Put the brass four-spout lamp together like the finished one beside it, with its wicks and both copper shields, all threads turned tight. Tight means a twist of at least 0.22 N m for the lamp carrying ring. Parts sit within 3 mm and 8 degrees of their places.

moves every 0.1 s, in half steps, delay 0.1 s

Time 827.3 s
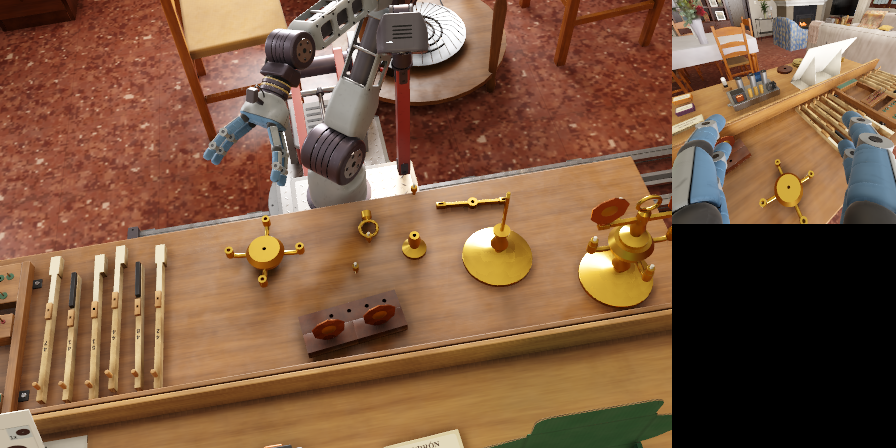C555 R435765469462544419409500542126t518426647i518574647m482574647r482426647e513759595

hold
R500498500
R500490500e502490498
R500480500e506480494
R500470500e510470492
R500462500e510462492
R500452500e510456490
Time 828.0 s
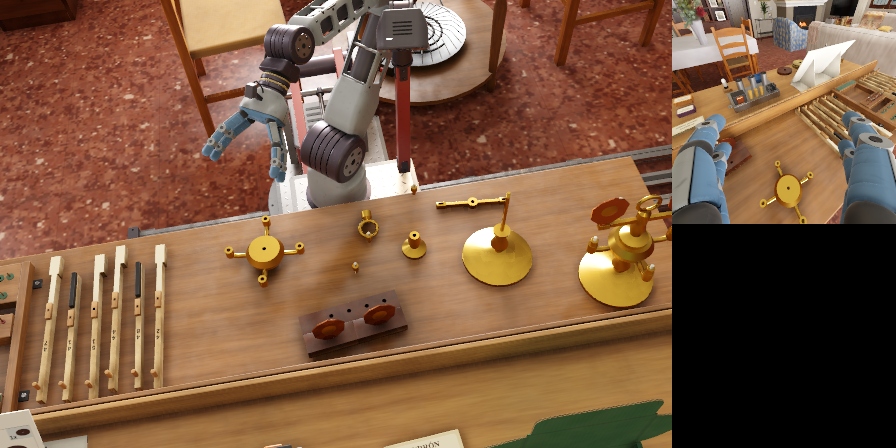C555 R435762469462544419409500542126t518426647i518574647m482574647r482426647e514756594

R500444500e508454490
R500448500e508456492
R500452500e506456494
R500456500e504456496
R500456500e502456498
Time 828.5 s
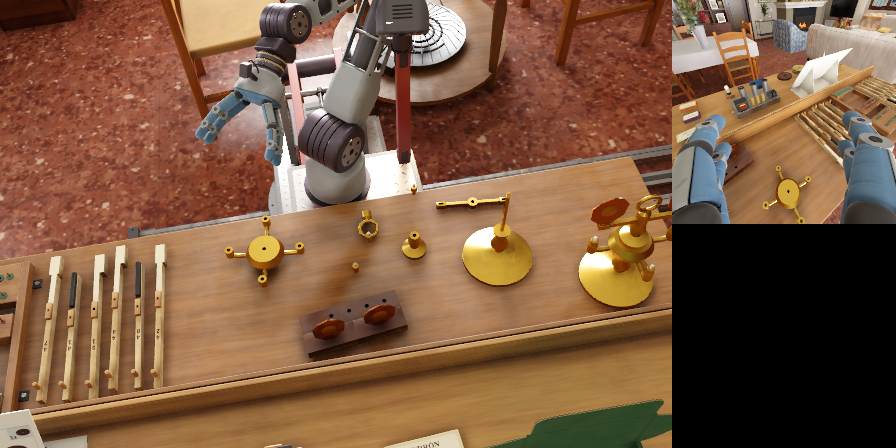C555 R435748469462544419409500542126t518426647i518574647m482574647r482426647e516745591

R500460500e502458500
R500462500e500458502
R500458502e498458504
R500458502e496456506
R500456500e492454508
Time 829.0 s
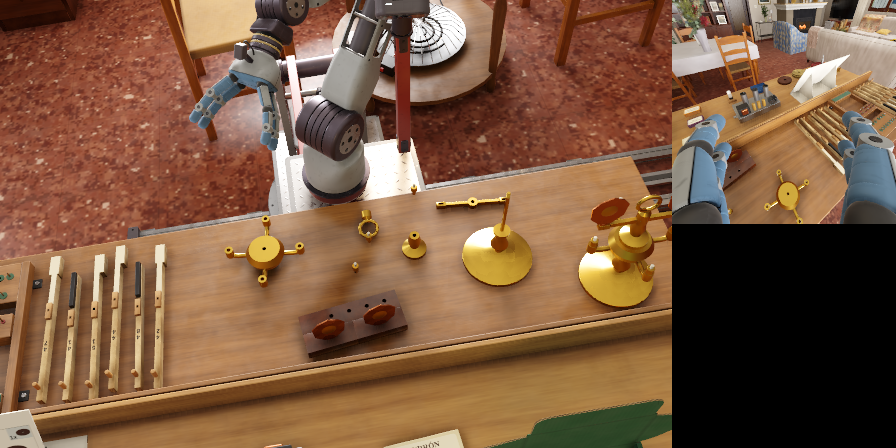C555 R435737469462544419409500542126t518426647i518574647m482574647r482426647e516733591

R500456500e490454508
R500454500e488454510
R500454500e488454510
R500456500e486454512
R500458500e484454514
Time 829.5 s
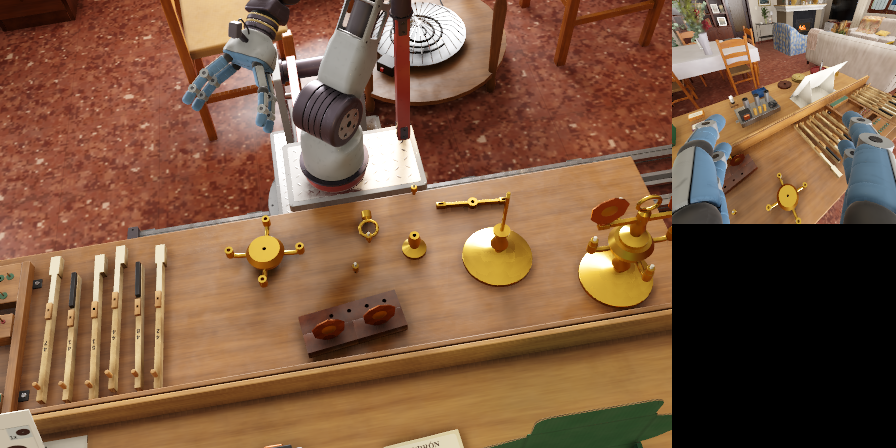C555 R434726469462544419409500542126t518426647i518574647m482574647r482426647e513721594

R500458502e482454516
R500458500e480452516
R500458500e478452516
R500458500e476452518
R502460500e474452518
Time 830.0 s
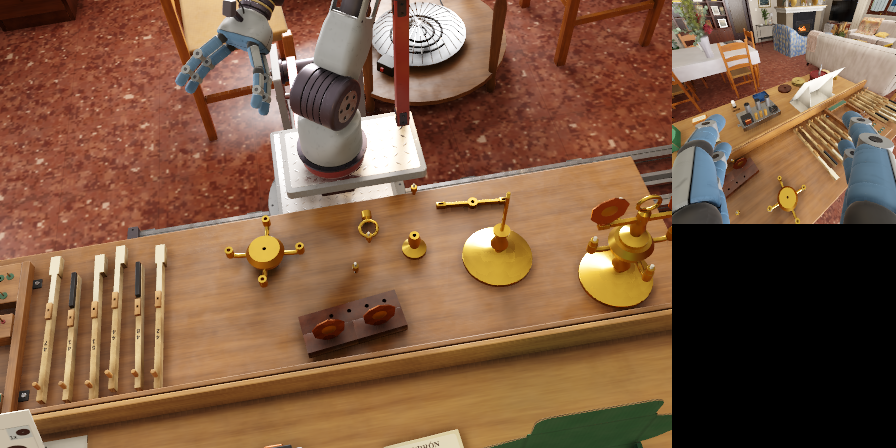C555 R434715470462544419409500542126t518426647i518574647m482574647r482426647e508709598

R500466498e472452519
R500476498e476458516
R500486498e484476510
hold
hold
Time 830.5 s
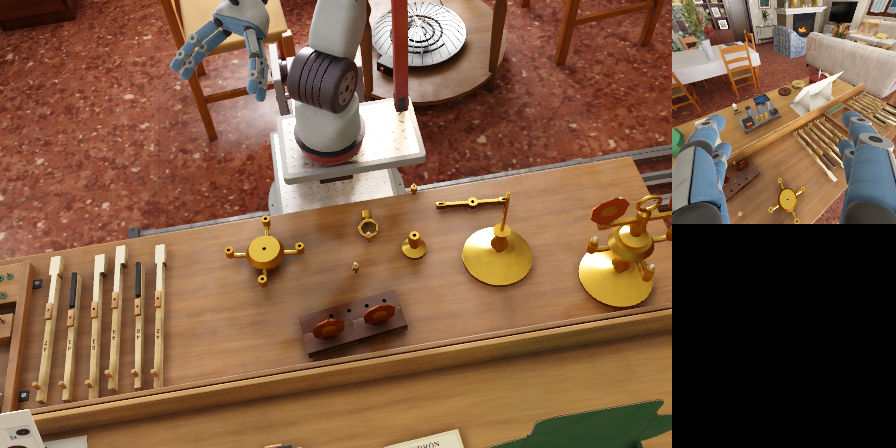C555 R434707469462544419409500542126t518426647i518574647m482574647r482426647e502698602

hold
hold
hold
R500494500
R500486502e494484504
R500476502e486470510
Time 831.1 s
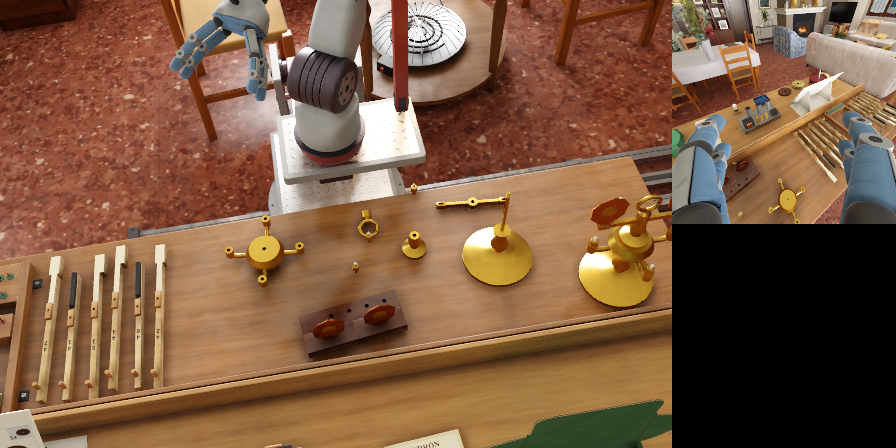C555 R435706469462544419409500542126t518426647i518574647m482574647r482426647e502698602

R500466504e480458514
R500460500e476452514
R500448502e474448514
R500446502e474448514
R500452502e474448514
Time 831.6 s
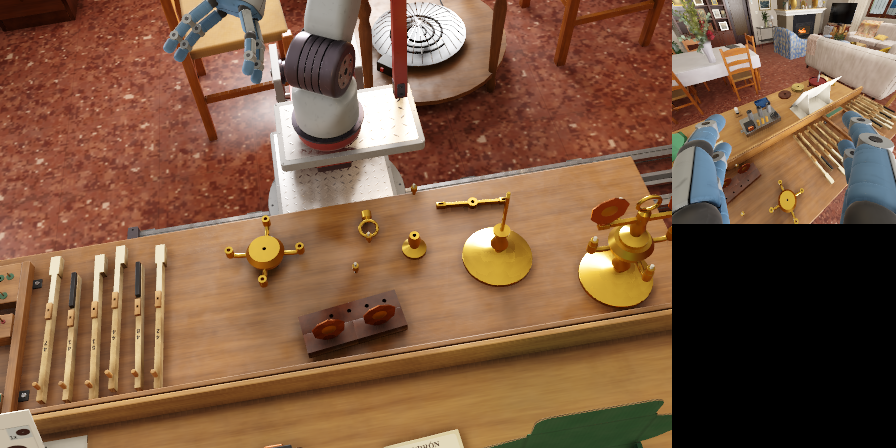C555 R435696470462544419409500542126t518426647i518574647m482574647r482426647e497688605

R500458502e474448514
R500458500e474448514
R500458500e474448514
R500462500e474448514
R500462502e476448514
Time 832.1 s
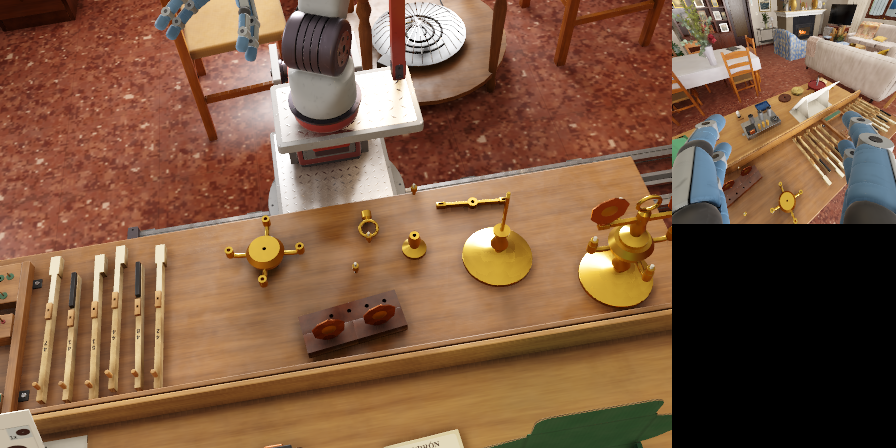C555 R434684470462544419409500542126t518426647i518574647m482574647r482426647e490674608

R500458502e476446512
R500458502e474444512
R500460502e474442512
R500458500e474442510
R500458500e476442510
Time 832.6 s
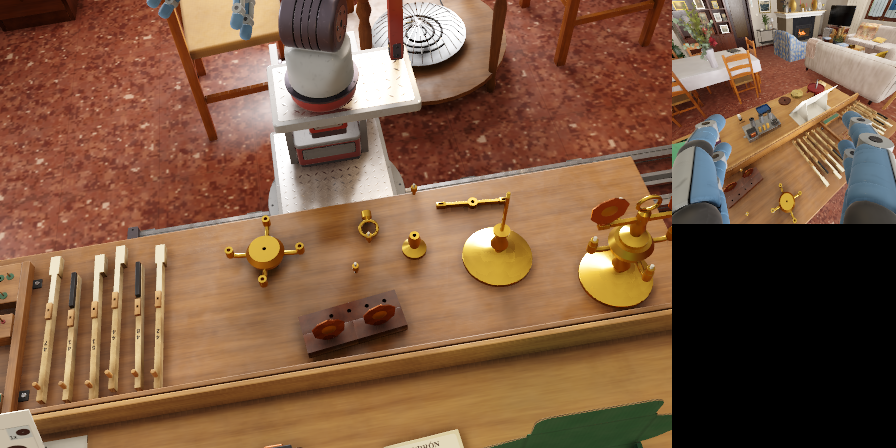C555 R434674471462545419409499542126t518426647i518574647m482574647r482426647e483660612

R500458500e476442510
R500458502e476442510
R500458502e476442508
R500460500e476440508
R500458498e476438506
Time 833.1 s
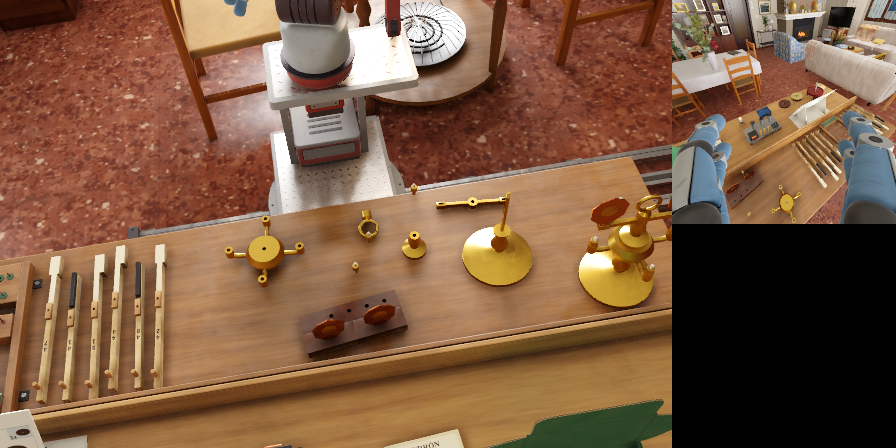C555 R434663471462545419409499542126t518426647i518574647m482574647r482426647e477645614

R500458498e478438506
R500460500e478440504
R500460498e478440504
R502460496e478438500
R502468494e480438498
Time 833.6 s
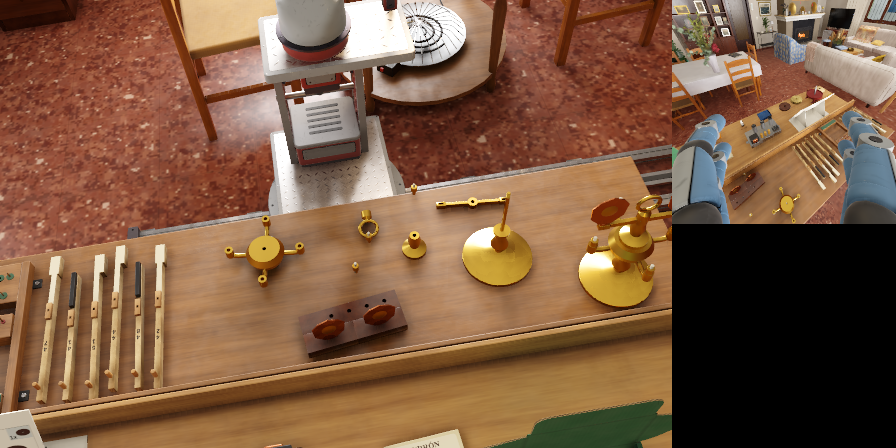C555 R434652471462544419409499542126t518426647i518574647m482574647r482426647e471629615

R502480494e486454498
R500490494e494478496
R500498494
hold
R500498502
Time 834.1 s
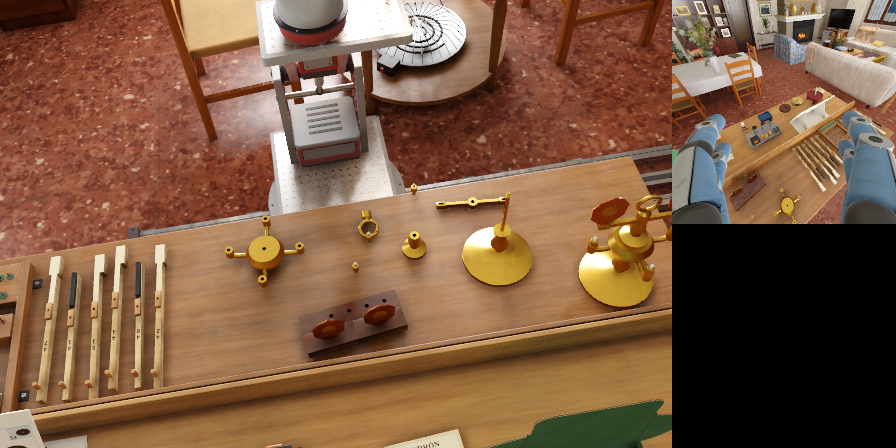C555 R435649469462544419409499542126t518426647i518574647m482574647r482426647e467620614

hold
Rt500501500i500499500m500499500r500501500
R502508500500498498500t500504500i500496500m500496500r500504500
R504520496502496496500t500505500i500495500m500495500r500505500
R506542490504496492500t500505500i500496500m500496500r500504500
R508564486504494488500t500504500i500496500m500496500r500504500
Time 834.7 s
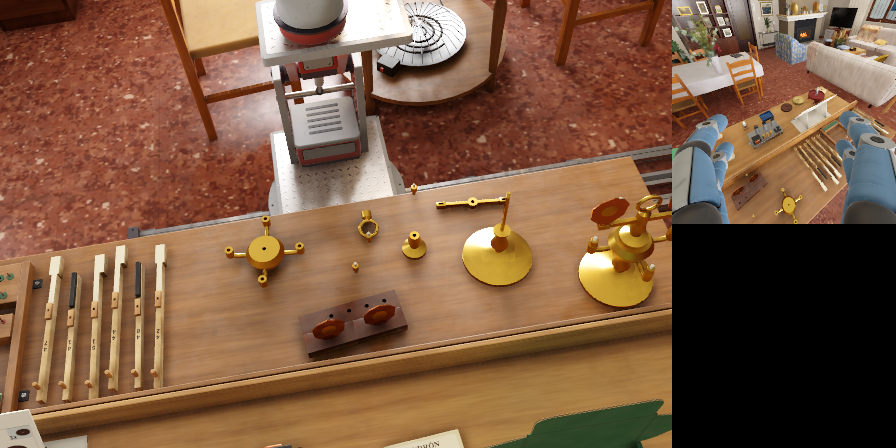C555 R435650469464545419409500541124t518430647i518570647m482570647r482430647e467620614

R508586482506494486500t500503500
R508602482508494482500t500504501i500491502m500491502r500509502
R504612482508496480500t500498500i500501500m500501500r500499500
R498612484508498480500t500501500i500500499m500500499r500500499
R496614486508502480500t500511502i500484502m500484502r500516502
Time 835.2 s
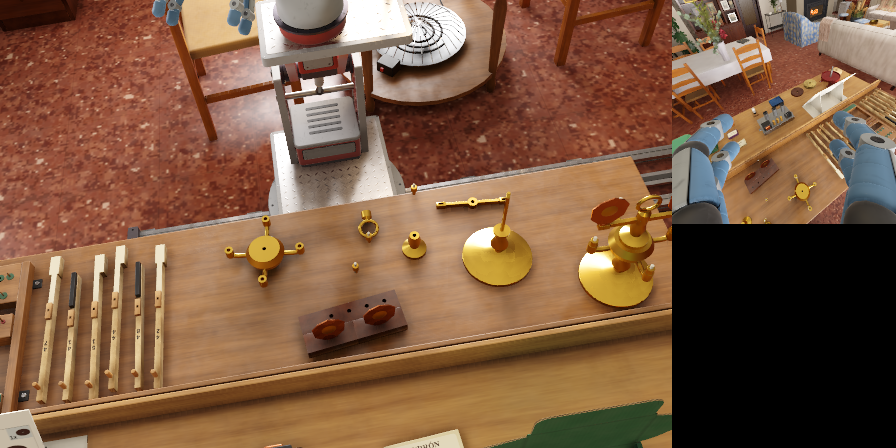C555 R437673464474554420408511537112t518435647i518563648m482563648r482437648e468618605

R494614486508504480500t500500499i500502499m500502499r500498499
R494614490506504480500t500498499i500503499m500503499r500497499
R494614492506506482500
R494614494508508484500
R492612494508508484500
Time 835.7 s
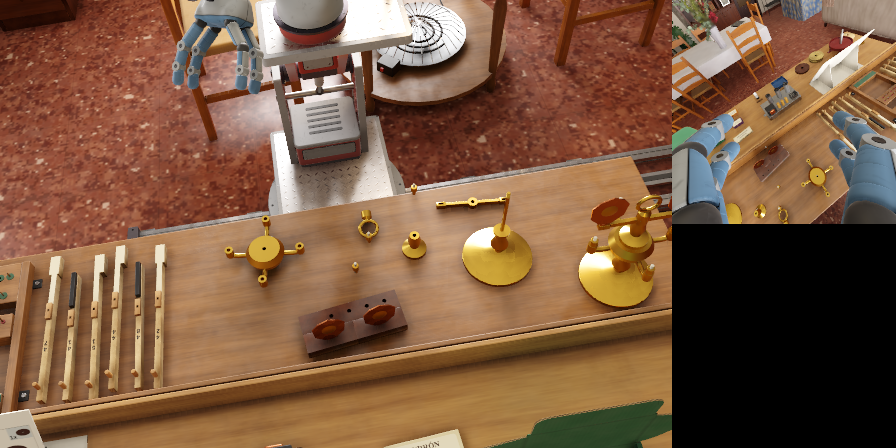C555 R436703461482562424412525541113t518435647i518564647m482564647r482436647e466615588

R492612494506510486500
R492612496508510488500
R492610498508510490500
R492610500508510490500
R494612500508512494500
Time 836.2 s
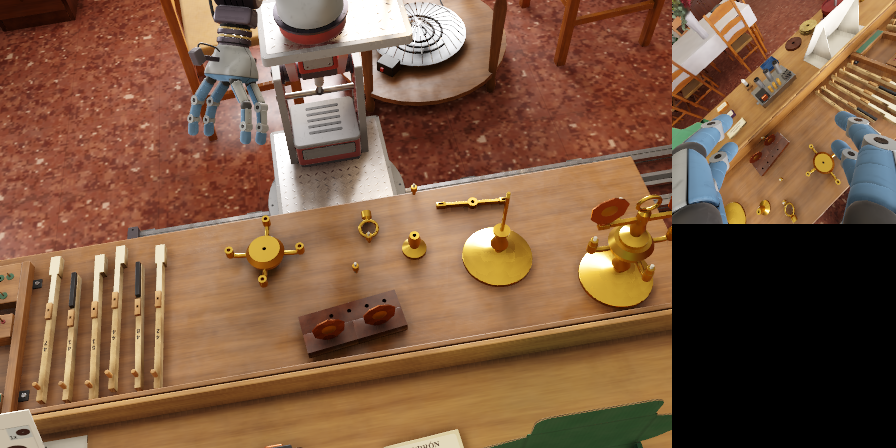C555 R434732460483569430420532550115t518435647i518565647m482565647r482435647e459617564

R494612500510512496500
R496610502510512500500
R496610504508512502500
R498612506508510504500
R496612506510510506500
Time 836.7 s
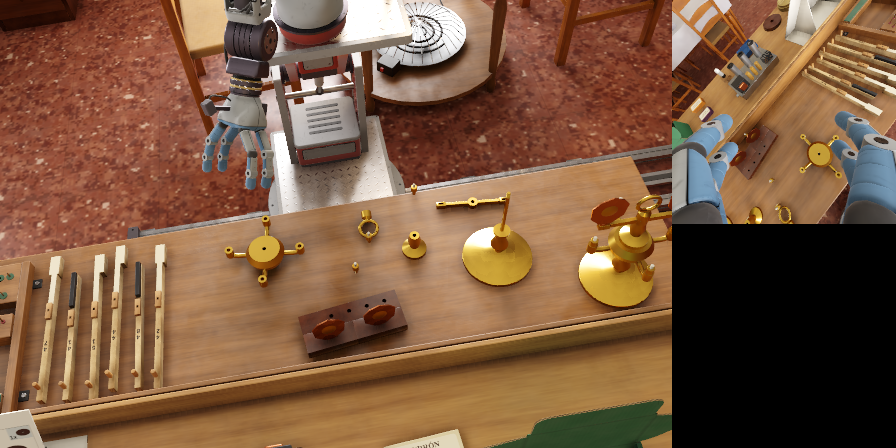C555 R432761461478575437427530561115t518435647i518565647m482565647r482435647e453627535

R498610508510508508500
R502612508510508510500
R502612512510506514500
R504612512510504516500
R504610516510502516500
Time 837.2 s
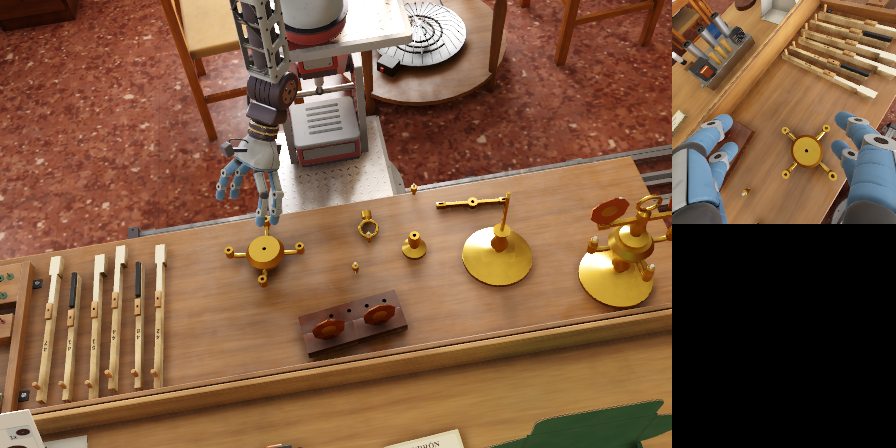C555 R432791463468578446429518568115t518435647i518565647m482565647r482435647e453648506

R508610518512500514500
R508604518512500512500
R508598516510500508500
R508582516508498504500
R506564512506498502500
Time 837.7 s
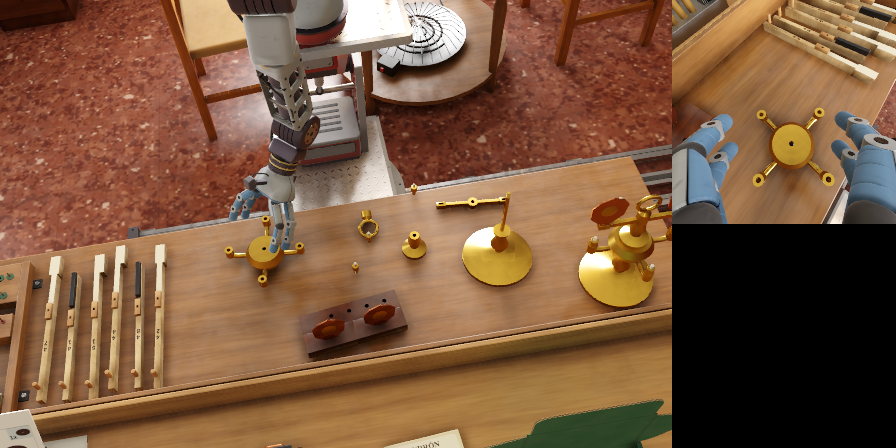C555 R433818468459579454429503570115t518435647i518565647m482565647r482435647e458675487

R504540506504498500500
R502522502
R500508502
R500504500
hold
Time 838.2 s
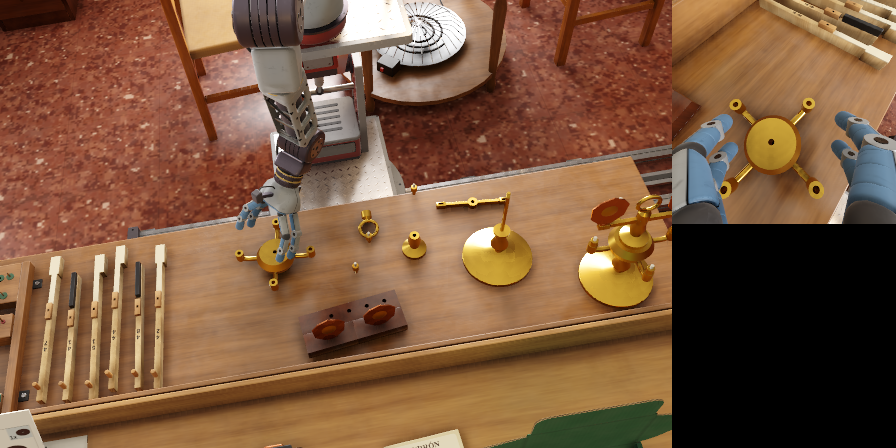C555 R434828469459580456428501569115t518435647i518565647m482565647r482435647e459685482

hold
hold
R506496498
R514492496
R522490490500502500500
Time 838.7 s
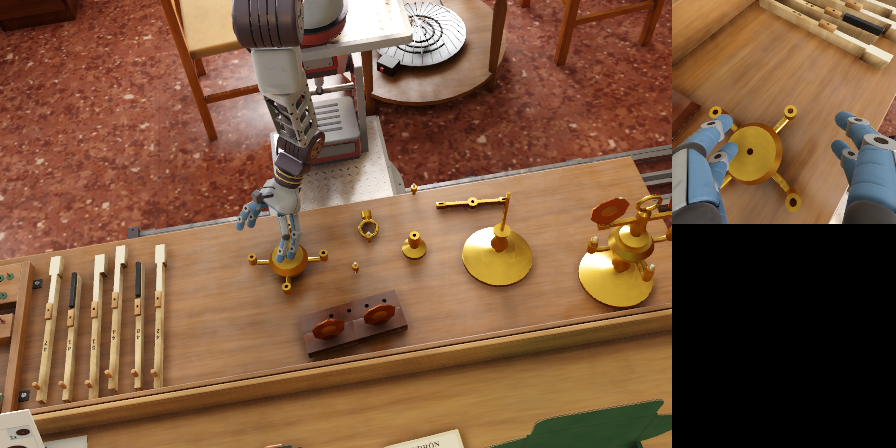C555 R434828469459580456428501569115t518435647i518565647m482565647r482435647e459685483

R526492488
R528496485
R526502488
R518508492
R508514496
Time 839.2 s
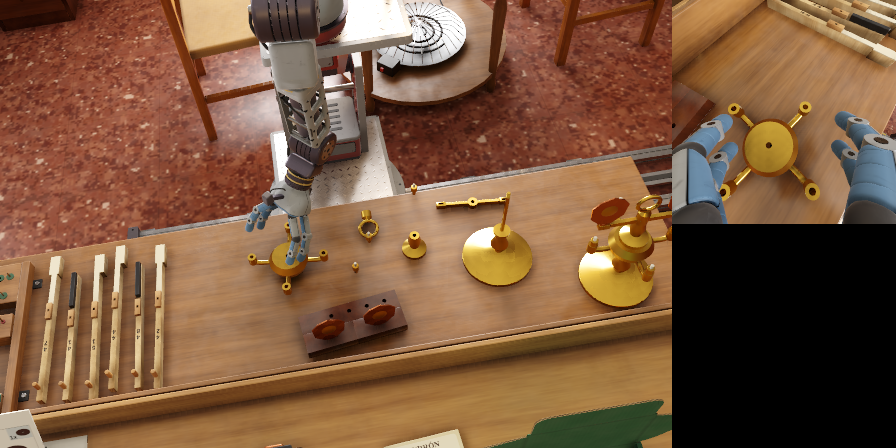C555 R440827466458580456428501570115t518435647i518565647m482565647r482435647e467683483

R502514498
R502510500
hold
R500502500
hold
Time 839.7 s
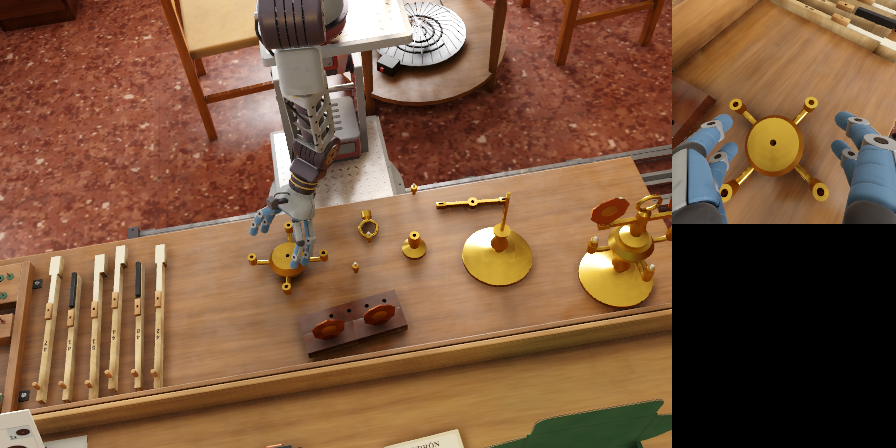C555 R441829466458580456428501570115t518435647i518565647m482565647r482435647e468686482

hold
hold
R504504498
R510510496
R516518494
R520526494
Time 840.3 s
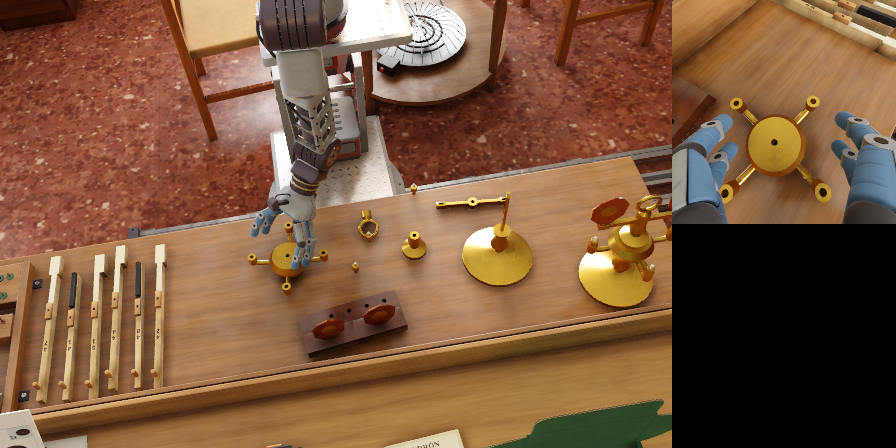C555 R442831465458580456428501570115t518435647i518565647m482565647r482435647e469687482

R516536496
R508538496
R502536498
R502530500
R502522500
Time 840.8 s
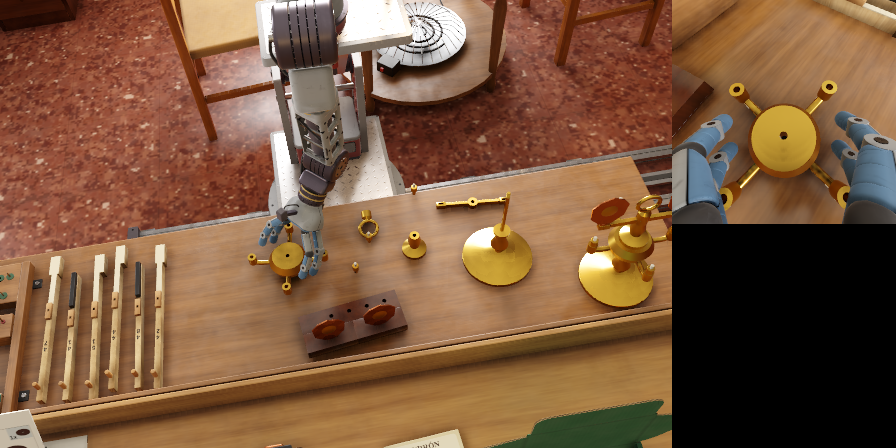C555 R445839464458580456428500570115t518435647i518565647m482565647r482435647e472695479

R500512500
hold
R500502500
hold
hold
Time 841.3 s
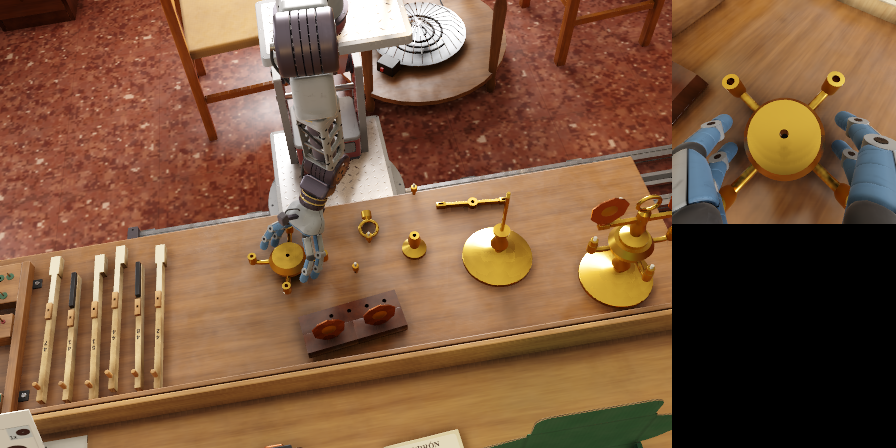C555 R445842464458580457428501570115t518435647i518565647m482566646r482434646e472698479

hold
Rt500503500i500499500m500499500r500501500
Rt500506500i500495500m500495500r500505500
Rt500506500
Ri500495500m500495500r500505500
Ri500495500m500495500r500505500
Rt500501500i500495500m500495500r500505500
Rt500501500i500495500m500494500r500506500
Rt500502500i500495500m500494500r500506500
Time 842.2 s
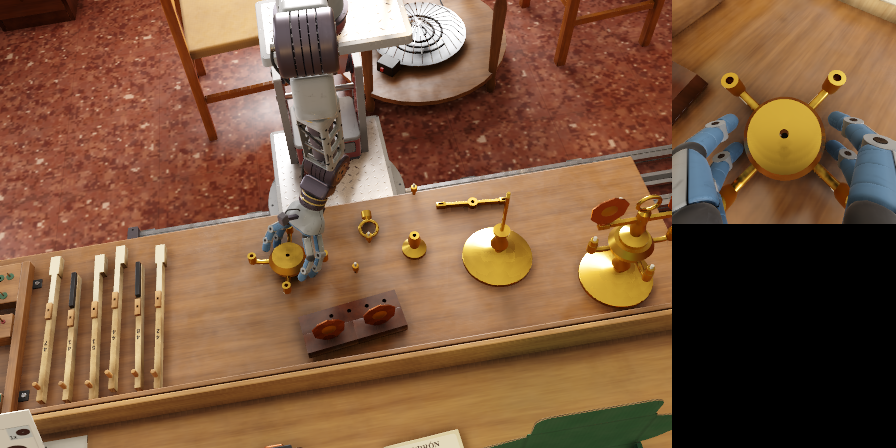C555 R445842464458580457428501570099t518442647i518556647m482557646r482443646e472698479

Rt500503500i500495500m500494500r500506500
Rt500504500i500495500m500494500r500506500
Rt500504500i500495500m500494500r500506500
Rt500504500i500495500m500494500r500506500
Rt500504500i500495500m500494500r500506500
Rt500504500i500499500m500494501r500506501
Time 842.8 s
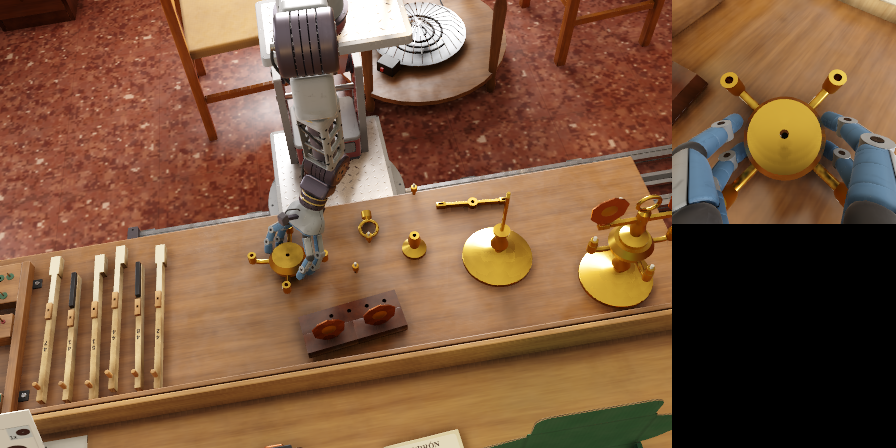C555 R445842464458580457428501570086t518447647i518549646m482548646r482452646e472698479

Rt500504500m500494501r500506501
Rt500504500i500501500m500494500r500506500
Rt500504500m500495500r500505500
Ri500493500m500494500r500505500
Rt500517499i500472497m500475496r500524496
Rt500530495i500454490m500457488r500542488
Rt500536492i500449484m500451482r500550482
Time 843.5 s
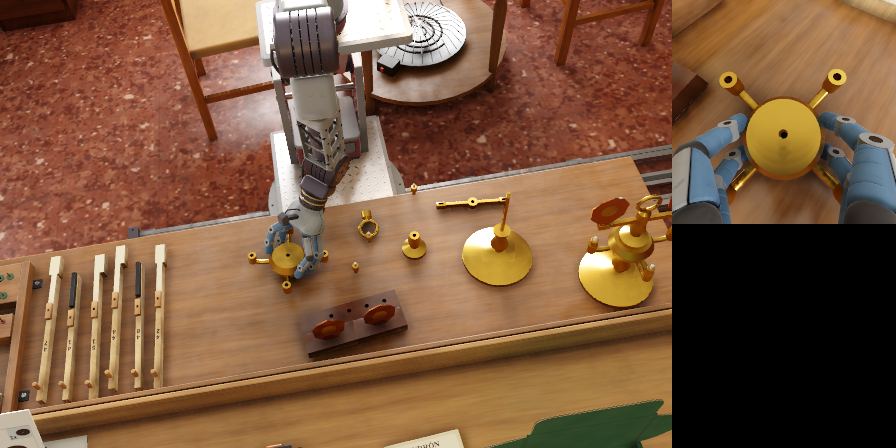C555 R445842464458580457428501570078t519453647i518547646m482541647r482458647e472698479

R500498500i500450485m500453483
R500492502m500453483
R502482502r500548483
R506470502500500500500
R518458506500498500500
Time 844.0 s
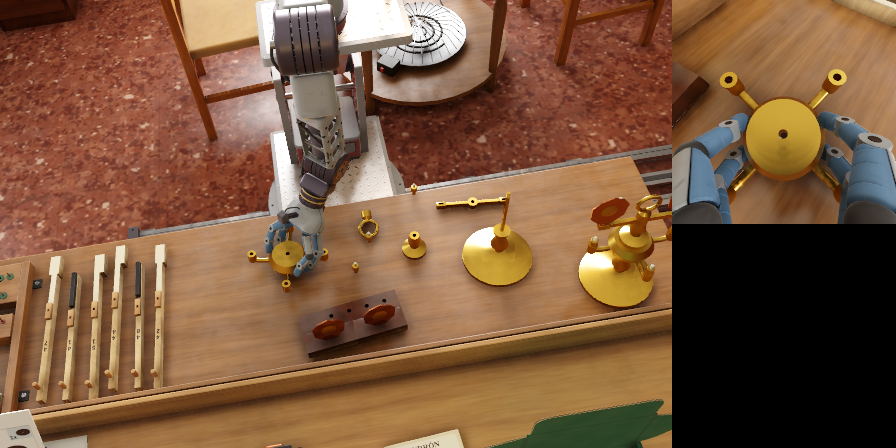C555 R446840464458580456428501570076t519454646i518546646m482540647r482459647e473697479

R532444511502492500500
R550438515500484500500
R564436519500476500500
R572440521500468500500
R576440519500462500500
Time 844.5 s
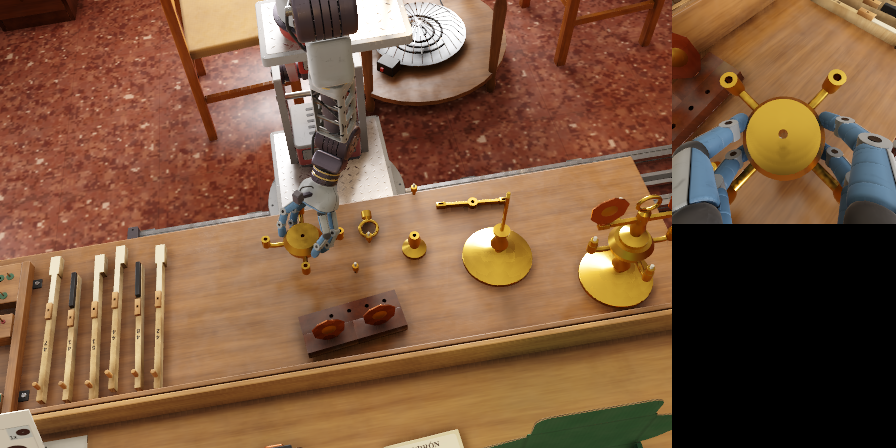C555 R457826468465580452420500560076t519454646i518546646m482540647r482459647e481684484

R578442515500460500500
R582444512500460500500
R582446512502458500500
R582446510502458500500
R580446509500460498500
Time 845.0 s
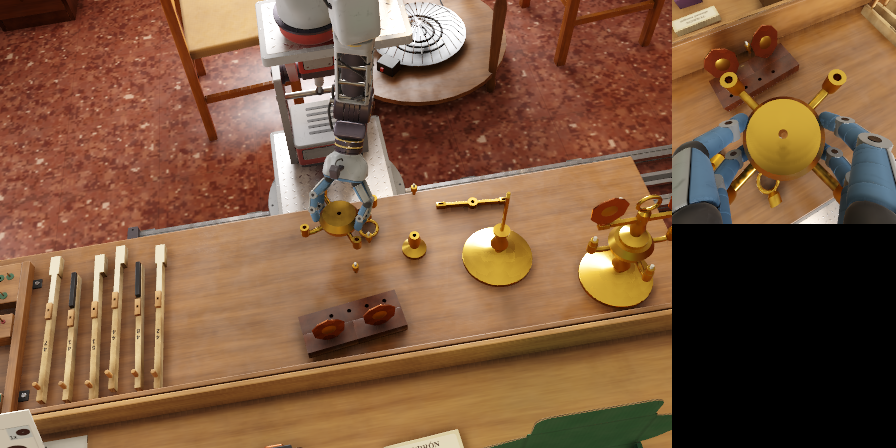C555 R479812471484581443404500527076t519454646i518546646m482540647r482459647e492669494

R582446508500460498500
R582446508500460500500
R584446506500458500500
R584448506500458498500
R582448507500460498500
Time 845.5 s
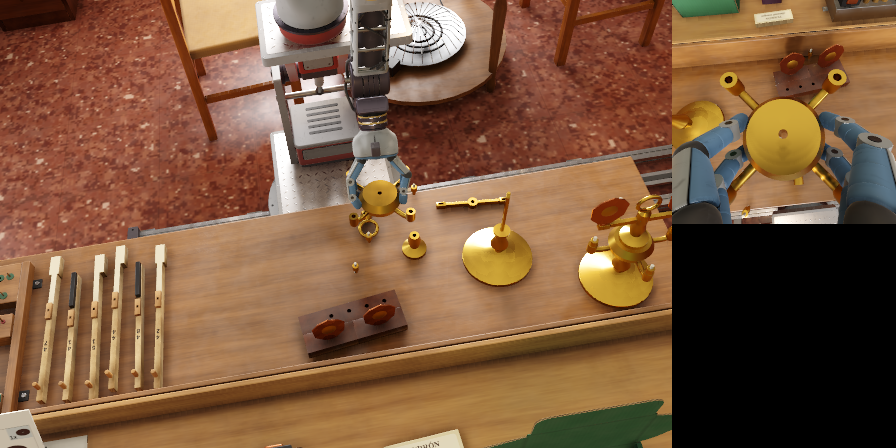C555 R501799473506581441400500491076t519454646i518546646m482540647r482459647e498655506

R582448504500460500500
R584448504502460500500
R584448504502460498500
R584448502500458498500
R584450502500458498500
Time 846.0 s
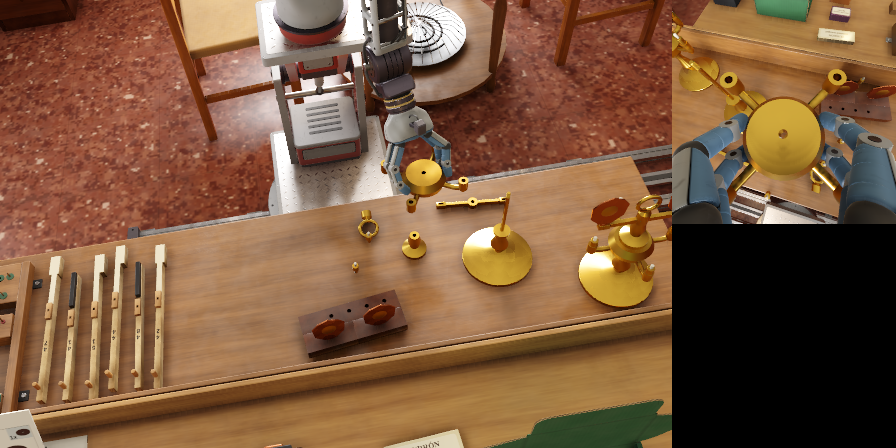C555 R523786475526581448410501456076t519454646i518546646m482540647r482459647e499643520

R586452502500460500500
R580458503500462500500
R572466503500466500500
R554478503500474500500
R538490503500482500500
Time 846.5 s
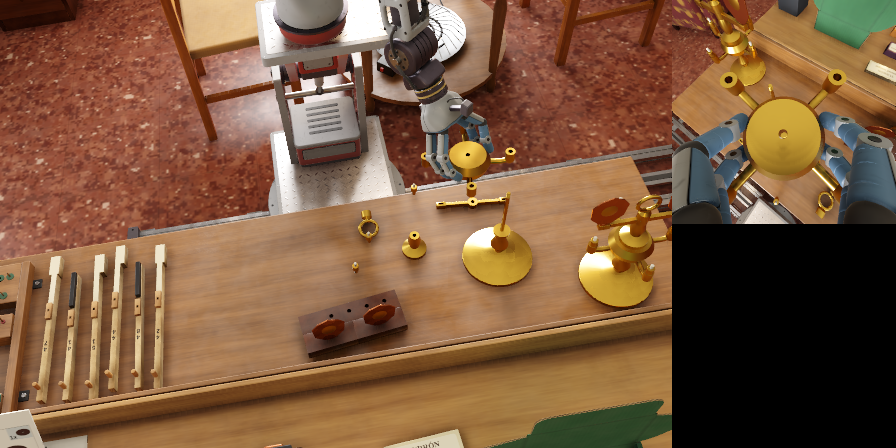C555 R544776476542581460430500429076t519454646i518546646m482540647r482459647e499637528

R520498502500490500500
R508502500500496498500
R502502502
hold
hold
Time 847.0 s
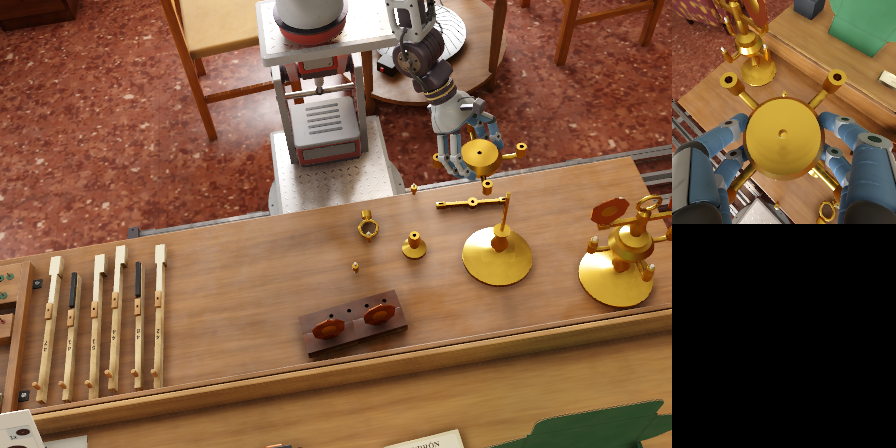C555 R548777476544581462435501424076t519454646i518546646m482540647r482459647e501637528

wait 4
R508498492
R518500484502500502500t499534493i501450485m501453483r501548483
R531504471i501450485m501453483r501548483
R541506461502498502500i501450485m501453483r501548483
R547506457502498502500i501450485m501453483r501548483
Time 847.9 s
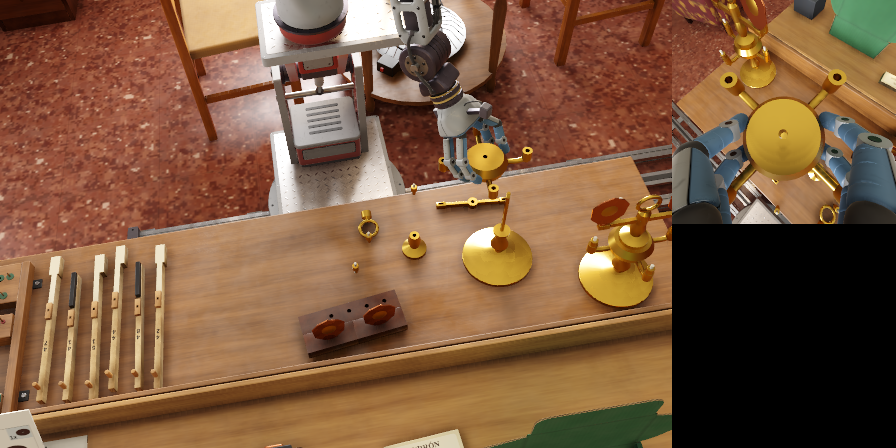C555 R552777473544582463435501424076t519454646i518546646m482540647r482459647e503639527

R545504459502500502500i501450485m501453483r501548483
R535502469502500502500i501450485m501453483r501548483
R524500478i501450485m501453483r501548483
R510498490i501450485m501453483r501548483
Ri501450485m501453483r501548483
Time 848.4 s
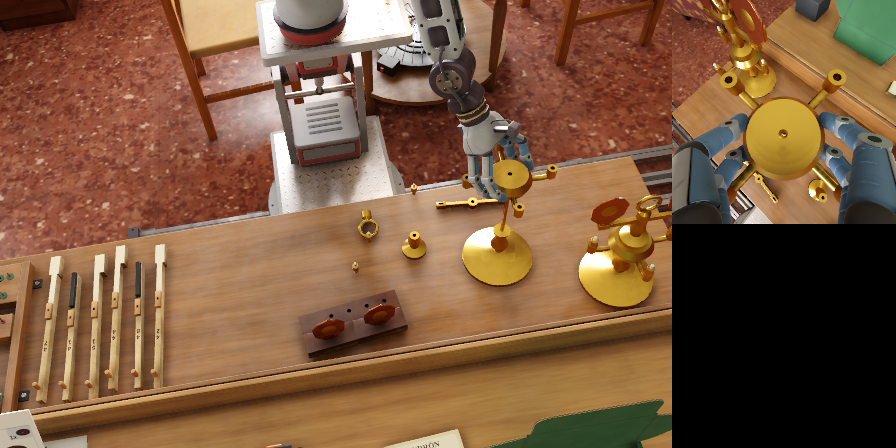C555 R562779464542584465435501424076t519454646i518546646m482540647r482459647e507644523

Ri501450485m501453483r501548483
Ri501450485m501453483r501548483
Ri501450485m501453483r501548483
Ri502450485m501453483r501548483
Ri502450485m501453483r502548483
Ri502450485m502453483r502548483
Ri502450485m502453483r502548483
Ri502450485m502453483r502548483
Ri502450485m502453483r502548483
R500498500i502450485m502453483r502548483
Ri502450485m502453483r502548483
R500500502i502450485m502453483r502548483
R500502502i502450485m502453483r502548483
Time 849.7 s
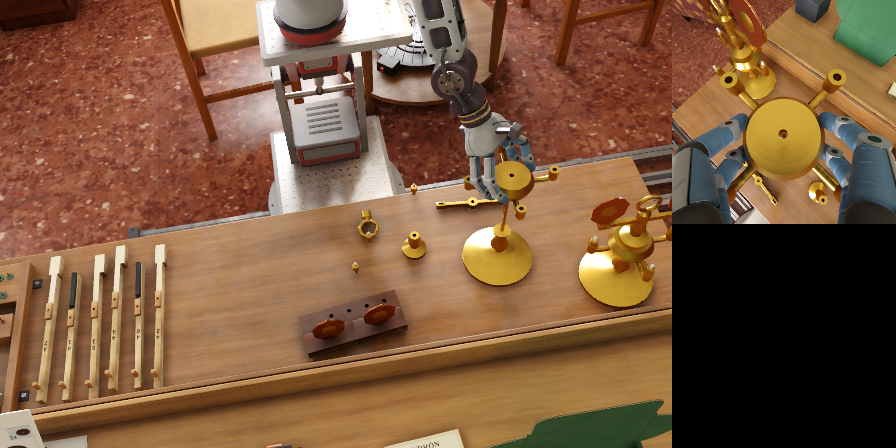C555 R562779463543583465435501424076t519454646i518546646m482540647r482459647e508645523

R500506502i502450485m502453483r502548483
R500510500i502450485m502453483r502548483
R500514500i502450485m502453483r502548483
R500518500i502450485m502453483r502548483
R500528502i502450485m502453483r502548483
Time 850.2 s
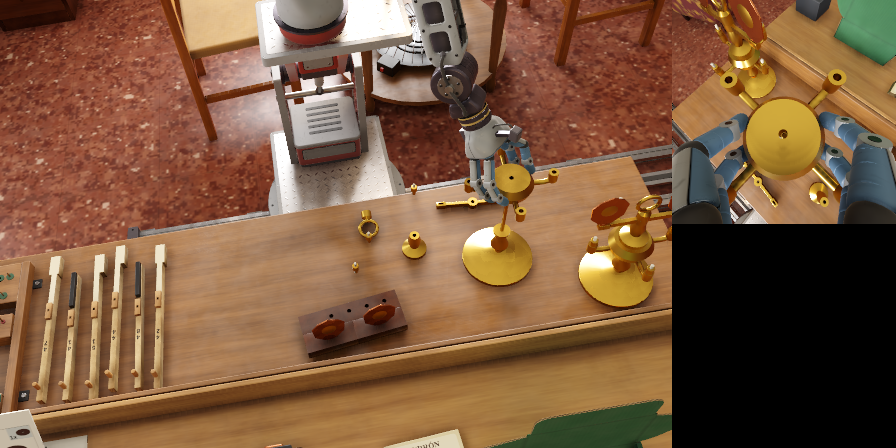C555 R562782464543583465435501424076t519454646i518546646m482540647r482459647e509646522

R500540502i502450485m502453483r502548483
R500550500i502450485m502453483r502548483
R498552500i502450485m502453483r502548483
R498552500i502450485m502453483r502548483
R500552502i502450485m502453483r502548483
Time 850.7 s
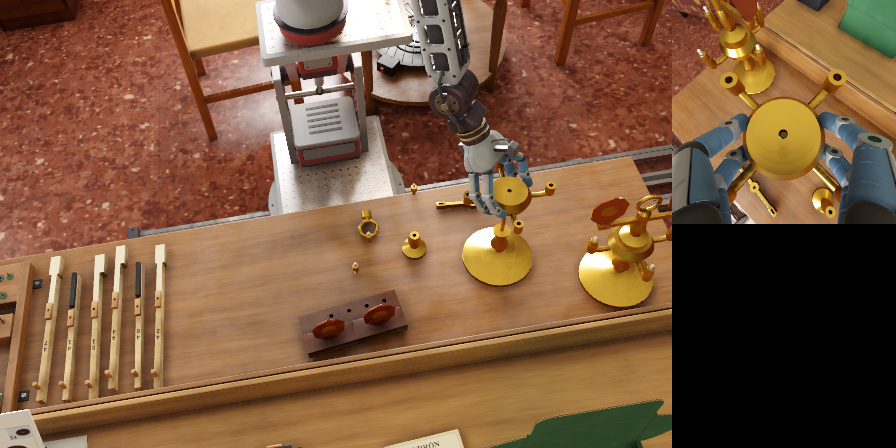C555 R562793464543583465435501424076t519454646i518546646m482540647r482459647e513654516

R500552502i502450485m502453483r502548483
R500552502i502450485m502453483r502548483
R498552500i502450485m502453482r502548483
R500550500i502450485m502453483r502548483
R500540500i502450485m502453483r502548483
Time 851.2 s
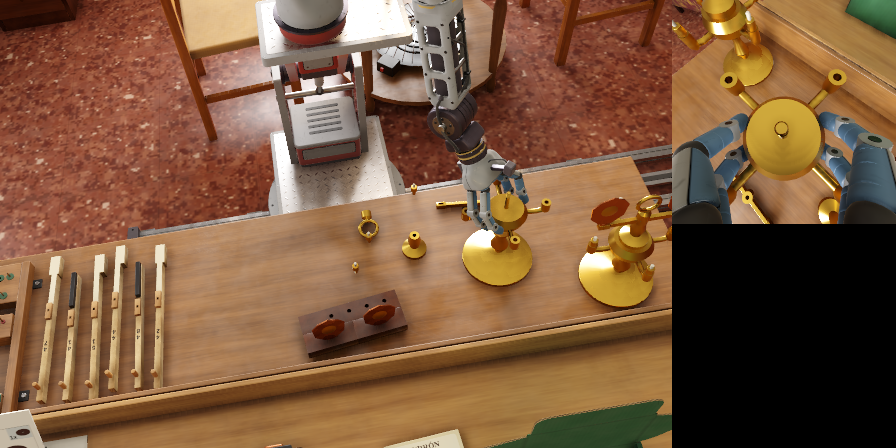C555 R562807464543583465435501424076t519454646i518546646m482540647r482459647e518665509

R500530502i502450485m502453483r502548483
R498516502i502450485m502453483r502548483
R498508500i502450485m502453483r502548483
Ri502450485m502453483r502548483
R500500500i502450485m502453483r502548483
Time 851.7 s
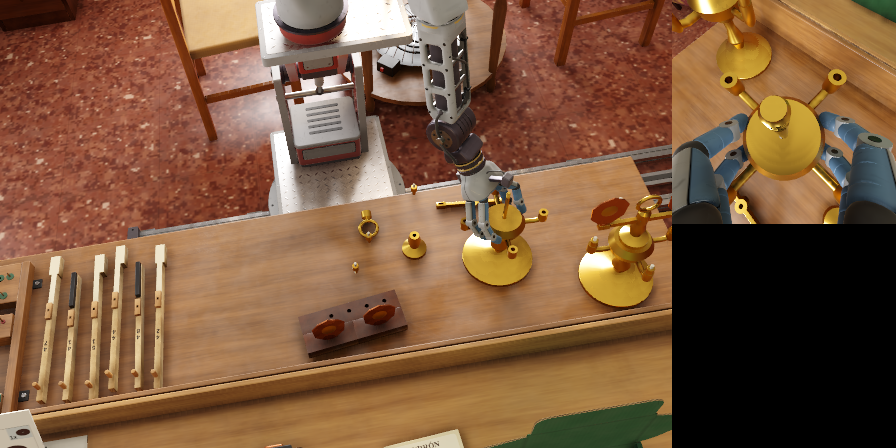C555 R562815464543583465435501424076t519454646i518546646m482540647r482459647e520672507

Ri502450485m502453483r502548483
Ri502450485m502453483r502548483
Ri502450485m502453483r502548483
Ri502450485m502453483r502548483
Ri502450485m502453483r502548483
Ri502450485m502453483r502548483
R500500500t499526496i502461491m502463489r502538489
Rt500509500i501486500m501487499r501513499
Rt500499500i500500501m500500501r500500501
Rm500501500r500499500
Ri500501500
Rt500499500m500500499r500500499
Rt500498500i500502500m500502500r500498500
Rt500494500i500506500m500508500r500492500
Rt500491500i500510499m500514499r500486499
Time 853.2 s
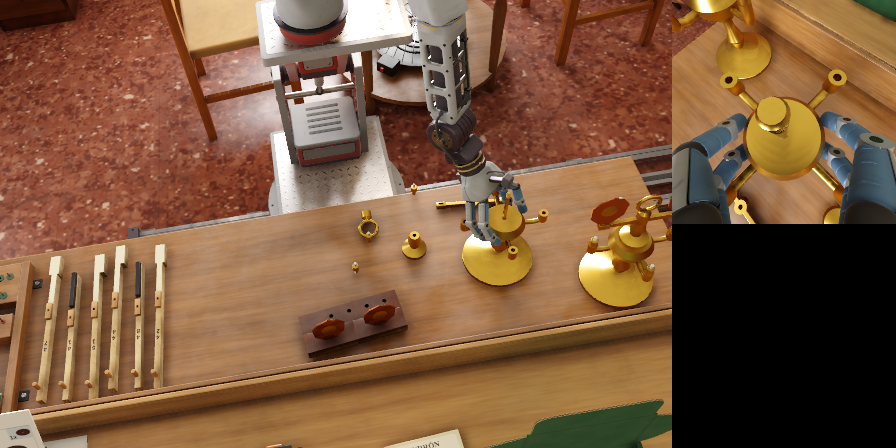C555 R562815464543584465435501424082t519451646i518549647m482544647r482456647e520672506

Rt500490501i500511500m500519499r500481499
Rt499492500i500509500m500519498r500481498
Rt499497500i500504500m500515498r500486498
Ri500500499r500492498
Ri500499500m500504499r500497499
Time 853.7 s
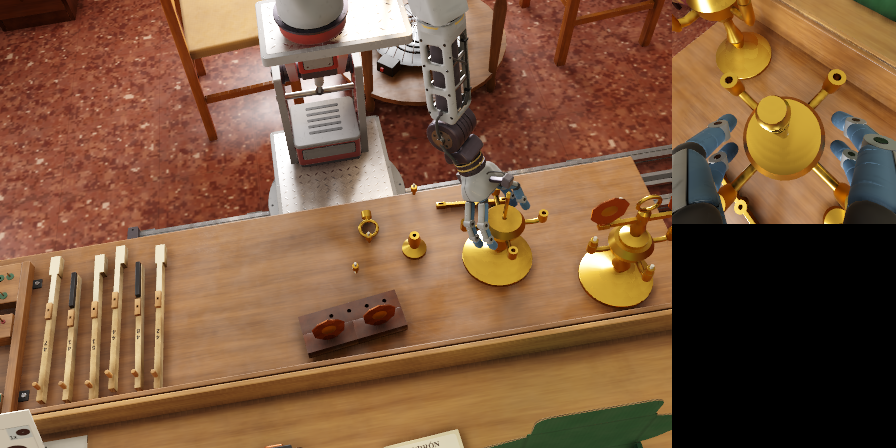C555 R562815464543583465435501424107t518439647i518562647m482566646r482434646e520672506

Rm500498500r500502500
Rm500493501r500507501
Rm500492502r500508502
Rm500493502r500507502
Rm500494501r500505501
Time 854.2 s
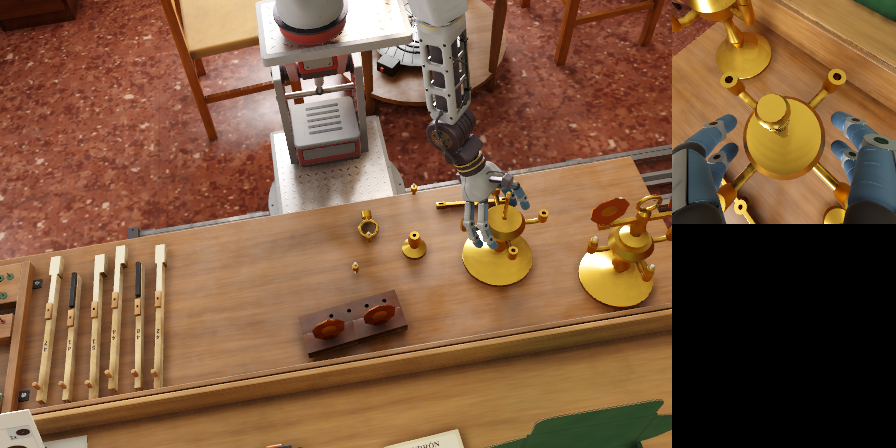C555 R562815464543583465435501424105t518440646i518561647m482564646r482437646e520672506

R500498500t500499500i500498500r500504501
R500494500t500502500i500495500m500495500r500506500
R500488500t500506500i500491500m500493500r500508500
R500476500t500509500i500489500m500490500r500510500
R500464500t500510500i500489500m500489500r500511500
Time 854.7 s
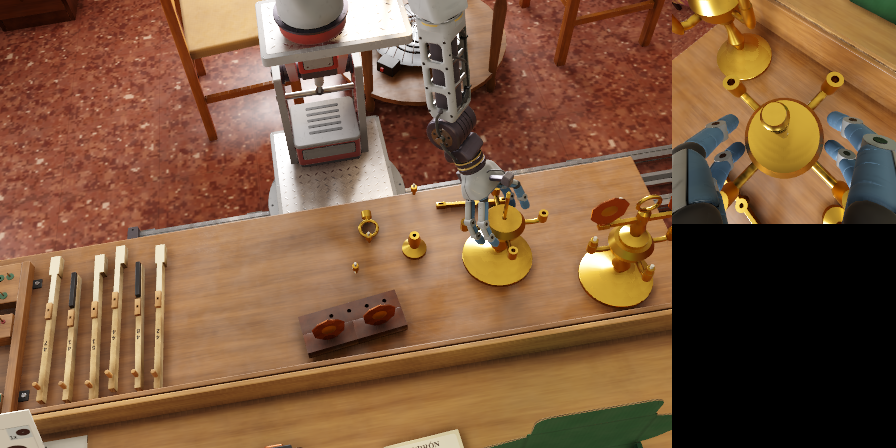C555 R562814464543583465435501424099t518442646i518556647m482557646r482444647e520671507

R498452500t500508500i500489500m500488500r500512500
R498448502t500506500i500488500m500488500r500512500
R492448502t500506500i500489500m500489500r500511500
R484454502500498500500t500507500i500495500m500495500r500505500
R468464503500498498500t500508500i500496500m500496500r500504500
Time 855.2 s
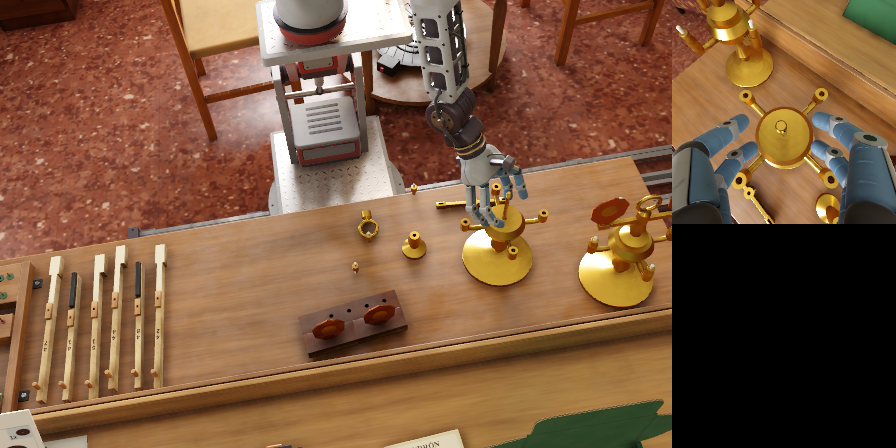C555 R562802464543583465435501424070t518454646i518540647m482540646r482460647e516661512

R452478505498496498500t500504500
R434498507498496498500t500507499i500486498m500486498r500514498
R422516507496494498500t500501500i500499500m500499500r500501500
R412532508496494496500t500501500i500499500m500499500r500501500
R408546510496494496500t500501501i500506501m500506501r500494501
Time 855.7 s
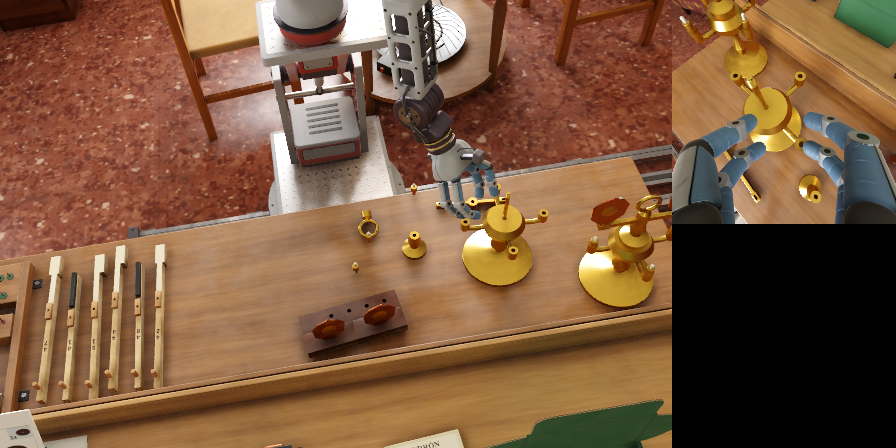C555 R546799465546582465438501421052t518463646i518531646m482531646r482469646e506656510

R408558510496494496500
R414564510496494496500
R426568507498494496500m500501500
R442568507498494496500
R460560505498496498500
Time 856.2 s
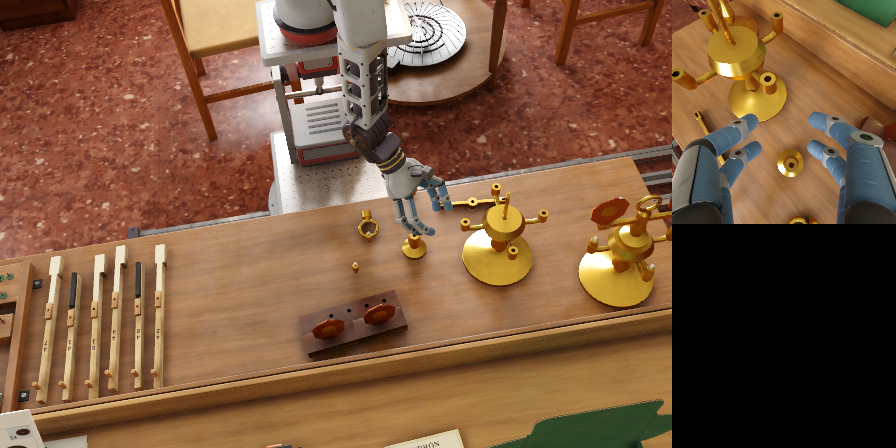C555 R525815468551579465443501418056t518464647i518536647m482536647r482464647e493669494

R474548502
R488532500498500500500
R496518500
R500508500
hold
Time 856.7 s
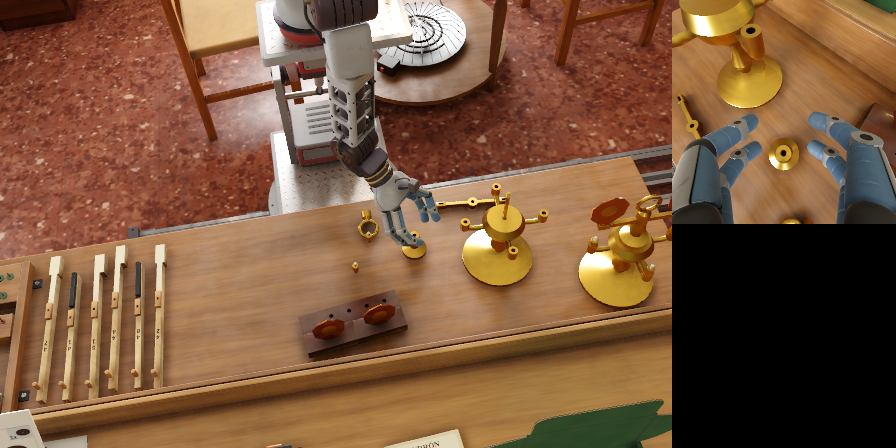C555 R520824468552578465444500417056t518464647i518536647m482536647r482464647e488680487

hold
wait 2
R498504502
R496510504
R496522506
R496532506
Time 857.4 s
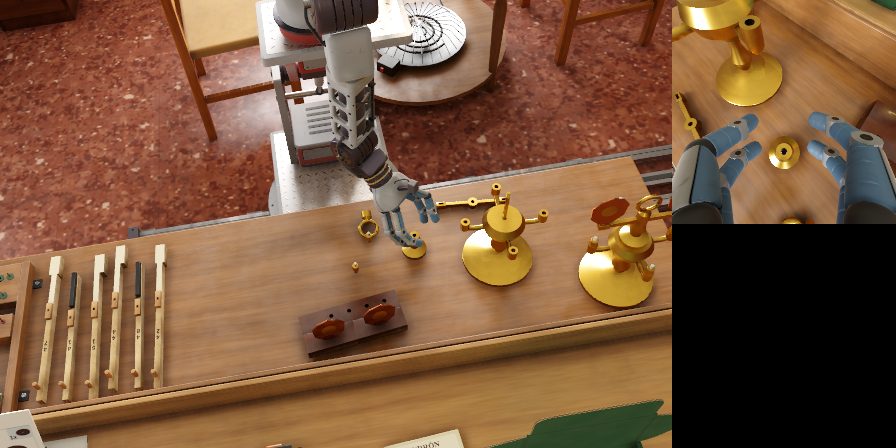C555 R520826469552578465444500417056t518464647i518536647m482536647r482464647e488682486

R498538504
R498538502
R500534502
R500526500
R500518500
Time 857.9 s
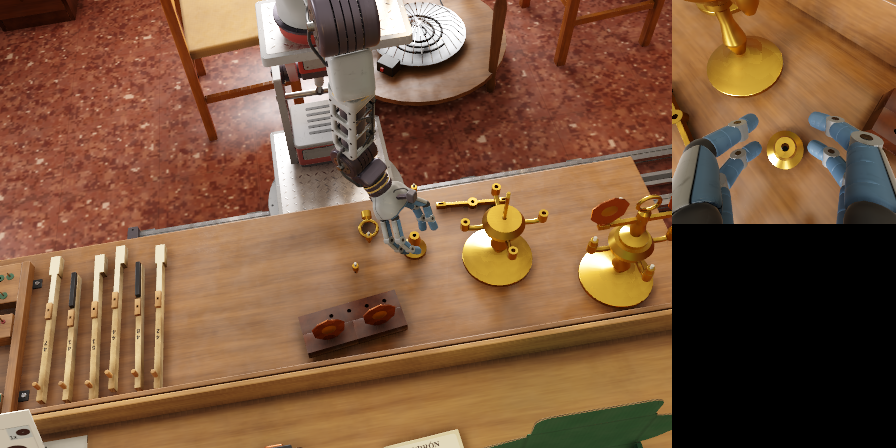C555 R519834470552578465444500417056t518464647i518536647m482536647r482464647e488691483

R500510500
hold
R500502500
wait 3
Rm500490501r500510501
Rm500492502r500508502
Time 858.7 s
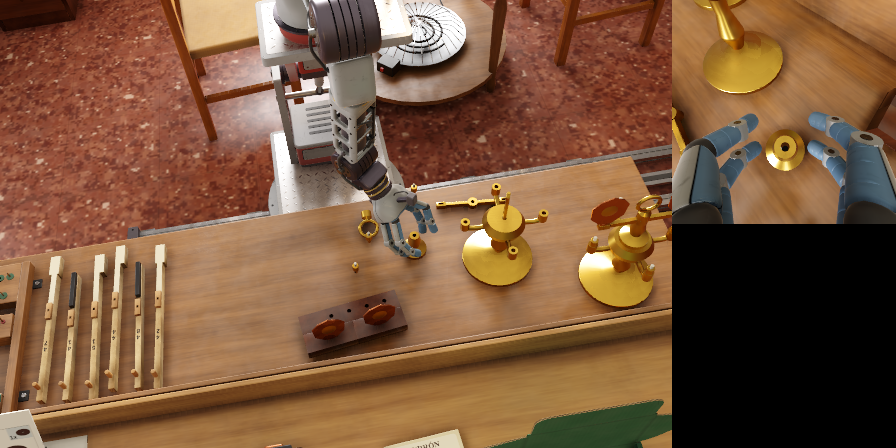C555 R519837470552578465444500417056t518464647i518536647m482536647r482464647e489694482

Rm500492502r500508502
Rm500491501r500510501
Rm500489500r500511500
Rm500489499r500512499
Rm500488498r500512498
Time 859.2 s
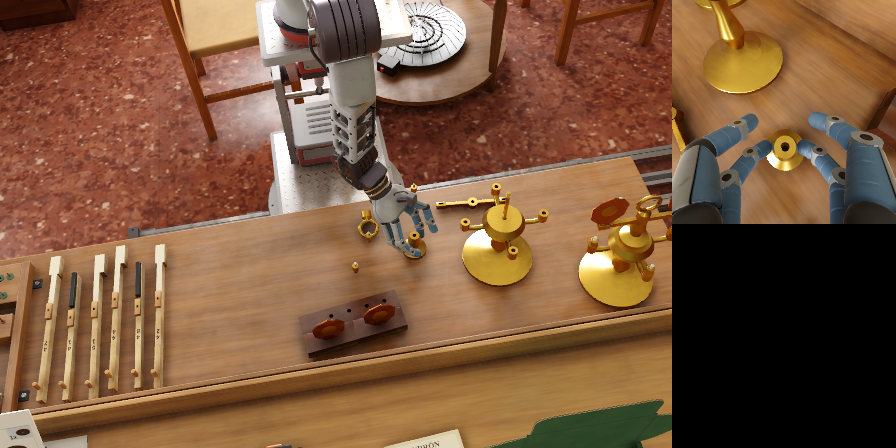C555 R519837470552578465444500417056t518464647i518536647m482522648r482479649e489694482

Rm500488497r500513497
Rm500487497r500514496
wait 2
R500496500
R500490500
R502476500
R504462502
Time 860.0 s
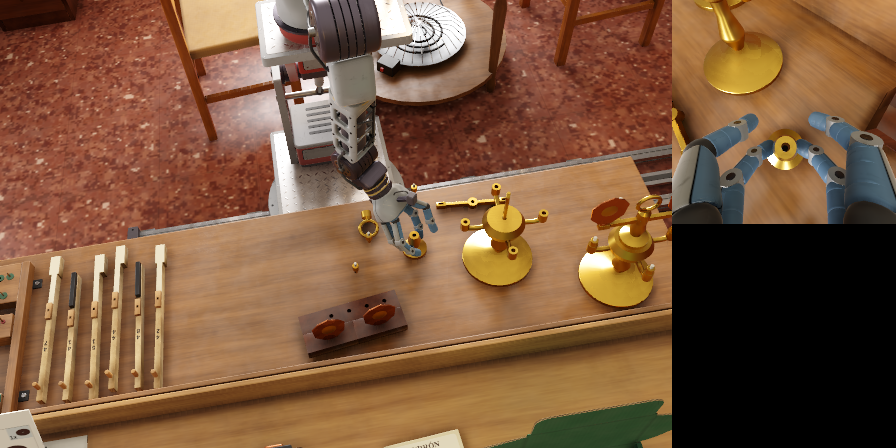C555 R519836470552578465444500417056t518464647i518536647m482520649r482482649e489693483

R510442504500504500500
R516426506500506500500
R526412512500510500500
R534406513502512500500
R544406515502512500500
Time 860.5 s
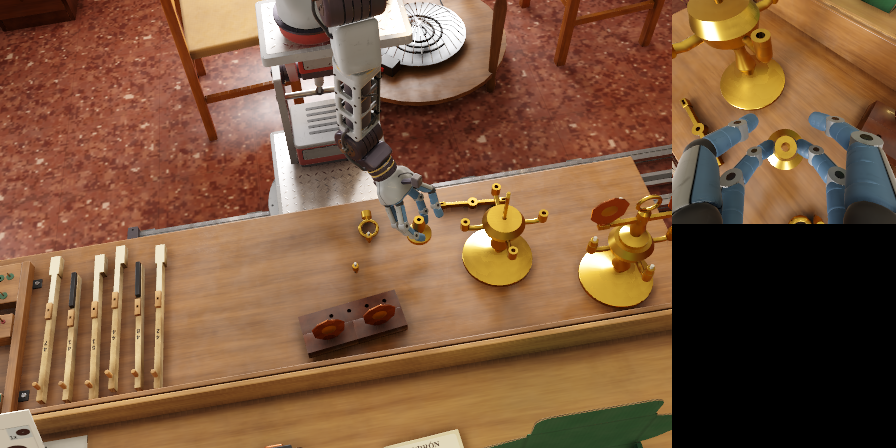C555 R522820471550578462440500420056t518464647i518536647m482520649r482482649e492677490

R548408515500512500500
R554410517500512500500
R556412517500512500500
R562416513500512500500
R564418509500512500500
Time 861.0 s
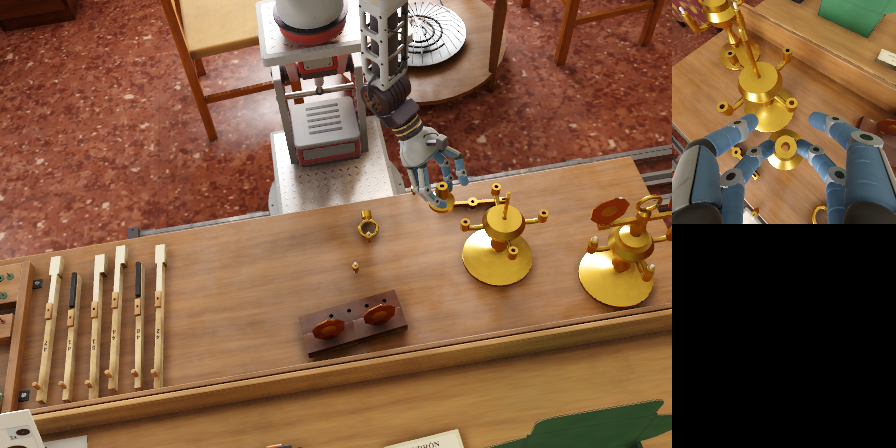C555 R535797475546578457432500427056t518464647i518536647m482520649r482482649e502654510

R568418499498512500500
R566422491498512500500
R562430483500512500500
R554442479502512500500
R540460479500508500500
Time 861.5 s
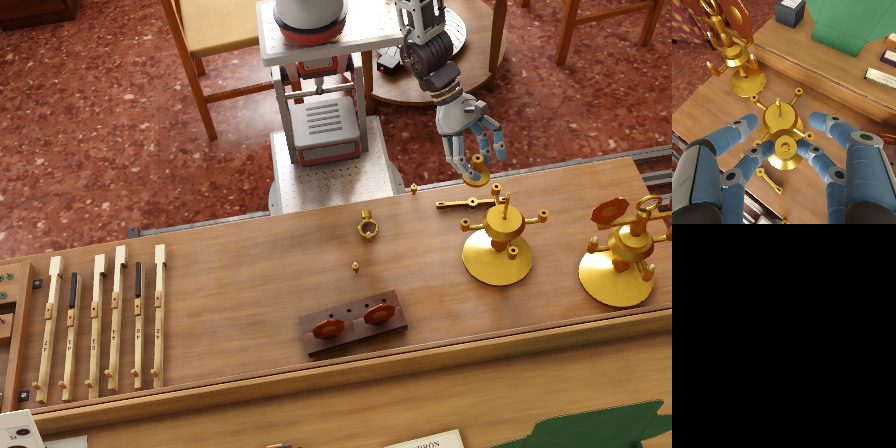C555 R551777474541578452424500435056t518464647i518536647m482520649r482482649e506639529

R526478482500506500500
R512494488
R506502496
hold
hold
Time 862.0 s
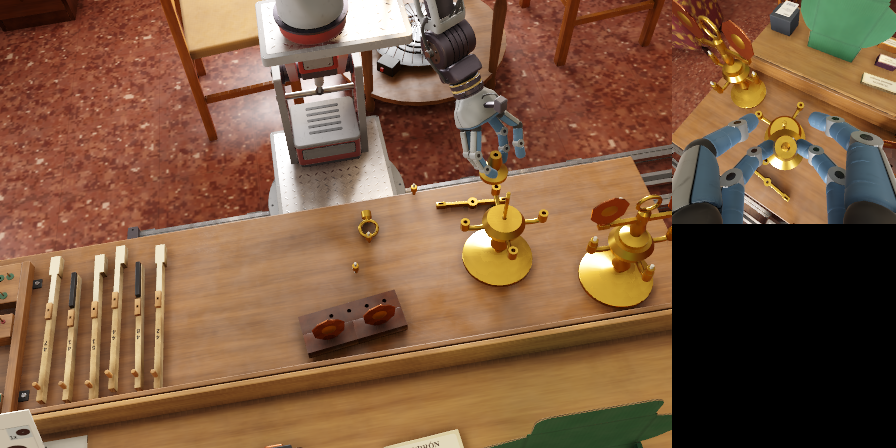C555 R558772470538578451421500439056t518464647i518536647m482520649r482482649e507638532

hold
hold
hold
hold
hold
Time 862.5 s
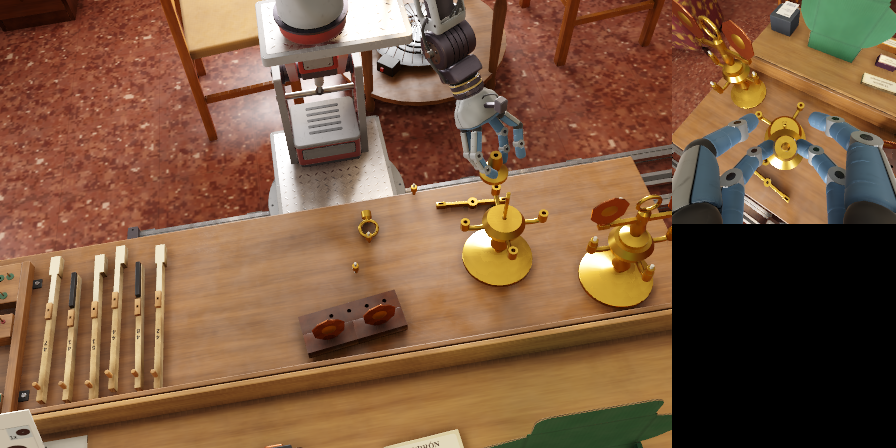C555 R558772470538578451421500439056t518464647i518536647m482520649r482482649e507638532

R502500498
R506502492
R514504482
R520506474
R525506470500500502500
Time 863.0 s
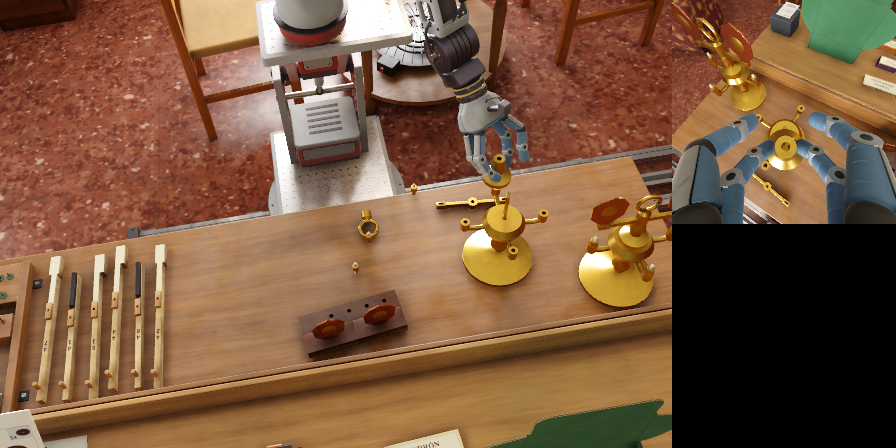C555 R560773467538578451421500439056t518464647i518536647m482520649r482482649e508639531

R525504470
R520504478498500502500
R512506484
R506508494
R502510498
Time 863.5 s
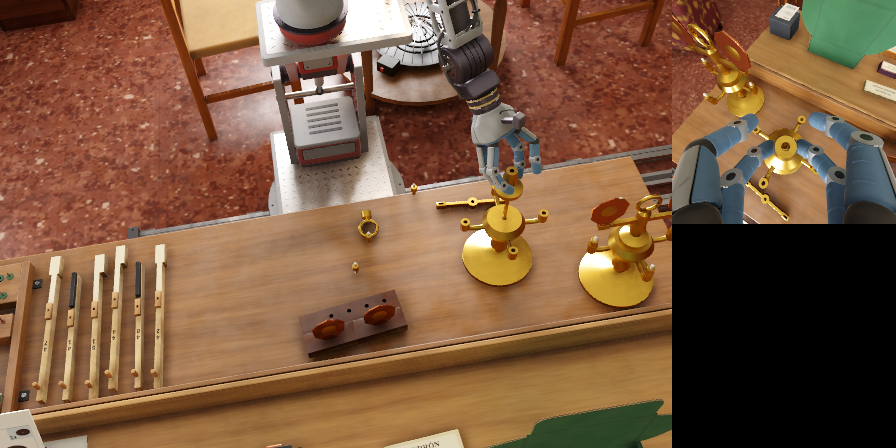C555 R565774461537578450421498439056t518464647i518536647m482520649r482482649e511643528

R500510500
R500514500
R500526500
R500538500
R500548500
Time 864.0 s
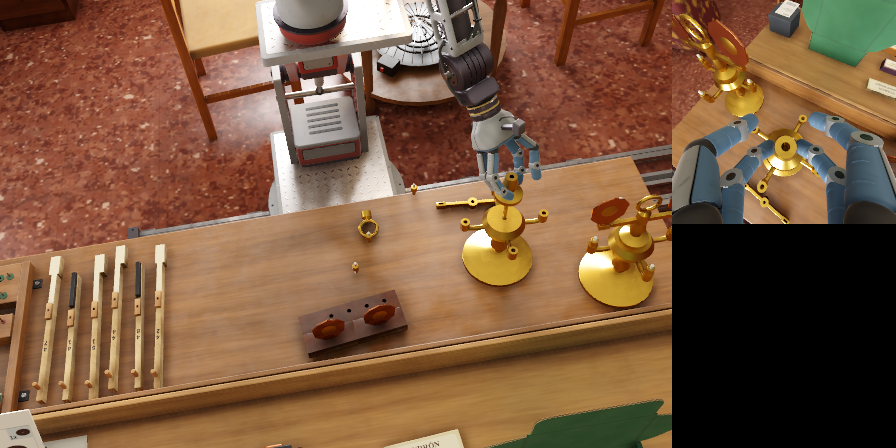C555 R565779461537578450421498439056t518464647i518536647m482520649r482482649e513645526

R498554502
R498558502
R500556500
R500548500
R500536500
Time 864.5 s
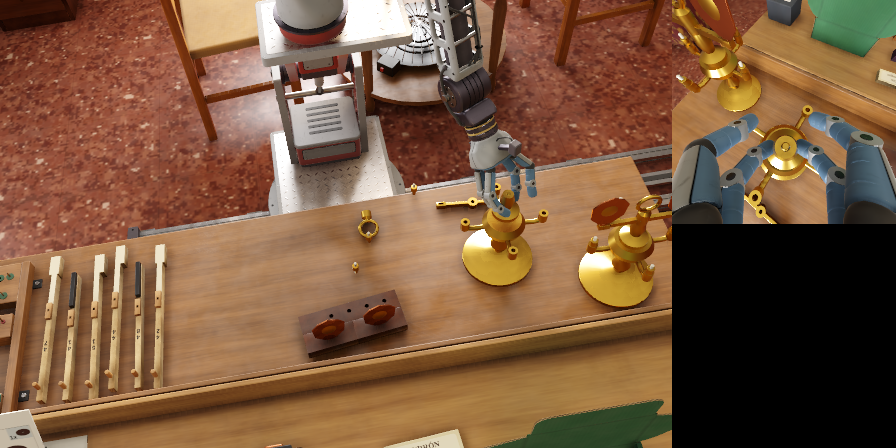C555 R565793461537578450421498439056t518464647i518536647m482520649r482482649e519655519

R500522500
R500512500
hold
hold
hold
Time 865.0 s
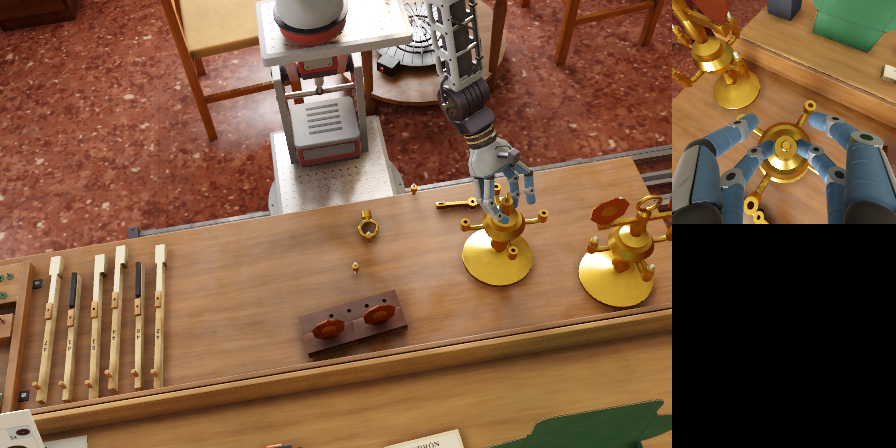C555 R565798461537578450421498439056t518464647i518536647m482520649r482482649e521660517

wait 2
Rm500511500r500490500
hold
Rm500511500
R500502500m500510499r500490499
R500502500m500508499r500491499
Rm500505498r500492498
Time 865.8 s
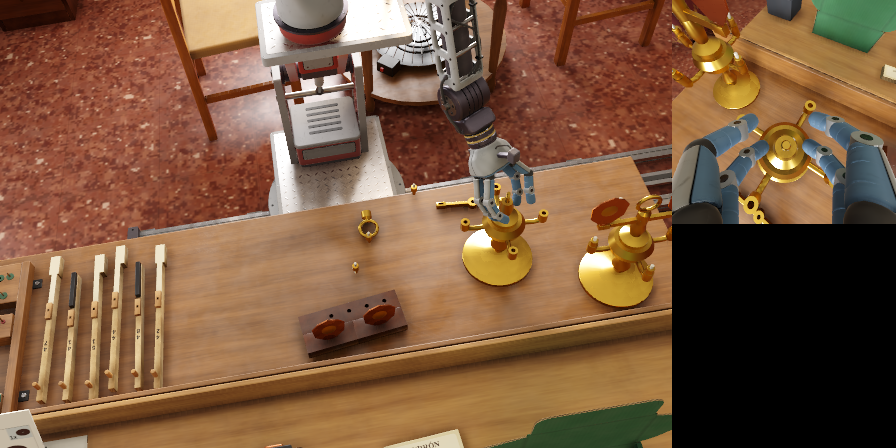C555 R565798461537578450421498439056t518464647i518536647m482530649r482473649e521660517

hold
Rr500497499
hold
hold
R500494500t500504500i500496500m500496500r500504500
R498486502t500506500i500495500m500494500r500505500
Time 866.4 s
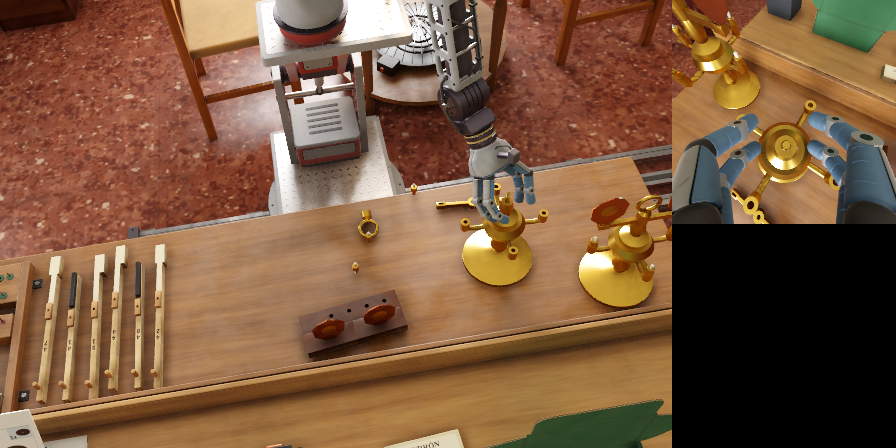C555 R565798461537578450421498439056t518464647i518536647m482536647r482464647e521660517

R490476510500502500500i500495500r500505500
R480470522500504500500t500502499i500498499m500497499r500502499
R463470537502508500500t500508498i500488498m500488497r500512498
R443476549502512500500t500501500i500499500m500498500r500502500
R423488553502514500500t500504499i500495499m500494499r500505499
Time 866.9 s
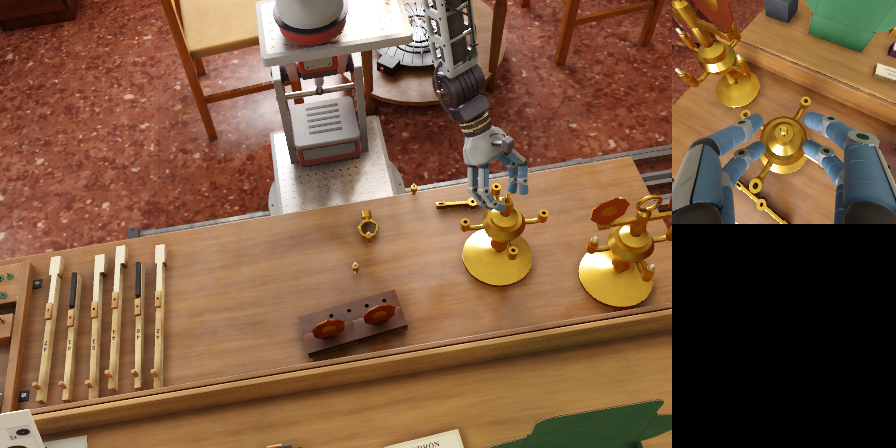C555 R561792466536578449419499441043t518471646i518530646m482529646r482470646e518653521

R407502550502518502500t500497501i500503501m500504501r500497501
R397514536502520502500
R392524522502520502500t500498501
R390532504502520500500
R392538492502520500500i500501500r500499500
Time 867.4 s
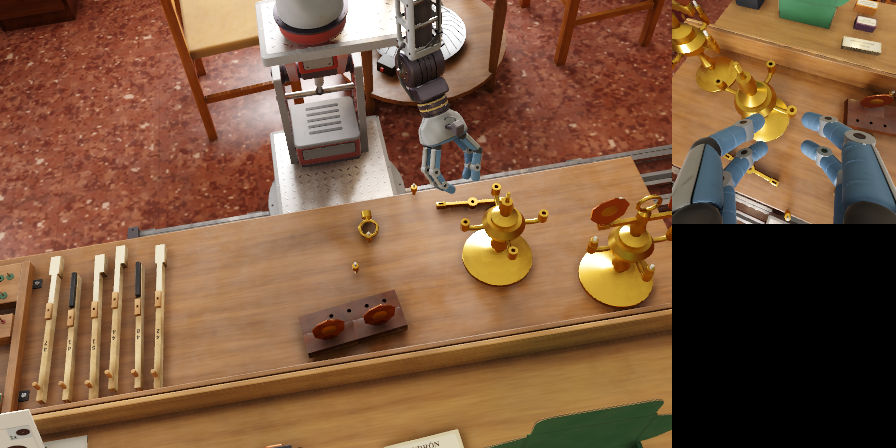C555 R536793476527579446411499454041t518471647i518528647m482528646r482472647e512649520

R396546482502520500500
R399550472502520502500
R403554462502520502500
R407556456502520500500
R413560452500518500500
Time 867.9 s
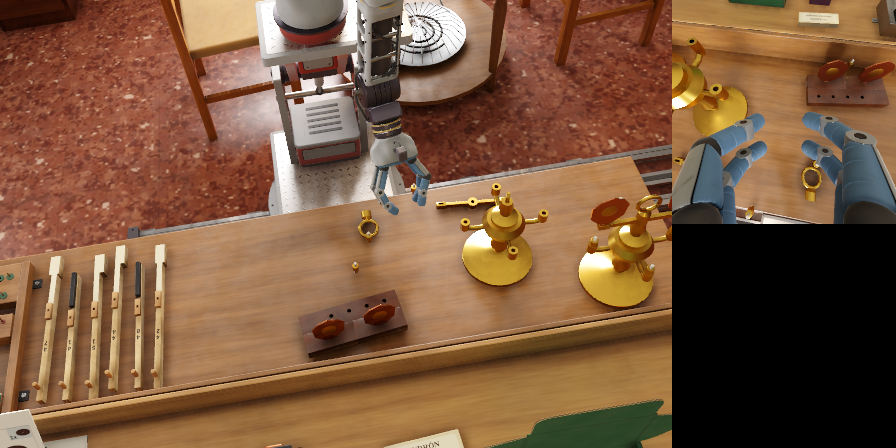C555 R509805471517581443404499471042t518471647i518529647m482529647r482471647e500660503

R417562448500516500500
R427564445500514500500
R435564447502510500500
R453558459
R465550471500502500500
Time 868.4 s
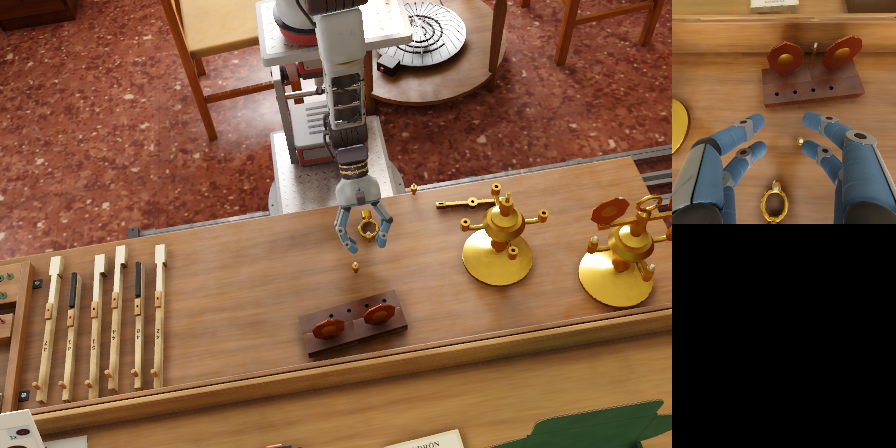C555 R489821457510581442401500483042t518471647i518529647m482529647r482471647e484676488

R484534484
R494520492
hold
R500502500
hold
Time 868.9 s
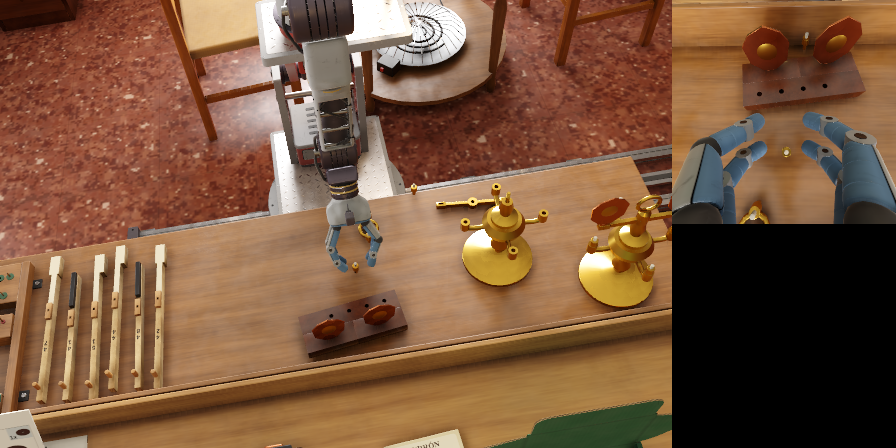C555 R484829453509581442401500484042t518471647i518529647m482529647r482471647e479684484

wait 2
R498508502
R498516506
R496528506
R496536506
R496540504
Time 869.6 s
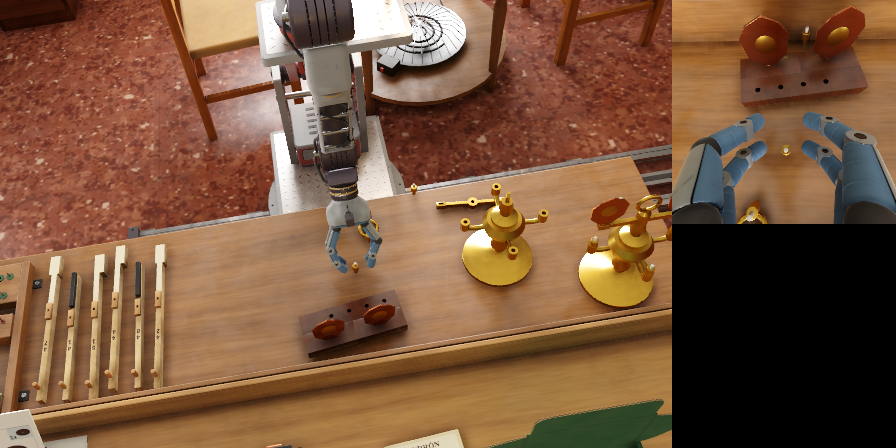C555 R484832454509581442401500484042t518471647i518529647m482529647r482471647e479687483

R500536502
R500526500
R500514500
hold
hold
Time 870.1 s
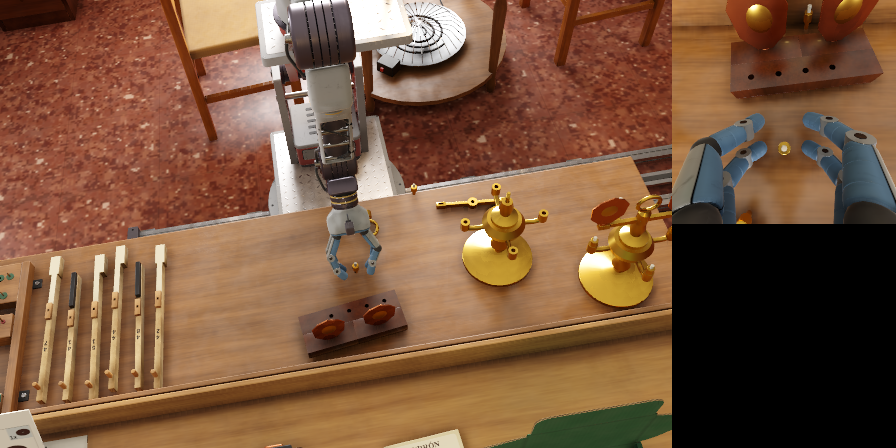C555 R484840455509581442401500484042t518471647i518529647m482529647r482471647e479695480

R500500500
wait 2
Rm500497501r500503501
hold
Rm500497501r500503501
Rm500496501r500504501
Rm500496501r500504501
Rm500495500r500505500
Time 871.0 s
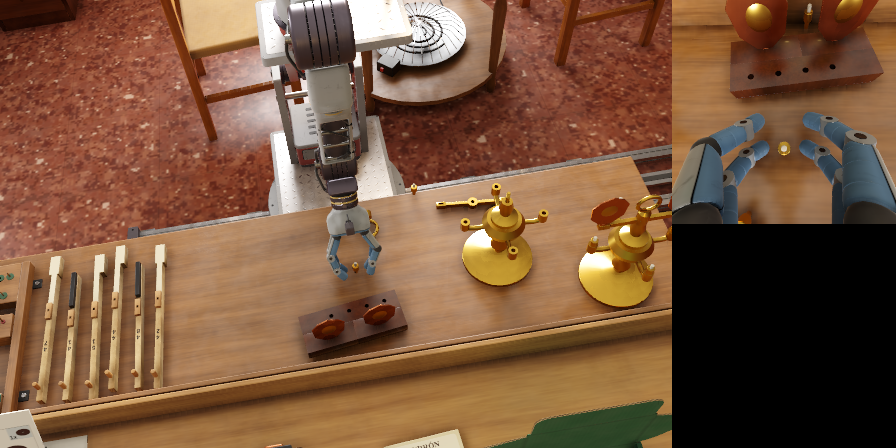C555 R484840455509581442401500484042t518471647i518529647m482526648r482474648e479695480

Rm500494500r500506500
Rm500494499r500506499
Rm500494499r500506499
Rm500494499r500506499
Rm500494499r500506499
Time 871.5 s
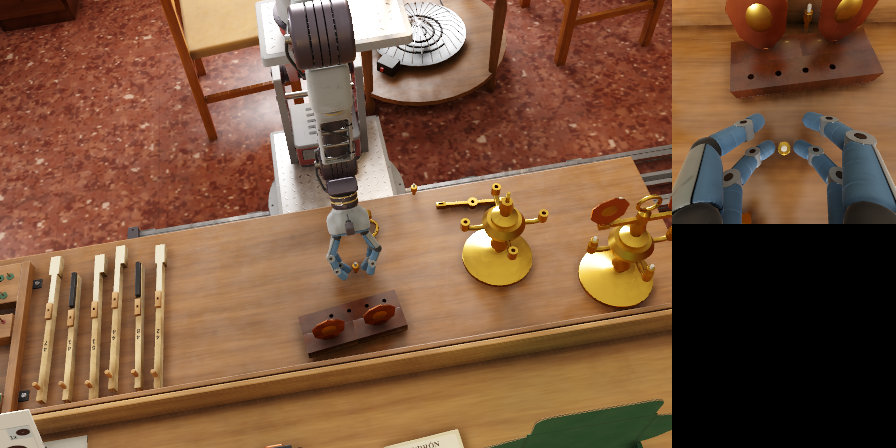C555 R484840455509581442401500484042t518471647i518529647m482518648r482482648e479695480

Rm500495499r500506499
Rm500495499r500506499
Rm500495499r500506499
R500498500m500494499
R502492500
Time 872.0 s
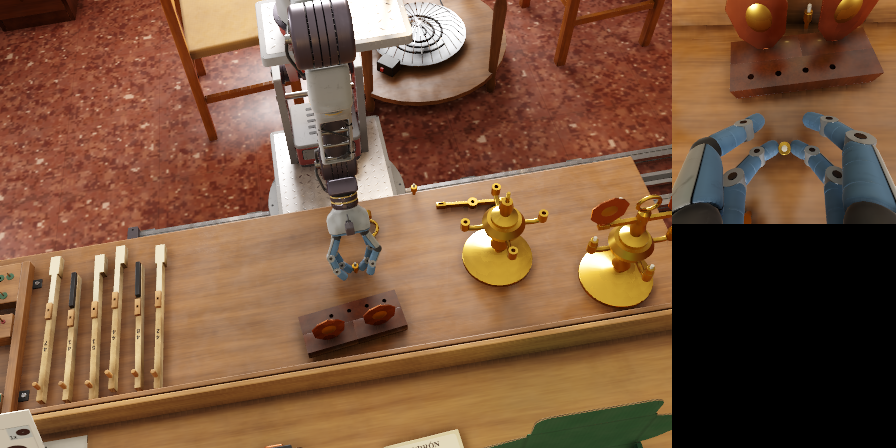C555 R484840455509581442401500484042t518471647i518529647m482514647r482486648e479695480

R504480500500498500500
R508468502500496500500
R516452504500490500500
R530440503500486500500
R544432507500478500500
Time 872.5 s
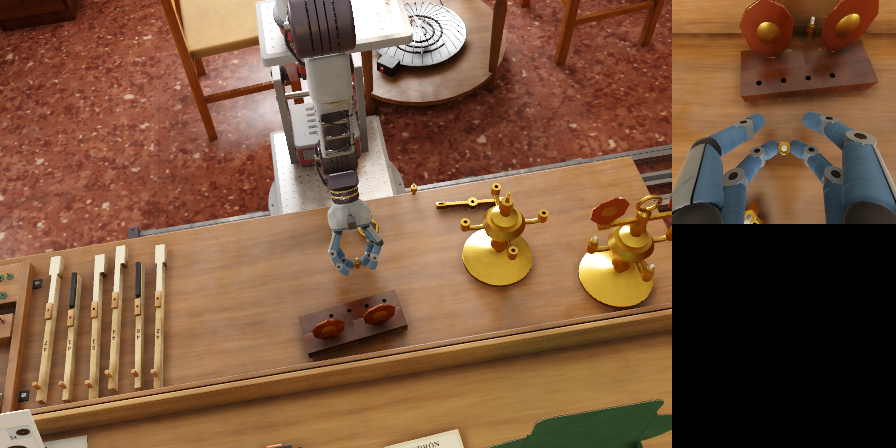C555 R486833455511581442402500481042t518471647i518529647m482514648r482486648e479689482

R558430509500472500500
R566432515500470500500
R572436519500470500500
R576440521500468500500
R578444521500468500500
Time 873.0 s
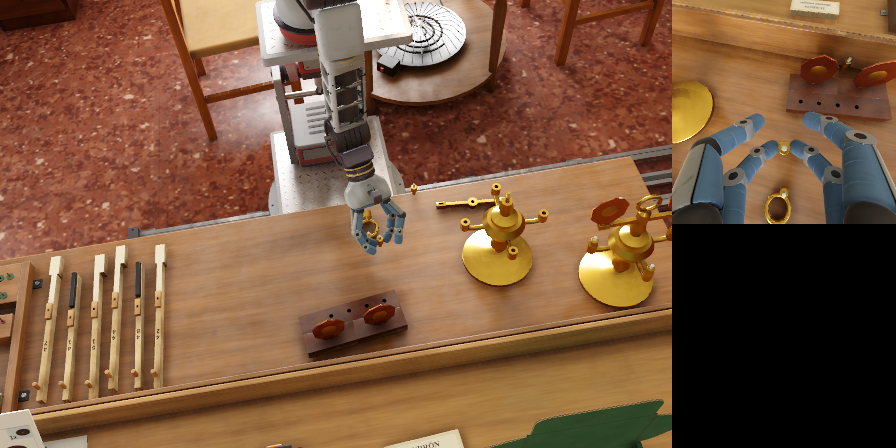C555 R501816458524581446409500459042t518471647i518529647m482514648r482486648e486671491

R580446519502468500500
R584448516502468498500
R586452512500468498500
R586456508500470500500
R582464504500472500500
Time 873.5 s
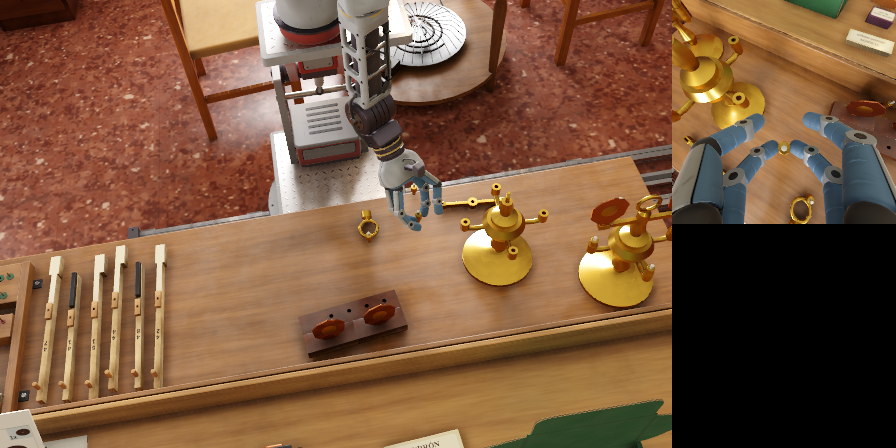C555 R522802463538581456424500435042t518471647i518529647m482514648r482486648e494658502

R572472503500474500500
R556486499500480500500
R540496497500486500500
R520504498
R508506498500496498500
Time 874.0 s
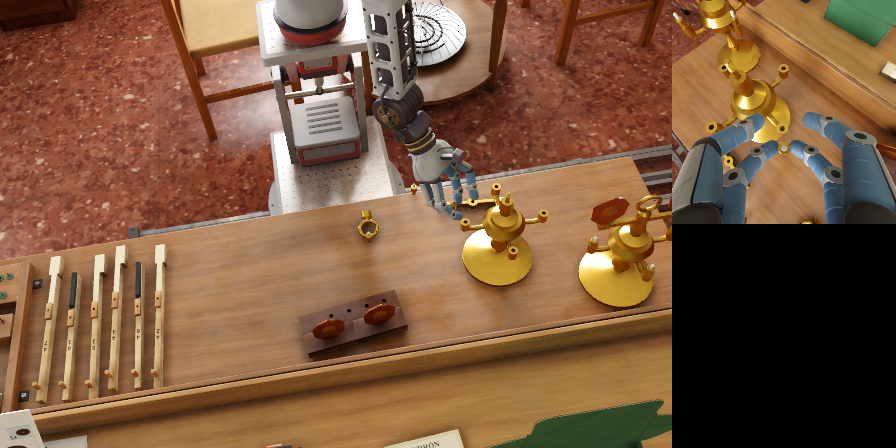C555 R539796464546581464439500421042t518471647i518529647m482514648r482486648e500654508

hold
hold
hold
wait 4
R502502498
R506502496
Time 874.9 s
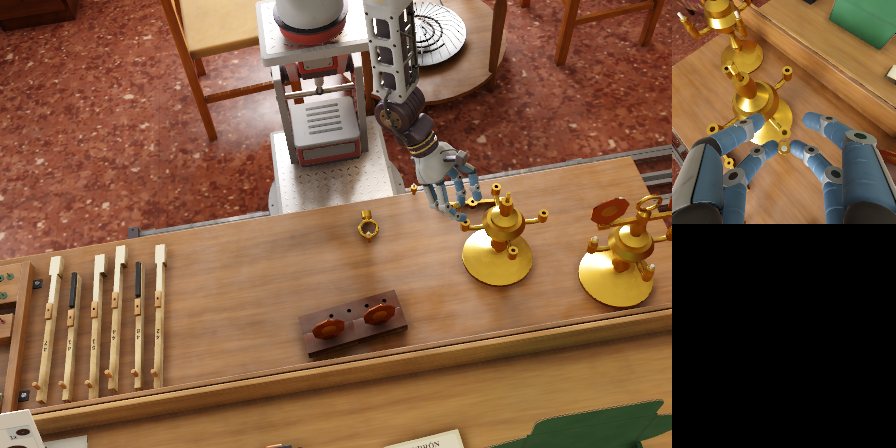C555 R540797463547581465440500420042t518471647i518529647m482514648r482486648e500655507

R516502490
R522504486
R520506484
R512506488502500500500
R506506494
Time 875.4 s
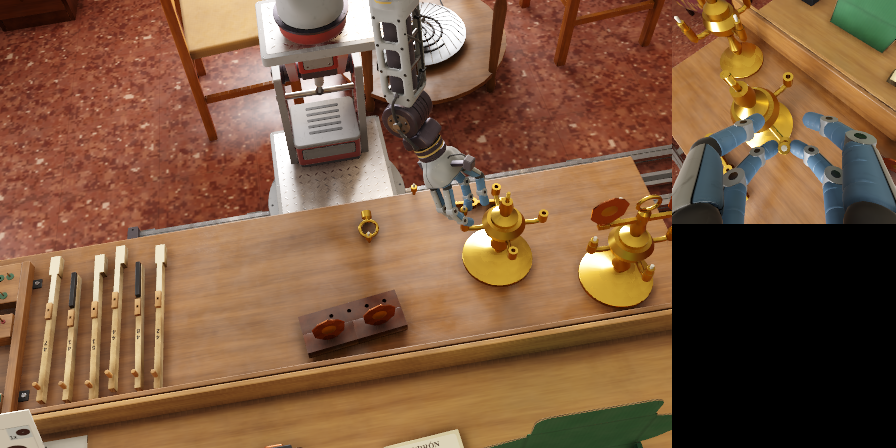C555 R544798461547581465440500420042t518471647i518529647m482514648r482486648e502657507

R502508498
R500512500
R500512500
R500514500
R500514500
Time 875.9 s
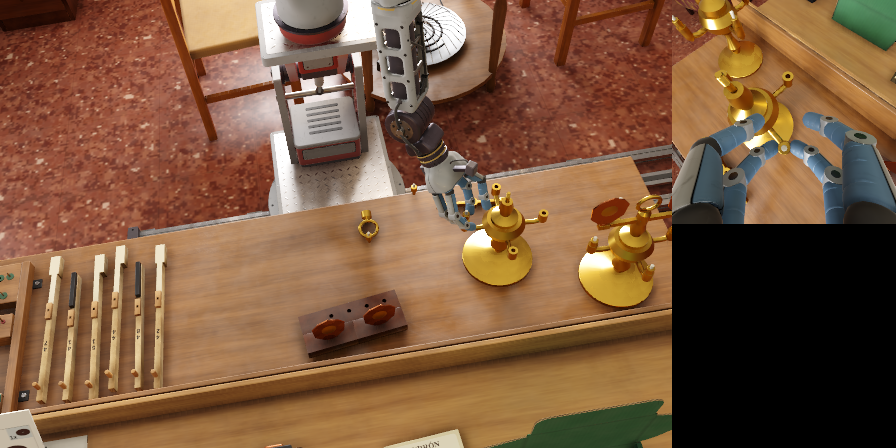C555 R545801460547581466440501420042t518471647i518529647m482514648r482486648e503659505

R500514500
R500510500
R500506500
hold
hold
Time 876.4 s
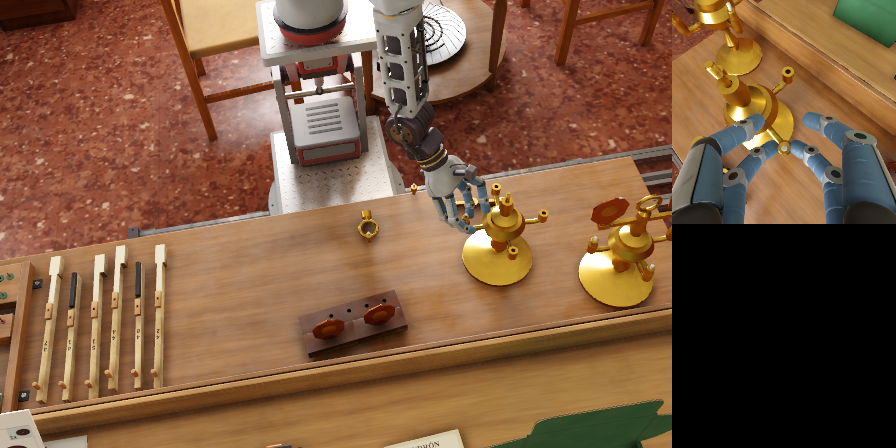C555 R545804460547581466440501420042t518471647i518529647m482514648r482486648e504662504

hold
hold
Rm500503499r500496499
hold
Rm500503499
Rm500504500r500495500
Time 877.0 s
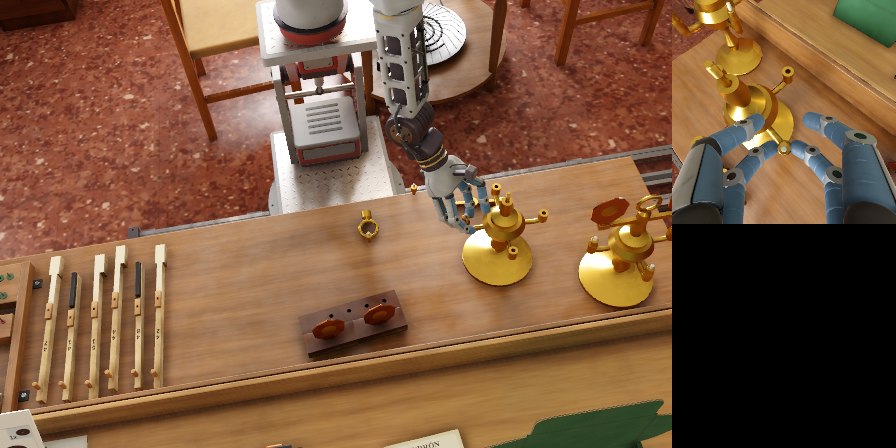C555 R545804460547581466440501420042t518471647i518529647m482515647r482484647e504662504

Rm500504500r500495500
Rm500504500
Rm500504500r500496500
Rm500504500r500496500
Rm500505500r500496500
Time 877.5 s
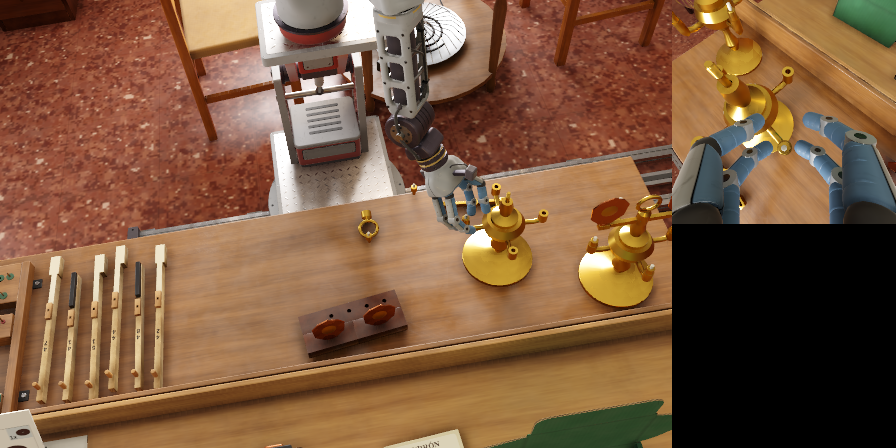C555 R545804460547581466440501420042t518471647i518529647m482521647r482478647e504662504

Rm500505500r500496500
Rm500505500r500495500
Rm500505500r500495500
Rr500497500
R500494500
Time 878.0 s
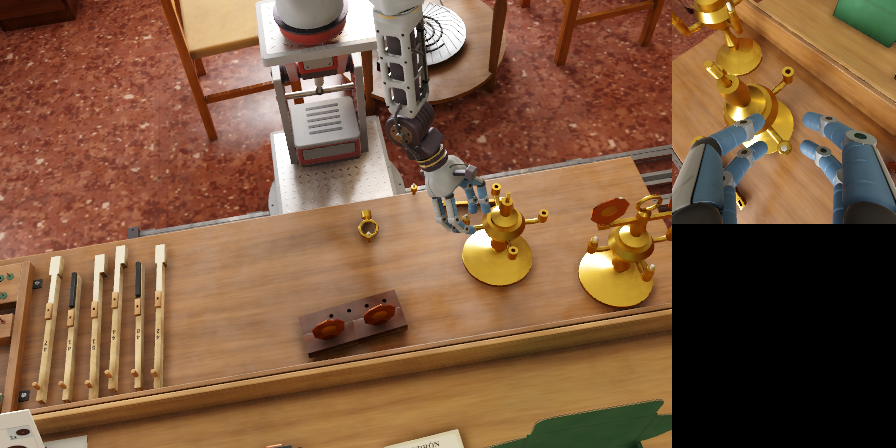C555 R545804460547581466440501420042t518471647i518529647m482528647r482471647e504662504

R498488500
R494478504500504500500
R486472508500508500500
R470472517502514500500
R450478523502522502500
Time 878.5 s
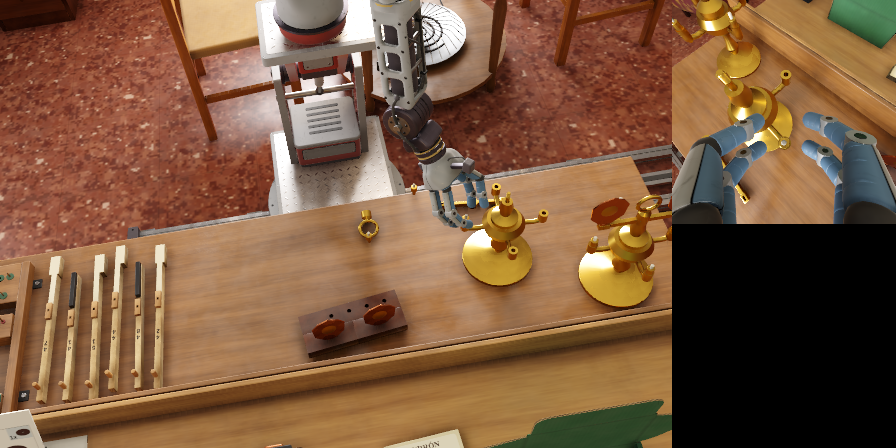C555 R543799461546581464437501422042t518471647i518529647m482529647r482471647e503658506

R429492531502532502500
R415506538504538502500
R407522536504542504500
R407534534504544504500
R409546530504544504500
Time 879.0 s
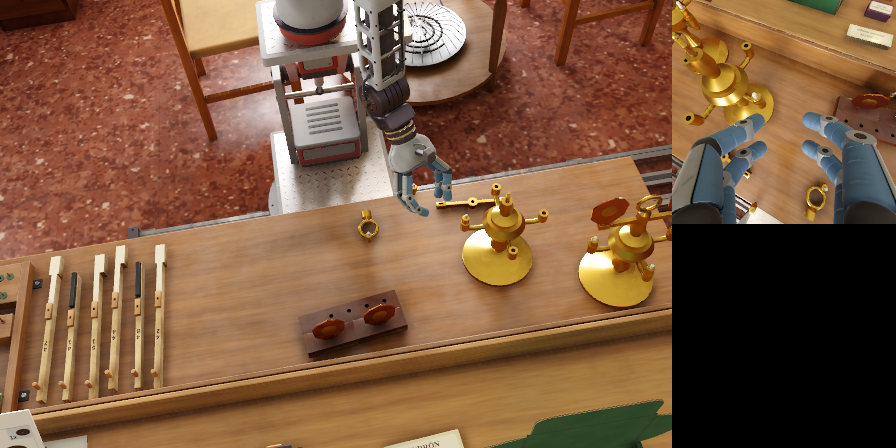C555 R522800469531583454416502445042t518471647i518529647m482529647r482471647e498653508

R412556524504544504500
R418566517504544504500
R422572511504544504500
R434574505504540504500
R444574499504536502500
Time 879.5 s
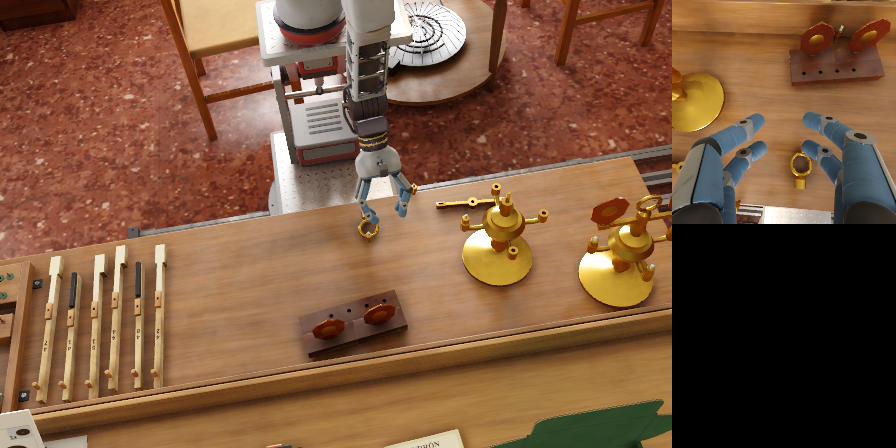C555 R500816474510586449402500482042t518471647i518529647m482529647r482471647e497666498

R460564497502526502500
R474550496502518500500
R488532498502510500500
R494518498
R500508500
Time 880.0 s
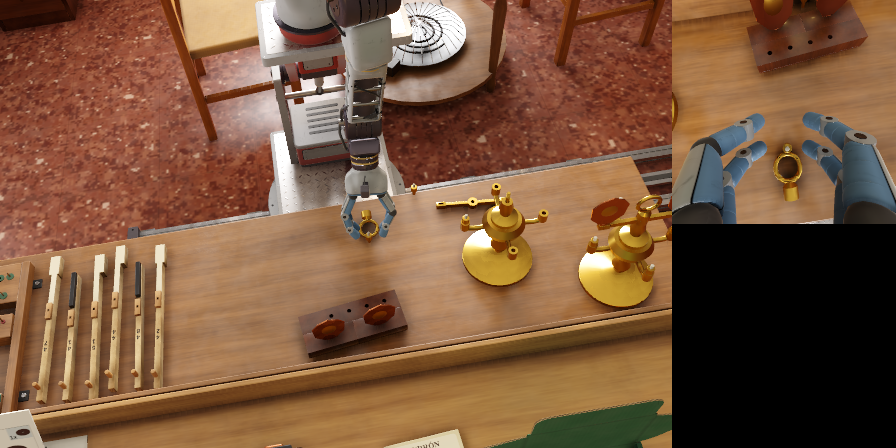C555 R492829473500587450400500500042t518471647i518529647m482529647r482471647e497681489

hold
hold
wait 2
R498506502
R496516504
R496530506
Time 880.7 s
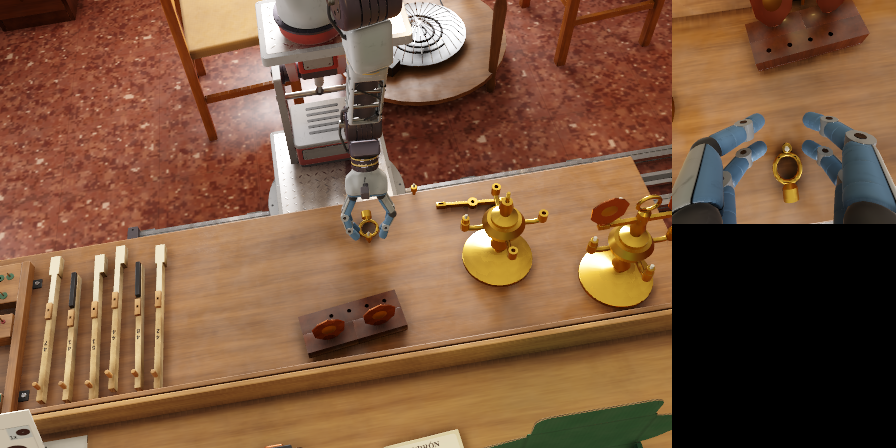C555 R492830473500587450400500500042t518471647i518529647m482529647r482471647e497682489

R496538504
R498540502
R498536502
R500524502
R500514500
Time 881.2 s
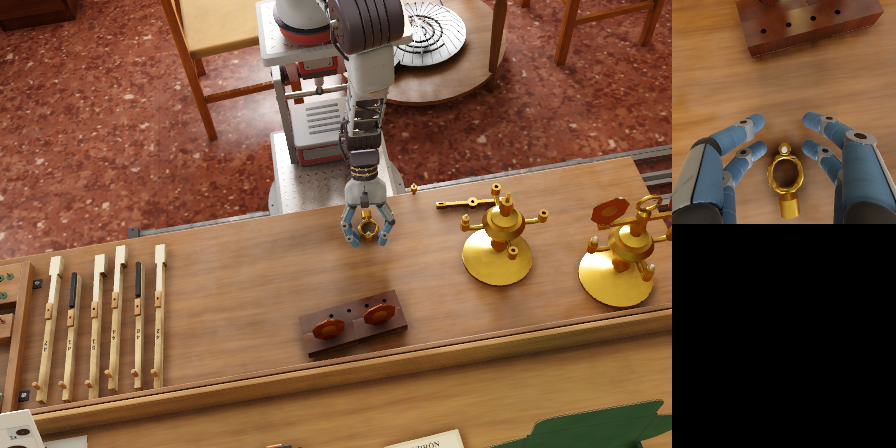C555 R491839474500587450400500500042t518471647i518529647m482529647r482471647e498692486

hold
hold
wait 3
Rm500497501r500503501
hold
Rm500497501r500504501
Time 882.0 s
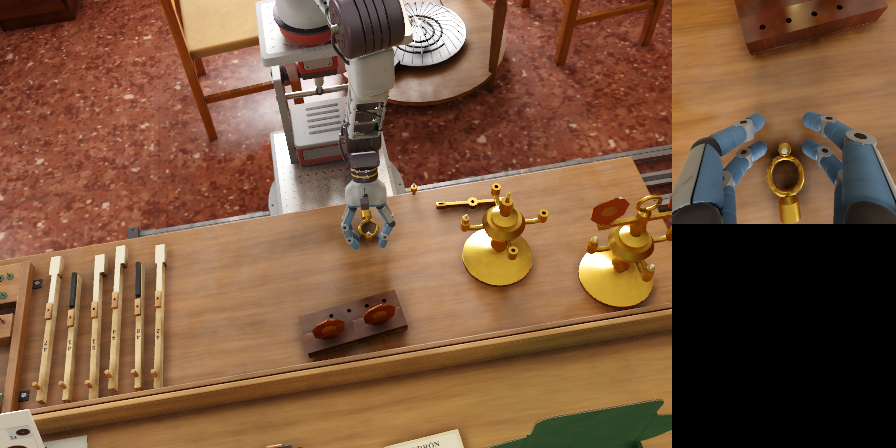C555 R491840474500587450400500500042t518471647i518529647m482528647r482472648e498694485

Rm500496501r500505500
Rm500495500r500505500
Rm500495500r500505500
Rm500494500r500505500
Rm500494499r500506499
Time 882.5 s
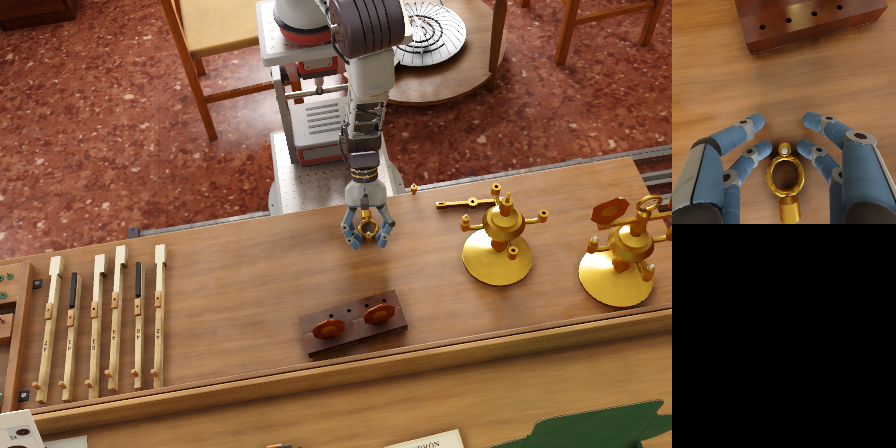C555 R491840474500587450400500500042t518471647i518529647m482522648r482478648e498694485

Rm500494499r500506499
Rm500494499r500506499
Rm500494499r500506499
Rm500494499r500505499
Rm500494499r500506499
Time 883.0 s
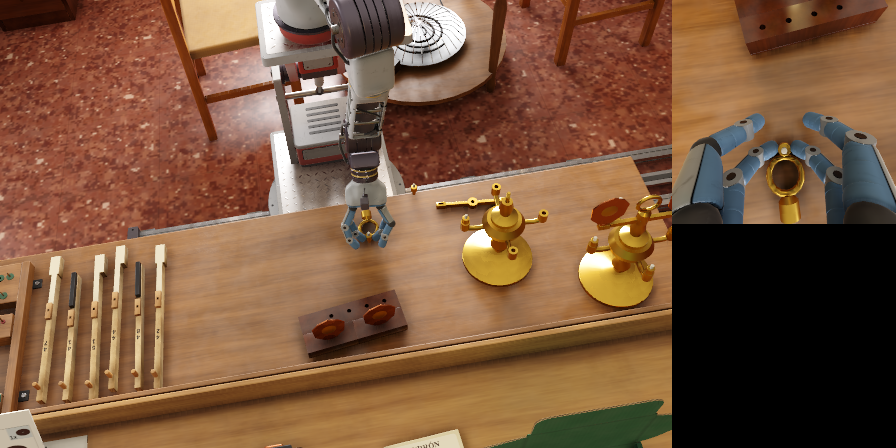C555 R491840474500587450400500500042t518471647i518529647m482514647r482486647e498694485

Rm500494499
R500498500
R500492500
R502480498
R506468492
R516454482
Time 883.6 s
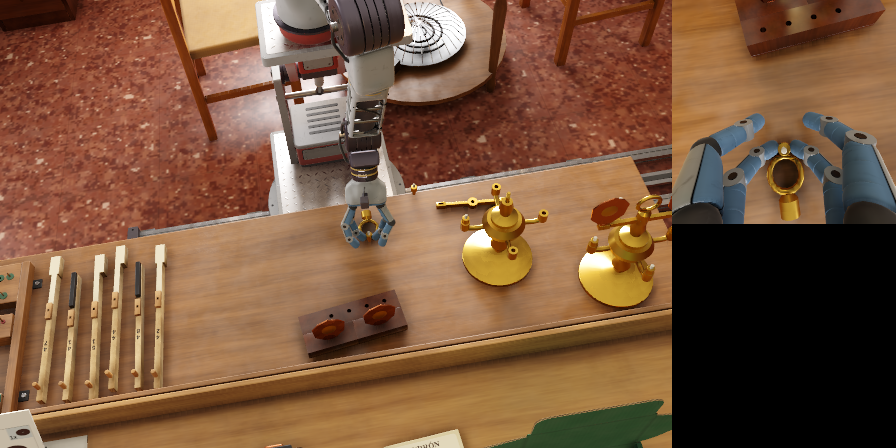C555 R491839474500587450400500500042t518471647i518529647m482513648r482486648e498692486

R525444472500498502500
R537436459500496502500
R545432451500496500500
R553432449500496500500
R557432451500496500500
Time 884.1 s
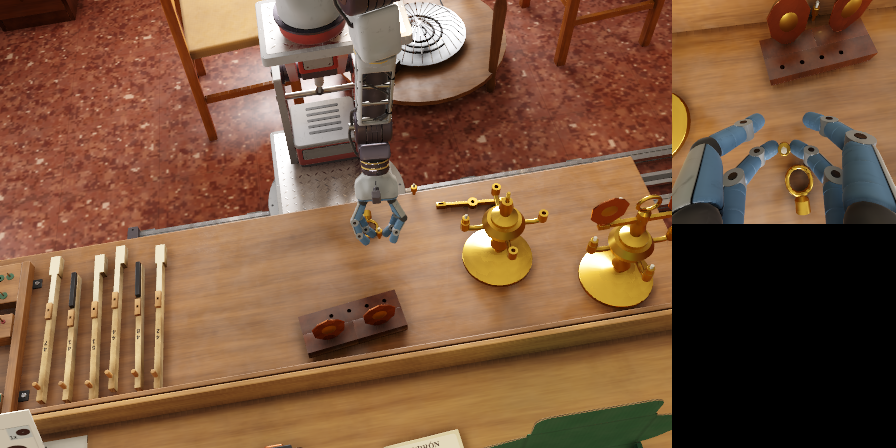C555 R499824466501587450400499498042t518471647i518529647m482513648r482486648e500675493

R563434451500496500500
R563434453500496500500
R569438455500496500500
R571442459498496500500
R575446461498496500500
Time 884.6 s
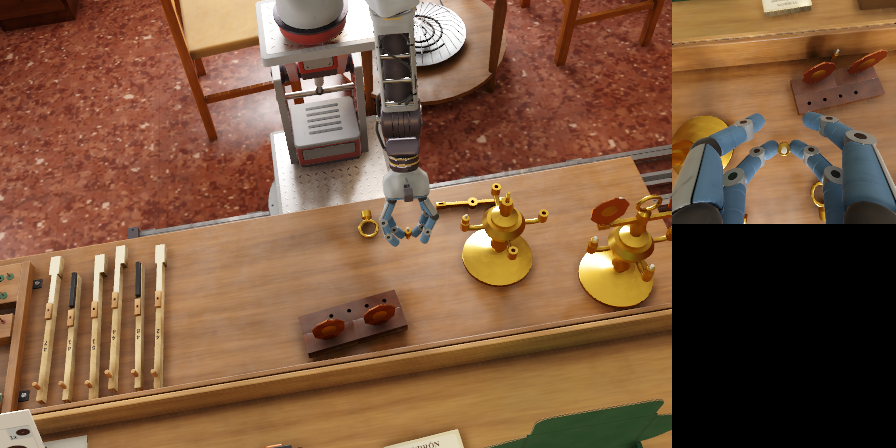C555 R513809455502587450400499494042t518471647i518529647m482513648r482486648e503661504

R575450463500496500500
R577456465500496500500
R579462471500496500500
R582470476500496500500
R584476480500496498500
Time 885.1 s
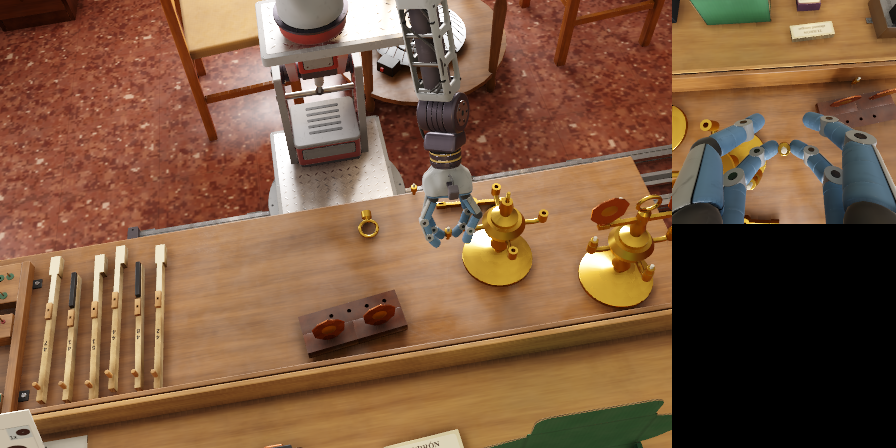C555 R535795444504586450400499491042t518471647i518529647m482513648r482486648e509656511

R586488488500496498500
R586496496500496500500
R580510507502496500500
R568518513
R550522515500498500500
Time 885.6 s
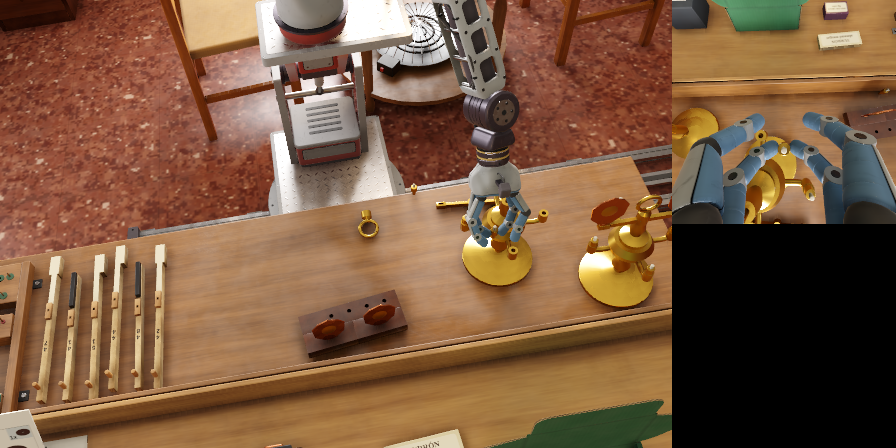C555 R557793442506587450401500487042t518471647i518529647m482513648r482486648e519660515

R532522513
R516518508
R504514502
hold
R500502500
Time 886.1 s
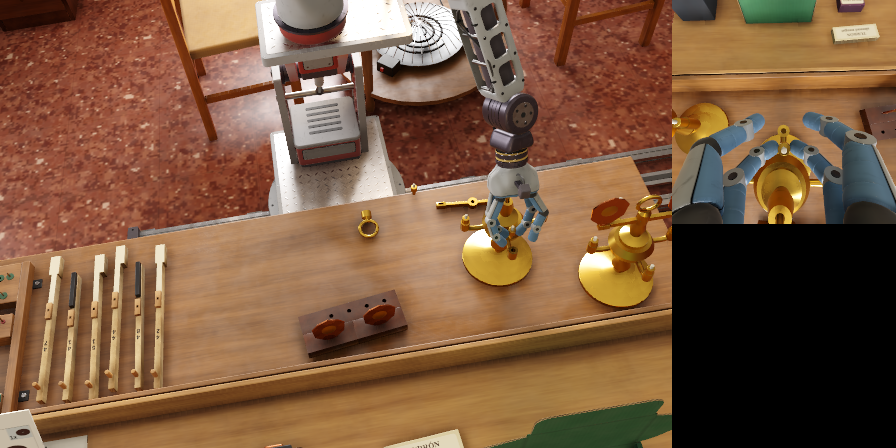C555 R564798445507587451401500486042t518471647i518529647m482513648r482486648e525665515

hold
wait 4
R500500496
R502502492
R502502484
R504504476
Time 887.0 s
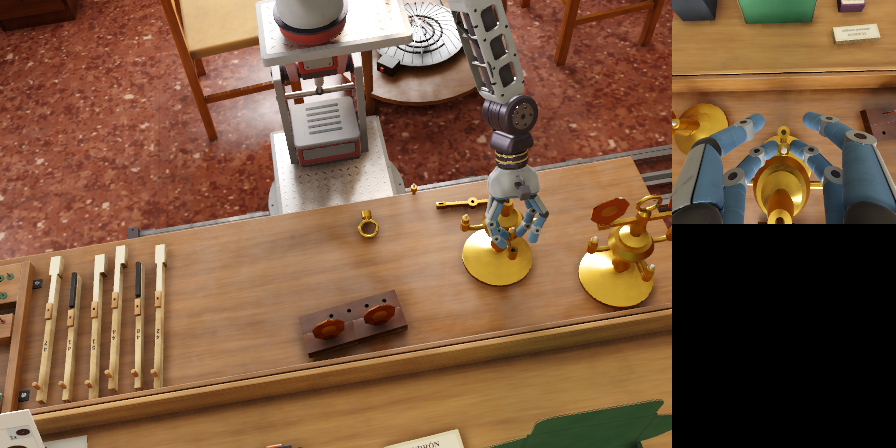C555 R565798444507587451401500486042t518471647i518529647m482513648r482486648e525666515

R504504476
R504506482
R502506492
R500510496
R500510500
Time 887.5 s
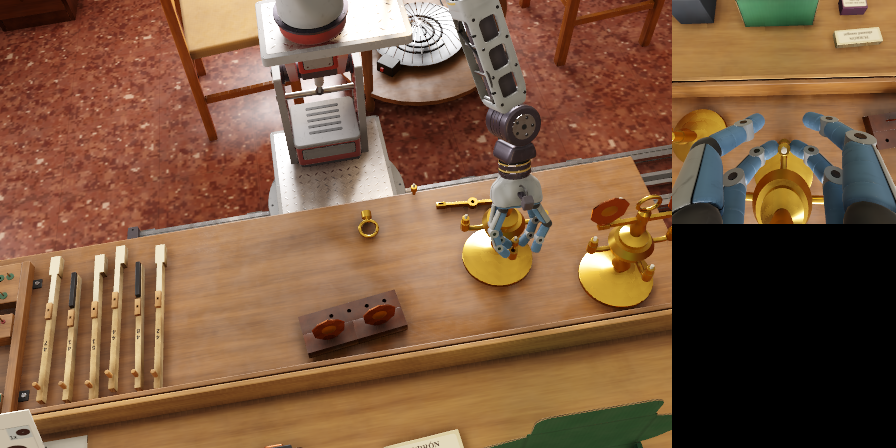C555 R565799439507587451401500486042t518471647i518529647m482513648r482486648e525669512

R500510500
R500512500
R500514500
R500514500
R500510500
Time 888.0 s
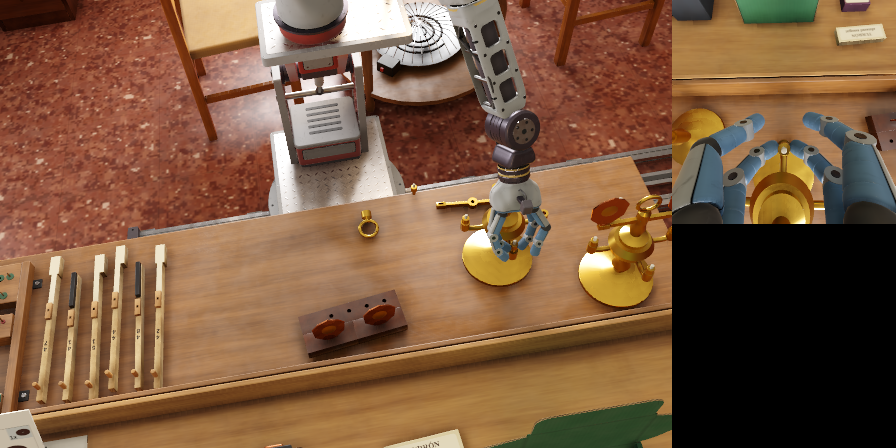C555 R565802439507587451401500486042t518471647i518529647m482513648r482486648e525671511

R500506500
hold
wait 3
Rm500503499r500497499
hold
Rm500503499r500497499
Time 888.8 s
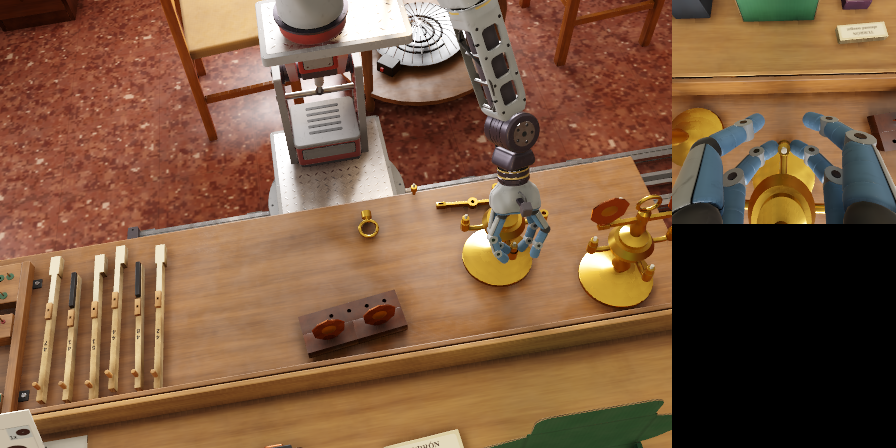C555 R565804439507587451401500486042t518471647i518529647m482514647r482485647e526672511

Rm500504500r500496500
Rm500504500r500495500
Rm500504500
Rm500504500r500496500
Rm500504500r500495500
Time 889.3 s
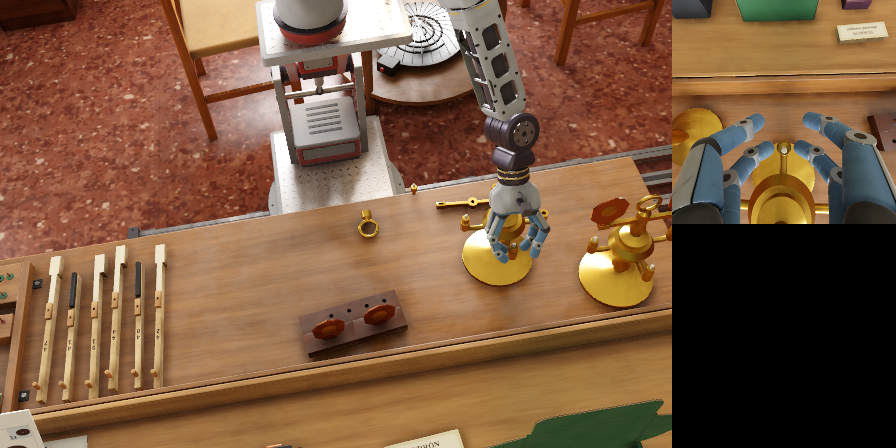C555 R565804439507587451401500486042t518471647i518529647m482520647r482480647e526672511

Rm500504500r500495500
Rm500504500r500495500
Rm500505500r500495500
Rm500505500r500495500
Rr500498500
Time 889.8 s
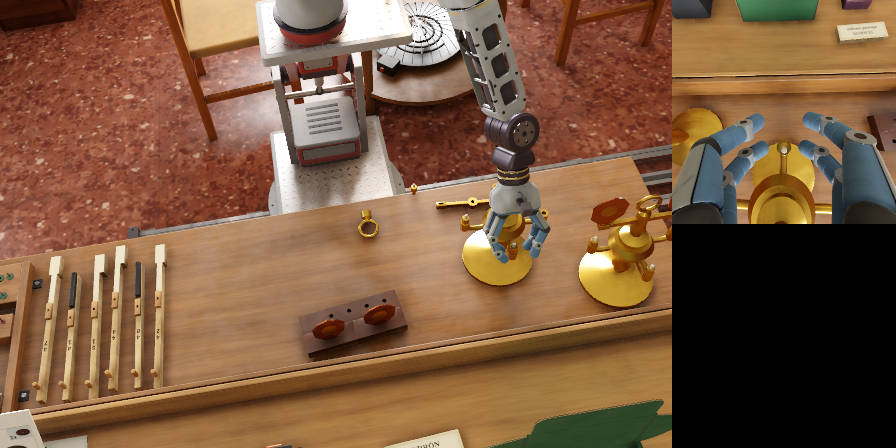C555 R565804439507587451401500486042t518471647i518529647m482526647r482473647e526672511

R500494500r500499500
R500486500
R494472502500502500500
R486460504
R472448511500506500500
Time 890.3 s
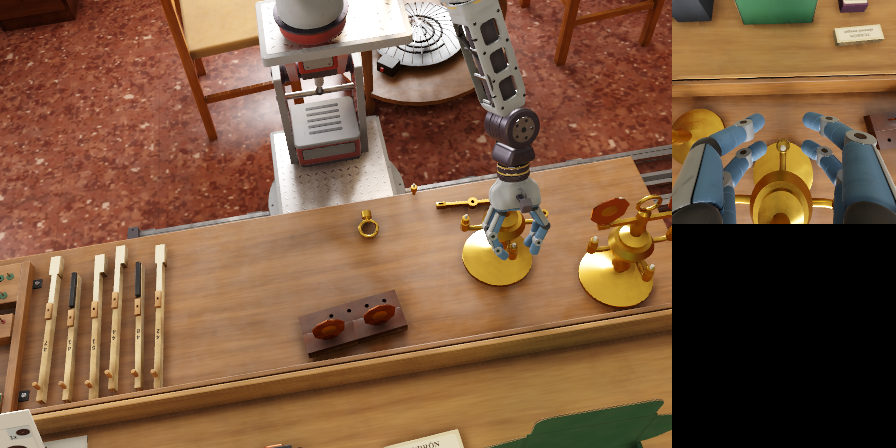C555 R565800440506587450401500487042t518471647i518529647m482528647r482471647e525670512

R454444521500510500500
R437448535500514500500
R425458545500516500500
R419476557500516502500
R419490567500518502500
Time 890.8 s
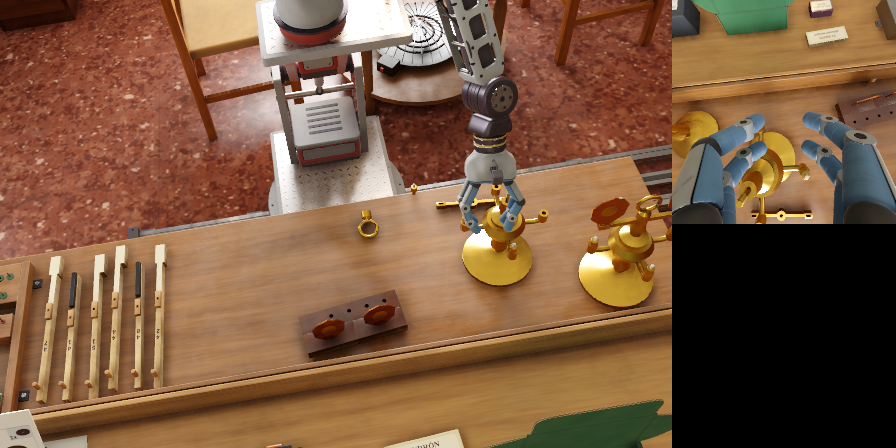C555 R552788446502586450400500496042t518471647i518529647m482528647r482471647e517655518

R423506575500518500500
R427520579500518500500
R436534585502518500500
R444542587502518500500
R450550587500518500500
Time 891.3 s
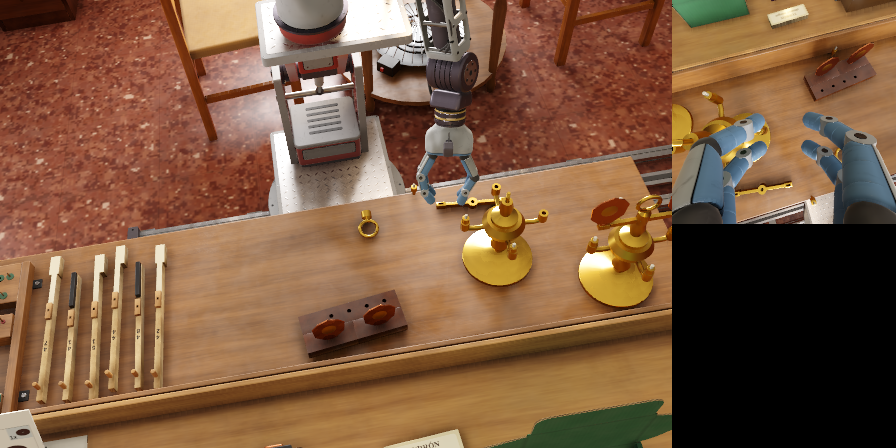C555 R531791468494587450401500513042t518471647i518529647m482528647r482471647e514648523

R456558587500518500500
R464564587500518500500
R470568585502518500500
R478574582502518500500
R483578578500518500500
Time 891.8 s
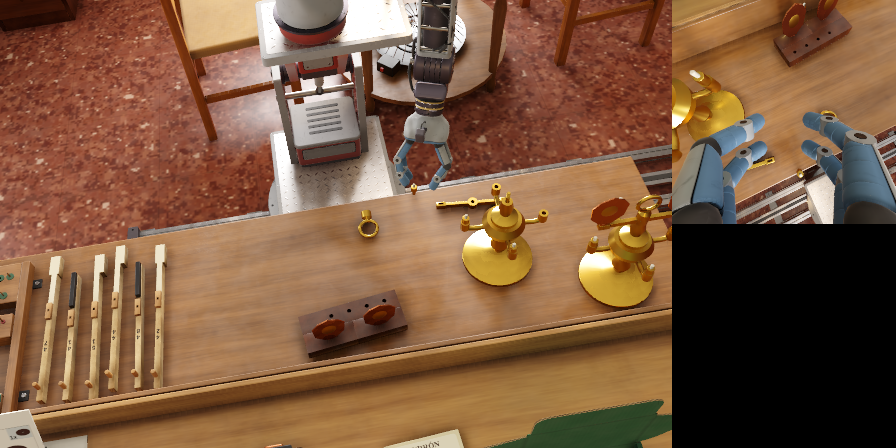C555 R521805488487587452404500526042t518471647i518529647m482528647r482471647e524656523

R491580572500514500500
R495576560500510500500
R499566544
R503554530
R502534516
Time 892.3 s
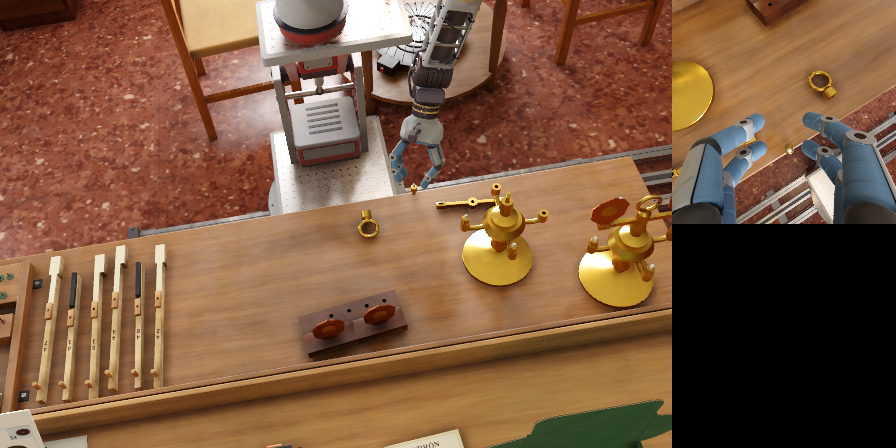C555 R518824505481586453407500537042t518471647i518529647m482528647r482471647e542677525

R502518506
R500508500
hold
R500500500500502500500
hold
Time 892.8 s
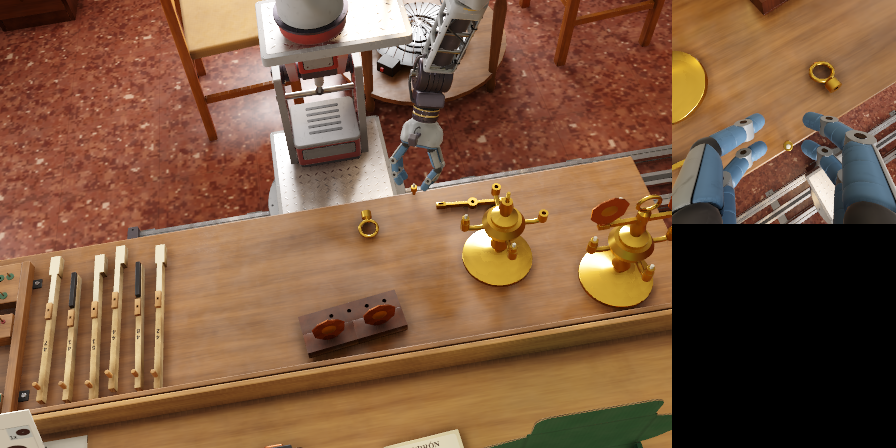C555 R519829507481586453407500537042t518471647i518529647m482528647r482471647e545683526

hold
hold
R498506500
R494516502
R494528504
R494538504
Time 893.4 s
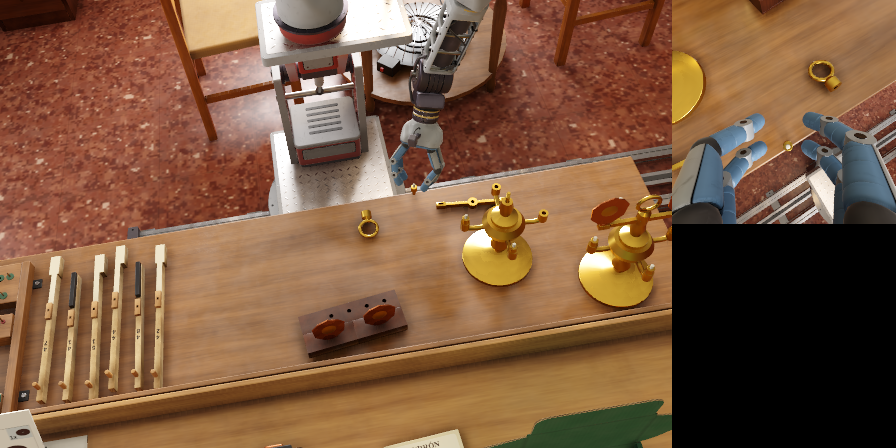C555 R518831507481586453407500538042t518471647i518529647m482528647r482471647e546684525

R496540502
R498536500
R500524502
R500514500
R500506500
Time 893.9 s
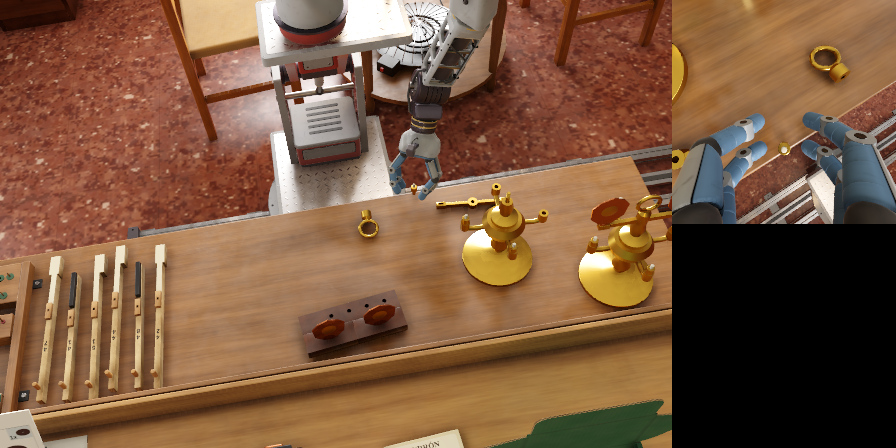C555 R517840508481586453407500538042t518471647i518529647m482528647r482471647e549694524

hold
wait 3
Rm500497501r500503501
hold
Rm500497501r500503501
Rm500495501r500504501
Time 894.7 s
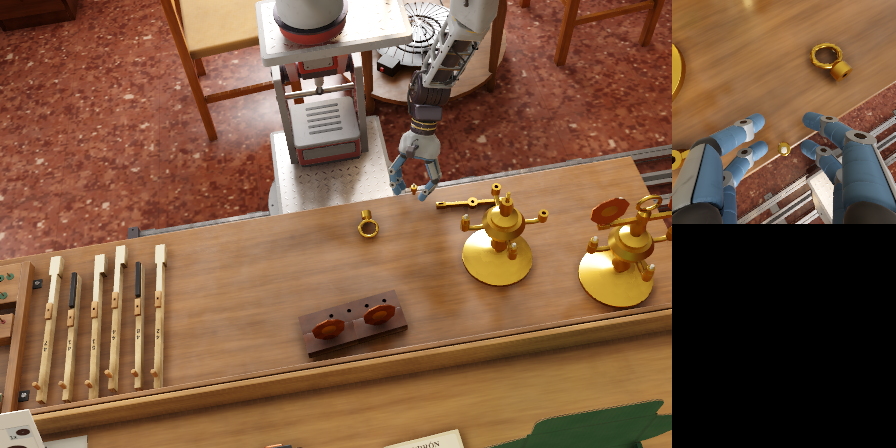C555 R517840508481586453407500538042t518471647i518529647m482527648r482473648e549695523

Rm500495500r500505500
Rm500494500r500505500
Rm500494499r500506500
Rm500494499r500506500
Rm500494499r500506499
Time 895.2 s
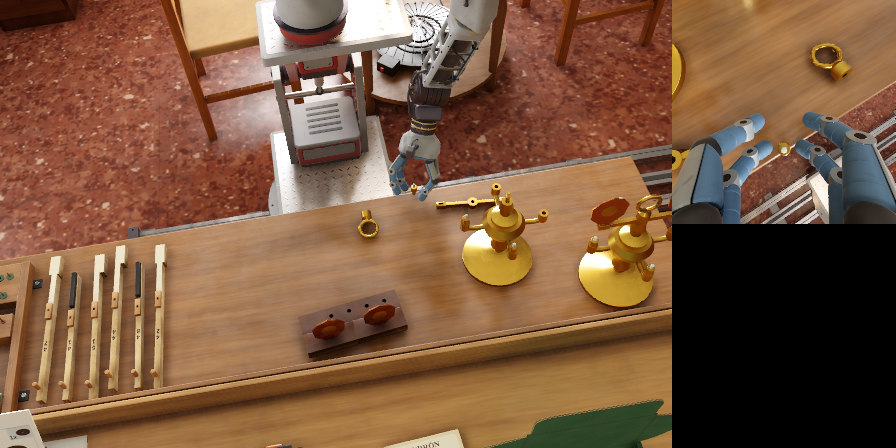C555 R517840508481586453407500538042t518471647i518529647m482520648r482479648e549695523

Rm500494499r500507499
Rm500494499r500507499
Rm500494499r500506499
Rm500494499r500507498
R500496500
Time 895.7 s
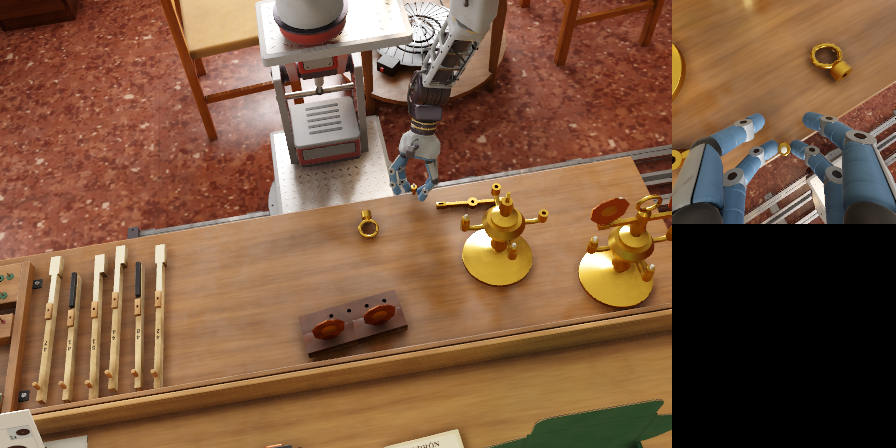C555 R517840508481586453407500538042t518471647i518529647m482514647r482486648e549695523

R500492500
R504482500m500494498
R508474500500498498500
R518460498498496496500
R530452495496494494500
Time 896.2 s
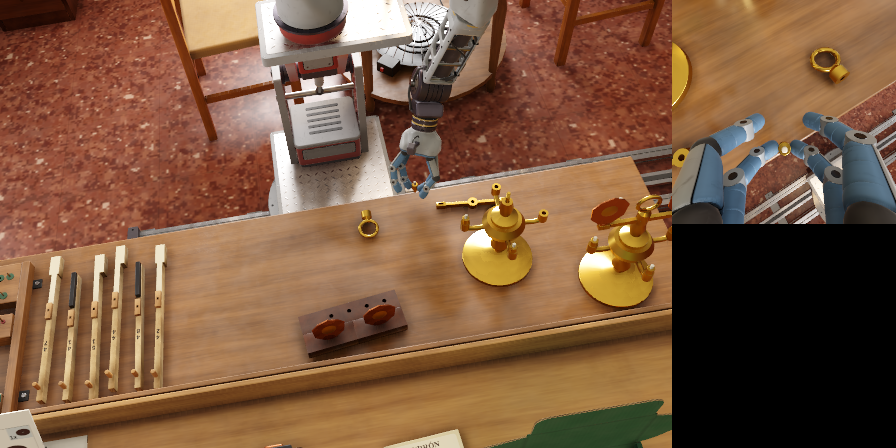C555 R518837508482586453407500537042t518471647i518529647m482514648r482486648e548691524

R548444493498490494500
R560440491500486494500
R568438487504478496500
R570438483508468500500
R570438477514456506500
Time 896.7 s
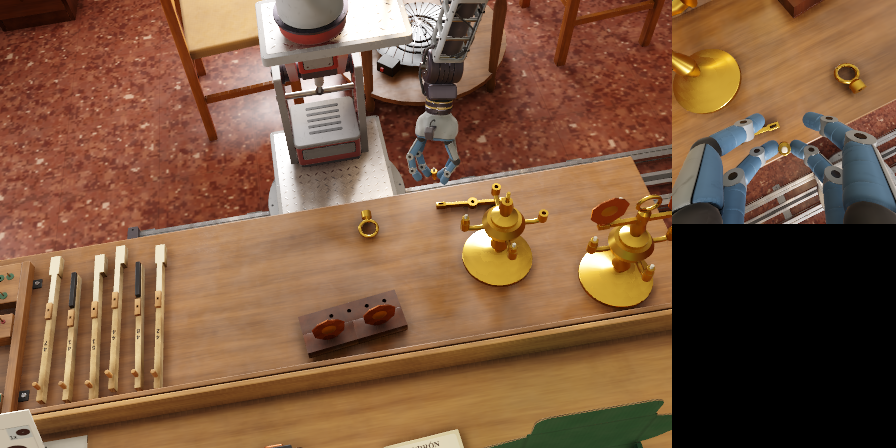C555 R531823506491587451404505526042t518471647i518529647m482514648r482486648e545674531

R568438475518448508500
R567438471518444508500
R567438471516440506500
R567440467514436504500
R565442465512434502500
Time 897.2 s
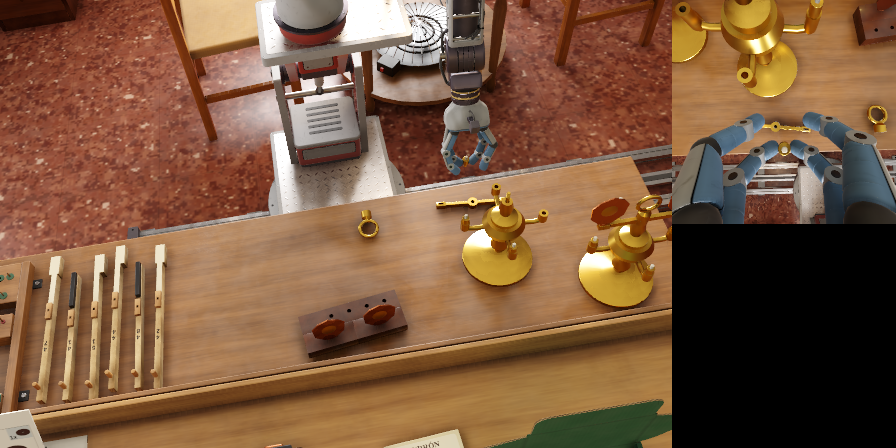C555 R549807500506593464402499481042t518471647i518529647m482514648r482486648e532656533

R565444463510432498500
R563448461506432496500
R557454455502434494500
R557456453500436492500
R557462447498436488500
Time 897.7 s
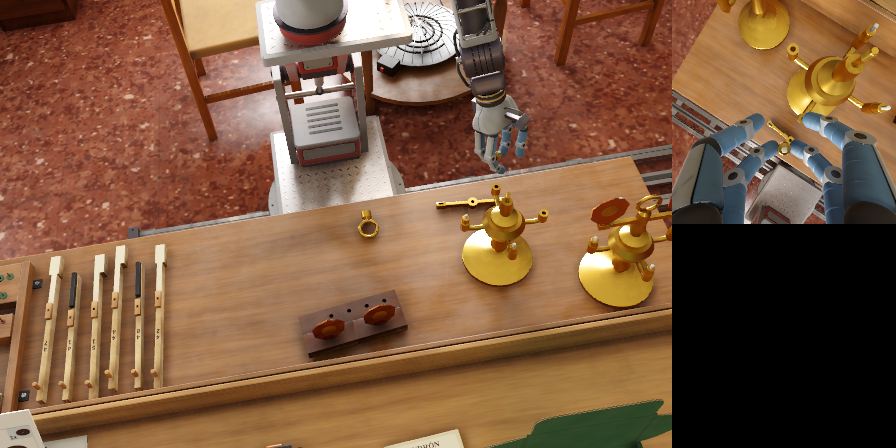C555 R566794490524595480429503429042t518471647i518529647m482514648r482486648e521648530

R557472439496434486500
R547488433494434488500
R535504431492438486500
R523520434492444486500
R513534438492448486500
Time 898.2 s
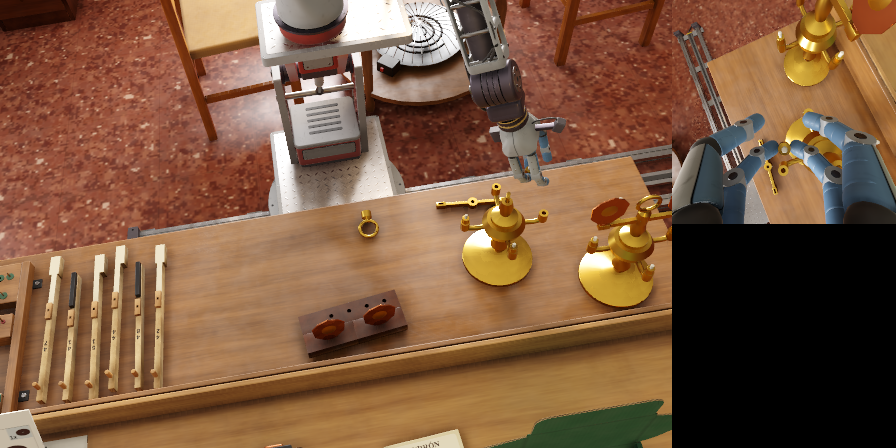C555 R579788477540592494474505403042t518471647i518529647m482514648r482486648e518654520

R505540452494458488500
R501538466496470490500
R500528482496482494500
R498518490
hold
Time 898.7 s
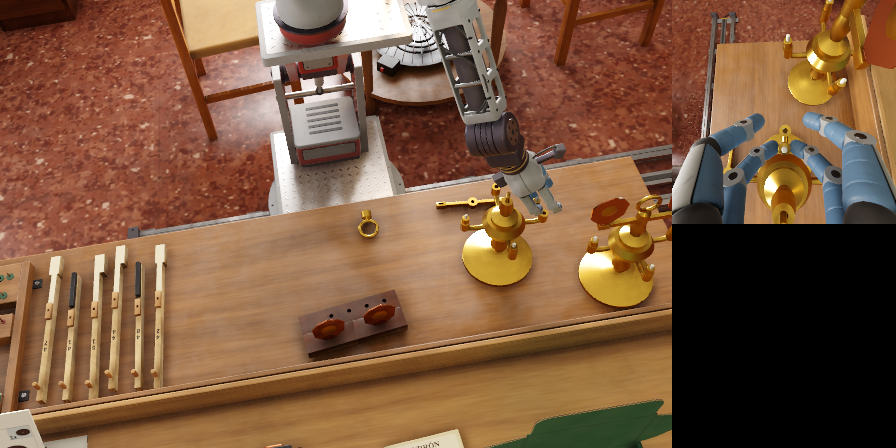C555 R582797465550587507513500401042t518471647i518529647m482514648r482486648e517667507

R500502500
hold
hold
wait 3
R504502502
R508502502
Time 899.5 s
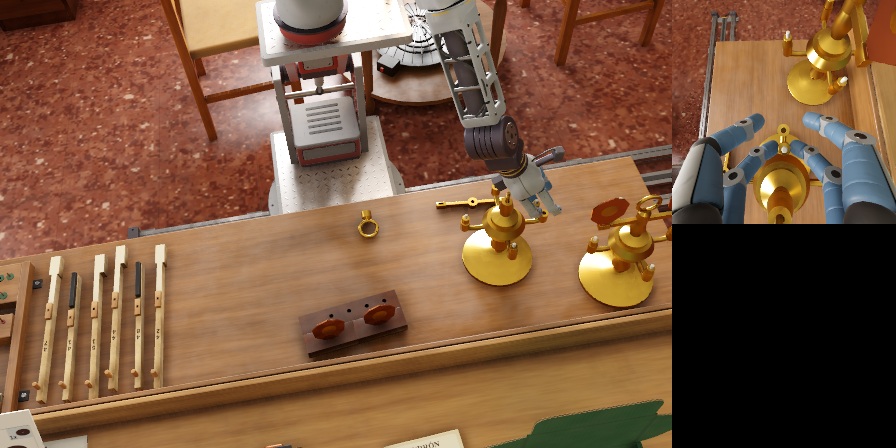C555 R581798464550587506514500401042t518471647i518529647m482514648r482486648e517668507

R518504504
R524504506498500498500
R524506506
R516506504
R510508502
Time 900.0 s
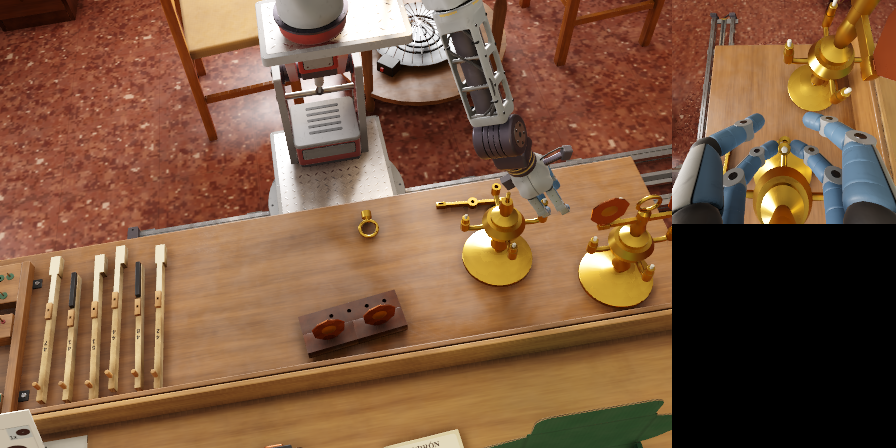C555 R586799465550586506514499401042t518471647i518529647m482514648r482486648e520670508

R504508500
R500510498
R498512500
R500514500
R500516500
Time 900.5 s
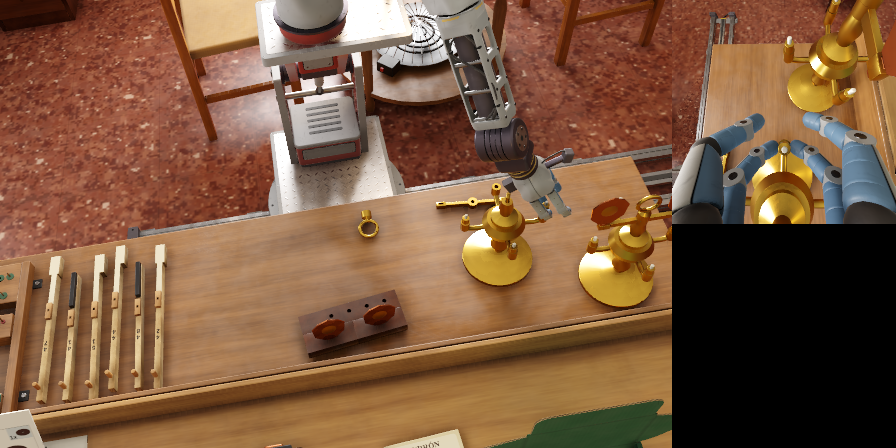C555 R587802465550586506514498401042t518471647i518529647m482514648r482486648e521672507

R500514500
R500508500
hold
hold
hold
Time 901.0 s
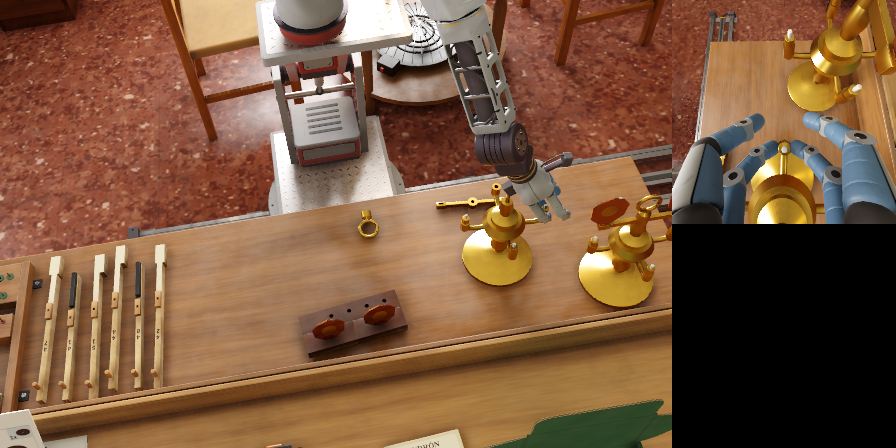C555 R587804465550586506514499401042t518471647i518529647m482514648r482486648e522674506

hold
hold
Rm500503499r500497499
hold
Rm500503499r500497499
Rm500504500r500496500
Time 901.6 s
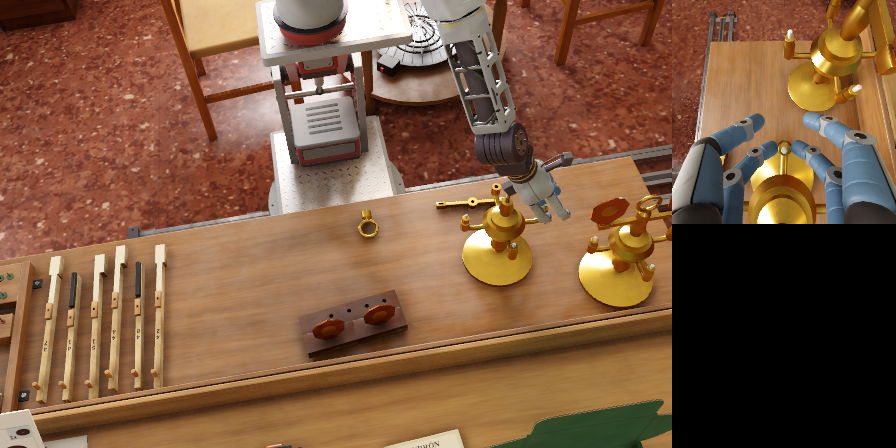C555 R587804465550586506514498401042t518471647i518529647m482516647r482484647e522674506

Rm500505500r500495500
hold
Rm500504500r500495500
Rm500505500r500495500
Rr500495500
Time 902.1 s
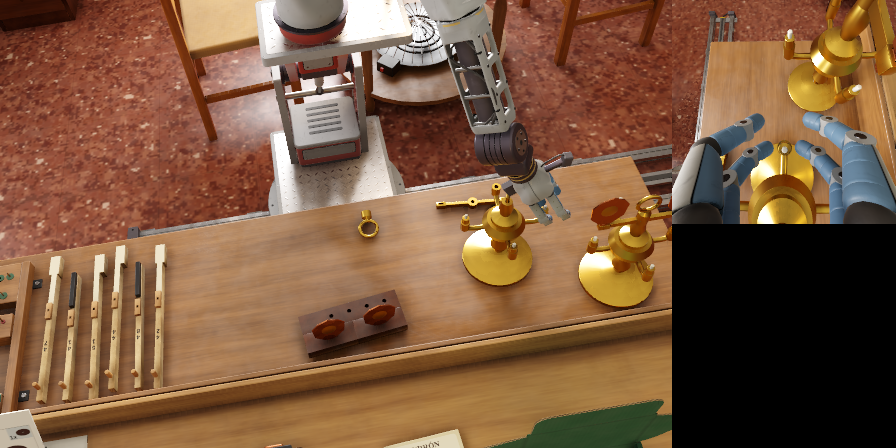C555 R587804465550586506514499401042t518471647i518529647m482521647r482478647e522674506

Rm500505500r500495500
Rm500505500r500495500
Rm500505500r500495500
Rt500501500i500499500m500502500r500499500
R500496500
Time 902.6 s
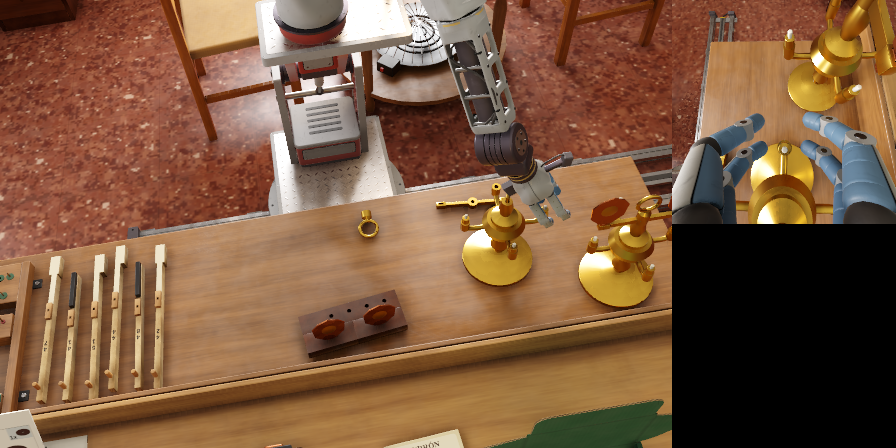C555 R587804465550586506514499401042t518471647i518529647m482528647r482471647e522674506

R500488502r500501500
R498474504
R498462508500502500500
R496452518500504500500
R495448530500506498500
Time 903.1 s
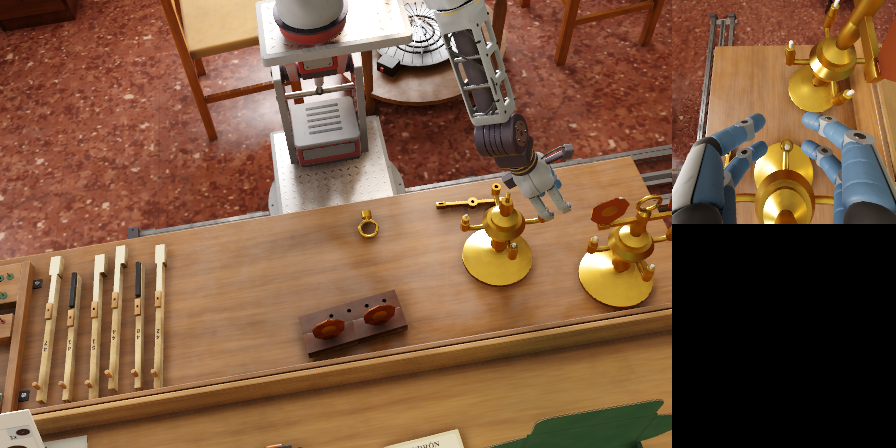C555 R587798467551586505513498401040t518472647i518528647m482528647r482472647e520670508

R491454546502508498500
R487464560502510496500
R483478572502510496500
R479494576502510496500
R475510574502512498500
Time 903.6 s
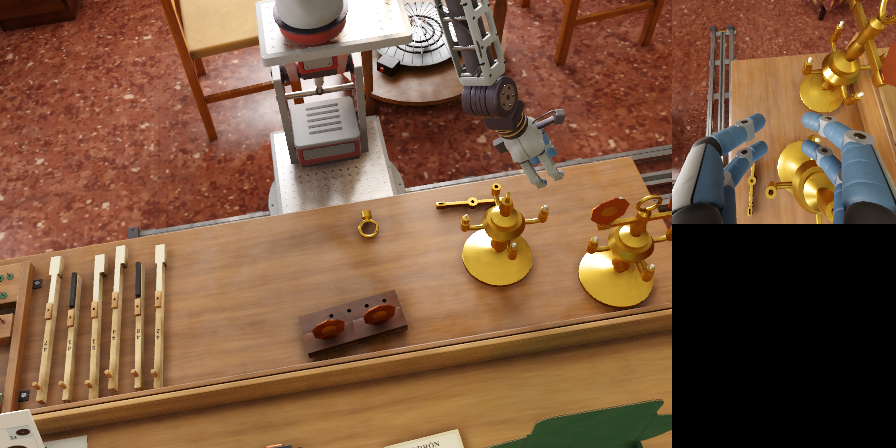C555 R584788481553585502505499400040t518472647i518528647m482528647r482472647e518656517

R473522572502512498500
R471534567502510498500
R467544563502510496500
R461554557502512496500
R457562551500512496500
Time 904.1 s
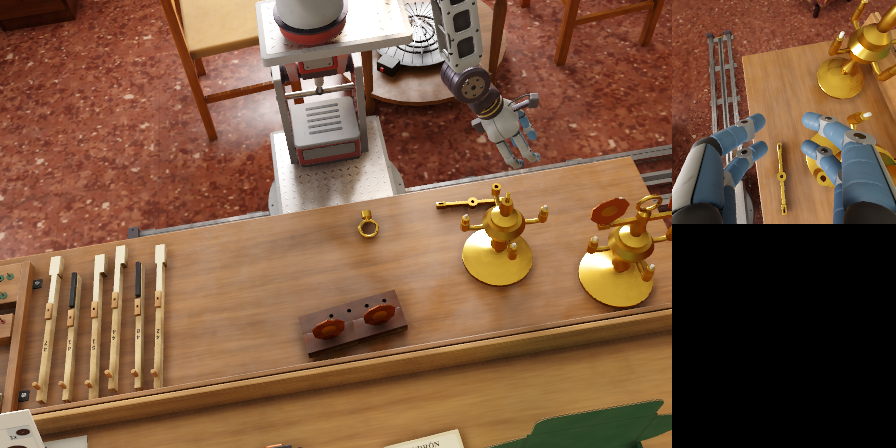C555 R576796499556583497495500400040t518472647i518528647m482528647r482472647e520654522

R455574541500514498500
R453580531500514498500
R452584513500512496500
R452584495498512496500
R460578479498510498500
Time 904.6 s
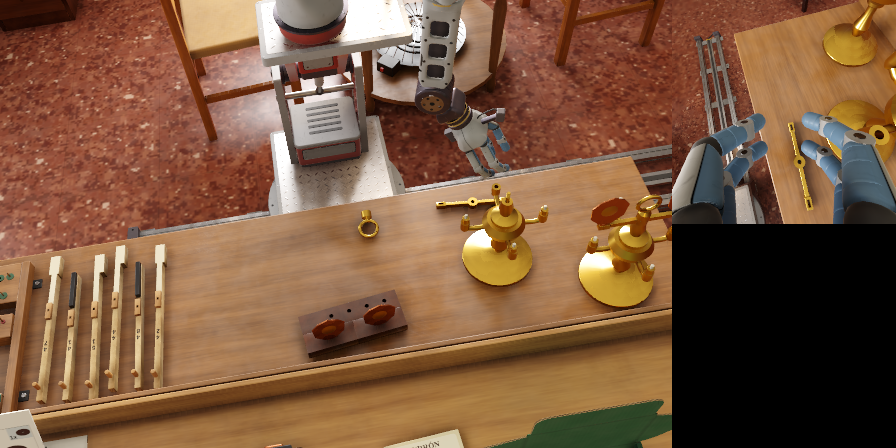C555 R564816506557581491483500401040t518472647i518528647m482528647r482472647e526668515

R467570473500508500500
R475556470500504500500
R486544476
R494528486
R498518494
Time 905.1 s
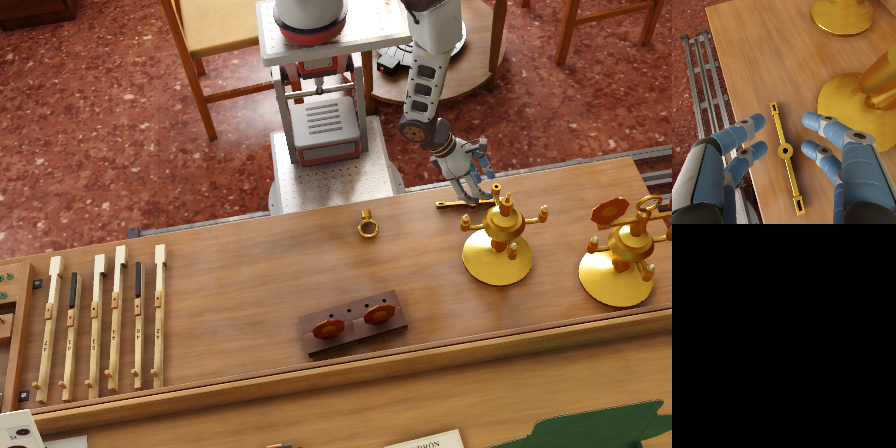C555 R557831499557581487479500402040t518472647i518528647m482528647r482472647e525685503

hold
hold
R500500500
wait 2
R498506500500502500500
R498514502
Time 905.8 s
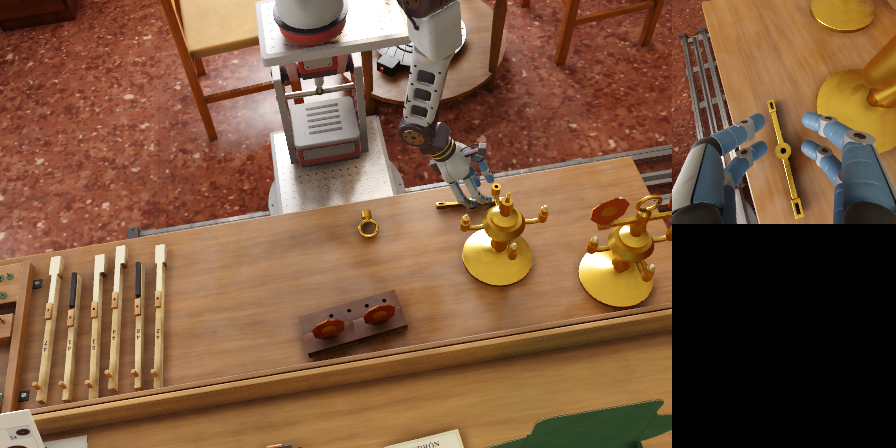C555 R557833499557581487479500402040t518472647i518528647m482528647r482472647e525687502

R496526504500502500500
R496532504
R496534502500502498500
R498530502
R498522502
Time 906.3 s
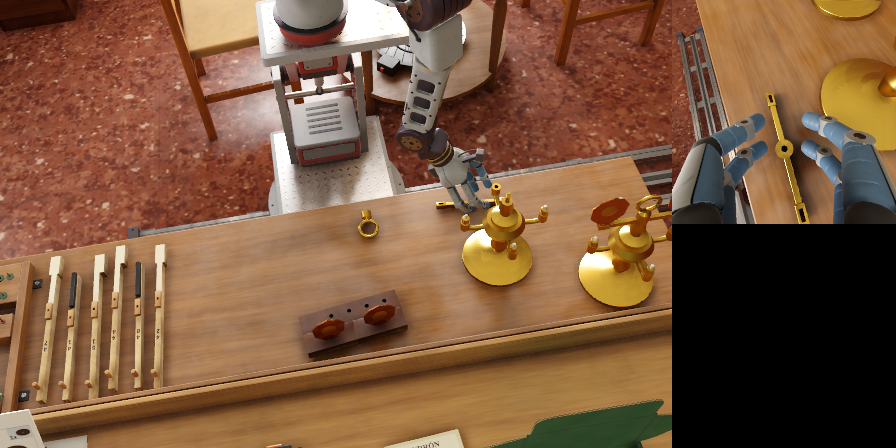C555 R556839500557581486477500403040t518472647i518528647m482528647r482472647e526694500

R500512500
hold
hold
hold
hold
hold
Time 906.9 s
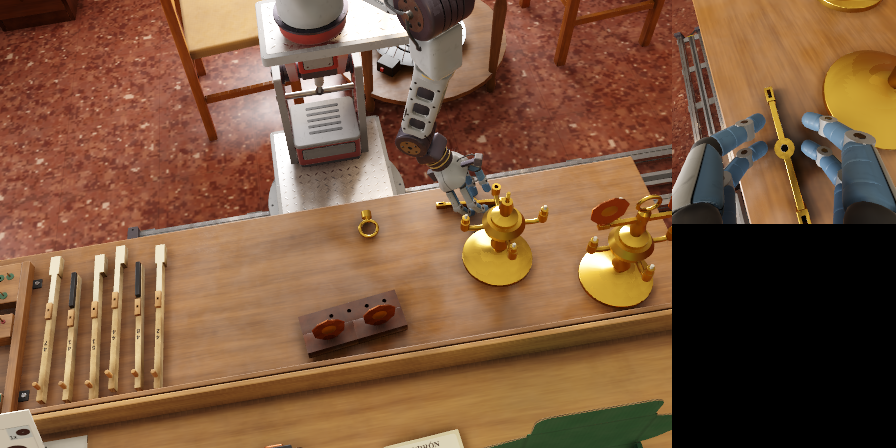C555 R556842500557581486477500403040t518472647i518528647m482528647r482472647e526698499

Rm500491501r500509501
Rm500485497r500515497
Rm500485497r500515497
Rm500484495r500516495
Rm500484495r500515495
Rm500484493r500516494
hold
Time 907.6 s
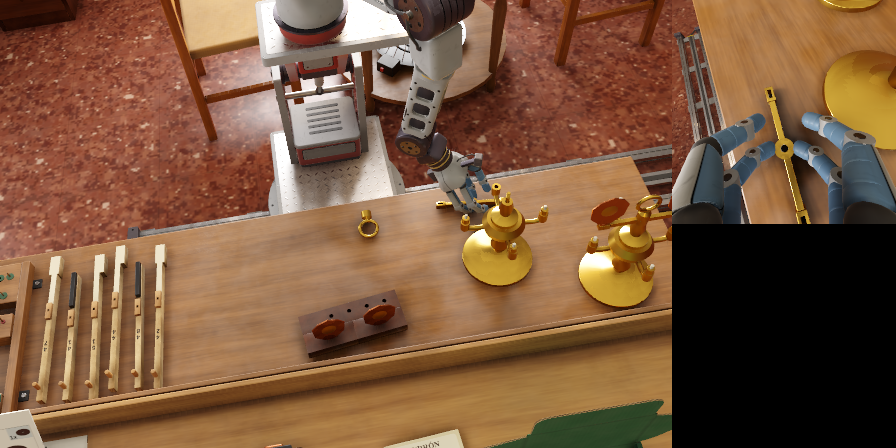C555 R556842500557581486477500403040t518472647i518528647m482518646r482483646e527698499

hold
Rm500485494
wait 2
R500496500
R500492500
R496480502
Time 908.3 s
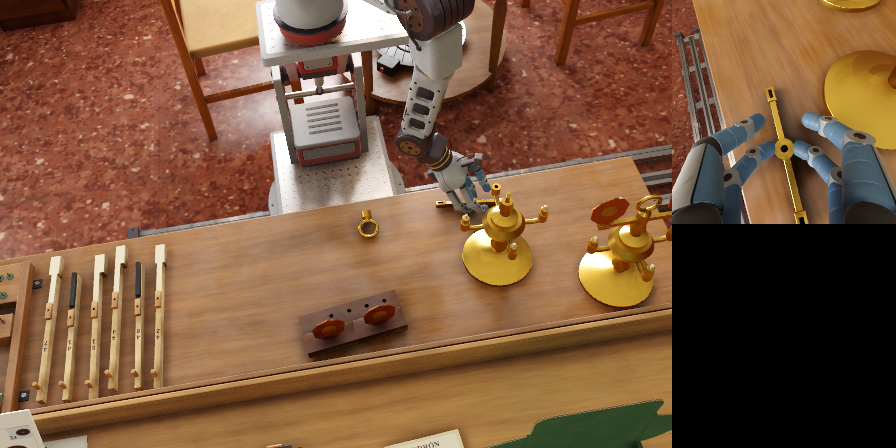C555 R556842500558581486477500403040t518472647i518528647m482517645r482483646e526698499

R490468504
R480448506500498500500
R472434507
R468420501500498500500
R470412495500496500500
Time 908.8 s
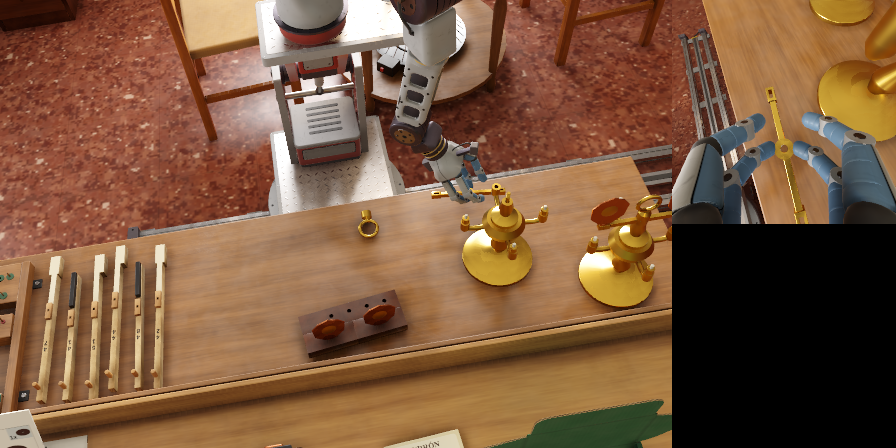C555 R552832501558581487477500403040t518472647i518528647m482517645r482483646e523687500

R478406484
R488406476502496500500
R497406468
R503408460500496500500
R511410456500496500500
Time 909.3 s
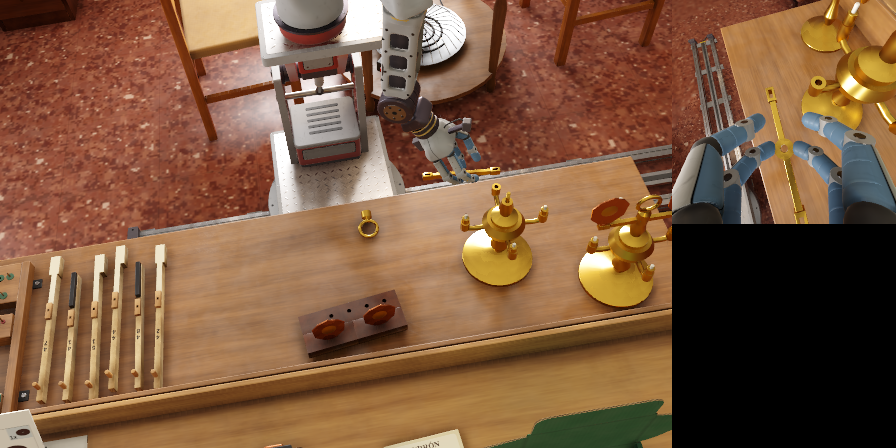C555 R548808496558581489480501402040t518472647i518528647m482517645r482483646e510663506

R515414450500496500500
R521418446500496500500
R525424440500496500500
R531432433500496500500
R531442429
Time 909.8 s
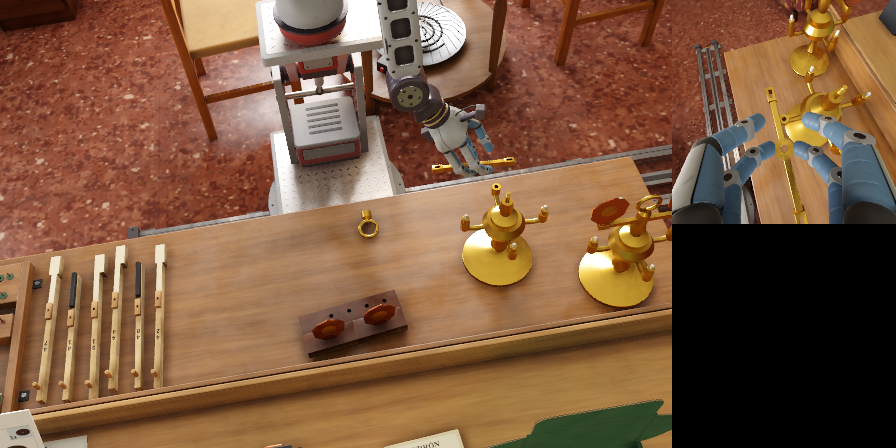C555 R551788485559581491483501401040t518472647i518528647m482517645r482483646e500646516

R529458431500498500500
R525474438500498500500
R519492450
R511502466498498500500
R506508482
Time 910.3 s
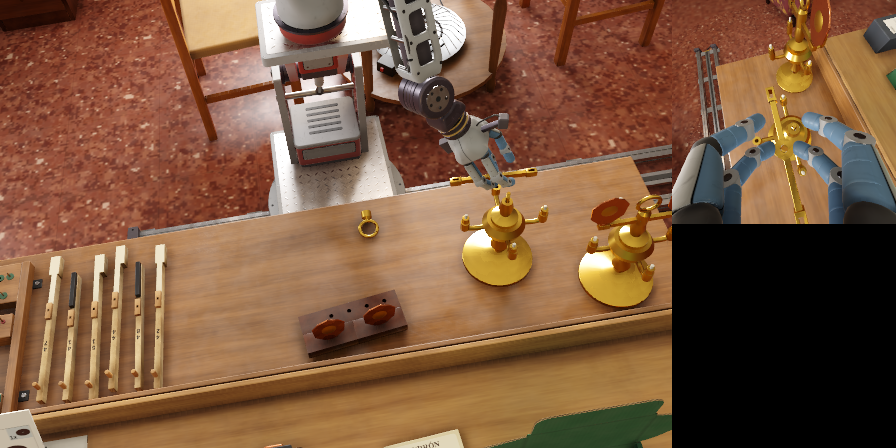C555 R559777467559581492486501401040t518472647i518528647m482517645r482483646e499646516

R502506494
hold
R500502500
hold
hold
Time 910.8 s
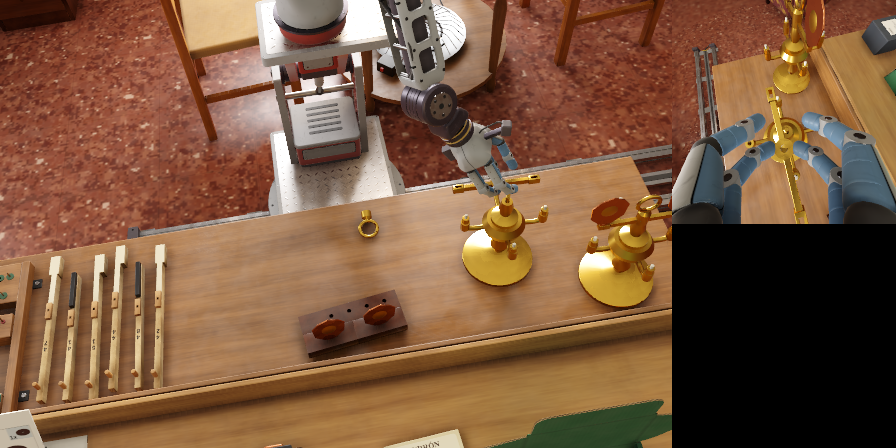C555 R560778465559581492487500401040t518472647i518528647m482517645r482483646e500648514

hold
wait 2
R504500500
R510500498
R520502496502498500500
R526504494502496500500
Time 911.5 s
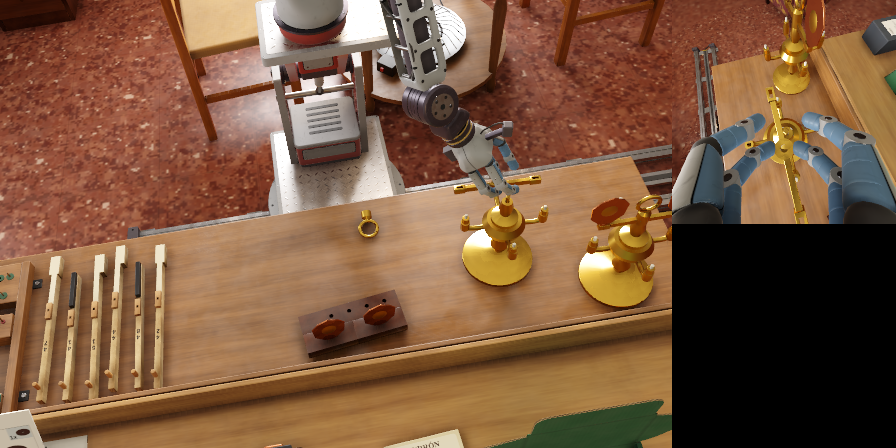C555 R561779464559581492487500401040t518472647i518528647m482517645r482483646e500648514

R526506494
R520506494500496500500
R512508496
R506508498
R502508500
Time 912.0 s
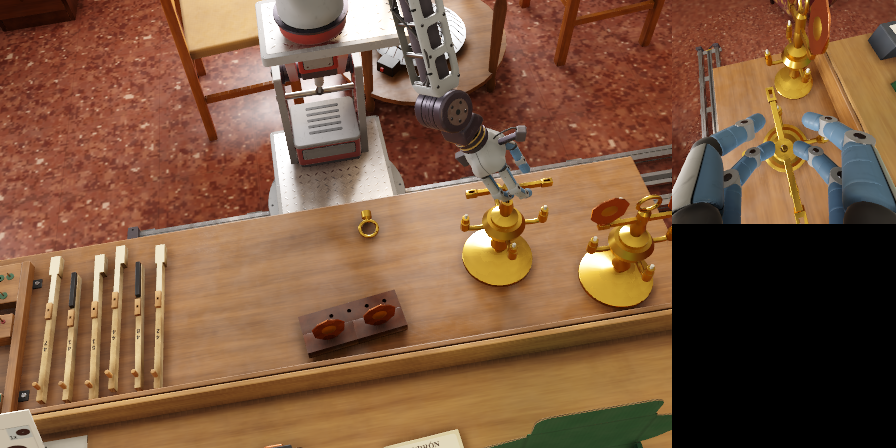C555 R566780463559581495490501401040t518472647i518528647m482517645r482483646e503651512

R500510500
R498518500
R498524500
R500528500
R500526500
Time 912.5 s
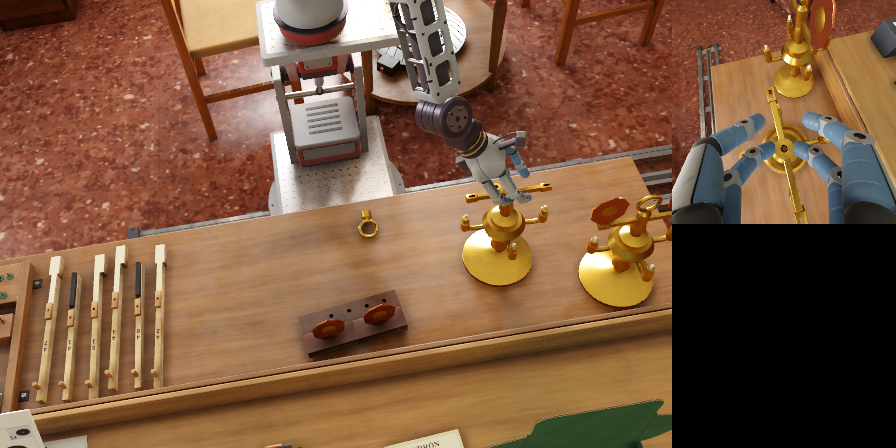C555 R566784463559581495490501401040t518472647i518528647m482517645r482483646e504654510

R500520500
R500512500
R500504500
hold
hold
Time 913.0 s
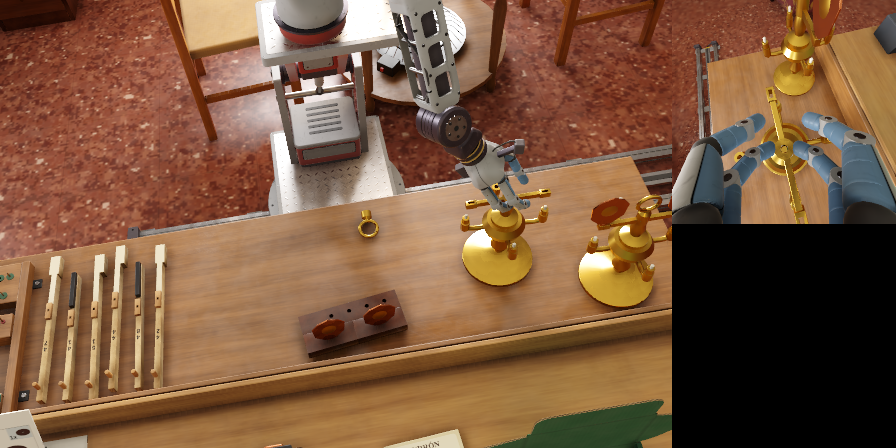C555 R566789463559581495490501401040t518472647i518528647m482517645r482483646e506657508

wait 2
Rm500510500r500489500
Rm500508499r500491499
Rm500507498r500492498
Rm500511499r500488500
Rm500509501r500493501
Rm500506502r500495502
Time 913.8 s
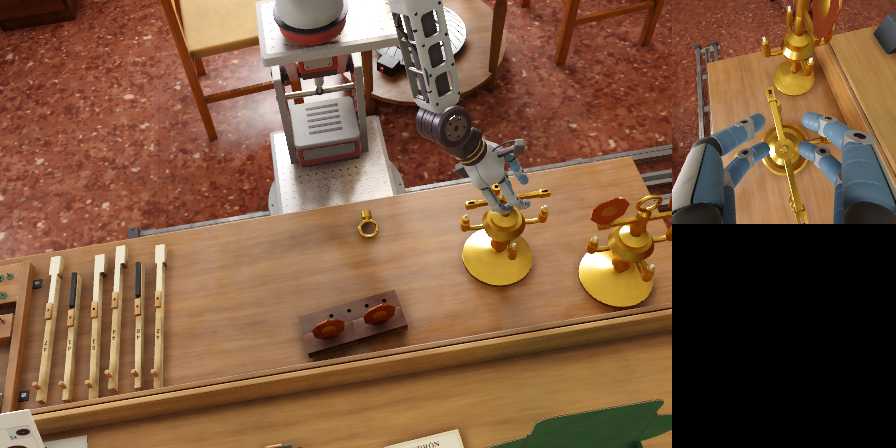C555 R566789463559581495490501401040t518472647i518528647m482525644r482474644e506657508

Rm500502502
hold
hold
R500494500t500495500i500505500m500501500r500499500
R498486500t500492500i500508500m500505500r500495500
R490474504502504504500t500489500i500511500m500508500r500492500
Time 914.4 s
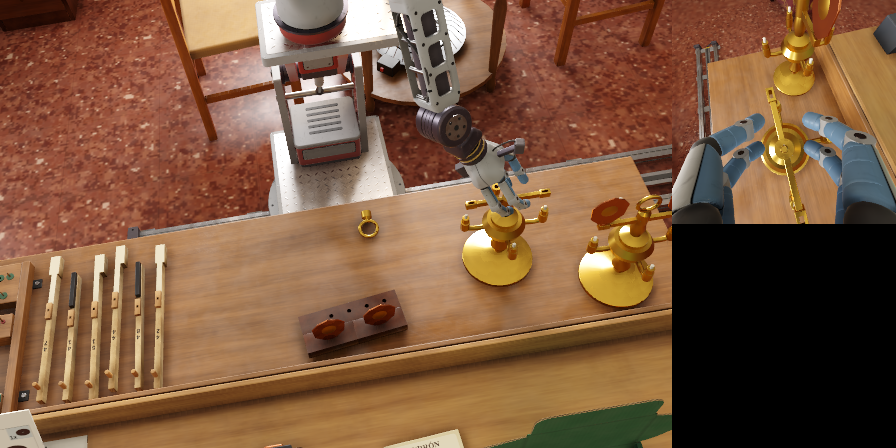C555 R566788463559581495490501401044t518470647i518530647m482532646r482468646e505657509

R478466506506508508500t500491500i500509500m500508500r500492500
R458462515508514514500
R440466519510522520500
R422478527512528526500
R411492530515534530500
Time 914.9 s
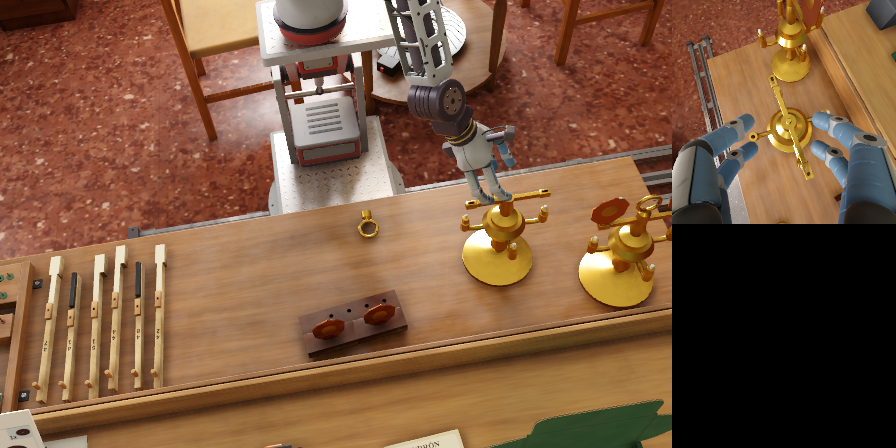C555 R556780466549587493477505403064t518460647i518540647m482540646r482460646e501648515

R407508530513536532500
R407520530509538530500
R409534530507538528500
R413542530506538526500
R416554526504538522500
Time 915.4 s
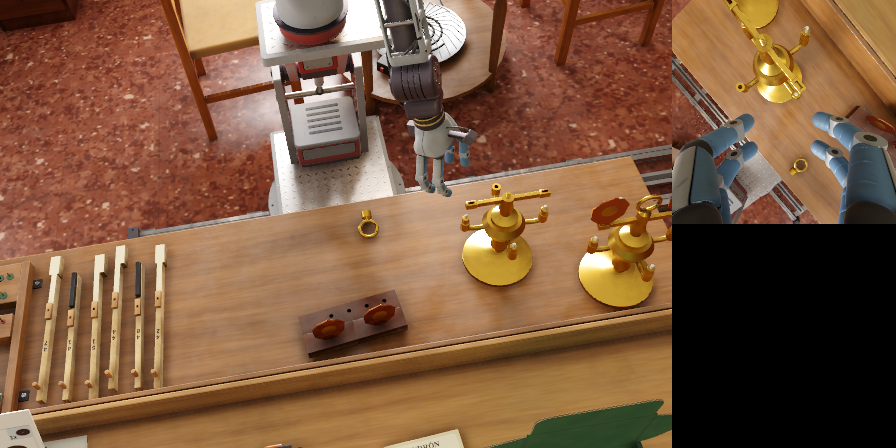C555 R531784474522597490446504416065t518459647i518540647m482540646r482460646e496641521

R418562523504538518500
R422568523504538514500
R426572523504538512500
R430576523504540506500
R432578521506542502500
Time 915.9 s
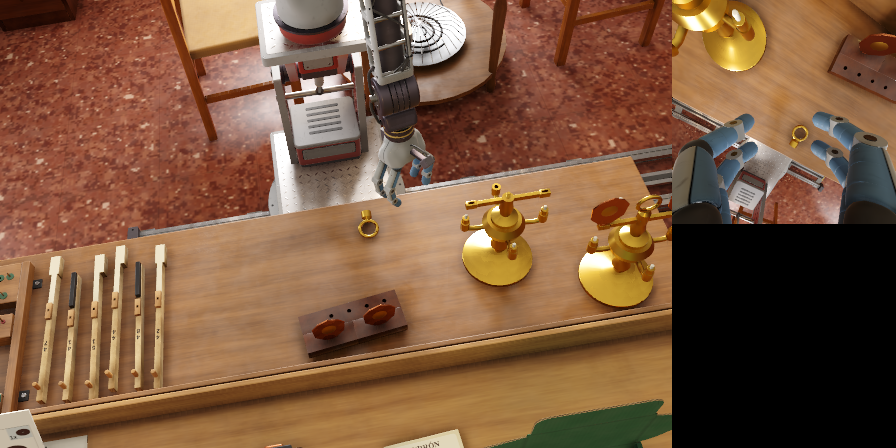C555 R511801480505599489421498439065t518459647i518540647m482540646r482460646e496647513

R442574519508540498500
R450568515508534496500
R456566517508534492500
R456572517512536488500
R460576517512538488500
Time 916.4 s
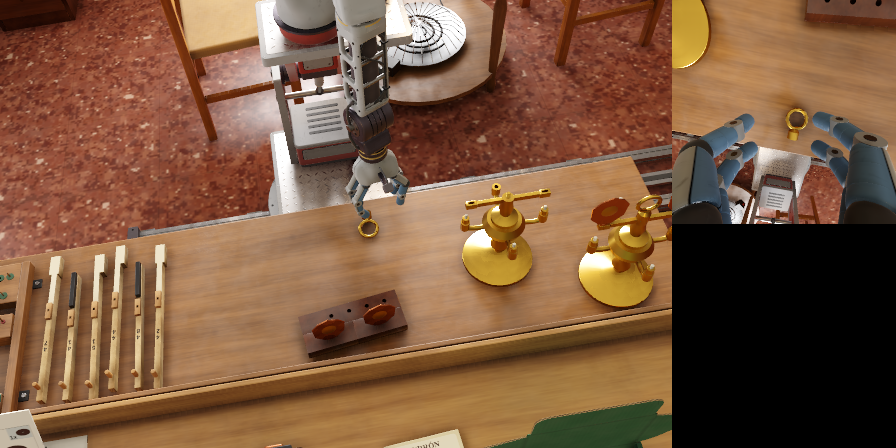C555 R497819485505600494405503468065t518459647i518540647m482540646r482460646e492661499

R468568513510530492500
R480548510506518494500
R490530504504510496500
R496516500
hold
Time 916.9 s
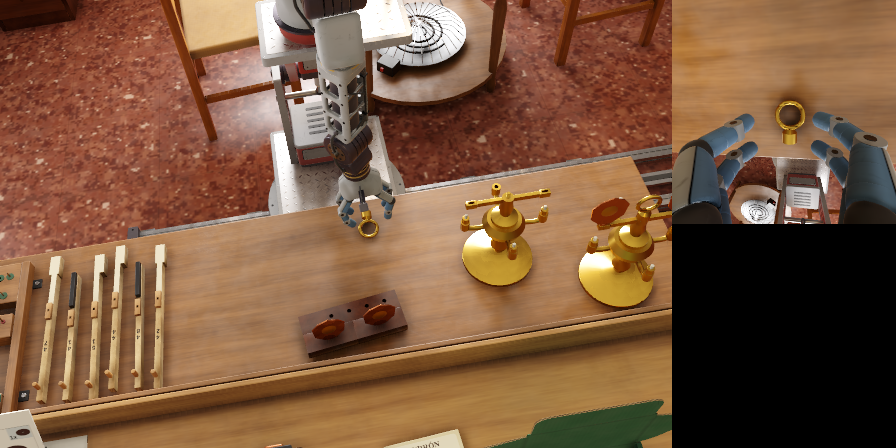C555 R492833488511599499401511487065t518459647i518540647m482540646r482460646e484675488

hold
R500500500
hold
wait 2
Rm500487500r500513500
hold
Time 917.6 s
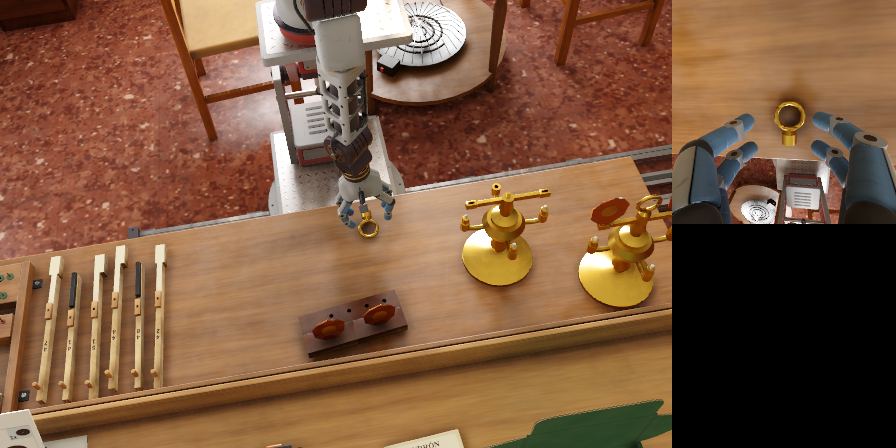C555 R491833487511599499401511487065t518459647i518540647m482540646r482460646e484676488

Rm500488500r500513500
Rm500494500r500506500
hold
hold
hold
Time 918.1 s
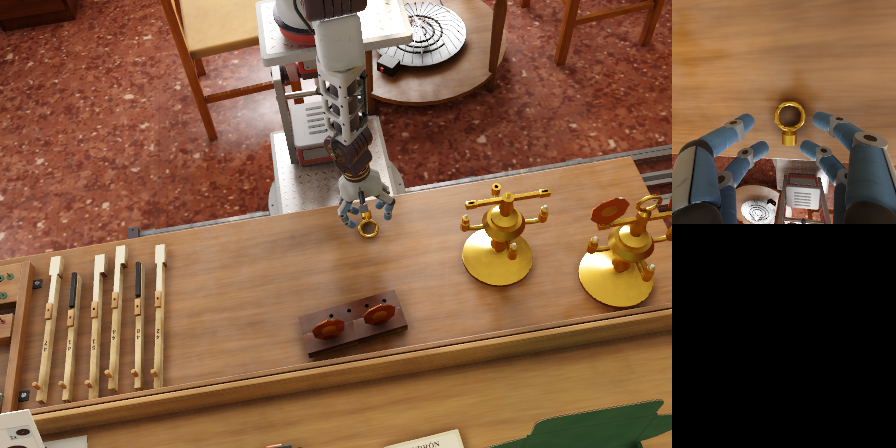C555 R491833487511599499401511487065t518459647i518540647m482526646r482473647e484676488

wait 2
R500506502
R498516504
R496530506
R494538506500502502500
R496540504
R498534502
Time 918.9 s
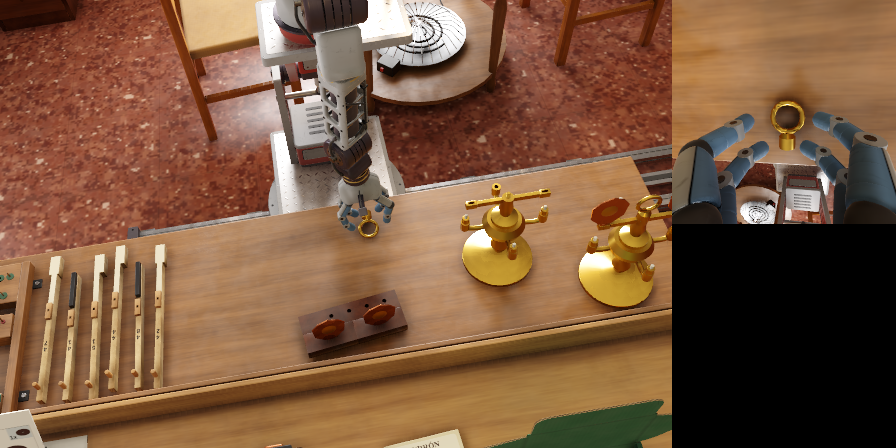C555 R491839489510599499401510488065t518459647i518540647m482526646r482473647e485682486

R500524500
R500514500
hold
R500502500
hold
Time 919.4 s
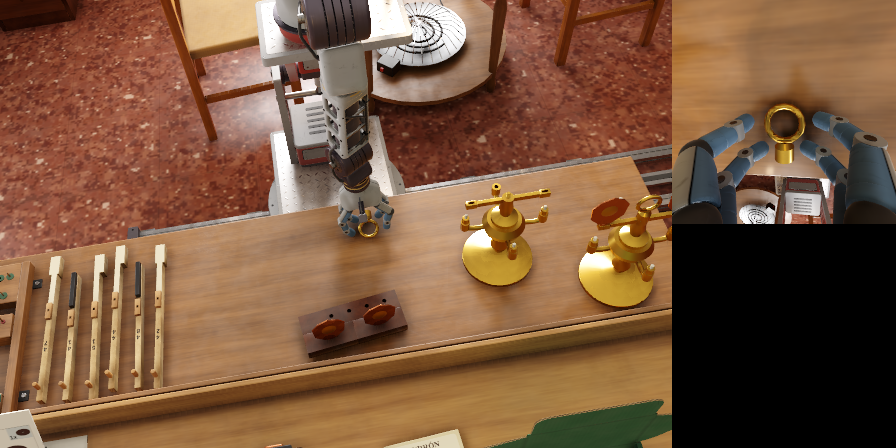C555 R490844489510599499401510488065t518459647i518540647m482526646r482473647e485687484

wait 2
Rm500492502r500508502
Rm500483495r500517495
Rm500483495r500517495
Rm500483494r500517494
Rm500484493r500516493
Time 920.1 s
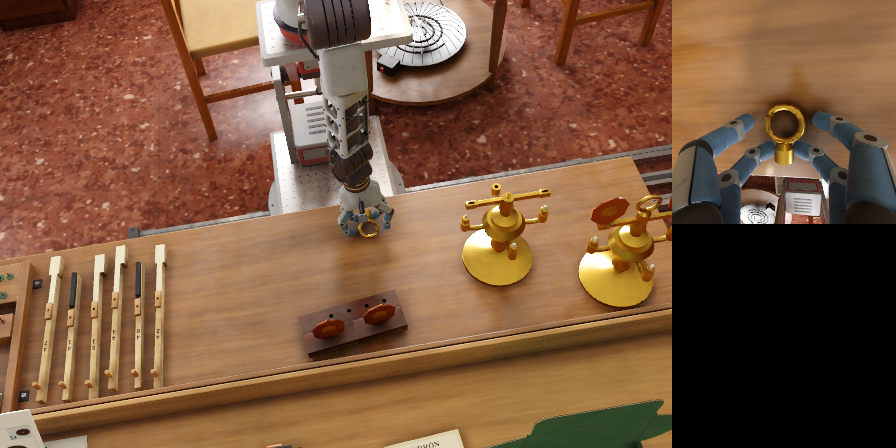C555 R490844489510600499401510488065t518459647i518540647m482517645r482482645e485687484

Rm500484493
Rr500516493
hold
hold
R500496500
R500492500
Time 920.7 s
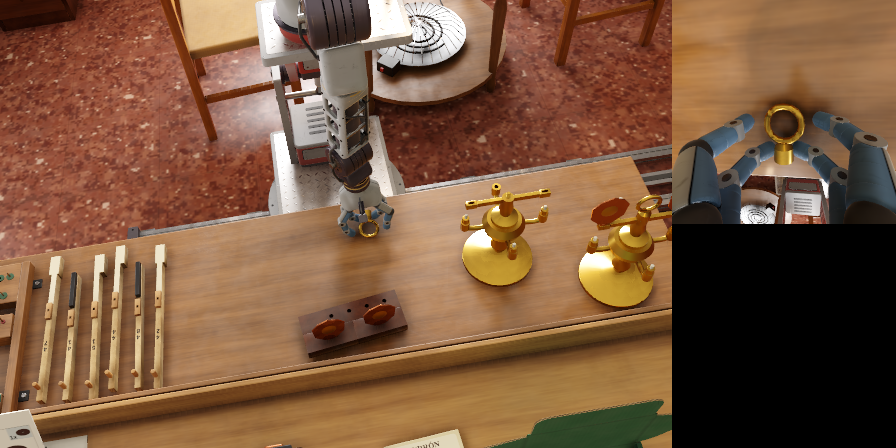C555 R490844489510600499401510488065t518459647i518540647m482516645r482483645e485687484

R500482498498500498500
R502470494494500498500
R504452486486502498500
R510440478478502496500
R517430470468502497500
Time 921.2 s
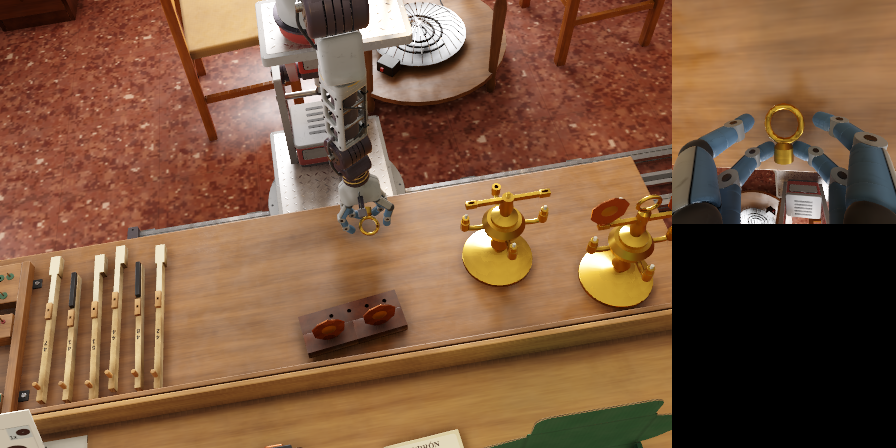C555 R491838487511599494401510488065t518459647i518540647m482516645r482483645e485681486

R523424464462502497500
R531418463456502499500
R537418465454502499500
R545420469452502499500
R549422469452500497500
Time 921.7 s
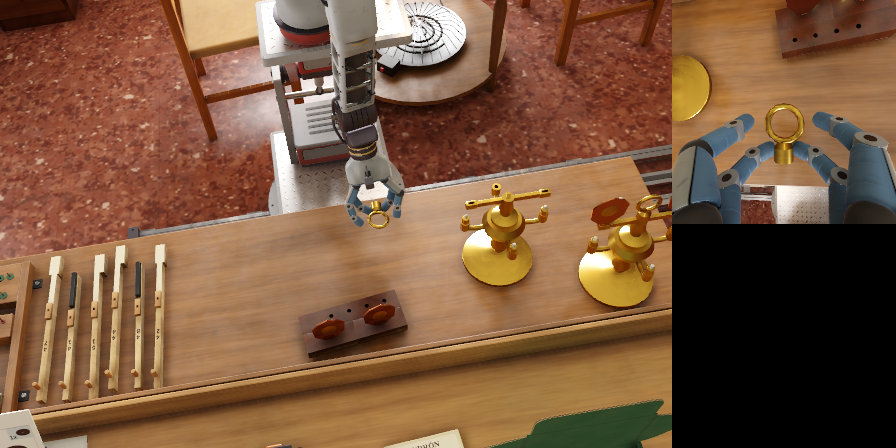C555 R498818478513591461401508486065t518459647i518540647m482516645r482483645e491667495

R556424473452500497500
R560426477452502497500
R566428481452502497500
R568430481452502495500
R570434483452500495500
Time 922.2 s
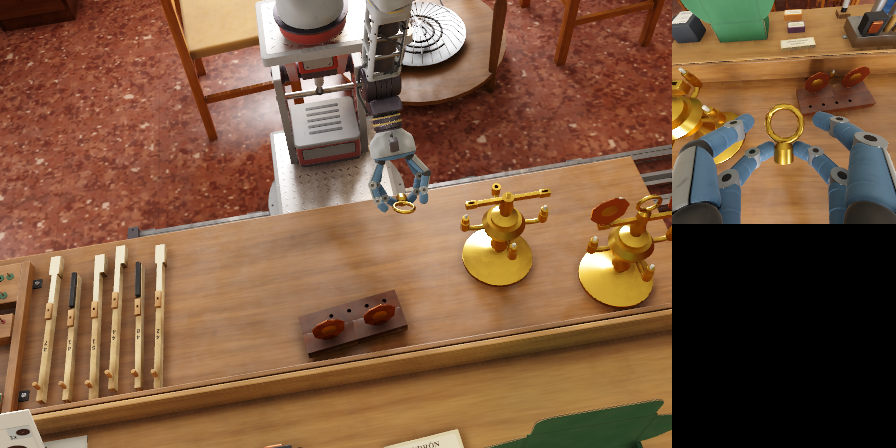C555 R512798470514567427401504485065t518459647i518540647m482516644r482483645e509662506

R574438483452500497500
R578442485452502497500
R582446488452502497500
R584452492452502497500
R588458494452502495500
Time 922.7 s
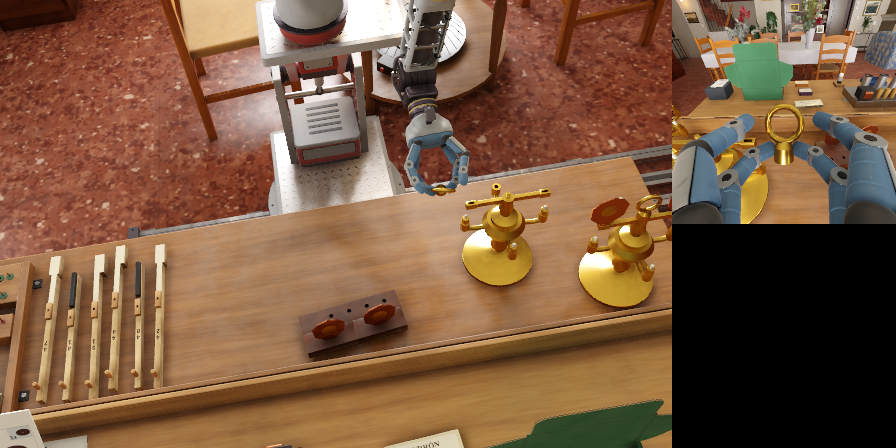C555 R529782465515534407401501484065t518459647i518540647m482516644r482483645e529668517

R590470498452500495500
R592480502454500497500
R586496506458502497500
R576506511464502497500
R556516513474500496500
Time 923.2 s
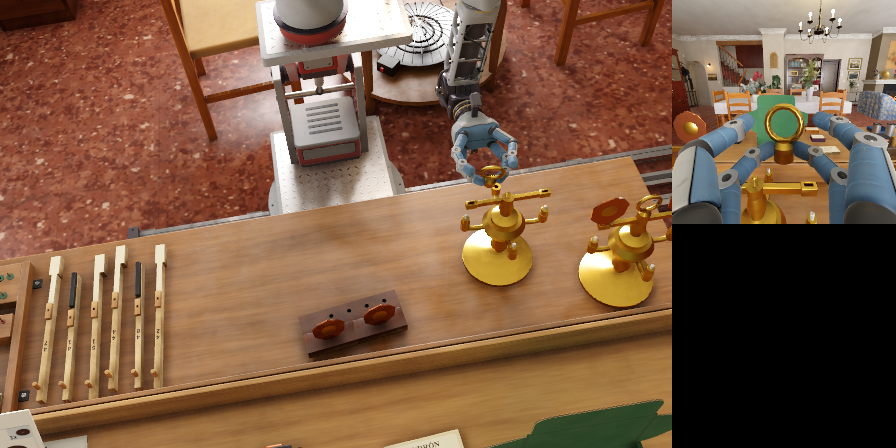C555 R554772464514490402401498486065t518459647i518540647m482516644r482483645e546684525

R536520511484500496500
R518518506492500498500
R508512500
hold
hold
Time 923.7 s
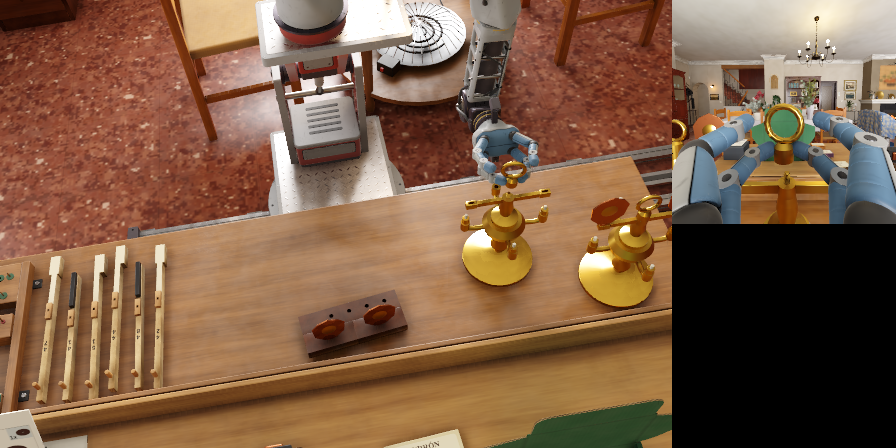C555 R563776466513476404401498487065t518459647i518540647m482516644r482483645e552697528

hold
hold
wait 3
R498504500
R498506498
R496510494
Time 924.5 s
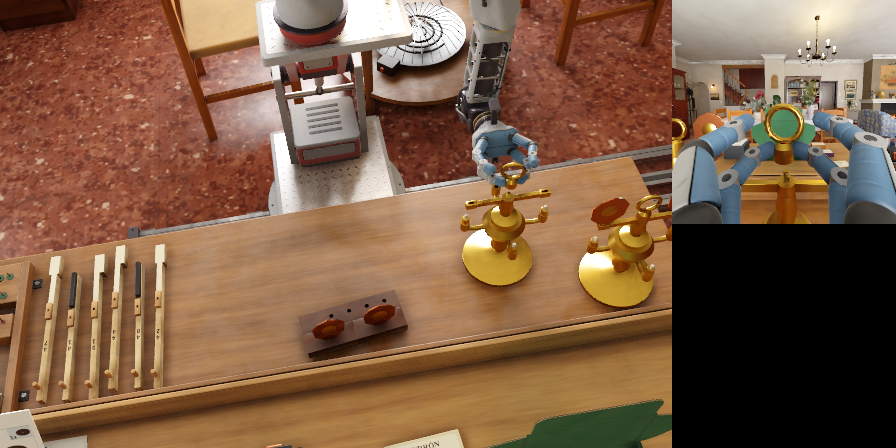C555 R563777466513476404401498487065t518459647i518540647m482516644r482483645e552697528

R496514492498500500500
R496516494
R498516496
R500516498
R500516500
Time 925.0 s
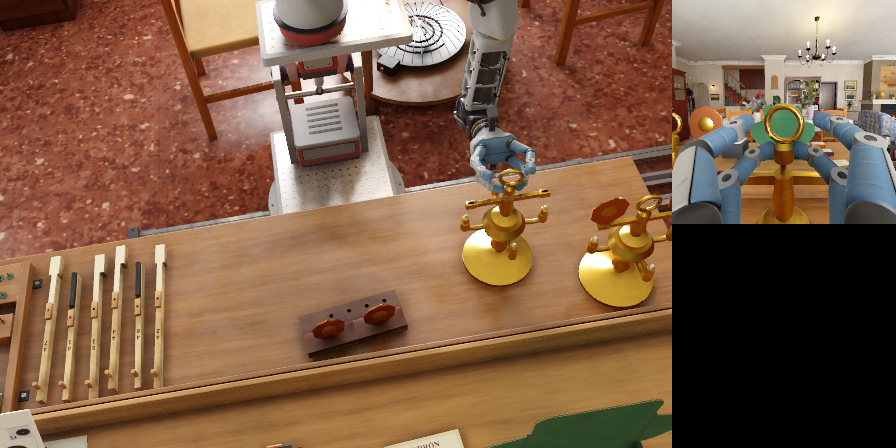C555 R562780465513475404401498487065t518459647i518540647m482516644r482483645e552701526

R500512500
R500510500
hold
hold
R500500500
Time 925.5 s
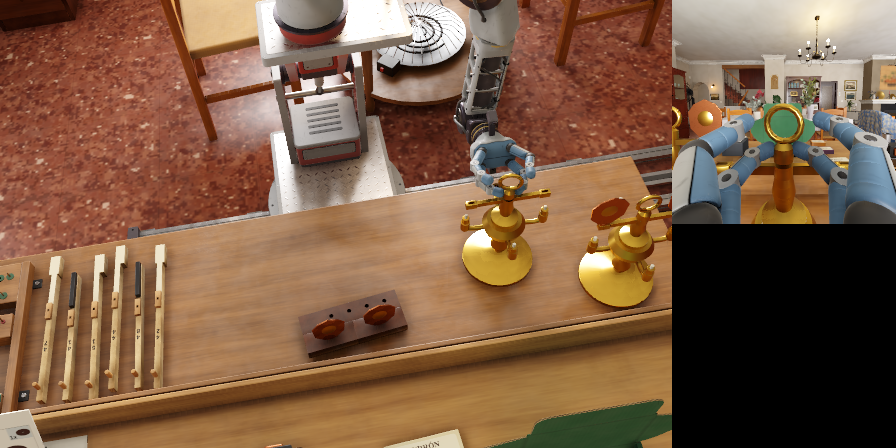C555 R563783465513475404401498487065t518459647i518540647m482516644r482482645e553704526

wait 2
Rm500506500r500494500
Rm500511500r500488501
Rr500488501
Rm500512501r500487501
Rm500515501r500486500
Rm500516501r500487500
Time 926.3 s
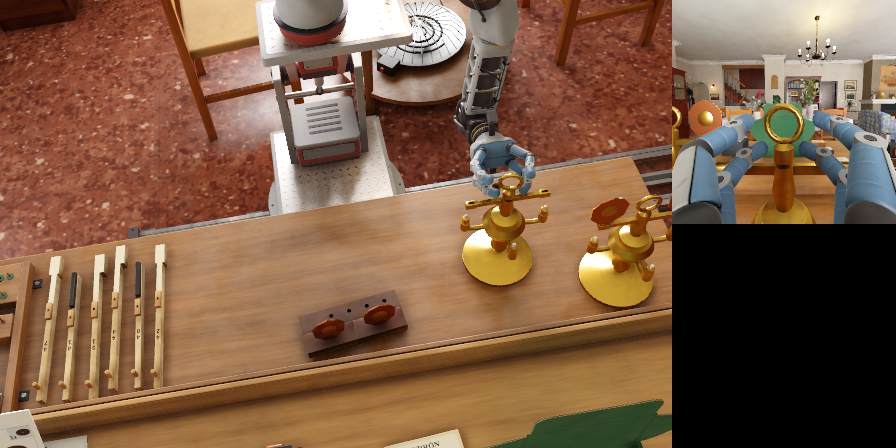C555 R563783465513475404401498487065t518459647i518540647m482526644r482471646e553704526

Rm500511501r500492500
hold
hold
R498498506t500502500i500498500m500498501r500502500
R498498514t500505500i500495500m500494501r500505500
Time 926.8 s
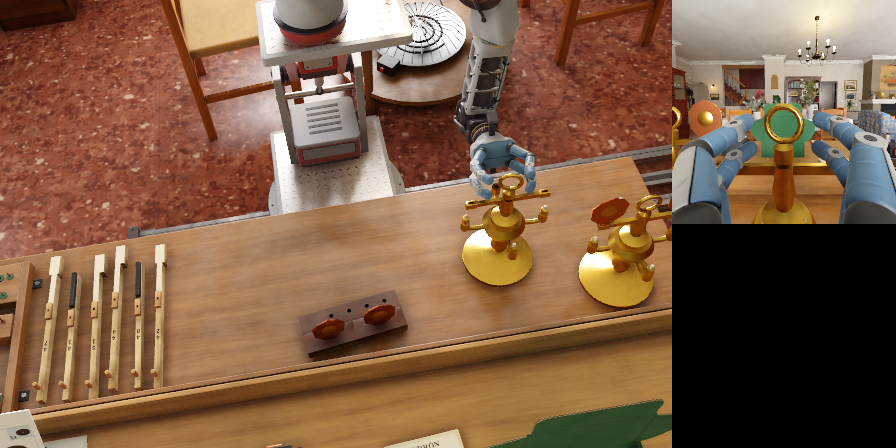C555 R563783465513475404401498487065t518459647i518540647m482541646r482460646e553704526

R496496526502500502500t500509500i500491500m500491501r500509500
R497494534504500506500t500511500i500489500m500489500r500511500
R495490538506500514500t500504499i500495499m500495499r500505499
R495488536512502526500t500511498i500485497m500485497r500515497
R496482526519500542500t500502500i500499500m500498500r500501500
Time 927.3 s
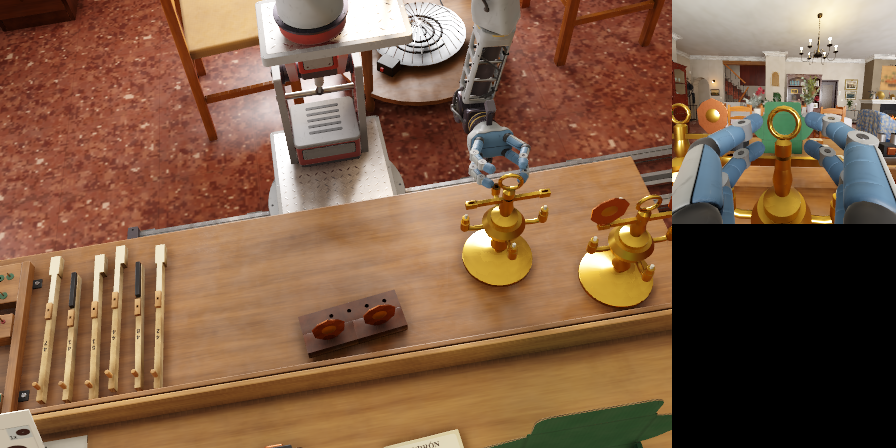C555 R562782471515478403401493487045t518470647i518530646m482531647r482469646e555701530

R498480516523500554500t500502500i500497500m500497500r500503500
R498480506525496562500t500498501i500504502m500504502r500497502
R500478504525492566500i500502501m500502501
R498476502523488568500
R500476502521484568500
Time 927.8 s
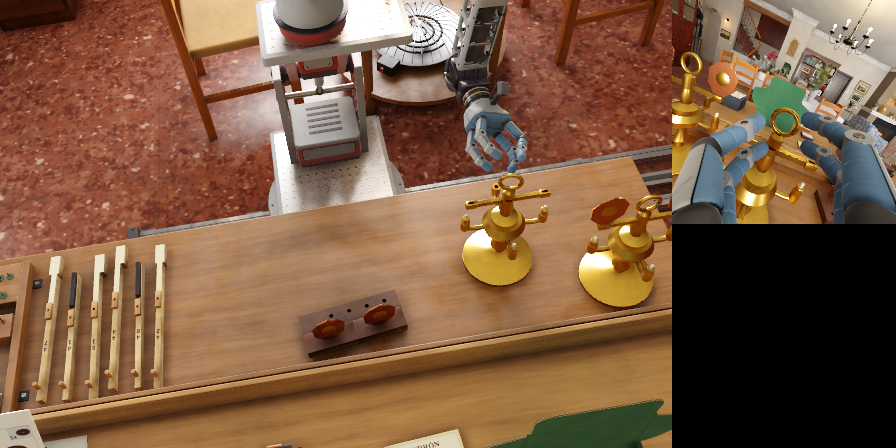C555 R561778476521506402415452479039t518472647i518528647m482527647r482473646e550679535

R498476498519478566500
R498476496517474566500
R500476496515470566500
R500476496513466564500
R500478494511462562500
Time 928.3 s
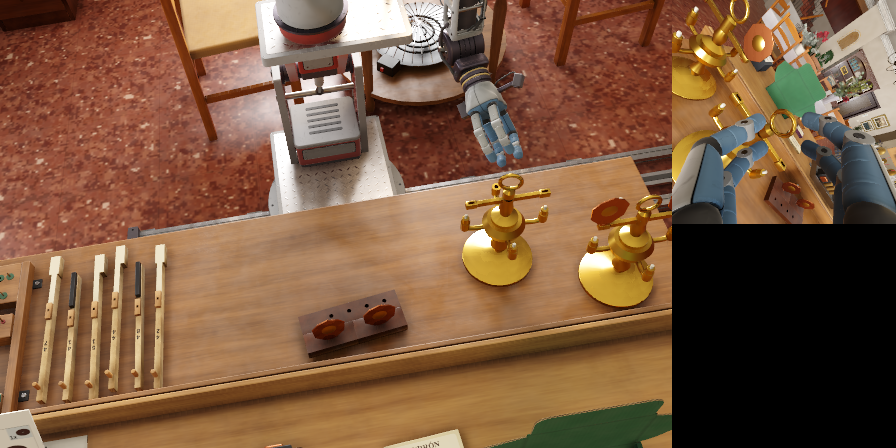C555 R561773476527536411462419456040t518472647i518528647m482528647r482472647e535656537

R500478492509460560500
R500478490507456558500
R500478490505454556500
R500480490501450554500
R502482490501448550500
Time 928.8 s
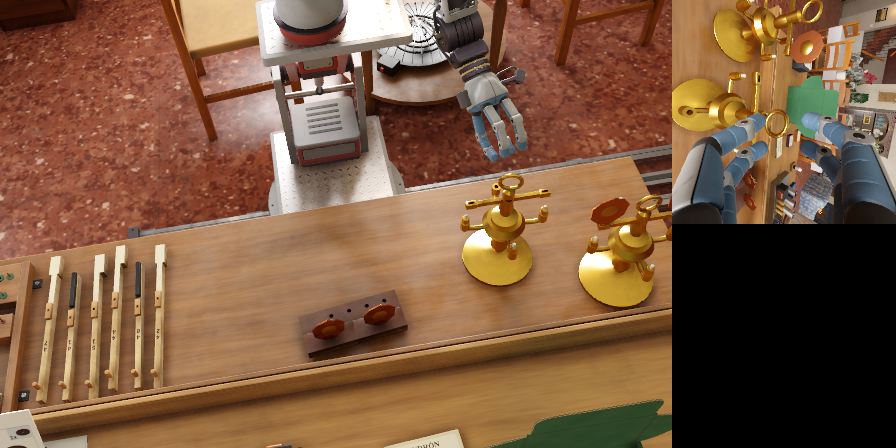C555 R561768474532558425525419448040t518472647i518528647m482528647r482472647e519641539

R500482488499446548500
R500482488499444548500
R502484488497444546500
R502484486497442544500
R502486486495440542500
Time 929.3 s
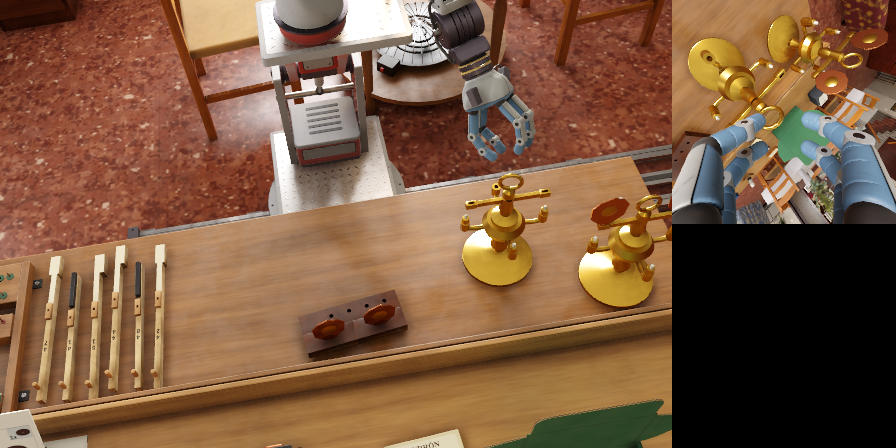C555 R561764472536573442577441474040t518472647i518528647m482528647r482472647e507634539

R500486484495440542500
R504490484495440540500
R504492484495440536500
R502494488497452528500
R500496492498466520500
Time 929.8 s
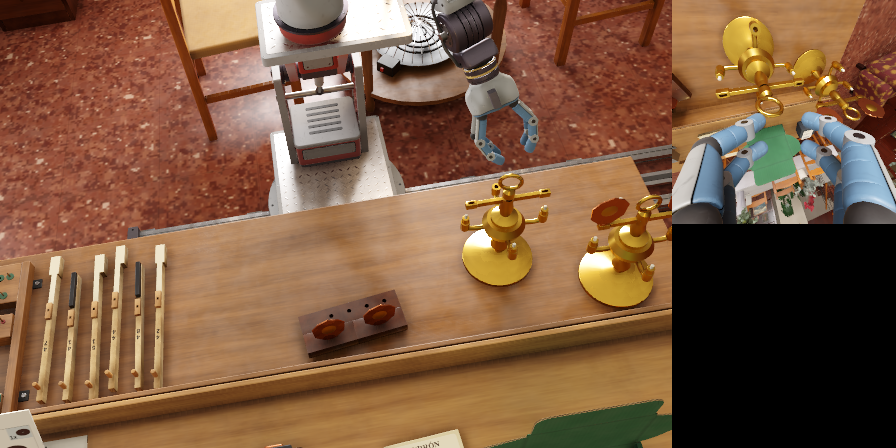C555 R562761469535584458593473525040t518472647i518528647m482528647r482472647e503633538

R502498494498474514500
R502500492498474512500
R502498492500474512500
R502500490498462520500
R502502486497446528500
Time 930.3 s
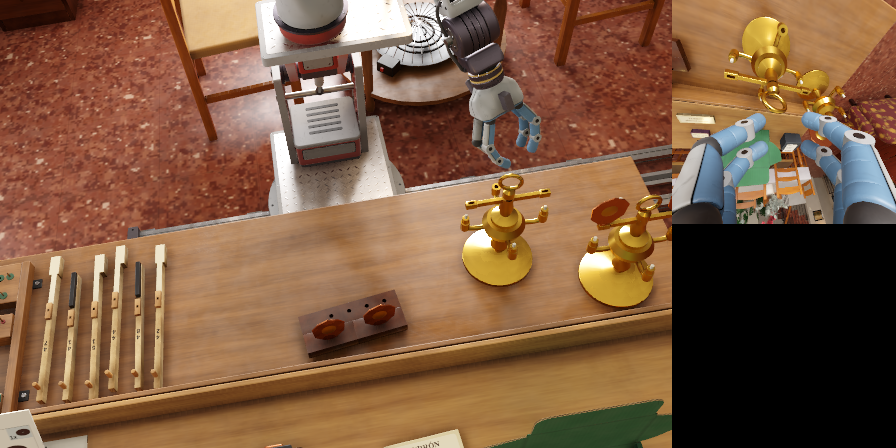C555 R562760467533588465587486547040t518472647i518528647m482528647r482472647e502634536

R502506484499436532500
R502508486501432532500
R504510488501430532500
R504512490503430530500
R504514490505432528500
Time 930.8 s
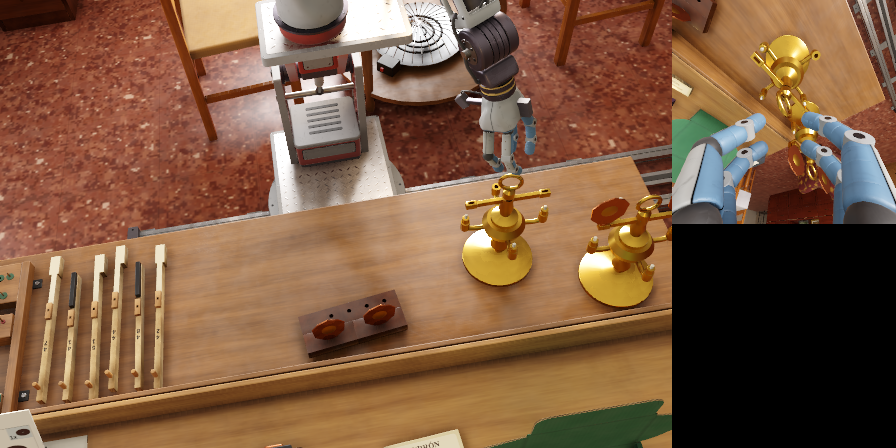C555 R563762464523595481547506588040t518472647i518528647m482528647r482472647e505638530

R502514492507432528500
R502516494506432526500
R504516496506436524500
R504522498506448518500
R502526498506460514500
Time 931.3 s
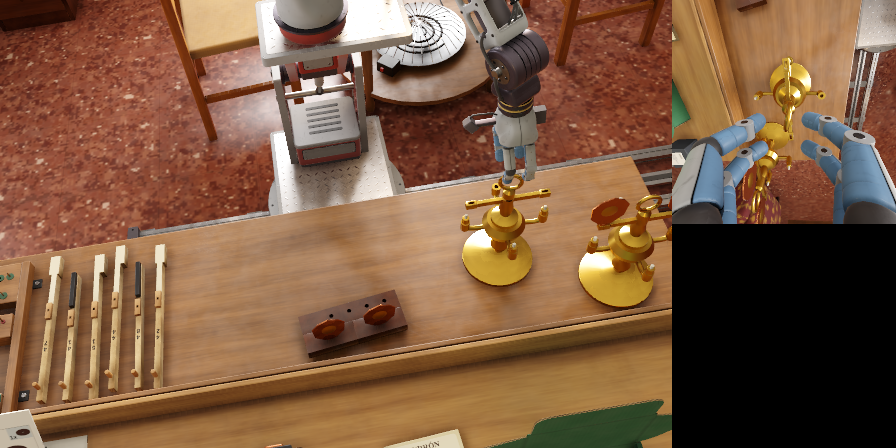C555 R563766462507600496487505599040t518472647i518528647m482528647r482472647e511646524

R500528498504476508500
R500526498502490504500
R500522502
R500514500500500500500
hold
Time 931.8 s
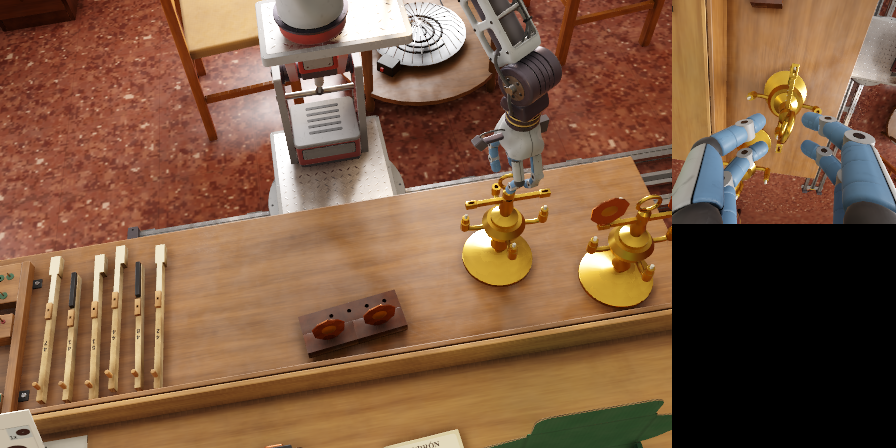C555 R563772462500600500467500594040t518472647i518528647m482528647r482472647e515652520

hold
R500500500500500500500
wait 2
R502504504t500503500i500497500m500497500r500503500
R502508508500498500500t500505500i500495500m500494500r500505500
R502510506t500505500i500495500r500505500
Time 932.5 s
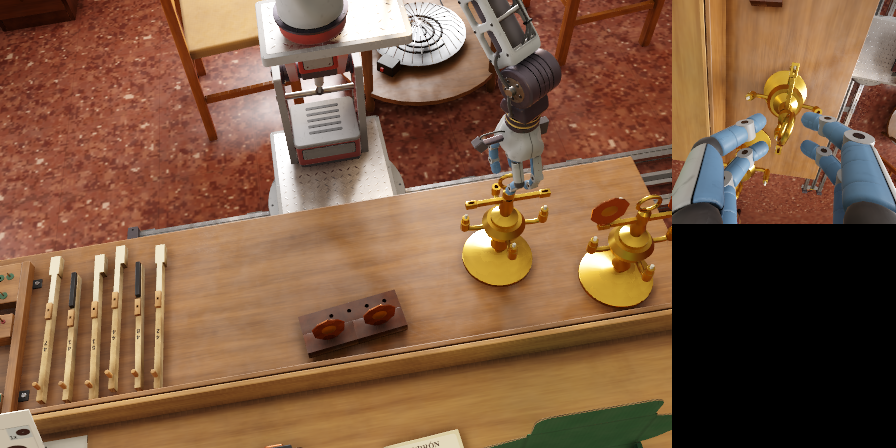C555 R563774463500600500467500594037t518474647i518527647m482527647r482473647e515652520

R500508502t500505500i500495500m500494500r500505500
R500506500t500505500i500495500m500494500r500505500
Rt500505500i500495500m500494500r500505500
Rt500505500i500495500m500494500r500505500
Rt500505500i500495500m500494500r500505500
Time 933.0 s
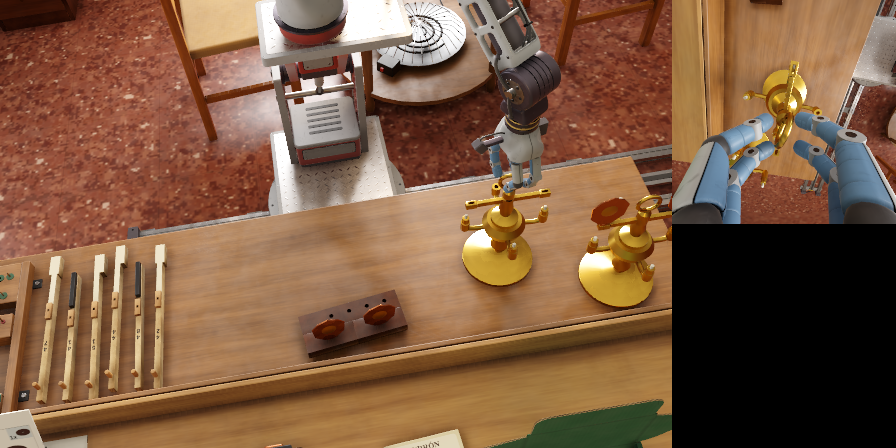C555 R563775463500600500466500594022t518482647i518519647m482518647r482481647e516653520

Rt500505500i500495500m500494500r500501500
Rt500505500i500500499m500494500
Rt500505500i500500499m500494500
Rt500505500m500494500
Rt500505500m500494500
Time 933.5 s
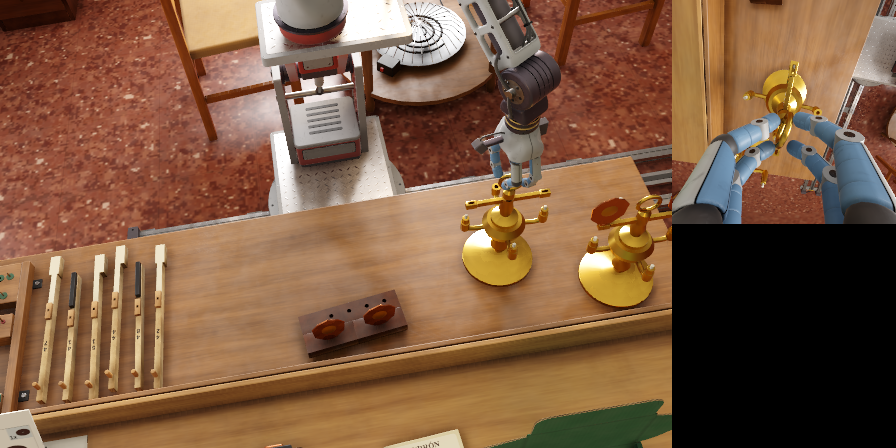C555 R563775463500600500466500594013t518489647i518518647m482509647r482481647e516653520

Rt500505500
Rt500501499i500497499m500497498r500504498
Rt500506496i500488496m500489494r500514495
Rt500512493i500478491m500480488r500523490
Rt500517490i500472486m500475484r500530485
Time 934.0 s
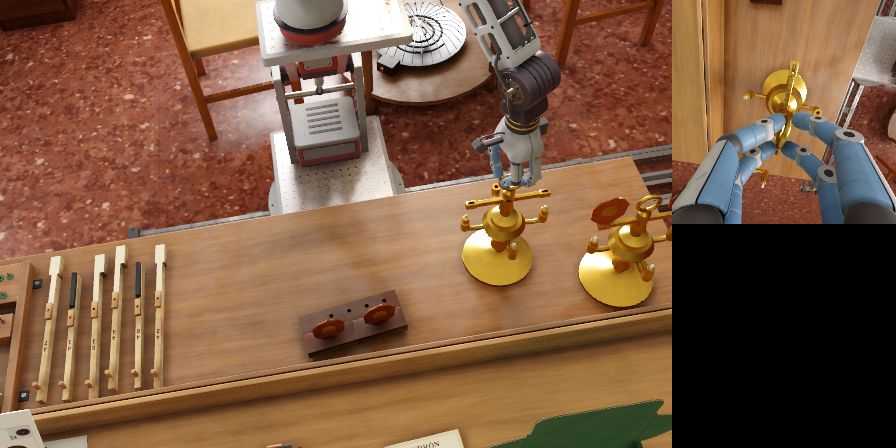C555 R563775463500600500466500594005t518495645i518516646m482503645r482483646e516653520

Rt500515492
R500500500500504500500
R500500500500524500500i500474487r500528486
R500500500500550500500
R500500500500580500500
R498500500500602500500
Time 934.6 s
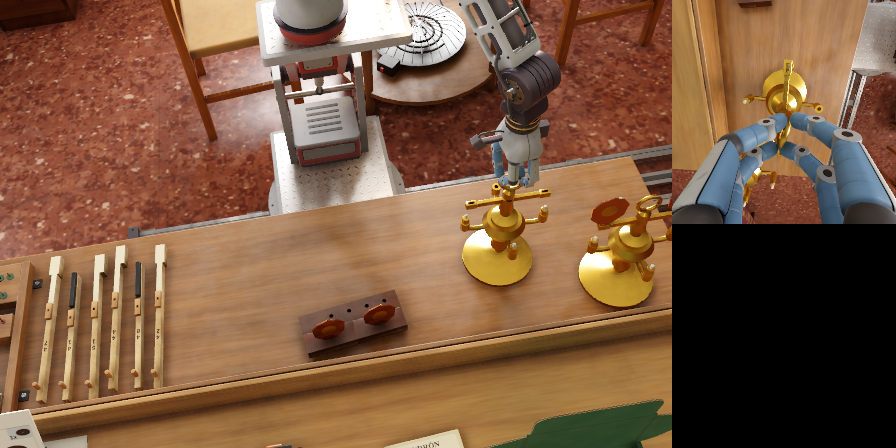C555 R563775463500600500483500599002t519497644i518514645m482501645r482485646e516653520

R498500500500612500500
R498500500502616498500
R498500500502616498500
R498500500500616500500
R498500502500614500500
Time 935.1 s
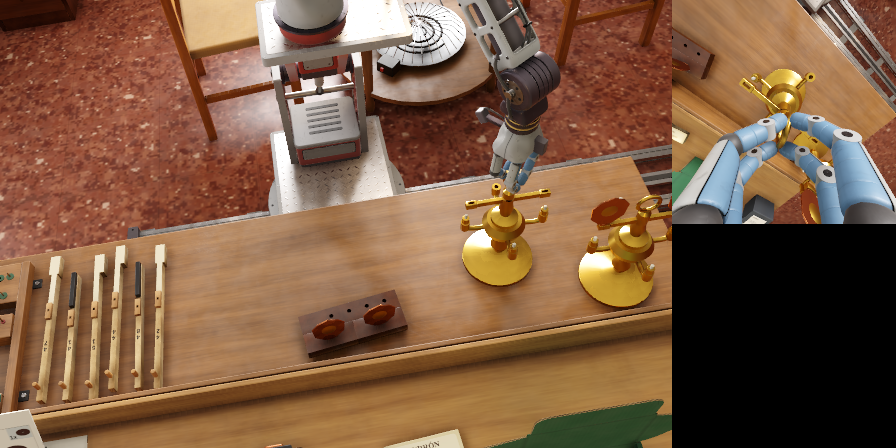C555 R563775463501600500572499570002t519497644i518514645m482501645r482485646e516653520

R498500502500614500500
R498500502502616498500
R498500502502616498500
R498500502500616500500
R500500502500616500500
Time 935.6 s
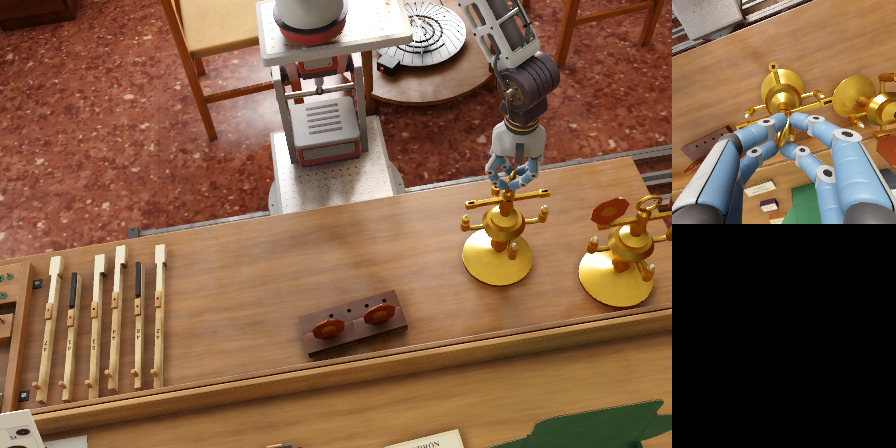C555 R563775463501600500597499475002t519497644i518514645m482502645r482485646e516653520

R500500502500616498500
R500500502502616498500
R500500502502614498500
R500500502500614500500
R500500502500616500500
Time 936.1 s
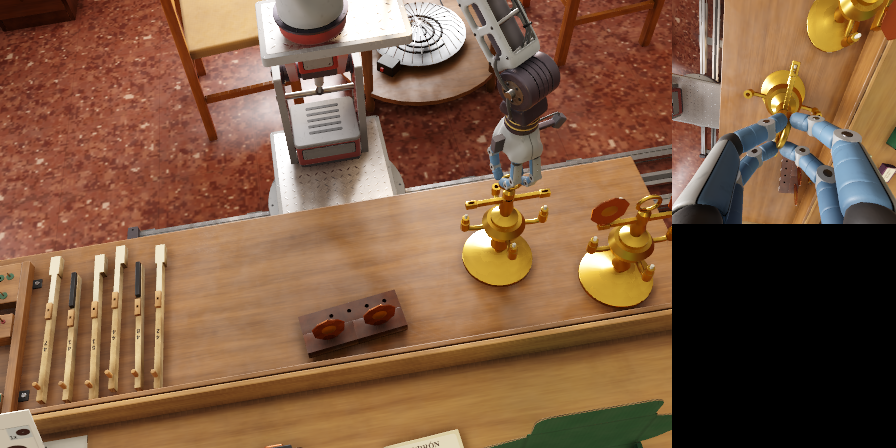C555 R563775463500600500528500404002t519497644i518514645m482502645r482485646e516653519

R502500502500616498500
R502500502500616498500
R502500502500616498500
R502500500500616500500
R502500500500614500500
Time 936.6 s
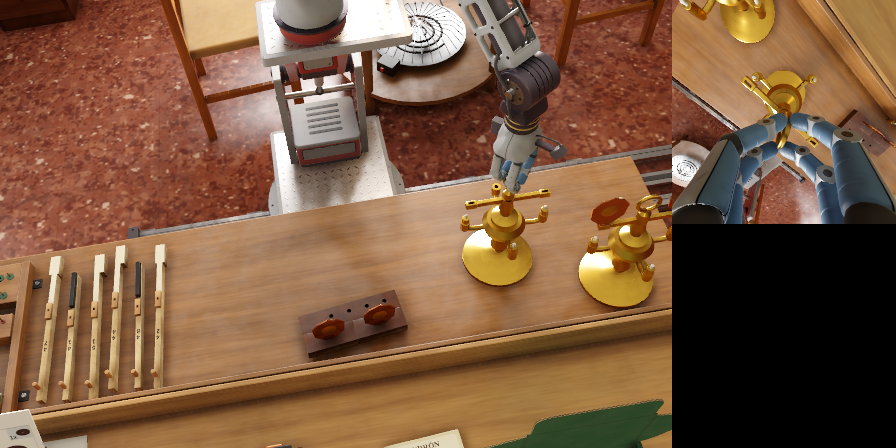C555 R563775463500600500432500427002t519497644i518514645m482502645r482485646e516653520

R502500500500614498500
R500500500500616498500
R500500500500616500500
R502500500500612500500
R500500500500592500500
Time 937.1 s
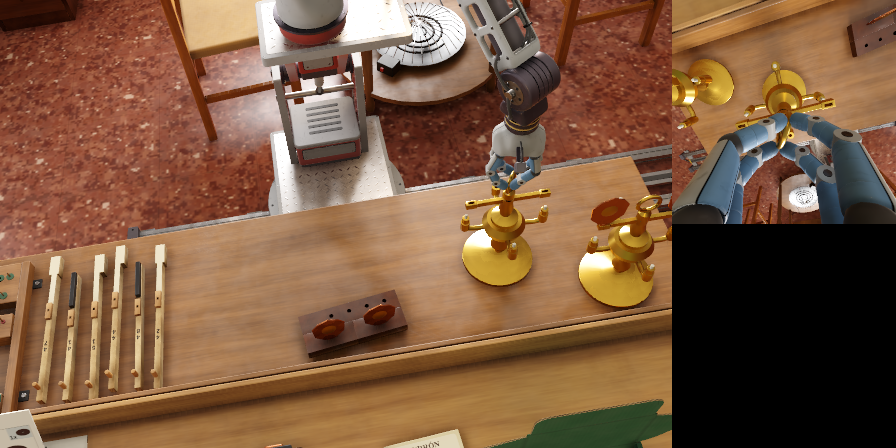C555 R563775463500600500401500510002t519497644i518514645m482502645r482485646e516653519

R500500500500568500500
R500500500500536500500
hold
R500500500500502500500
Ri501475488m501477485r501527487
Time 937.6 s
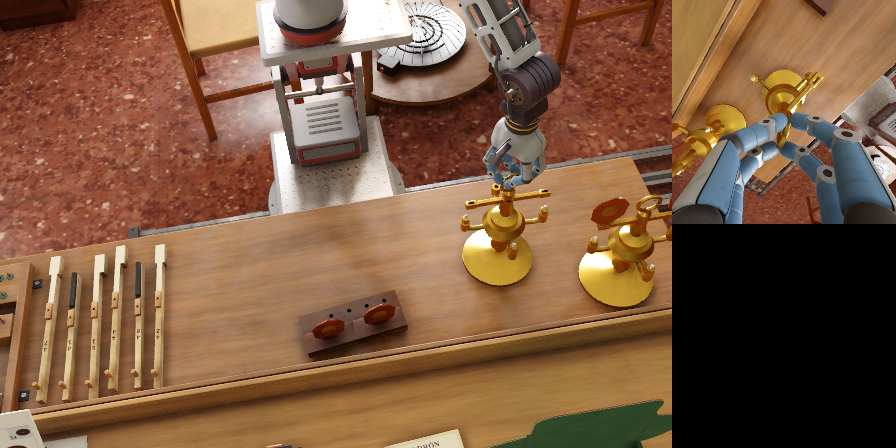C555 R563776463500600500424500565002t519497644i518514645m482502645r482485646e516653519

hold
Rt499511494i501481492m501482490r501521491
Rt500504498i500493498m500494497r500507498
Rt500499500i500500499m500501500r500499500
Ri500501500
R500500500t500499500
Rm500500499r500500499
Rt500497500i500502500m500502500r500498500
Rt500490500i500507500m500510500r500493500
Rt500484501i500513500m500520501r500488500
Rt500483501i500514500m500520501r500487500
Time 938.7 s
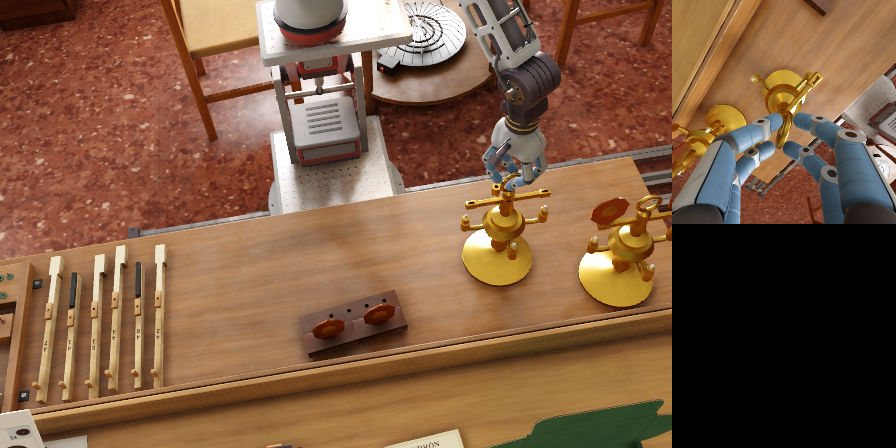C555 R563775463500600500425500566015t519489645i518520646m482508645r482479646e516653520

Rt500487501i500512500m500516501r500489500
Rt500492501i500506501r500494501
Ri500502501r500498501
R500496500i500499500r500501500
R500494500i500498500r500503500
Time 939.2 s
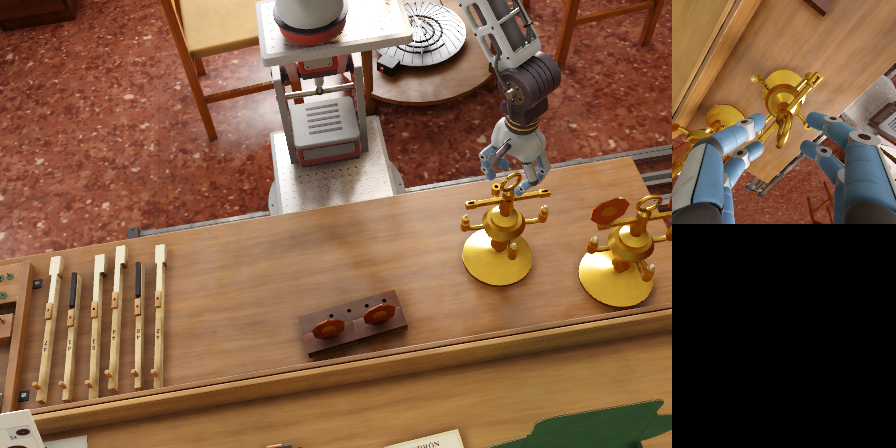C555 R563775463500600500425500566045t519472647i518533647m482527646r482467647e516653520

R500492500i500497500r500503500
R500494500500496500500i500497500r500503500
R500496500500474500500i500497500r500503500
R500500500500446500500
R500500500498416500500
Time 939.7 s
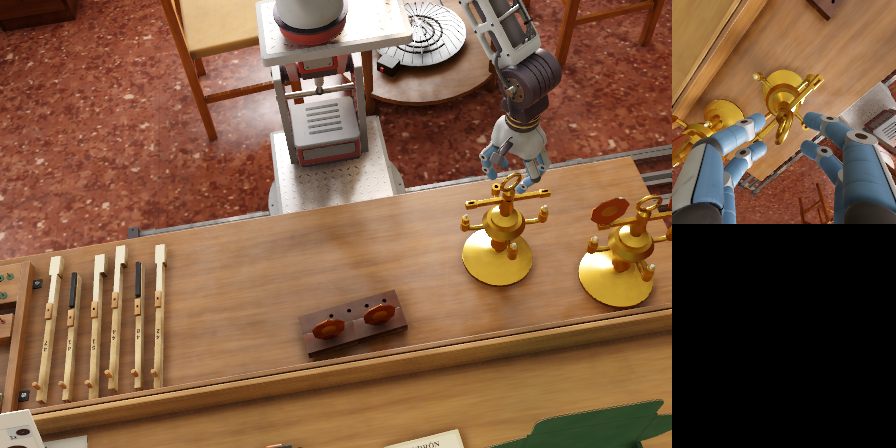C555 R563774463500600500417500556041t519472647i518529646m482527646r482471647e516652520

R500500500498394500500i500499500
R500500500500384502500
R500500500500382502500
R500500500500382500500
R500500500500380500500
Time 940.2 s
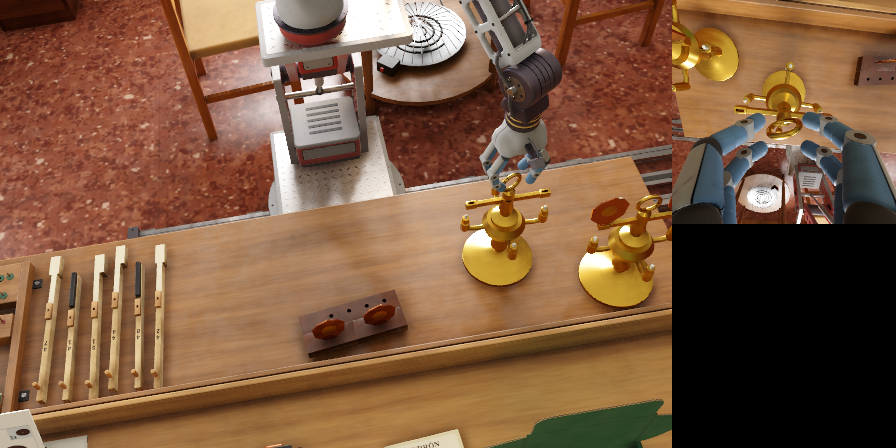C555 R563774463500600500407500464040t519472647i518528646m482527646r482472647e516652520

R500500498500380500500
R500500500500382500500
R500500500500382500500
R500500500498380502500
R500500500498380502500
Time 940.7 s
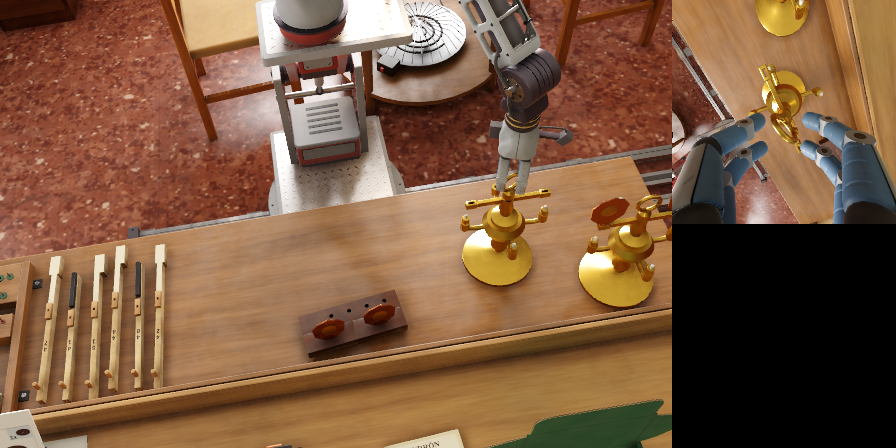C555 R563774463500600500486500401040t519472647i518528646m482527646r482472647e516652520

R500500500500382500500
R500500500500382500500
R500500500500380502500
R500500500500380502500
R500500500500382502500
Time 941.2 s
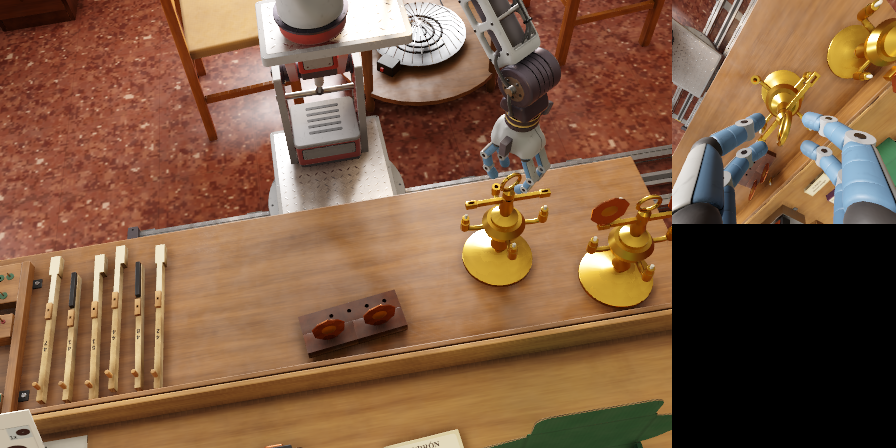C555 R563774463500600500580500440040t519472647i518528646m482527646r482472647e516652520

R498500500500382500500
R500500500500380500500
R500500500500380500500
R500500500500382502500
R500500500500382502500
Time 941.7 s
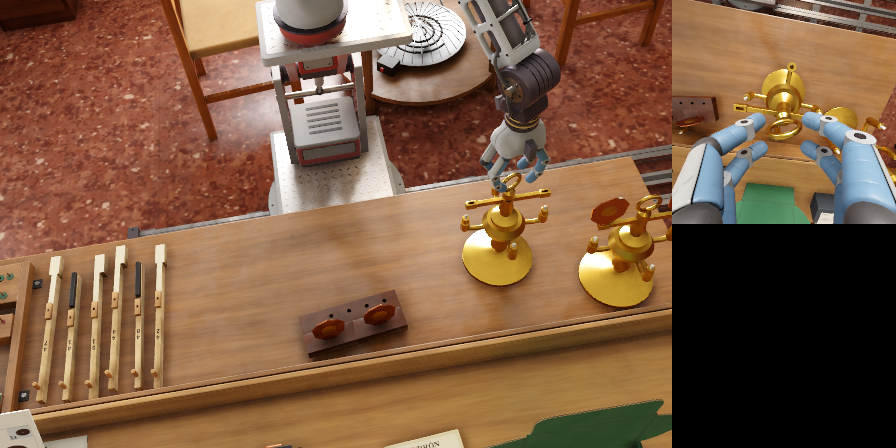C555 R563774463500600500591499541040t519472647i518528646m482527646r482472647e516652520

R500500500500380500500
R500500500500380500500
R500500500498382500500
R500500500498382500500
R500500500500384502500
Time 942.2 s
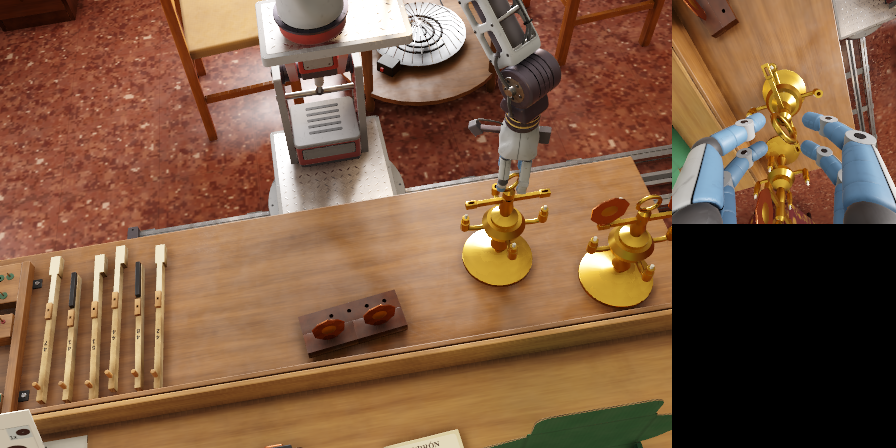C555 R563774463500600500509500600040t519472647i518528646m482527646r482472647e516652520

R500500500500406502500
R502500500500432500500
R500500500500464500500
hold
hold
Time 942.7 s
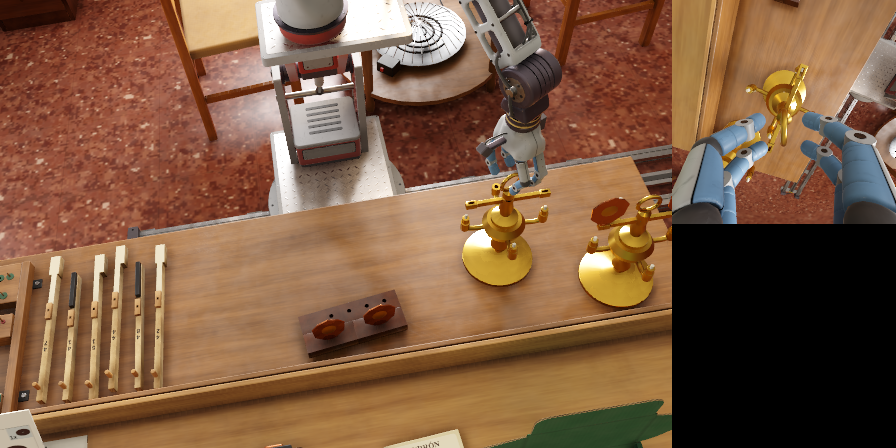C555 R563774463500600500449499586040t519472647i518528646m482527646r482472647e516652520

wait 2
R500504500t500504500i500497500m500497500r500503500
R500508500t500505500i500495500m500496500r500505500
R500510500t500505500r500505500
R500508500t500505500i500495500m500496500r500505500
Rt500505500i500495500m500496500r500505500
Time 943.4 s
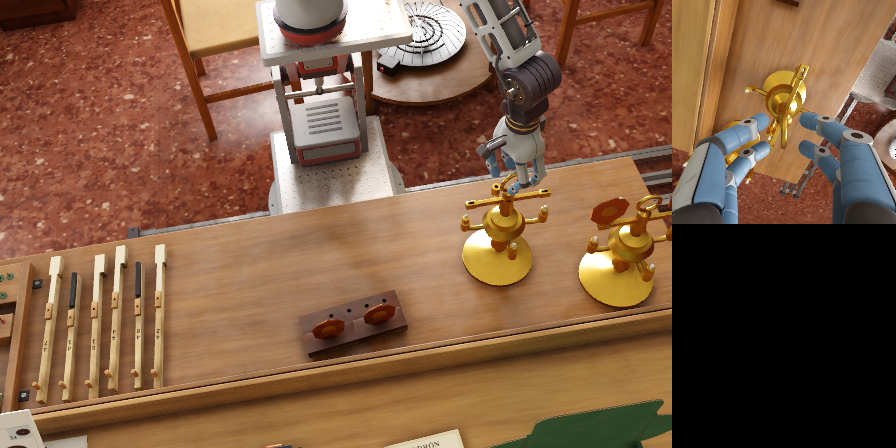C555 R563775463500600500449499586032t519477647i518525646m482524646r482476647e516653519

Rt500505500i500495500m500496500r500505500
Rt500505500i500495500m500496500r500505500
Rt500505500i500495500m500496500r500505500
Rt500505500i500495500m500496500r500505500
Rt500505500i500495500m500496500r500505500
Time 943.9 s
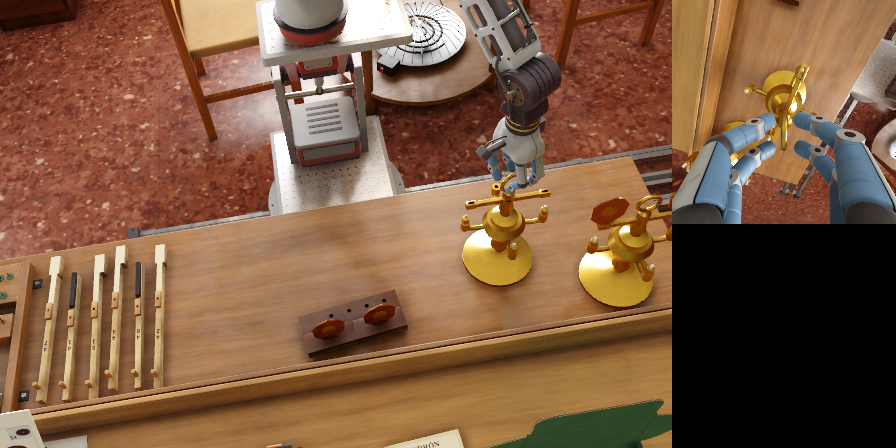C555 R563776463500600500449499586018t519484647i518518646m482519646r482483647e516653519

Rt500505500i500495500m500496500r500505500
Rt500505500i500495500m500496500r500505500
R500502500t500505500i500495500m500496500r500505500
R500502502500504500500t500501500i500495500m500496501r500501500
R500502502500526500500i500500499m500496501
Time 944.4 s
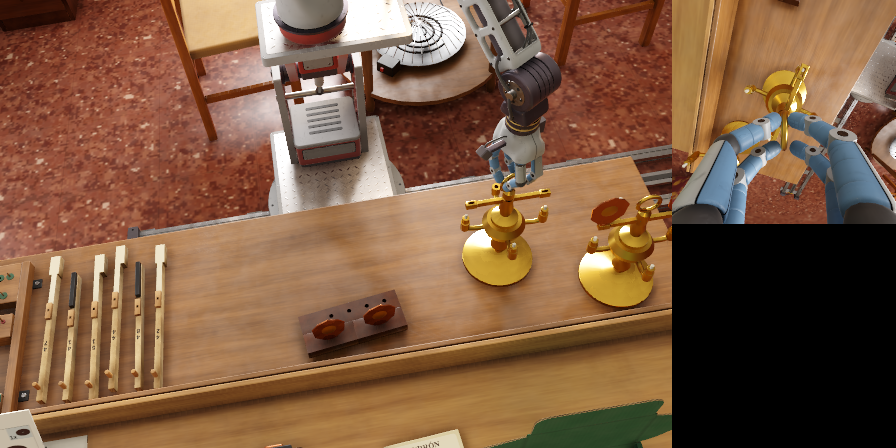C555 R563776463500600500449500586006t519491647i518512647m482513646r482488647e516653519

R498502502500552500500i500500499m500495500
R498502500500584498500m500497500
R500502500500606498500t500510496i500488496m500489495r500512495
R500502500500616500500t500517492i500477490m500480489r500523489
R500502500500618500500t500522488i500470484m500472483r500530483
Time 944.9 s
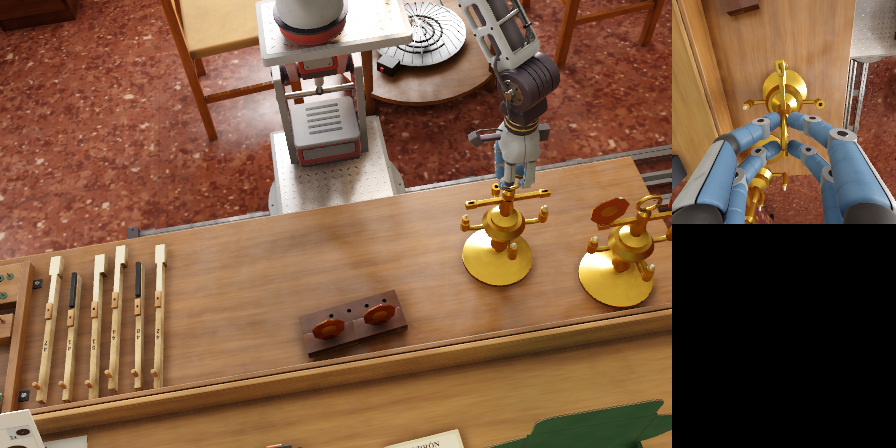C555 R563776463500600500502500600005t519490647i518511646m482510647r482489647e516653519

R500500500500620498500i500472484
R500500500500620498500
R500500500502620498500r500527484
R500500500502620498500
R500500500500620500500
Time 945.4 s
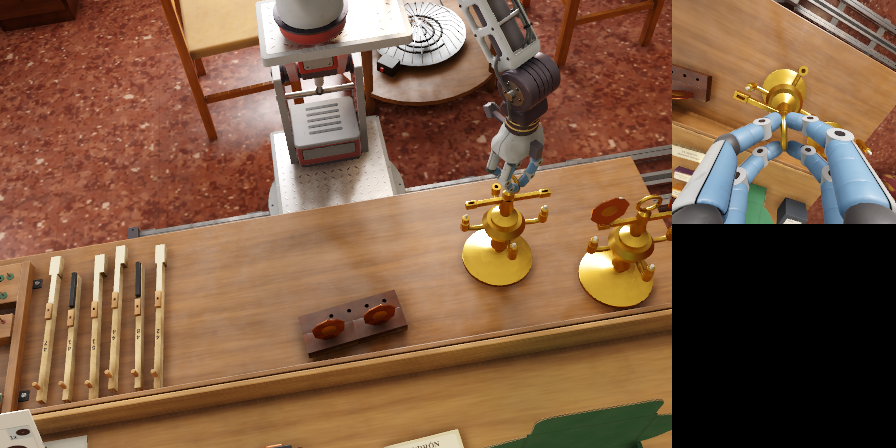C555 R563776463500600500588500547002t519491647i518509646m482509646r482491646e516653519

R500500502500618500500
R500500502500618498500
R500500500500620498500
R500500500500620500500
R500500500500620500500
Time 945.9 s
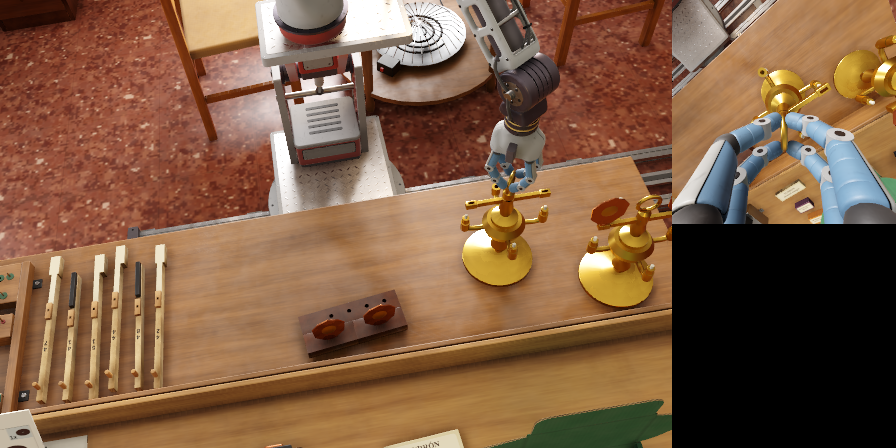C555 R563776463500600500584500446002t519491646i518509646m482509646r482491646e516653519

R500500502500620498500
R500500502500618498500
R500500500500618500500
R500500500500620500500
R500500500500620500500
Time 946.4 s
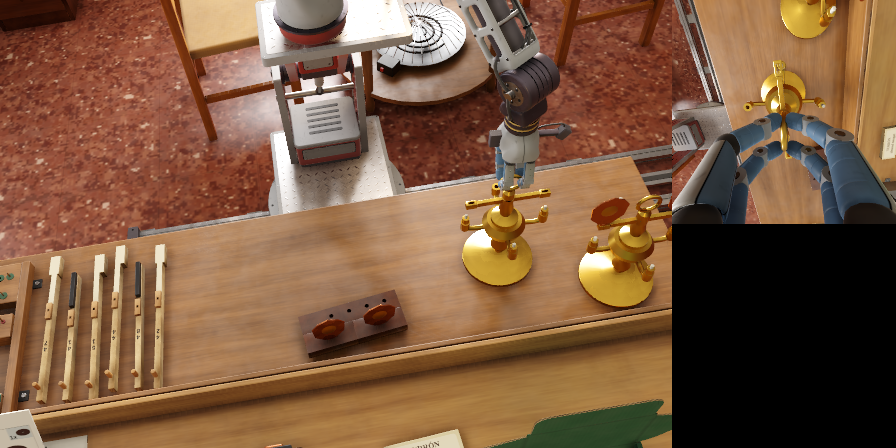C555 R563776463500600500494500400002t519491646i518509646m482509646r482491646e516653519

R500500500500620498500
R500500500500620498500
R500500500500620500500
R500500500500618500500
R500500502500618500500
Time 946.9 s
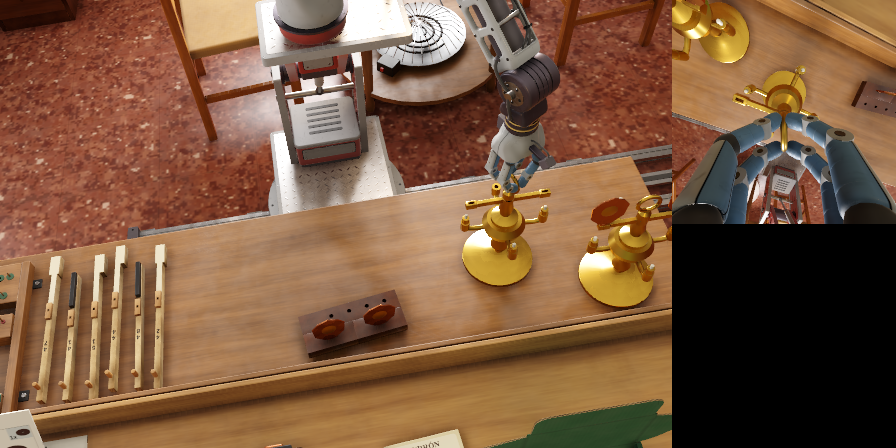C555 R563776463500600500409500458002t519491646i518509646m482509646r482491646e516653519

R500500502500620498500
R500500500500616498500
R500500500500594500500
R500500500500566500500
R500500500500536500500i500471483r500526485
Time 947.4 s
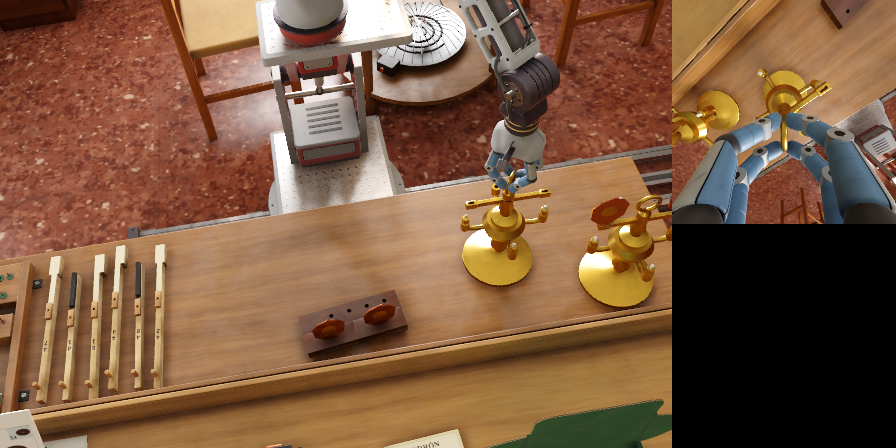C555 R563776463500600500415500553002t519491646i518509646m482509646r482491646e516653519

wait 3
Rt500511495i500485493m500486493r500514494
Rt500499500i500499500m500499500r500501500
Ri500501500m500501500r500499500
hold
R500500500t500500499i500500499m500500499r500500499
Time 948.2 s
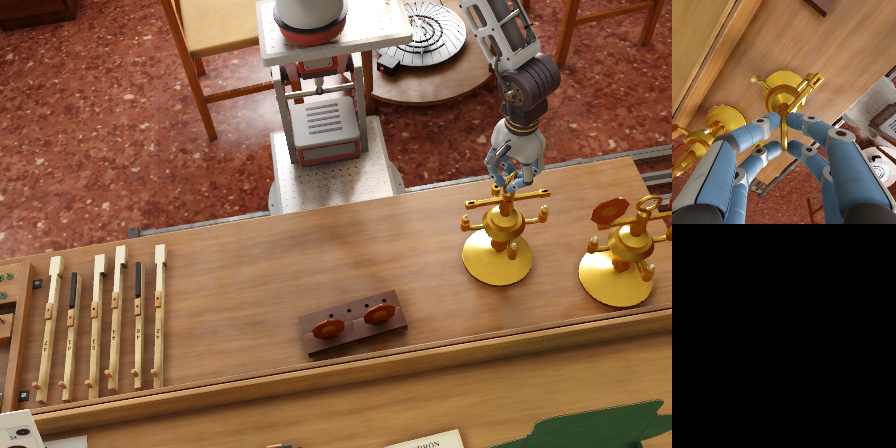C555 R563776463500600500424500565006t519489647i518511646m482511647r482489646e516653519

Rt500499500i500500499m500501500r500500499
Rt500495500i500504500m500505500r500496500
Rt500490500i500509500m500509500r500491500
Rt500489500i500512501m500511500r500487501
Rt500489500i500513501m500512500r500487501
Rt500492500i500510500m500510500r500490500
Ri500506500
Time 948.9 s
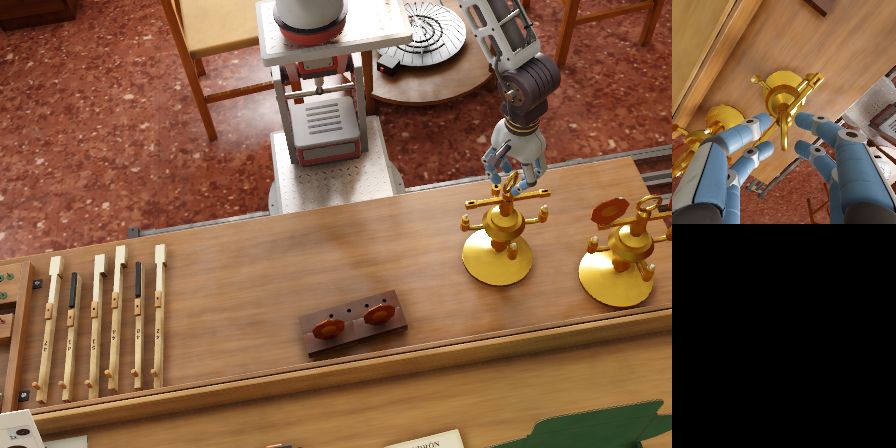C555 R563776463500600500424500565029t519477647i518522647m482522647r482478647e516653519

hold
Rr500499500
R500498500
R500494500
R500492500
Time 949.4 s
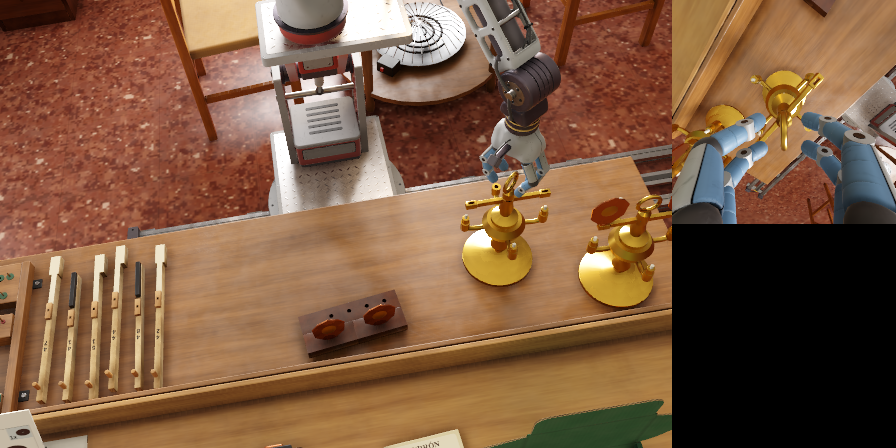C555 R563776463500600500424500565039t519472647i518528647m482528647r482472646e516653519

R500490500
R500492500500486500500
R500496502500462500500
R500500502500432500500
R500500500500404500500
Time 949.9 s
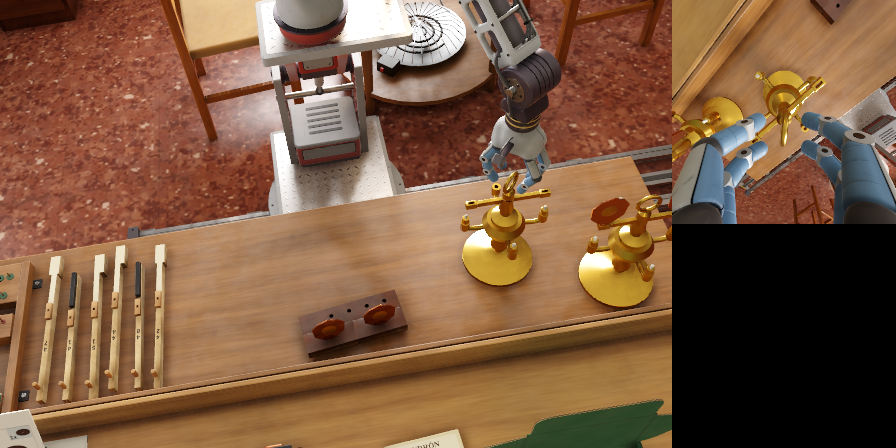C555 R563774463500600500414500551039t519472647i518528647m482528647r482472646e516652520

R500500500500388502500
R500500500500382502500
R500500500500380500500
R500500500500380500500
R500500500500382500500
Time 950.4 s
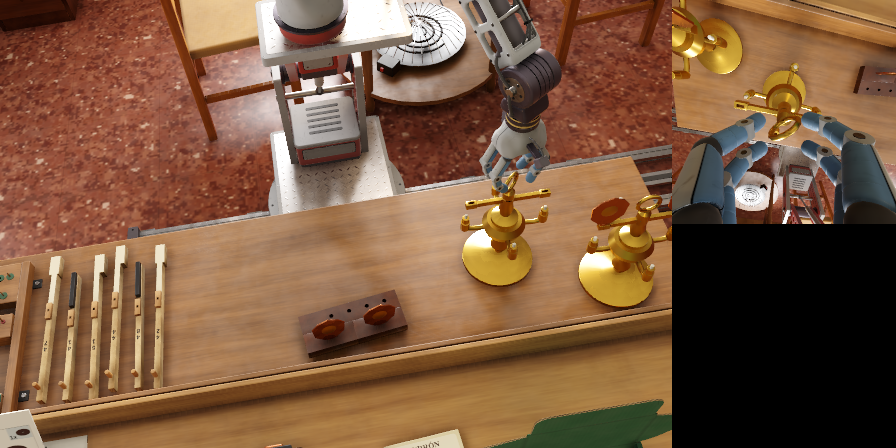C555 R563774463500600500411500454039t519472647i518528647m482528647r482472646e516652520

R500500500500382502500
R498500498500382502500
R500500500500380500500
R500500500500380500500
R500500500500380500500
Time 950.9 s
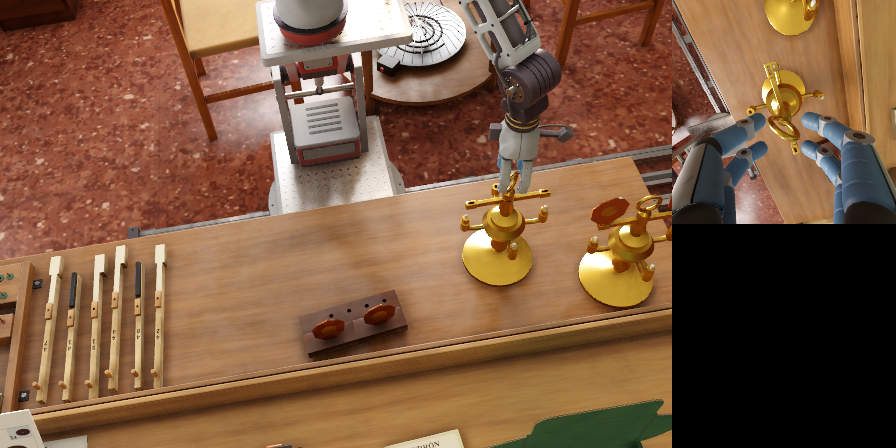C555 R563774463500600500497500400039t519472647i518528647m482528647r482472646e516652520

R500500500500382500500
R500500500500382500500
R500500500500382500500
R500500500500380502500
R500500500498380502500
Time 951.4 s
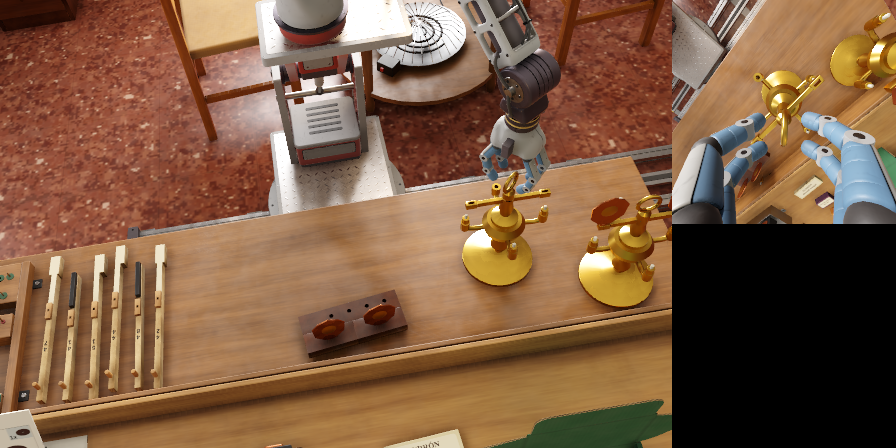C555 R563774463500600500586500448039t519472647i518528647m482528647r482472646e516652520

R500500500498380500500
R500500500500382500500
R500500500500382502500
R500500500500380502500
R500500500500380500500
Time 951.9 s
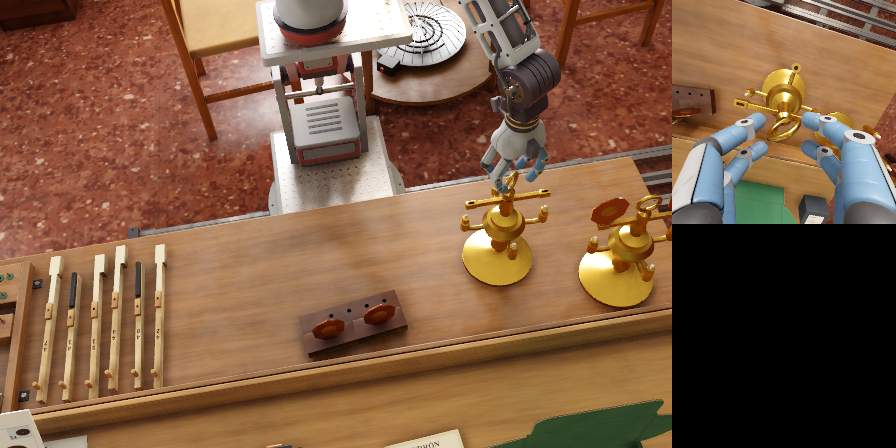C555 R563774463500600500587500550039t519472647i518528647m482528647r482472646e516652520

R500502500500382500500
R500500500500382502500
R500500500500380502500
R500500500500380500500
R500500500500394500500
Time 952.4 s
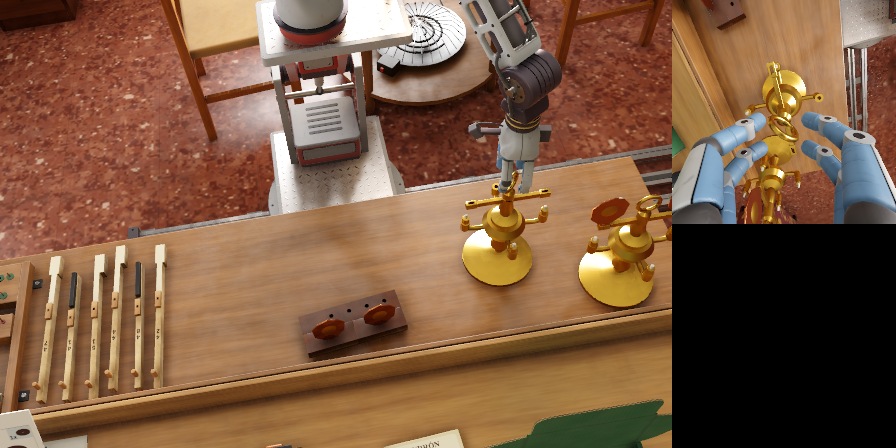C555 R563774463500600501498499600039t519472647i518528647m482528647r482472646e516653520

R500500500498420500500
R500500500498450500500
R500500500500476500500
hold
hold
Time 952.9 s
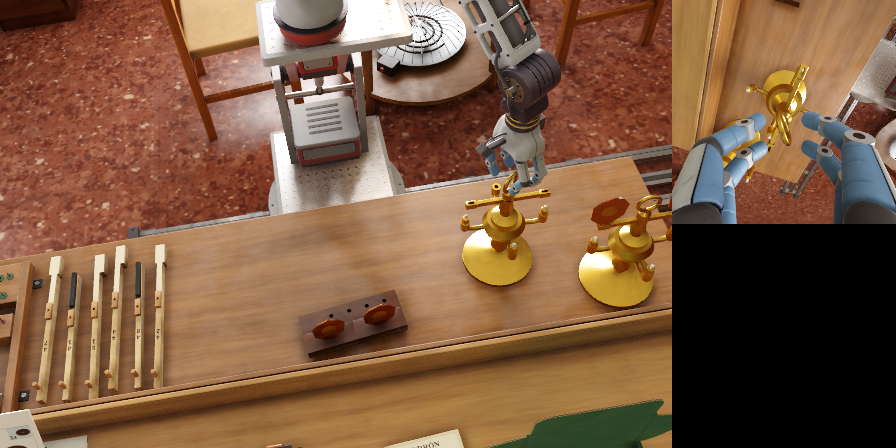C555 R563774463500600500448500585039t519472647i518528647m482528647r482472646e516652520

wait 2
R500504500t500504500i500497500m500497500r500503500
R500508500t500505500i500495500m500495500r500505500
R500510500t500505500
R500508500t500505500i500495500m500495500r500505500
Rt500505500i500495500m500495500r500505500
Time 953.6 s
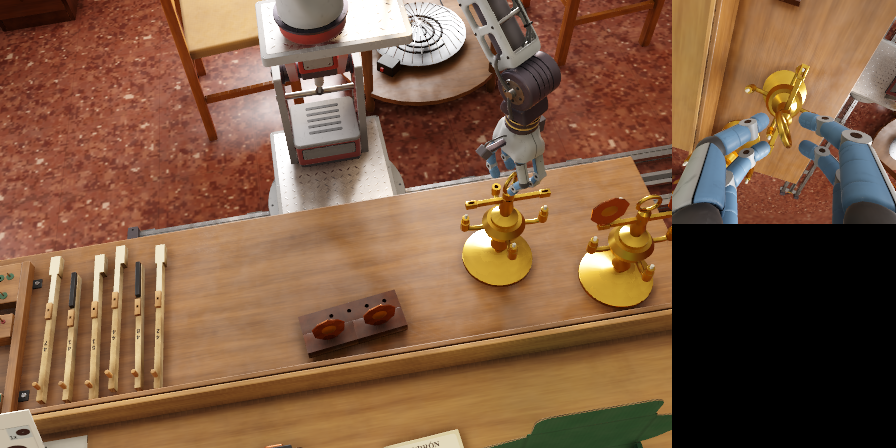C555 R563776463500600500448500586031t519477647i518524647m482524647r482476646e516653519

Rt500505500i500495500m500495500
Rt500505500i500495500m500495500r500505500
Rt500505500i500495500m500495500r500505500
Rt500505500i500495500m500495500
R500500500500504500500t500500499i500495500m500495500r500505500
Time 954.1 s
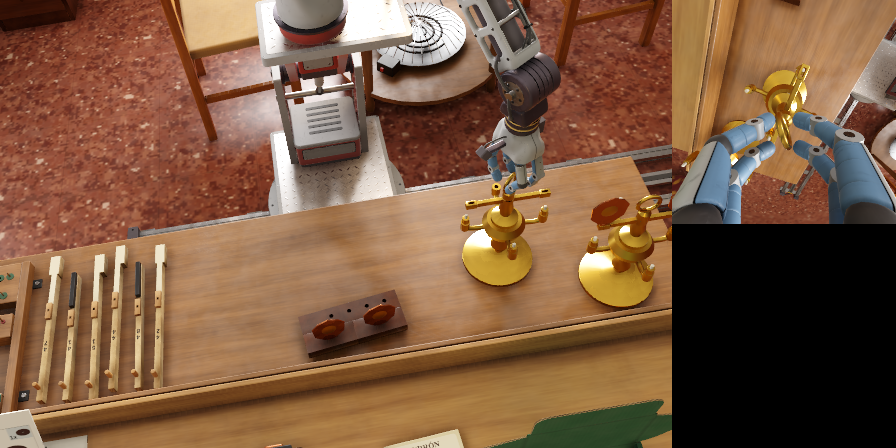C555 R563776463500600500448500586018t519484647i518517647m482518647r482482646e516653519

R500500500500526500500i500495500m500500499r500505500
R500502500500554500500t500499499i500495500m500501500
R500502500500584500500i500495500r500505500
R500500500500606500500i500495500r500505500
R500500500500618498500i500495500r500505500
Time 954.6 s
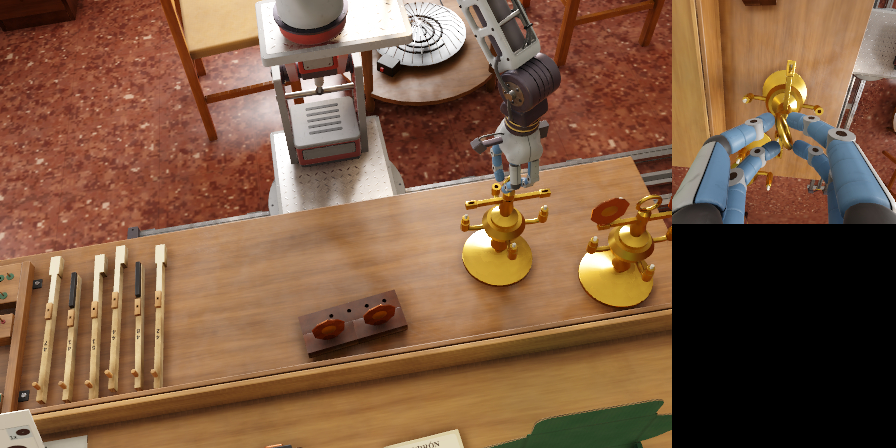C555 R563776463500600500481500598012t519483646i518510647m482518647r482488646e516653519

R500500500500620498500i500495500r500505500
R500500500500620500500i500499500r500503500
R500500500502618500500t500508497i500490495m500487495r500510495
R500502502500618498500t500515494i500481489m500477490r500519489
R500502500500620498500t500521491i500474483m500470485r500525484
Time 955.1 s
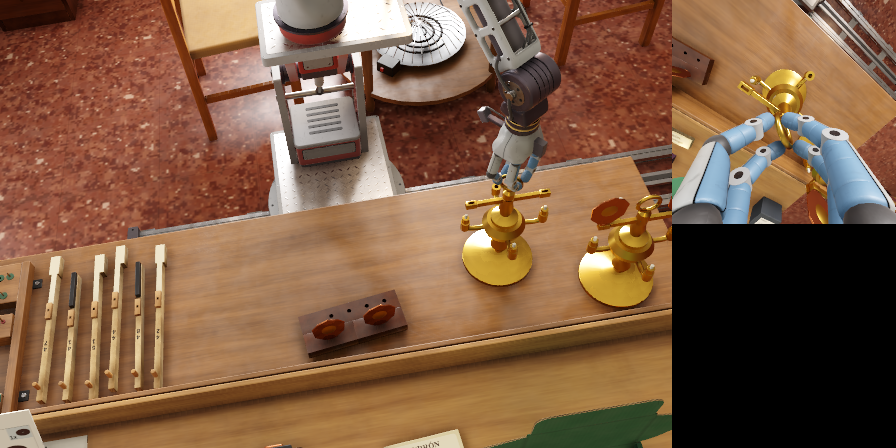C555 R563776463500600500576500565006t519483646i518505646m482517647r482495646e516653519

R500500500500620500500m500473486r500523485
R500500500502620500500i500476485m500474487
R500500500500620498500
R500500500500620498500
R500500502500618500500
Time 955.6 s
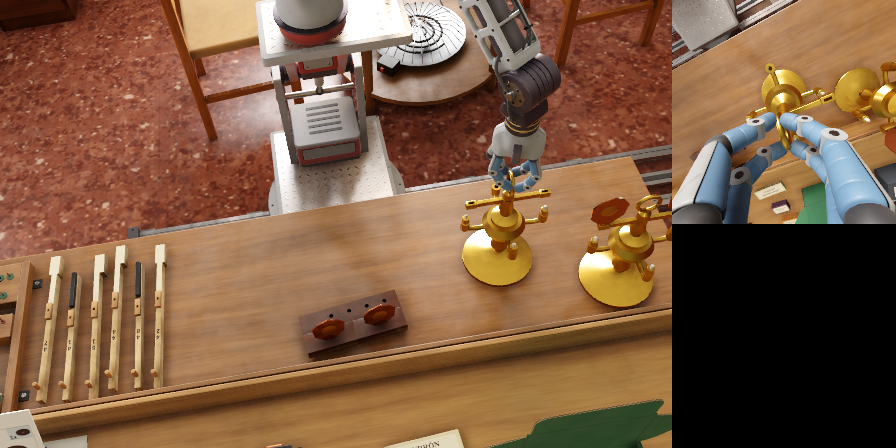C555 R563776463500600500594500465002t519485646i518503645m482514646r482496645e516654519

R500500500500618500500
R500500500500620498500
R500500500500620498500
R500500500500620500500
R500500502500618500500
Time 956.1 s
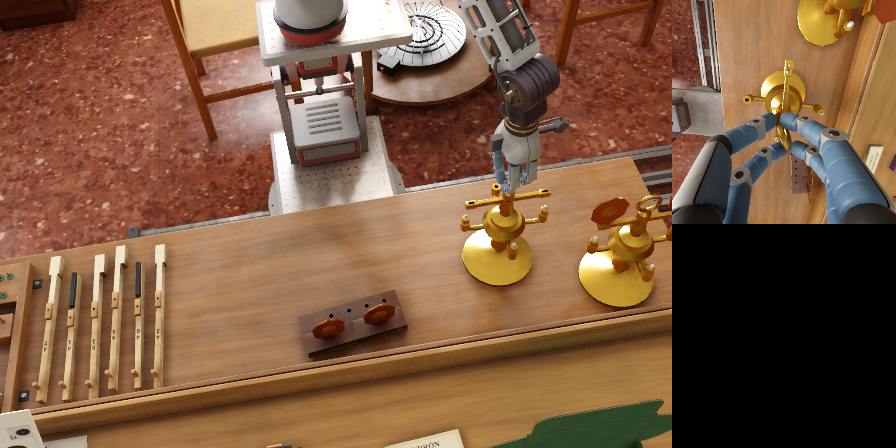C555 R563776463500600500515500401002t519486646i518503645m482514646r482496645e516653519

R500500502500618500500
R500500500500620498500
R500500500500620500500
R500500500500620500500
R500500500500620500500
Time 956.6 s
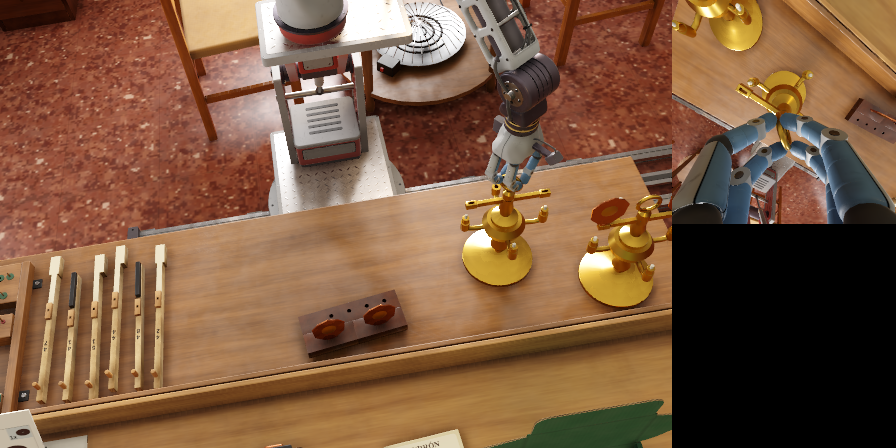C555 R563776463500600500421500439002t519486646i518503645m482514646r482496645e516653519

R500500500500620498500
R500500500500618498500
R500500500500614500500
R500500500500594500500
R500500500500568500500
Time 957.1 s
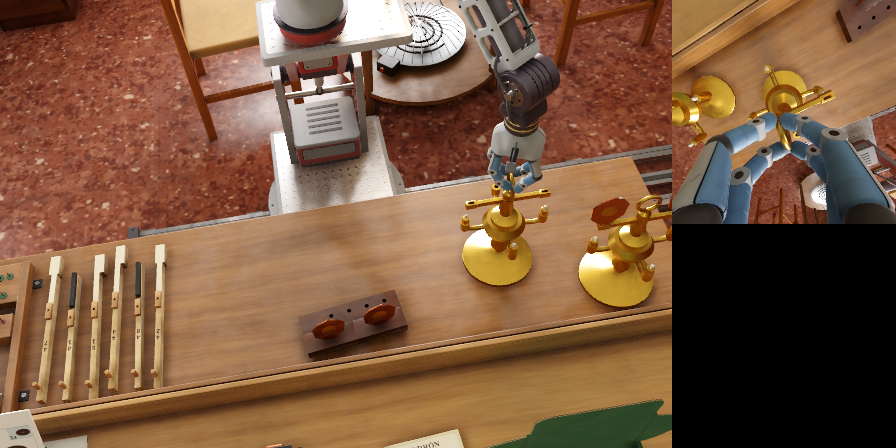C555 R563776463500600500408500539002t519486646i518503645m482514646r482496645e516654519

R500500500500536500500t499518491r500522487
R500500500500514500500
hold
hold
Rt500514494i500481489m500480491r500517491
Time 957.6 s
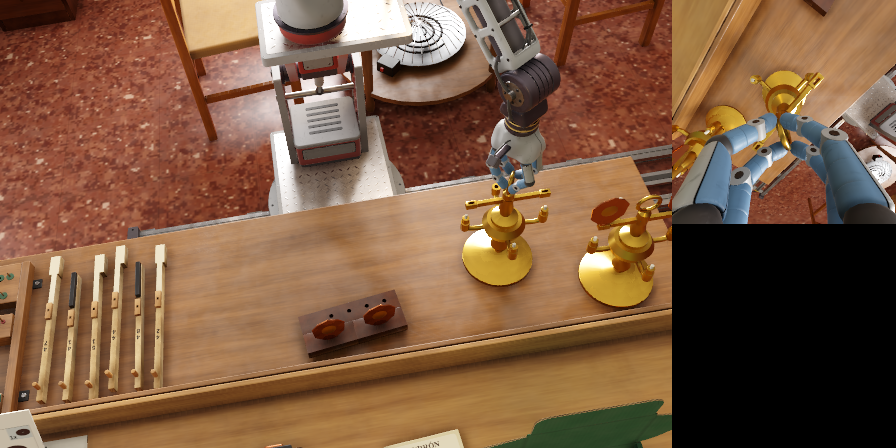C555 R563776463500600500425500566002t519485646i518503645m482514646r482496645e516654519

Rt500505498i500493497m500493498r500506497
R500498500t500499500i500501500m500501500r500499500
hold
Rt500499500
Ri500500499m500500499r500500499
Rt500497500i500502500m500502500r500498500
Rt500493500i500510500m500507500r500490500
Rt500489500i500518500m500511500r500481500
Rt500488500i500520500m500512500r500480501
Rt500493500i500515500
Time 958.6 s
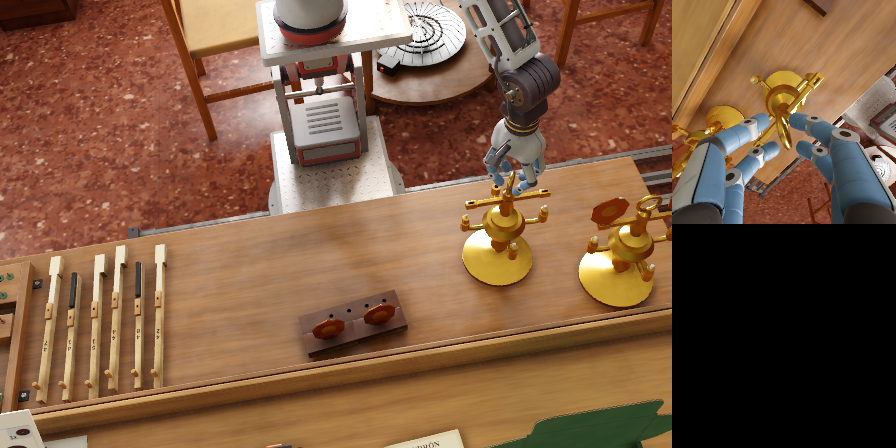C555 R563776463500600500425500566026t519475646i518516646m482524646r482483645e516653519

Ri500508501m500503501r500493501
Rt500501501m500500501
R500498500t500502501
R500494500t500502500m500499500
R500490500
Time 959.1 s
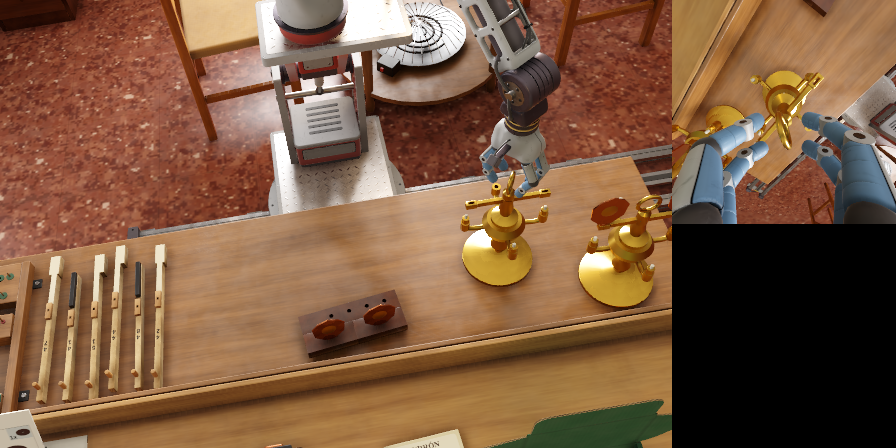C555 R563776463500600500425500566041t519471647i518528647m482529647r482473646e516653519

R500490500500496500500
R500494500500472500500
R500498500500444500500
R500500500500412500500
R500500500500390502500
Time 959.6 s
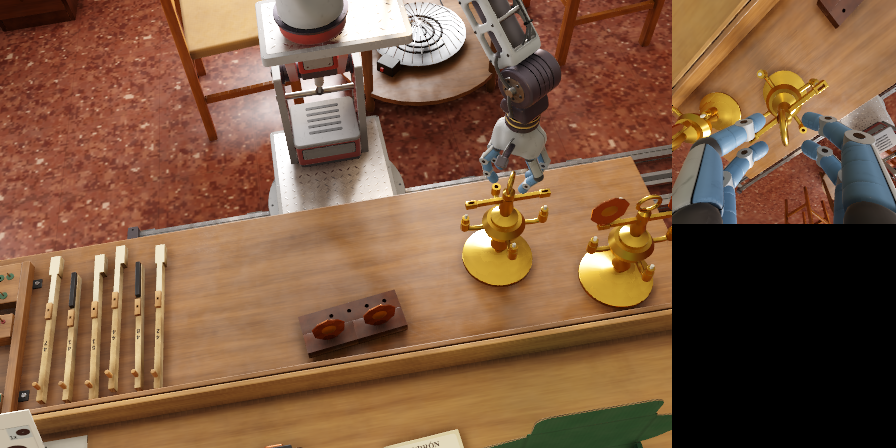C555 R563774463500600500410500543040t519472646i518528647m482528647r482473646e516652520

R500500500500380502500
R500500502500378500500
R500500500500378500500
R500500500500378500500
R500500500500378500500
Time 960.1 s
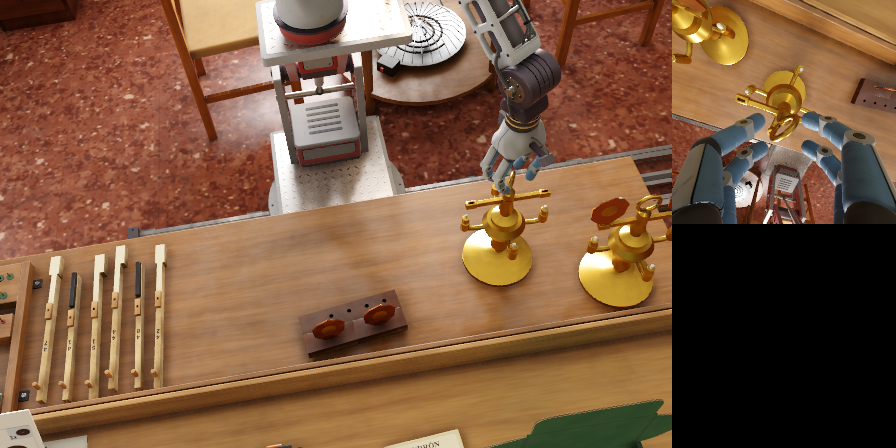C555 R563774463500600500419500442040t519472646i518528647m482528647r482473646e516652520

R498500500500378500500
R500500500498376502500
R500500500498376502500
R500500500500378500500
R500500500500378500500
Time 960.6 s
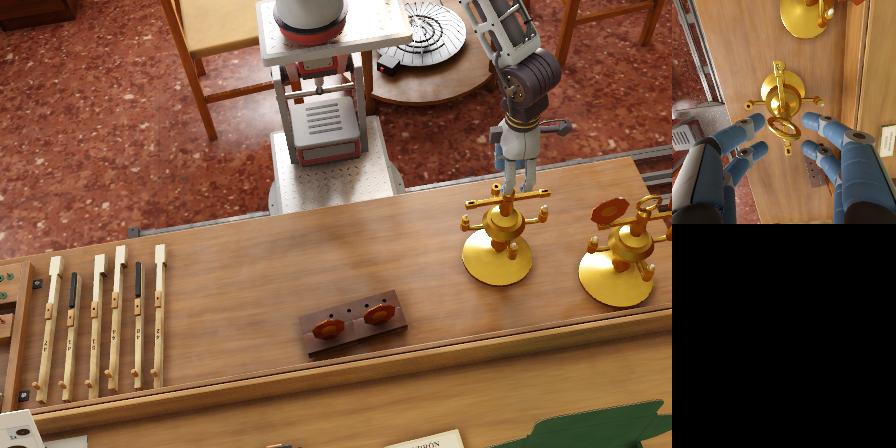C555 R563774463500600499504499400040t519472646i518528647m482528647r482473646e516652520

R500500500500378502500
R500500500500378502500
R500500500500378502500
R500500500500380500500
R500500500500400500500
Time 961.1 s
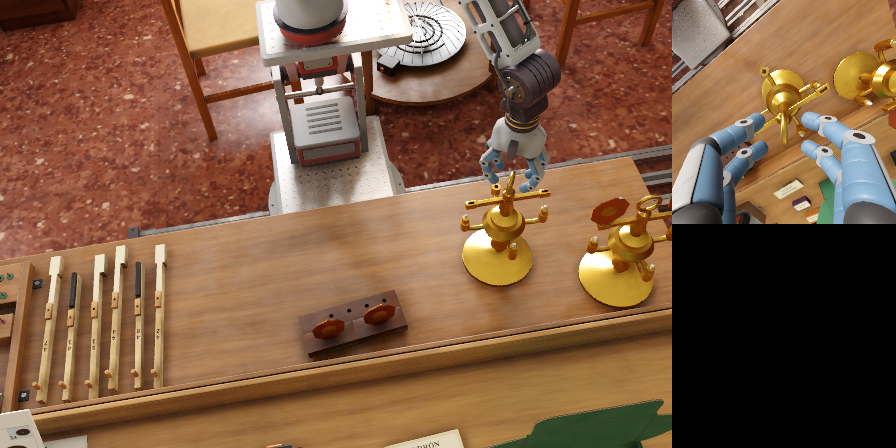C555 R563774463500600500591500458040t519472646i518528647m482528647r482473646e516652520

R500502498500426500500
R500500500500460500500
R500500500500484500500
hold
hold
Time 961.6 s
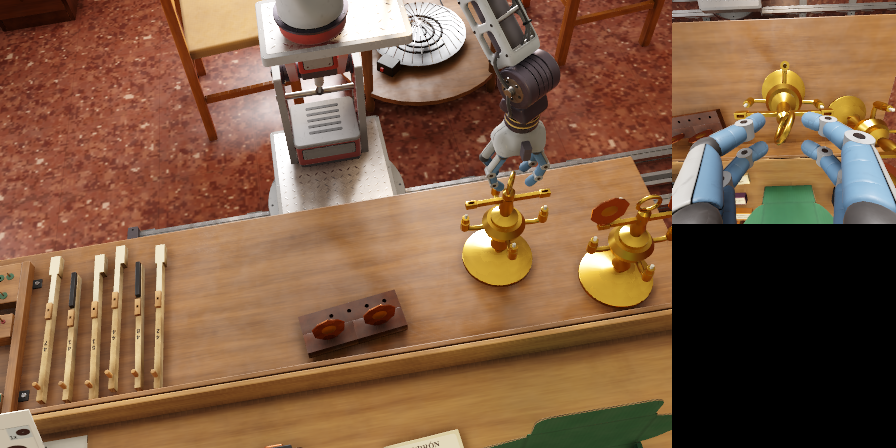C555 R563774463500600500599500513040t519472646i518528647m482528647r482473646e516652520

hold
R500504500t500503500i500496500m500496500r500503500
R500508500t500505500i500495500m500495500r500504500
R500510500i500495500m500495500r500504500
R500508500t500505500i500495500m500495500r500504500
Rt500504500i500495500m500495500r500504500
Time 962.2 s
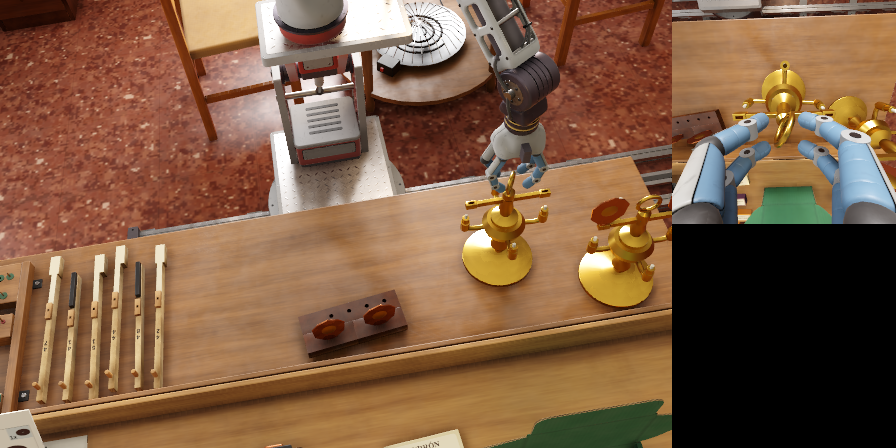C555 R563776463500600500599500513031t519477646i518523647m482524647r482476646e516653519

Rt500504500i500495500m500495500r500504500
R500500500t500504500i500495500m500495500r500504500
Rt500504500i500499500m500495500r500504500
Rt500504500m500495500r500499500
Rt500504500i500500499m500495500r500499500
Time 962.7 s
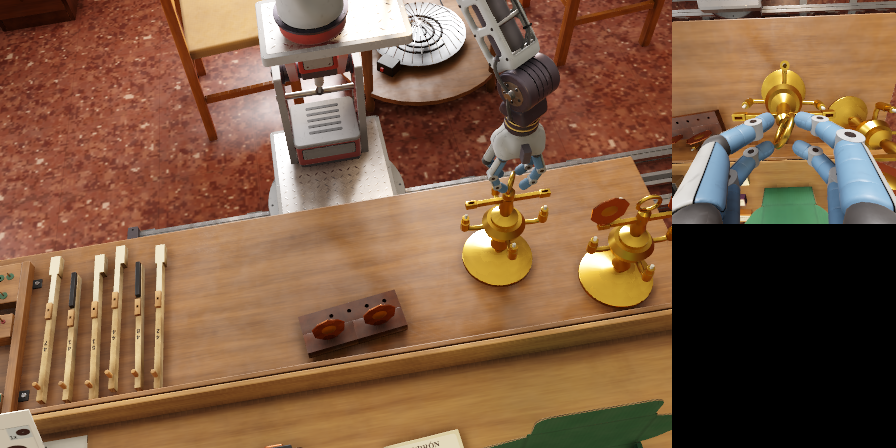C555 R563776463500600500599500513022t519482646i518520647m482517647r482480647e516653519

Rt500504500m500495500
Rt500504500m500495500
Rt500504500m500495500
Rt500504500m500495500
Rt500504500i500500501m500495500
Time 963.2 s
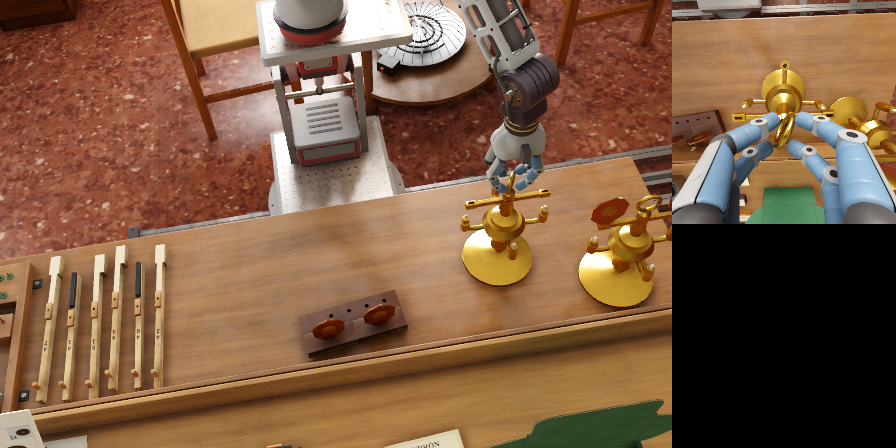C555 R563776463500600500599500513016t519489646i518520646m482510647r482479647e516653519

Rt500504500i500500501m500495500
Rt500504500i500499500
Rt499500500i500497499m500498499r500502500
Rt500504498i500490497m500492496r500509498
R500502500500506500500t500510494i500480492m500483490r500519493
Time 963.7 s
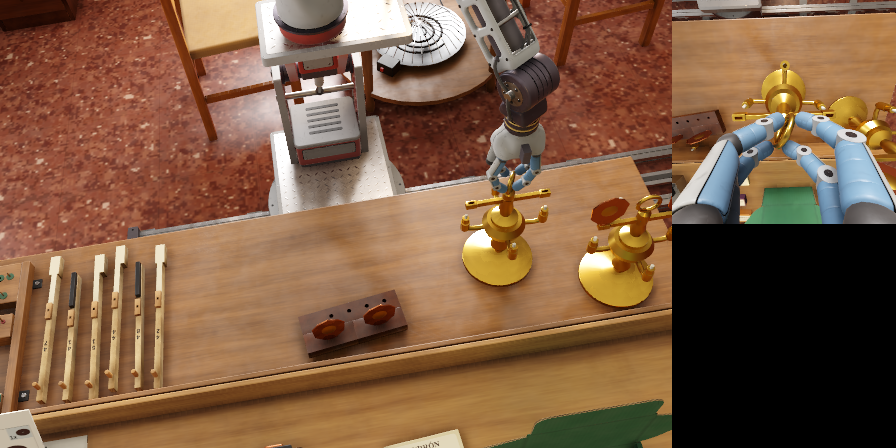C555 R563776463500600500599500513011t518493646i518520647m482504646r482480647e516653519

R500502500500528500500t500517490i500471486m500475484r500528487
R500500500500556500500i500473487r500527487
R498500500500586500500
R498500500500610500500r500525488
R500500500500620500500
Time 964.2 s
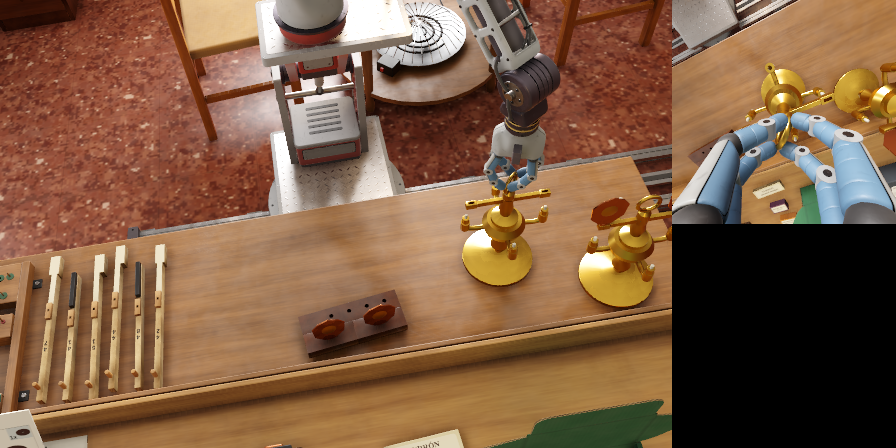C555 R563776463500600500594500466002t519498644i518515645m482501644r482484645e516653519

R500500500500622498500
R498500500500622498500
R498500500502624498500
R500500500502624498500
R500500502500624500500
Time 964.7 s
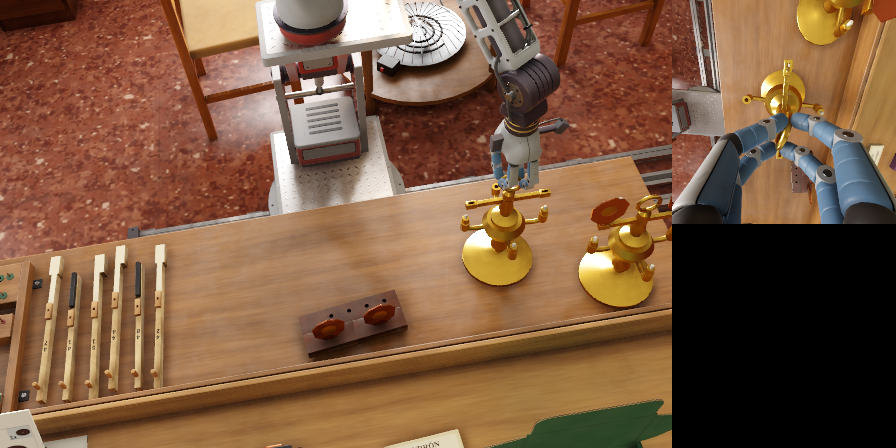C555 R563777463500600500513500401002t519498644i518515645m482501644r482484645e516654519

R500500502500622500500
R500500500500622498500
R500500500500622498500
R500500500500624500500
R500500500500624500500
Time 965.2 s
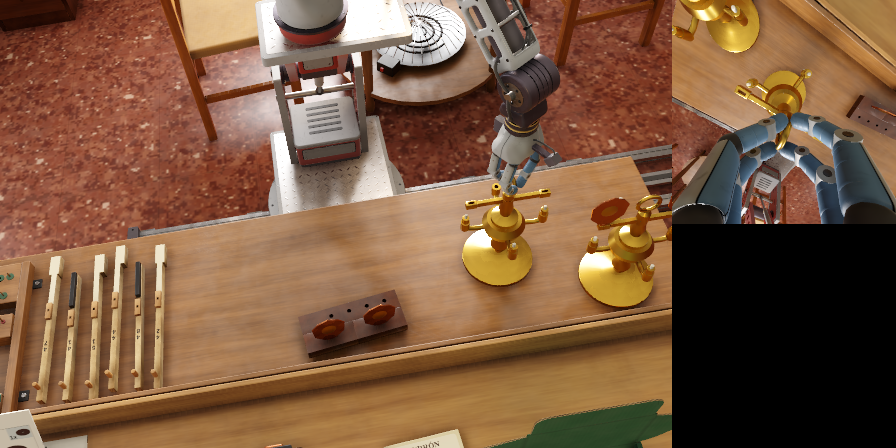C555 R563777463500600500418500443002t519498644i518515645m482501644r482484645e516654519

R500500500500622498500i500476488m500476484
R500500500500622498500
R500500500500620500500
R502500500500600500500
R502500500500574500500
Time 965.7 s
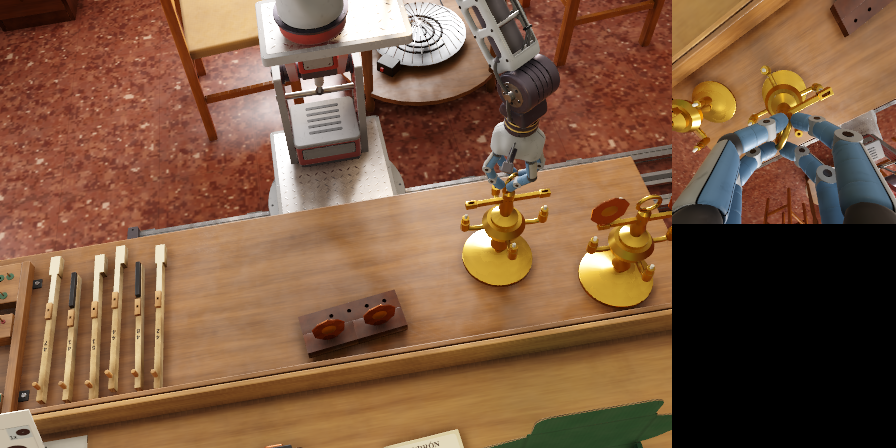C555 R563777463500600500407500536002t519498644i518515645m482501644r482484645e516654519

R500500500500542500500
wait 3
Rt500507496i500487495m500487493r500513495
R500498500t500499500i500499500m500499500r500501500
Ri500501500m500501500r500499500
hold
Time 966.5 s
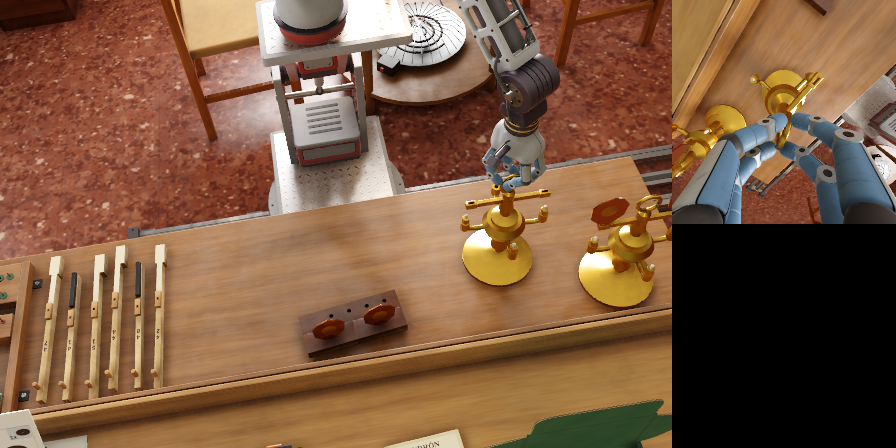C555 R563776463500600500425500566004t519496644i518516646m482502645r482482646e516654519

Rt500500499i500500499m500500499
Rt500499500i500501500m500501500r500500499
Rt500495500i500504500m500505500r500496500
Rt500484501i500510500m500516500r500490500
Rt499482502i500513501m500521501r500487501
Rt499483502i500514501m500520502r500486501
Ri500508501r500492501
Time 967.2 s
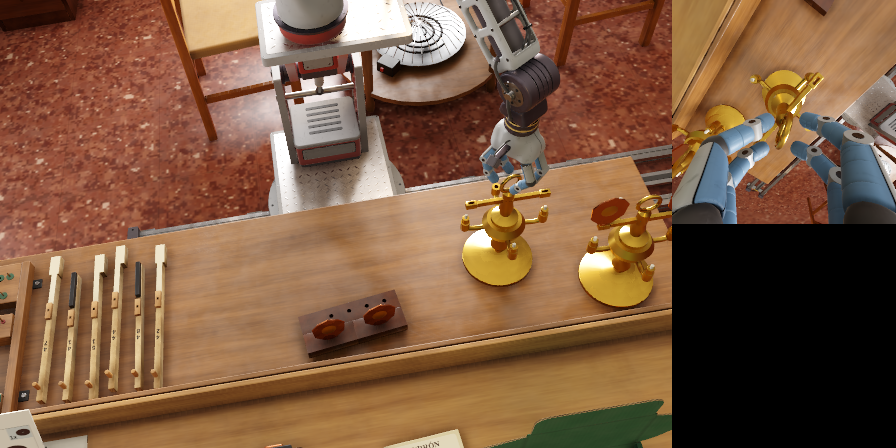C555 R563776463500600500425500566032t519480646i518527646m482519645r482472646e516653519

Rt500495501
R500498500i500499500r500501500
R500496500
R500492500t500499500i500497500r500503500
R500490500i500497500r500503500
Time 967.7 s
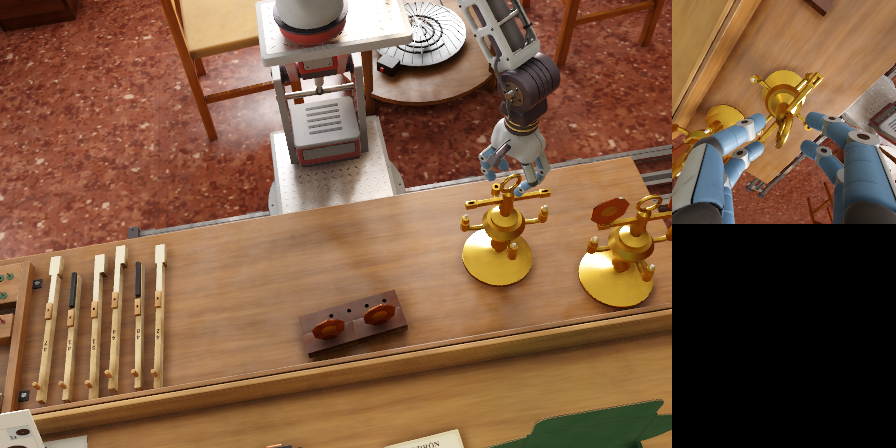C555 R563776463500600500425500566043t518473647i518532647m482527647r482467647e516653519

R500492500500486500500i500497500r500503500
R500496500500462500500i500497500r500503500
R500500500500432500500i500498500r500503500
R500500500500406500500
R500500500498390500500
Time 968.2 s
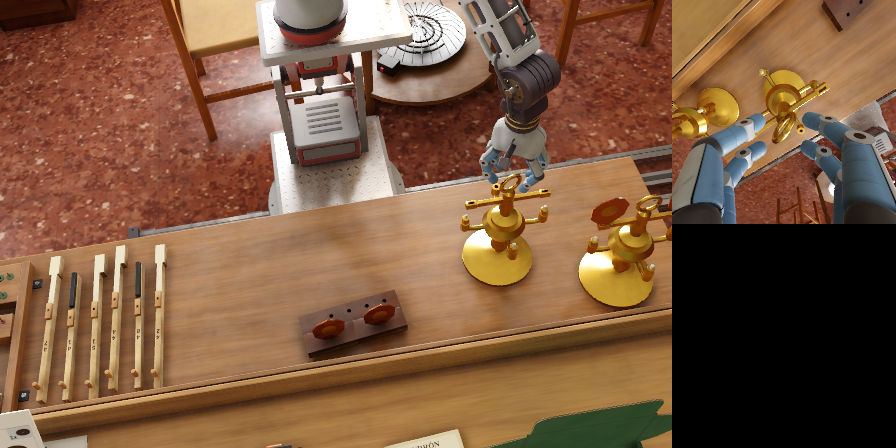C555 R563774463500600500407500536040t518472647i518528647m482527647r482471647e516652520

R500500500498384500500
R500500500500382502500
R500500498500382502500
R500500500500382500500
R500500500500382500500
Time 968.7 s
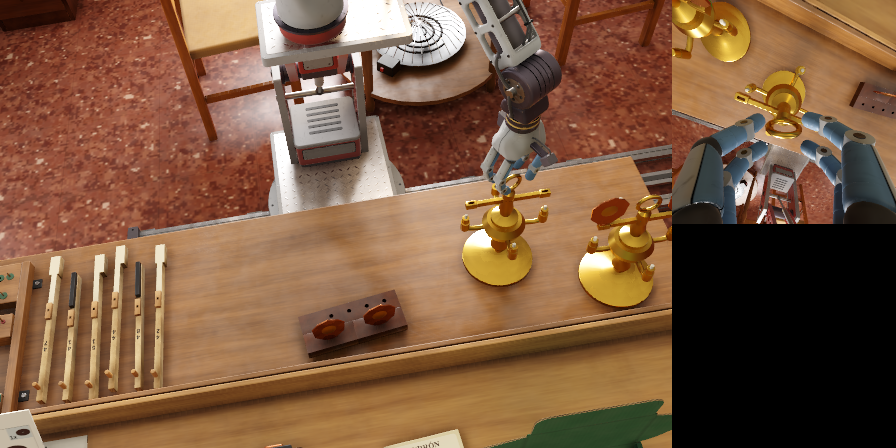C555 R563774463500600500421500438040t518472647i518528647m482527647r482472647e516653520

R500500500500384500500
R500500500500384502500
R500500500498382500500
R500500500500382500500
R500500500500382500500
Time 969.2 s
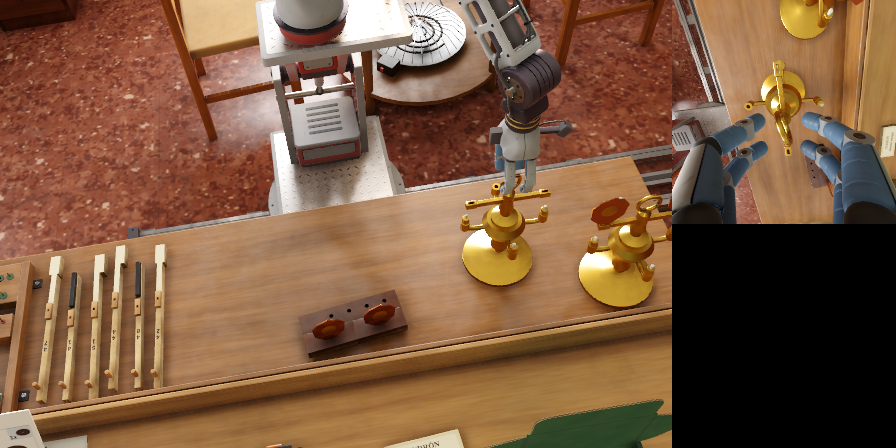C555 R563774463500600500514500401040t518472647i518528647m482527647r482472647e516652520

R500500500500382502500
R500500500500382502500
R500500500500384500500
R500502500500384500500
R500500500500382500500
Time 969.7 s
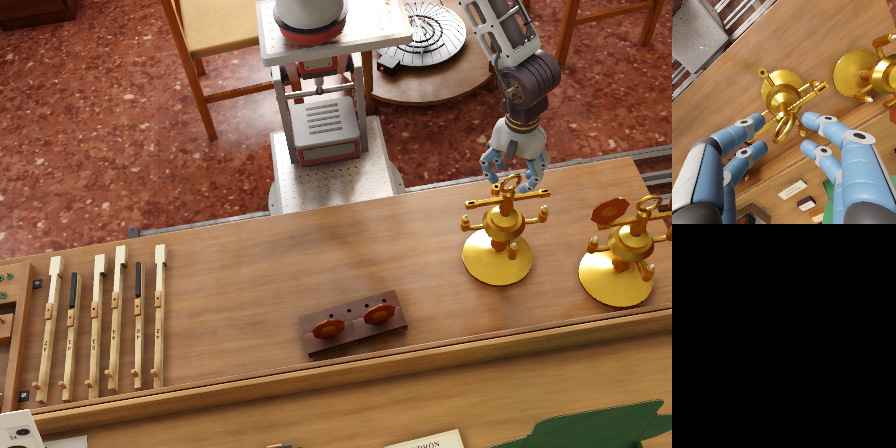C555 R563774463500600500593500463040t518472647i518528647m482527647r482472647e516653520

R500500500500382502500
R500500500498382500500
R500500500498382500500
R500500500500384502500
R500500500500384502500
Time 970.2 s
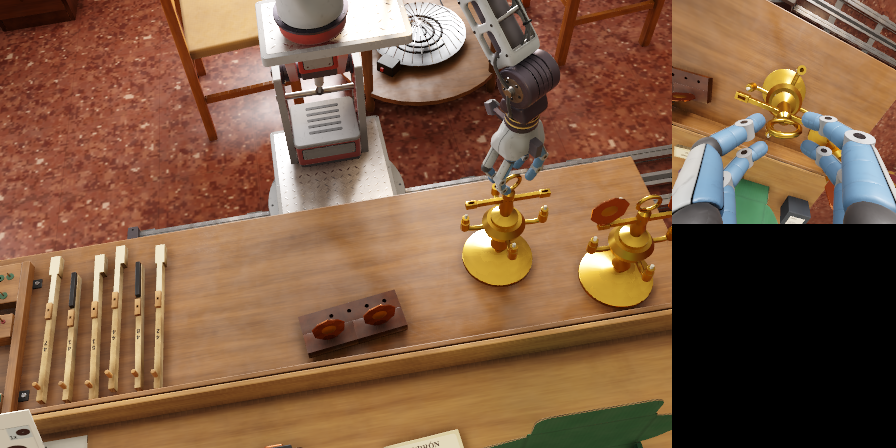C555 R563774463500600500578500563040t518472647i518528647m482527647r482472647e516652520

R500500500500382500500
R500500500500382500500
R500500500500382502500
R500500500500396502500
R500500500500422500500
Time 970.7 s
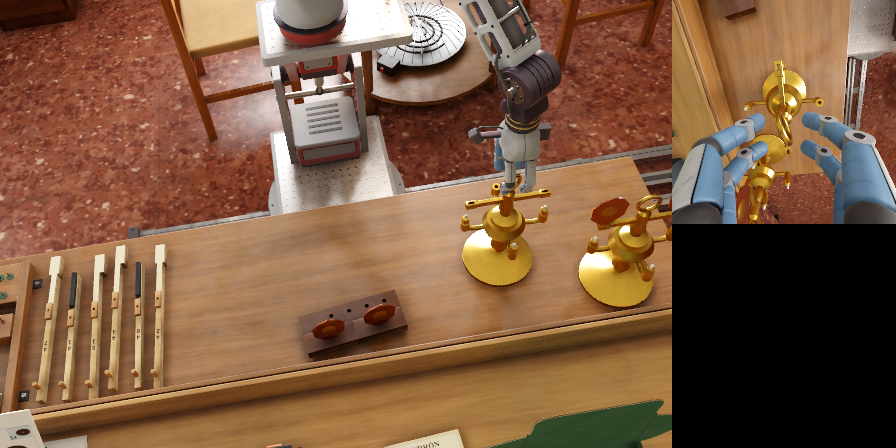C555 R563774463500600500485500599040t518472647i518528647m482527647r482472647e516653520

R500500500500452500500
R500500500500478500500
hold
hold
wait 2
R500506500t500504500i500496500m500496500r500504500
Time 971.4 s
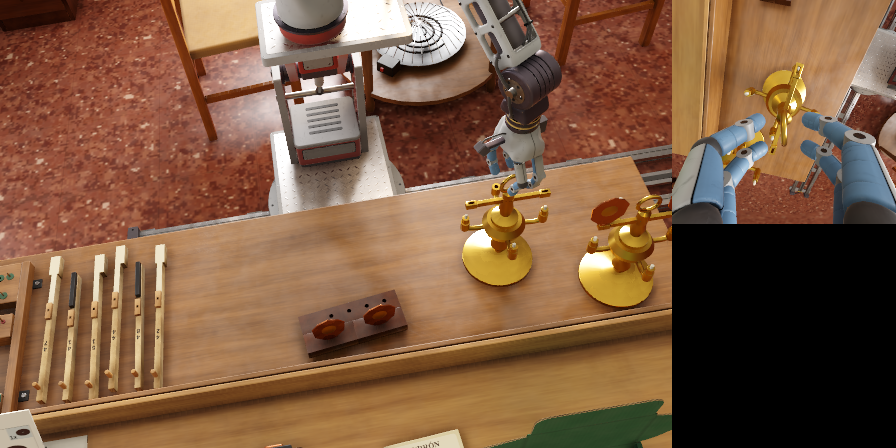C555 R563774463500600501457499590040t518472647i518528647m482527647r482472647e516653520

R500510500t500505500i500495500m500495500r500505500
R500512500t500505500i500495500m500495500r500505500
R500508500t500505500i500495500m500494500r500505500
Rt500505500i500495500m500495500r500505500
Rt500505500i500495500m500494500r500505500
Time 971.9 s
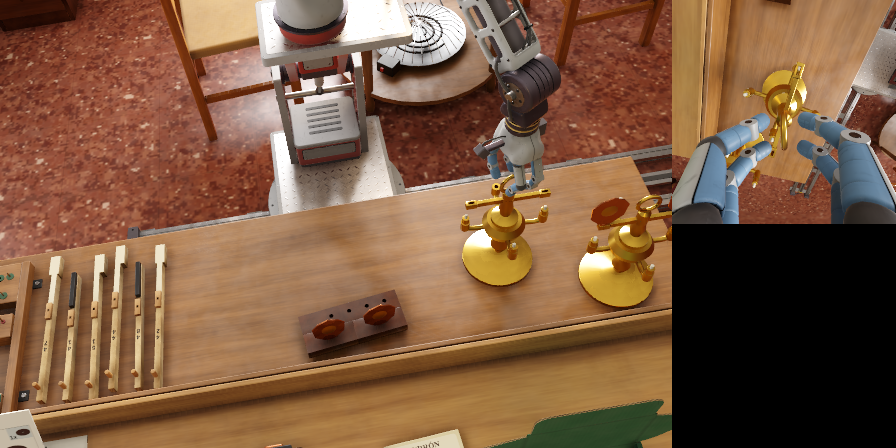C555 R563777463500600501457499590029t518478647i518523647m482522647r482477647e517654519

Rt500505500i500495500m500494500r500505500
Rt500505500i500495500m500494500r500505500
Rt500505500i500495500m500494500r500505500
Rt500505500i500495500m500494500r500505500
Rt500505500i500495500m500494500r500505500
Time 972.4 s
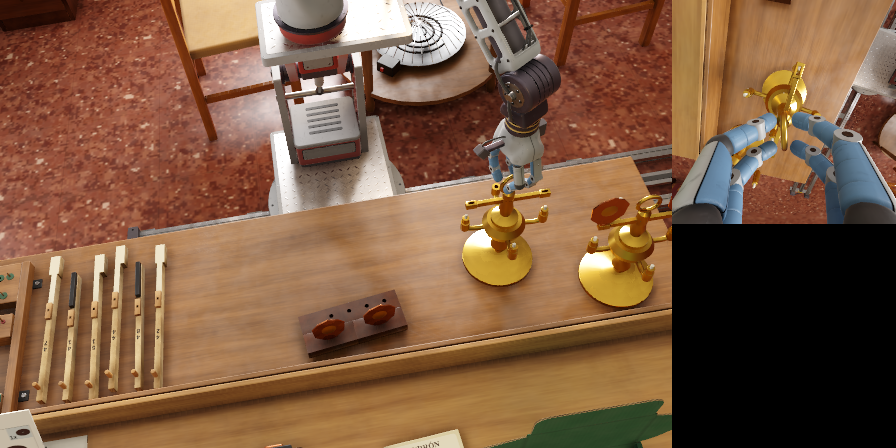C555 R563777463500600501457499590014t518485647i518516647m482514647r482484647e517654519

Rt500505500i500495500m500494500r500505500
Rt500505500i500495500m500499500r500505500
Rt500500499i500495500r500505500
Rt500505497i500493497m500490496r500507497
R500502500500504500500t500513494i500482491m500479490r500517491
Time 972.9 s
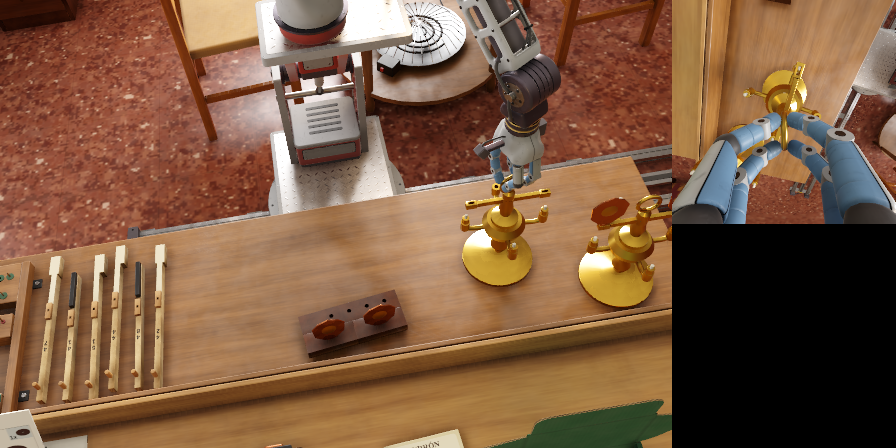C555 R563776463500600500457499590005t518490647i518511648m482511648r482490647e516654519

R500502500500526500500t500520490i500473484m500470483r500526484
R500500500498554500500t500521490i500473484m500469482r500527484
R500500500500586498500t500520489i500473484
R500500500500608498500
R500500500500618500500
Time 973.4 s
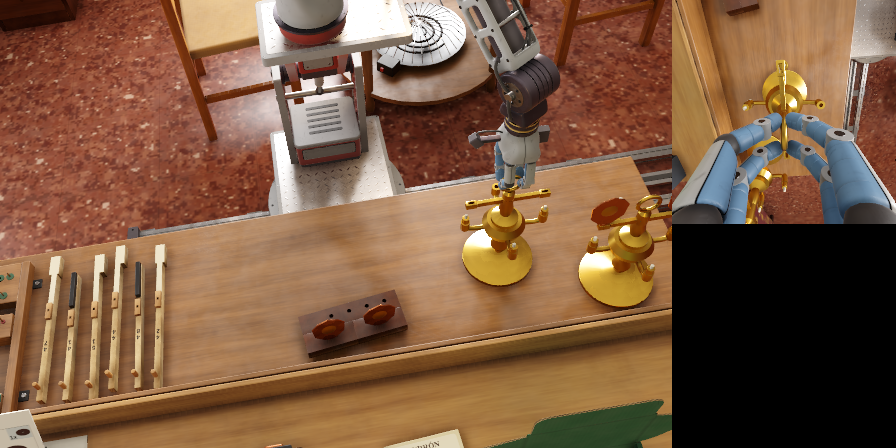C555 R563777463500600500501500600002t518491646i518509646m482509647r482491646e516654519

R502500500500620500500t500519490
R502500500500622498500
R500500500500622498500
R500500500500620498500
R500500500500620500500
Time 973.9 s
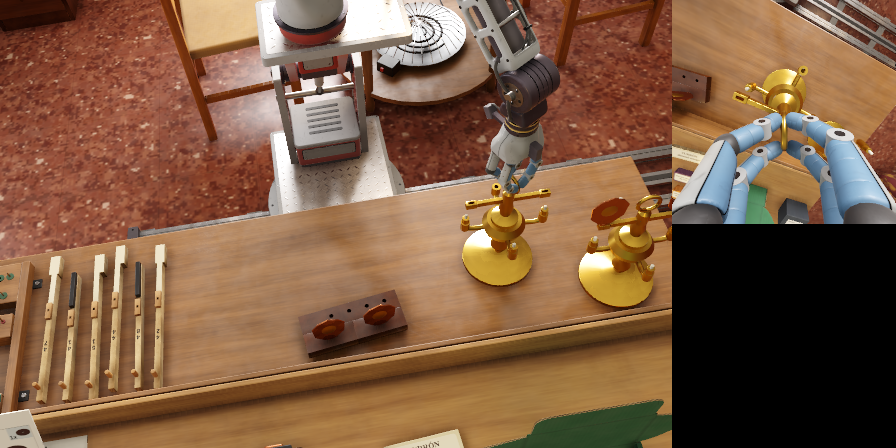C555 R563777463500600500589500546002t518491646i518509646m482509647r482491646e516654519

R500500500500622500500
R500500500500622498500
R500500500500622498500
R500500500500622498500
R500500500500620500500
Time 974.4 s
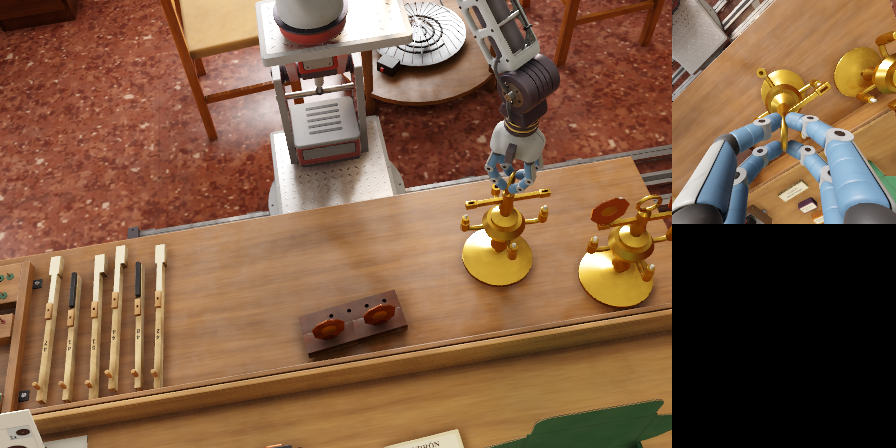C555 R563777463500600500583500444002t518491646i518509646m482509647r482491646e516654519

R500500500500620500500
R500500500500622500500
R500500500500622498500
R500500500500620498500
R500500500500620500500
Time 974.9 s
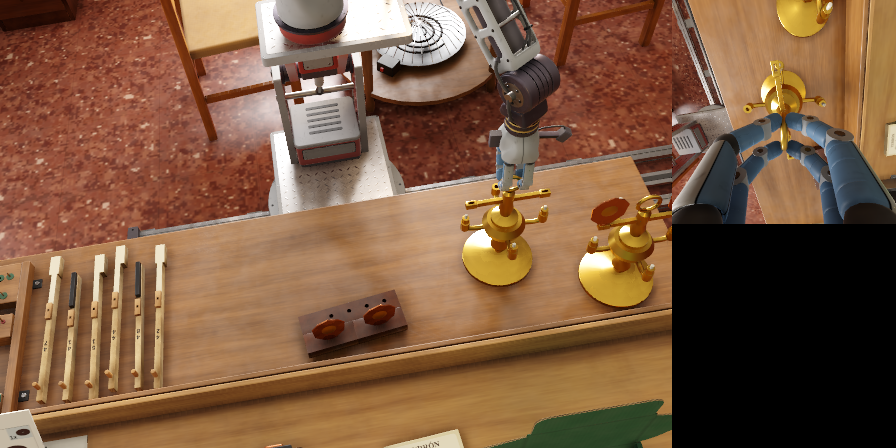C555 R563777463500600500489500401002t518491646i518509646m482509647r482491646e517654519

R500500500500616500500
R500500500500606500500
R500500500500584498500
R500500500500560500500
R500500500500540500500
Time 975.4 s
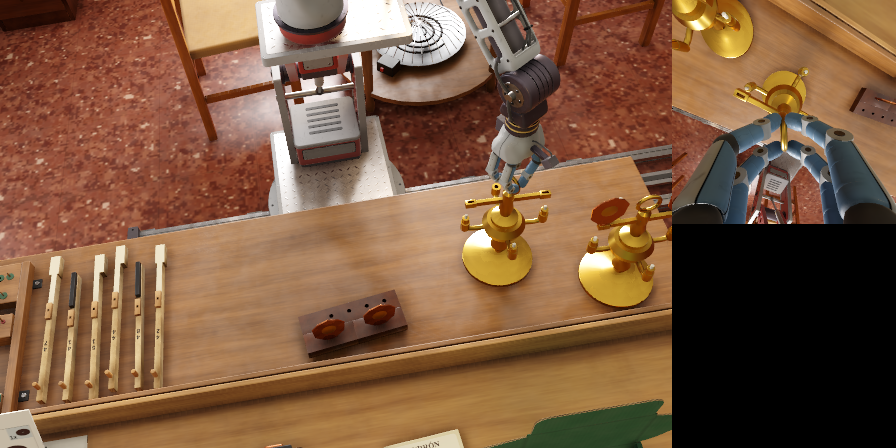C555 R563777463500600500416500446002t518491646i518508646m482509647r482491646e517654519

R500500500500528500500
hold
hold
hold
R500500500500510500500
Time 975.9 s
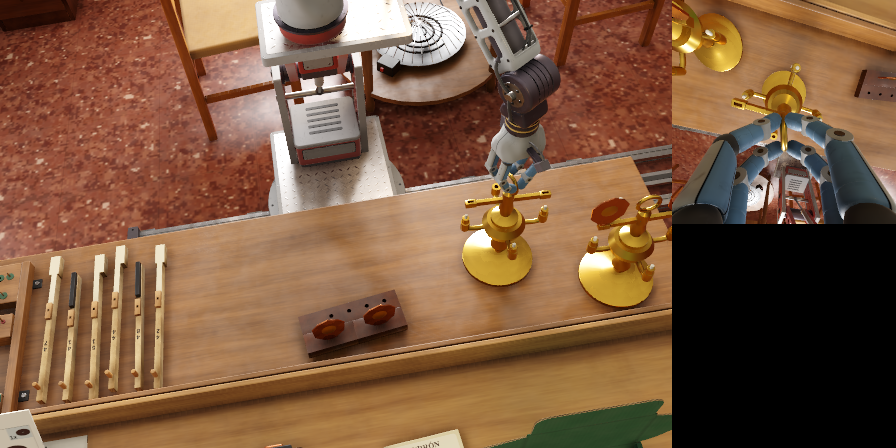C555 R563777463500600500408500460002t518491646i518508646m482509647r482492646e517654519

R500500500500520500500
R500500500500530500500
R500500500500538500500
R500500500500542500500
R500500500500542498500
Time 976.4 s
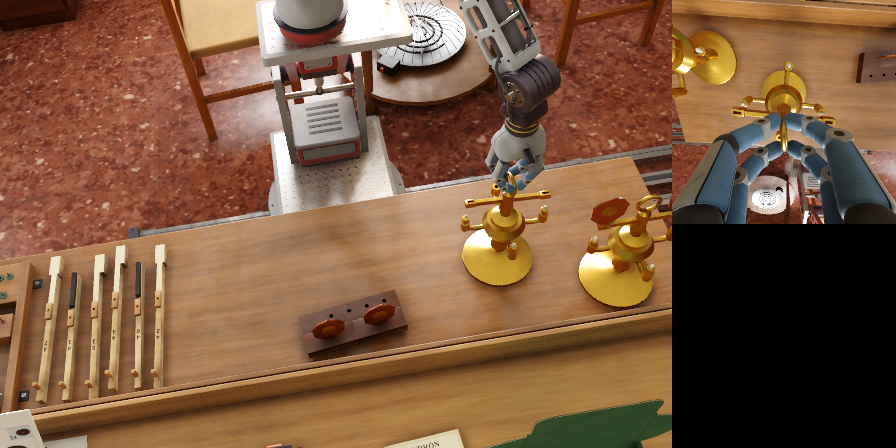C555 R563777463500600500402500482002t518491646i518508646m482509647r482492646e517654519

R500500500500542498500
R500500500500540500500
R500500500500534500500
R500500500500526500500t500521489i500476486r500524486
R500500500500516500500
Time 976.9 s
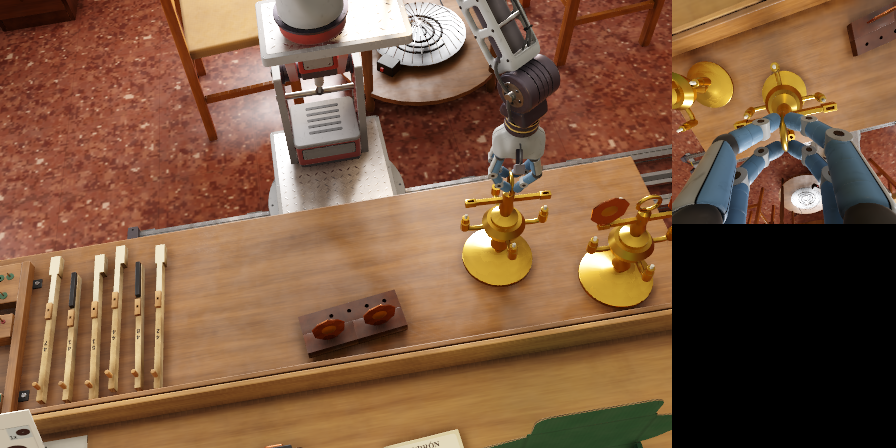C555 R563777463500600500401500514002t518490647i518507646m482510647r482492646e517654519

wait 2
Rt500516492i500482490m500475487r500518490
Rt500506498i500494498m500491497r500506498
Rt500499500i500501500m500500501r500499500
Rm500501500
Rt500500499
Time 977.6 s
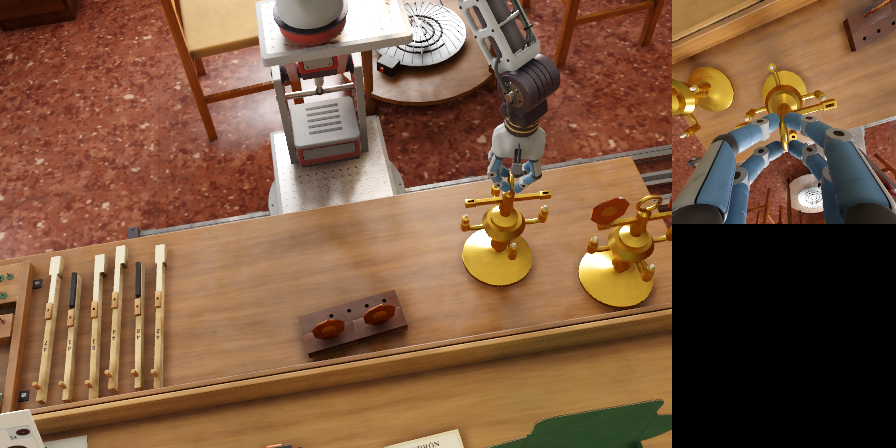C555 R563777463500600500402500518004t518488647i518508646m482512648r482492646e517654519

Rt500500499i500501499m500500499r500499499
Rt500498499i500503499m500502499r500497499
Rt500493500i500508500m500507499r500492500
Rt500489500i500511501m500511499r500489501
Ri500511501r500489501
Rt500496500m500505500
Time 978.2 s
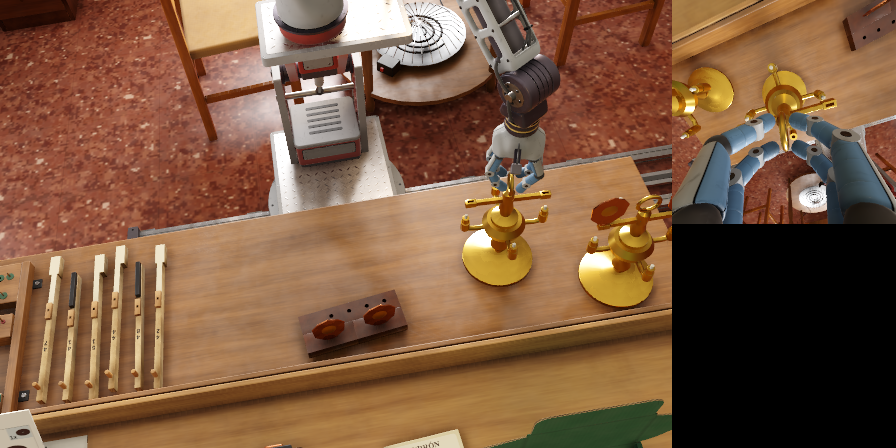C555 R563777463500600500402500519018t518481647i518515646m482518647r482485646e517654519

hold
hold
hold
R500494500
R500484500
R498472498500500498500
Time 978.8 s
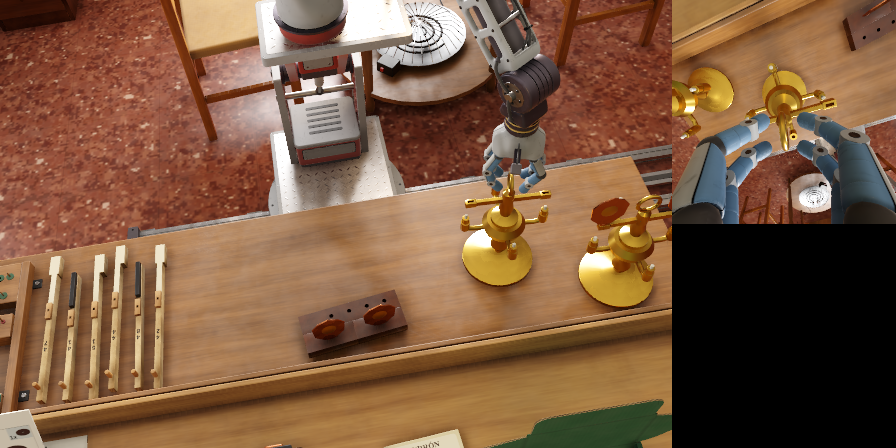C555 R563777463500600500402500519030t518477647i518523646m482523647r482477646e517654519

R490462496500502494500
R474458488500508486500
R456458479500516476500
R435470467495524468500
R417484458489530464500
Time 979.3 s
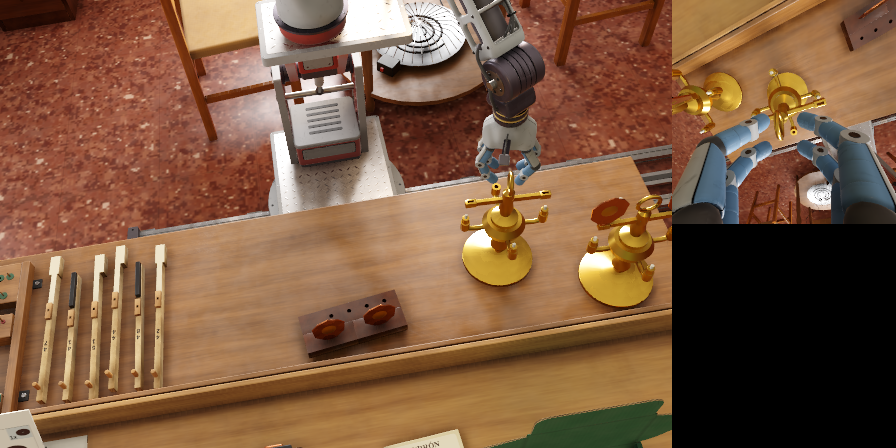C555 R559767461510600499404510524030t518477647i518523646m482523647r482477646e509646521

R407502450483536466500
R401516446477538472500
R403528446474540484500
R405536448474540496500
R409544448474538508500
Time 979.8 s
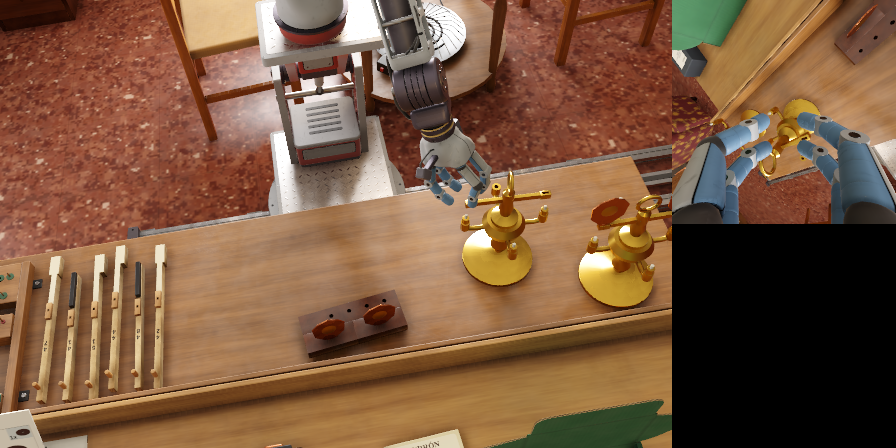C555 R536768447531592477421539548030t518477647i518523646m482523647r482477646e491640520

R415546452474536514500
R441536465480526514500
R466524481490516510500
R480518488496510510500
R482516490498508510500
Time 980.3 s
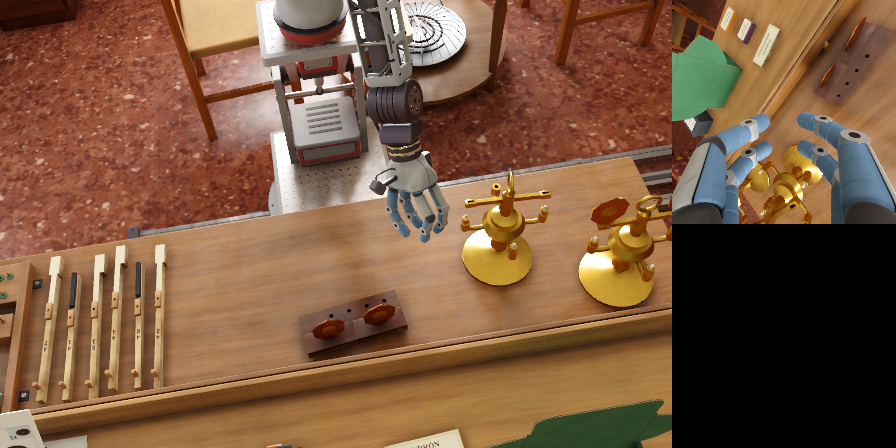C555 R517777436515588454432543560030t518477647i518523646m482523647r482477646e489644514

R484512490498508510500
R484512488498508510500
R482514488496508508500
R482514488496508508500
R468524479494514516500
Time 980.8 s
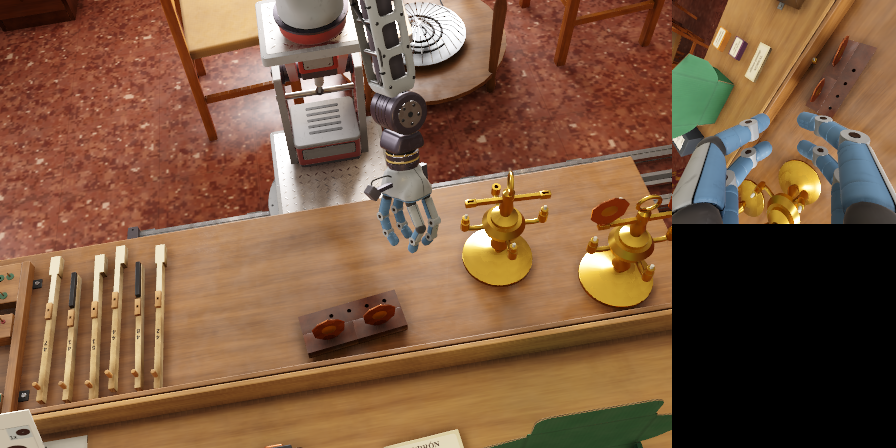C555 R512781433504587451433539564030t518477647i518523646m482523647r482477646e491647512

R445542465495524528500
R427558453497534538500
R421564451503538542500
R421568453509542540500
R419568455513544534500
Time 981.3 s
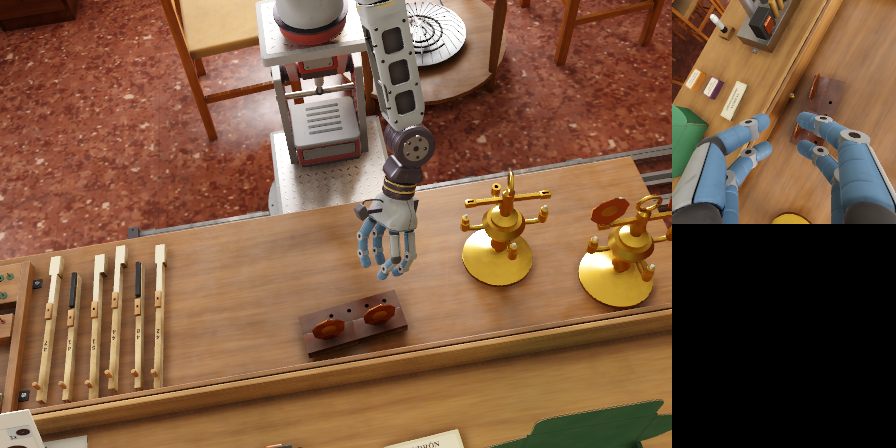C555 R497792424472583452441524577030t518477647i518523646m482523647r482477646e496660501

R423568457516544526500
R429568461516540518500
R441564469514534510500
R456554479508524504500
R472538487504512502500
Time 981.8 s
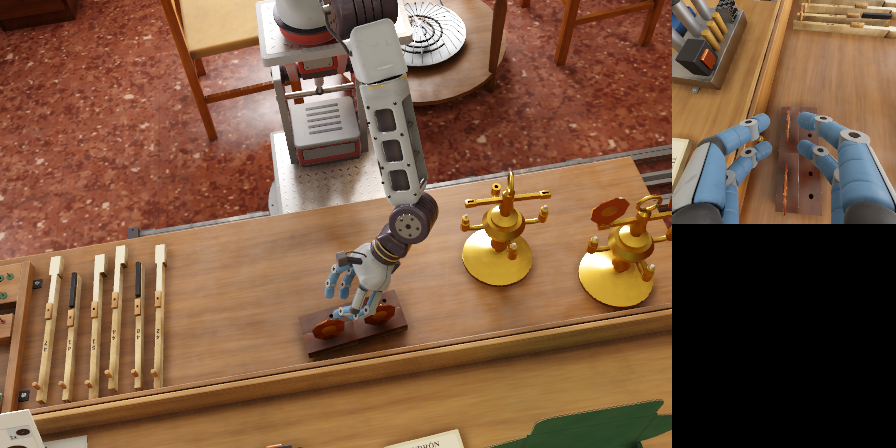C555 R479808415443579477467503594030t518477647i518523646m482523647r482477646e495688486

R486524492502504502500
R496514496
hold
hold
hold
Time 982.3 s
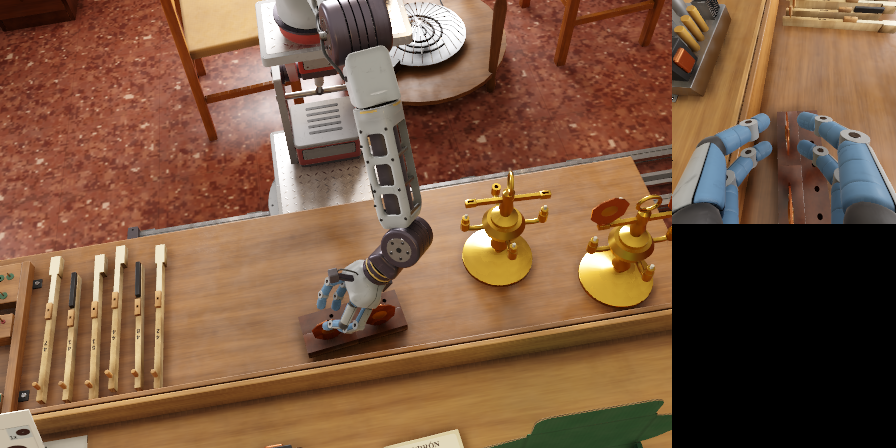C555 R473816413440579485475500597030t518477647i518523646m482523647r482477646e493696483

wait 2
R498506502t500503500i500497500m500496500r500503500
R498516504t500505500i500496500m500495500r500504500
R496530504500498500500i500496500
R496538504t500503499i500495499m500494498r500504499
R496540504t500510496i500485495m500485494r500514495
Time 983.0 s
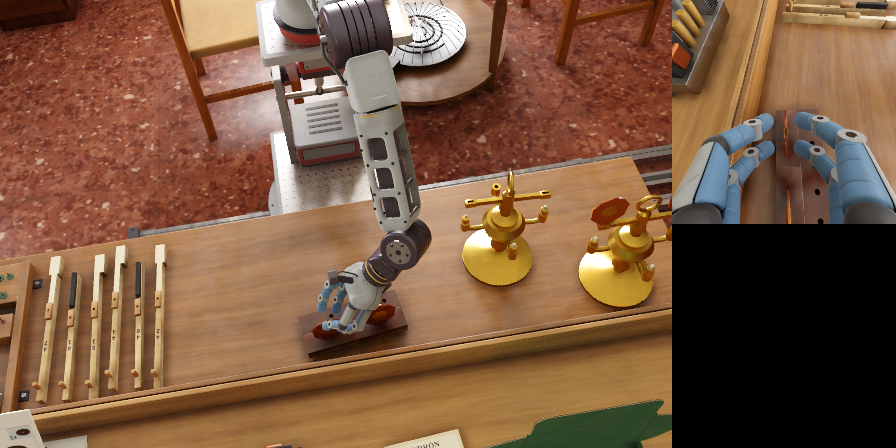C555 R473820414440579484474500597022t518482647i518519646m482519647r482481646e493698483

R498536502t501500500i500500501m500499500r500500501
R500526500t500504499i500495498m500494498r500506498
R500516500t500495502i500507503m500508503r500494503
hold
Ri500505502m500506502
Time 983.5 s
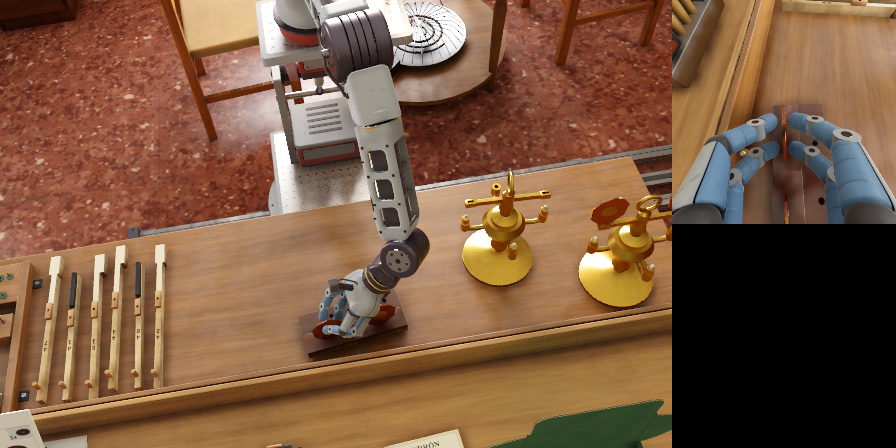C555 R472827414440579484474500597014t518485646i518514645m482514645r482486645e493704481

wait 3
Rt500503500i500496500m500497500r500504500
Rt500504500i500495500m500496500r500505500
Ri500494500m500496500r500505500
Rt500504500i500494500m500495500r500505500
Rt500504500i500494500m500495500r500505500
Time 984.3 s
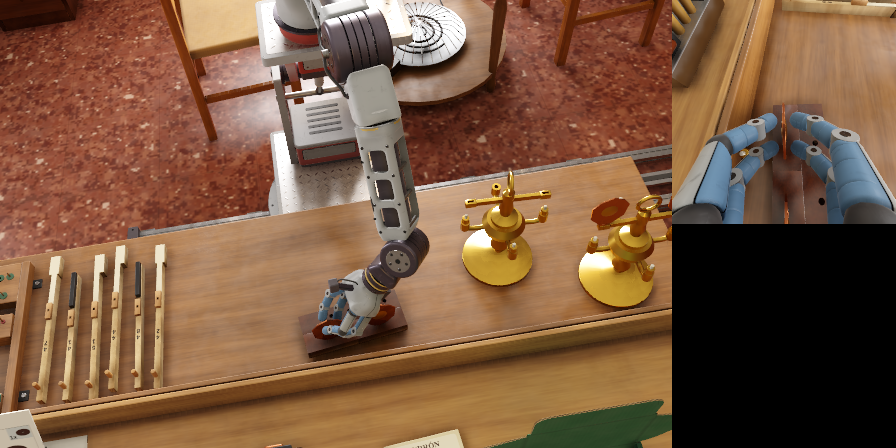C555 R472827414440579484474500597012t518486646i518514647m482515646r482486647e493704481

Rt500504500i500494500r500505500
Rt500504500i500494499m500495500r500506499
Rt500504500m500495500r500506499
Rt500502500i500499499m500495500
Rt500504498i500492497m500494497r500506497
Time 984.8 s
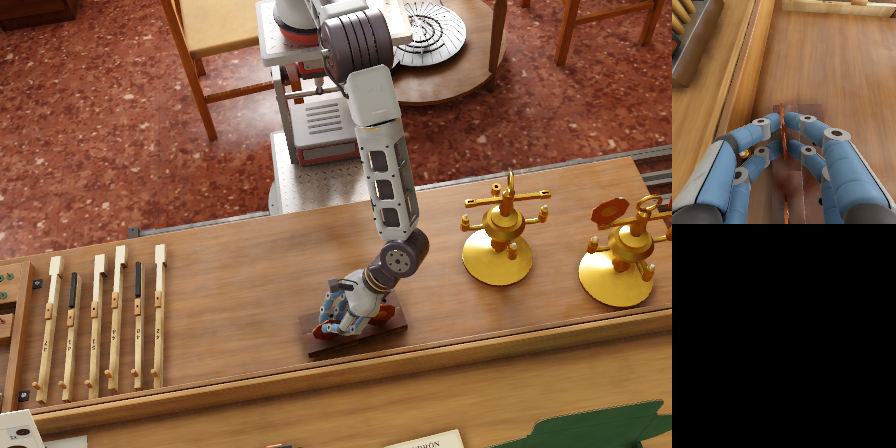C555 R472827414440579484474500597001t518491647i518507647m482509647r482492647e493704481

Rt500512494i500480490m500482490r500518490
Rt500519489i500470481m500472482r500529482
R500498500t500521488i500469480m500470481r500530480
R500494500m500471482r500530481
R500488500t500520489
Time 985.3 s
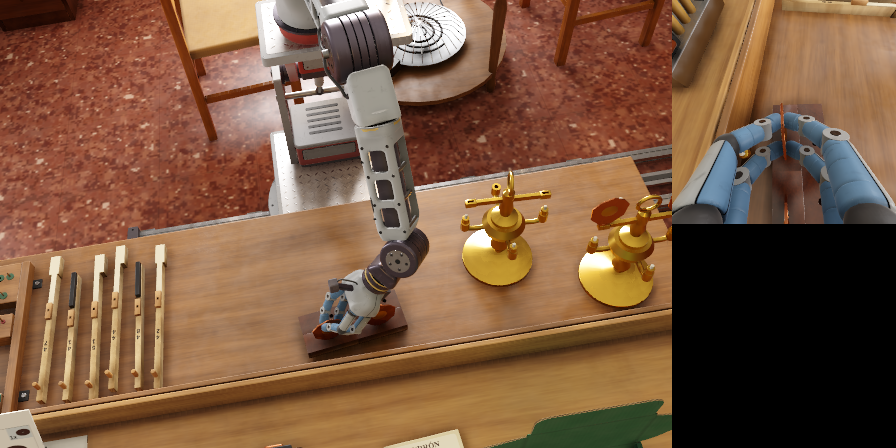C555 R472827414440579484474500597000t518492646i518505646m482507646r482494646e493704481

R500482500r500529482
R500474500
R500466500
R502458498
R506456498500498500500
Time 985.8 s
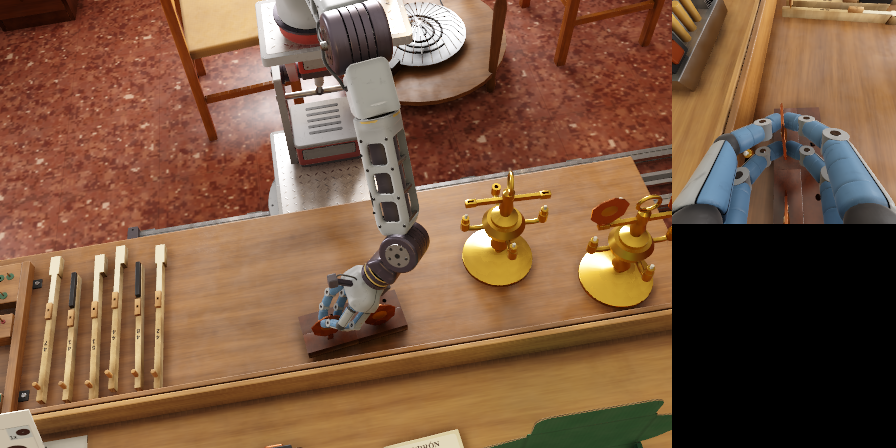C555 R472821414440579484474500597000t518492646i518505646m482507646r482494646e493699482

R516450498498498498500
R528444495496496498500
R544438495496488498500
R558436495498480498500
R568434501500468498500
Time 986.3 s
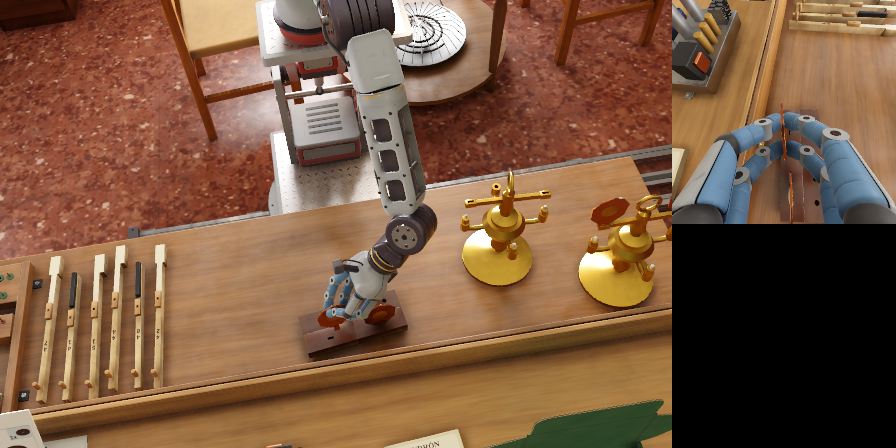C555 R478808413442579480470502595000t518492646i518505646m482507646r482494646e495688486

R574434505502456496500
R578436511504446496500
R578438515504440496500
R578442521506436498500
R578444525506434498500
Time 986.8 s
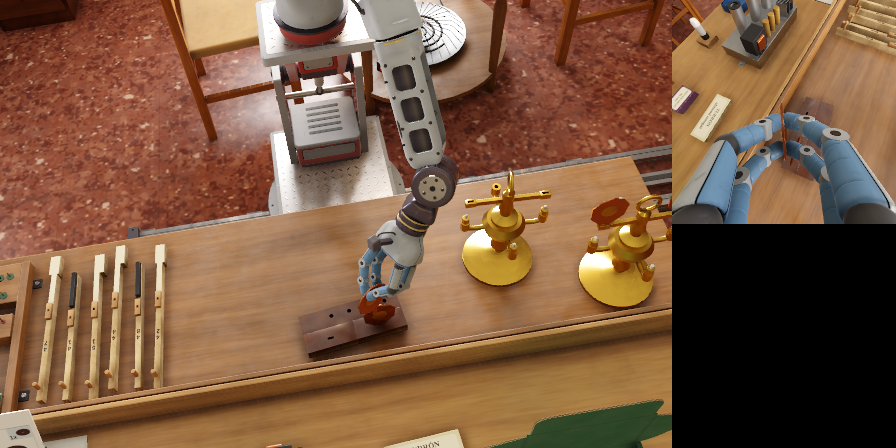C555 R497792414457581460434502576000t518492646i518505646m482507646r482494646e500670497

R578446525504434496500
R579446529502434496500
R579448531502434498500
R579452535502434498500
R579454537500434498500
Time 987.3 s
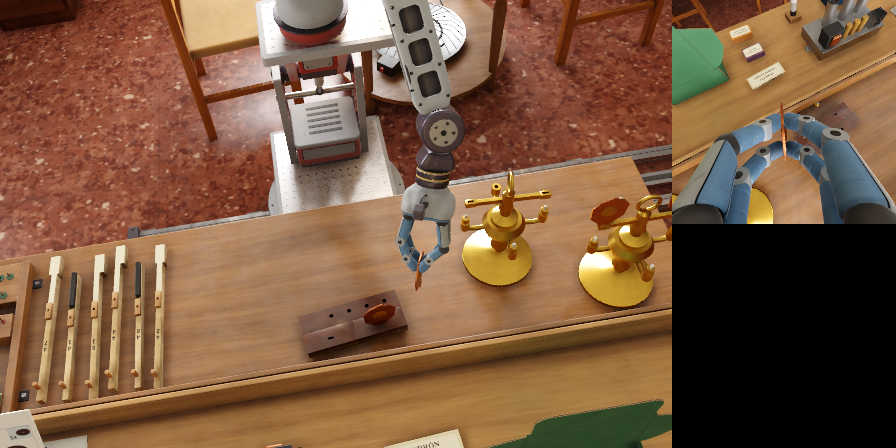C555 R519778421488583446403502526000t518492646i518505646m482507646r482494646e500653509

R579456539500436498500
R579458541498436498500
R579460541496436498500
R577464545496434498500
R577466547496434498500
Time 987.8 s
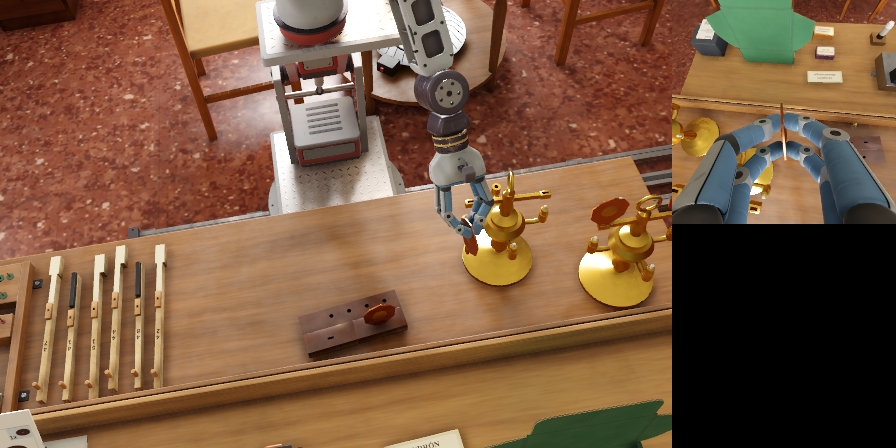C555 R540766431520582447405503468000t518492646i518505646m482507646r482494646e498643519

R575472553496434498500
R577476555496434498500
R575482555494434498500
R575486559494434498500
R569496563496434498500
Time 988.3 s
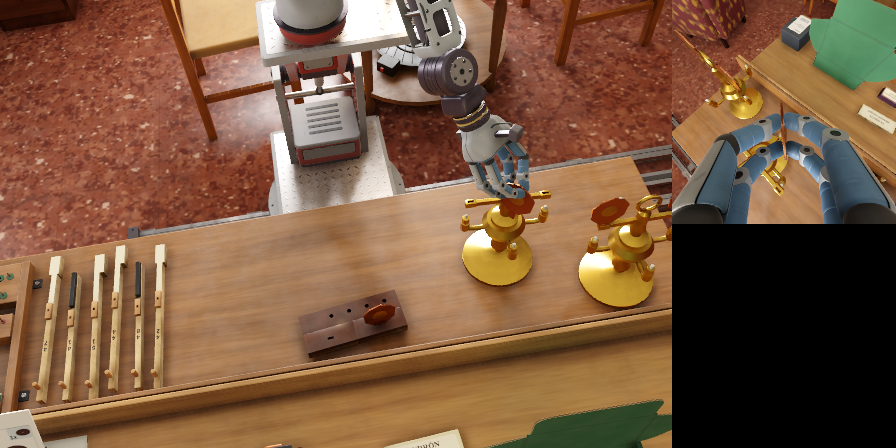C555 R561759445549580464440501420000t518492646i518505646m482507646r482494646e498640523

R563506565498436500500
R553518563498440500500
R543530559500446498500
R529536545502456498500
R519536532502470500500
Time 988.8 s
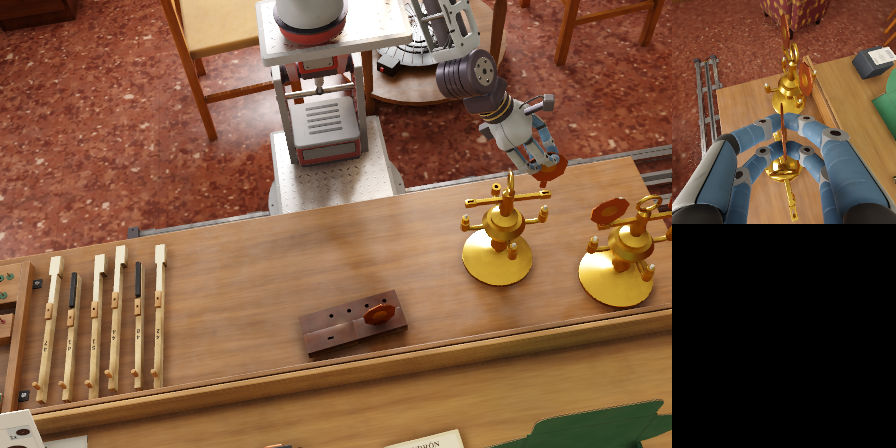C555 R577762463561579493490499400000t518492646i518505646m482507646r482494646e503643522

R508528520502482500500
R504518508
R500510500
R500504500500500500500
hold
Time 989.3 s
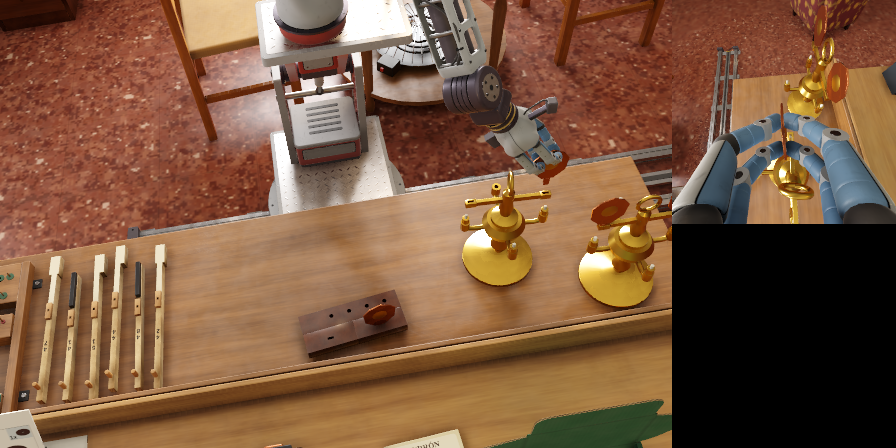C555 R579768468562579504506500400000t518492646i518505646m482507646r482494646e506648518

hold
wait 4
R500500496
R500502492500502500500
R500504488500504500500
R500504486500506500500
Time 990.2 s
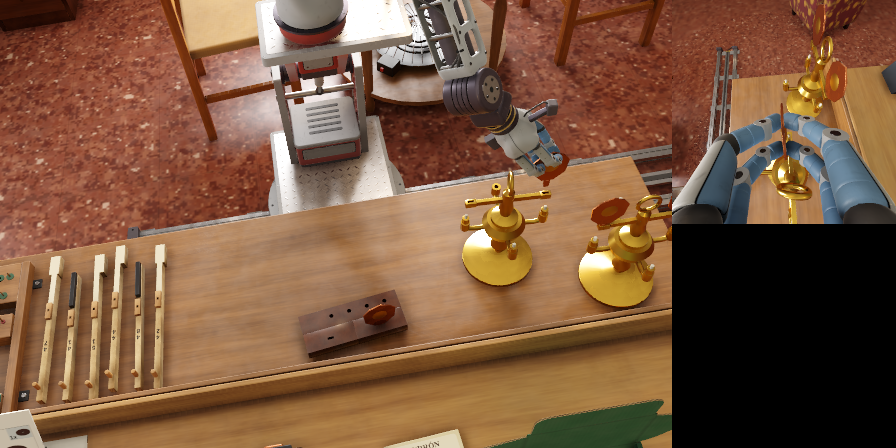C555 R579769467562579503505500400000t518492646i518505646m482507646r482494646e506648518

R500506490i500471481
R500510496
R500512500
R500512500
R500510500
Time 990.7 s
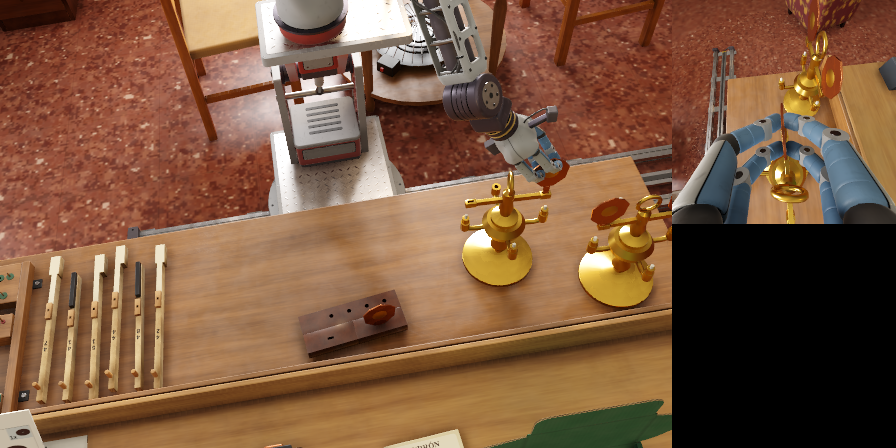C555 R579771465562579502503500400000t518493646i518505646m482507646r482494646e507650516

R500508500
hold
hold
hold
R500504500t501515492i500477487m500478487r500522488
R500508498t501512494i500482491m500483491r500517492
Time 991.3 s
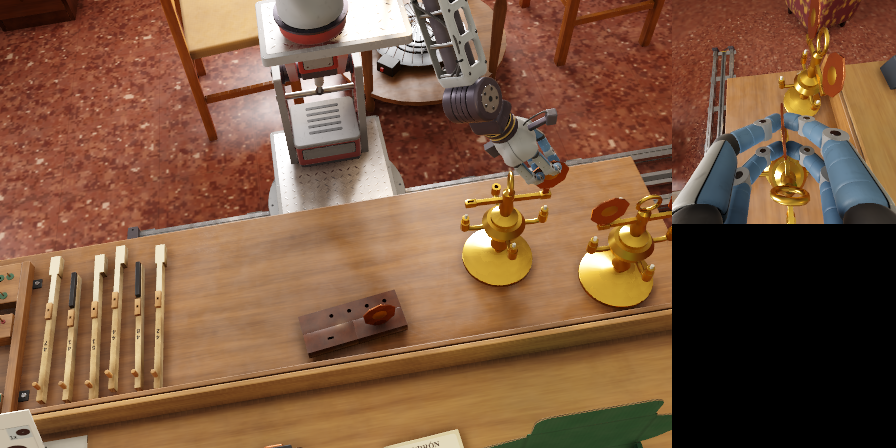C555 R579772465562579502503500400000t518493646i518505646m482507646r482494646e507651515

R500514498502500500500t501509496i500486494m500486494r500513494
R500516498504500498500t500507497i500489495m500489495r500510496
R500514498t500506497i500491496m500491496r500509496
R500510498t500505498i500492497m500492497r500507497
Rt500504498i500493497m500493497r500506497
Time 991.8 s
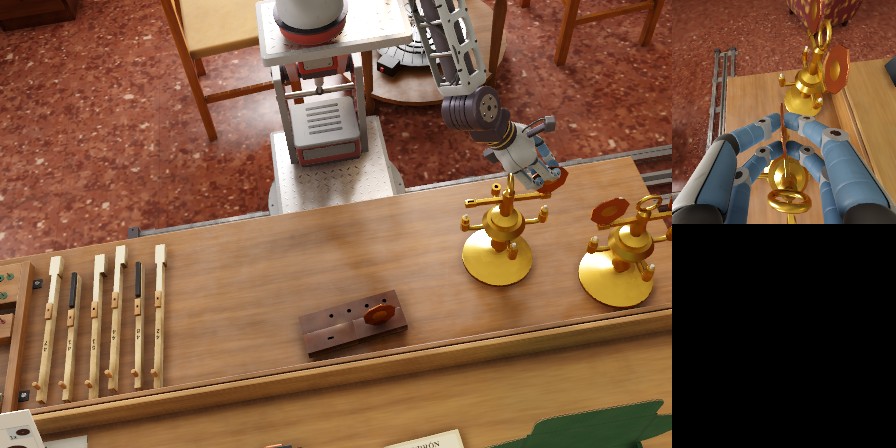C555 R579776465562578503503502400000t518492646i518506647m482508646r482493646e508653513

Ri500494497m500494497
Rt500504498m500495497r500505498
Ri500495498m500495498
Rm500495498
Rt500503498
Rt500503499m500495498r500504499
Ri500495498
Rt500503499i500496499m500497499r500503499
Rt500501500i500499500m500499500r500501500
R500502500t500500499i500501500m500501500r500500499
Rt500499500r500499500
Ri500501500m500501500
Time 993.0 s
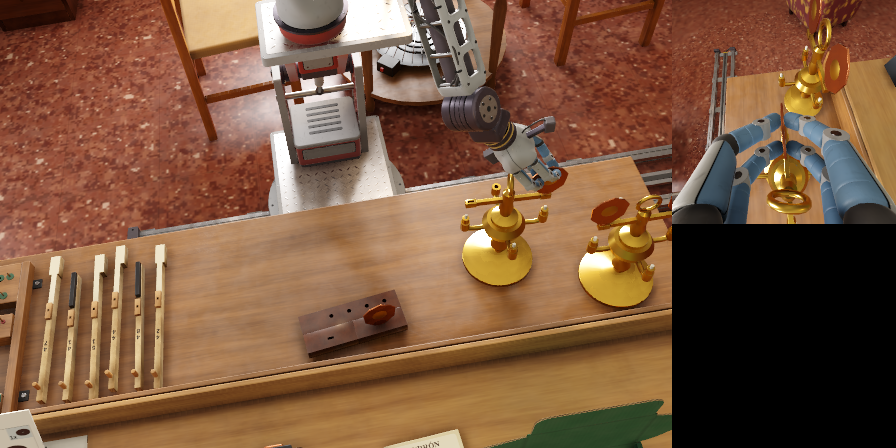C555 R579776465562578503503502400001t518490646i518507647m482509646r482492647e508654513

R500500500t500498500i500501500m500501500r500499500
Rt500496500i500503500m500503500r500497500
Rt500493500i500508500m500507500r500491500
Rt500492500i500510499m500508500r500490500
Rt500495500
Ri500505500
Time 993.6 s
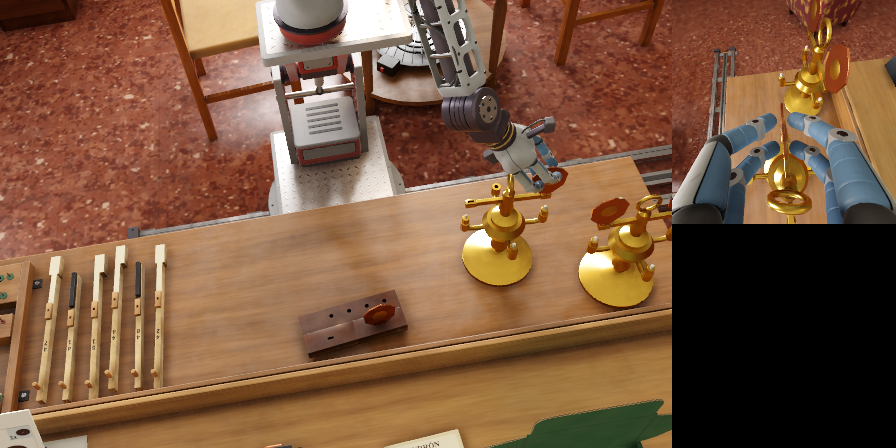C555 R579776465562578503503502400014t518483646i518514647m482515646r482485646e508654513

Rm500502500
hold
hold
R500494500t500496500i500504500m500504500r500496500
R500486500
R496474498i500504500
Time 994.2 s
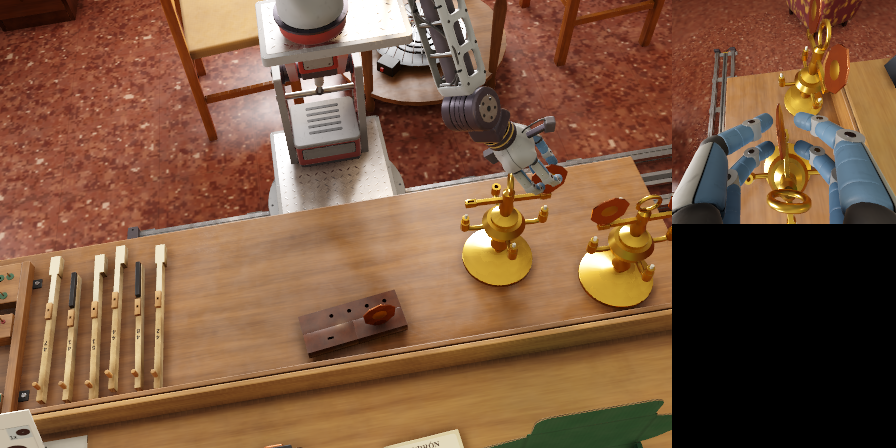C555 R579775465562578503503502400025t518479646i518520647m482520646r482480647e508654513

R490466494
R476458484m500501500
R459456473500498502500
R437462461500496502500
R421474451500494502500
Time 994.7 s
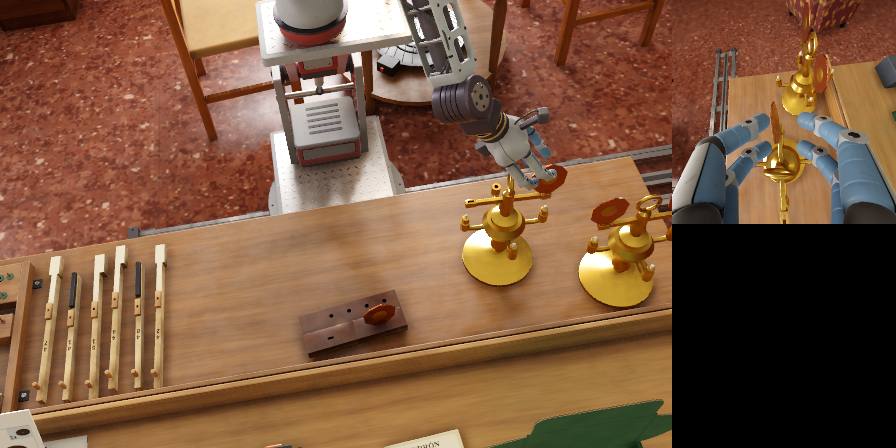C555 R573766460562579503504501400030t518477646i518523647m482523646r482477647e503649515

R409490446500494502500
R407504444500494502500
R407518446500494502500
R407528446500492502500
R409540446500492502500
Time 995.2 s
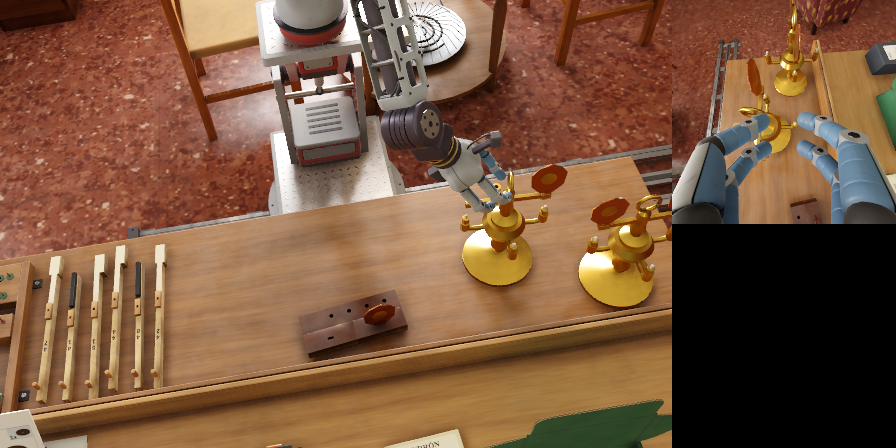C555 R550766447560579507509502400030t518477646i518523647m482523646r482477647e491650508

R413548446498494502500
R417554450498494502500
R417558452498494502500
R419564453500494502500
R423568455500494502500
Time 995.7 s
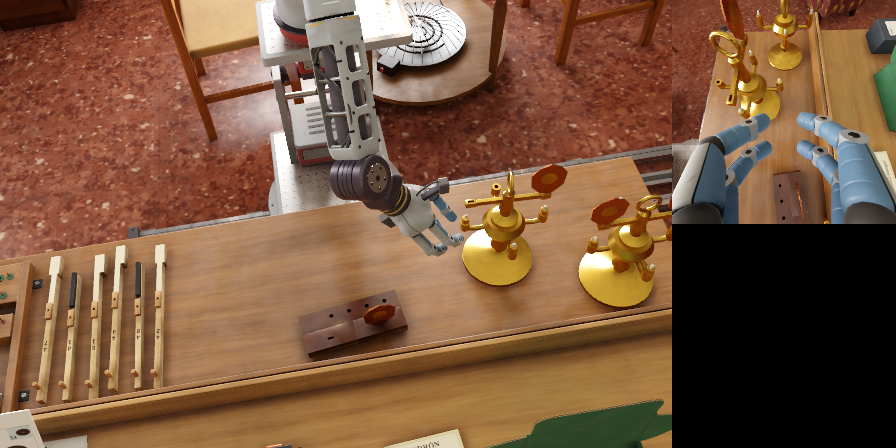C555 R527779433559580510515501401030t518477646i518523647m482523646r482477647e480662496

R425570455498494502500
R425572457498494502500
R425576461498494502500
R427578467498494502500
R431576473498494504500
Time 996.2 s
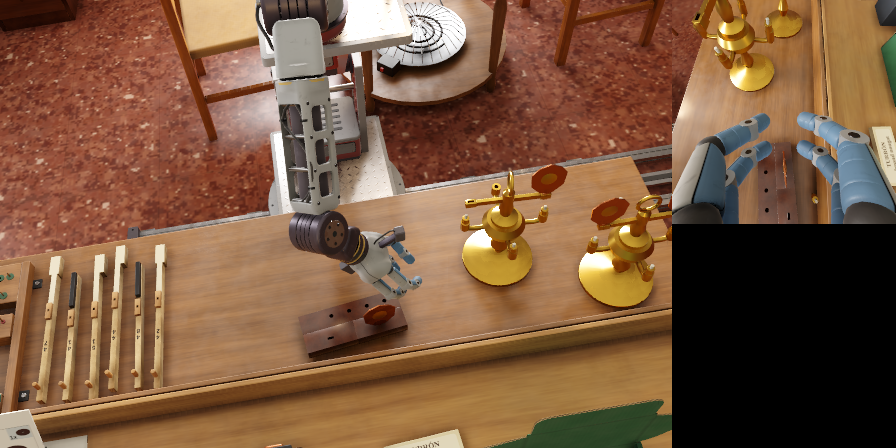C555 R508798423557581513521501402030t518477646i518523647m482523646r482477647e470680484

R440572479
R454564489500496502500
R468550495
R482534496
R494518498498500500500
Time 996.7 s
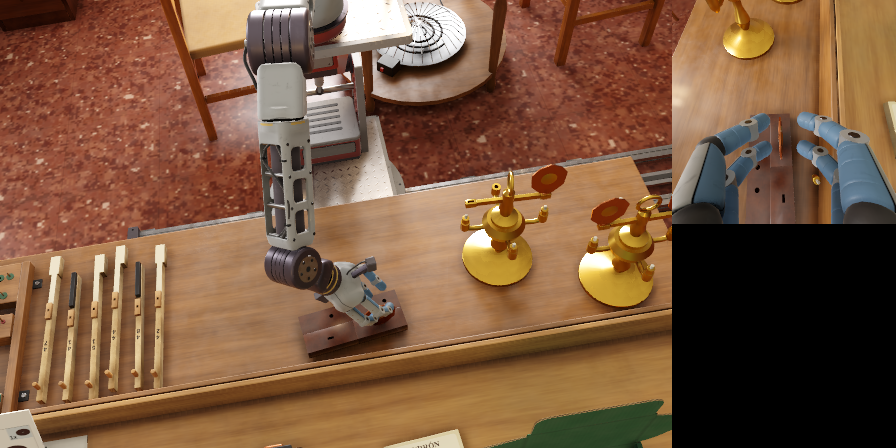C555 R496813419556582515525501403030t518477646i518523647m482523646r482477647e462697479

R500508500
hold
hold
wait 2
R500506504t500502501i500496500m500497500r500503500
R498514506500498500500t500504501i500495500m500495500r500505500
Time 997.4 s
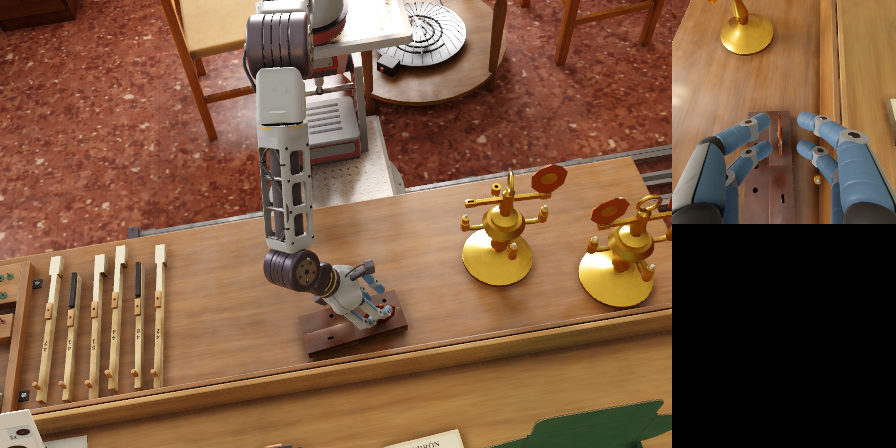C555 R495816419556582514525500403030t518477646i518523647m482523646r482477647e461699478

R498528508
R498540508500498500500t500504499i500494499m500495499r500505499
R498544506t500510496i500485495m500486495r500514495
R500536502t500501500i500500499m500500501r500500501
R500524500i500503501m500503501r500497501
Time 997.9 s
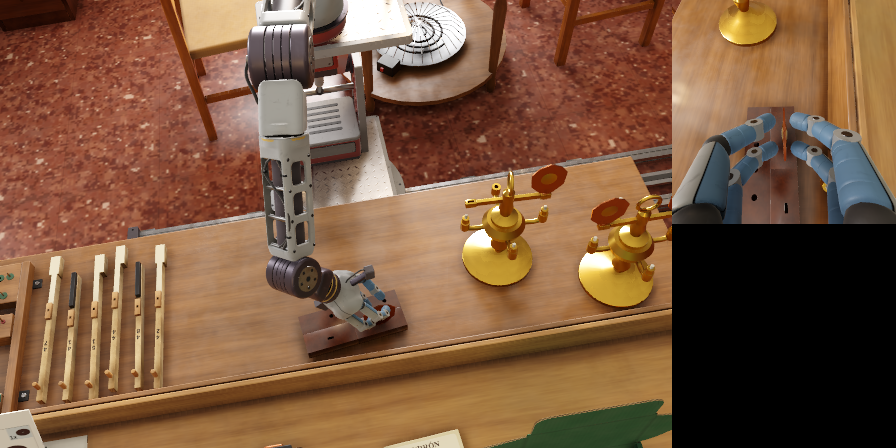C555 R494824421555582515526500403010t518486645i518511645m482512644r482488644e461704477

R500514500
hold
Rt500499500
Ri500501500
hold
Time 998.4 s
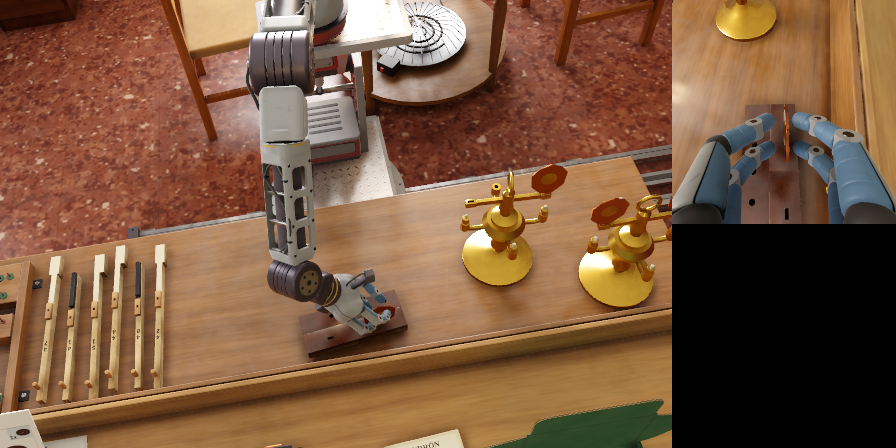C555 R494827421555582515526500403019t518482647i518517647m482518646r482482646e461707477

hold
hold
hold
hold
hold
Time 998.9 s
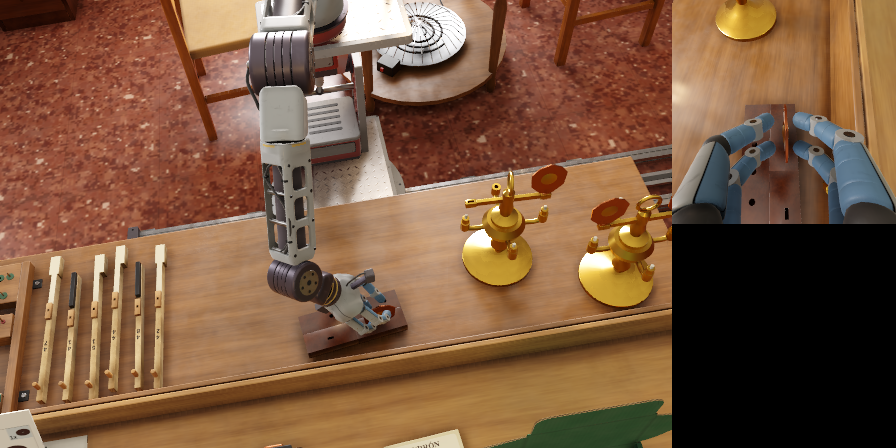C555 R494827421555582515526500403020t518482647i518518647m482518646r482482646e461707477

hold
hold
hold
R500490500t500496500i500504500m500503500r500496500
R500476498t500495500i500505500m500505500r500495500
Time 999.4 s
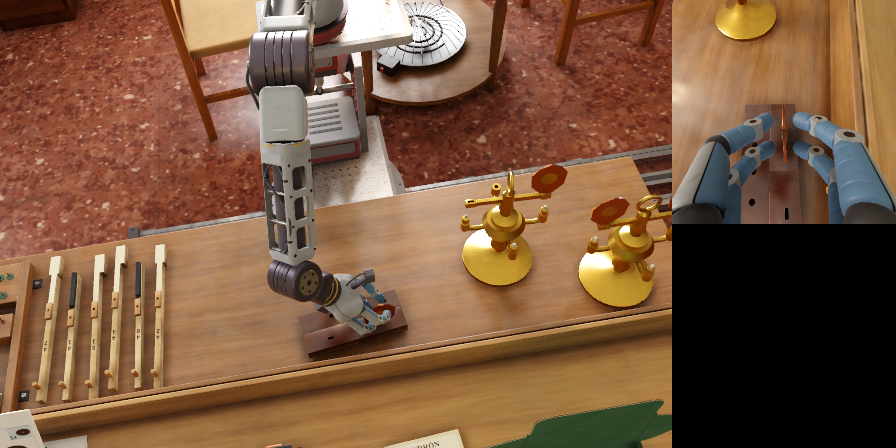C555 R494827421555582515526500403020t518482647i518518647m482518646r482482646e461707477

R502460496
R502450494
R502456492
R502470492
hold
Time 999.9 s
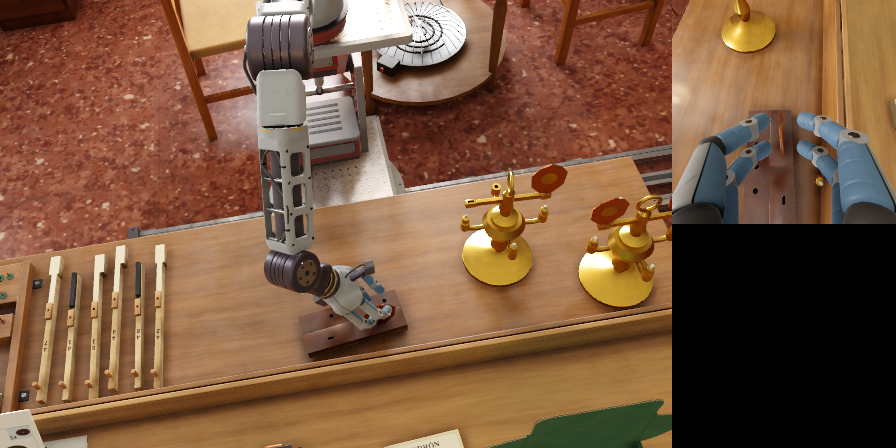C555 R495817419555582515526500403030t518477647i518523647m482523646r482477647e461700478

R500494498
hold
hold
hold
hold
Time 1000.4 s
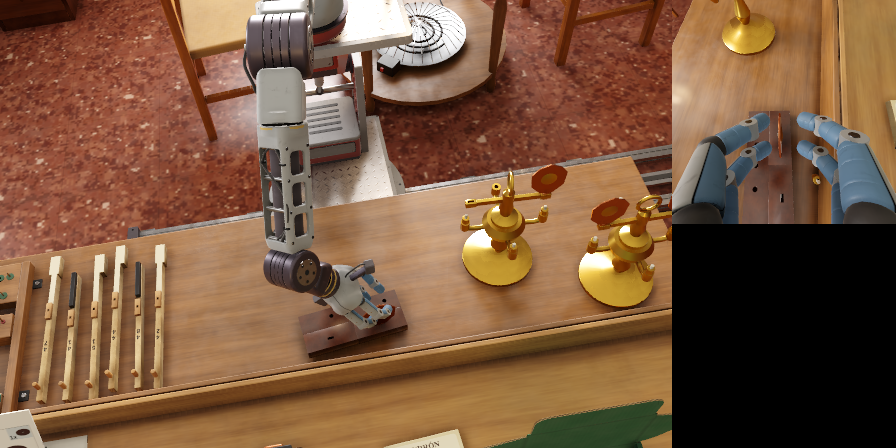C555 R495815419555582515526500403030t518477647i518523647m482523646r482477647e461699478

R500508502t500503500i500497500m500497500r500503500
R500518506t500505500i500495500m500495500r500505500
R498530508500498500500
R498540508t500506498i500492498m500492498r500508498
R498542504t500501500i500499500m500499500r500501500
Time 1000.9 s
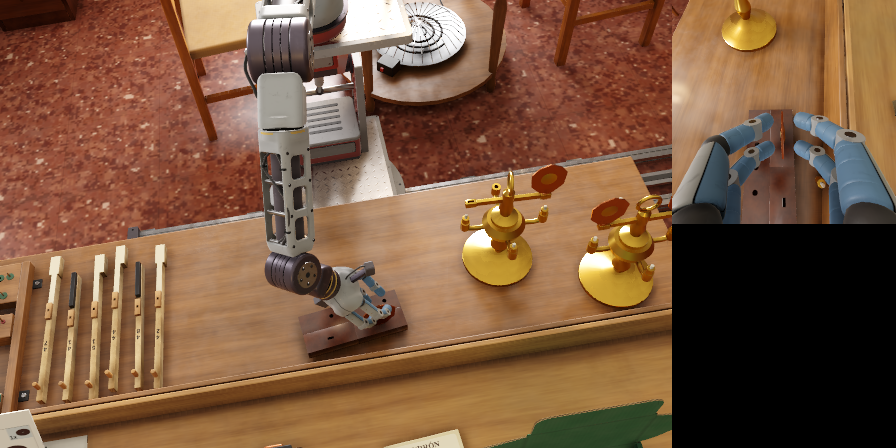C555 R495820420555582515527500404021t518482647i518519647m482519646r482481647e461701478

R500536502
R500526500m500502501
R500516500
hold
hold
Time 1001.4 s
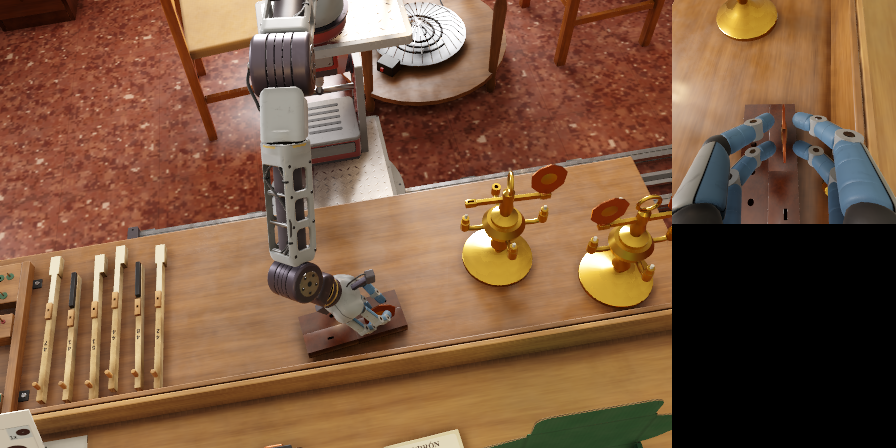C555 R495827420555582515527500404019t518482647i518518646m482518646r482482646e461708477

hold
hold
hold
Rt500504500i500497500m500497500r500503500
Rt500505500i500495500m500495500r500505500
Rt500505500
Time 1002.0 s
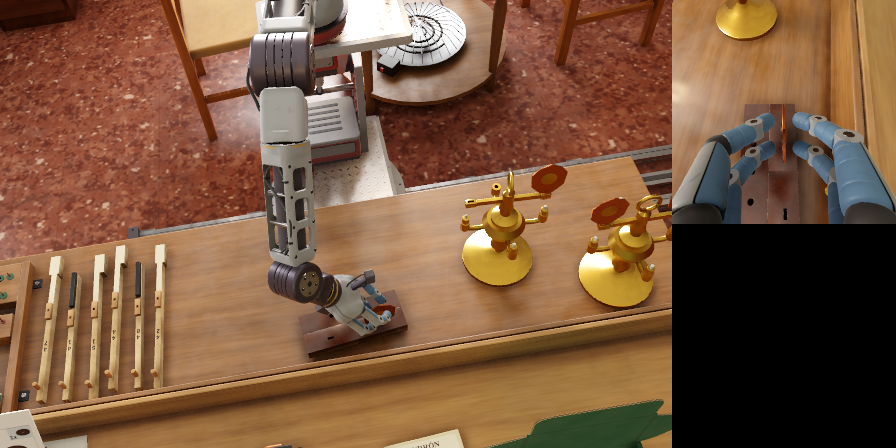C555 R494827420555582515527500404017t518484647i518517647m482517647r482483646e461708477

Rt500505500i500495500m500495500r500505500
Rt500505500i500495500m500495500r500505500
Rt500505500i500495500m500495500r500505500
Rt500505500i500495500m500495500r500505500
Rt500505500i500495500m500495500r500505500
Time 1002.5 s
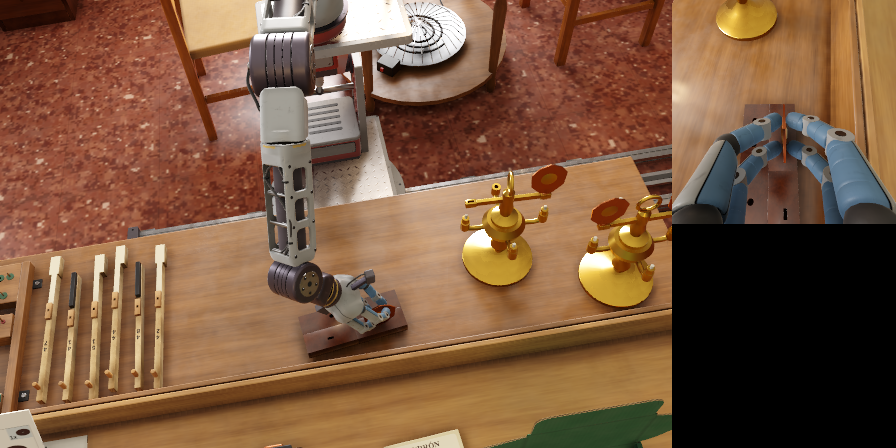C555 R494827420555582515527500404002t518492647i518510647m482510647r482490647e461708477

R500498500t500500499i500499500m500495500r500505500
R500496500t500508496i500488494m500489495r500511495
R500490500t500516491i500476486m500478487r500522487
R500482500t500523487i500468479m500469479r500531479
R500474500i500470481m500470481r500529481
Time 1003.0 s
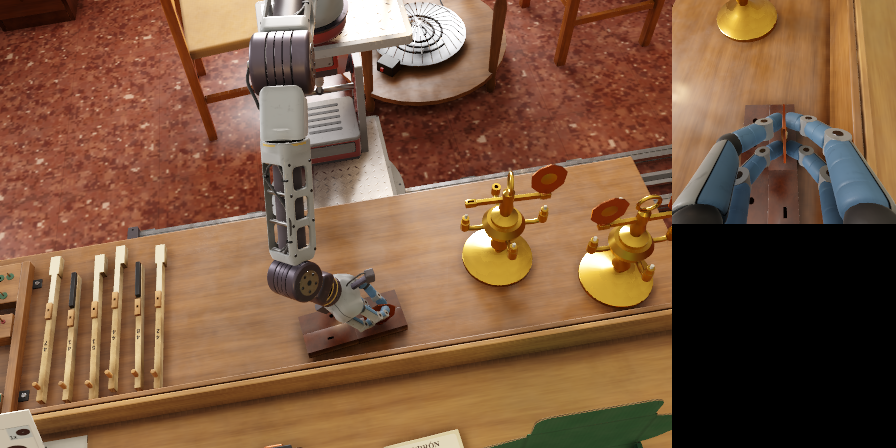C555 R494825420555582515527500404000t518494646i518507646m482507646r482493646e461707477

R500468502t500521488m500471481
R500462500t500520488
R502458502
R506452506
R514442514500502500500
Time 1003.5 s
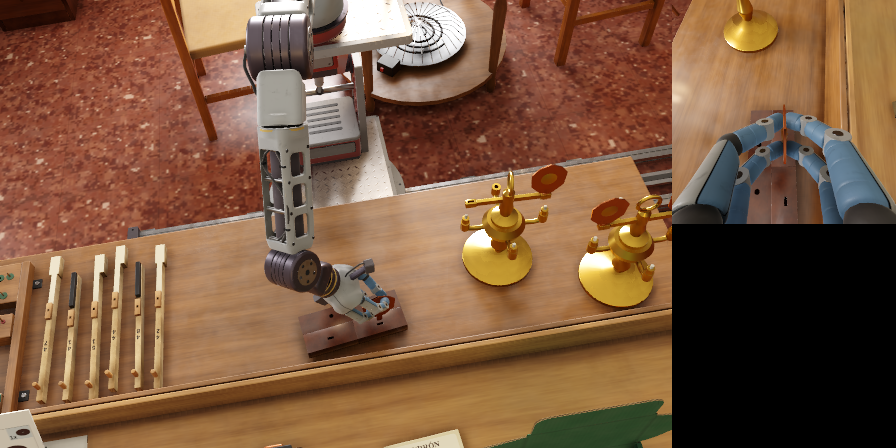C555 R495816421555582515527500404000t518495646i518507646m482506646r482494646e461700478

R522434522500504500500
R531428531502504500500
R537424539502506500500
R539424543500506500500
R543424547500506500500
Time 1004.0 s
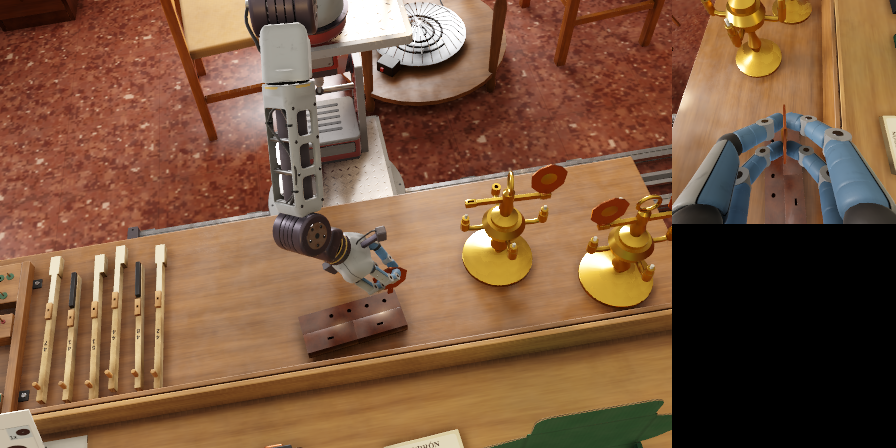C555 R502799428556582513523500403000t518495646i518507646m482506646r482494646e465681484

R545426547500506500500
R547428549500506500500
R551430551502506498500
R553434551502506498500
R555438553500506500500
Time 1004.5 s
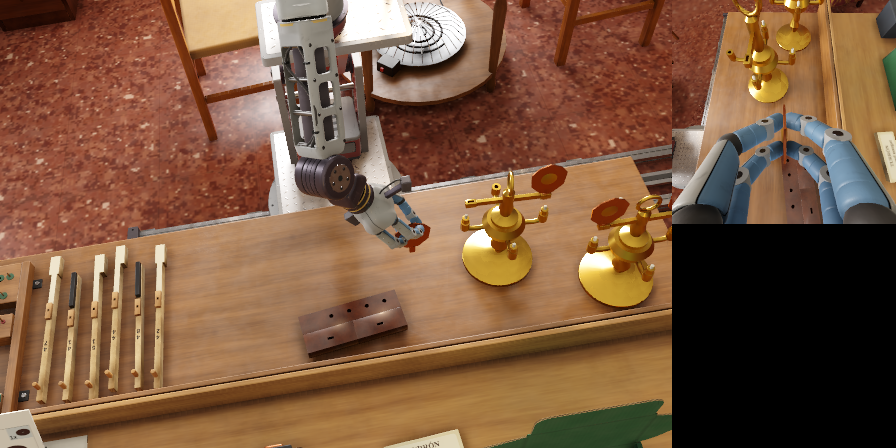C555 R514780441557582510517500401000t518495646i518507646m482506646r482494646e472660496

R559442553500506500500
R563448555502506500500
R567456555502506500500
R569466557500506500500
R565480551500506498500
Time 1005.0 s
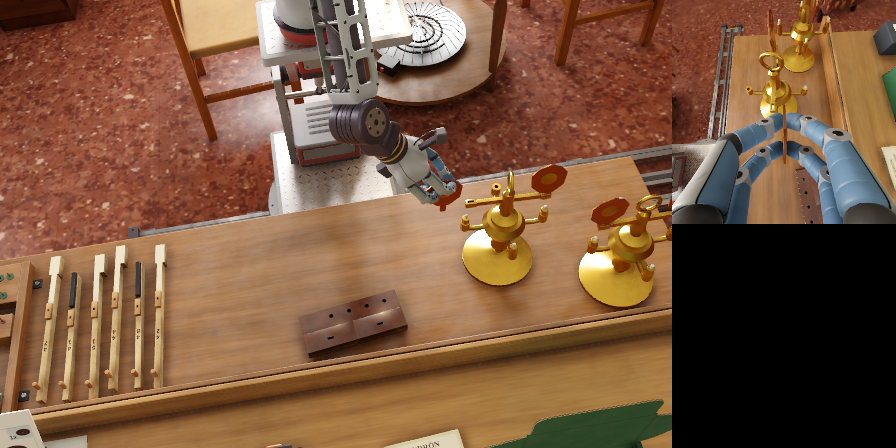C555 R530767455557582507511500401000t518495646i518507646m482506646r482494646e480645510

R559494545500504498500
R547506535
R533514527500502500500
R516516516
R508512508
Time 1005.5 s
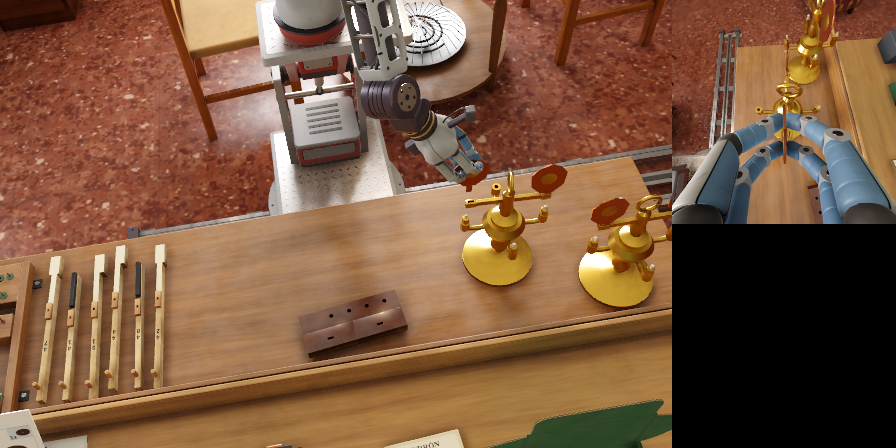C555 R542767464557582505508500400000t518495646i518507646m482506646r482494646e487641517

R502506500
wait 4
R500500500
hold
hold
R500500498
R500502494
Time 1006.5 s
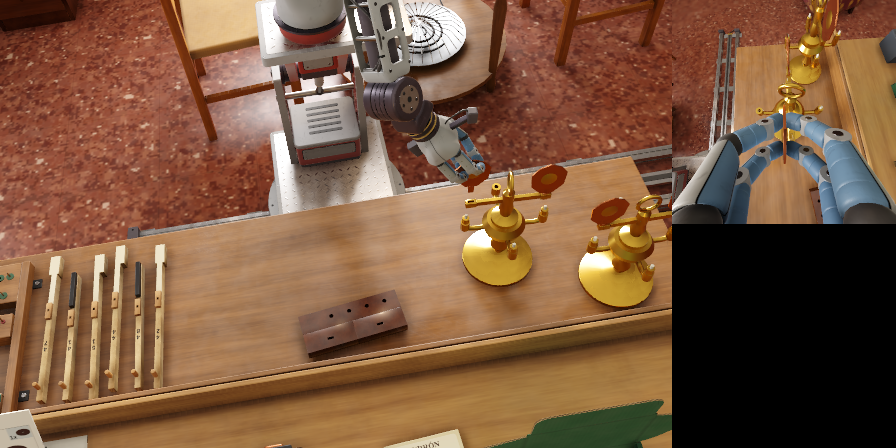C555 R543768465557582505508500400000t518495646i518507646m482506646r482494646e488642516

R500502486
R500504482
R500506484
R500506490
R500506496
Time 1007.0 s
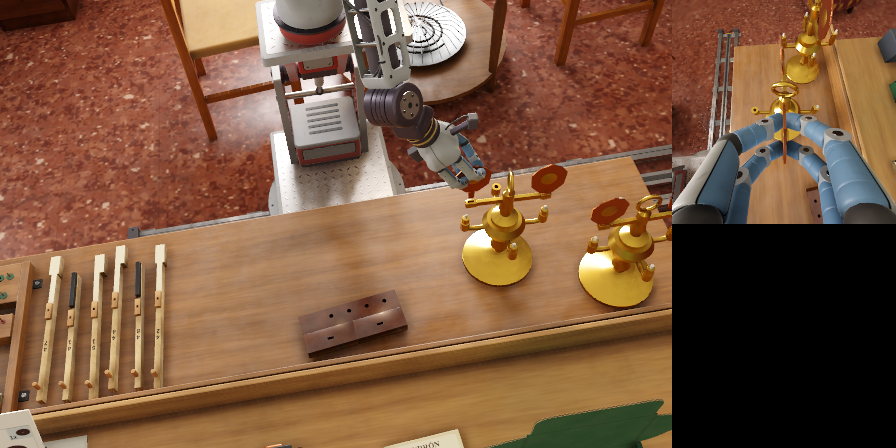C555 R543769462557582505508500400000t518495646i518507646m482506646r482494646e488643514

R500508500
R500510500
R500510500
R500510500
hold
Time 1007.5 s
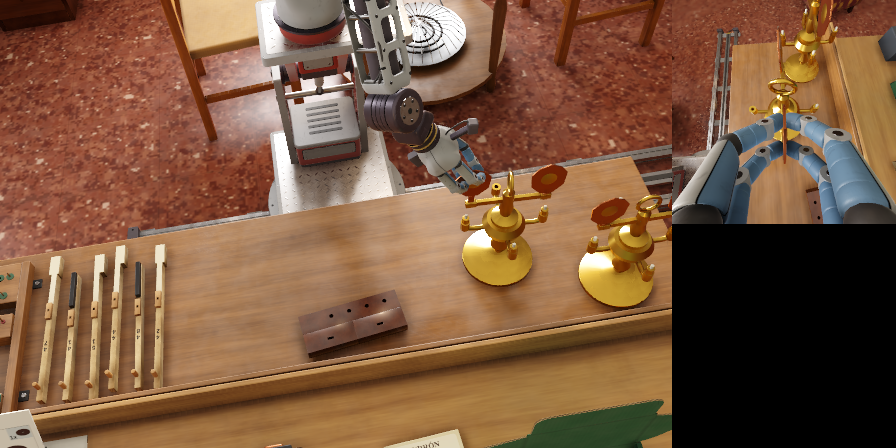C555 R543772461557582505508500400000t518495646i518507646m482506646r482494646e488645512

R500504500
hold
R500500500
hold
hold
hold
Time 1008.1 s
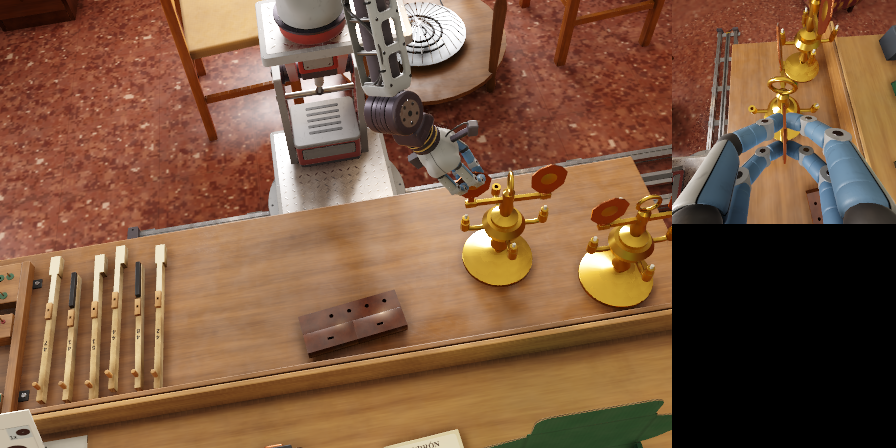C555 R543773461557582505508500400000t518495646i518507646m482506646r482494646e489645512

R500504500t500514493i500477488m500477487r500522487
R500508502t500511495i500482491m500482490r500517490
R500514502498500500500t500508497i500486494m500486493r500514493
R500516502t500506497i500488495m500489494r500511494
R500514500498500500500t500505498i500490496m500491496r500509496
R500508500t500505498i500492496m500492496r500508496
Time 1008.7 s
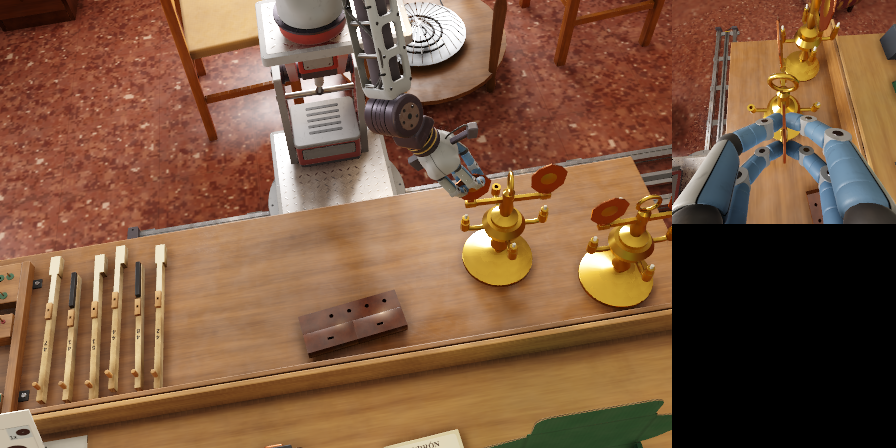C555 R543775462557582504508499400000t518494646i518508646m482507646r482493646e489647511

R500504502t500504498i500493497m500493497r500507497
Ri500494497m500494497r500506497
Rt500503499i500494498r500506498
Ri500495498m500494498r500505498
Rm500495498
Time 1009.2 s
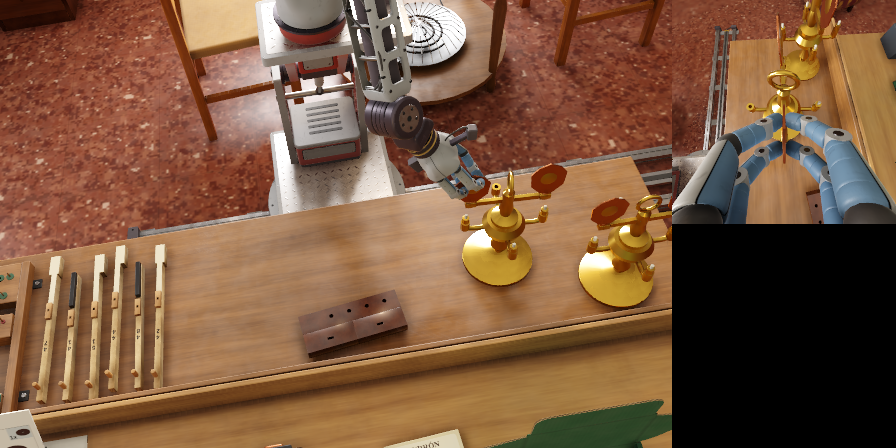C555 R543776462557582503508499400000t518493647i518508647m482508646r482492646e489647510

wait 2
Rt500501499i500498499m500497499r500503499
Rt500499500i500499500m500499500r500501500
Ri500501500m500501500r500499500
Rt500499500
Rt500499500i500501500m500501500r500499500
Rt500499500i500502500m500502500r500498500
Rt500495500i500505500m500505500r500495500
Rt500492500i500508500m500509500r500491500
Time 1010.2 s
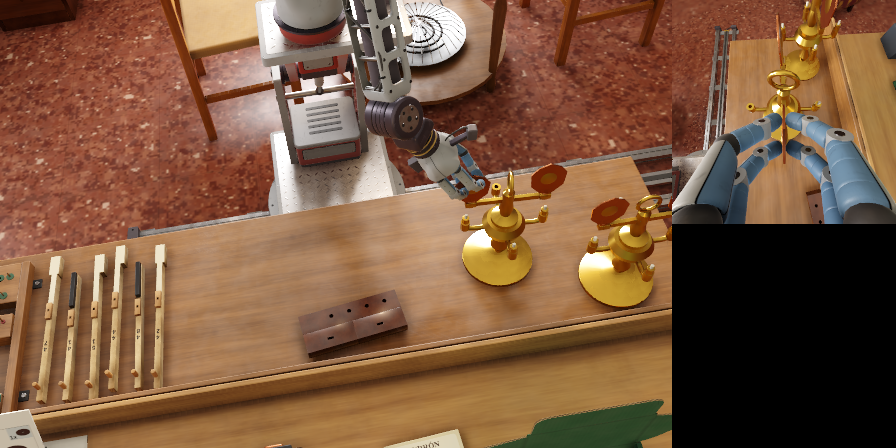C555 R543776462557582503508499400003t518491647i518510647m482509646r482491646e489647510

Rt500491500i500508500m500509500r500491500
Rm500506500r500494500
hold
hold
hold
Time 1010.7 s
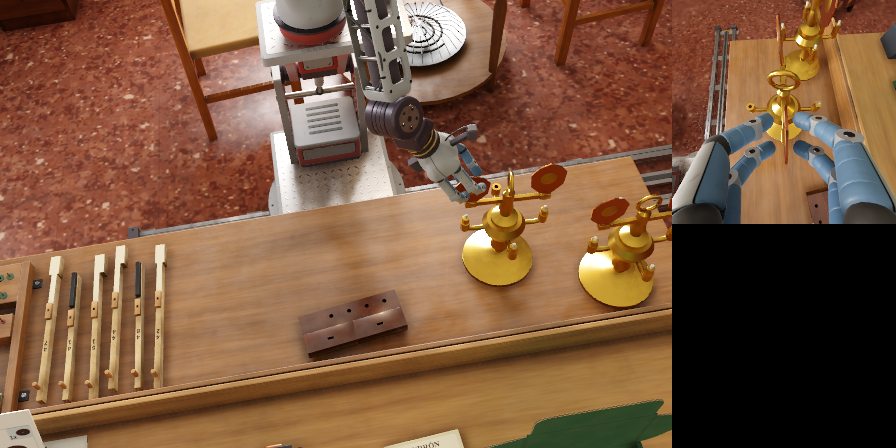C555 R543776462557582503508499400021t518481647i518518647m482519646r482481646e489647510

hold
R500494500t500497500i500503500m500503500r500497500
R500486498t500494500i500507500m500507500r500493500
R496472498500502502500t500491500i500510500m500510500r500490500
R488462494500506502500t500489500i500511500m500511500r500489500
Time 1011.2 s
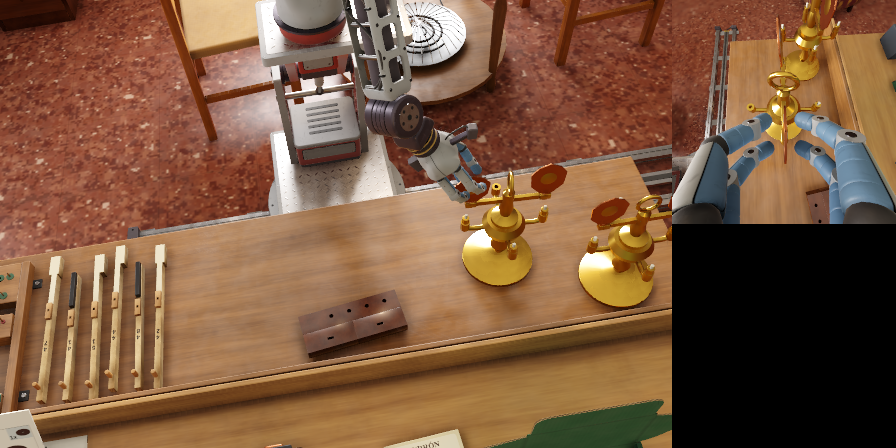C555 R543775462557582503508499400027t518478647i518521647m482521646r482479646e489647511

R472454487502514506500t500488500i500512500m500512500r500488500
R456458475504524510500t500488500i500512500m500512500r500488500
R437470461506534514500t500489500i500512500m500512500r500488500
R423488449506544518500
R417508440508550518500
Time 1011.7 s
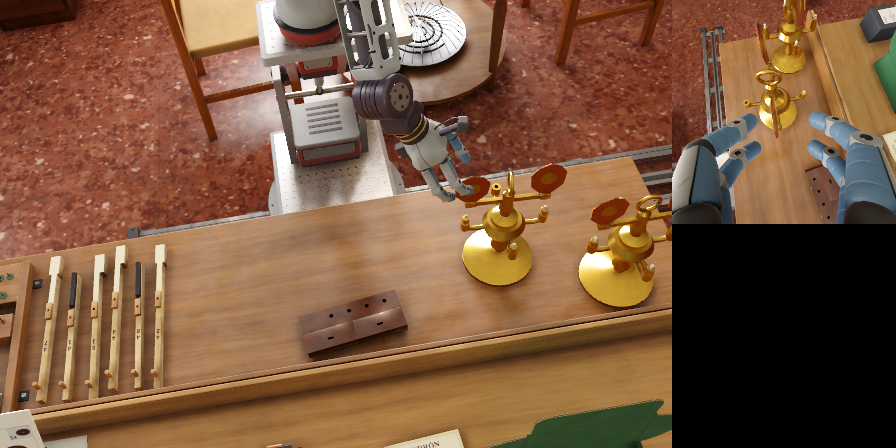C555 R534766457551586497492501400061t518461647i518538647m482538647r482462647e484640517

R417522436508552518500
R419540431508552516500
R425550431506552516500
R429562435506552514500
R433568437504550512500
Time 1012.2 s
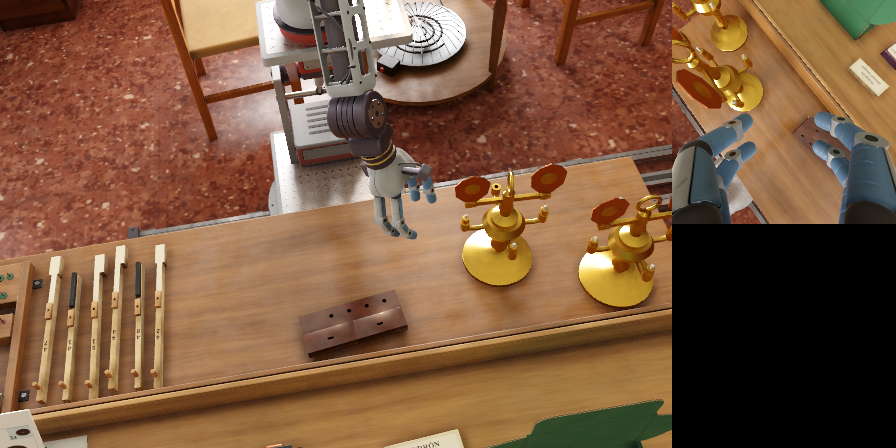C555 R513773439533593484448504415069t518458647i518542647m482542647r482458646e479644511

R435574439504550510500
R439578441502550508500
R441584447500548506500
R443588451498548506500
R445594457498546504500
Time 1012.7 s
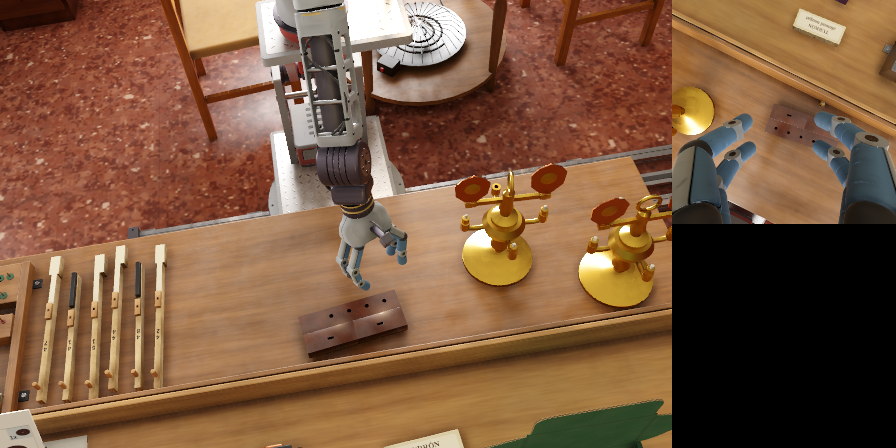C555 R495792424517596477416501445069t518458647i518542647m482542647r482458646e476659497

R451596461498544502500
R453598467498540500500
R459598471498532500500
R470590477498522500500
R480578478498514500500
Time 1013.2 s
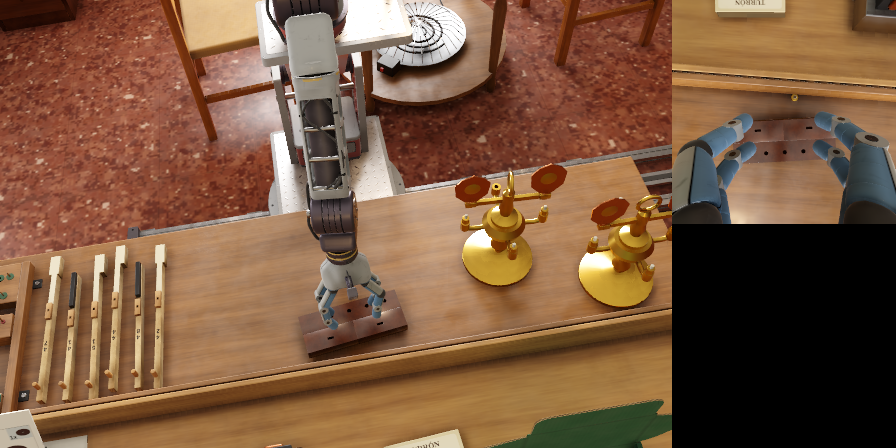C555 R482817413506596472402499479069t518458647i518542647m482542647r482458646e473679485

R490558480498508500500
R496542482
R500526488
R500514492
R502506496
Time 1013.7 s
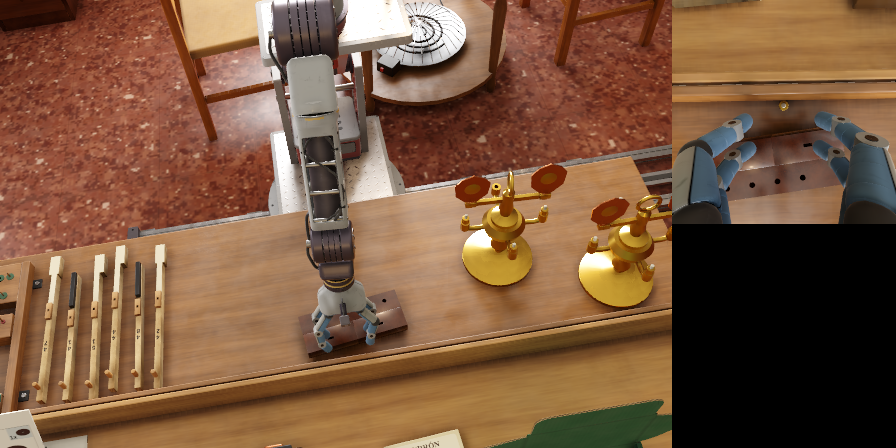C555 R479831409504596471401499486069t518458647i518542647m482542647r482458646e473693480

hold
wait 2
Rt500499500i500501500m500501500r500499500
Rt500490500i500510500m500510500r500490500
Rt500469497i500530498m500530498r500470498
Rt500454488i500548489m500546490r500454490
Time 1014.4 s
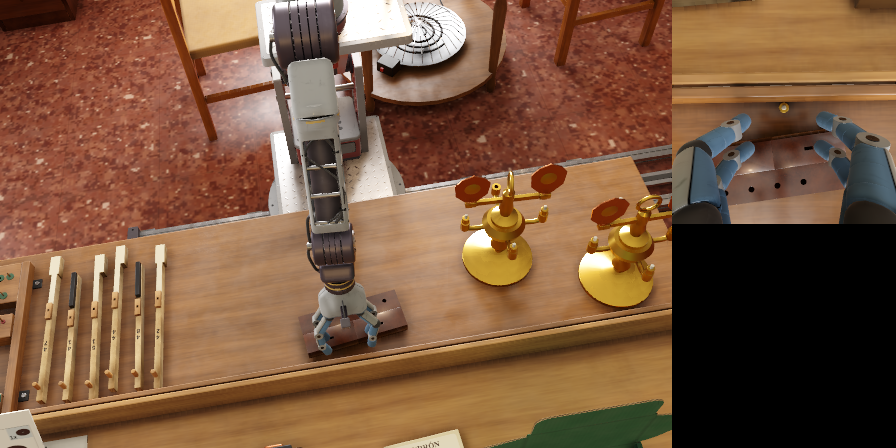C555 R480832408504596471401499486079t518452647i518547647m482547647r482453647e473694480

Rt500455483i500549482m500547484r500453484
Rt500469483i500534483m500534483r500465483
Rt500487491
Rt500492493i500506495m500508494
Rt500497496r500498498
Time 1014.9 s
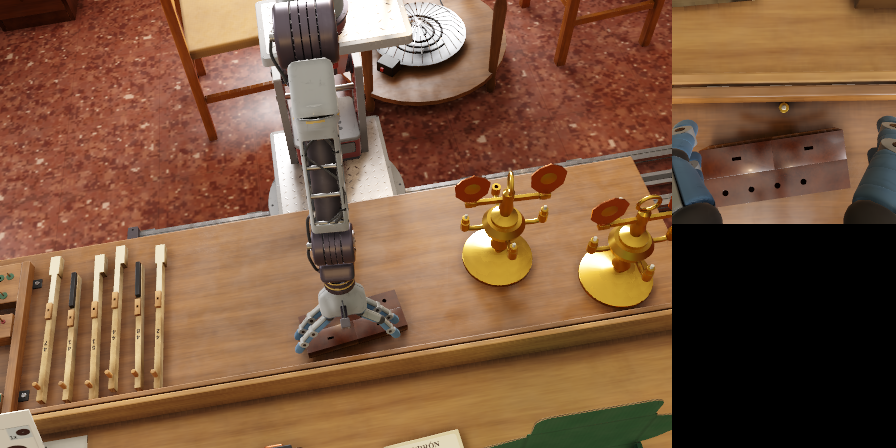C555 R480832408504596471401499486126t518402632i518601630m482600630r482398630e473694480

Rt500498497
Rt500504505i500496504
Rt500511509i500493506
Ri500493506
Rt500511508i500493506
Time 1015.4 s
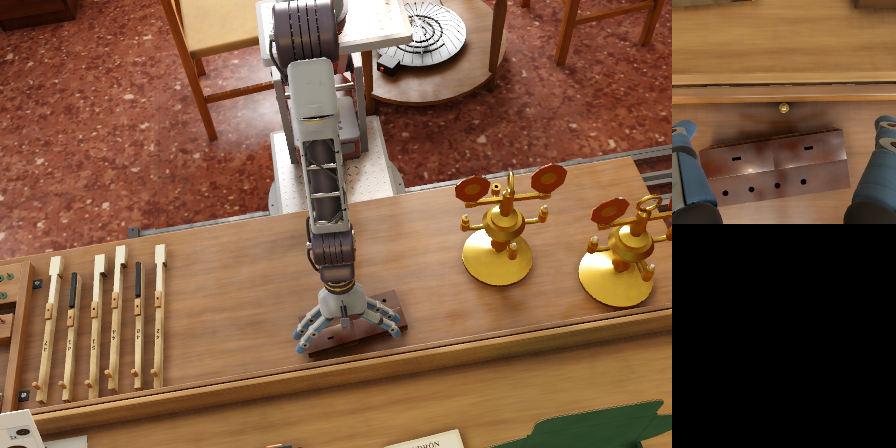C555 R480832408504596471401499486126t518406634i518598633m482603628r482398629e473694480

Rt500511507i500492505
Rt500512507i500492505
Rt500512507i500492505
Rt500512506i500492504
Rt500512506i500492504
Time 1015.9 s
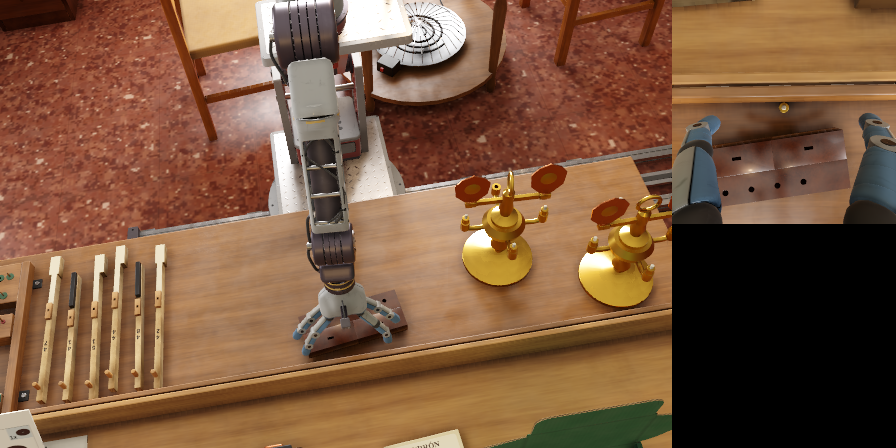C555 R480832408504596471401499486126t518424645i518587640m482603628r482398629e473694480

Rt500513505i500492504
Rt500511504i500492504
Ri500492504
Rt500504501i500492503
Rt500493498i500499500
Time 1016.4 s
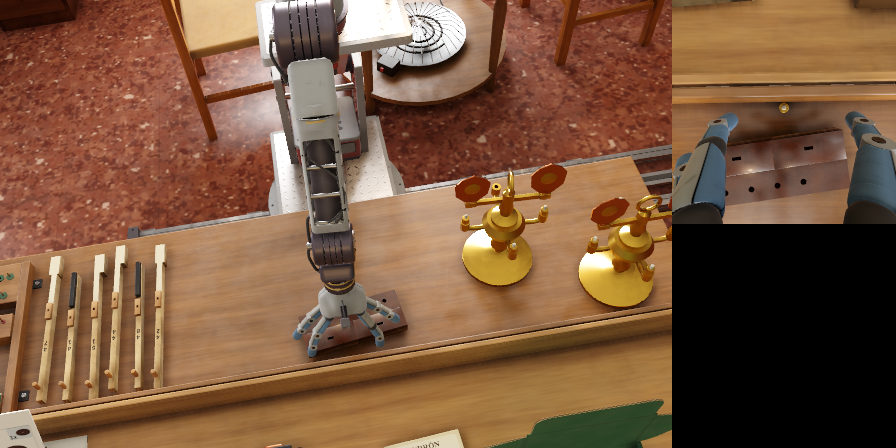C555 R480832408504596471401499486120t518439651i518575646m482603628r482398629e473694480

Rt500494498i500495502
Rt500494498i500491503
Rt500504501i500491503
Rt500508503i500491503
Ri500491502
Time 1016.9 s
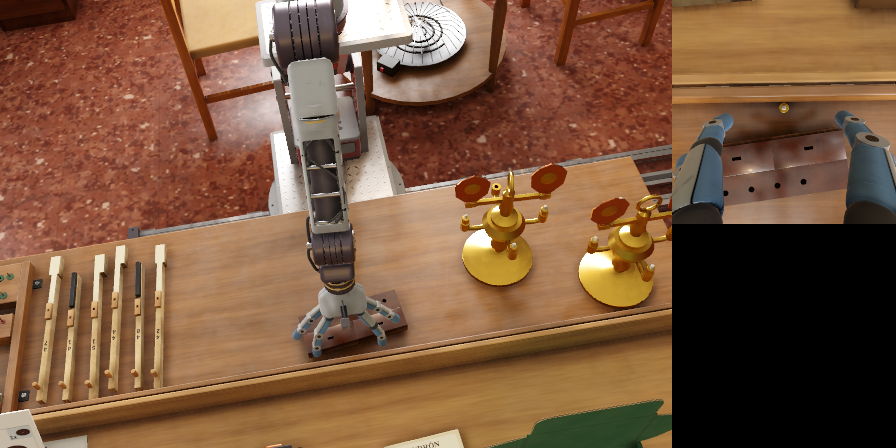C555 R480832408504596471401499486114t518436650i518565649m482603628r482398629e473694480

Ri500491502
Rt500501500i500491502
Rt500499500i500491502
Rt500499500i500491501
Rt500501500i500491501
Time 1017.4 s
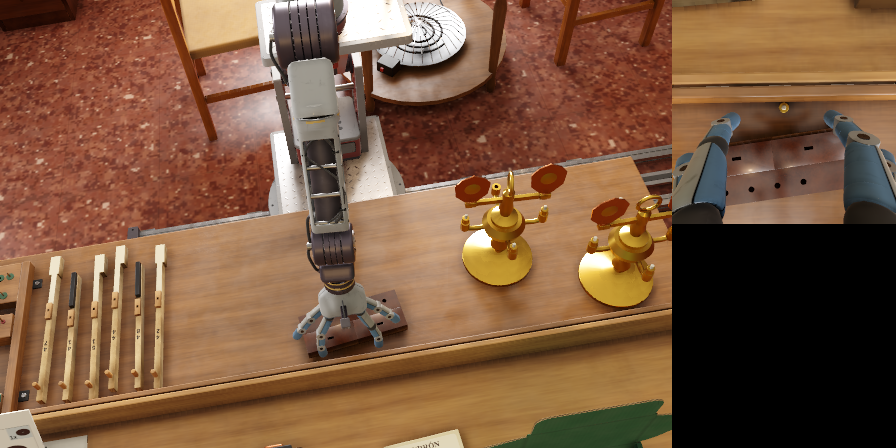C555 R480832408504596471401499486096t518441652i518553652m482603628r482398629e473694480

Rt501500500i500491501
Rt501500500i500492500
Rt500493498i500503499
Ri500496500
Rt499494498i500495500
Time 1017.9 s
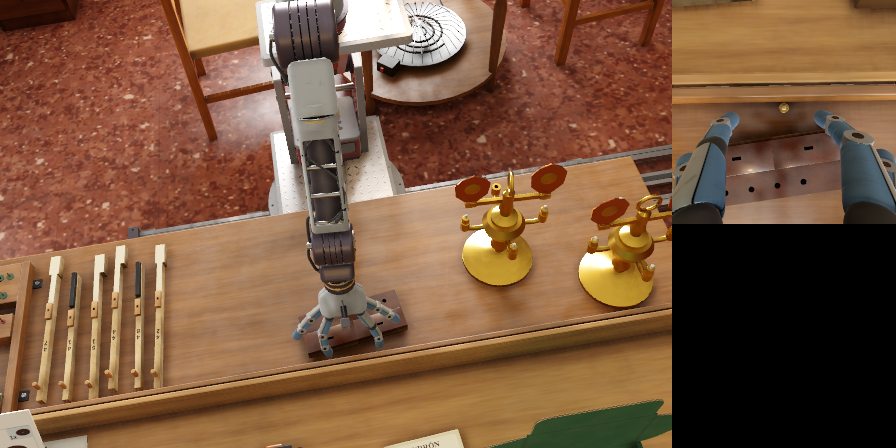C555 R480832408504596471401499486091t519438652i518545652m482603628r482398629e473694480

Rt500505502i500493500
Rt500507502
Ri500497499
Rt500501500i500497499
Rt500501500i500497499
Rt500501500i500497499
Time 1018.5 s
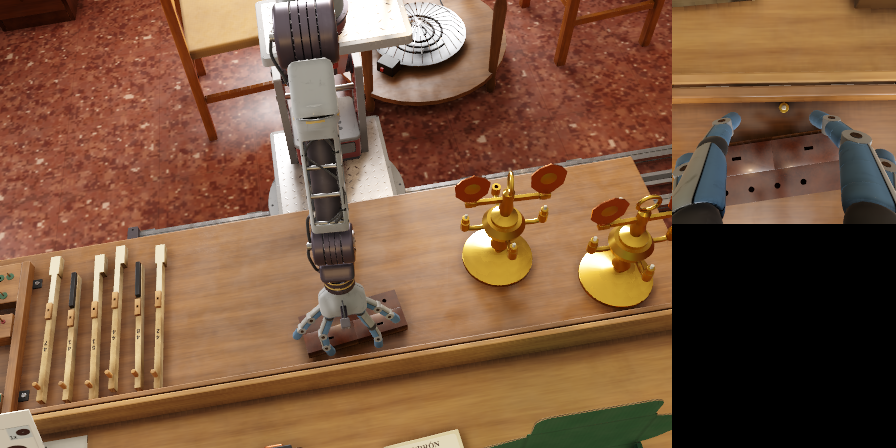C555 R480832408504596471401499486079t518441652i518536652m482603628r482398629e473694480

Rt500502500i500497499
Rt500503500i500497499
Rt500503501i500497499
Rt500504501i500497499
Rt500494498i500497499
Rt500494498i500497499
Rt500502500i500497499
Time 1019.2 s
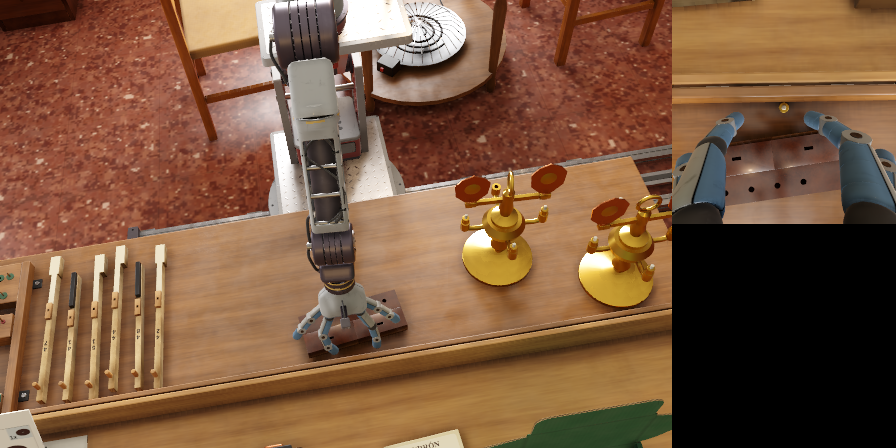C555 R480832408504596471401499486071t518443652i518531650m482603628r482398629e473694480

Rt500508502
Ri500498499
Ri500498499
Rt500501500i500498499
Ri500498499
Ri500498499
Rt500501500i500498499
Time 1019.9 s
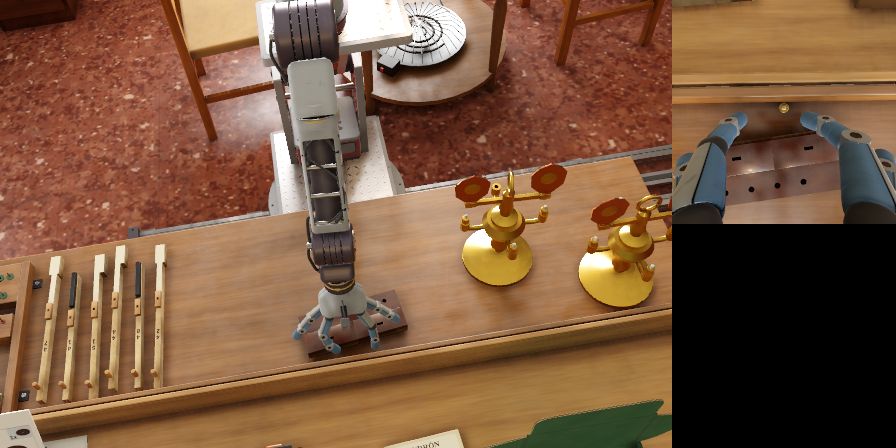C555 R480832408504596471401499486060t518450653i518525647m482603628r482398629e473694480

hold
Rt500502500
hold
Rt500494498
Rt500494498
Rt500503500
Rt500508501
hold
Rt500504500
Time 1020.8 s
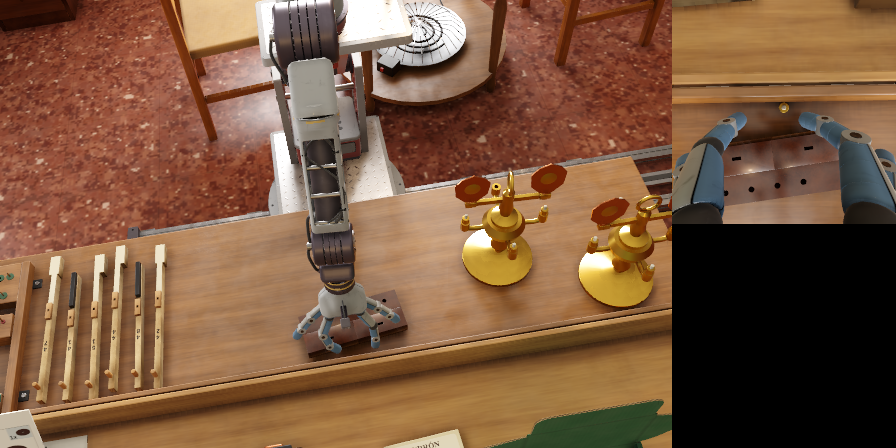C555 R480832408504596471401499486058t518451653i518525647m482603628r482398629e473694480

Rt500502500
Rt500502500
Rt500502500
hold
Rt500502500
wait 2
R500504500t500506499
R500512500
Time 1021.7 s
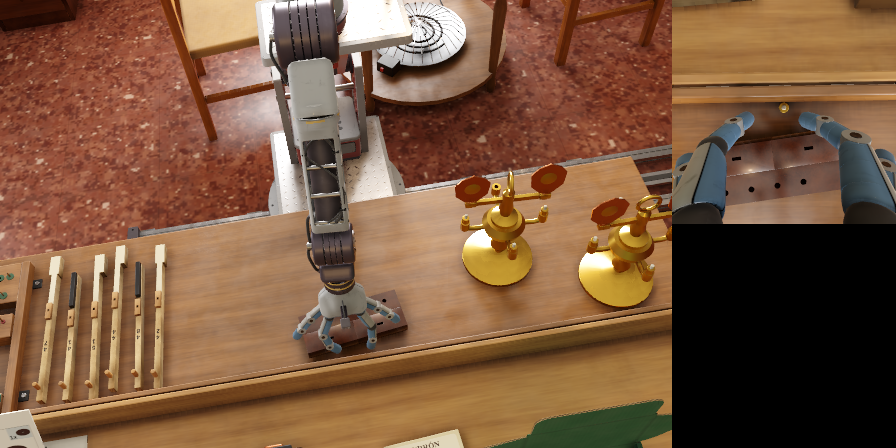C555 R480832408504596471401499486051t518458653i518525647m482603628r482398629e473694480

R500522498t500506498
R500528496t500505498
R500532496502502498500t500505498
R500532496t500506498
R500524496t500506498
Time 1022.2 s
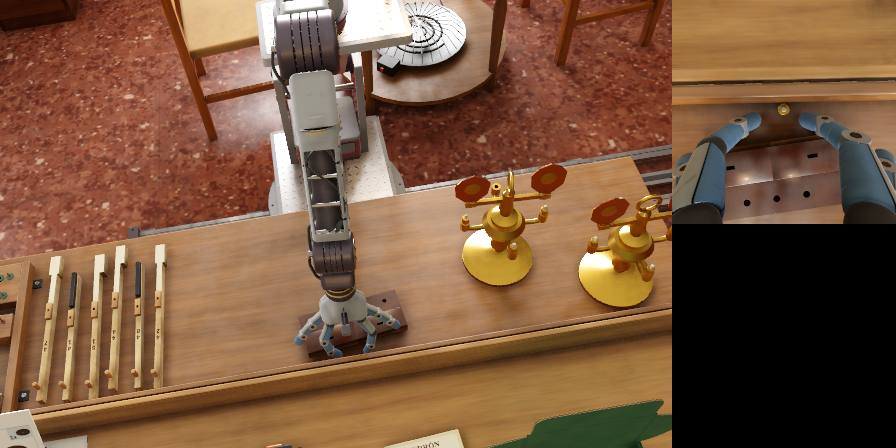C555 R480838408504596471401500486042t518467651i518525647m482603628r482398629e473699478

R502516498t500506497
R500506498t500506497
Rt500506497
R500500500t500505497
hold
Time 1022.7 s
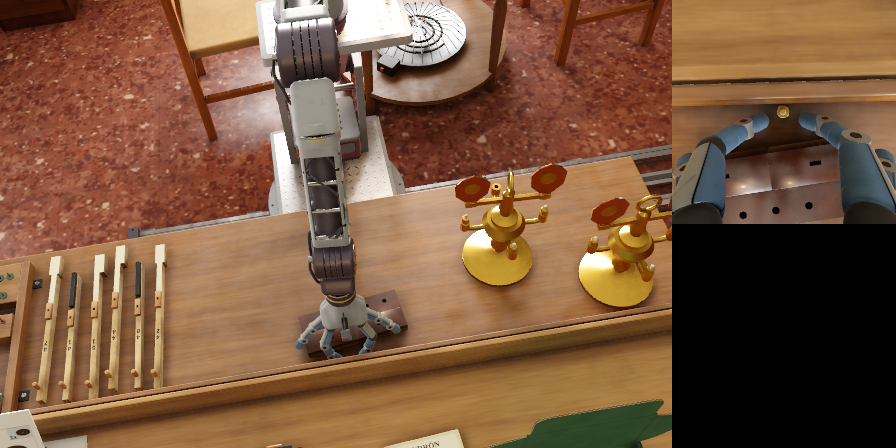C555 R480841407504596472401500486033t518476646i518525647m482603628r482398629e473703478

Rt500501499
hold
Rt500501499
R500502498
R500504496
R502506492
R502508490
R502508492
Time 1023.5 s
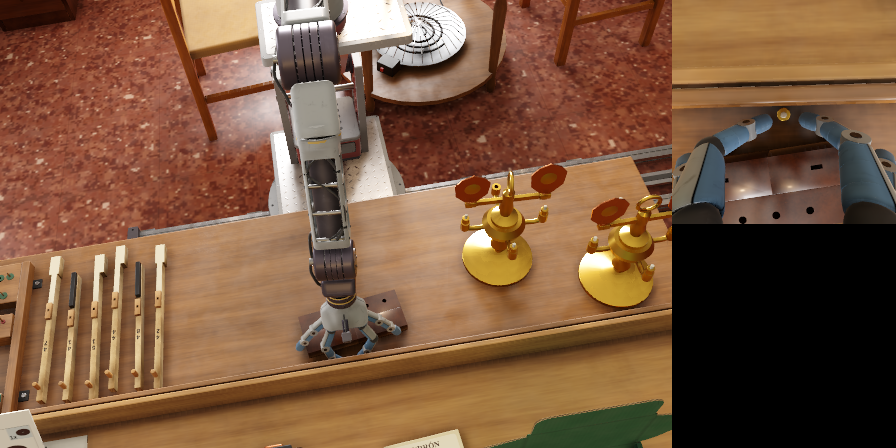C555 R480842406504596471401500486029t518480643i518525647m482603628r482398629e473704478

R502506494
hold
hold
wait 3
Rt500504502i500497501
hold
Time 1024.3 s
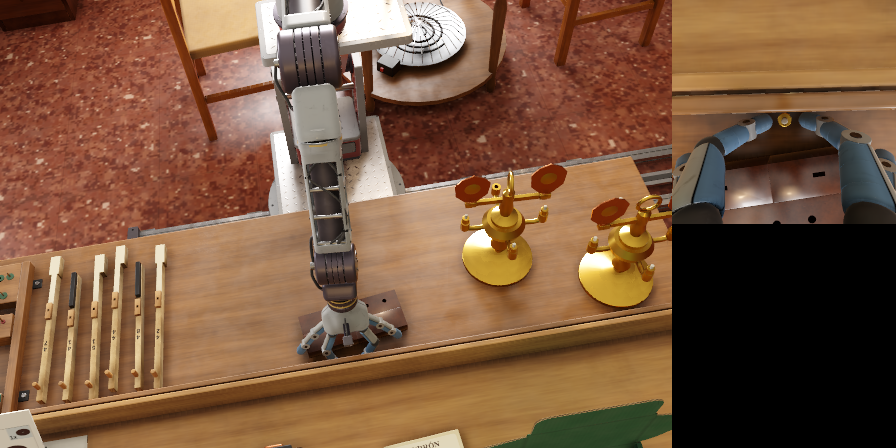C555 R480843405504596471401500486029t518480643i518525647m482603628r482398629e473706477

Rt500505502i500497501
Rt500507500i500495500
Rt500508499i500495500
Rt500509498i500494500
Rt500508498i500494499
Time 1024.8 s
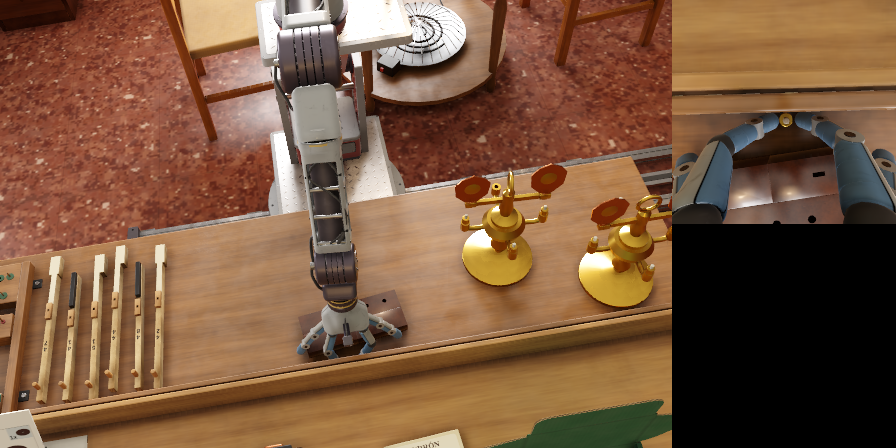C555 R480843405504596471401500486015t518489645i518520648m482603628r482398629e473706477

Rt500510497i500493499
Rt500512495i500493498
hold
Rt500511495
Rt500510495
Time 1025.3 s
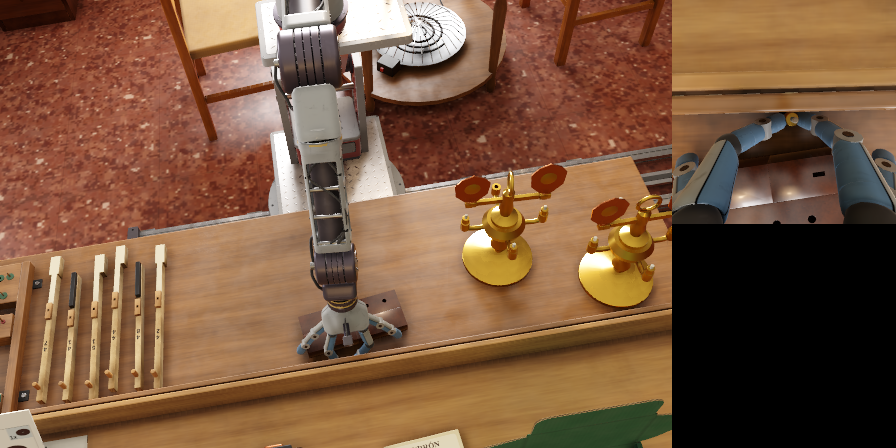C555 R480843405504596471401500486010t518496644i518522649m482603628r482398629e473706477

hold
R500496500
R500492502
R498486506
R498480510
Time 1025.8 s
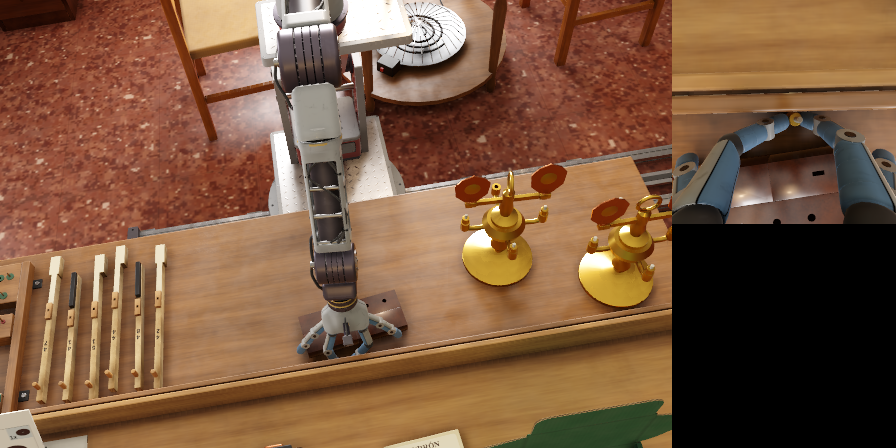C555 R480843405504596472401500486009t518499643i518524650m482603628r482398629e473705477

R498470512
R498466516
R496462518
R496464520
R498470516
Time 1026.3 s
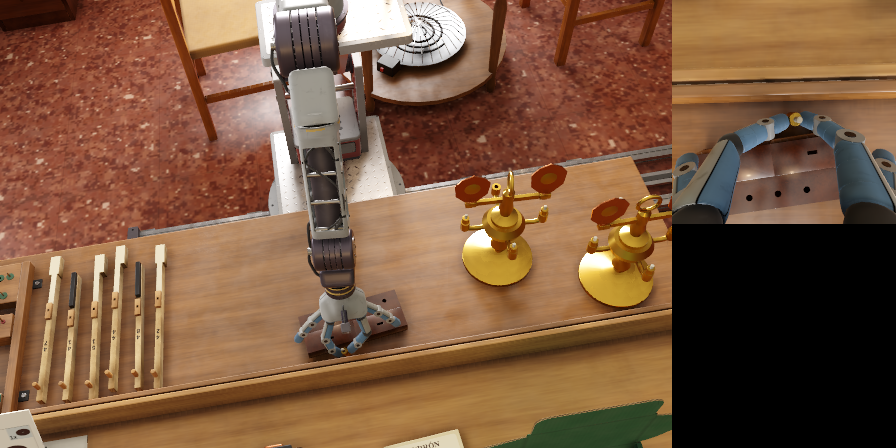C555 R480835409504596471401500486009t518499643i518524650m482603628r482398629e473697479

R500480510
hold
hold
hold
hold
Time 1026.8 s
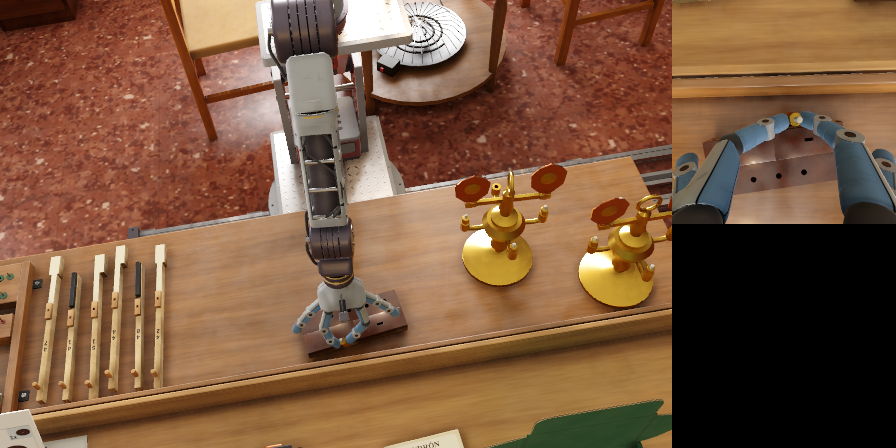C555 R479831411504596471401500486009t518499643i518524650m482603628r482398629e472692480

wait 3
R500494500
R500486502
R500472512
R504464524500498500500
R511452538502494502500
R517446552502492502500
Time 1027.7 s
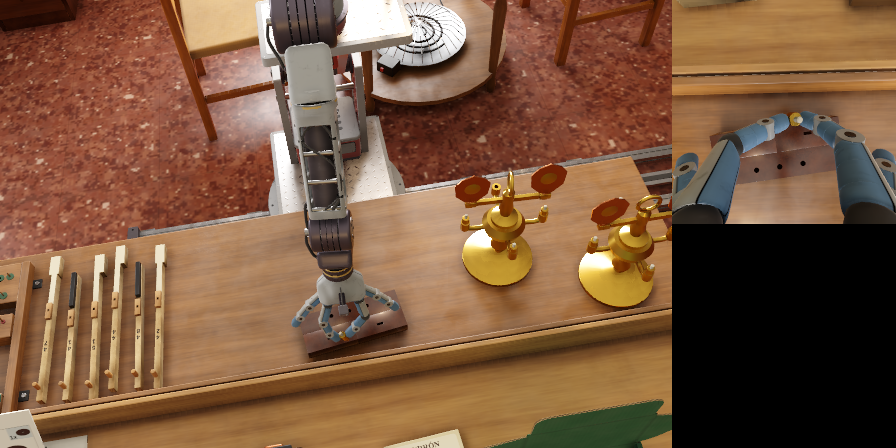C555 R480826413504596471401500486009t518499643i518524650m482603628r482398629e473686482

R527442564500488502500
R535446573500486502500
R543450575498482502500
R547454575498482502500
R553458573498480504500
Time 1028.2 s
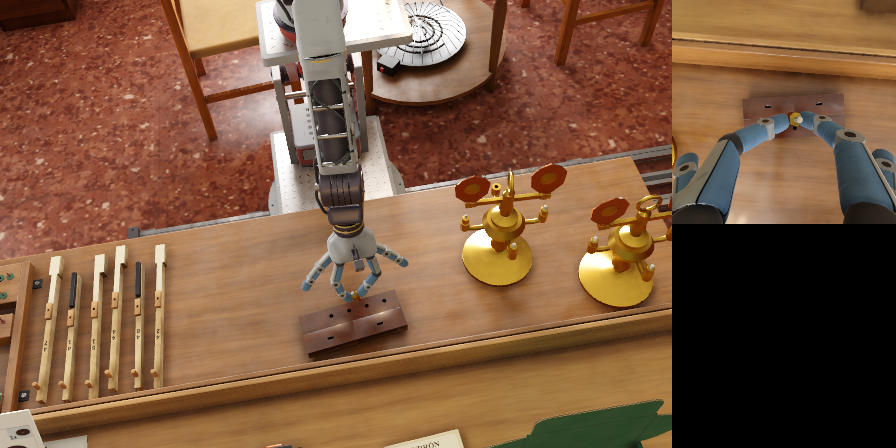C555 R487812430506596471403498475009t518499643i518524650m482603628r482398629e477668491

R557460573496478504500
R559462575496476506500
R563466577496476506500
R565470575496474508500
R569472575494472510500
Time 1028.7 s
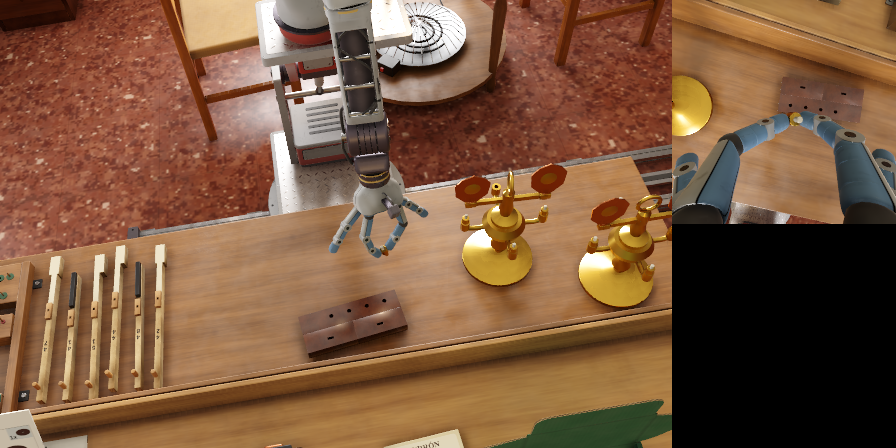C555 R502802449508595469410493456009t518499643i518524650m482603628r482398629e487654503

R569476575494470510500
R571480577494470508500
R571484575492468508500
R575486575492466510500
R577492573492464510500
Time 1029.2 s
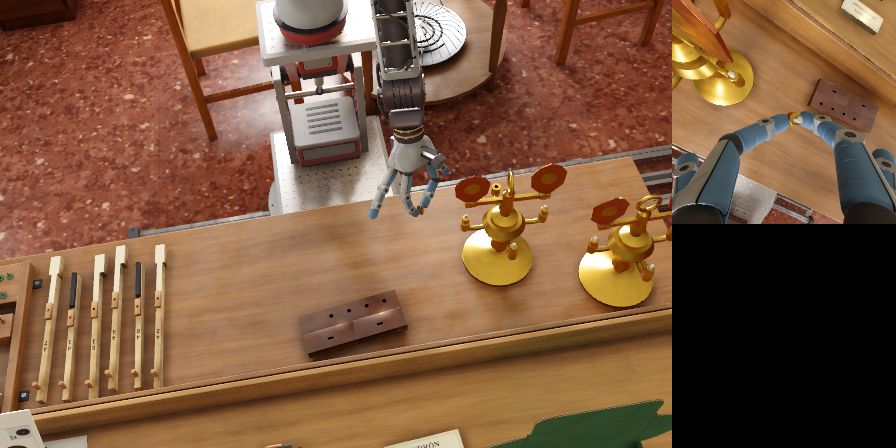C555 R520796469508593465426482435009t518499643i518524650m482603628r482398629e501647516

R579498569490464510500
R581504563490466510500
R583510556490466510500
R579516545488470510500
R571520531488474508500
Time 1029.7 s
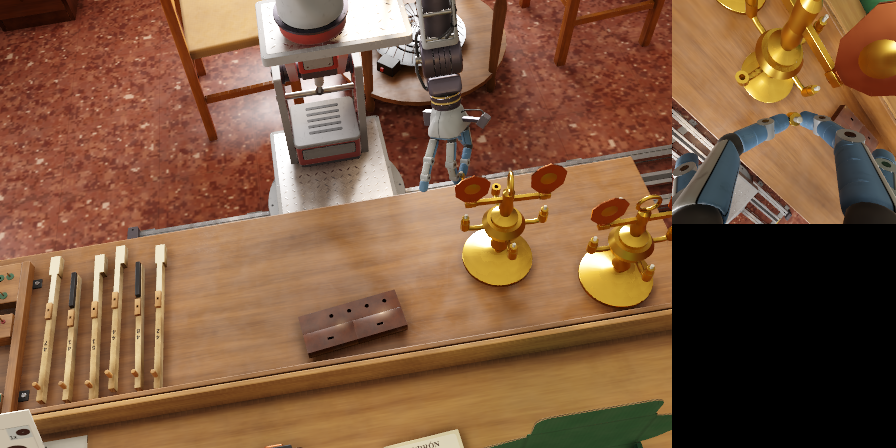C555 R540796486511591460452470418009t518499643i518524650m482603628r482398629e517647528

R554522517492482504500
R534522507496490502500
R518518502498496500500
R508510500
R500504500
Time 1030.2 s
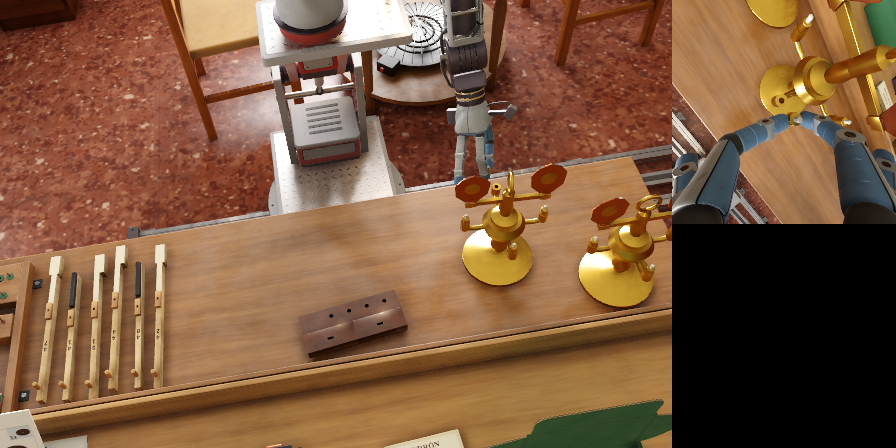C555 R553801490513589456465462414009t518499643i518524650m482603628r482398629e528653531

hold
hold
R500500500
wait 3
R504500498
R508502496
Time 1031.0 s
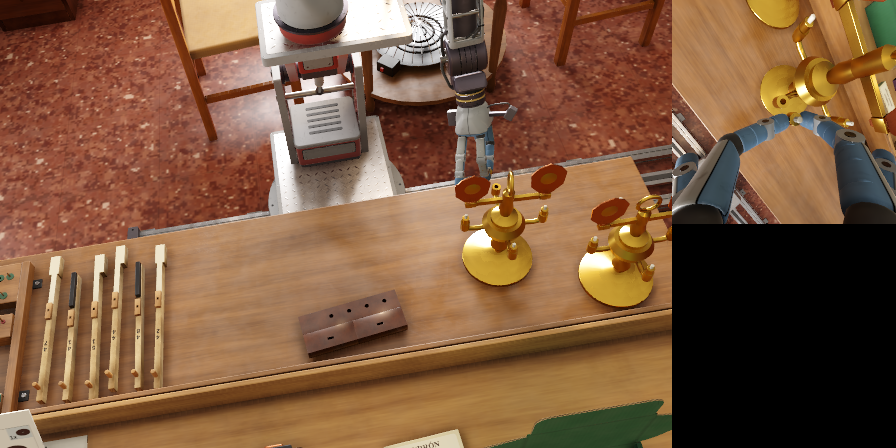C555 R553801490513589456465463414009t518499643i518524650m482603628r482398629e528653531

R516504492
R522504490
R520504490502500500500
R514506492
R506508494
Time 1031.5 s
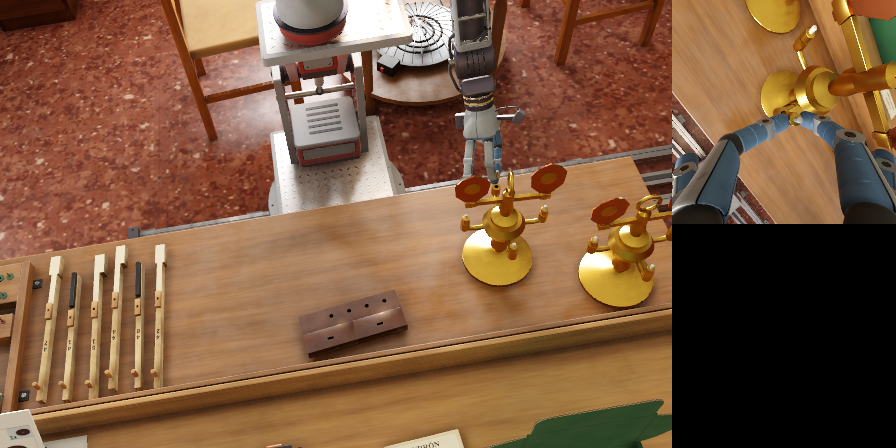C555 R557802488513589457465463414009t518499643i518524650m482603628r482398629e529655531

R502510500
R500510500
R500512500
R500514500
R500514500
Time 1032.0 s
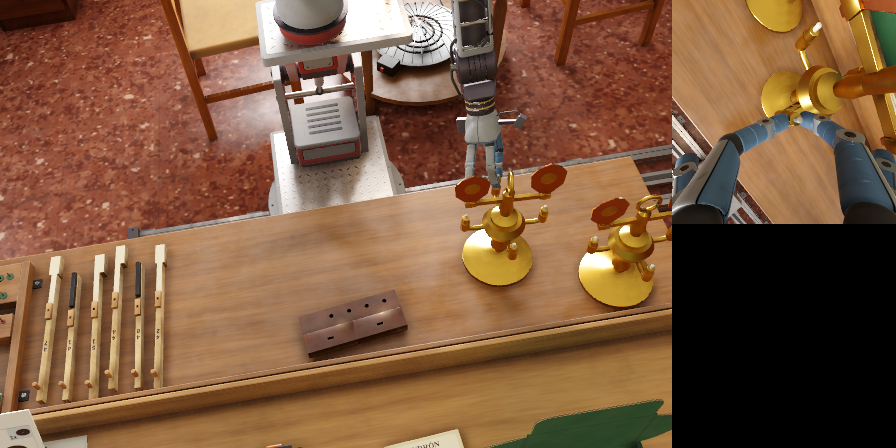C555 R557805488513589457465463414009t518499643i518524650m482603628r482398629e531657529

R500512500
R500510500
hold
hold
hold
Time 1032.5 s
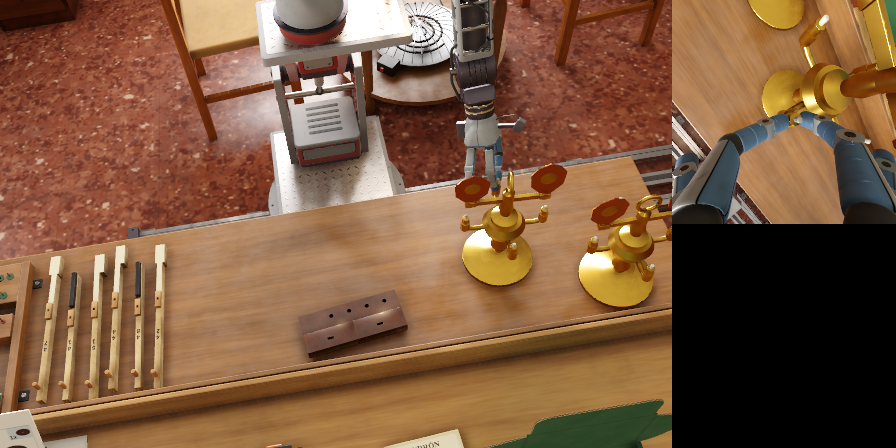C555 R557808488513589457465463414009t518499643i518524650m482603628r482398629e532660528

hold
hold
hold
R500502500
R500504500
R500504500
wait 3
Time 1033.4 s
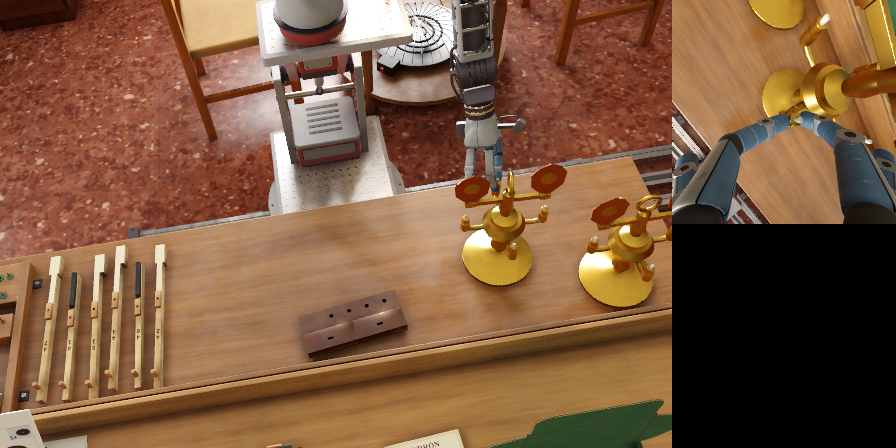C555 R557808488513589457465463414009t518499643i518524650m482603628r482398629e532660528

Rt500492502i500507501
Rt500494500i500508501
Rt500494500i500509501
Rt500494500i500506500
Rt500492501i500503499
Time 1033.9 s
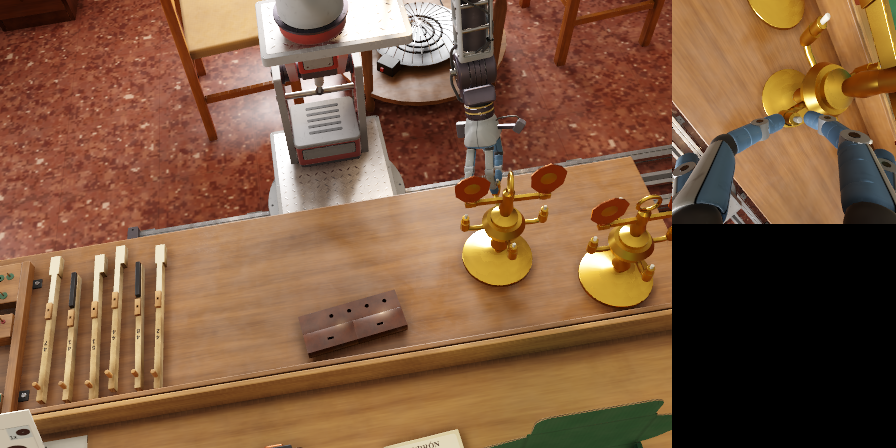C555 R557808488513589457465463414023t518493643i518532651m482603628r482398629e532660528

Rt500492502i500503499
Rt500492501i500503499
Rt500492501i500503499
Rt500493500i500503499
Rt500493500i500503499
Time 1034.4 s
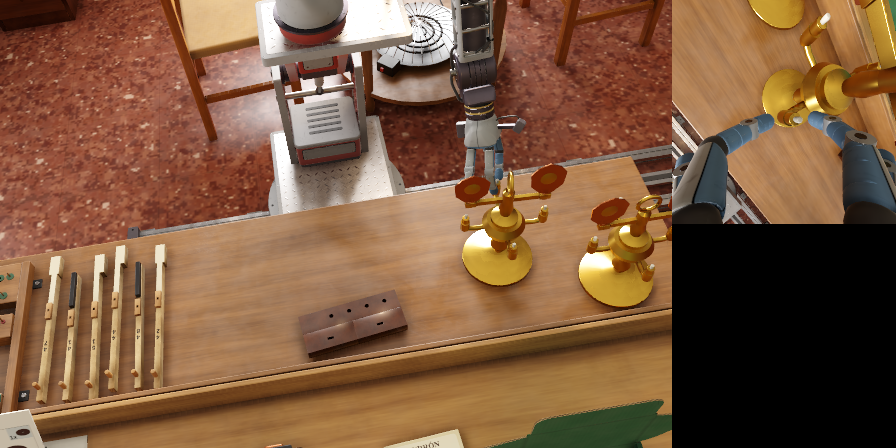C555 R557808488513589457465463414039t518481645i518536649m482603628r482398629e532660528

Ri500503499
Ri500503499
Rt500500499i500503498
R500496500
R500488500
R494476504
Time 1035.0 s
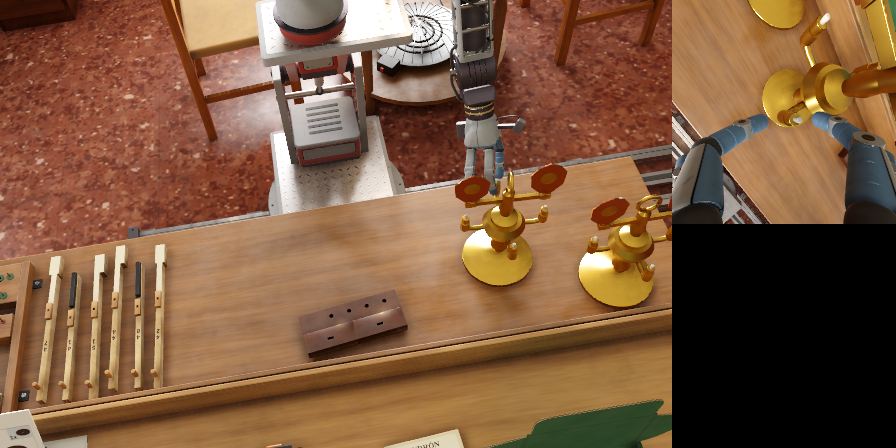C555 R557808488513589457465463414048t518476644i518540647m482603628r482398629e532660528

R488464510
R478458518
R468454525
R454446523
R446438515
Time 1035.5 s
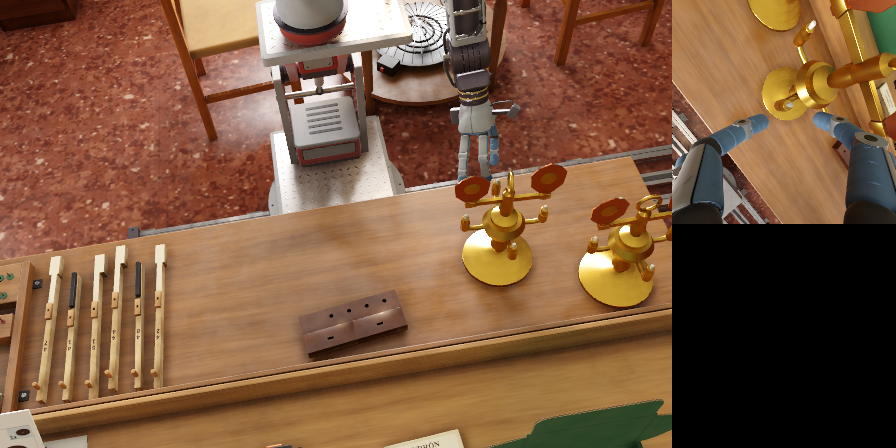C555 R553799491513589457465463414049t518476644i518541647m482603628r482398629e527651532

R438430505
R434424497
R436424493
R444432491
R460452495
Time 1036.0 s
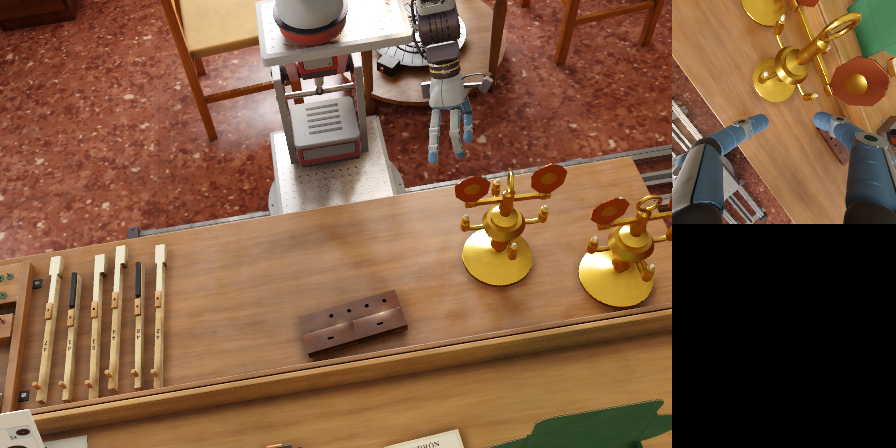C555 R539783493514589457465463414049t518476644i518541647m482603628r482398629e508635540

R474472496
R490488498
hold
hold
hold
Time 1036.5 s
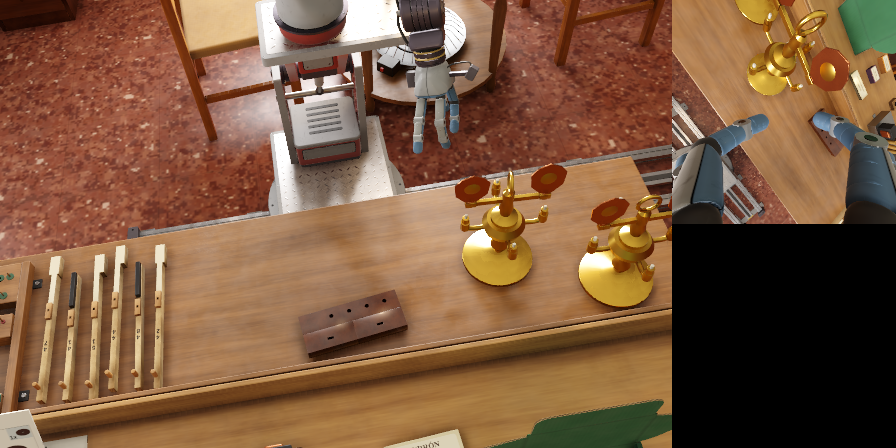C555 R532773492514589457465463414049t518476644i518541647m482603628r482398629e500629544

hold
Rt500498501i500502500m500499501r500501501
Rt500486505i500510502m500492506r500508506
Rt500471506i500522502m500482513r500518513
Rt500457503i500528500m500475516r500525516
Rt500467499i500524498m500478513r500522513
Rt500477497
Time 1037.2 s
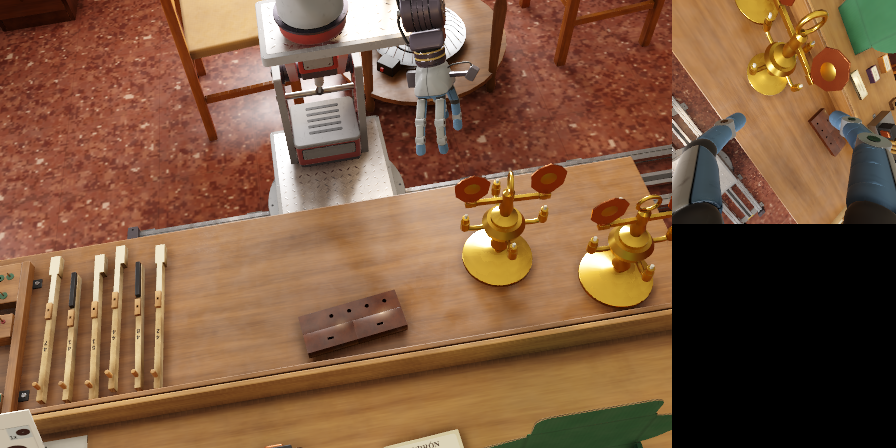C555 R532773492513589457465463414107t518441650i518564648m482584641r482416642e500629544

hold
hold
Rt500499499
R504496498500500498500t500504499i500497500m500496500r500504500
R512490492498498496500t500507500i500493500m500493500r500507500
R528478483498496494500t500510500i500490500m500490500r500510500
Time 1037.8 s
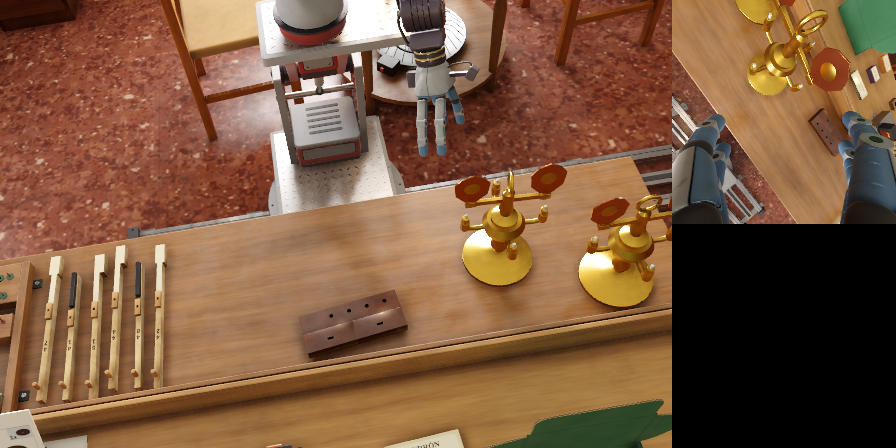C555 R532773492514589457465464414126t518427647i518573647m482573647r482427647e500629544

R545466471498494492500t500510500i500489500m500490500r500510500
R563458461504490486500t500509500i500489500m500489500r500511500
R579456453512484484500t500507500i500489500m500489500r500511500
R575462455516480484500t500505500i500489500m500489500r500511500
R563472463516480486500t500505500i500489500m500489500r500511500
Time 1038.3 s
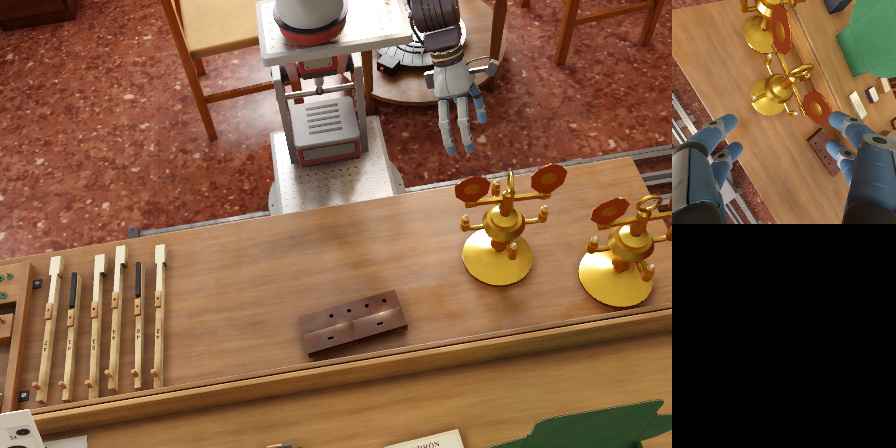C555 R543766485523588459467467411102t518440647i518559647m482559647r482441647e498628544

R551478469514482486500t500506500i500489500m500488500r500511500
R551482469514482486500t500507500i500489500m500488500r500511500
R563488461516476482500t500508500i500489500m500488500r500511500
R577494451520468478500t500509500i500488500m500489500r500512500
R579504447520466476500t500509500i500488500m500488500r500512500
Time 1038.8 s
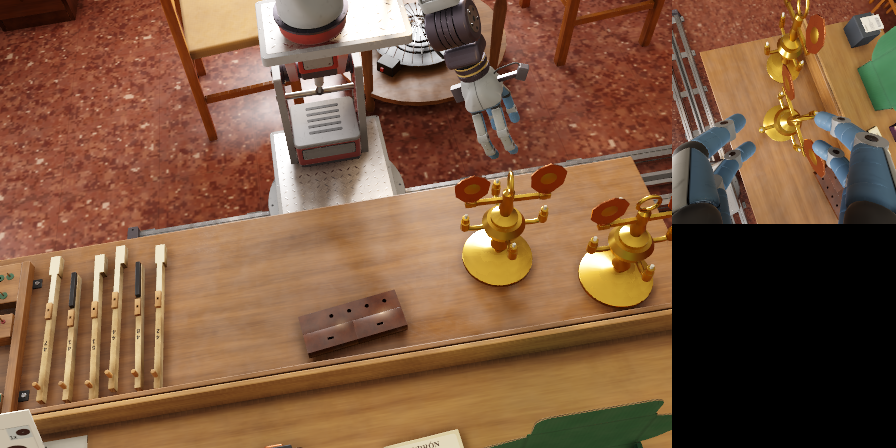C555 R561760475542588479483485403074t518451647i518541647m482541647r482458647e499632537

R571512451516468476500t500509500i500488500m500488500r500512500
R555520463512474480500t500509500i500488500m500488500r500512500
R538524475508482484500t500510500i500494500m500495500r500506500
R520520488504492490500t500510500i500494500m500495500r500506500
R506516494t500511500m500496500r500504500
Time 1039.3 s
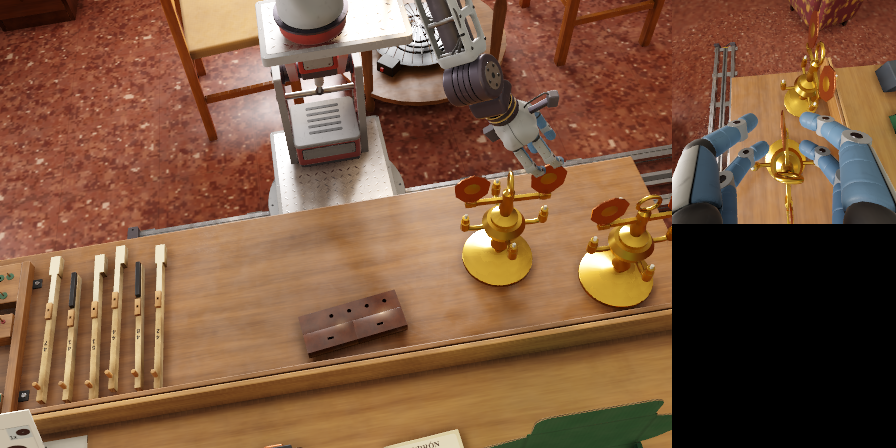C555 R578763465560580503506499400044t518465647i518525647m482525647r482475647e504646519

Rt500511500
R500504500500500500500t500505499i500491498m500491498r500509498
Rt500501500i500499500m500499500r500501500
Rt500501500i500499500m500499500r500501500
Rt500502500i500503500m500503500r500497500
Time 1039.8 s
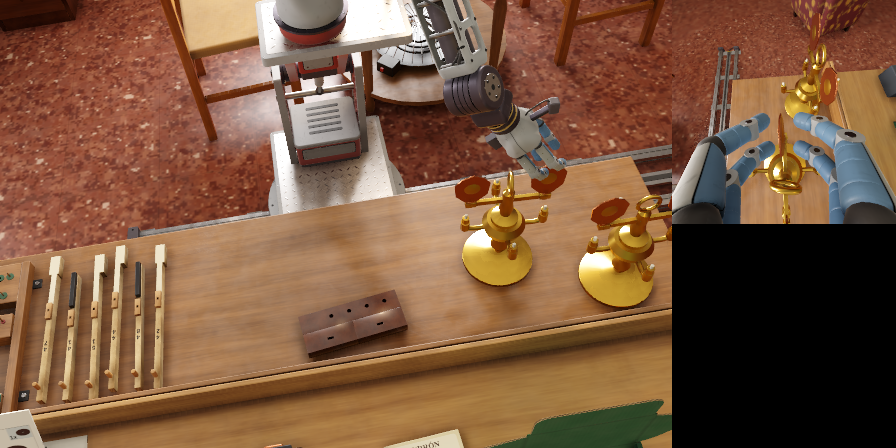C555 R579765465562579504507500400025t518477646i518518646m482518646r482482646e505648517

Ri500502500m500502500r500498500
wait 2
R500504500
R500510500
R500518500
R500524500
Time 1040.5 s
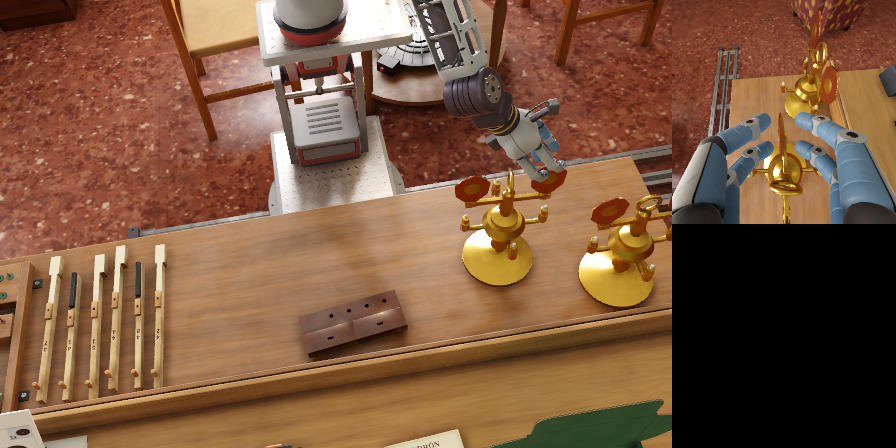C555 R579766465562579504507500400026t518479647i518521646m482521646r482479646e505648517

R500528500
R500530500
R500530500500498500500
R500528500
R500520500
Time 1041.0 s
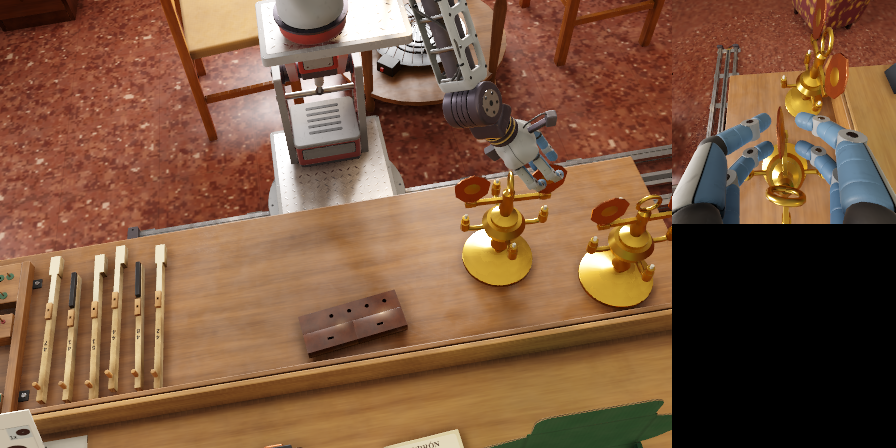C555 R579773465562579505508500400026t518479647i518521646m482521646r482479646e507652514

R500514500
hold
R500502500
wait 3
Rt500503500i500497500m500497500r500503500
Rt500505500i500495500m500496500r500505500
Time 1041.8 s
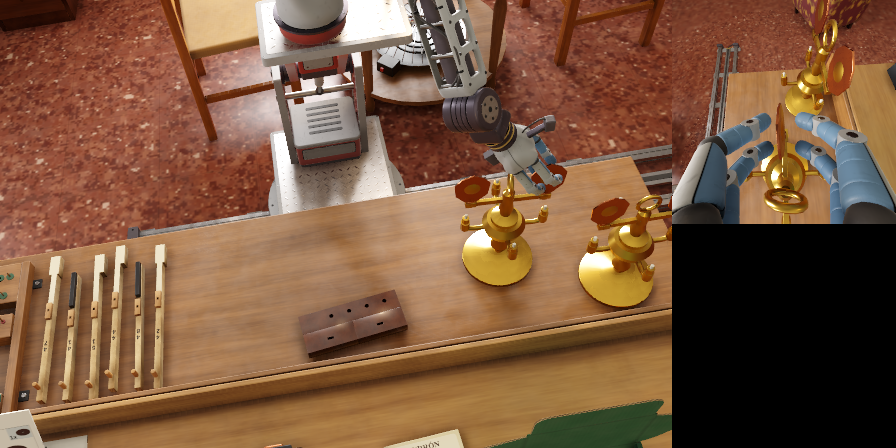C555 R579776465562579505508500400026t518479647i518521646m482521646r482479646e508654513

hold
Rt500505500i500495500m500496500r500505500
Rt500505500i500495500m500496500r500505500
Rt500505500i500495500m500496500r500505500
Rt500505500i500495500m500496500r500505500
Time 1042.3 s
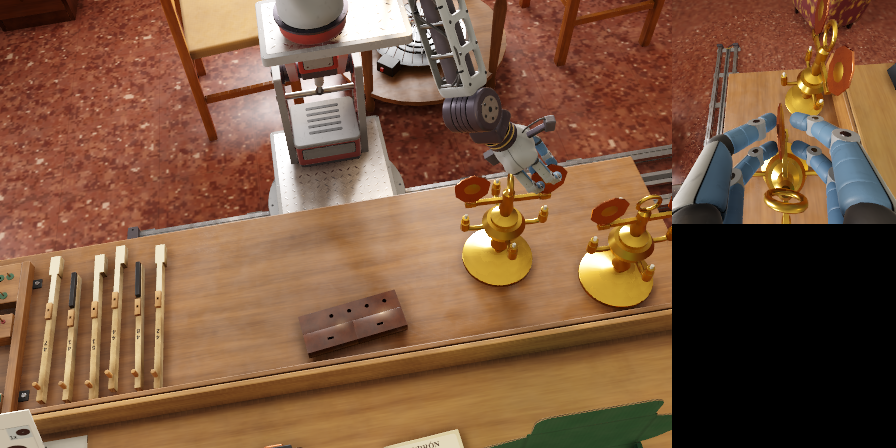C555 R579776465562579505508500400013t518485647i518514646m482516646r482485646e508654513

Rt500505500i500495500m500496500r500505500
Rt500505500i500495500m500496500r500505500
Rt500505500i500495500m500496500r500505500
Rt500502500i500499500m500496500r500505500
Rt500499500m500495500
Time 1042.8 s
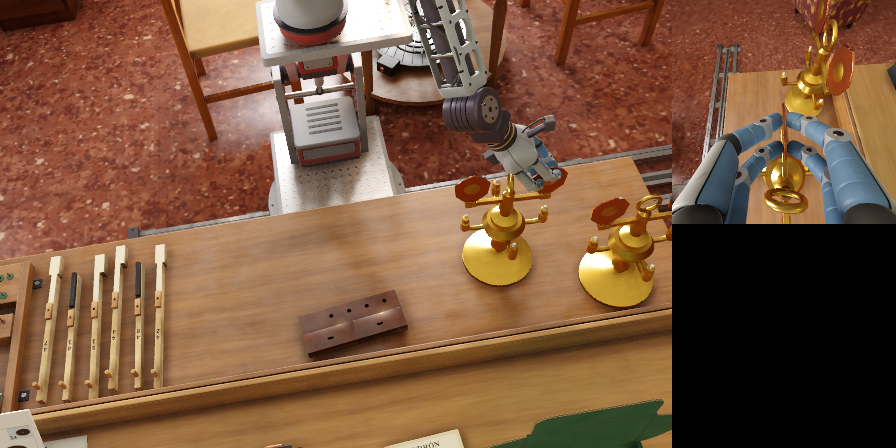C555 R579776465562579505508500400000t518492647i518509647m482510647r482492647e508654513

Rt500503498i500494497m500497498r500504498
Rt500505498i500492497m500496498r500505497
hold
Ri500494498
hold
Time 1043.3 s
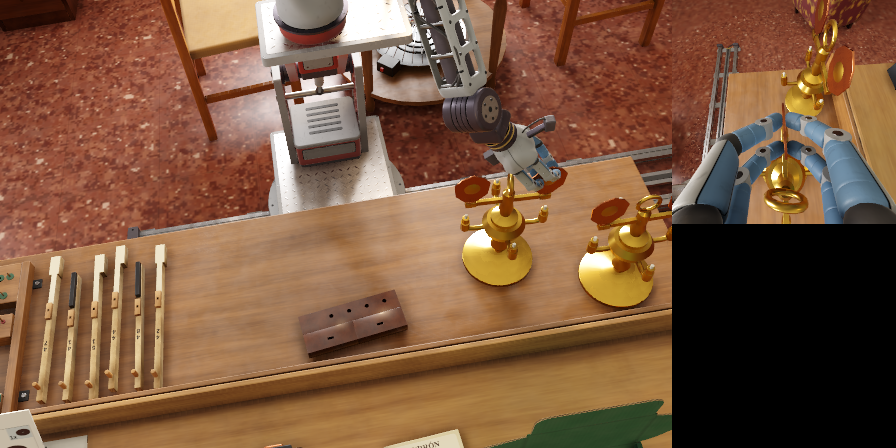C555 R579776465562579505508500400000t518493647i518508647m482509646r482494646e508654513

Rm500495498
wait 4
Rt500502499i500497499m500498499r500502499
Rt500499500i500499500m500499500r500501500
Ri500501500m500501500r500499500
Rm500501500
Rt500499500i500502500m500502500r500499500
Rr500499500
Rt500495500i500505500m500505500r500495500
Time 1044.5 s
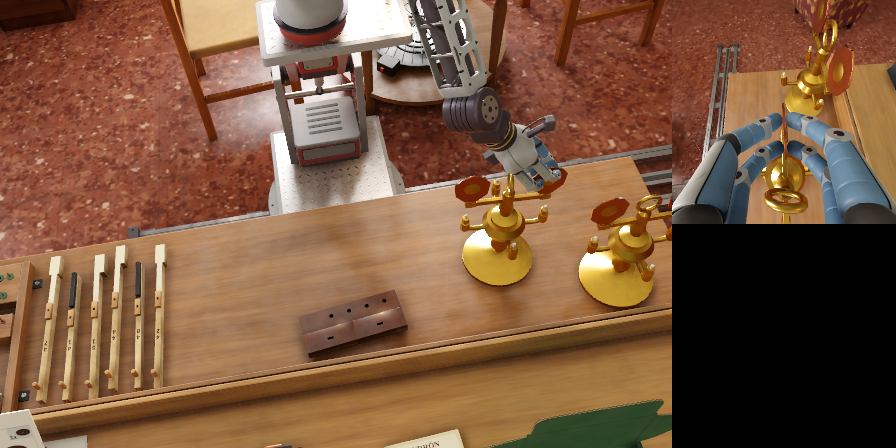C555 R579776465562579505508500400002t518491647i518510647m482511647r482492647e508654513

Rt500492500i500507500m500508500r500491500
Rt500491500i500508500m500509500r500490500
Rm500506500
Rm500502500
hold
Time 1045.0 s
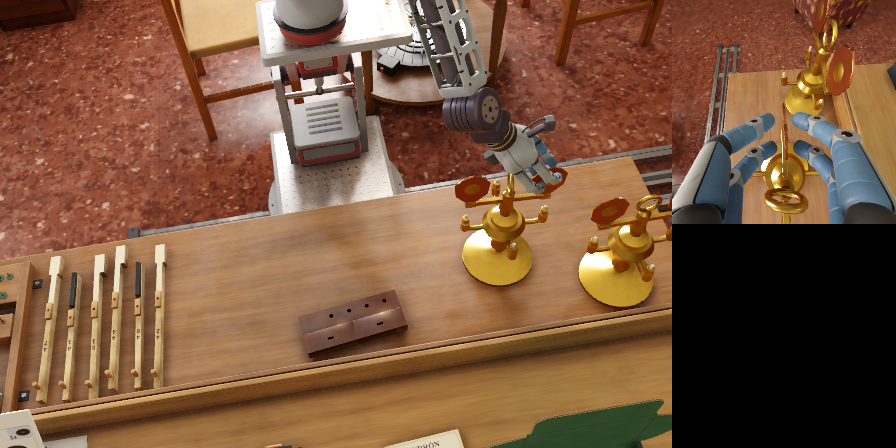C555 R579776465562579505508500400018t518483647i518517647m482519647r482484647e508654513

hold
hold
hold
hold
R500494500r500499500
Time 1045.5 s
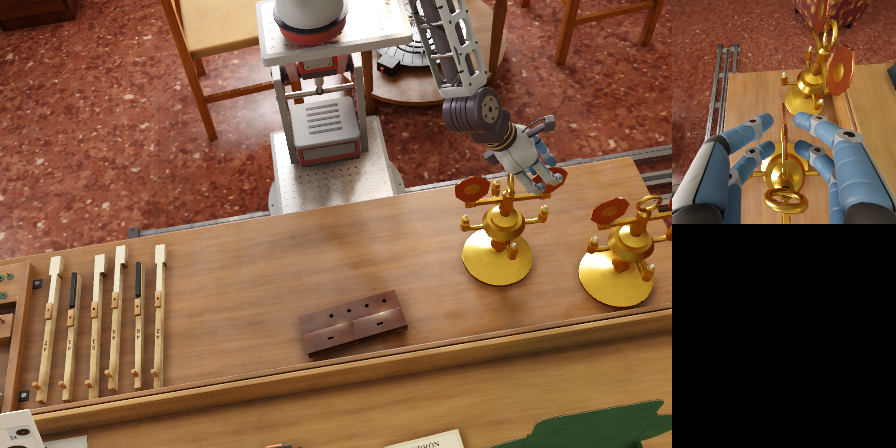C555 R579776465562579505508500400022t518481647i518519647m482520647r482481647e508654513

R500486500t500496500i500504500m500503500r500496500
R498472500t500492500i500508500m500507500r500492500
R496460500t500490500i500511500m500510500r500490500
R488448500t500489500i500512500m500512500r500488500
R478442498t500489500i500512500m500512500r500488500
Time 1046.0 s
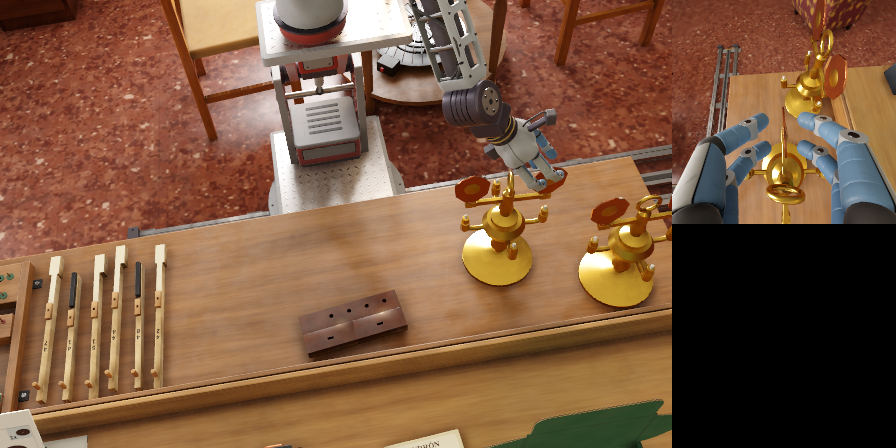C555 R579771465562579505508500400035t518474647i518525647m482525647r482475647e507651515

R464440497t500489500i500512500m500512500r500488500
R454440495t500489500i500511500m500511500r500489500
R450446497
R452456497
R466470497
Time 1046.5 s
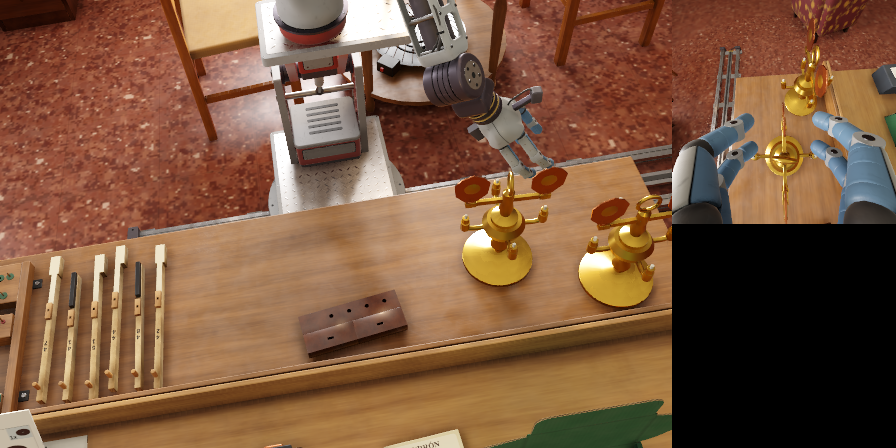C555 R569756464562579504508499400067t518458647i518541647m482541647r482459647e498641521

R478480498
hold
R496498500
hold
hold
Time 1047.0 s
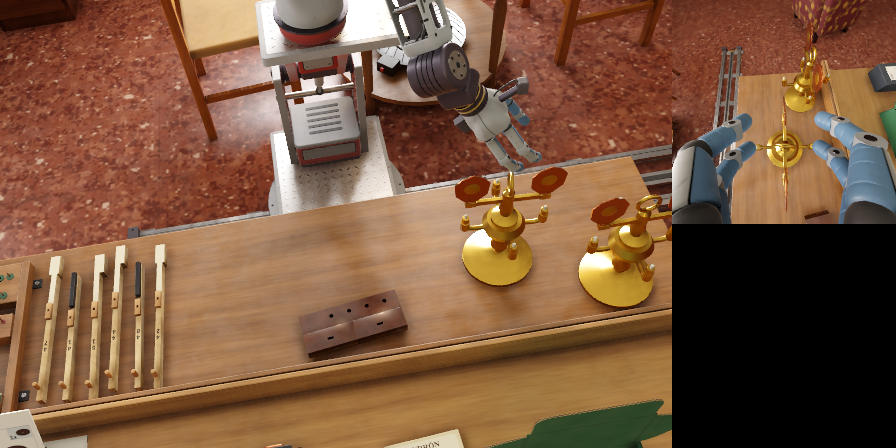C555 R564751464562579505508500400070t518457647i518543647m482542647r482457647e494638523

hold
hold
hold
hold
hold
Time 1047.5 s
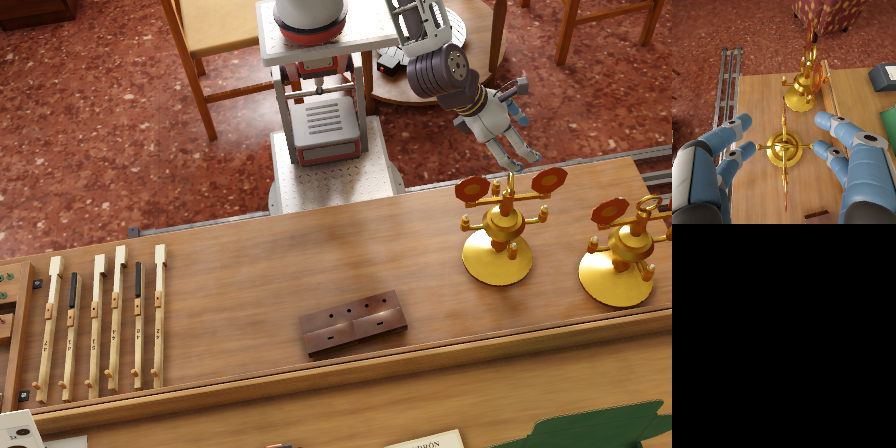C555 R564751464562579505508500400070t518457647i518543647m482542647r482457647e494638523

hold
hold
hold
hold
hold
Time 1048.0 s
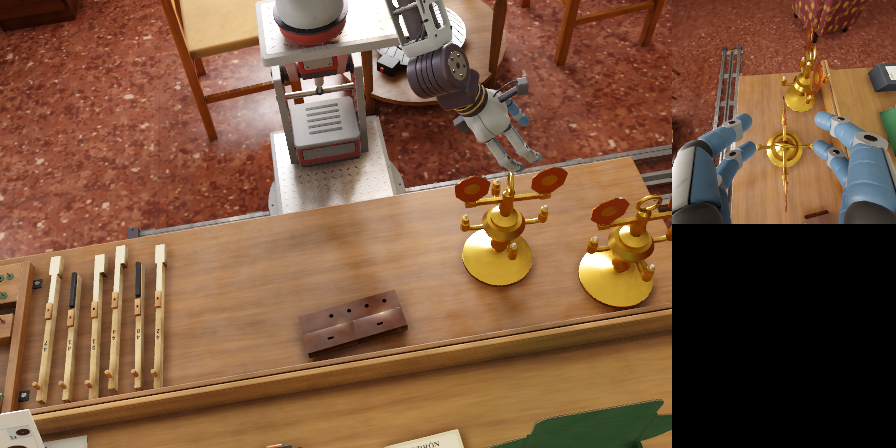C555 R564751464562579505508500400070t518457647i518543647m482542647r482457647e494638523

done
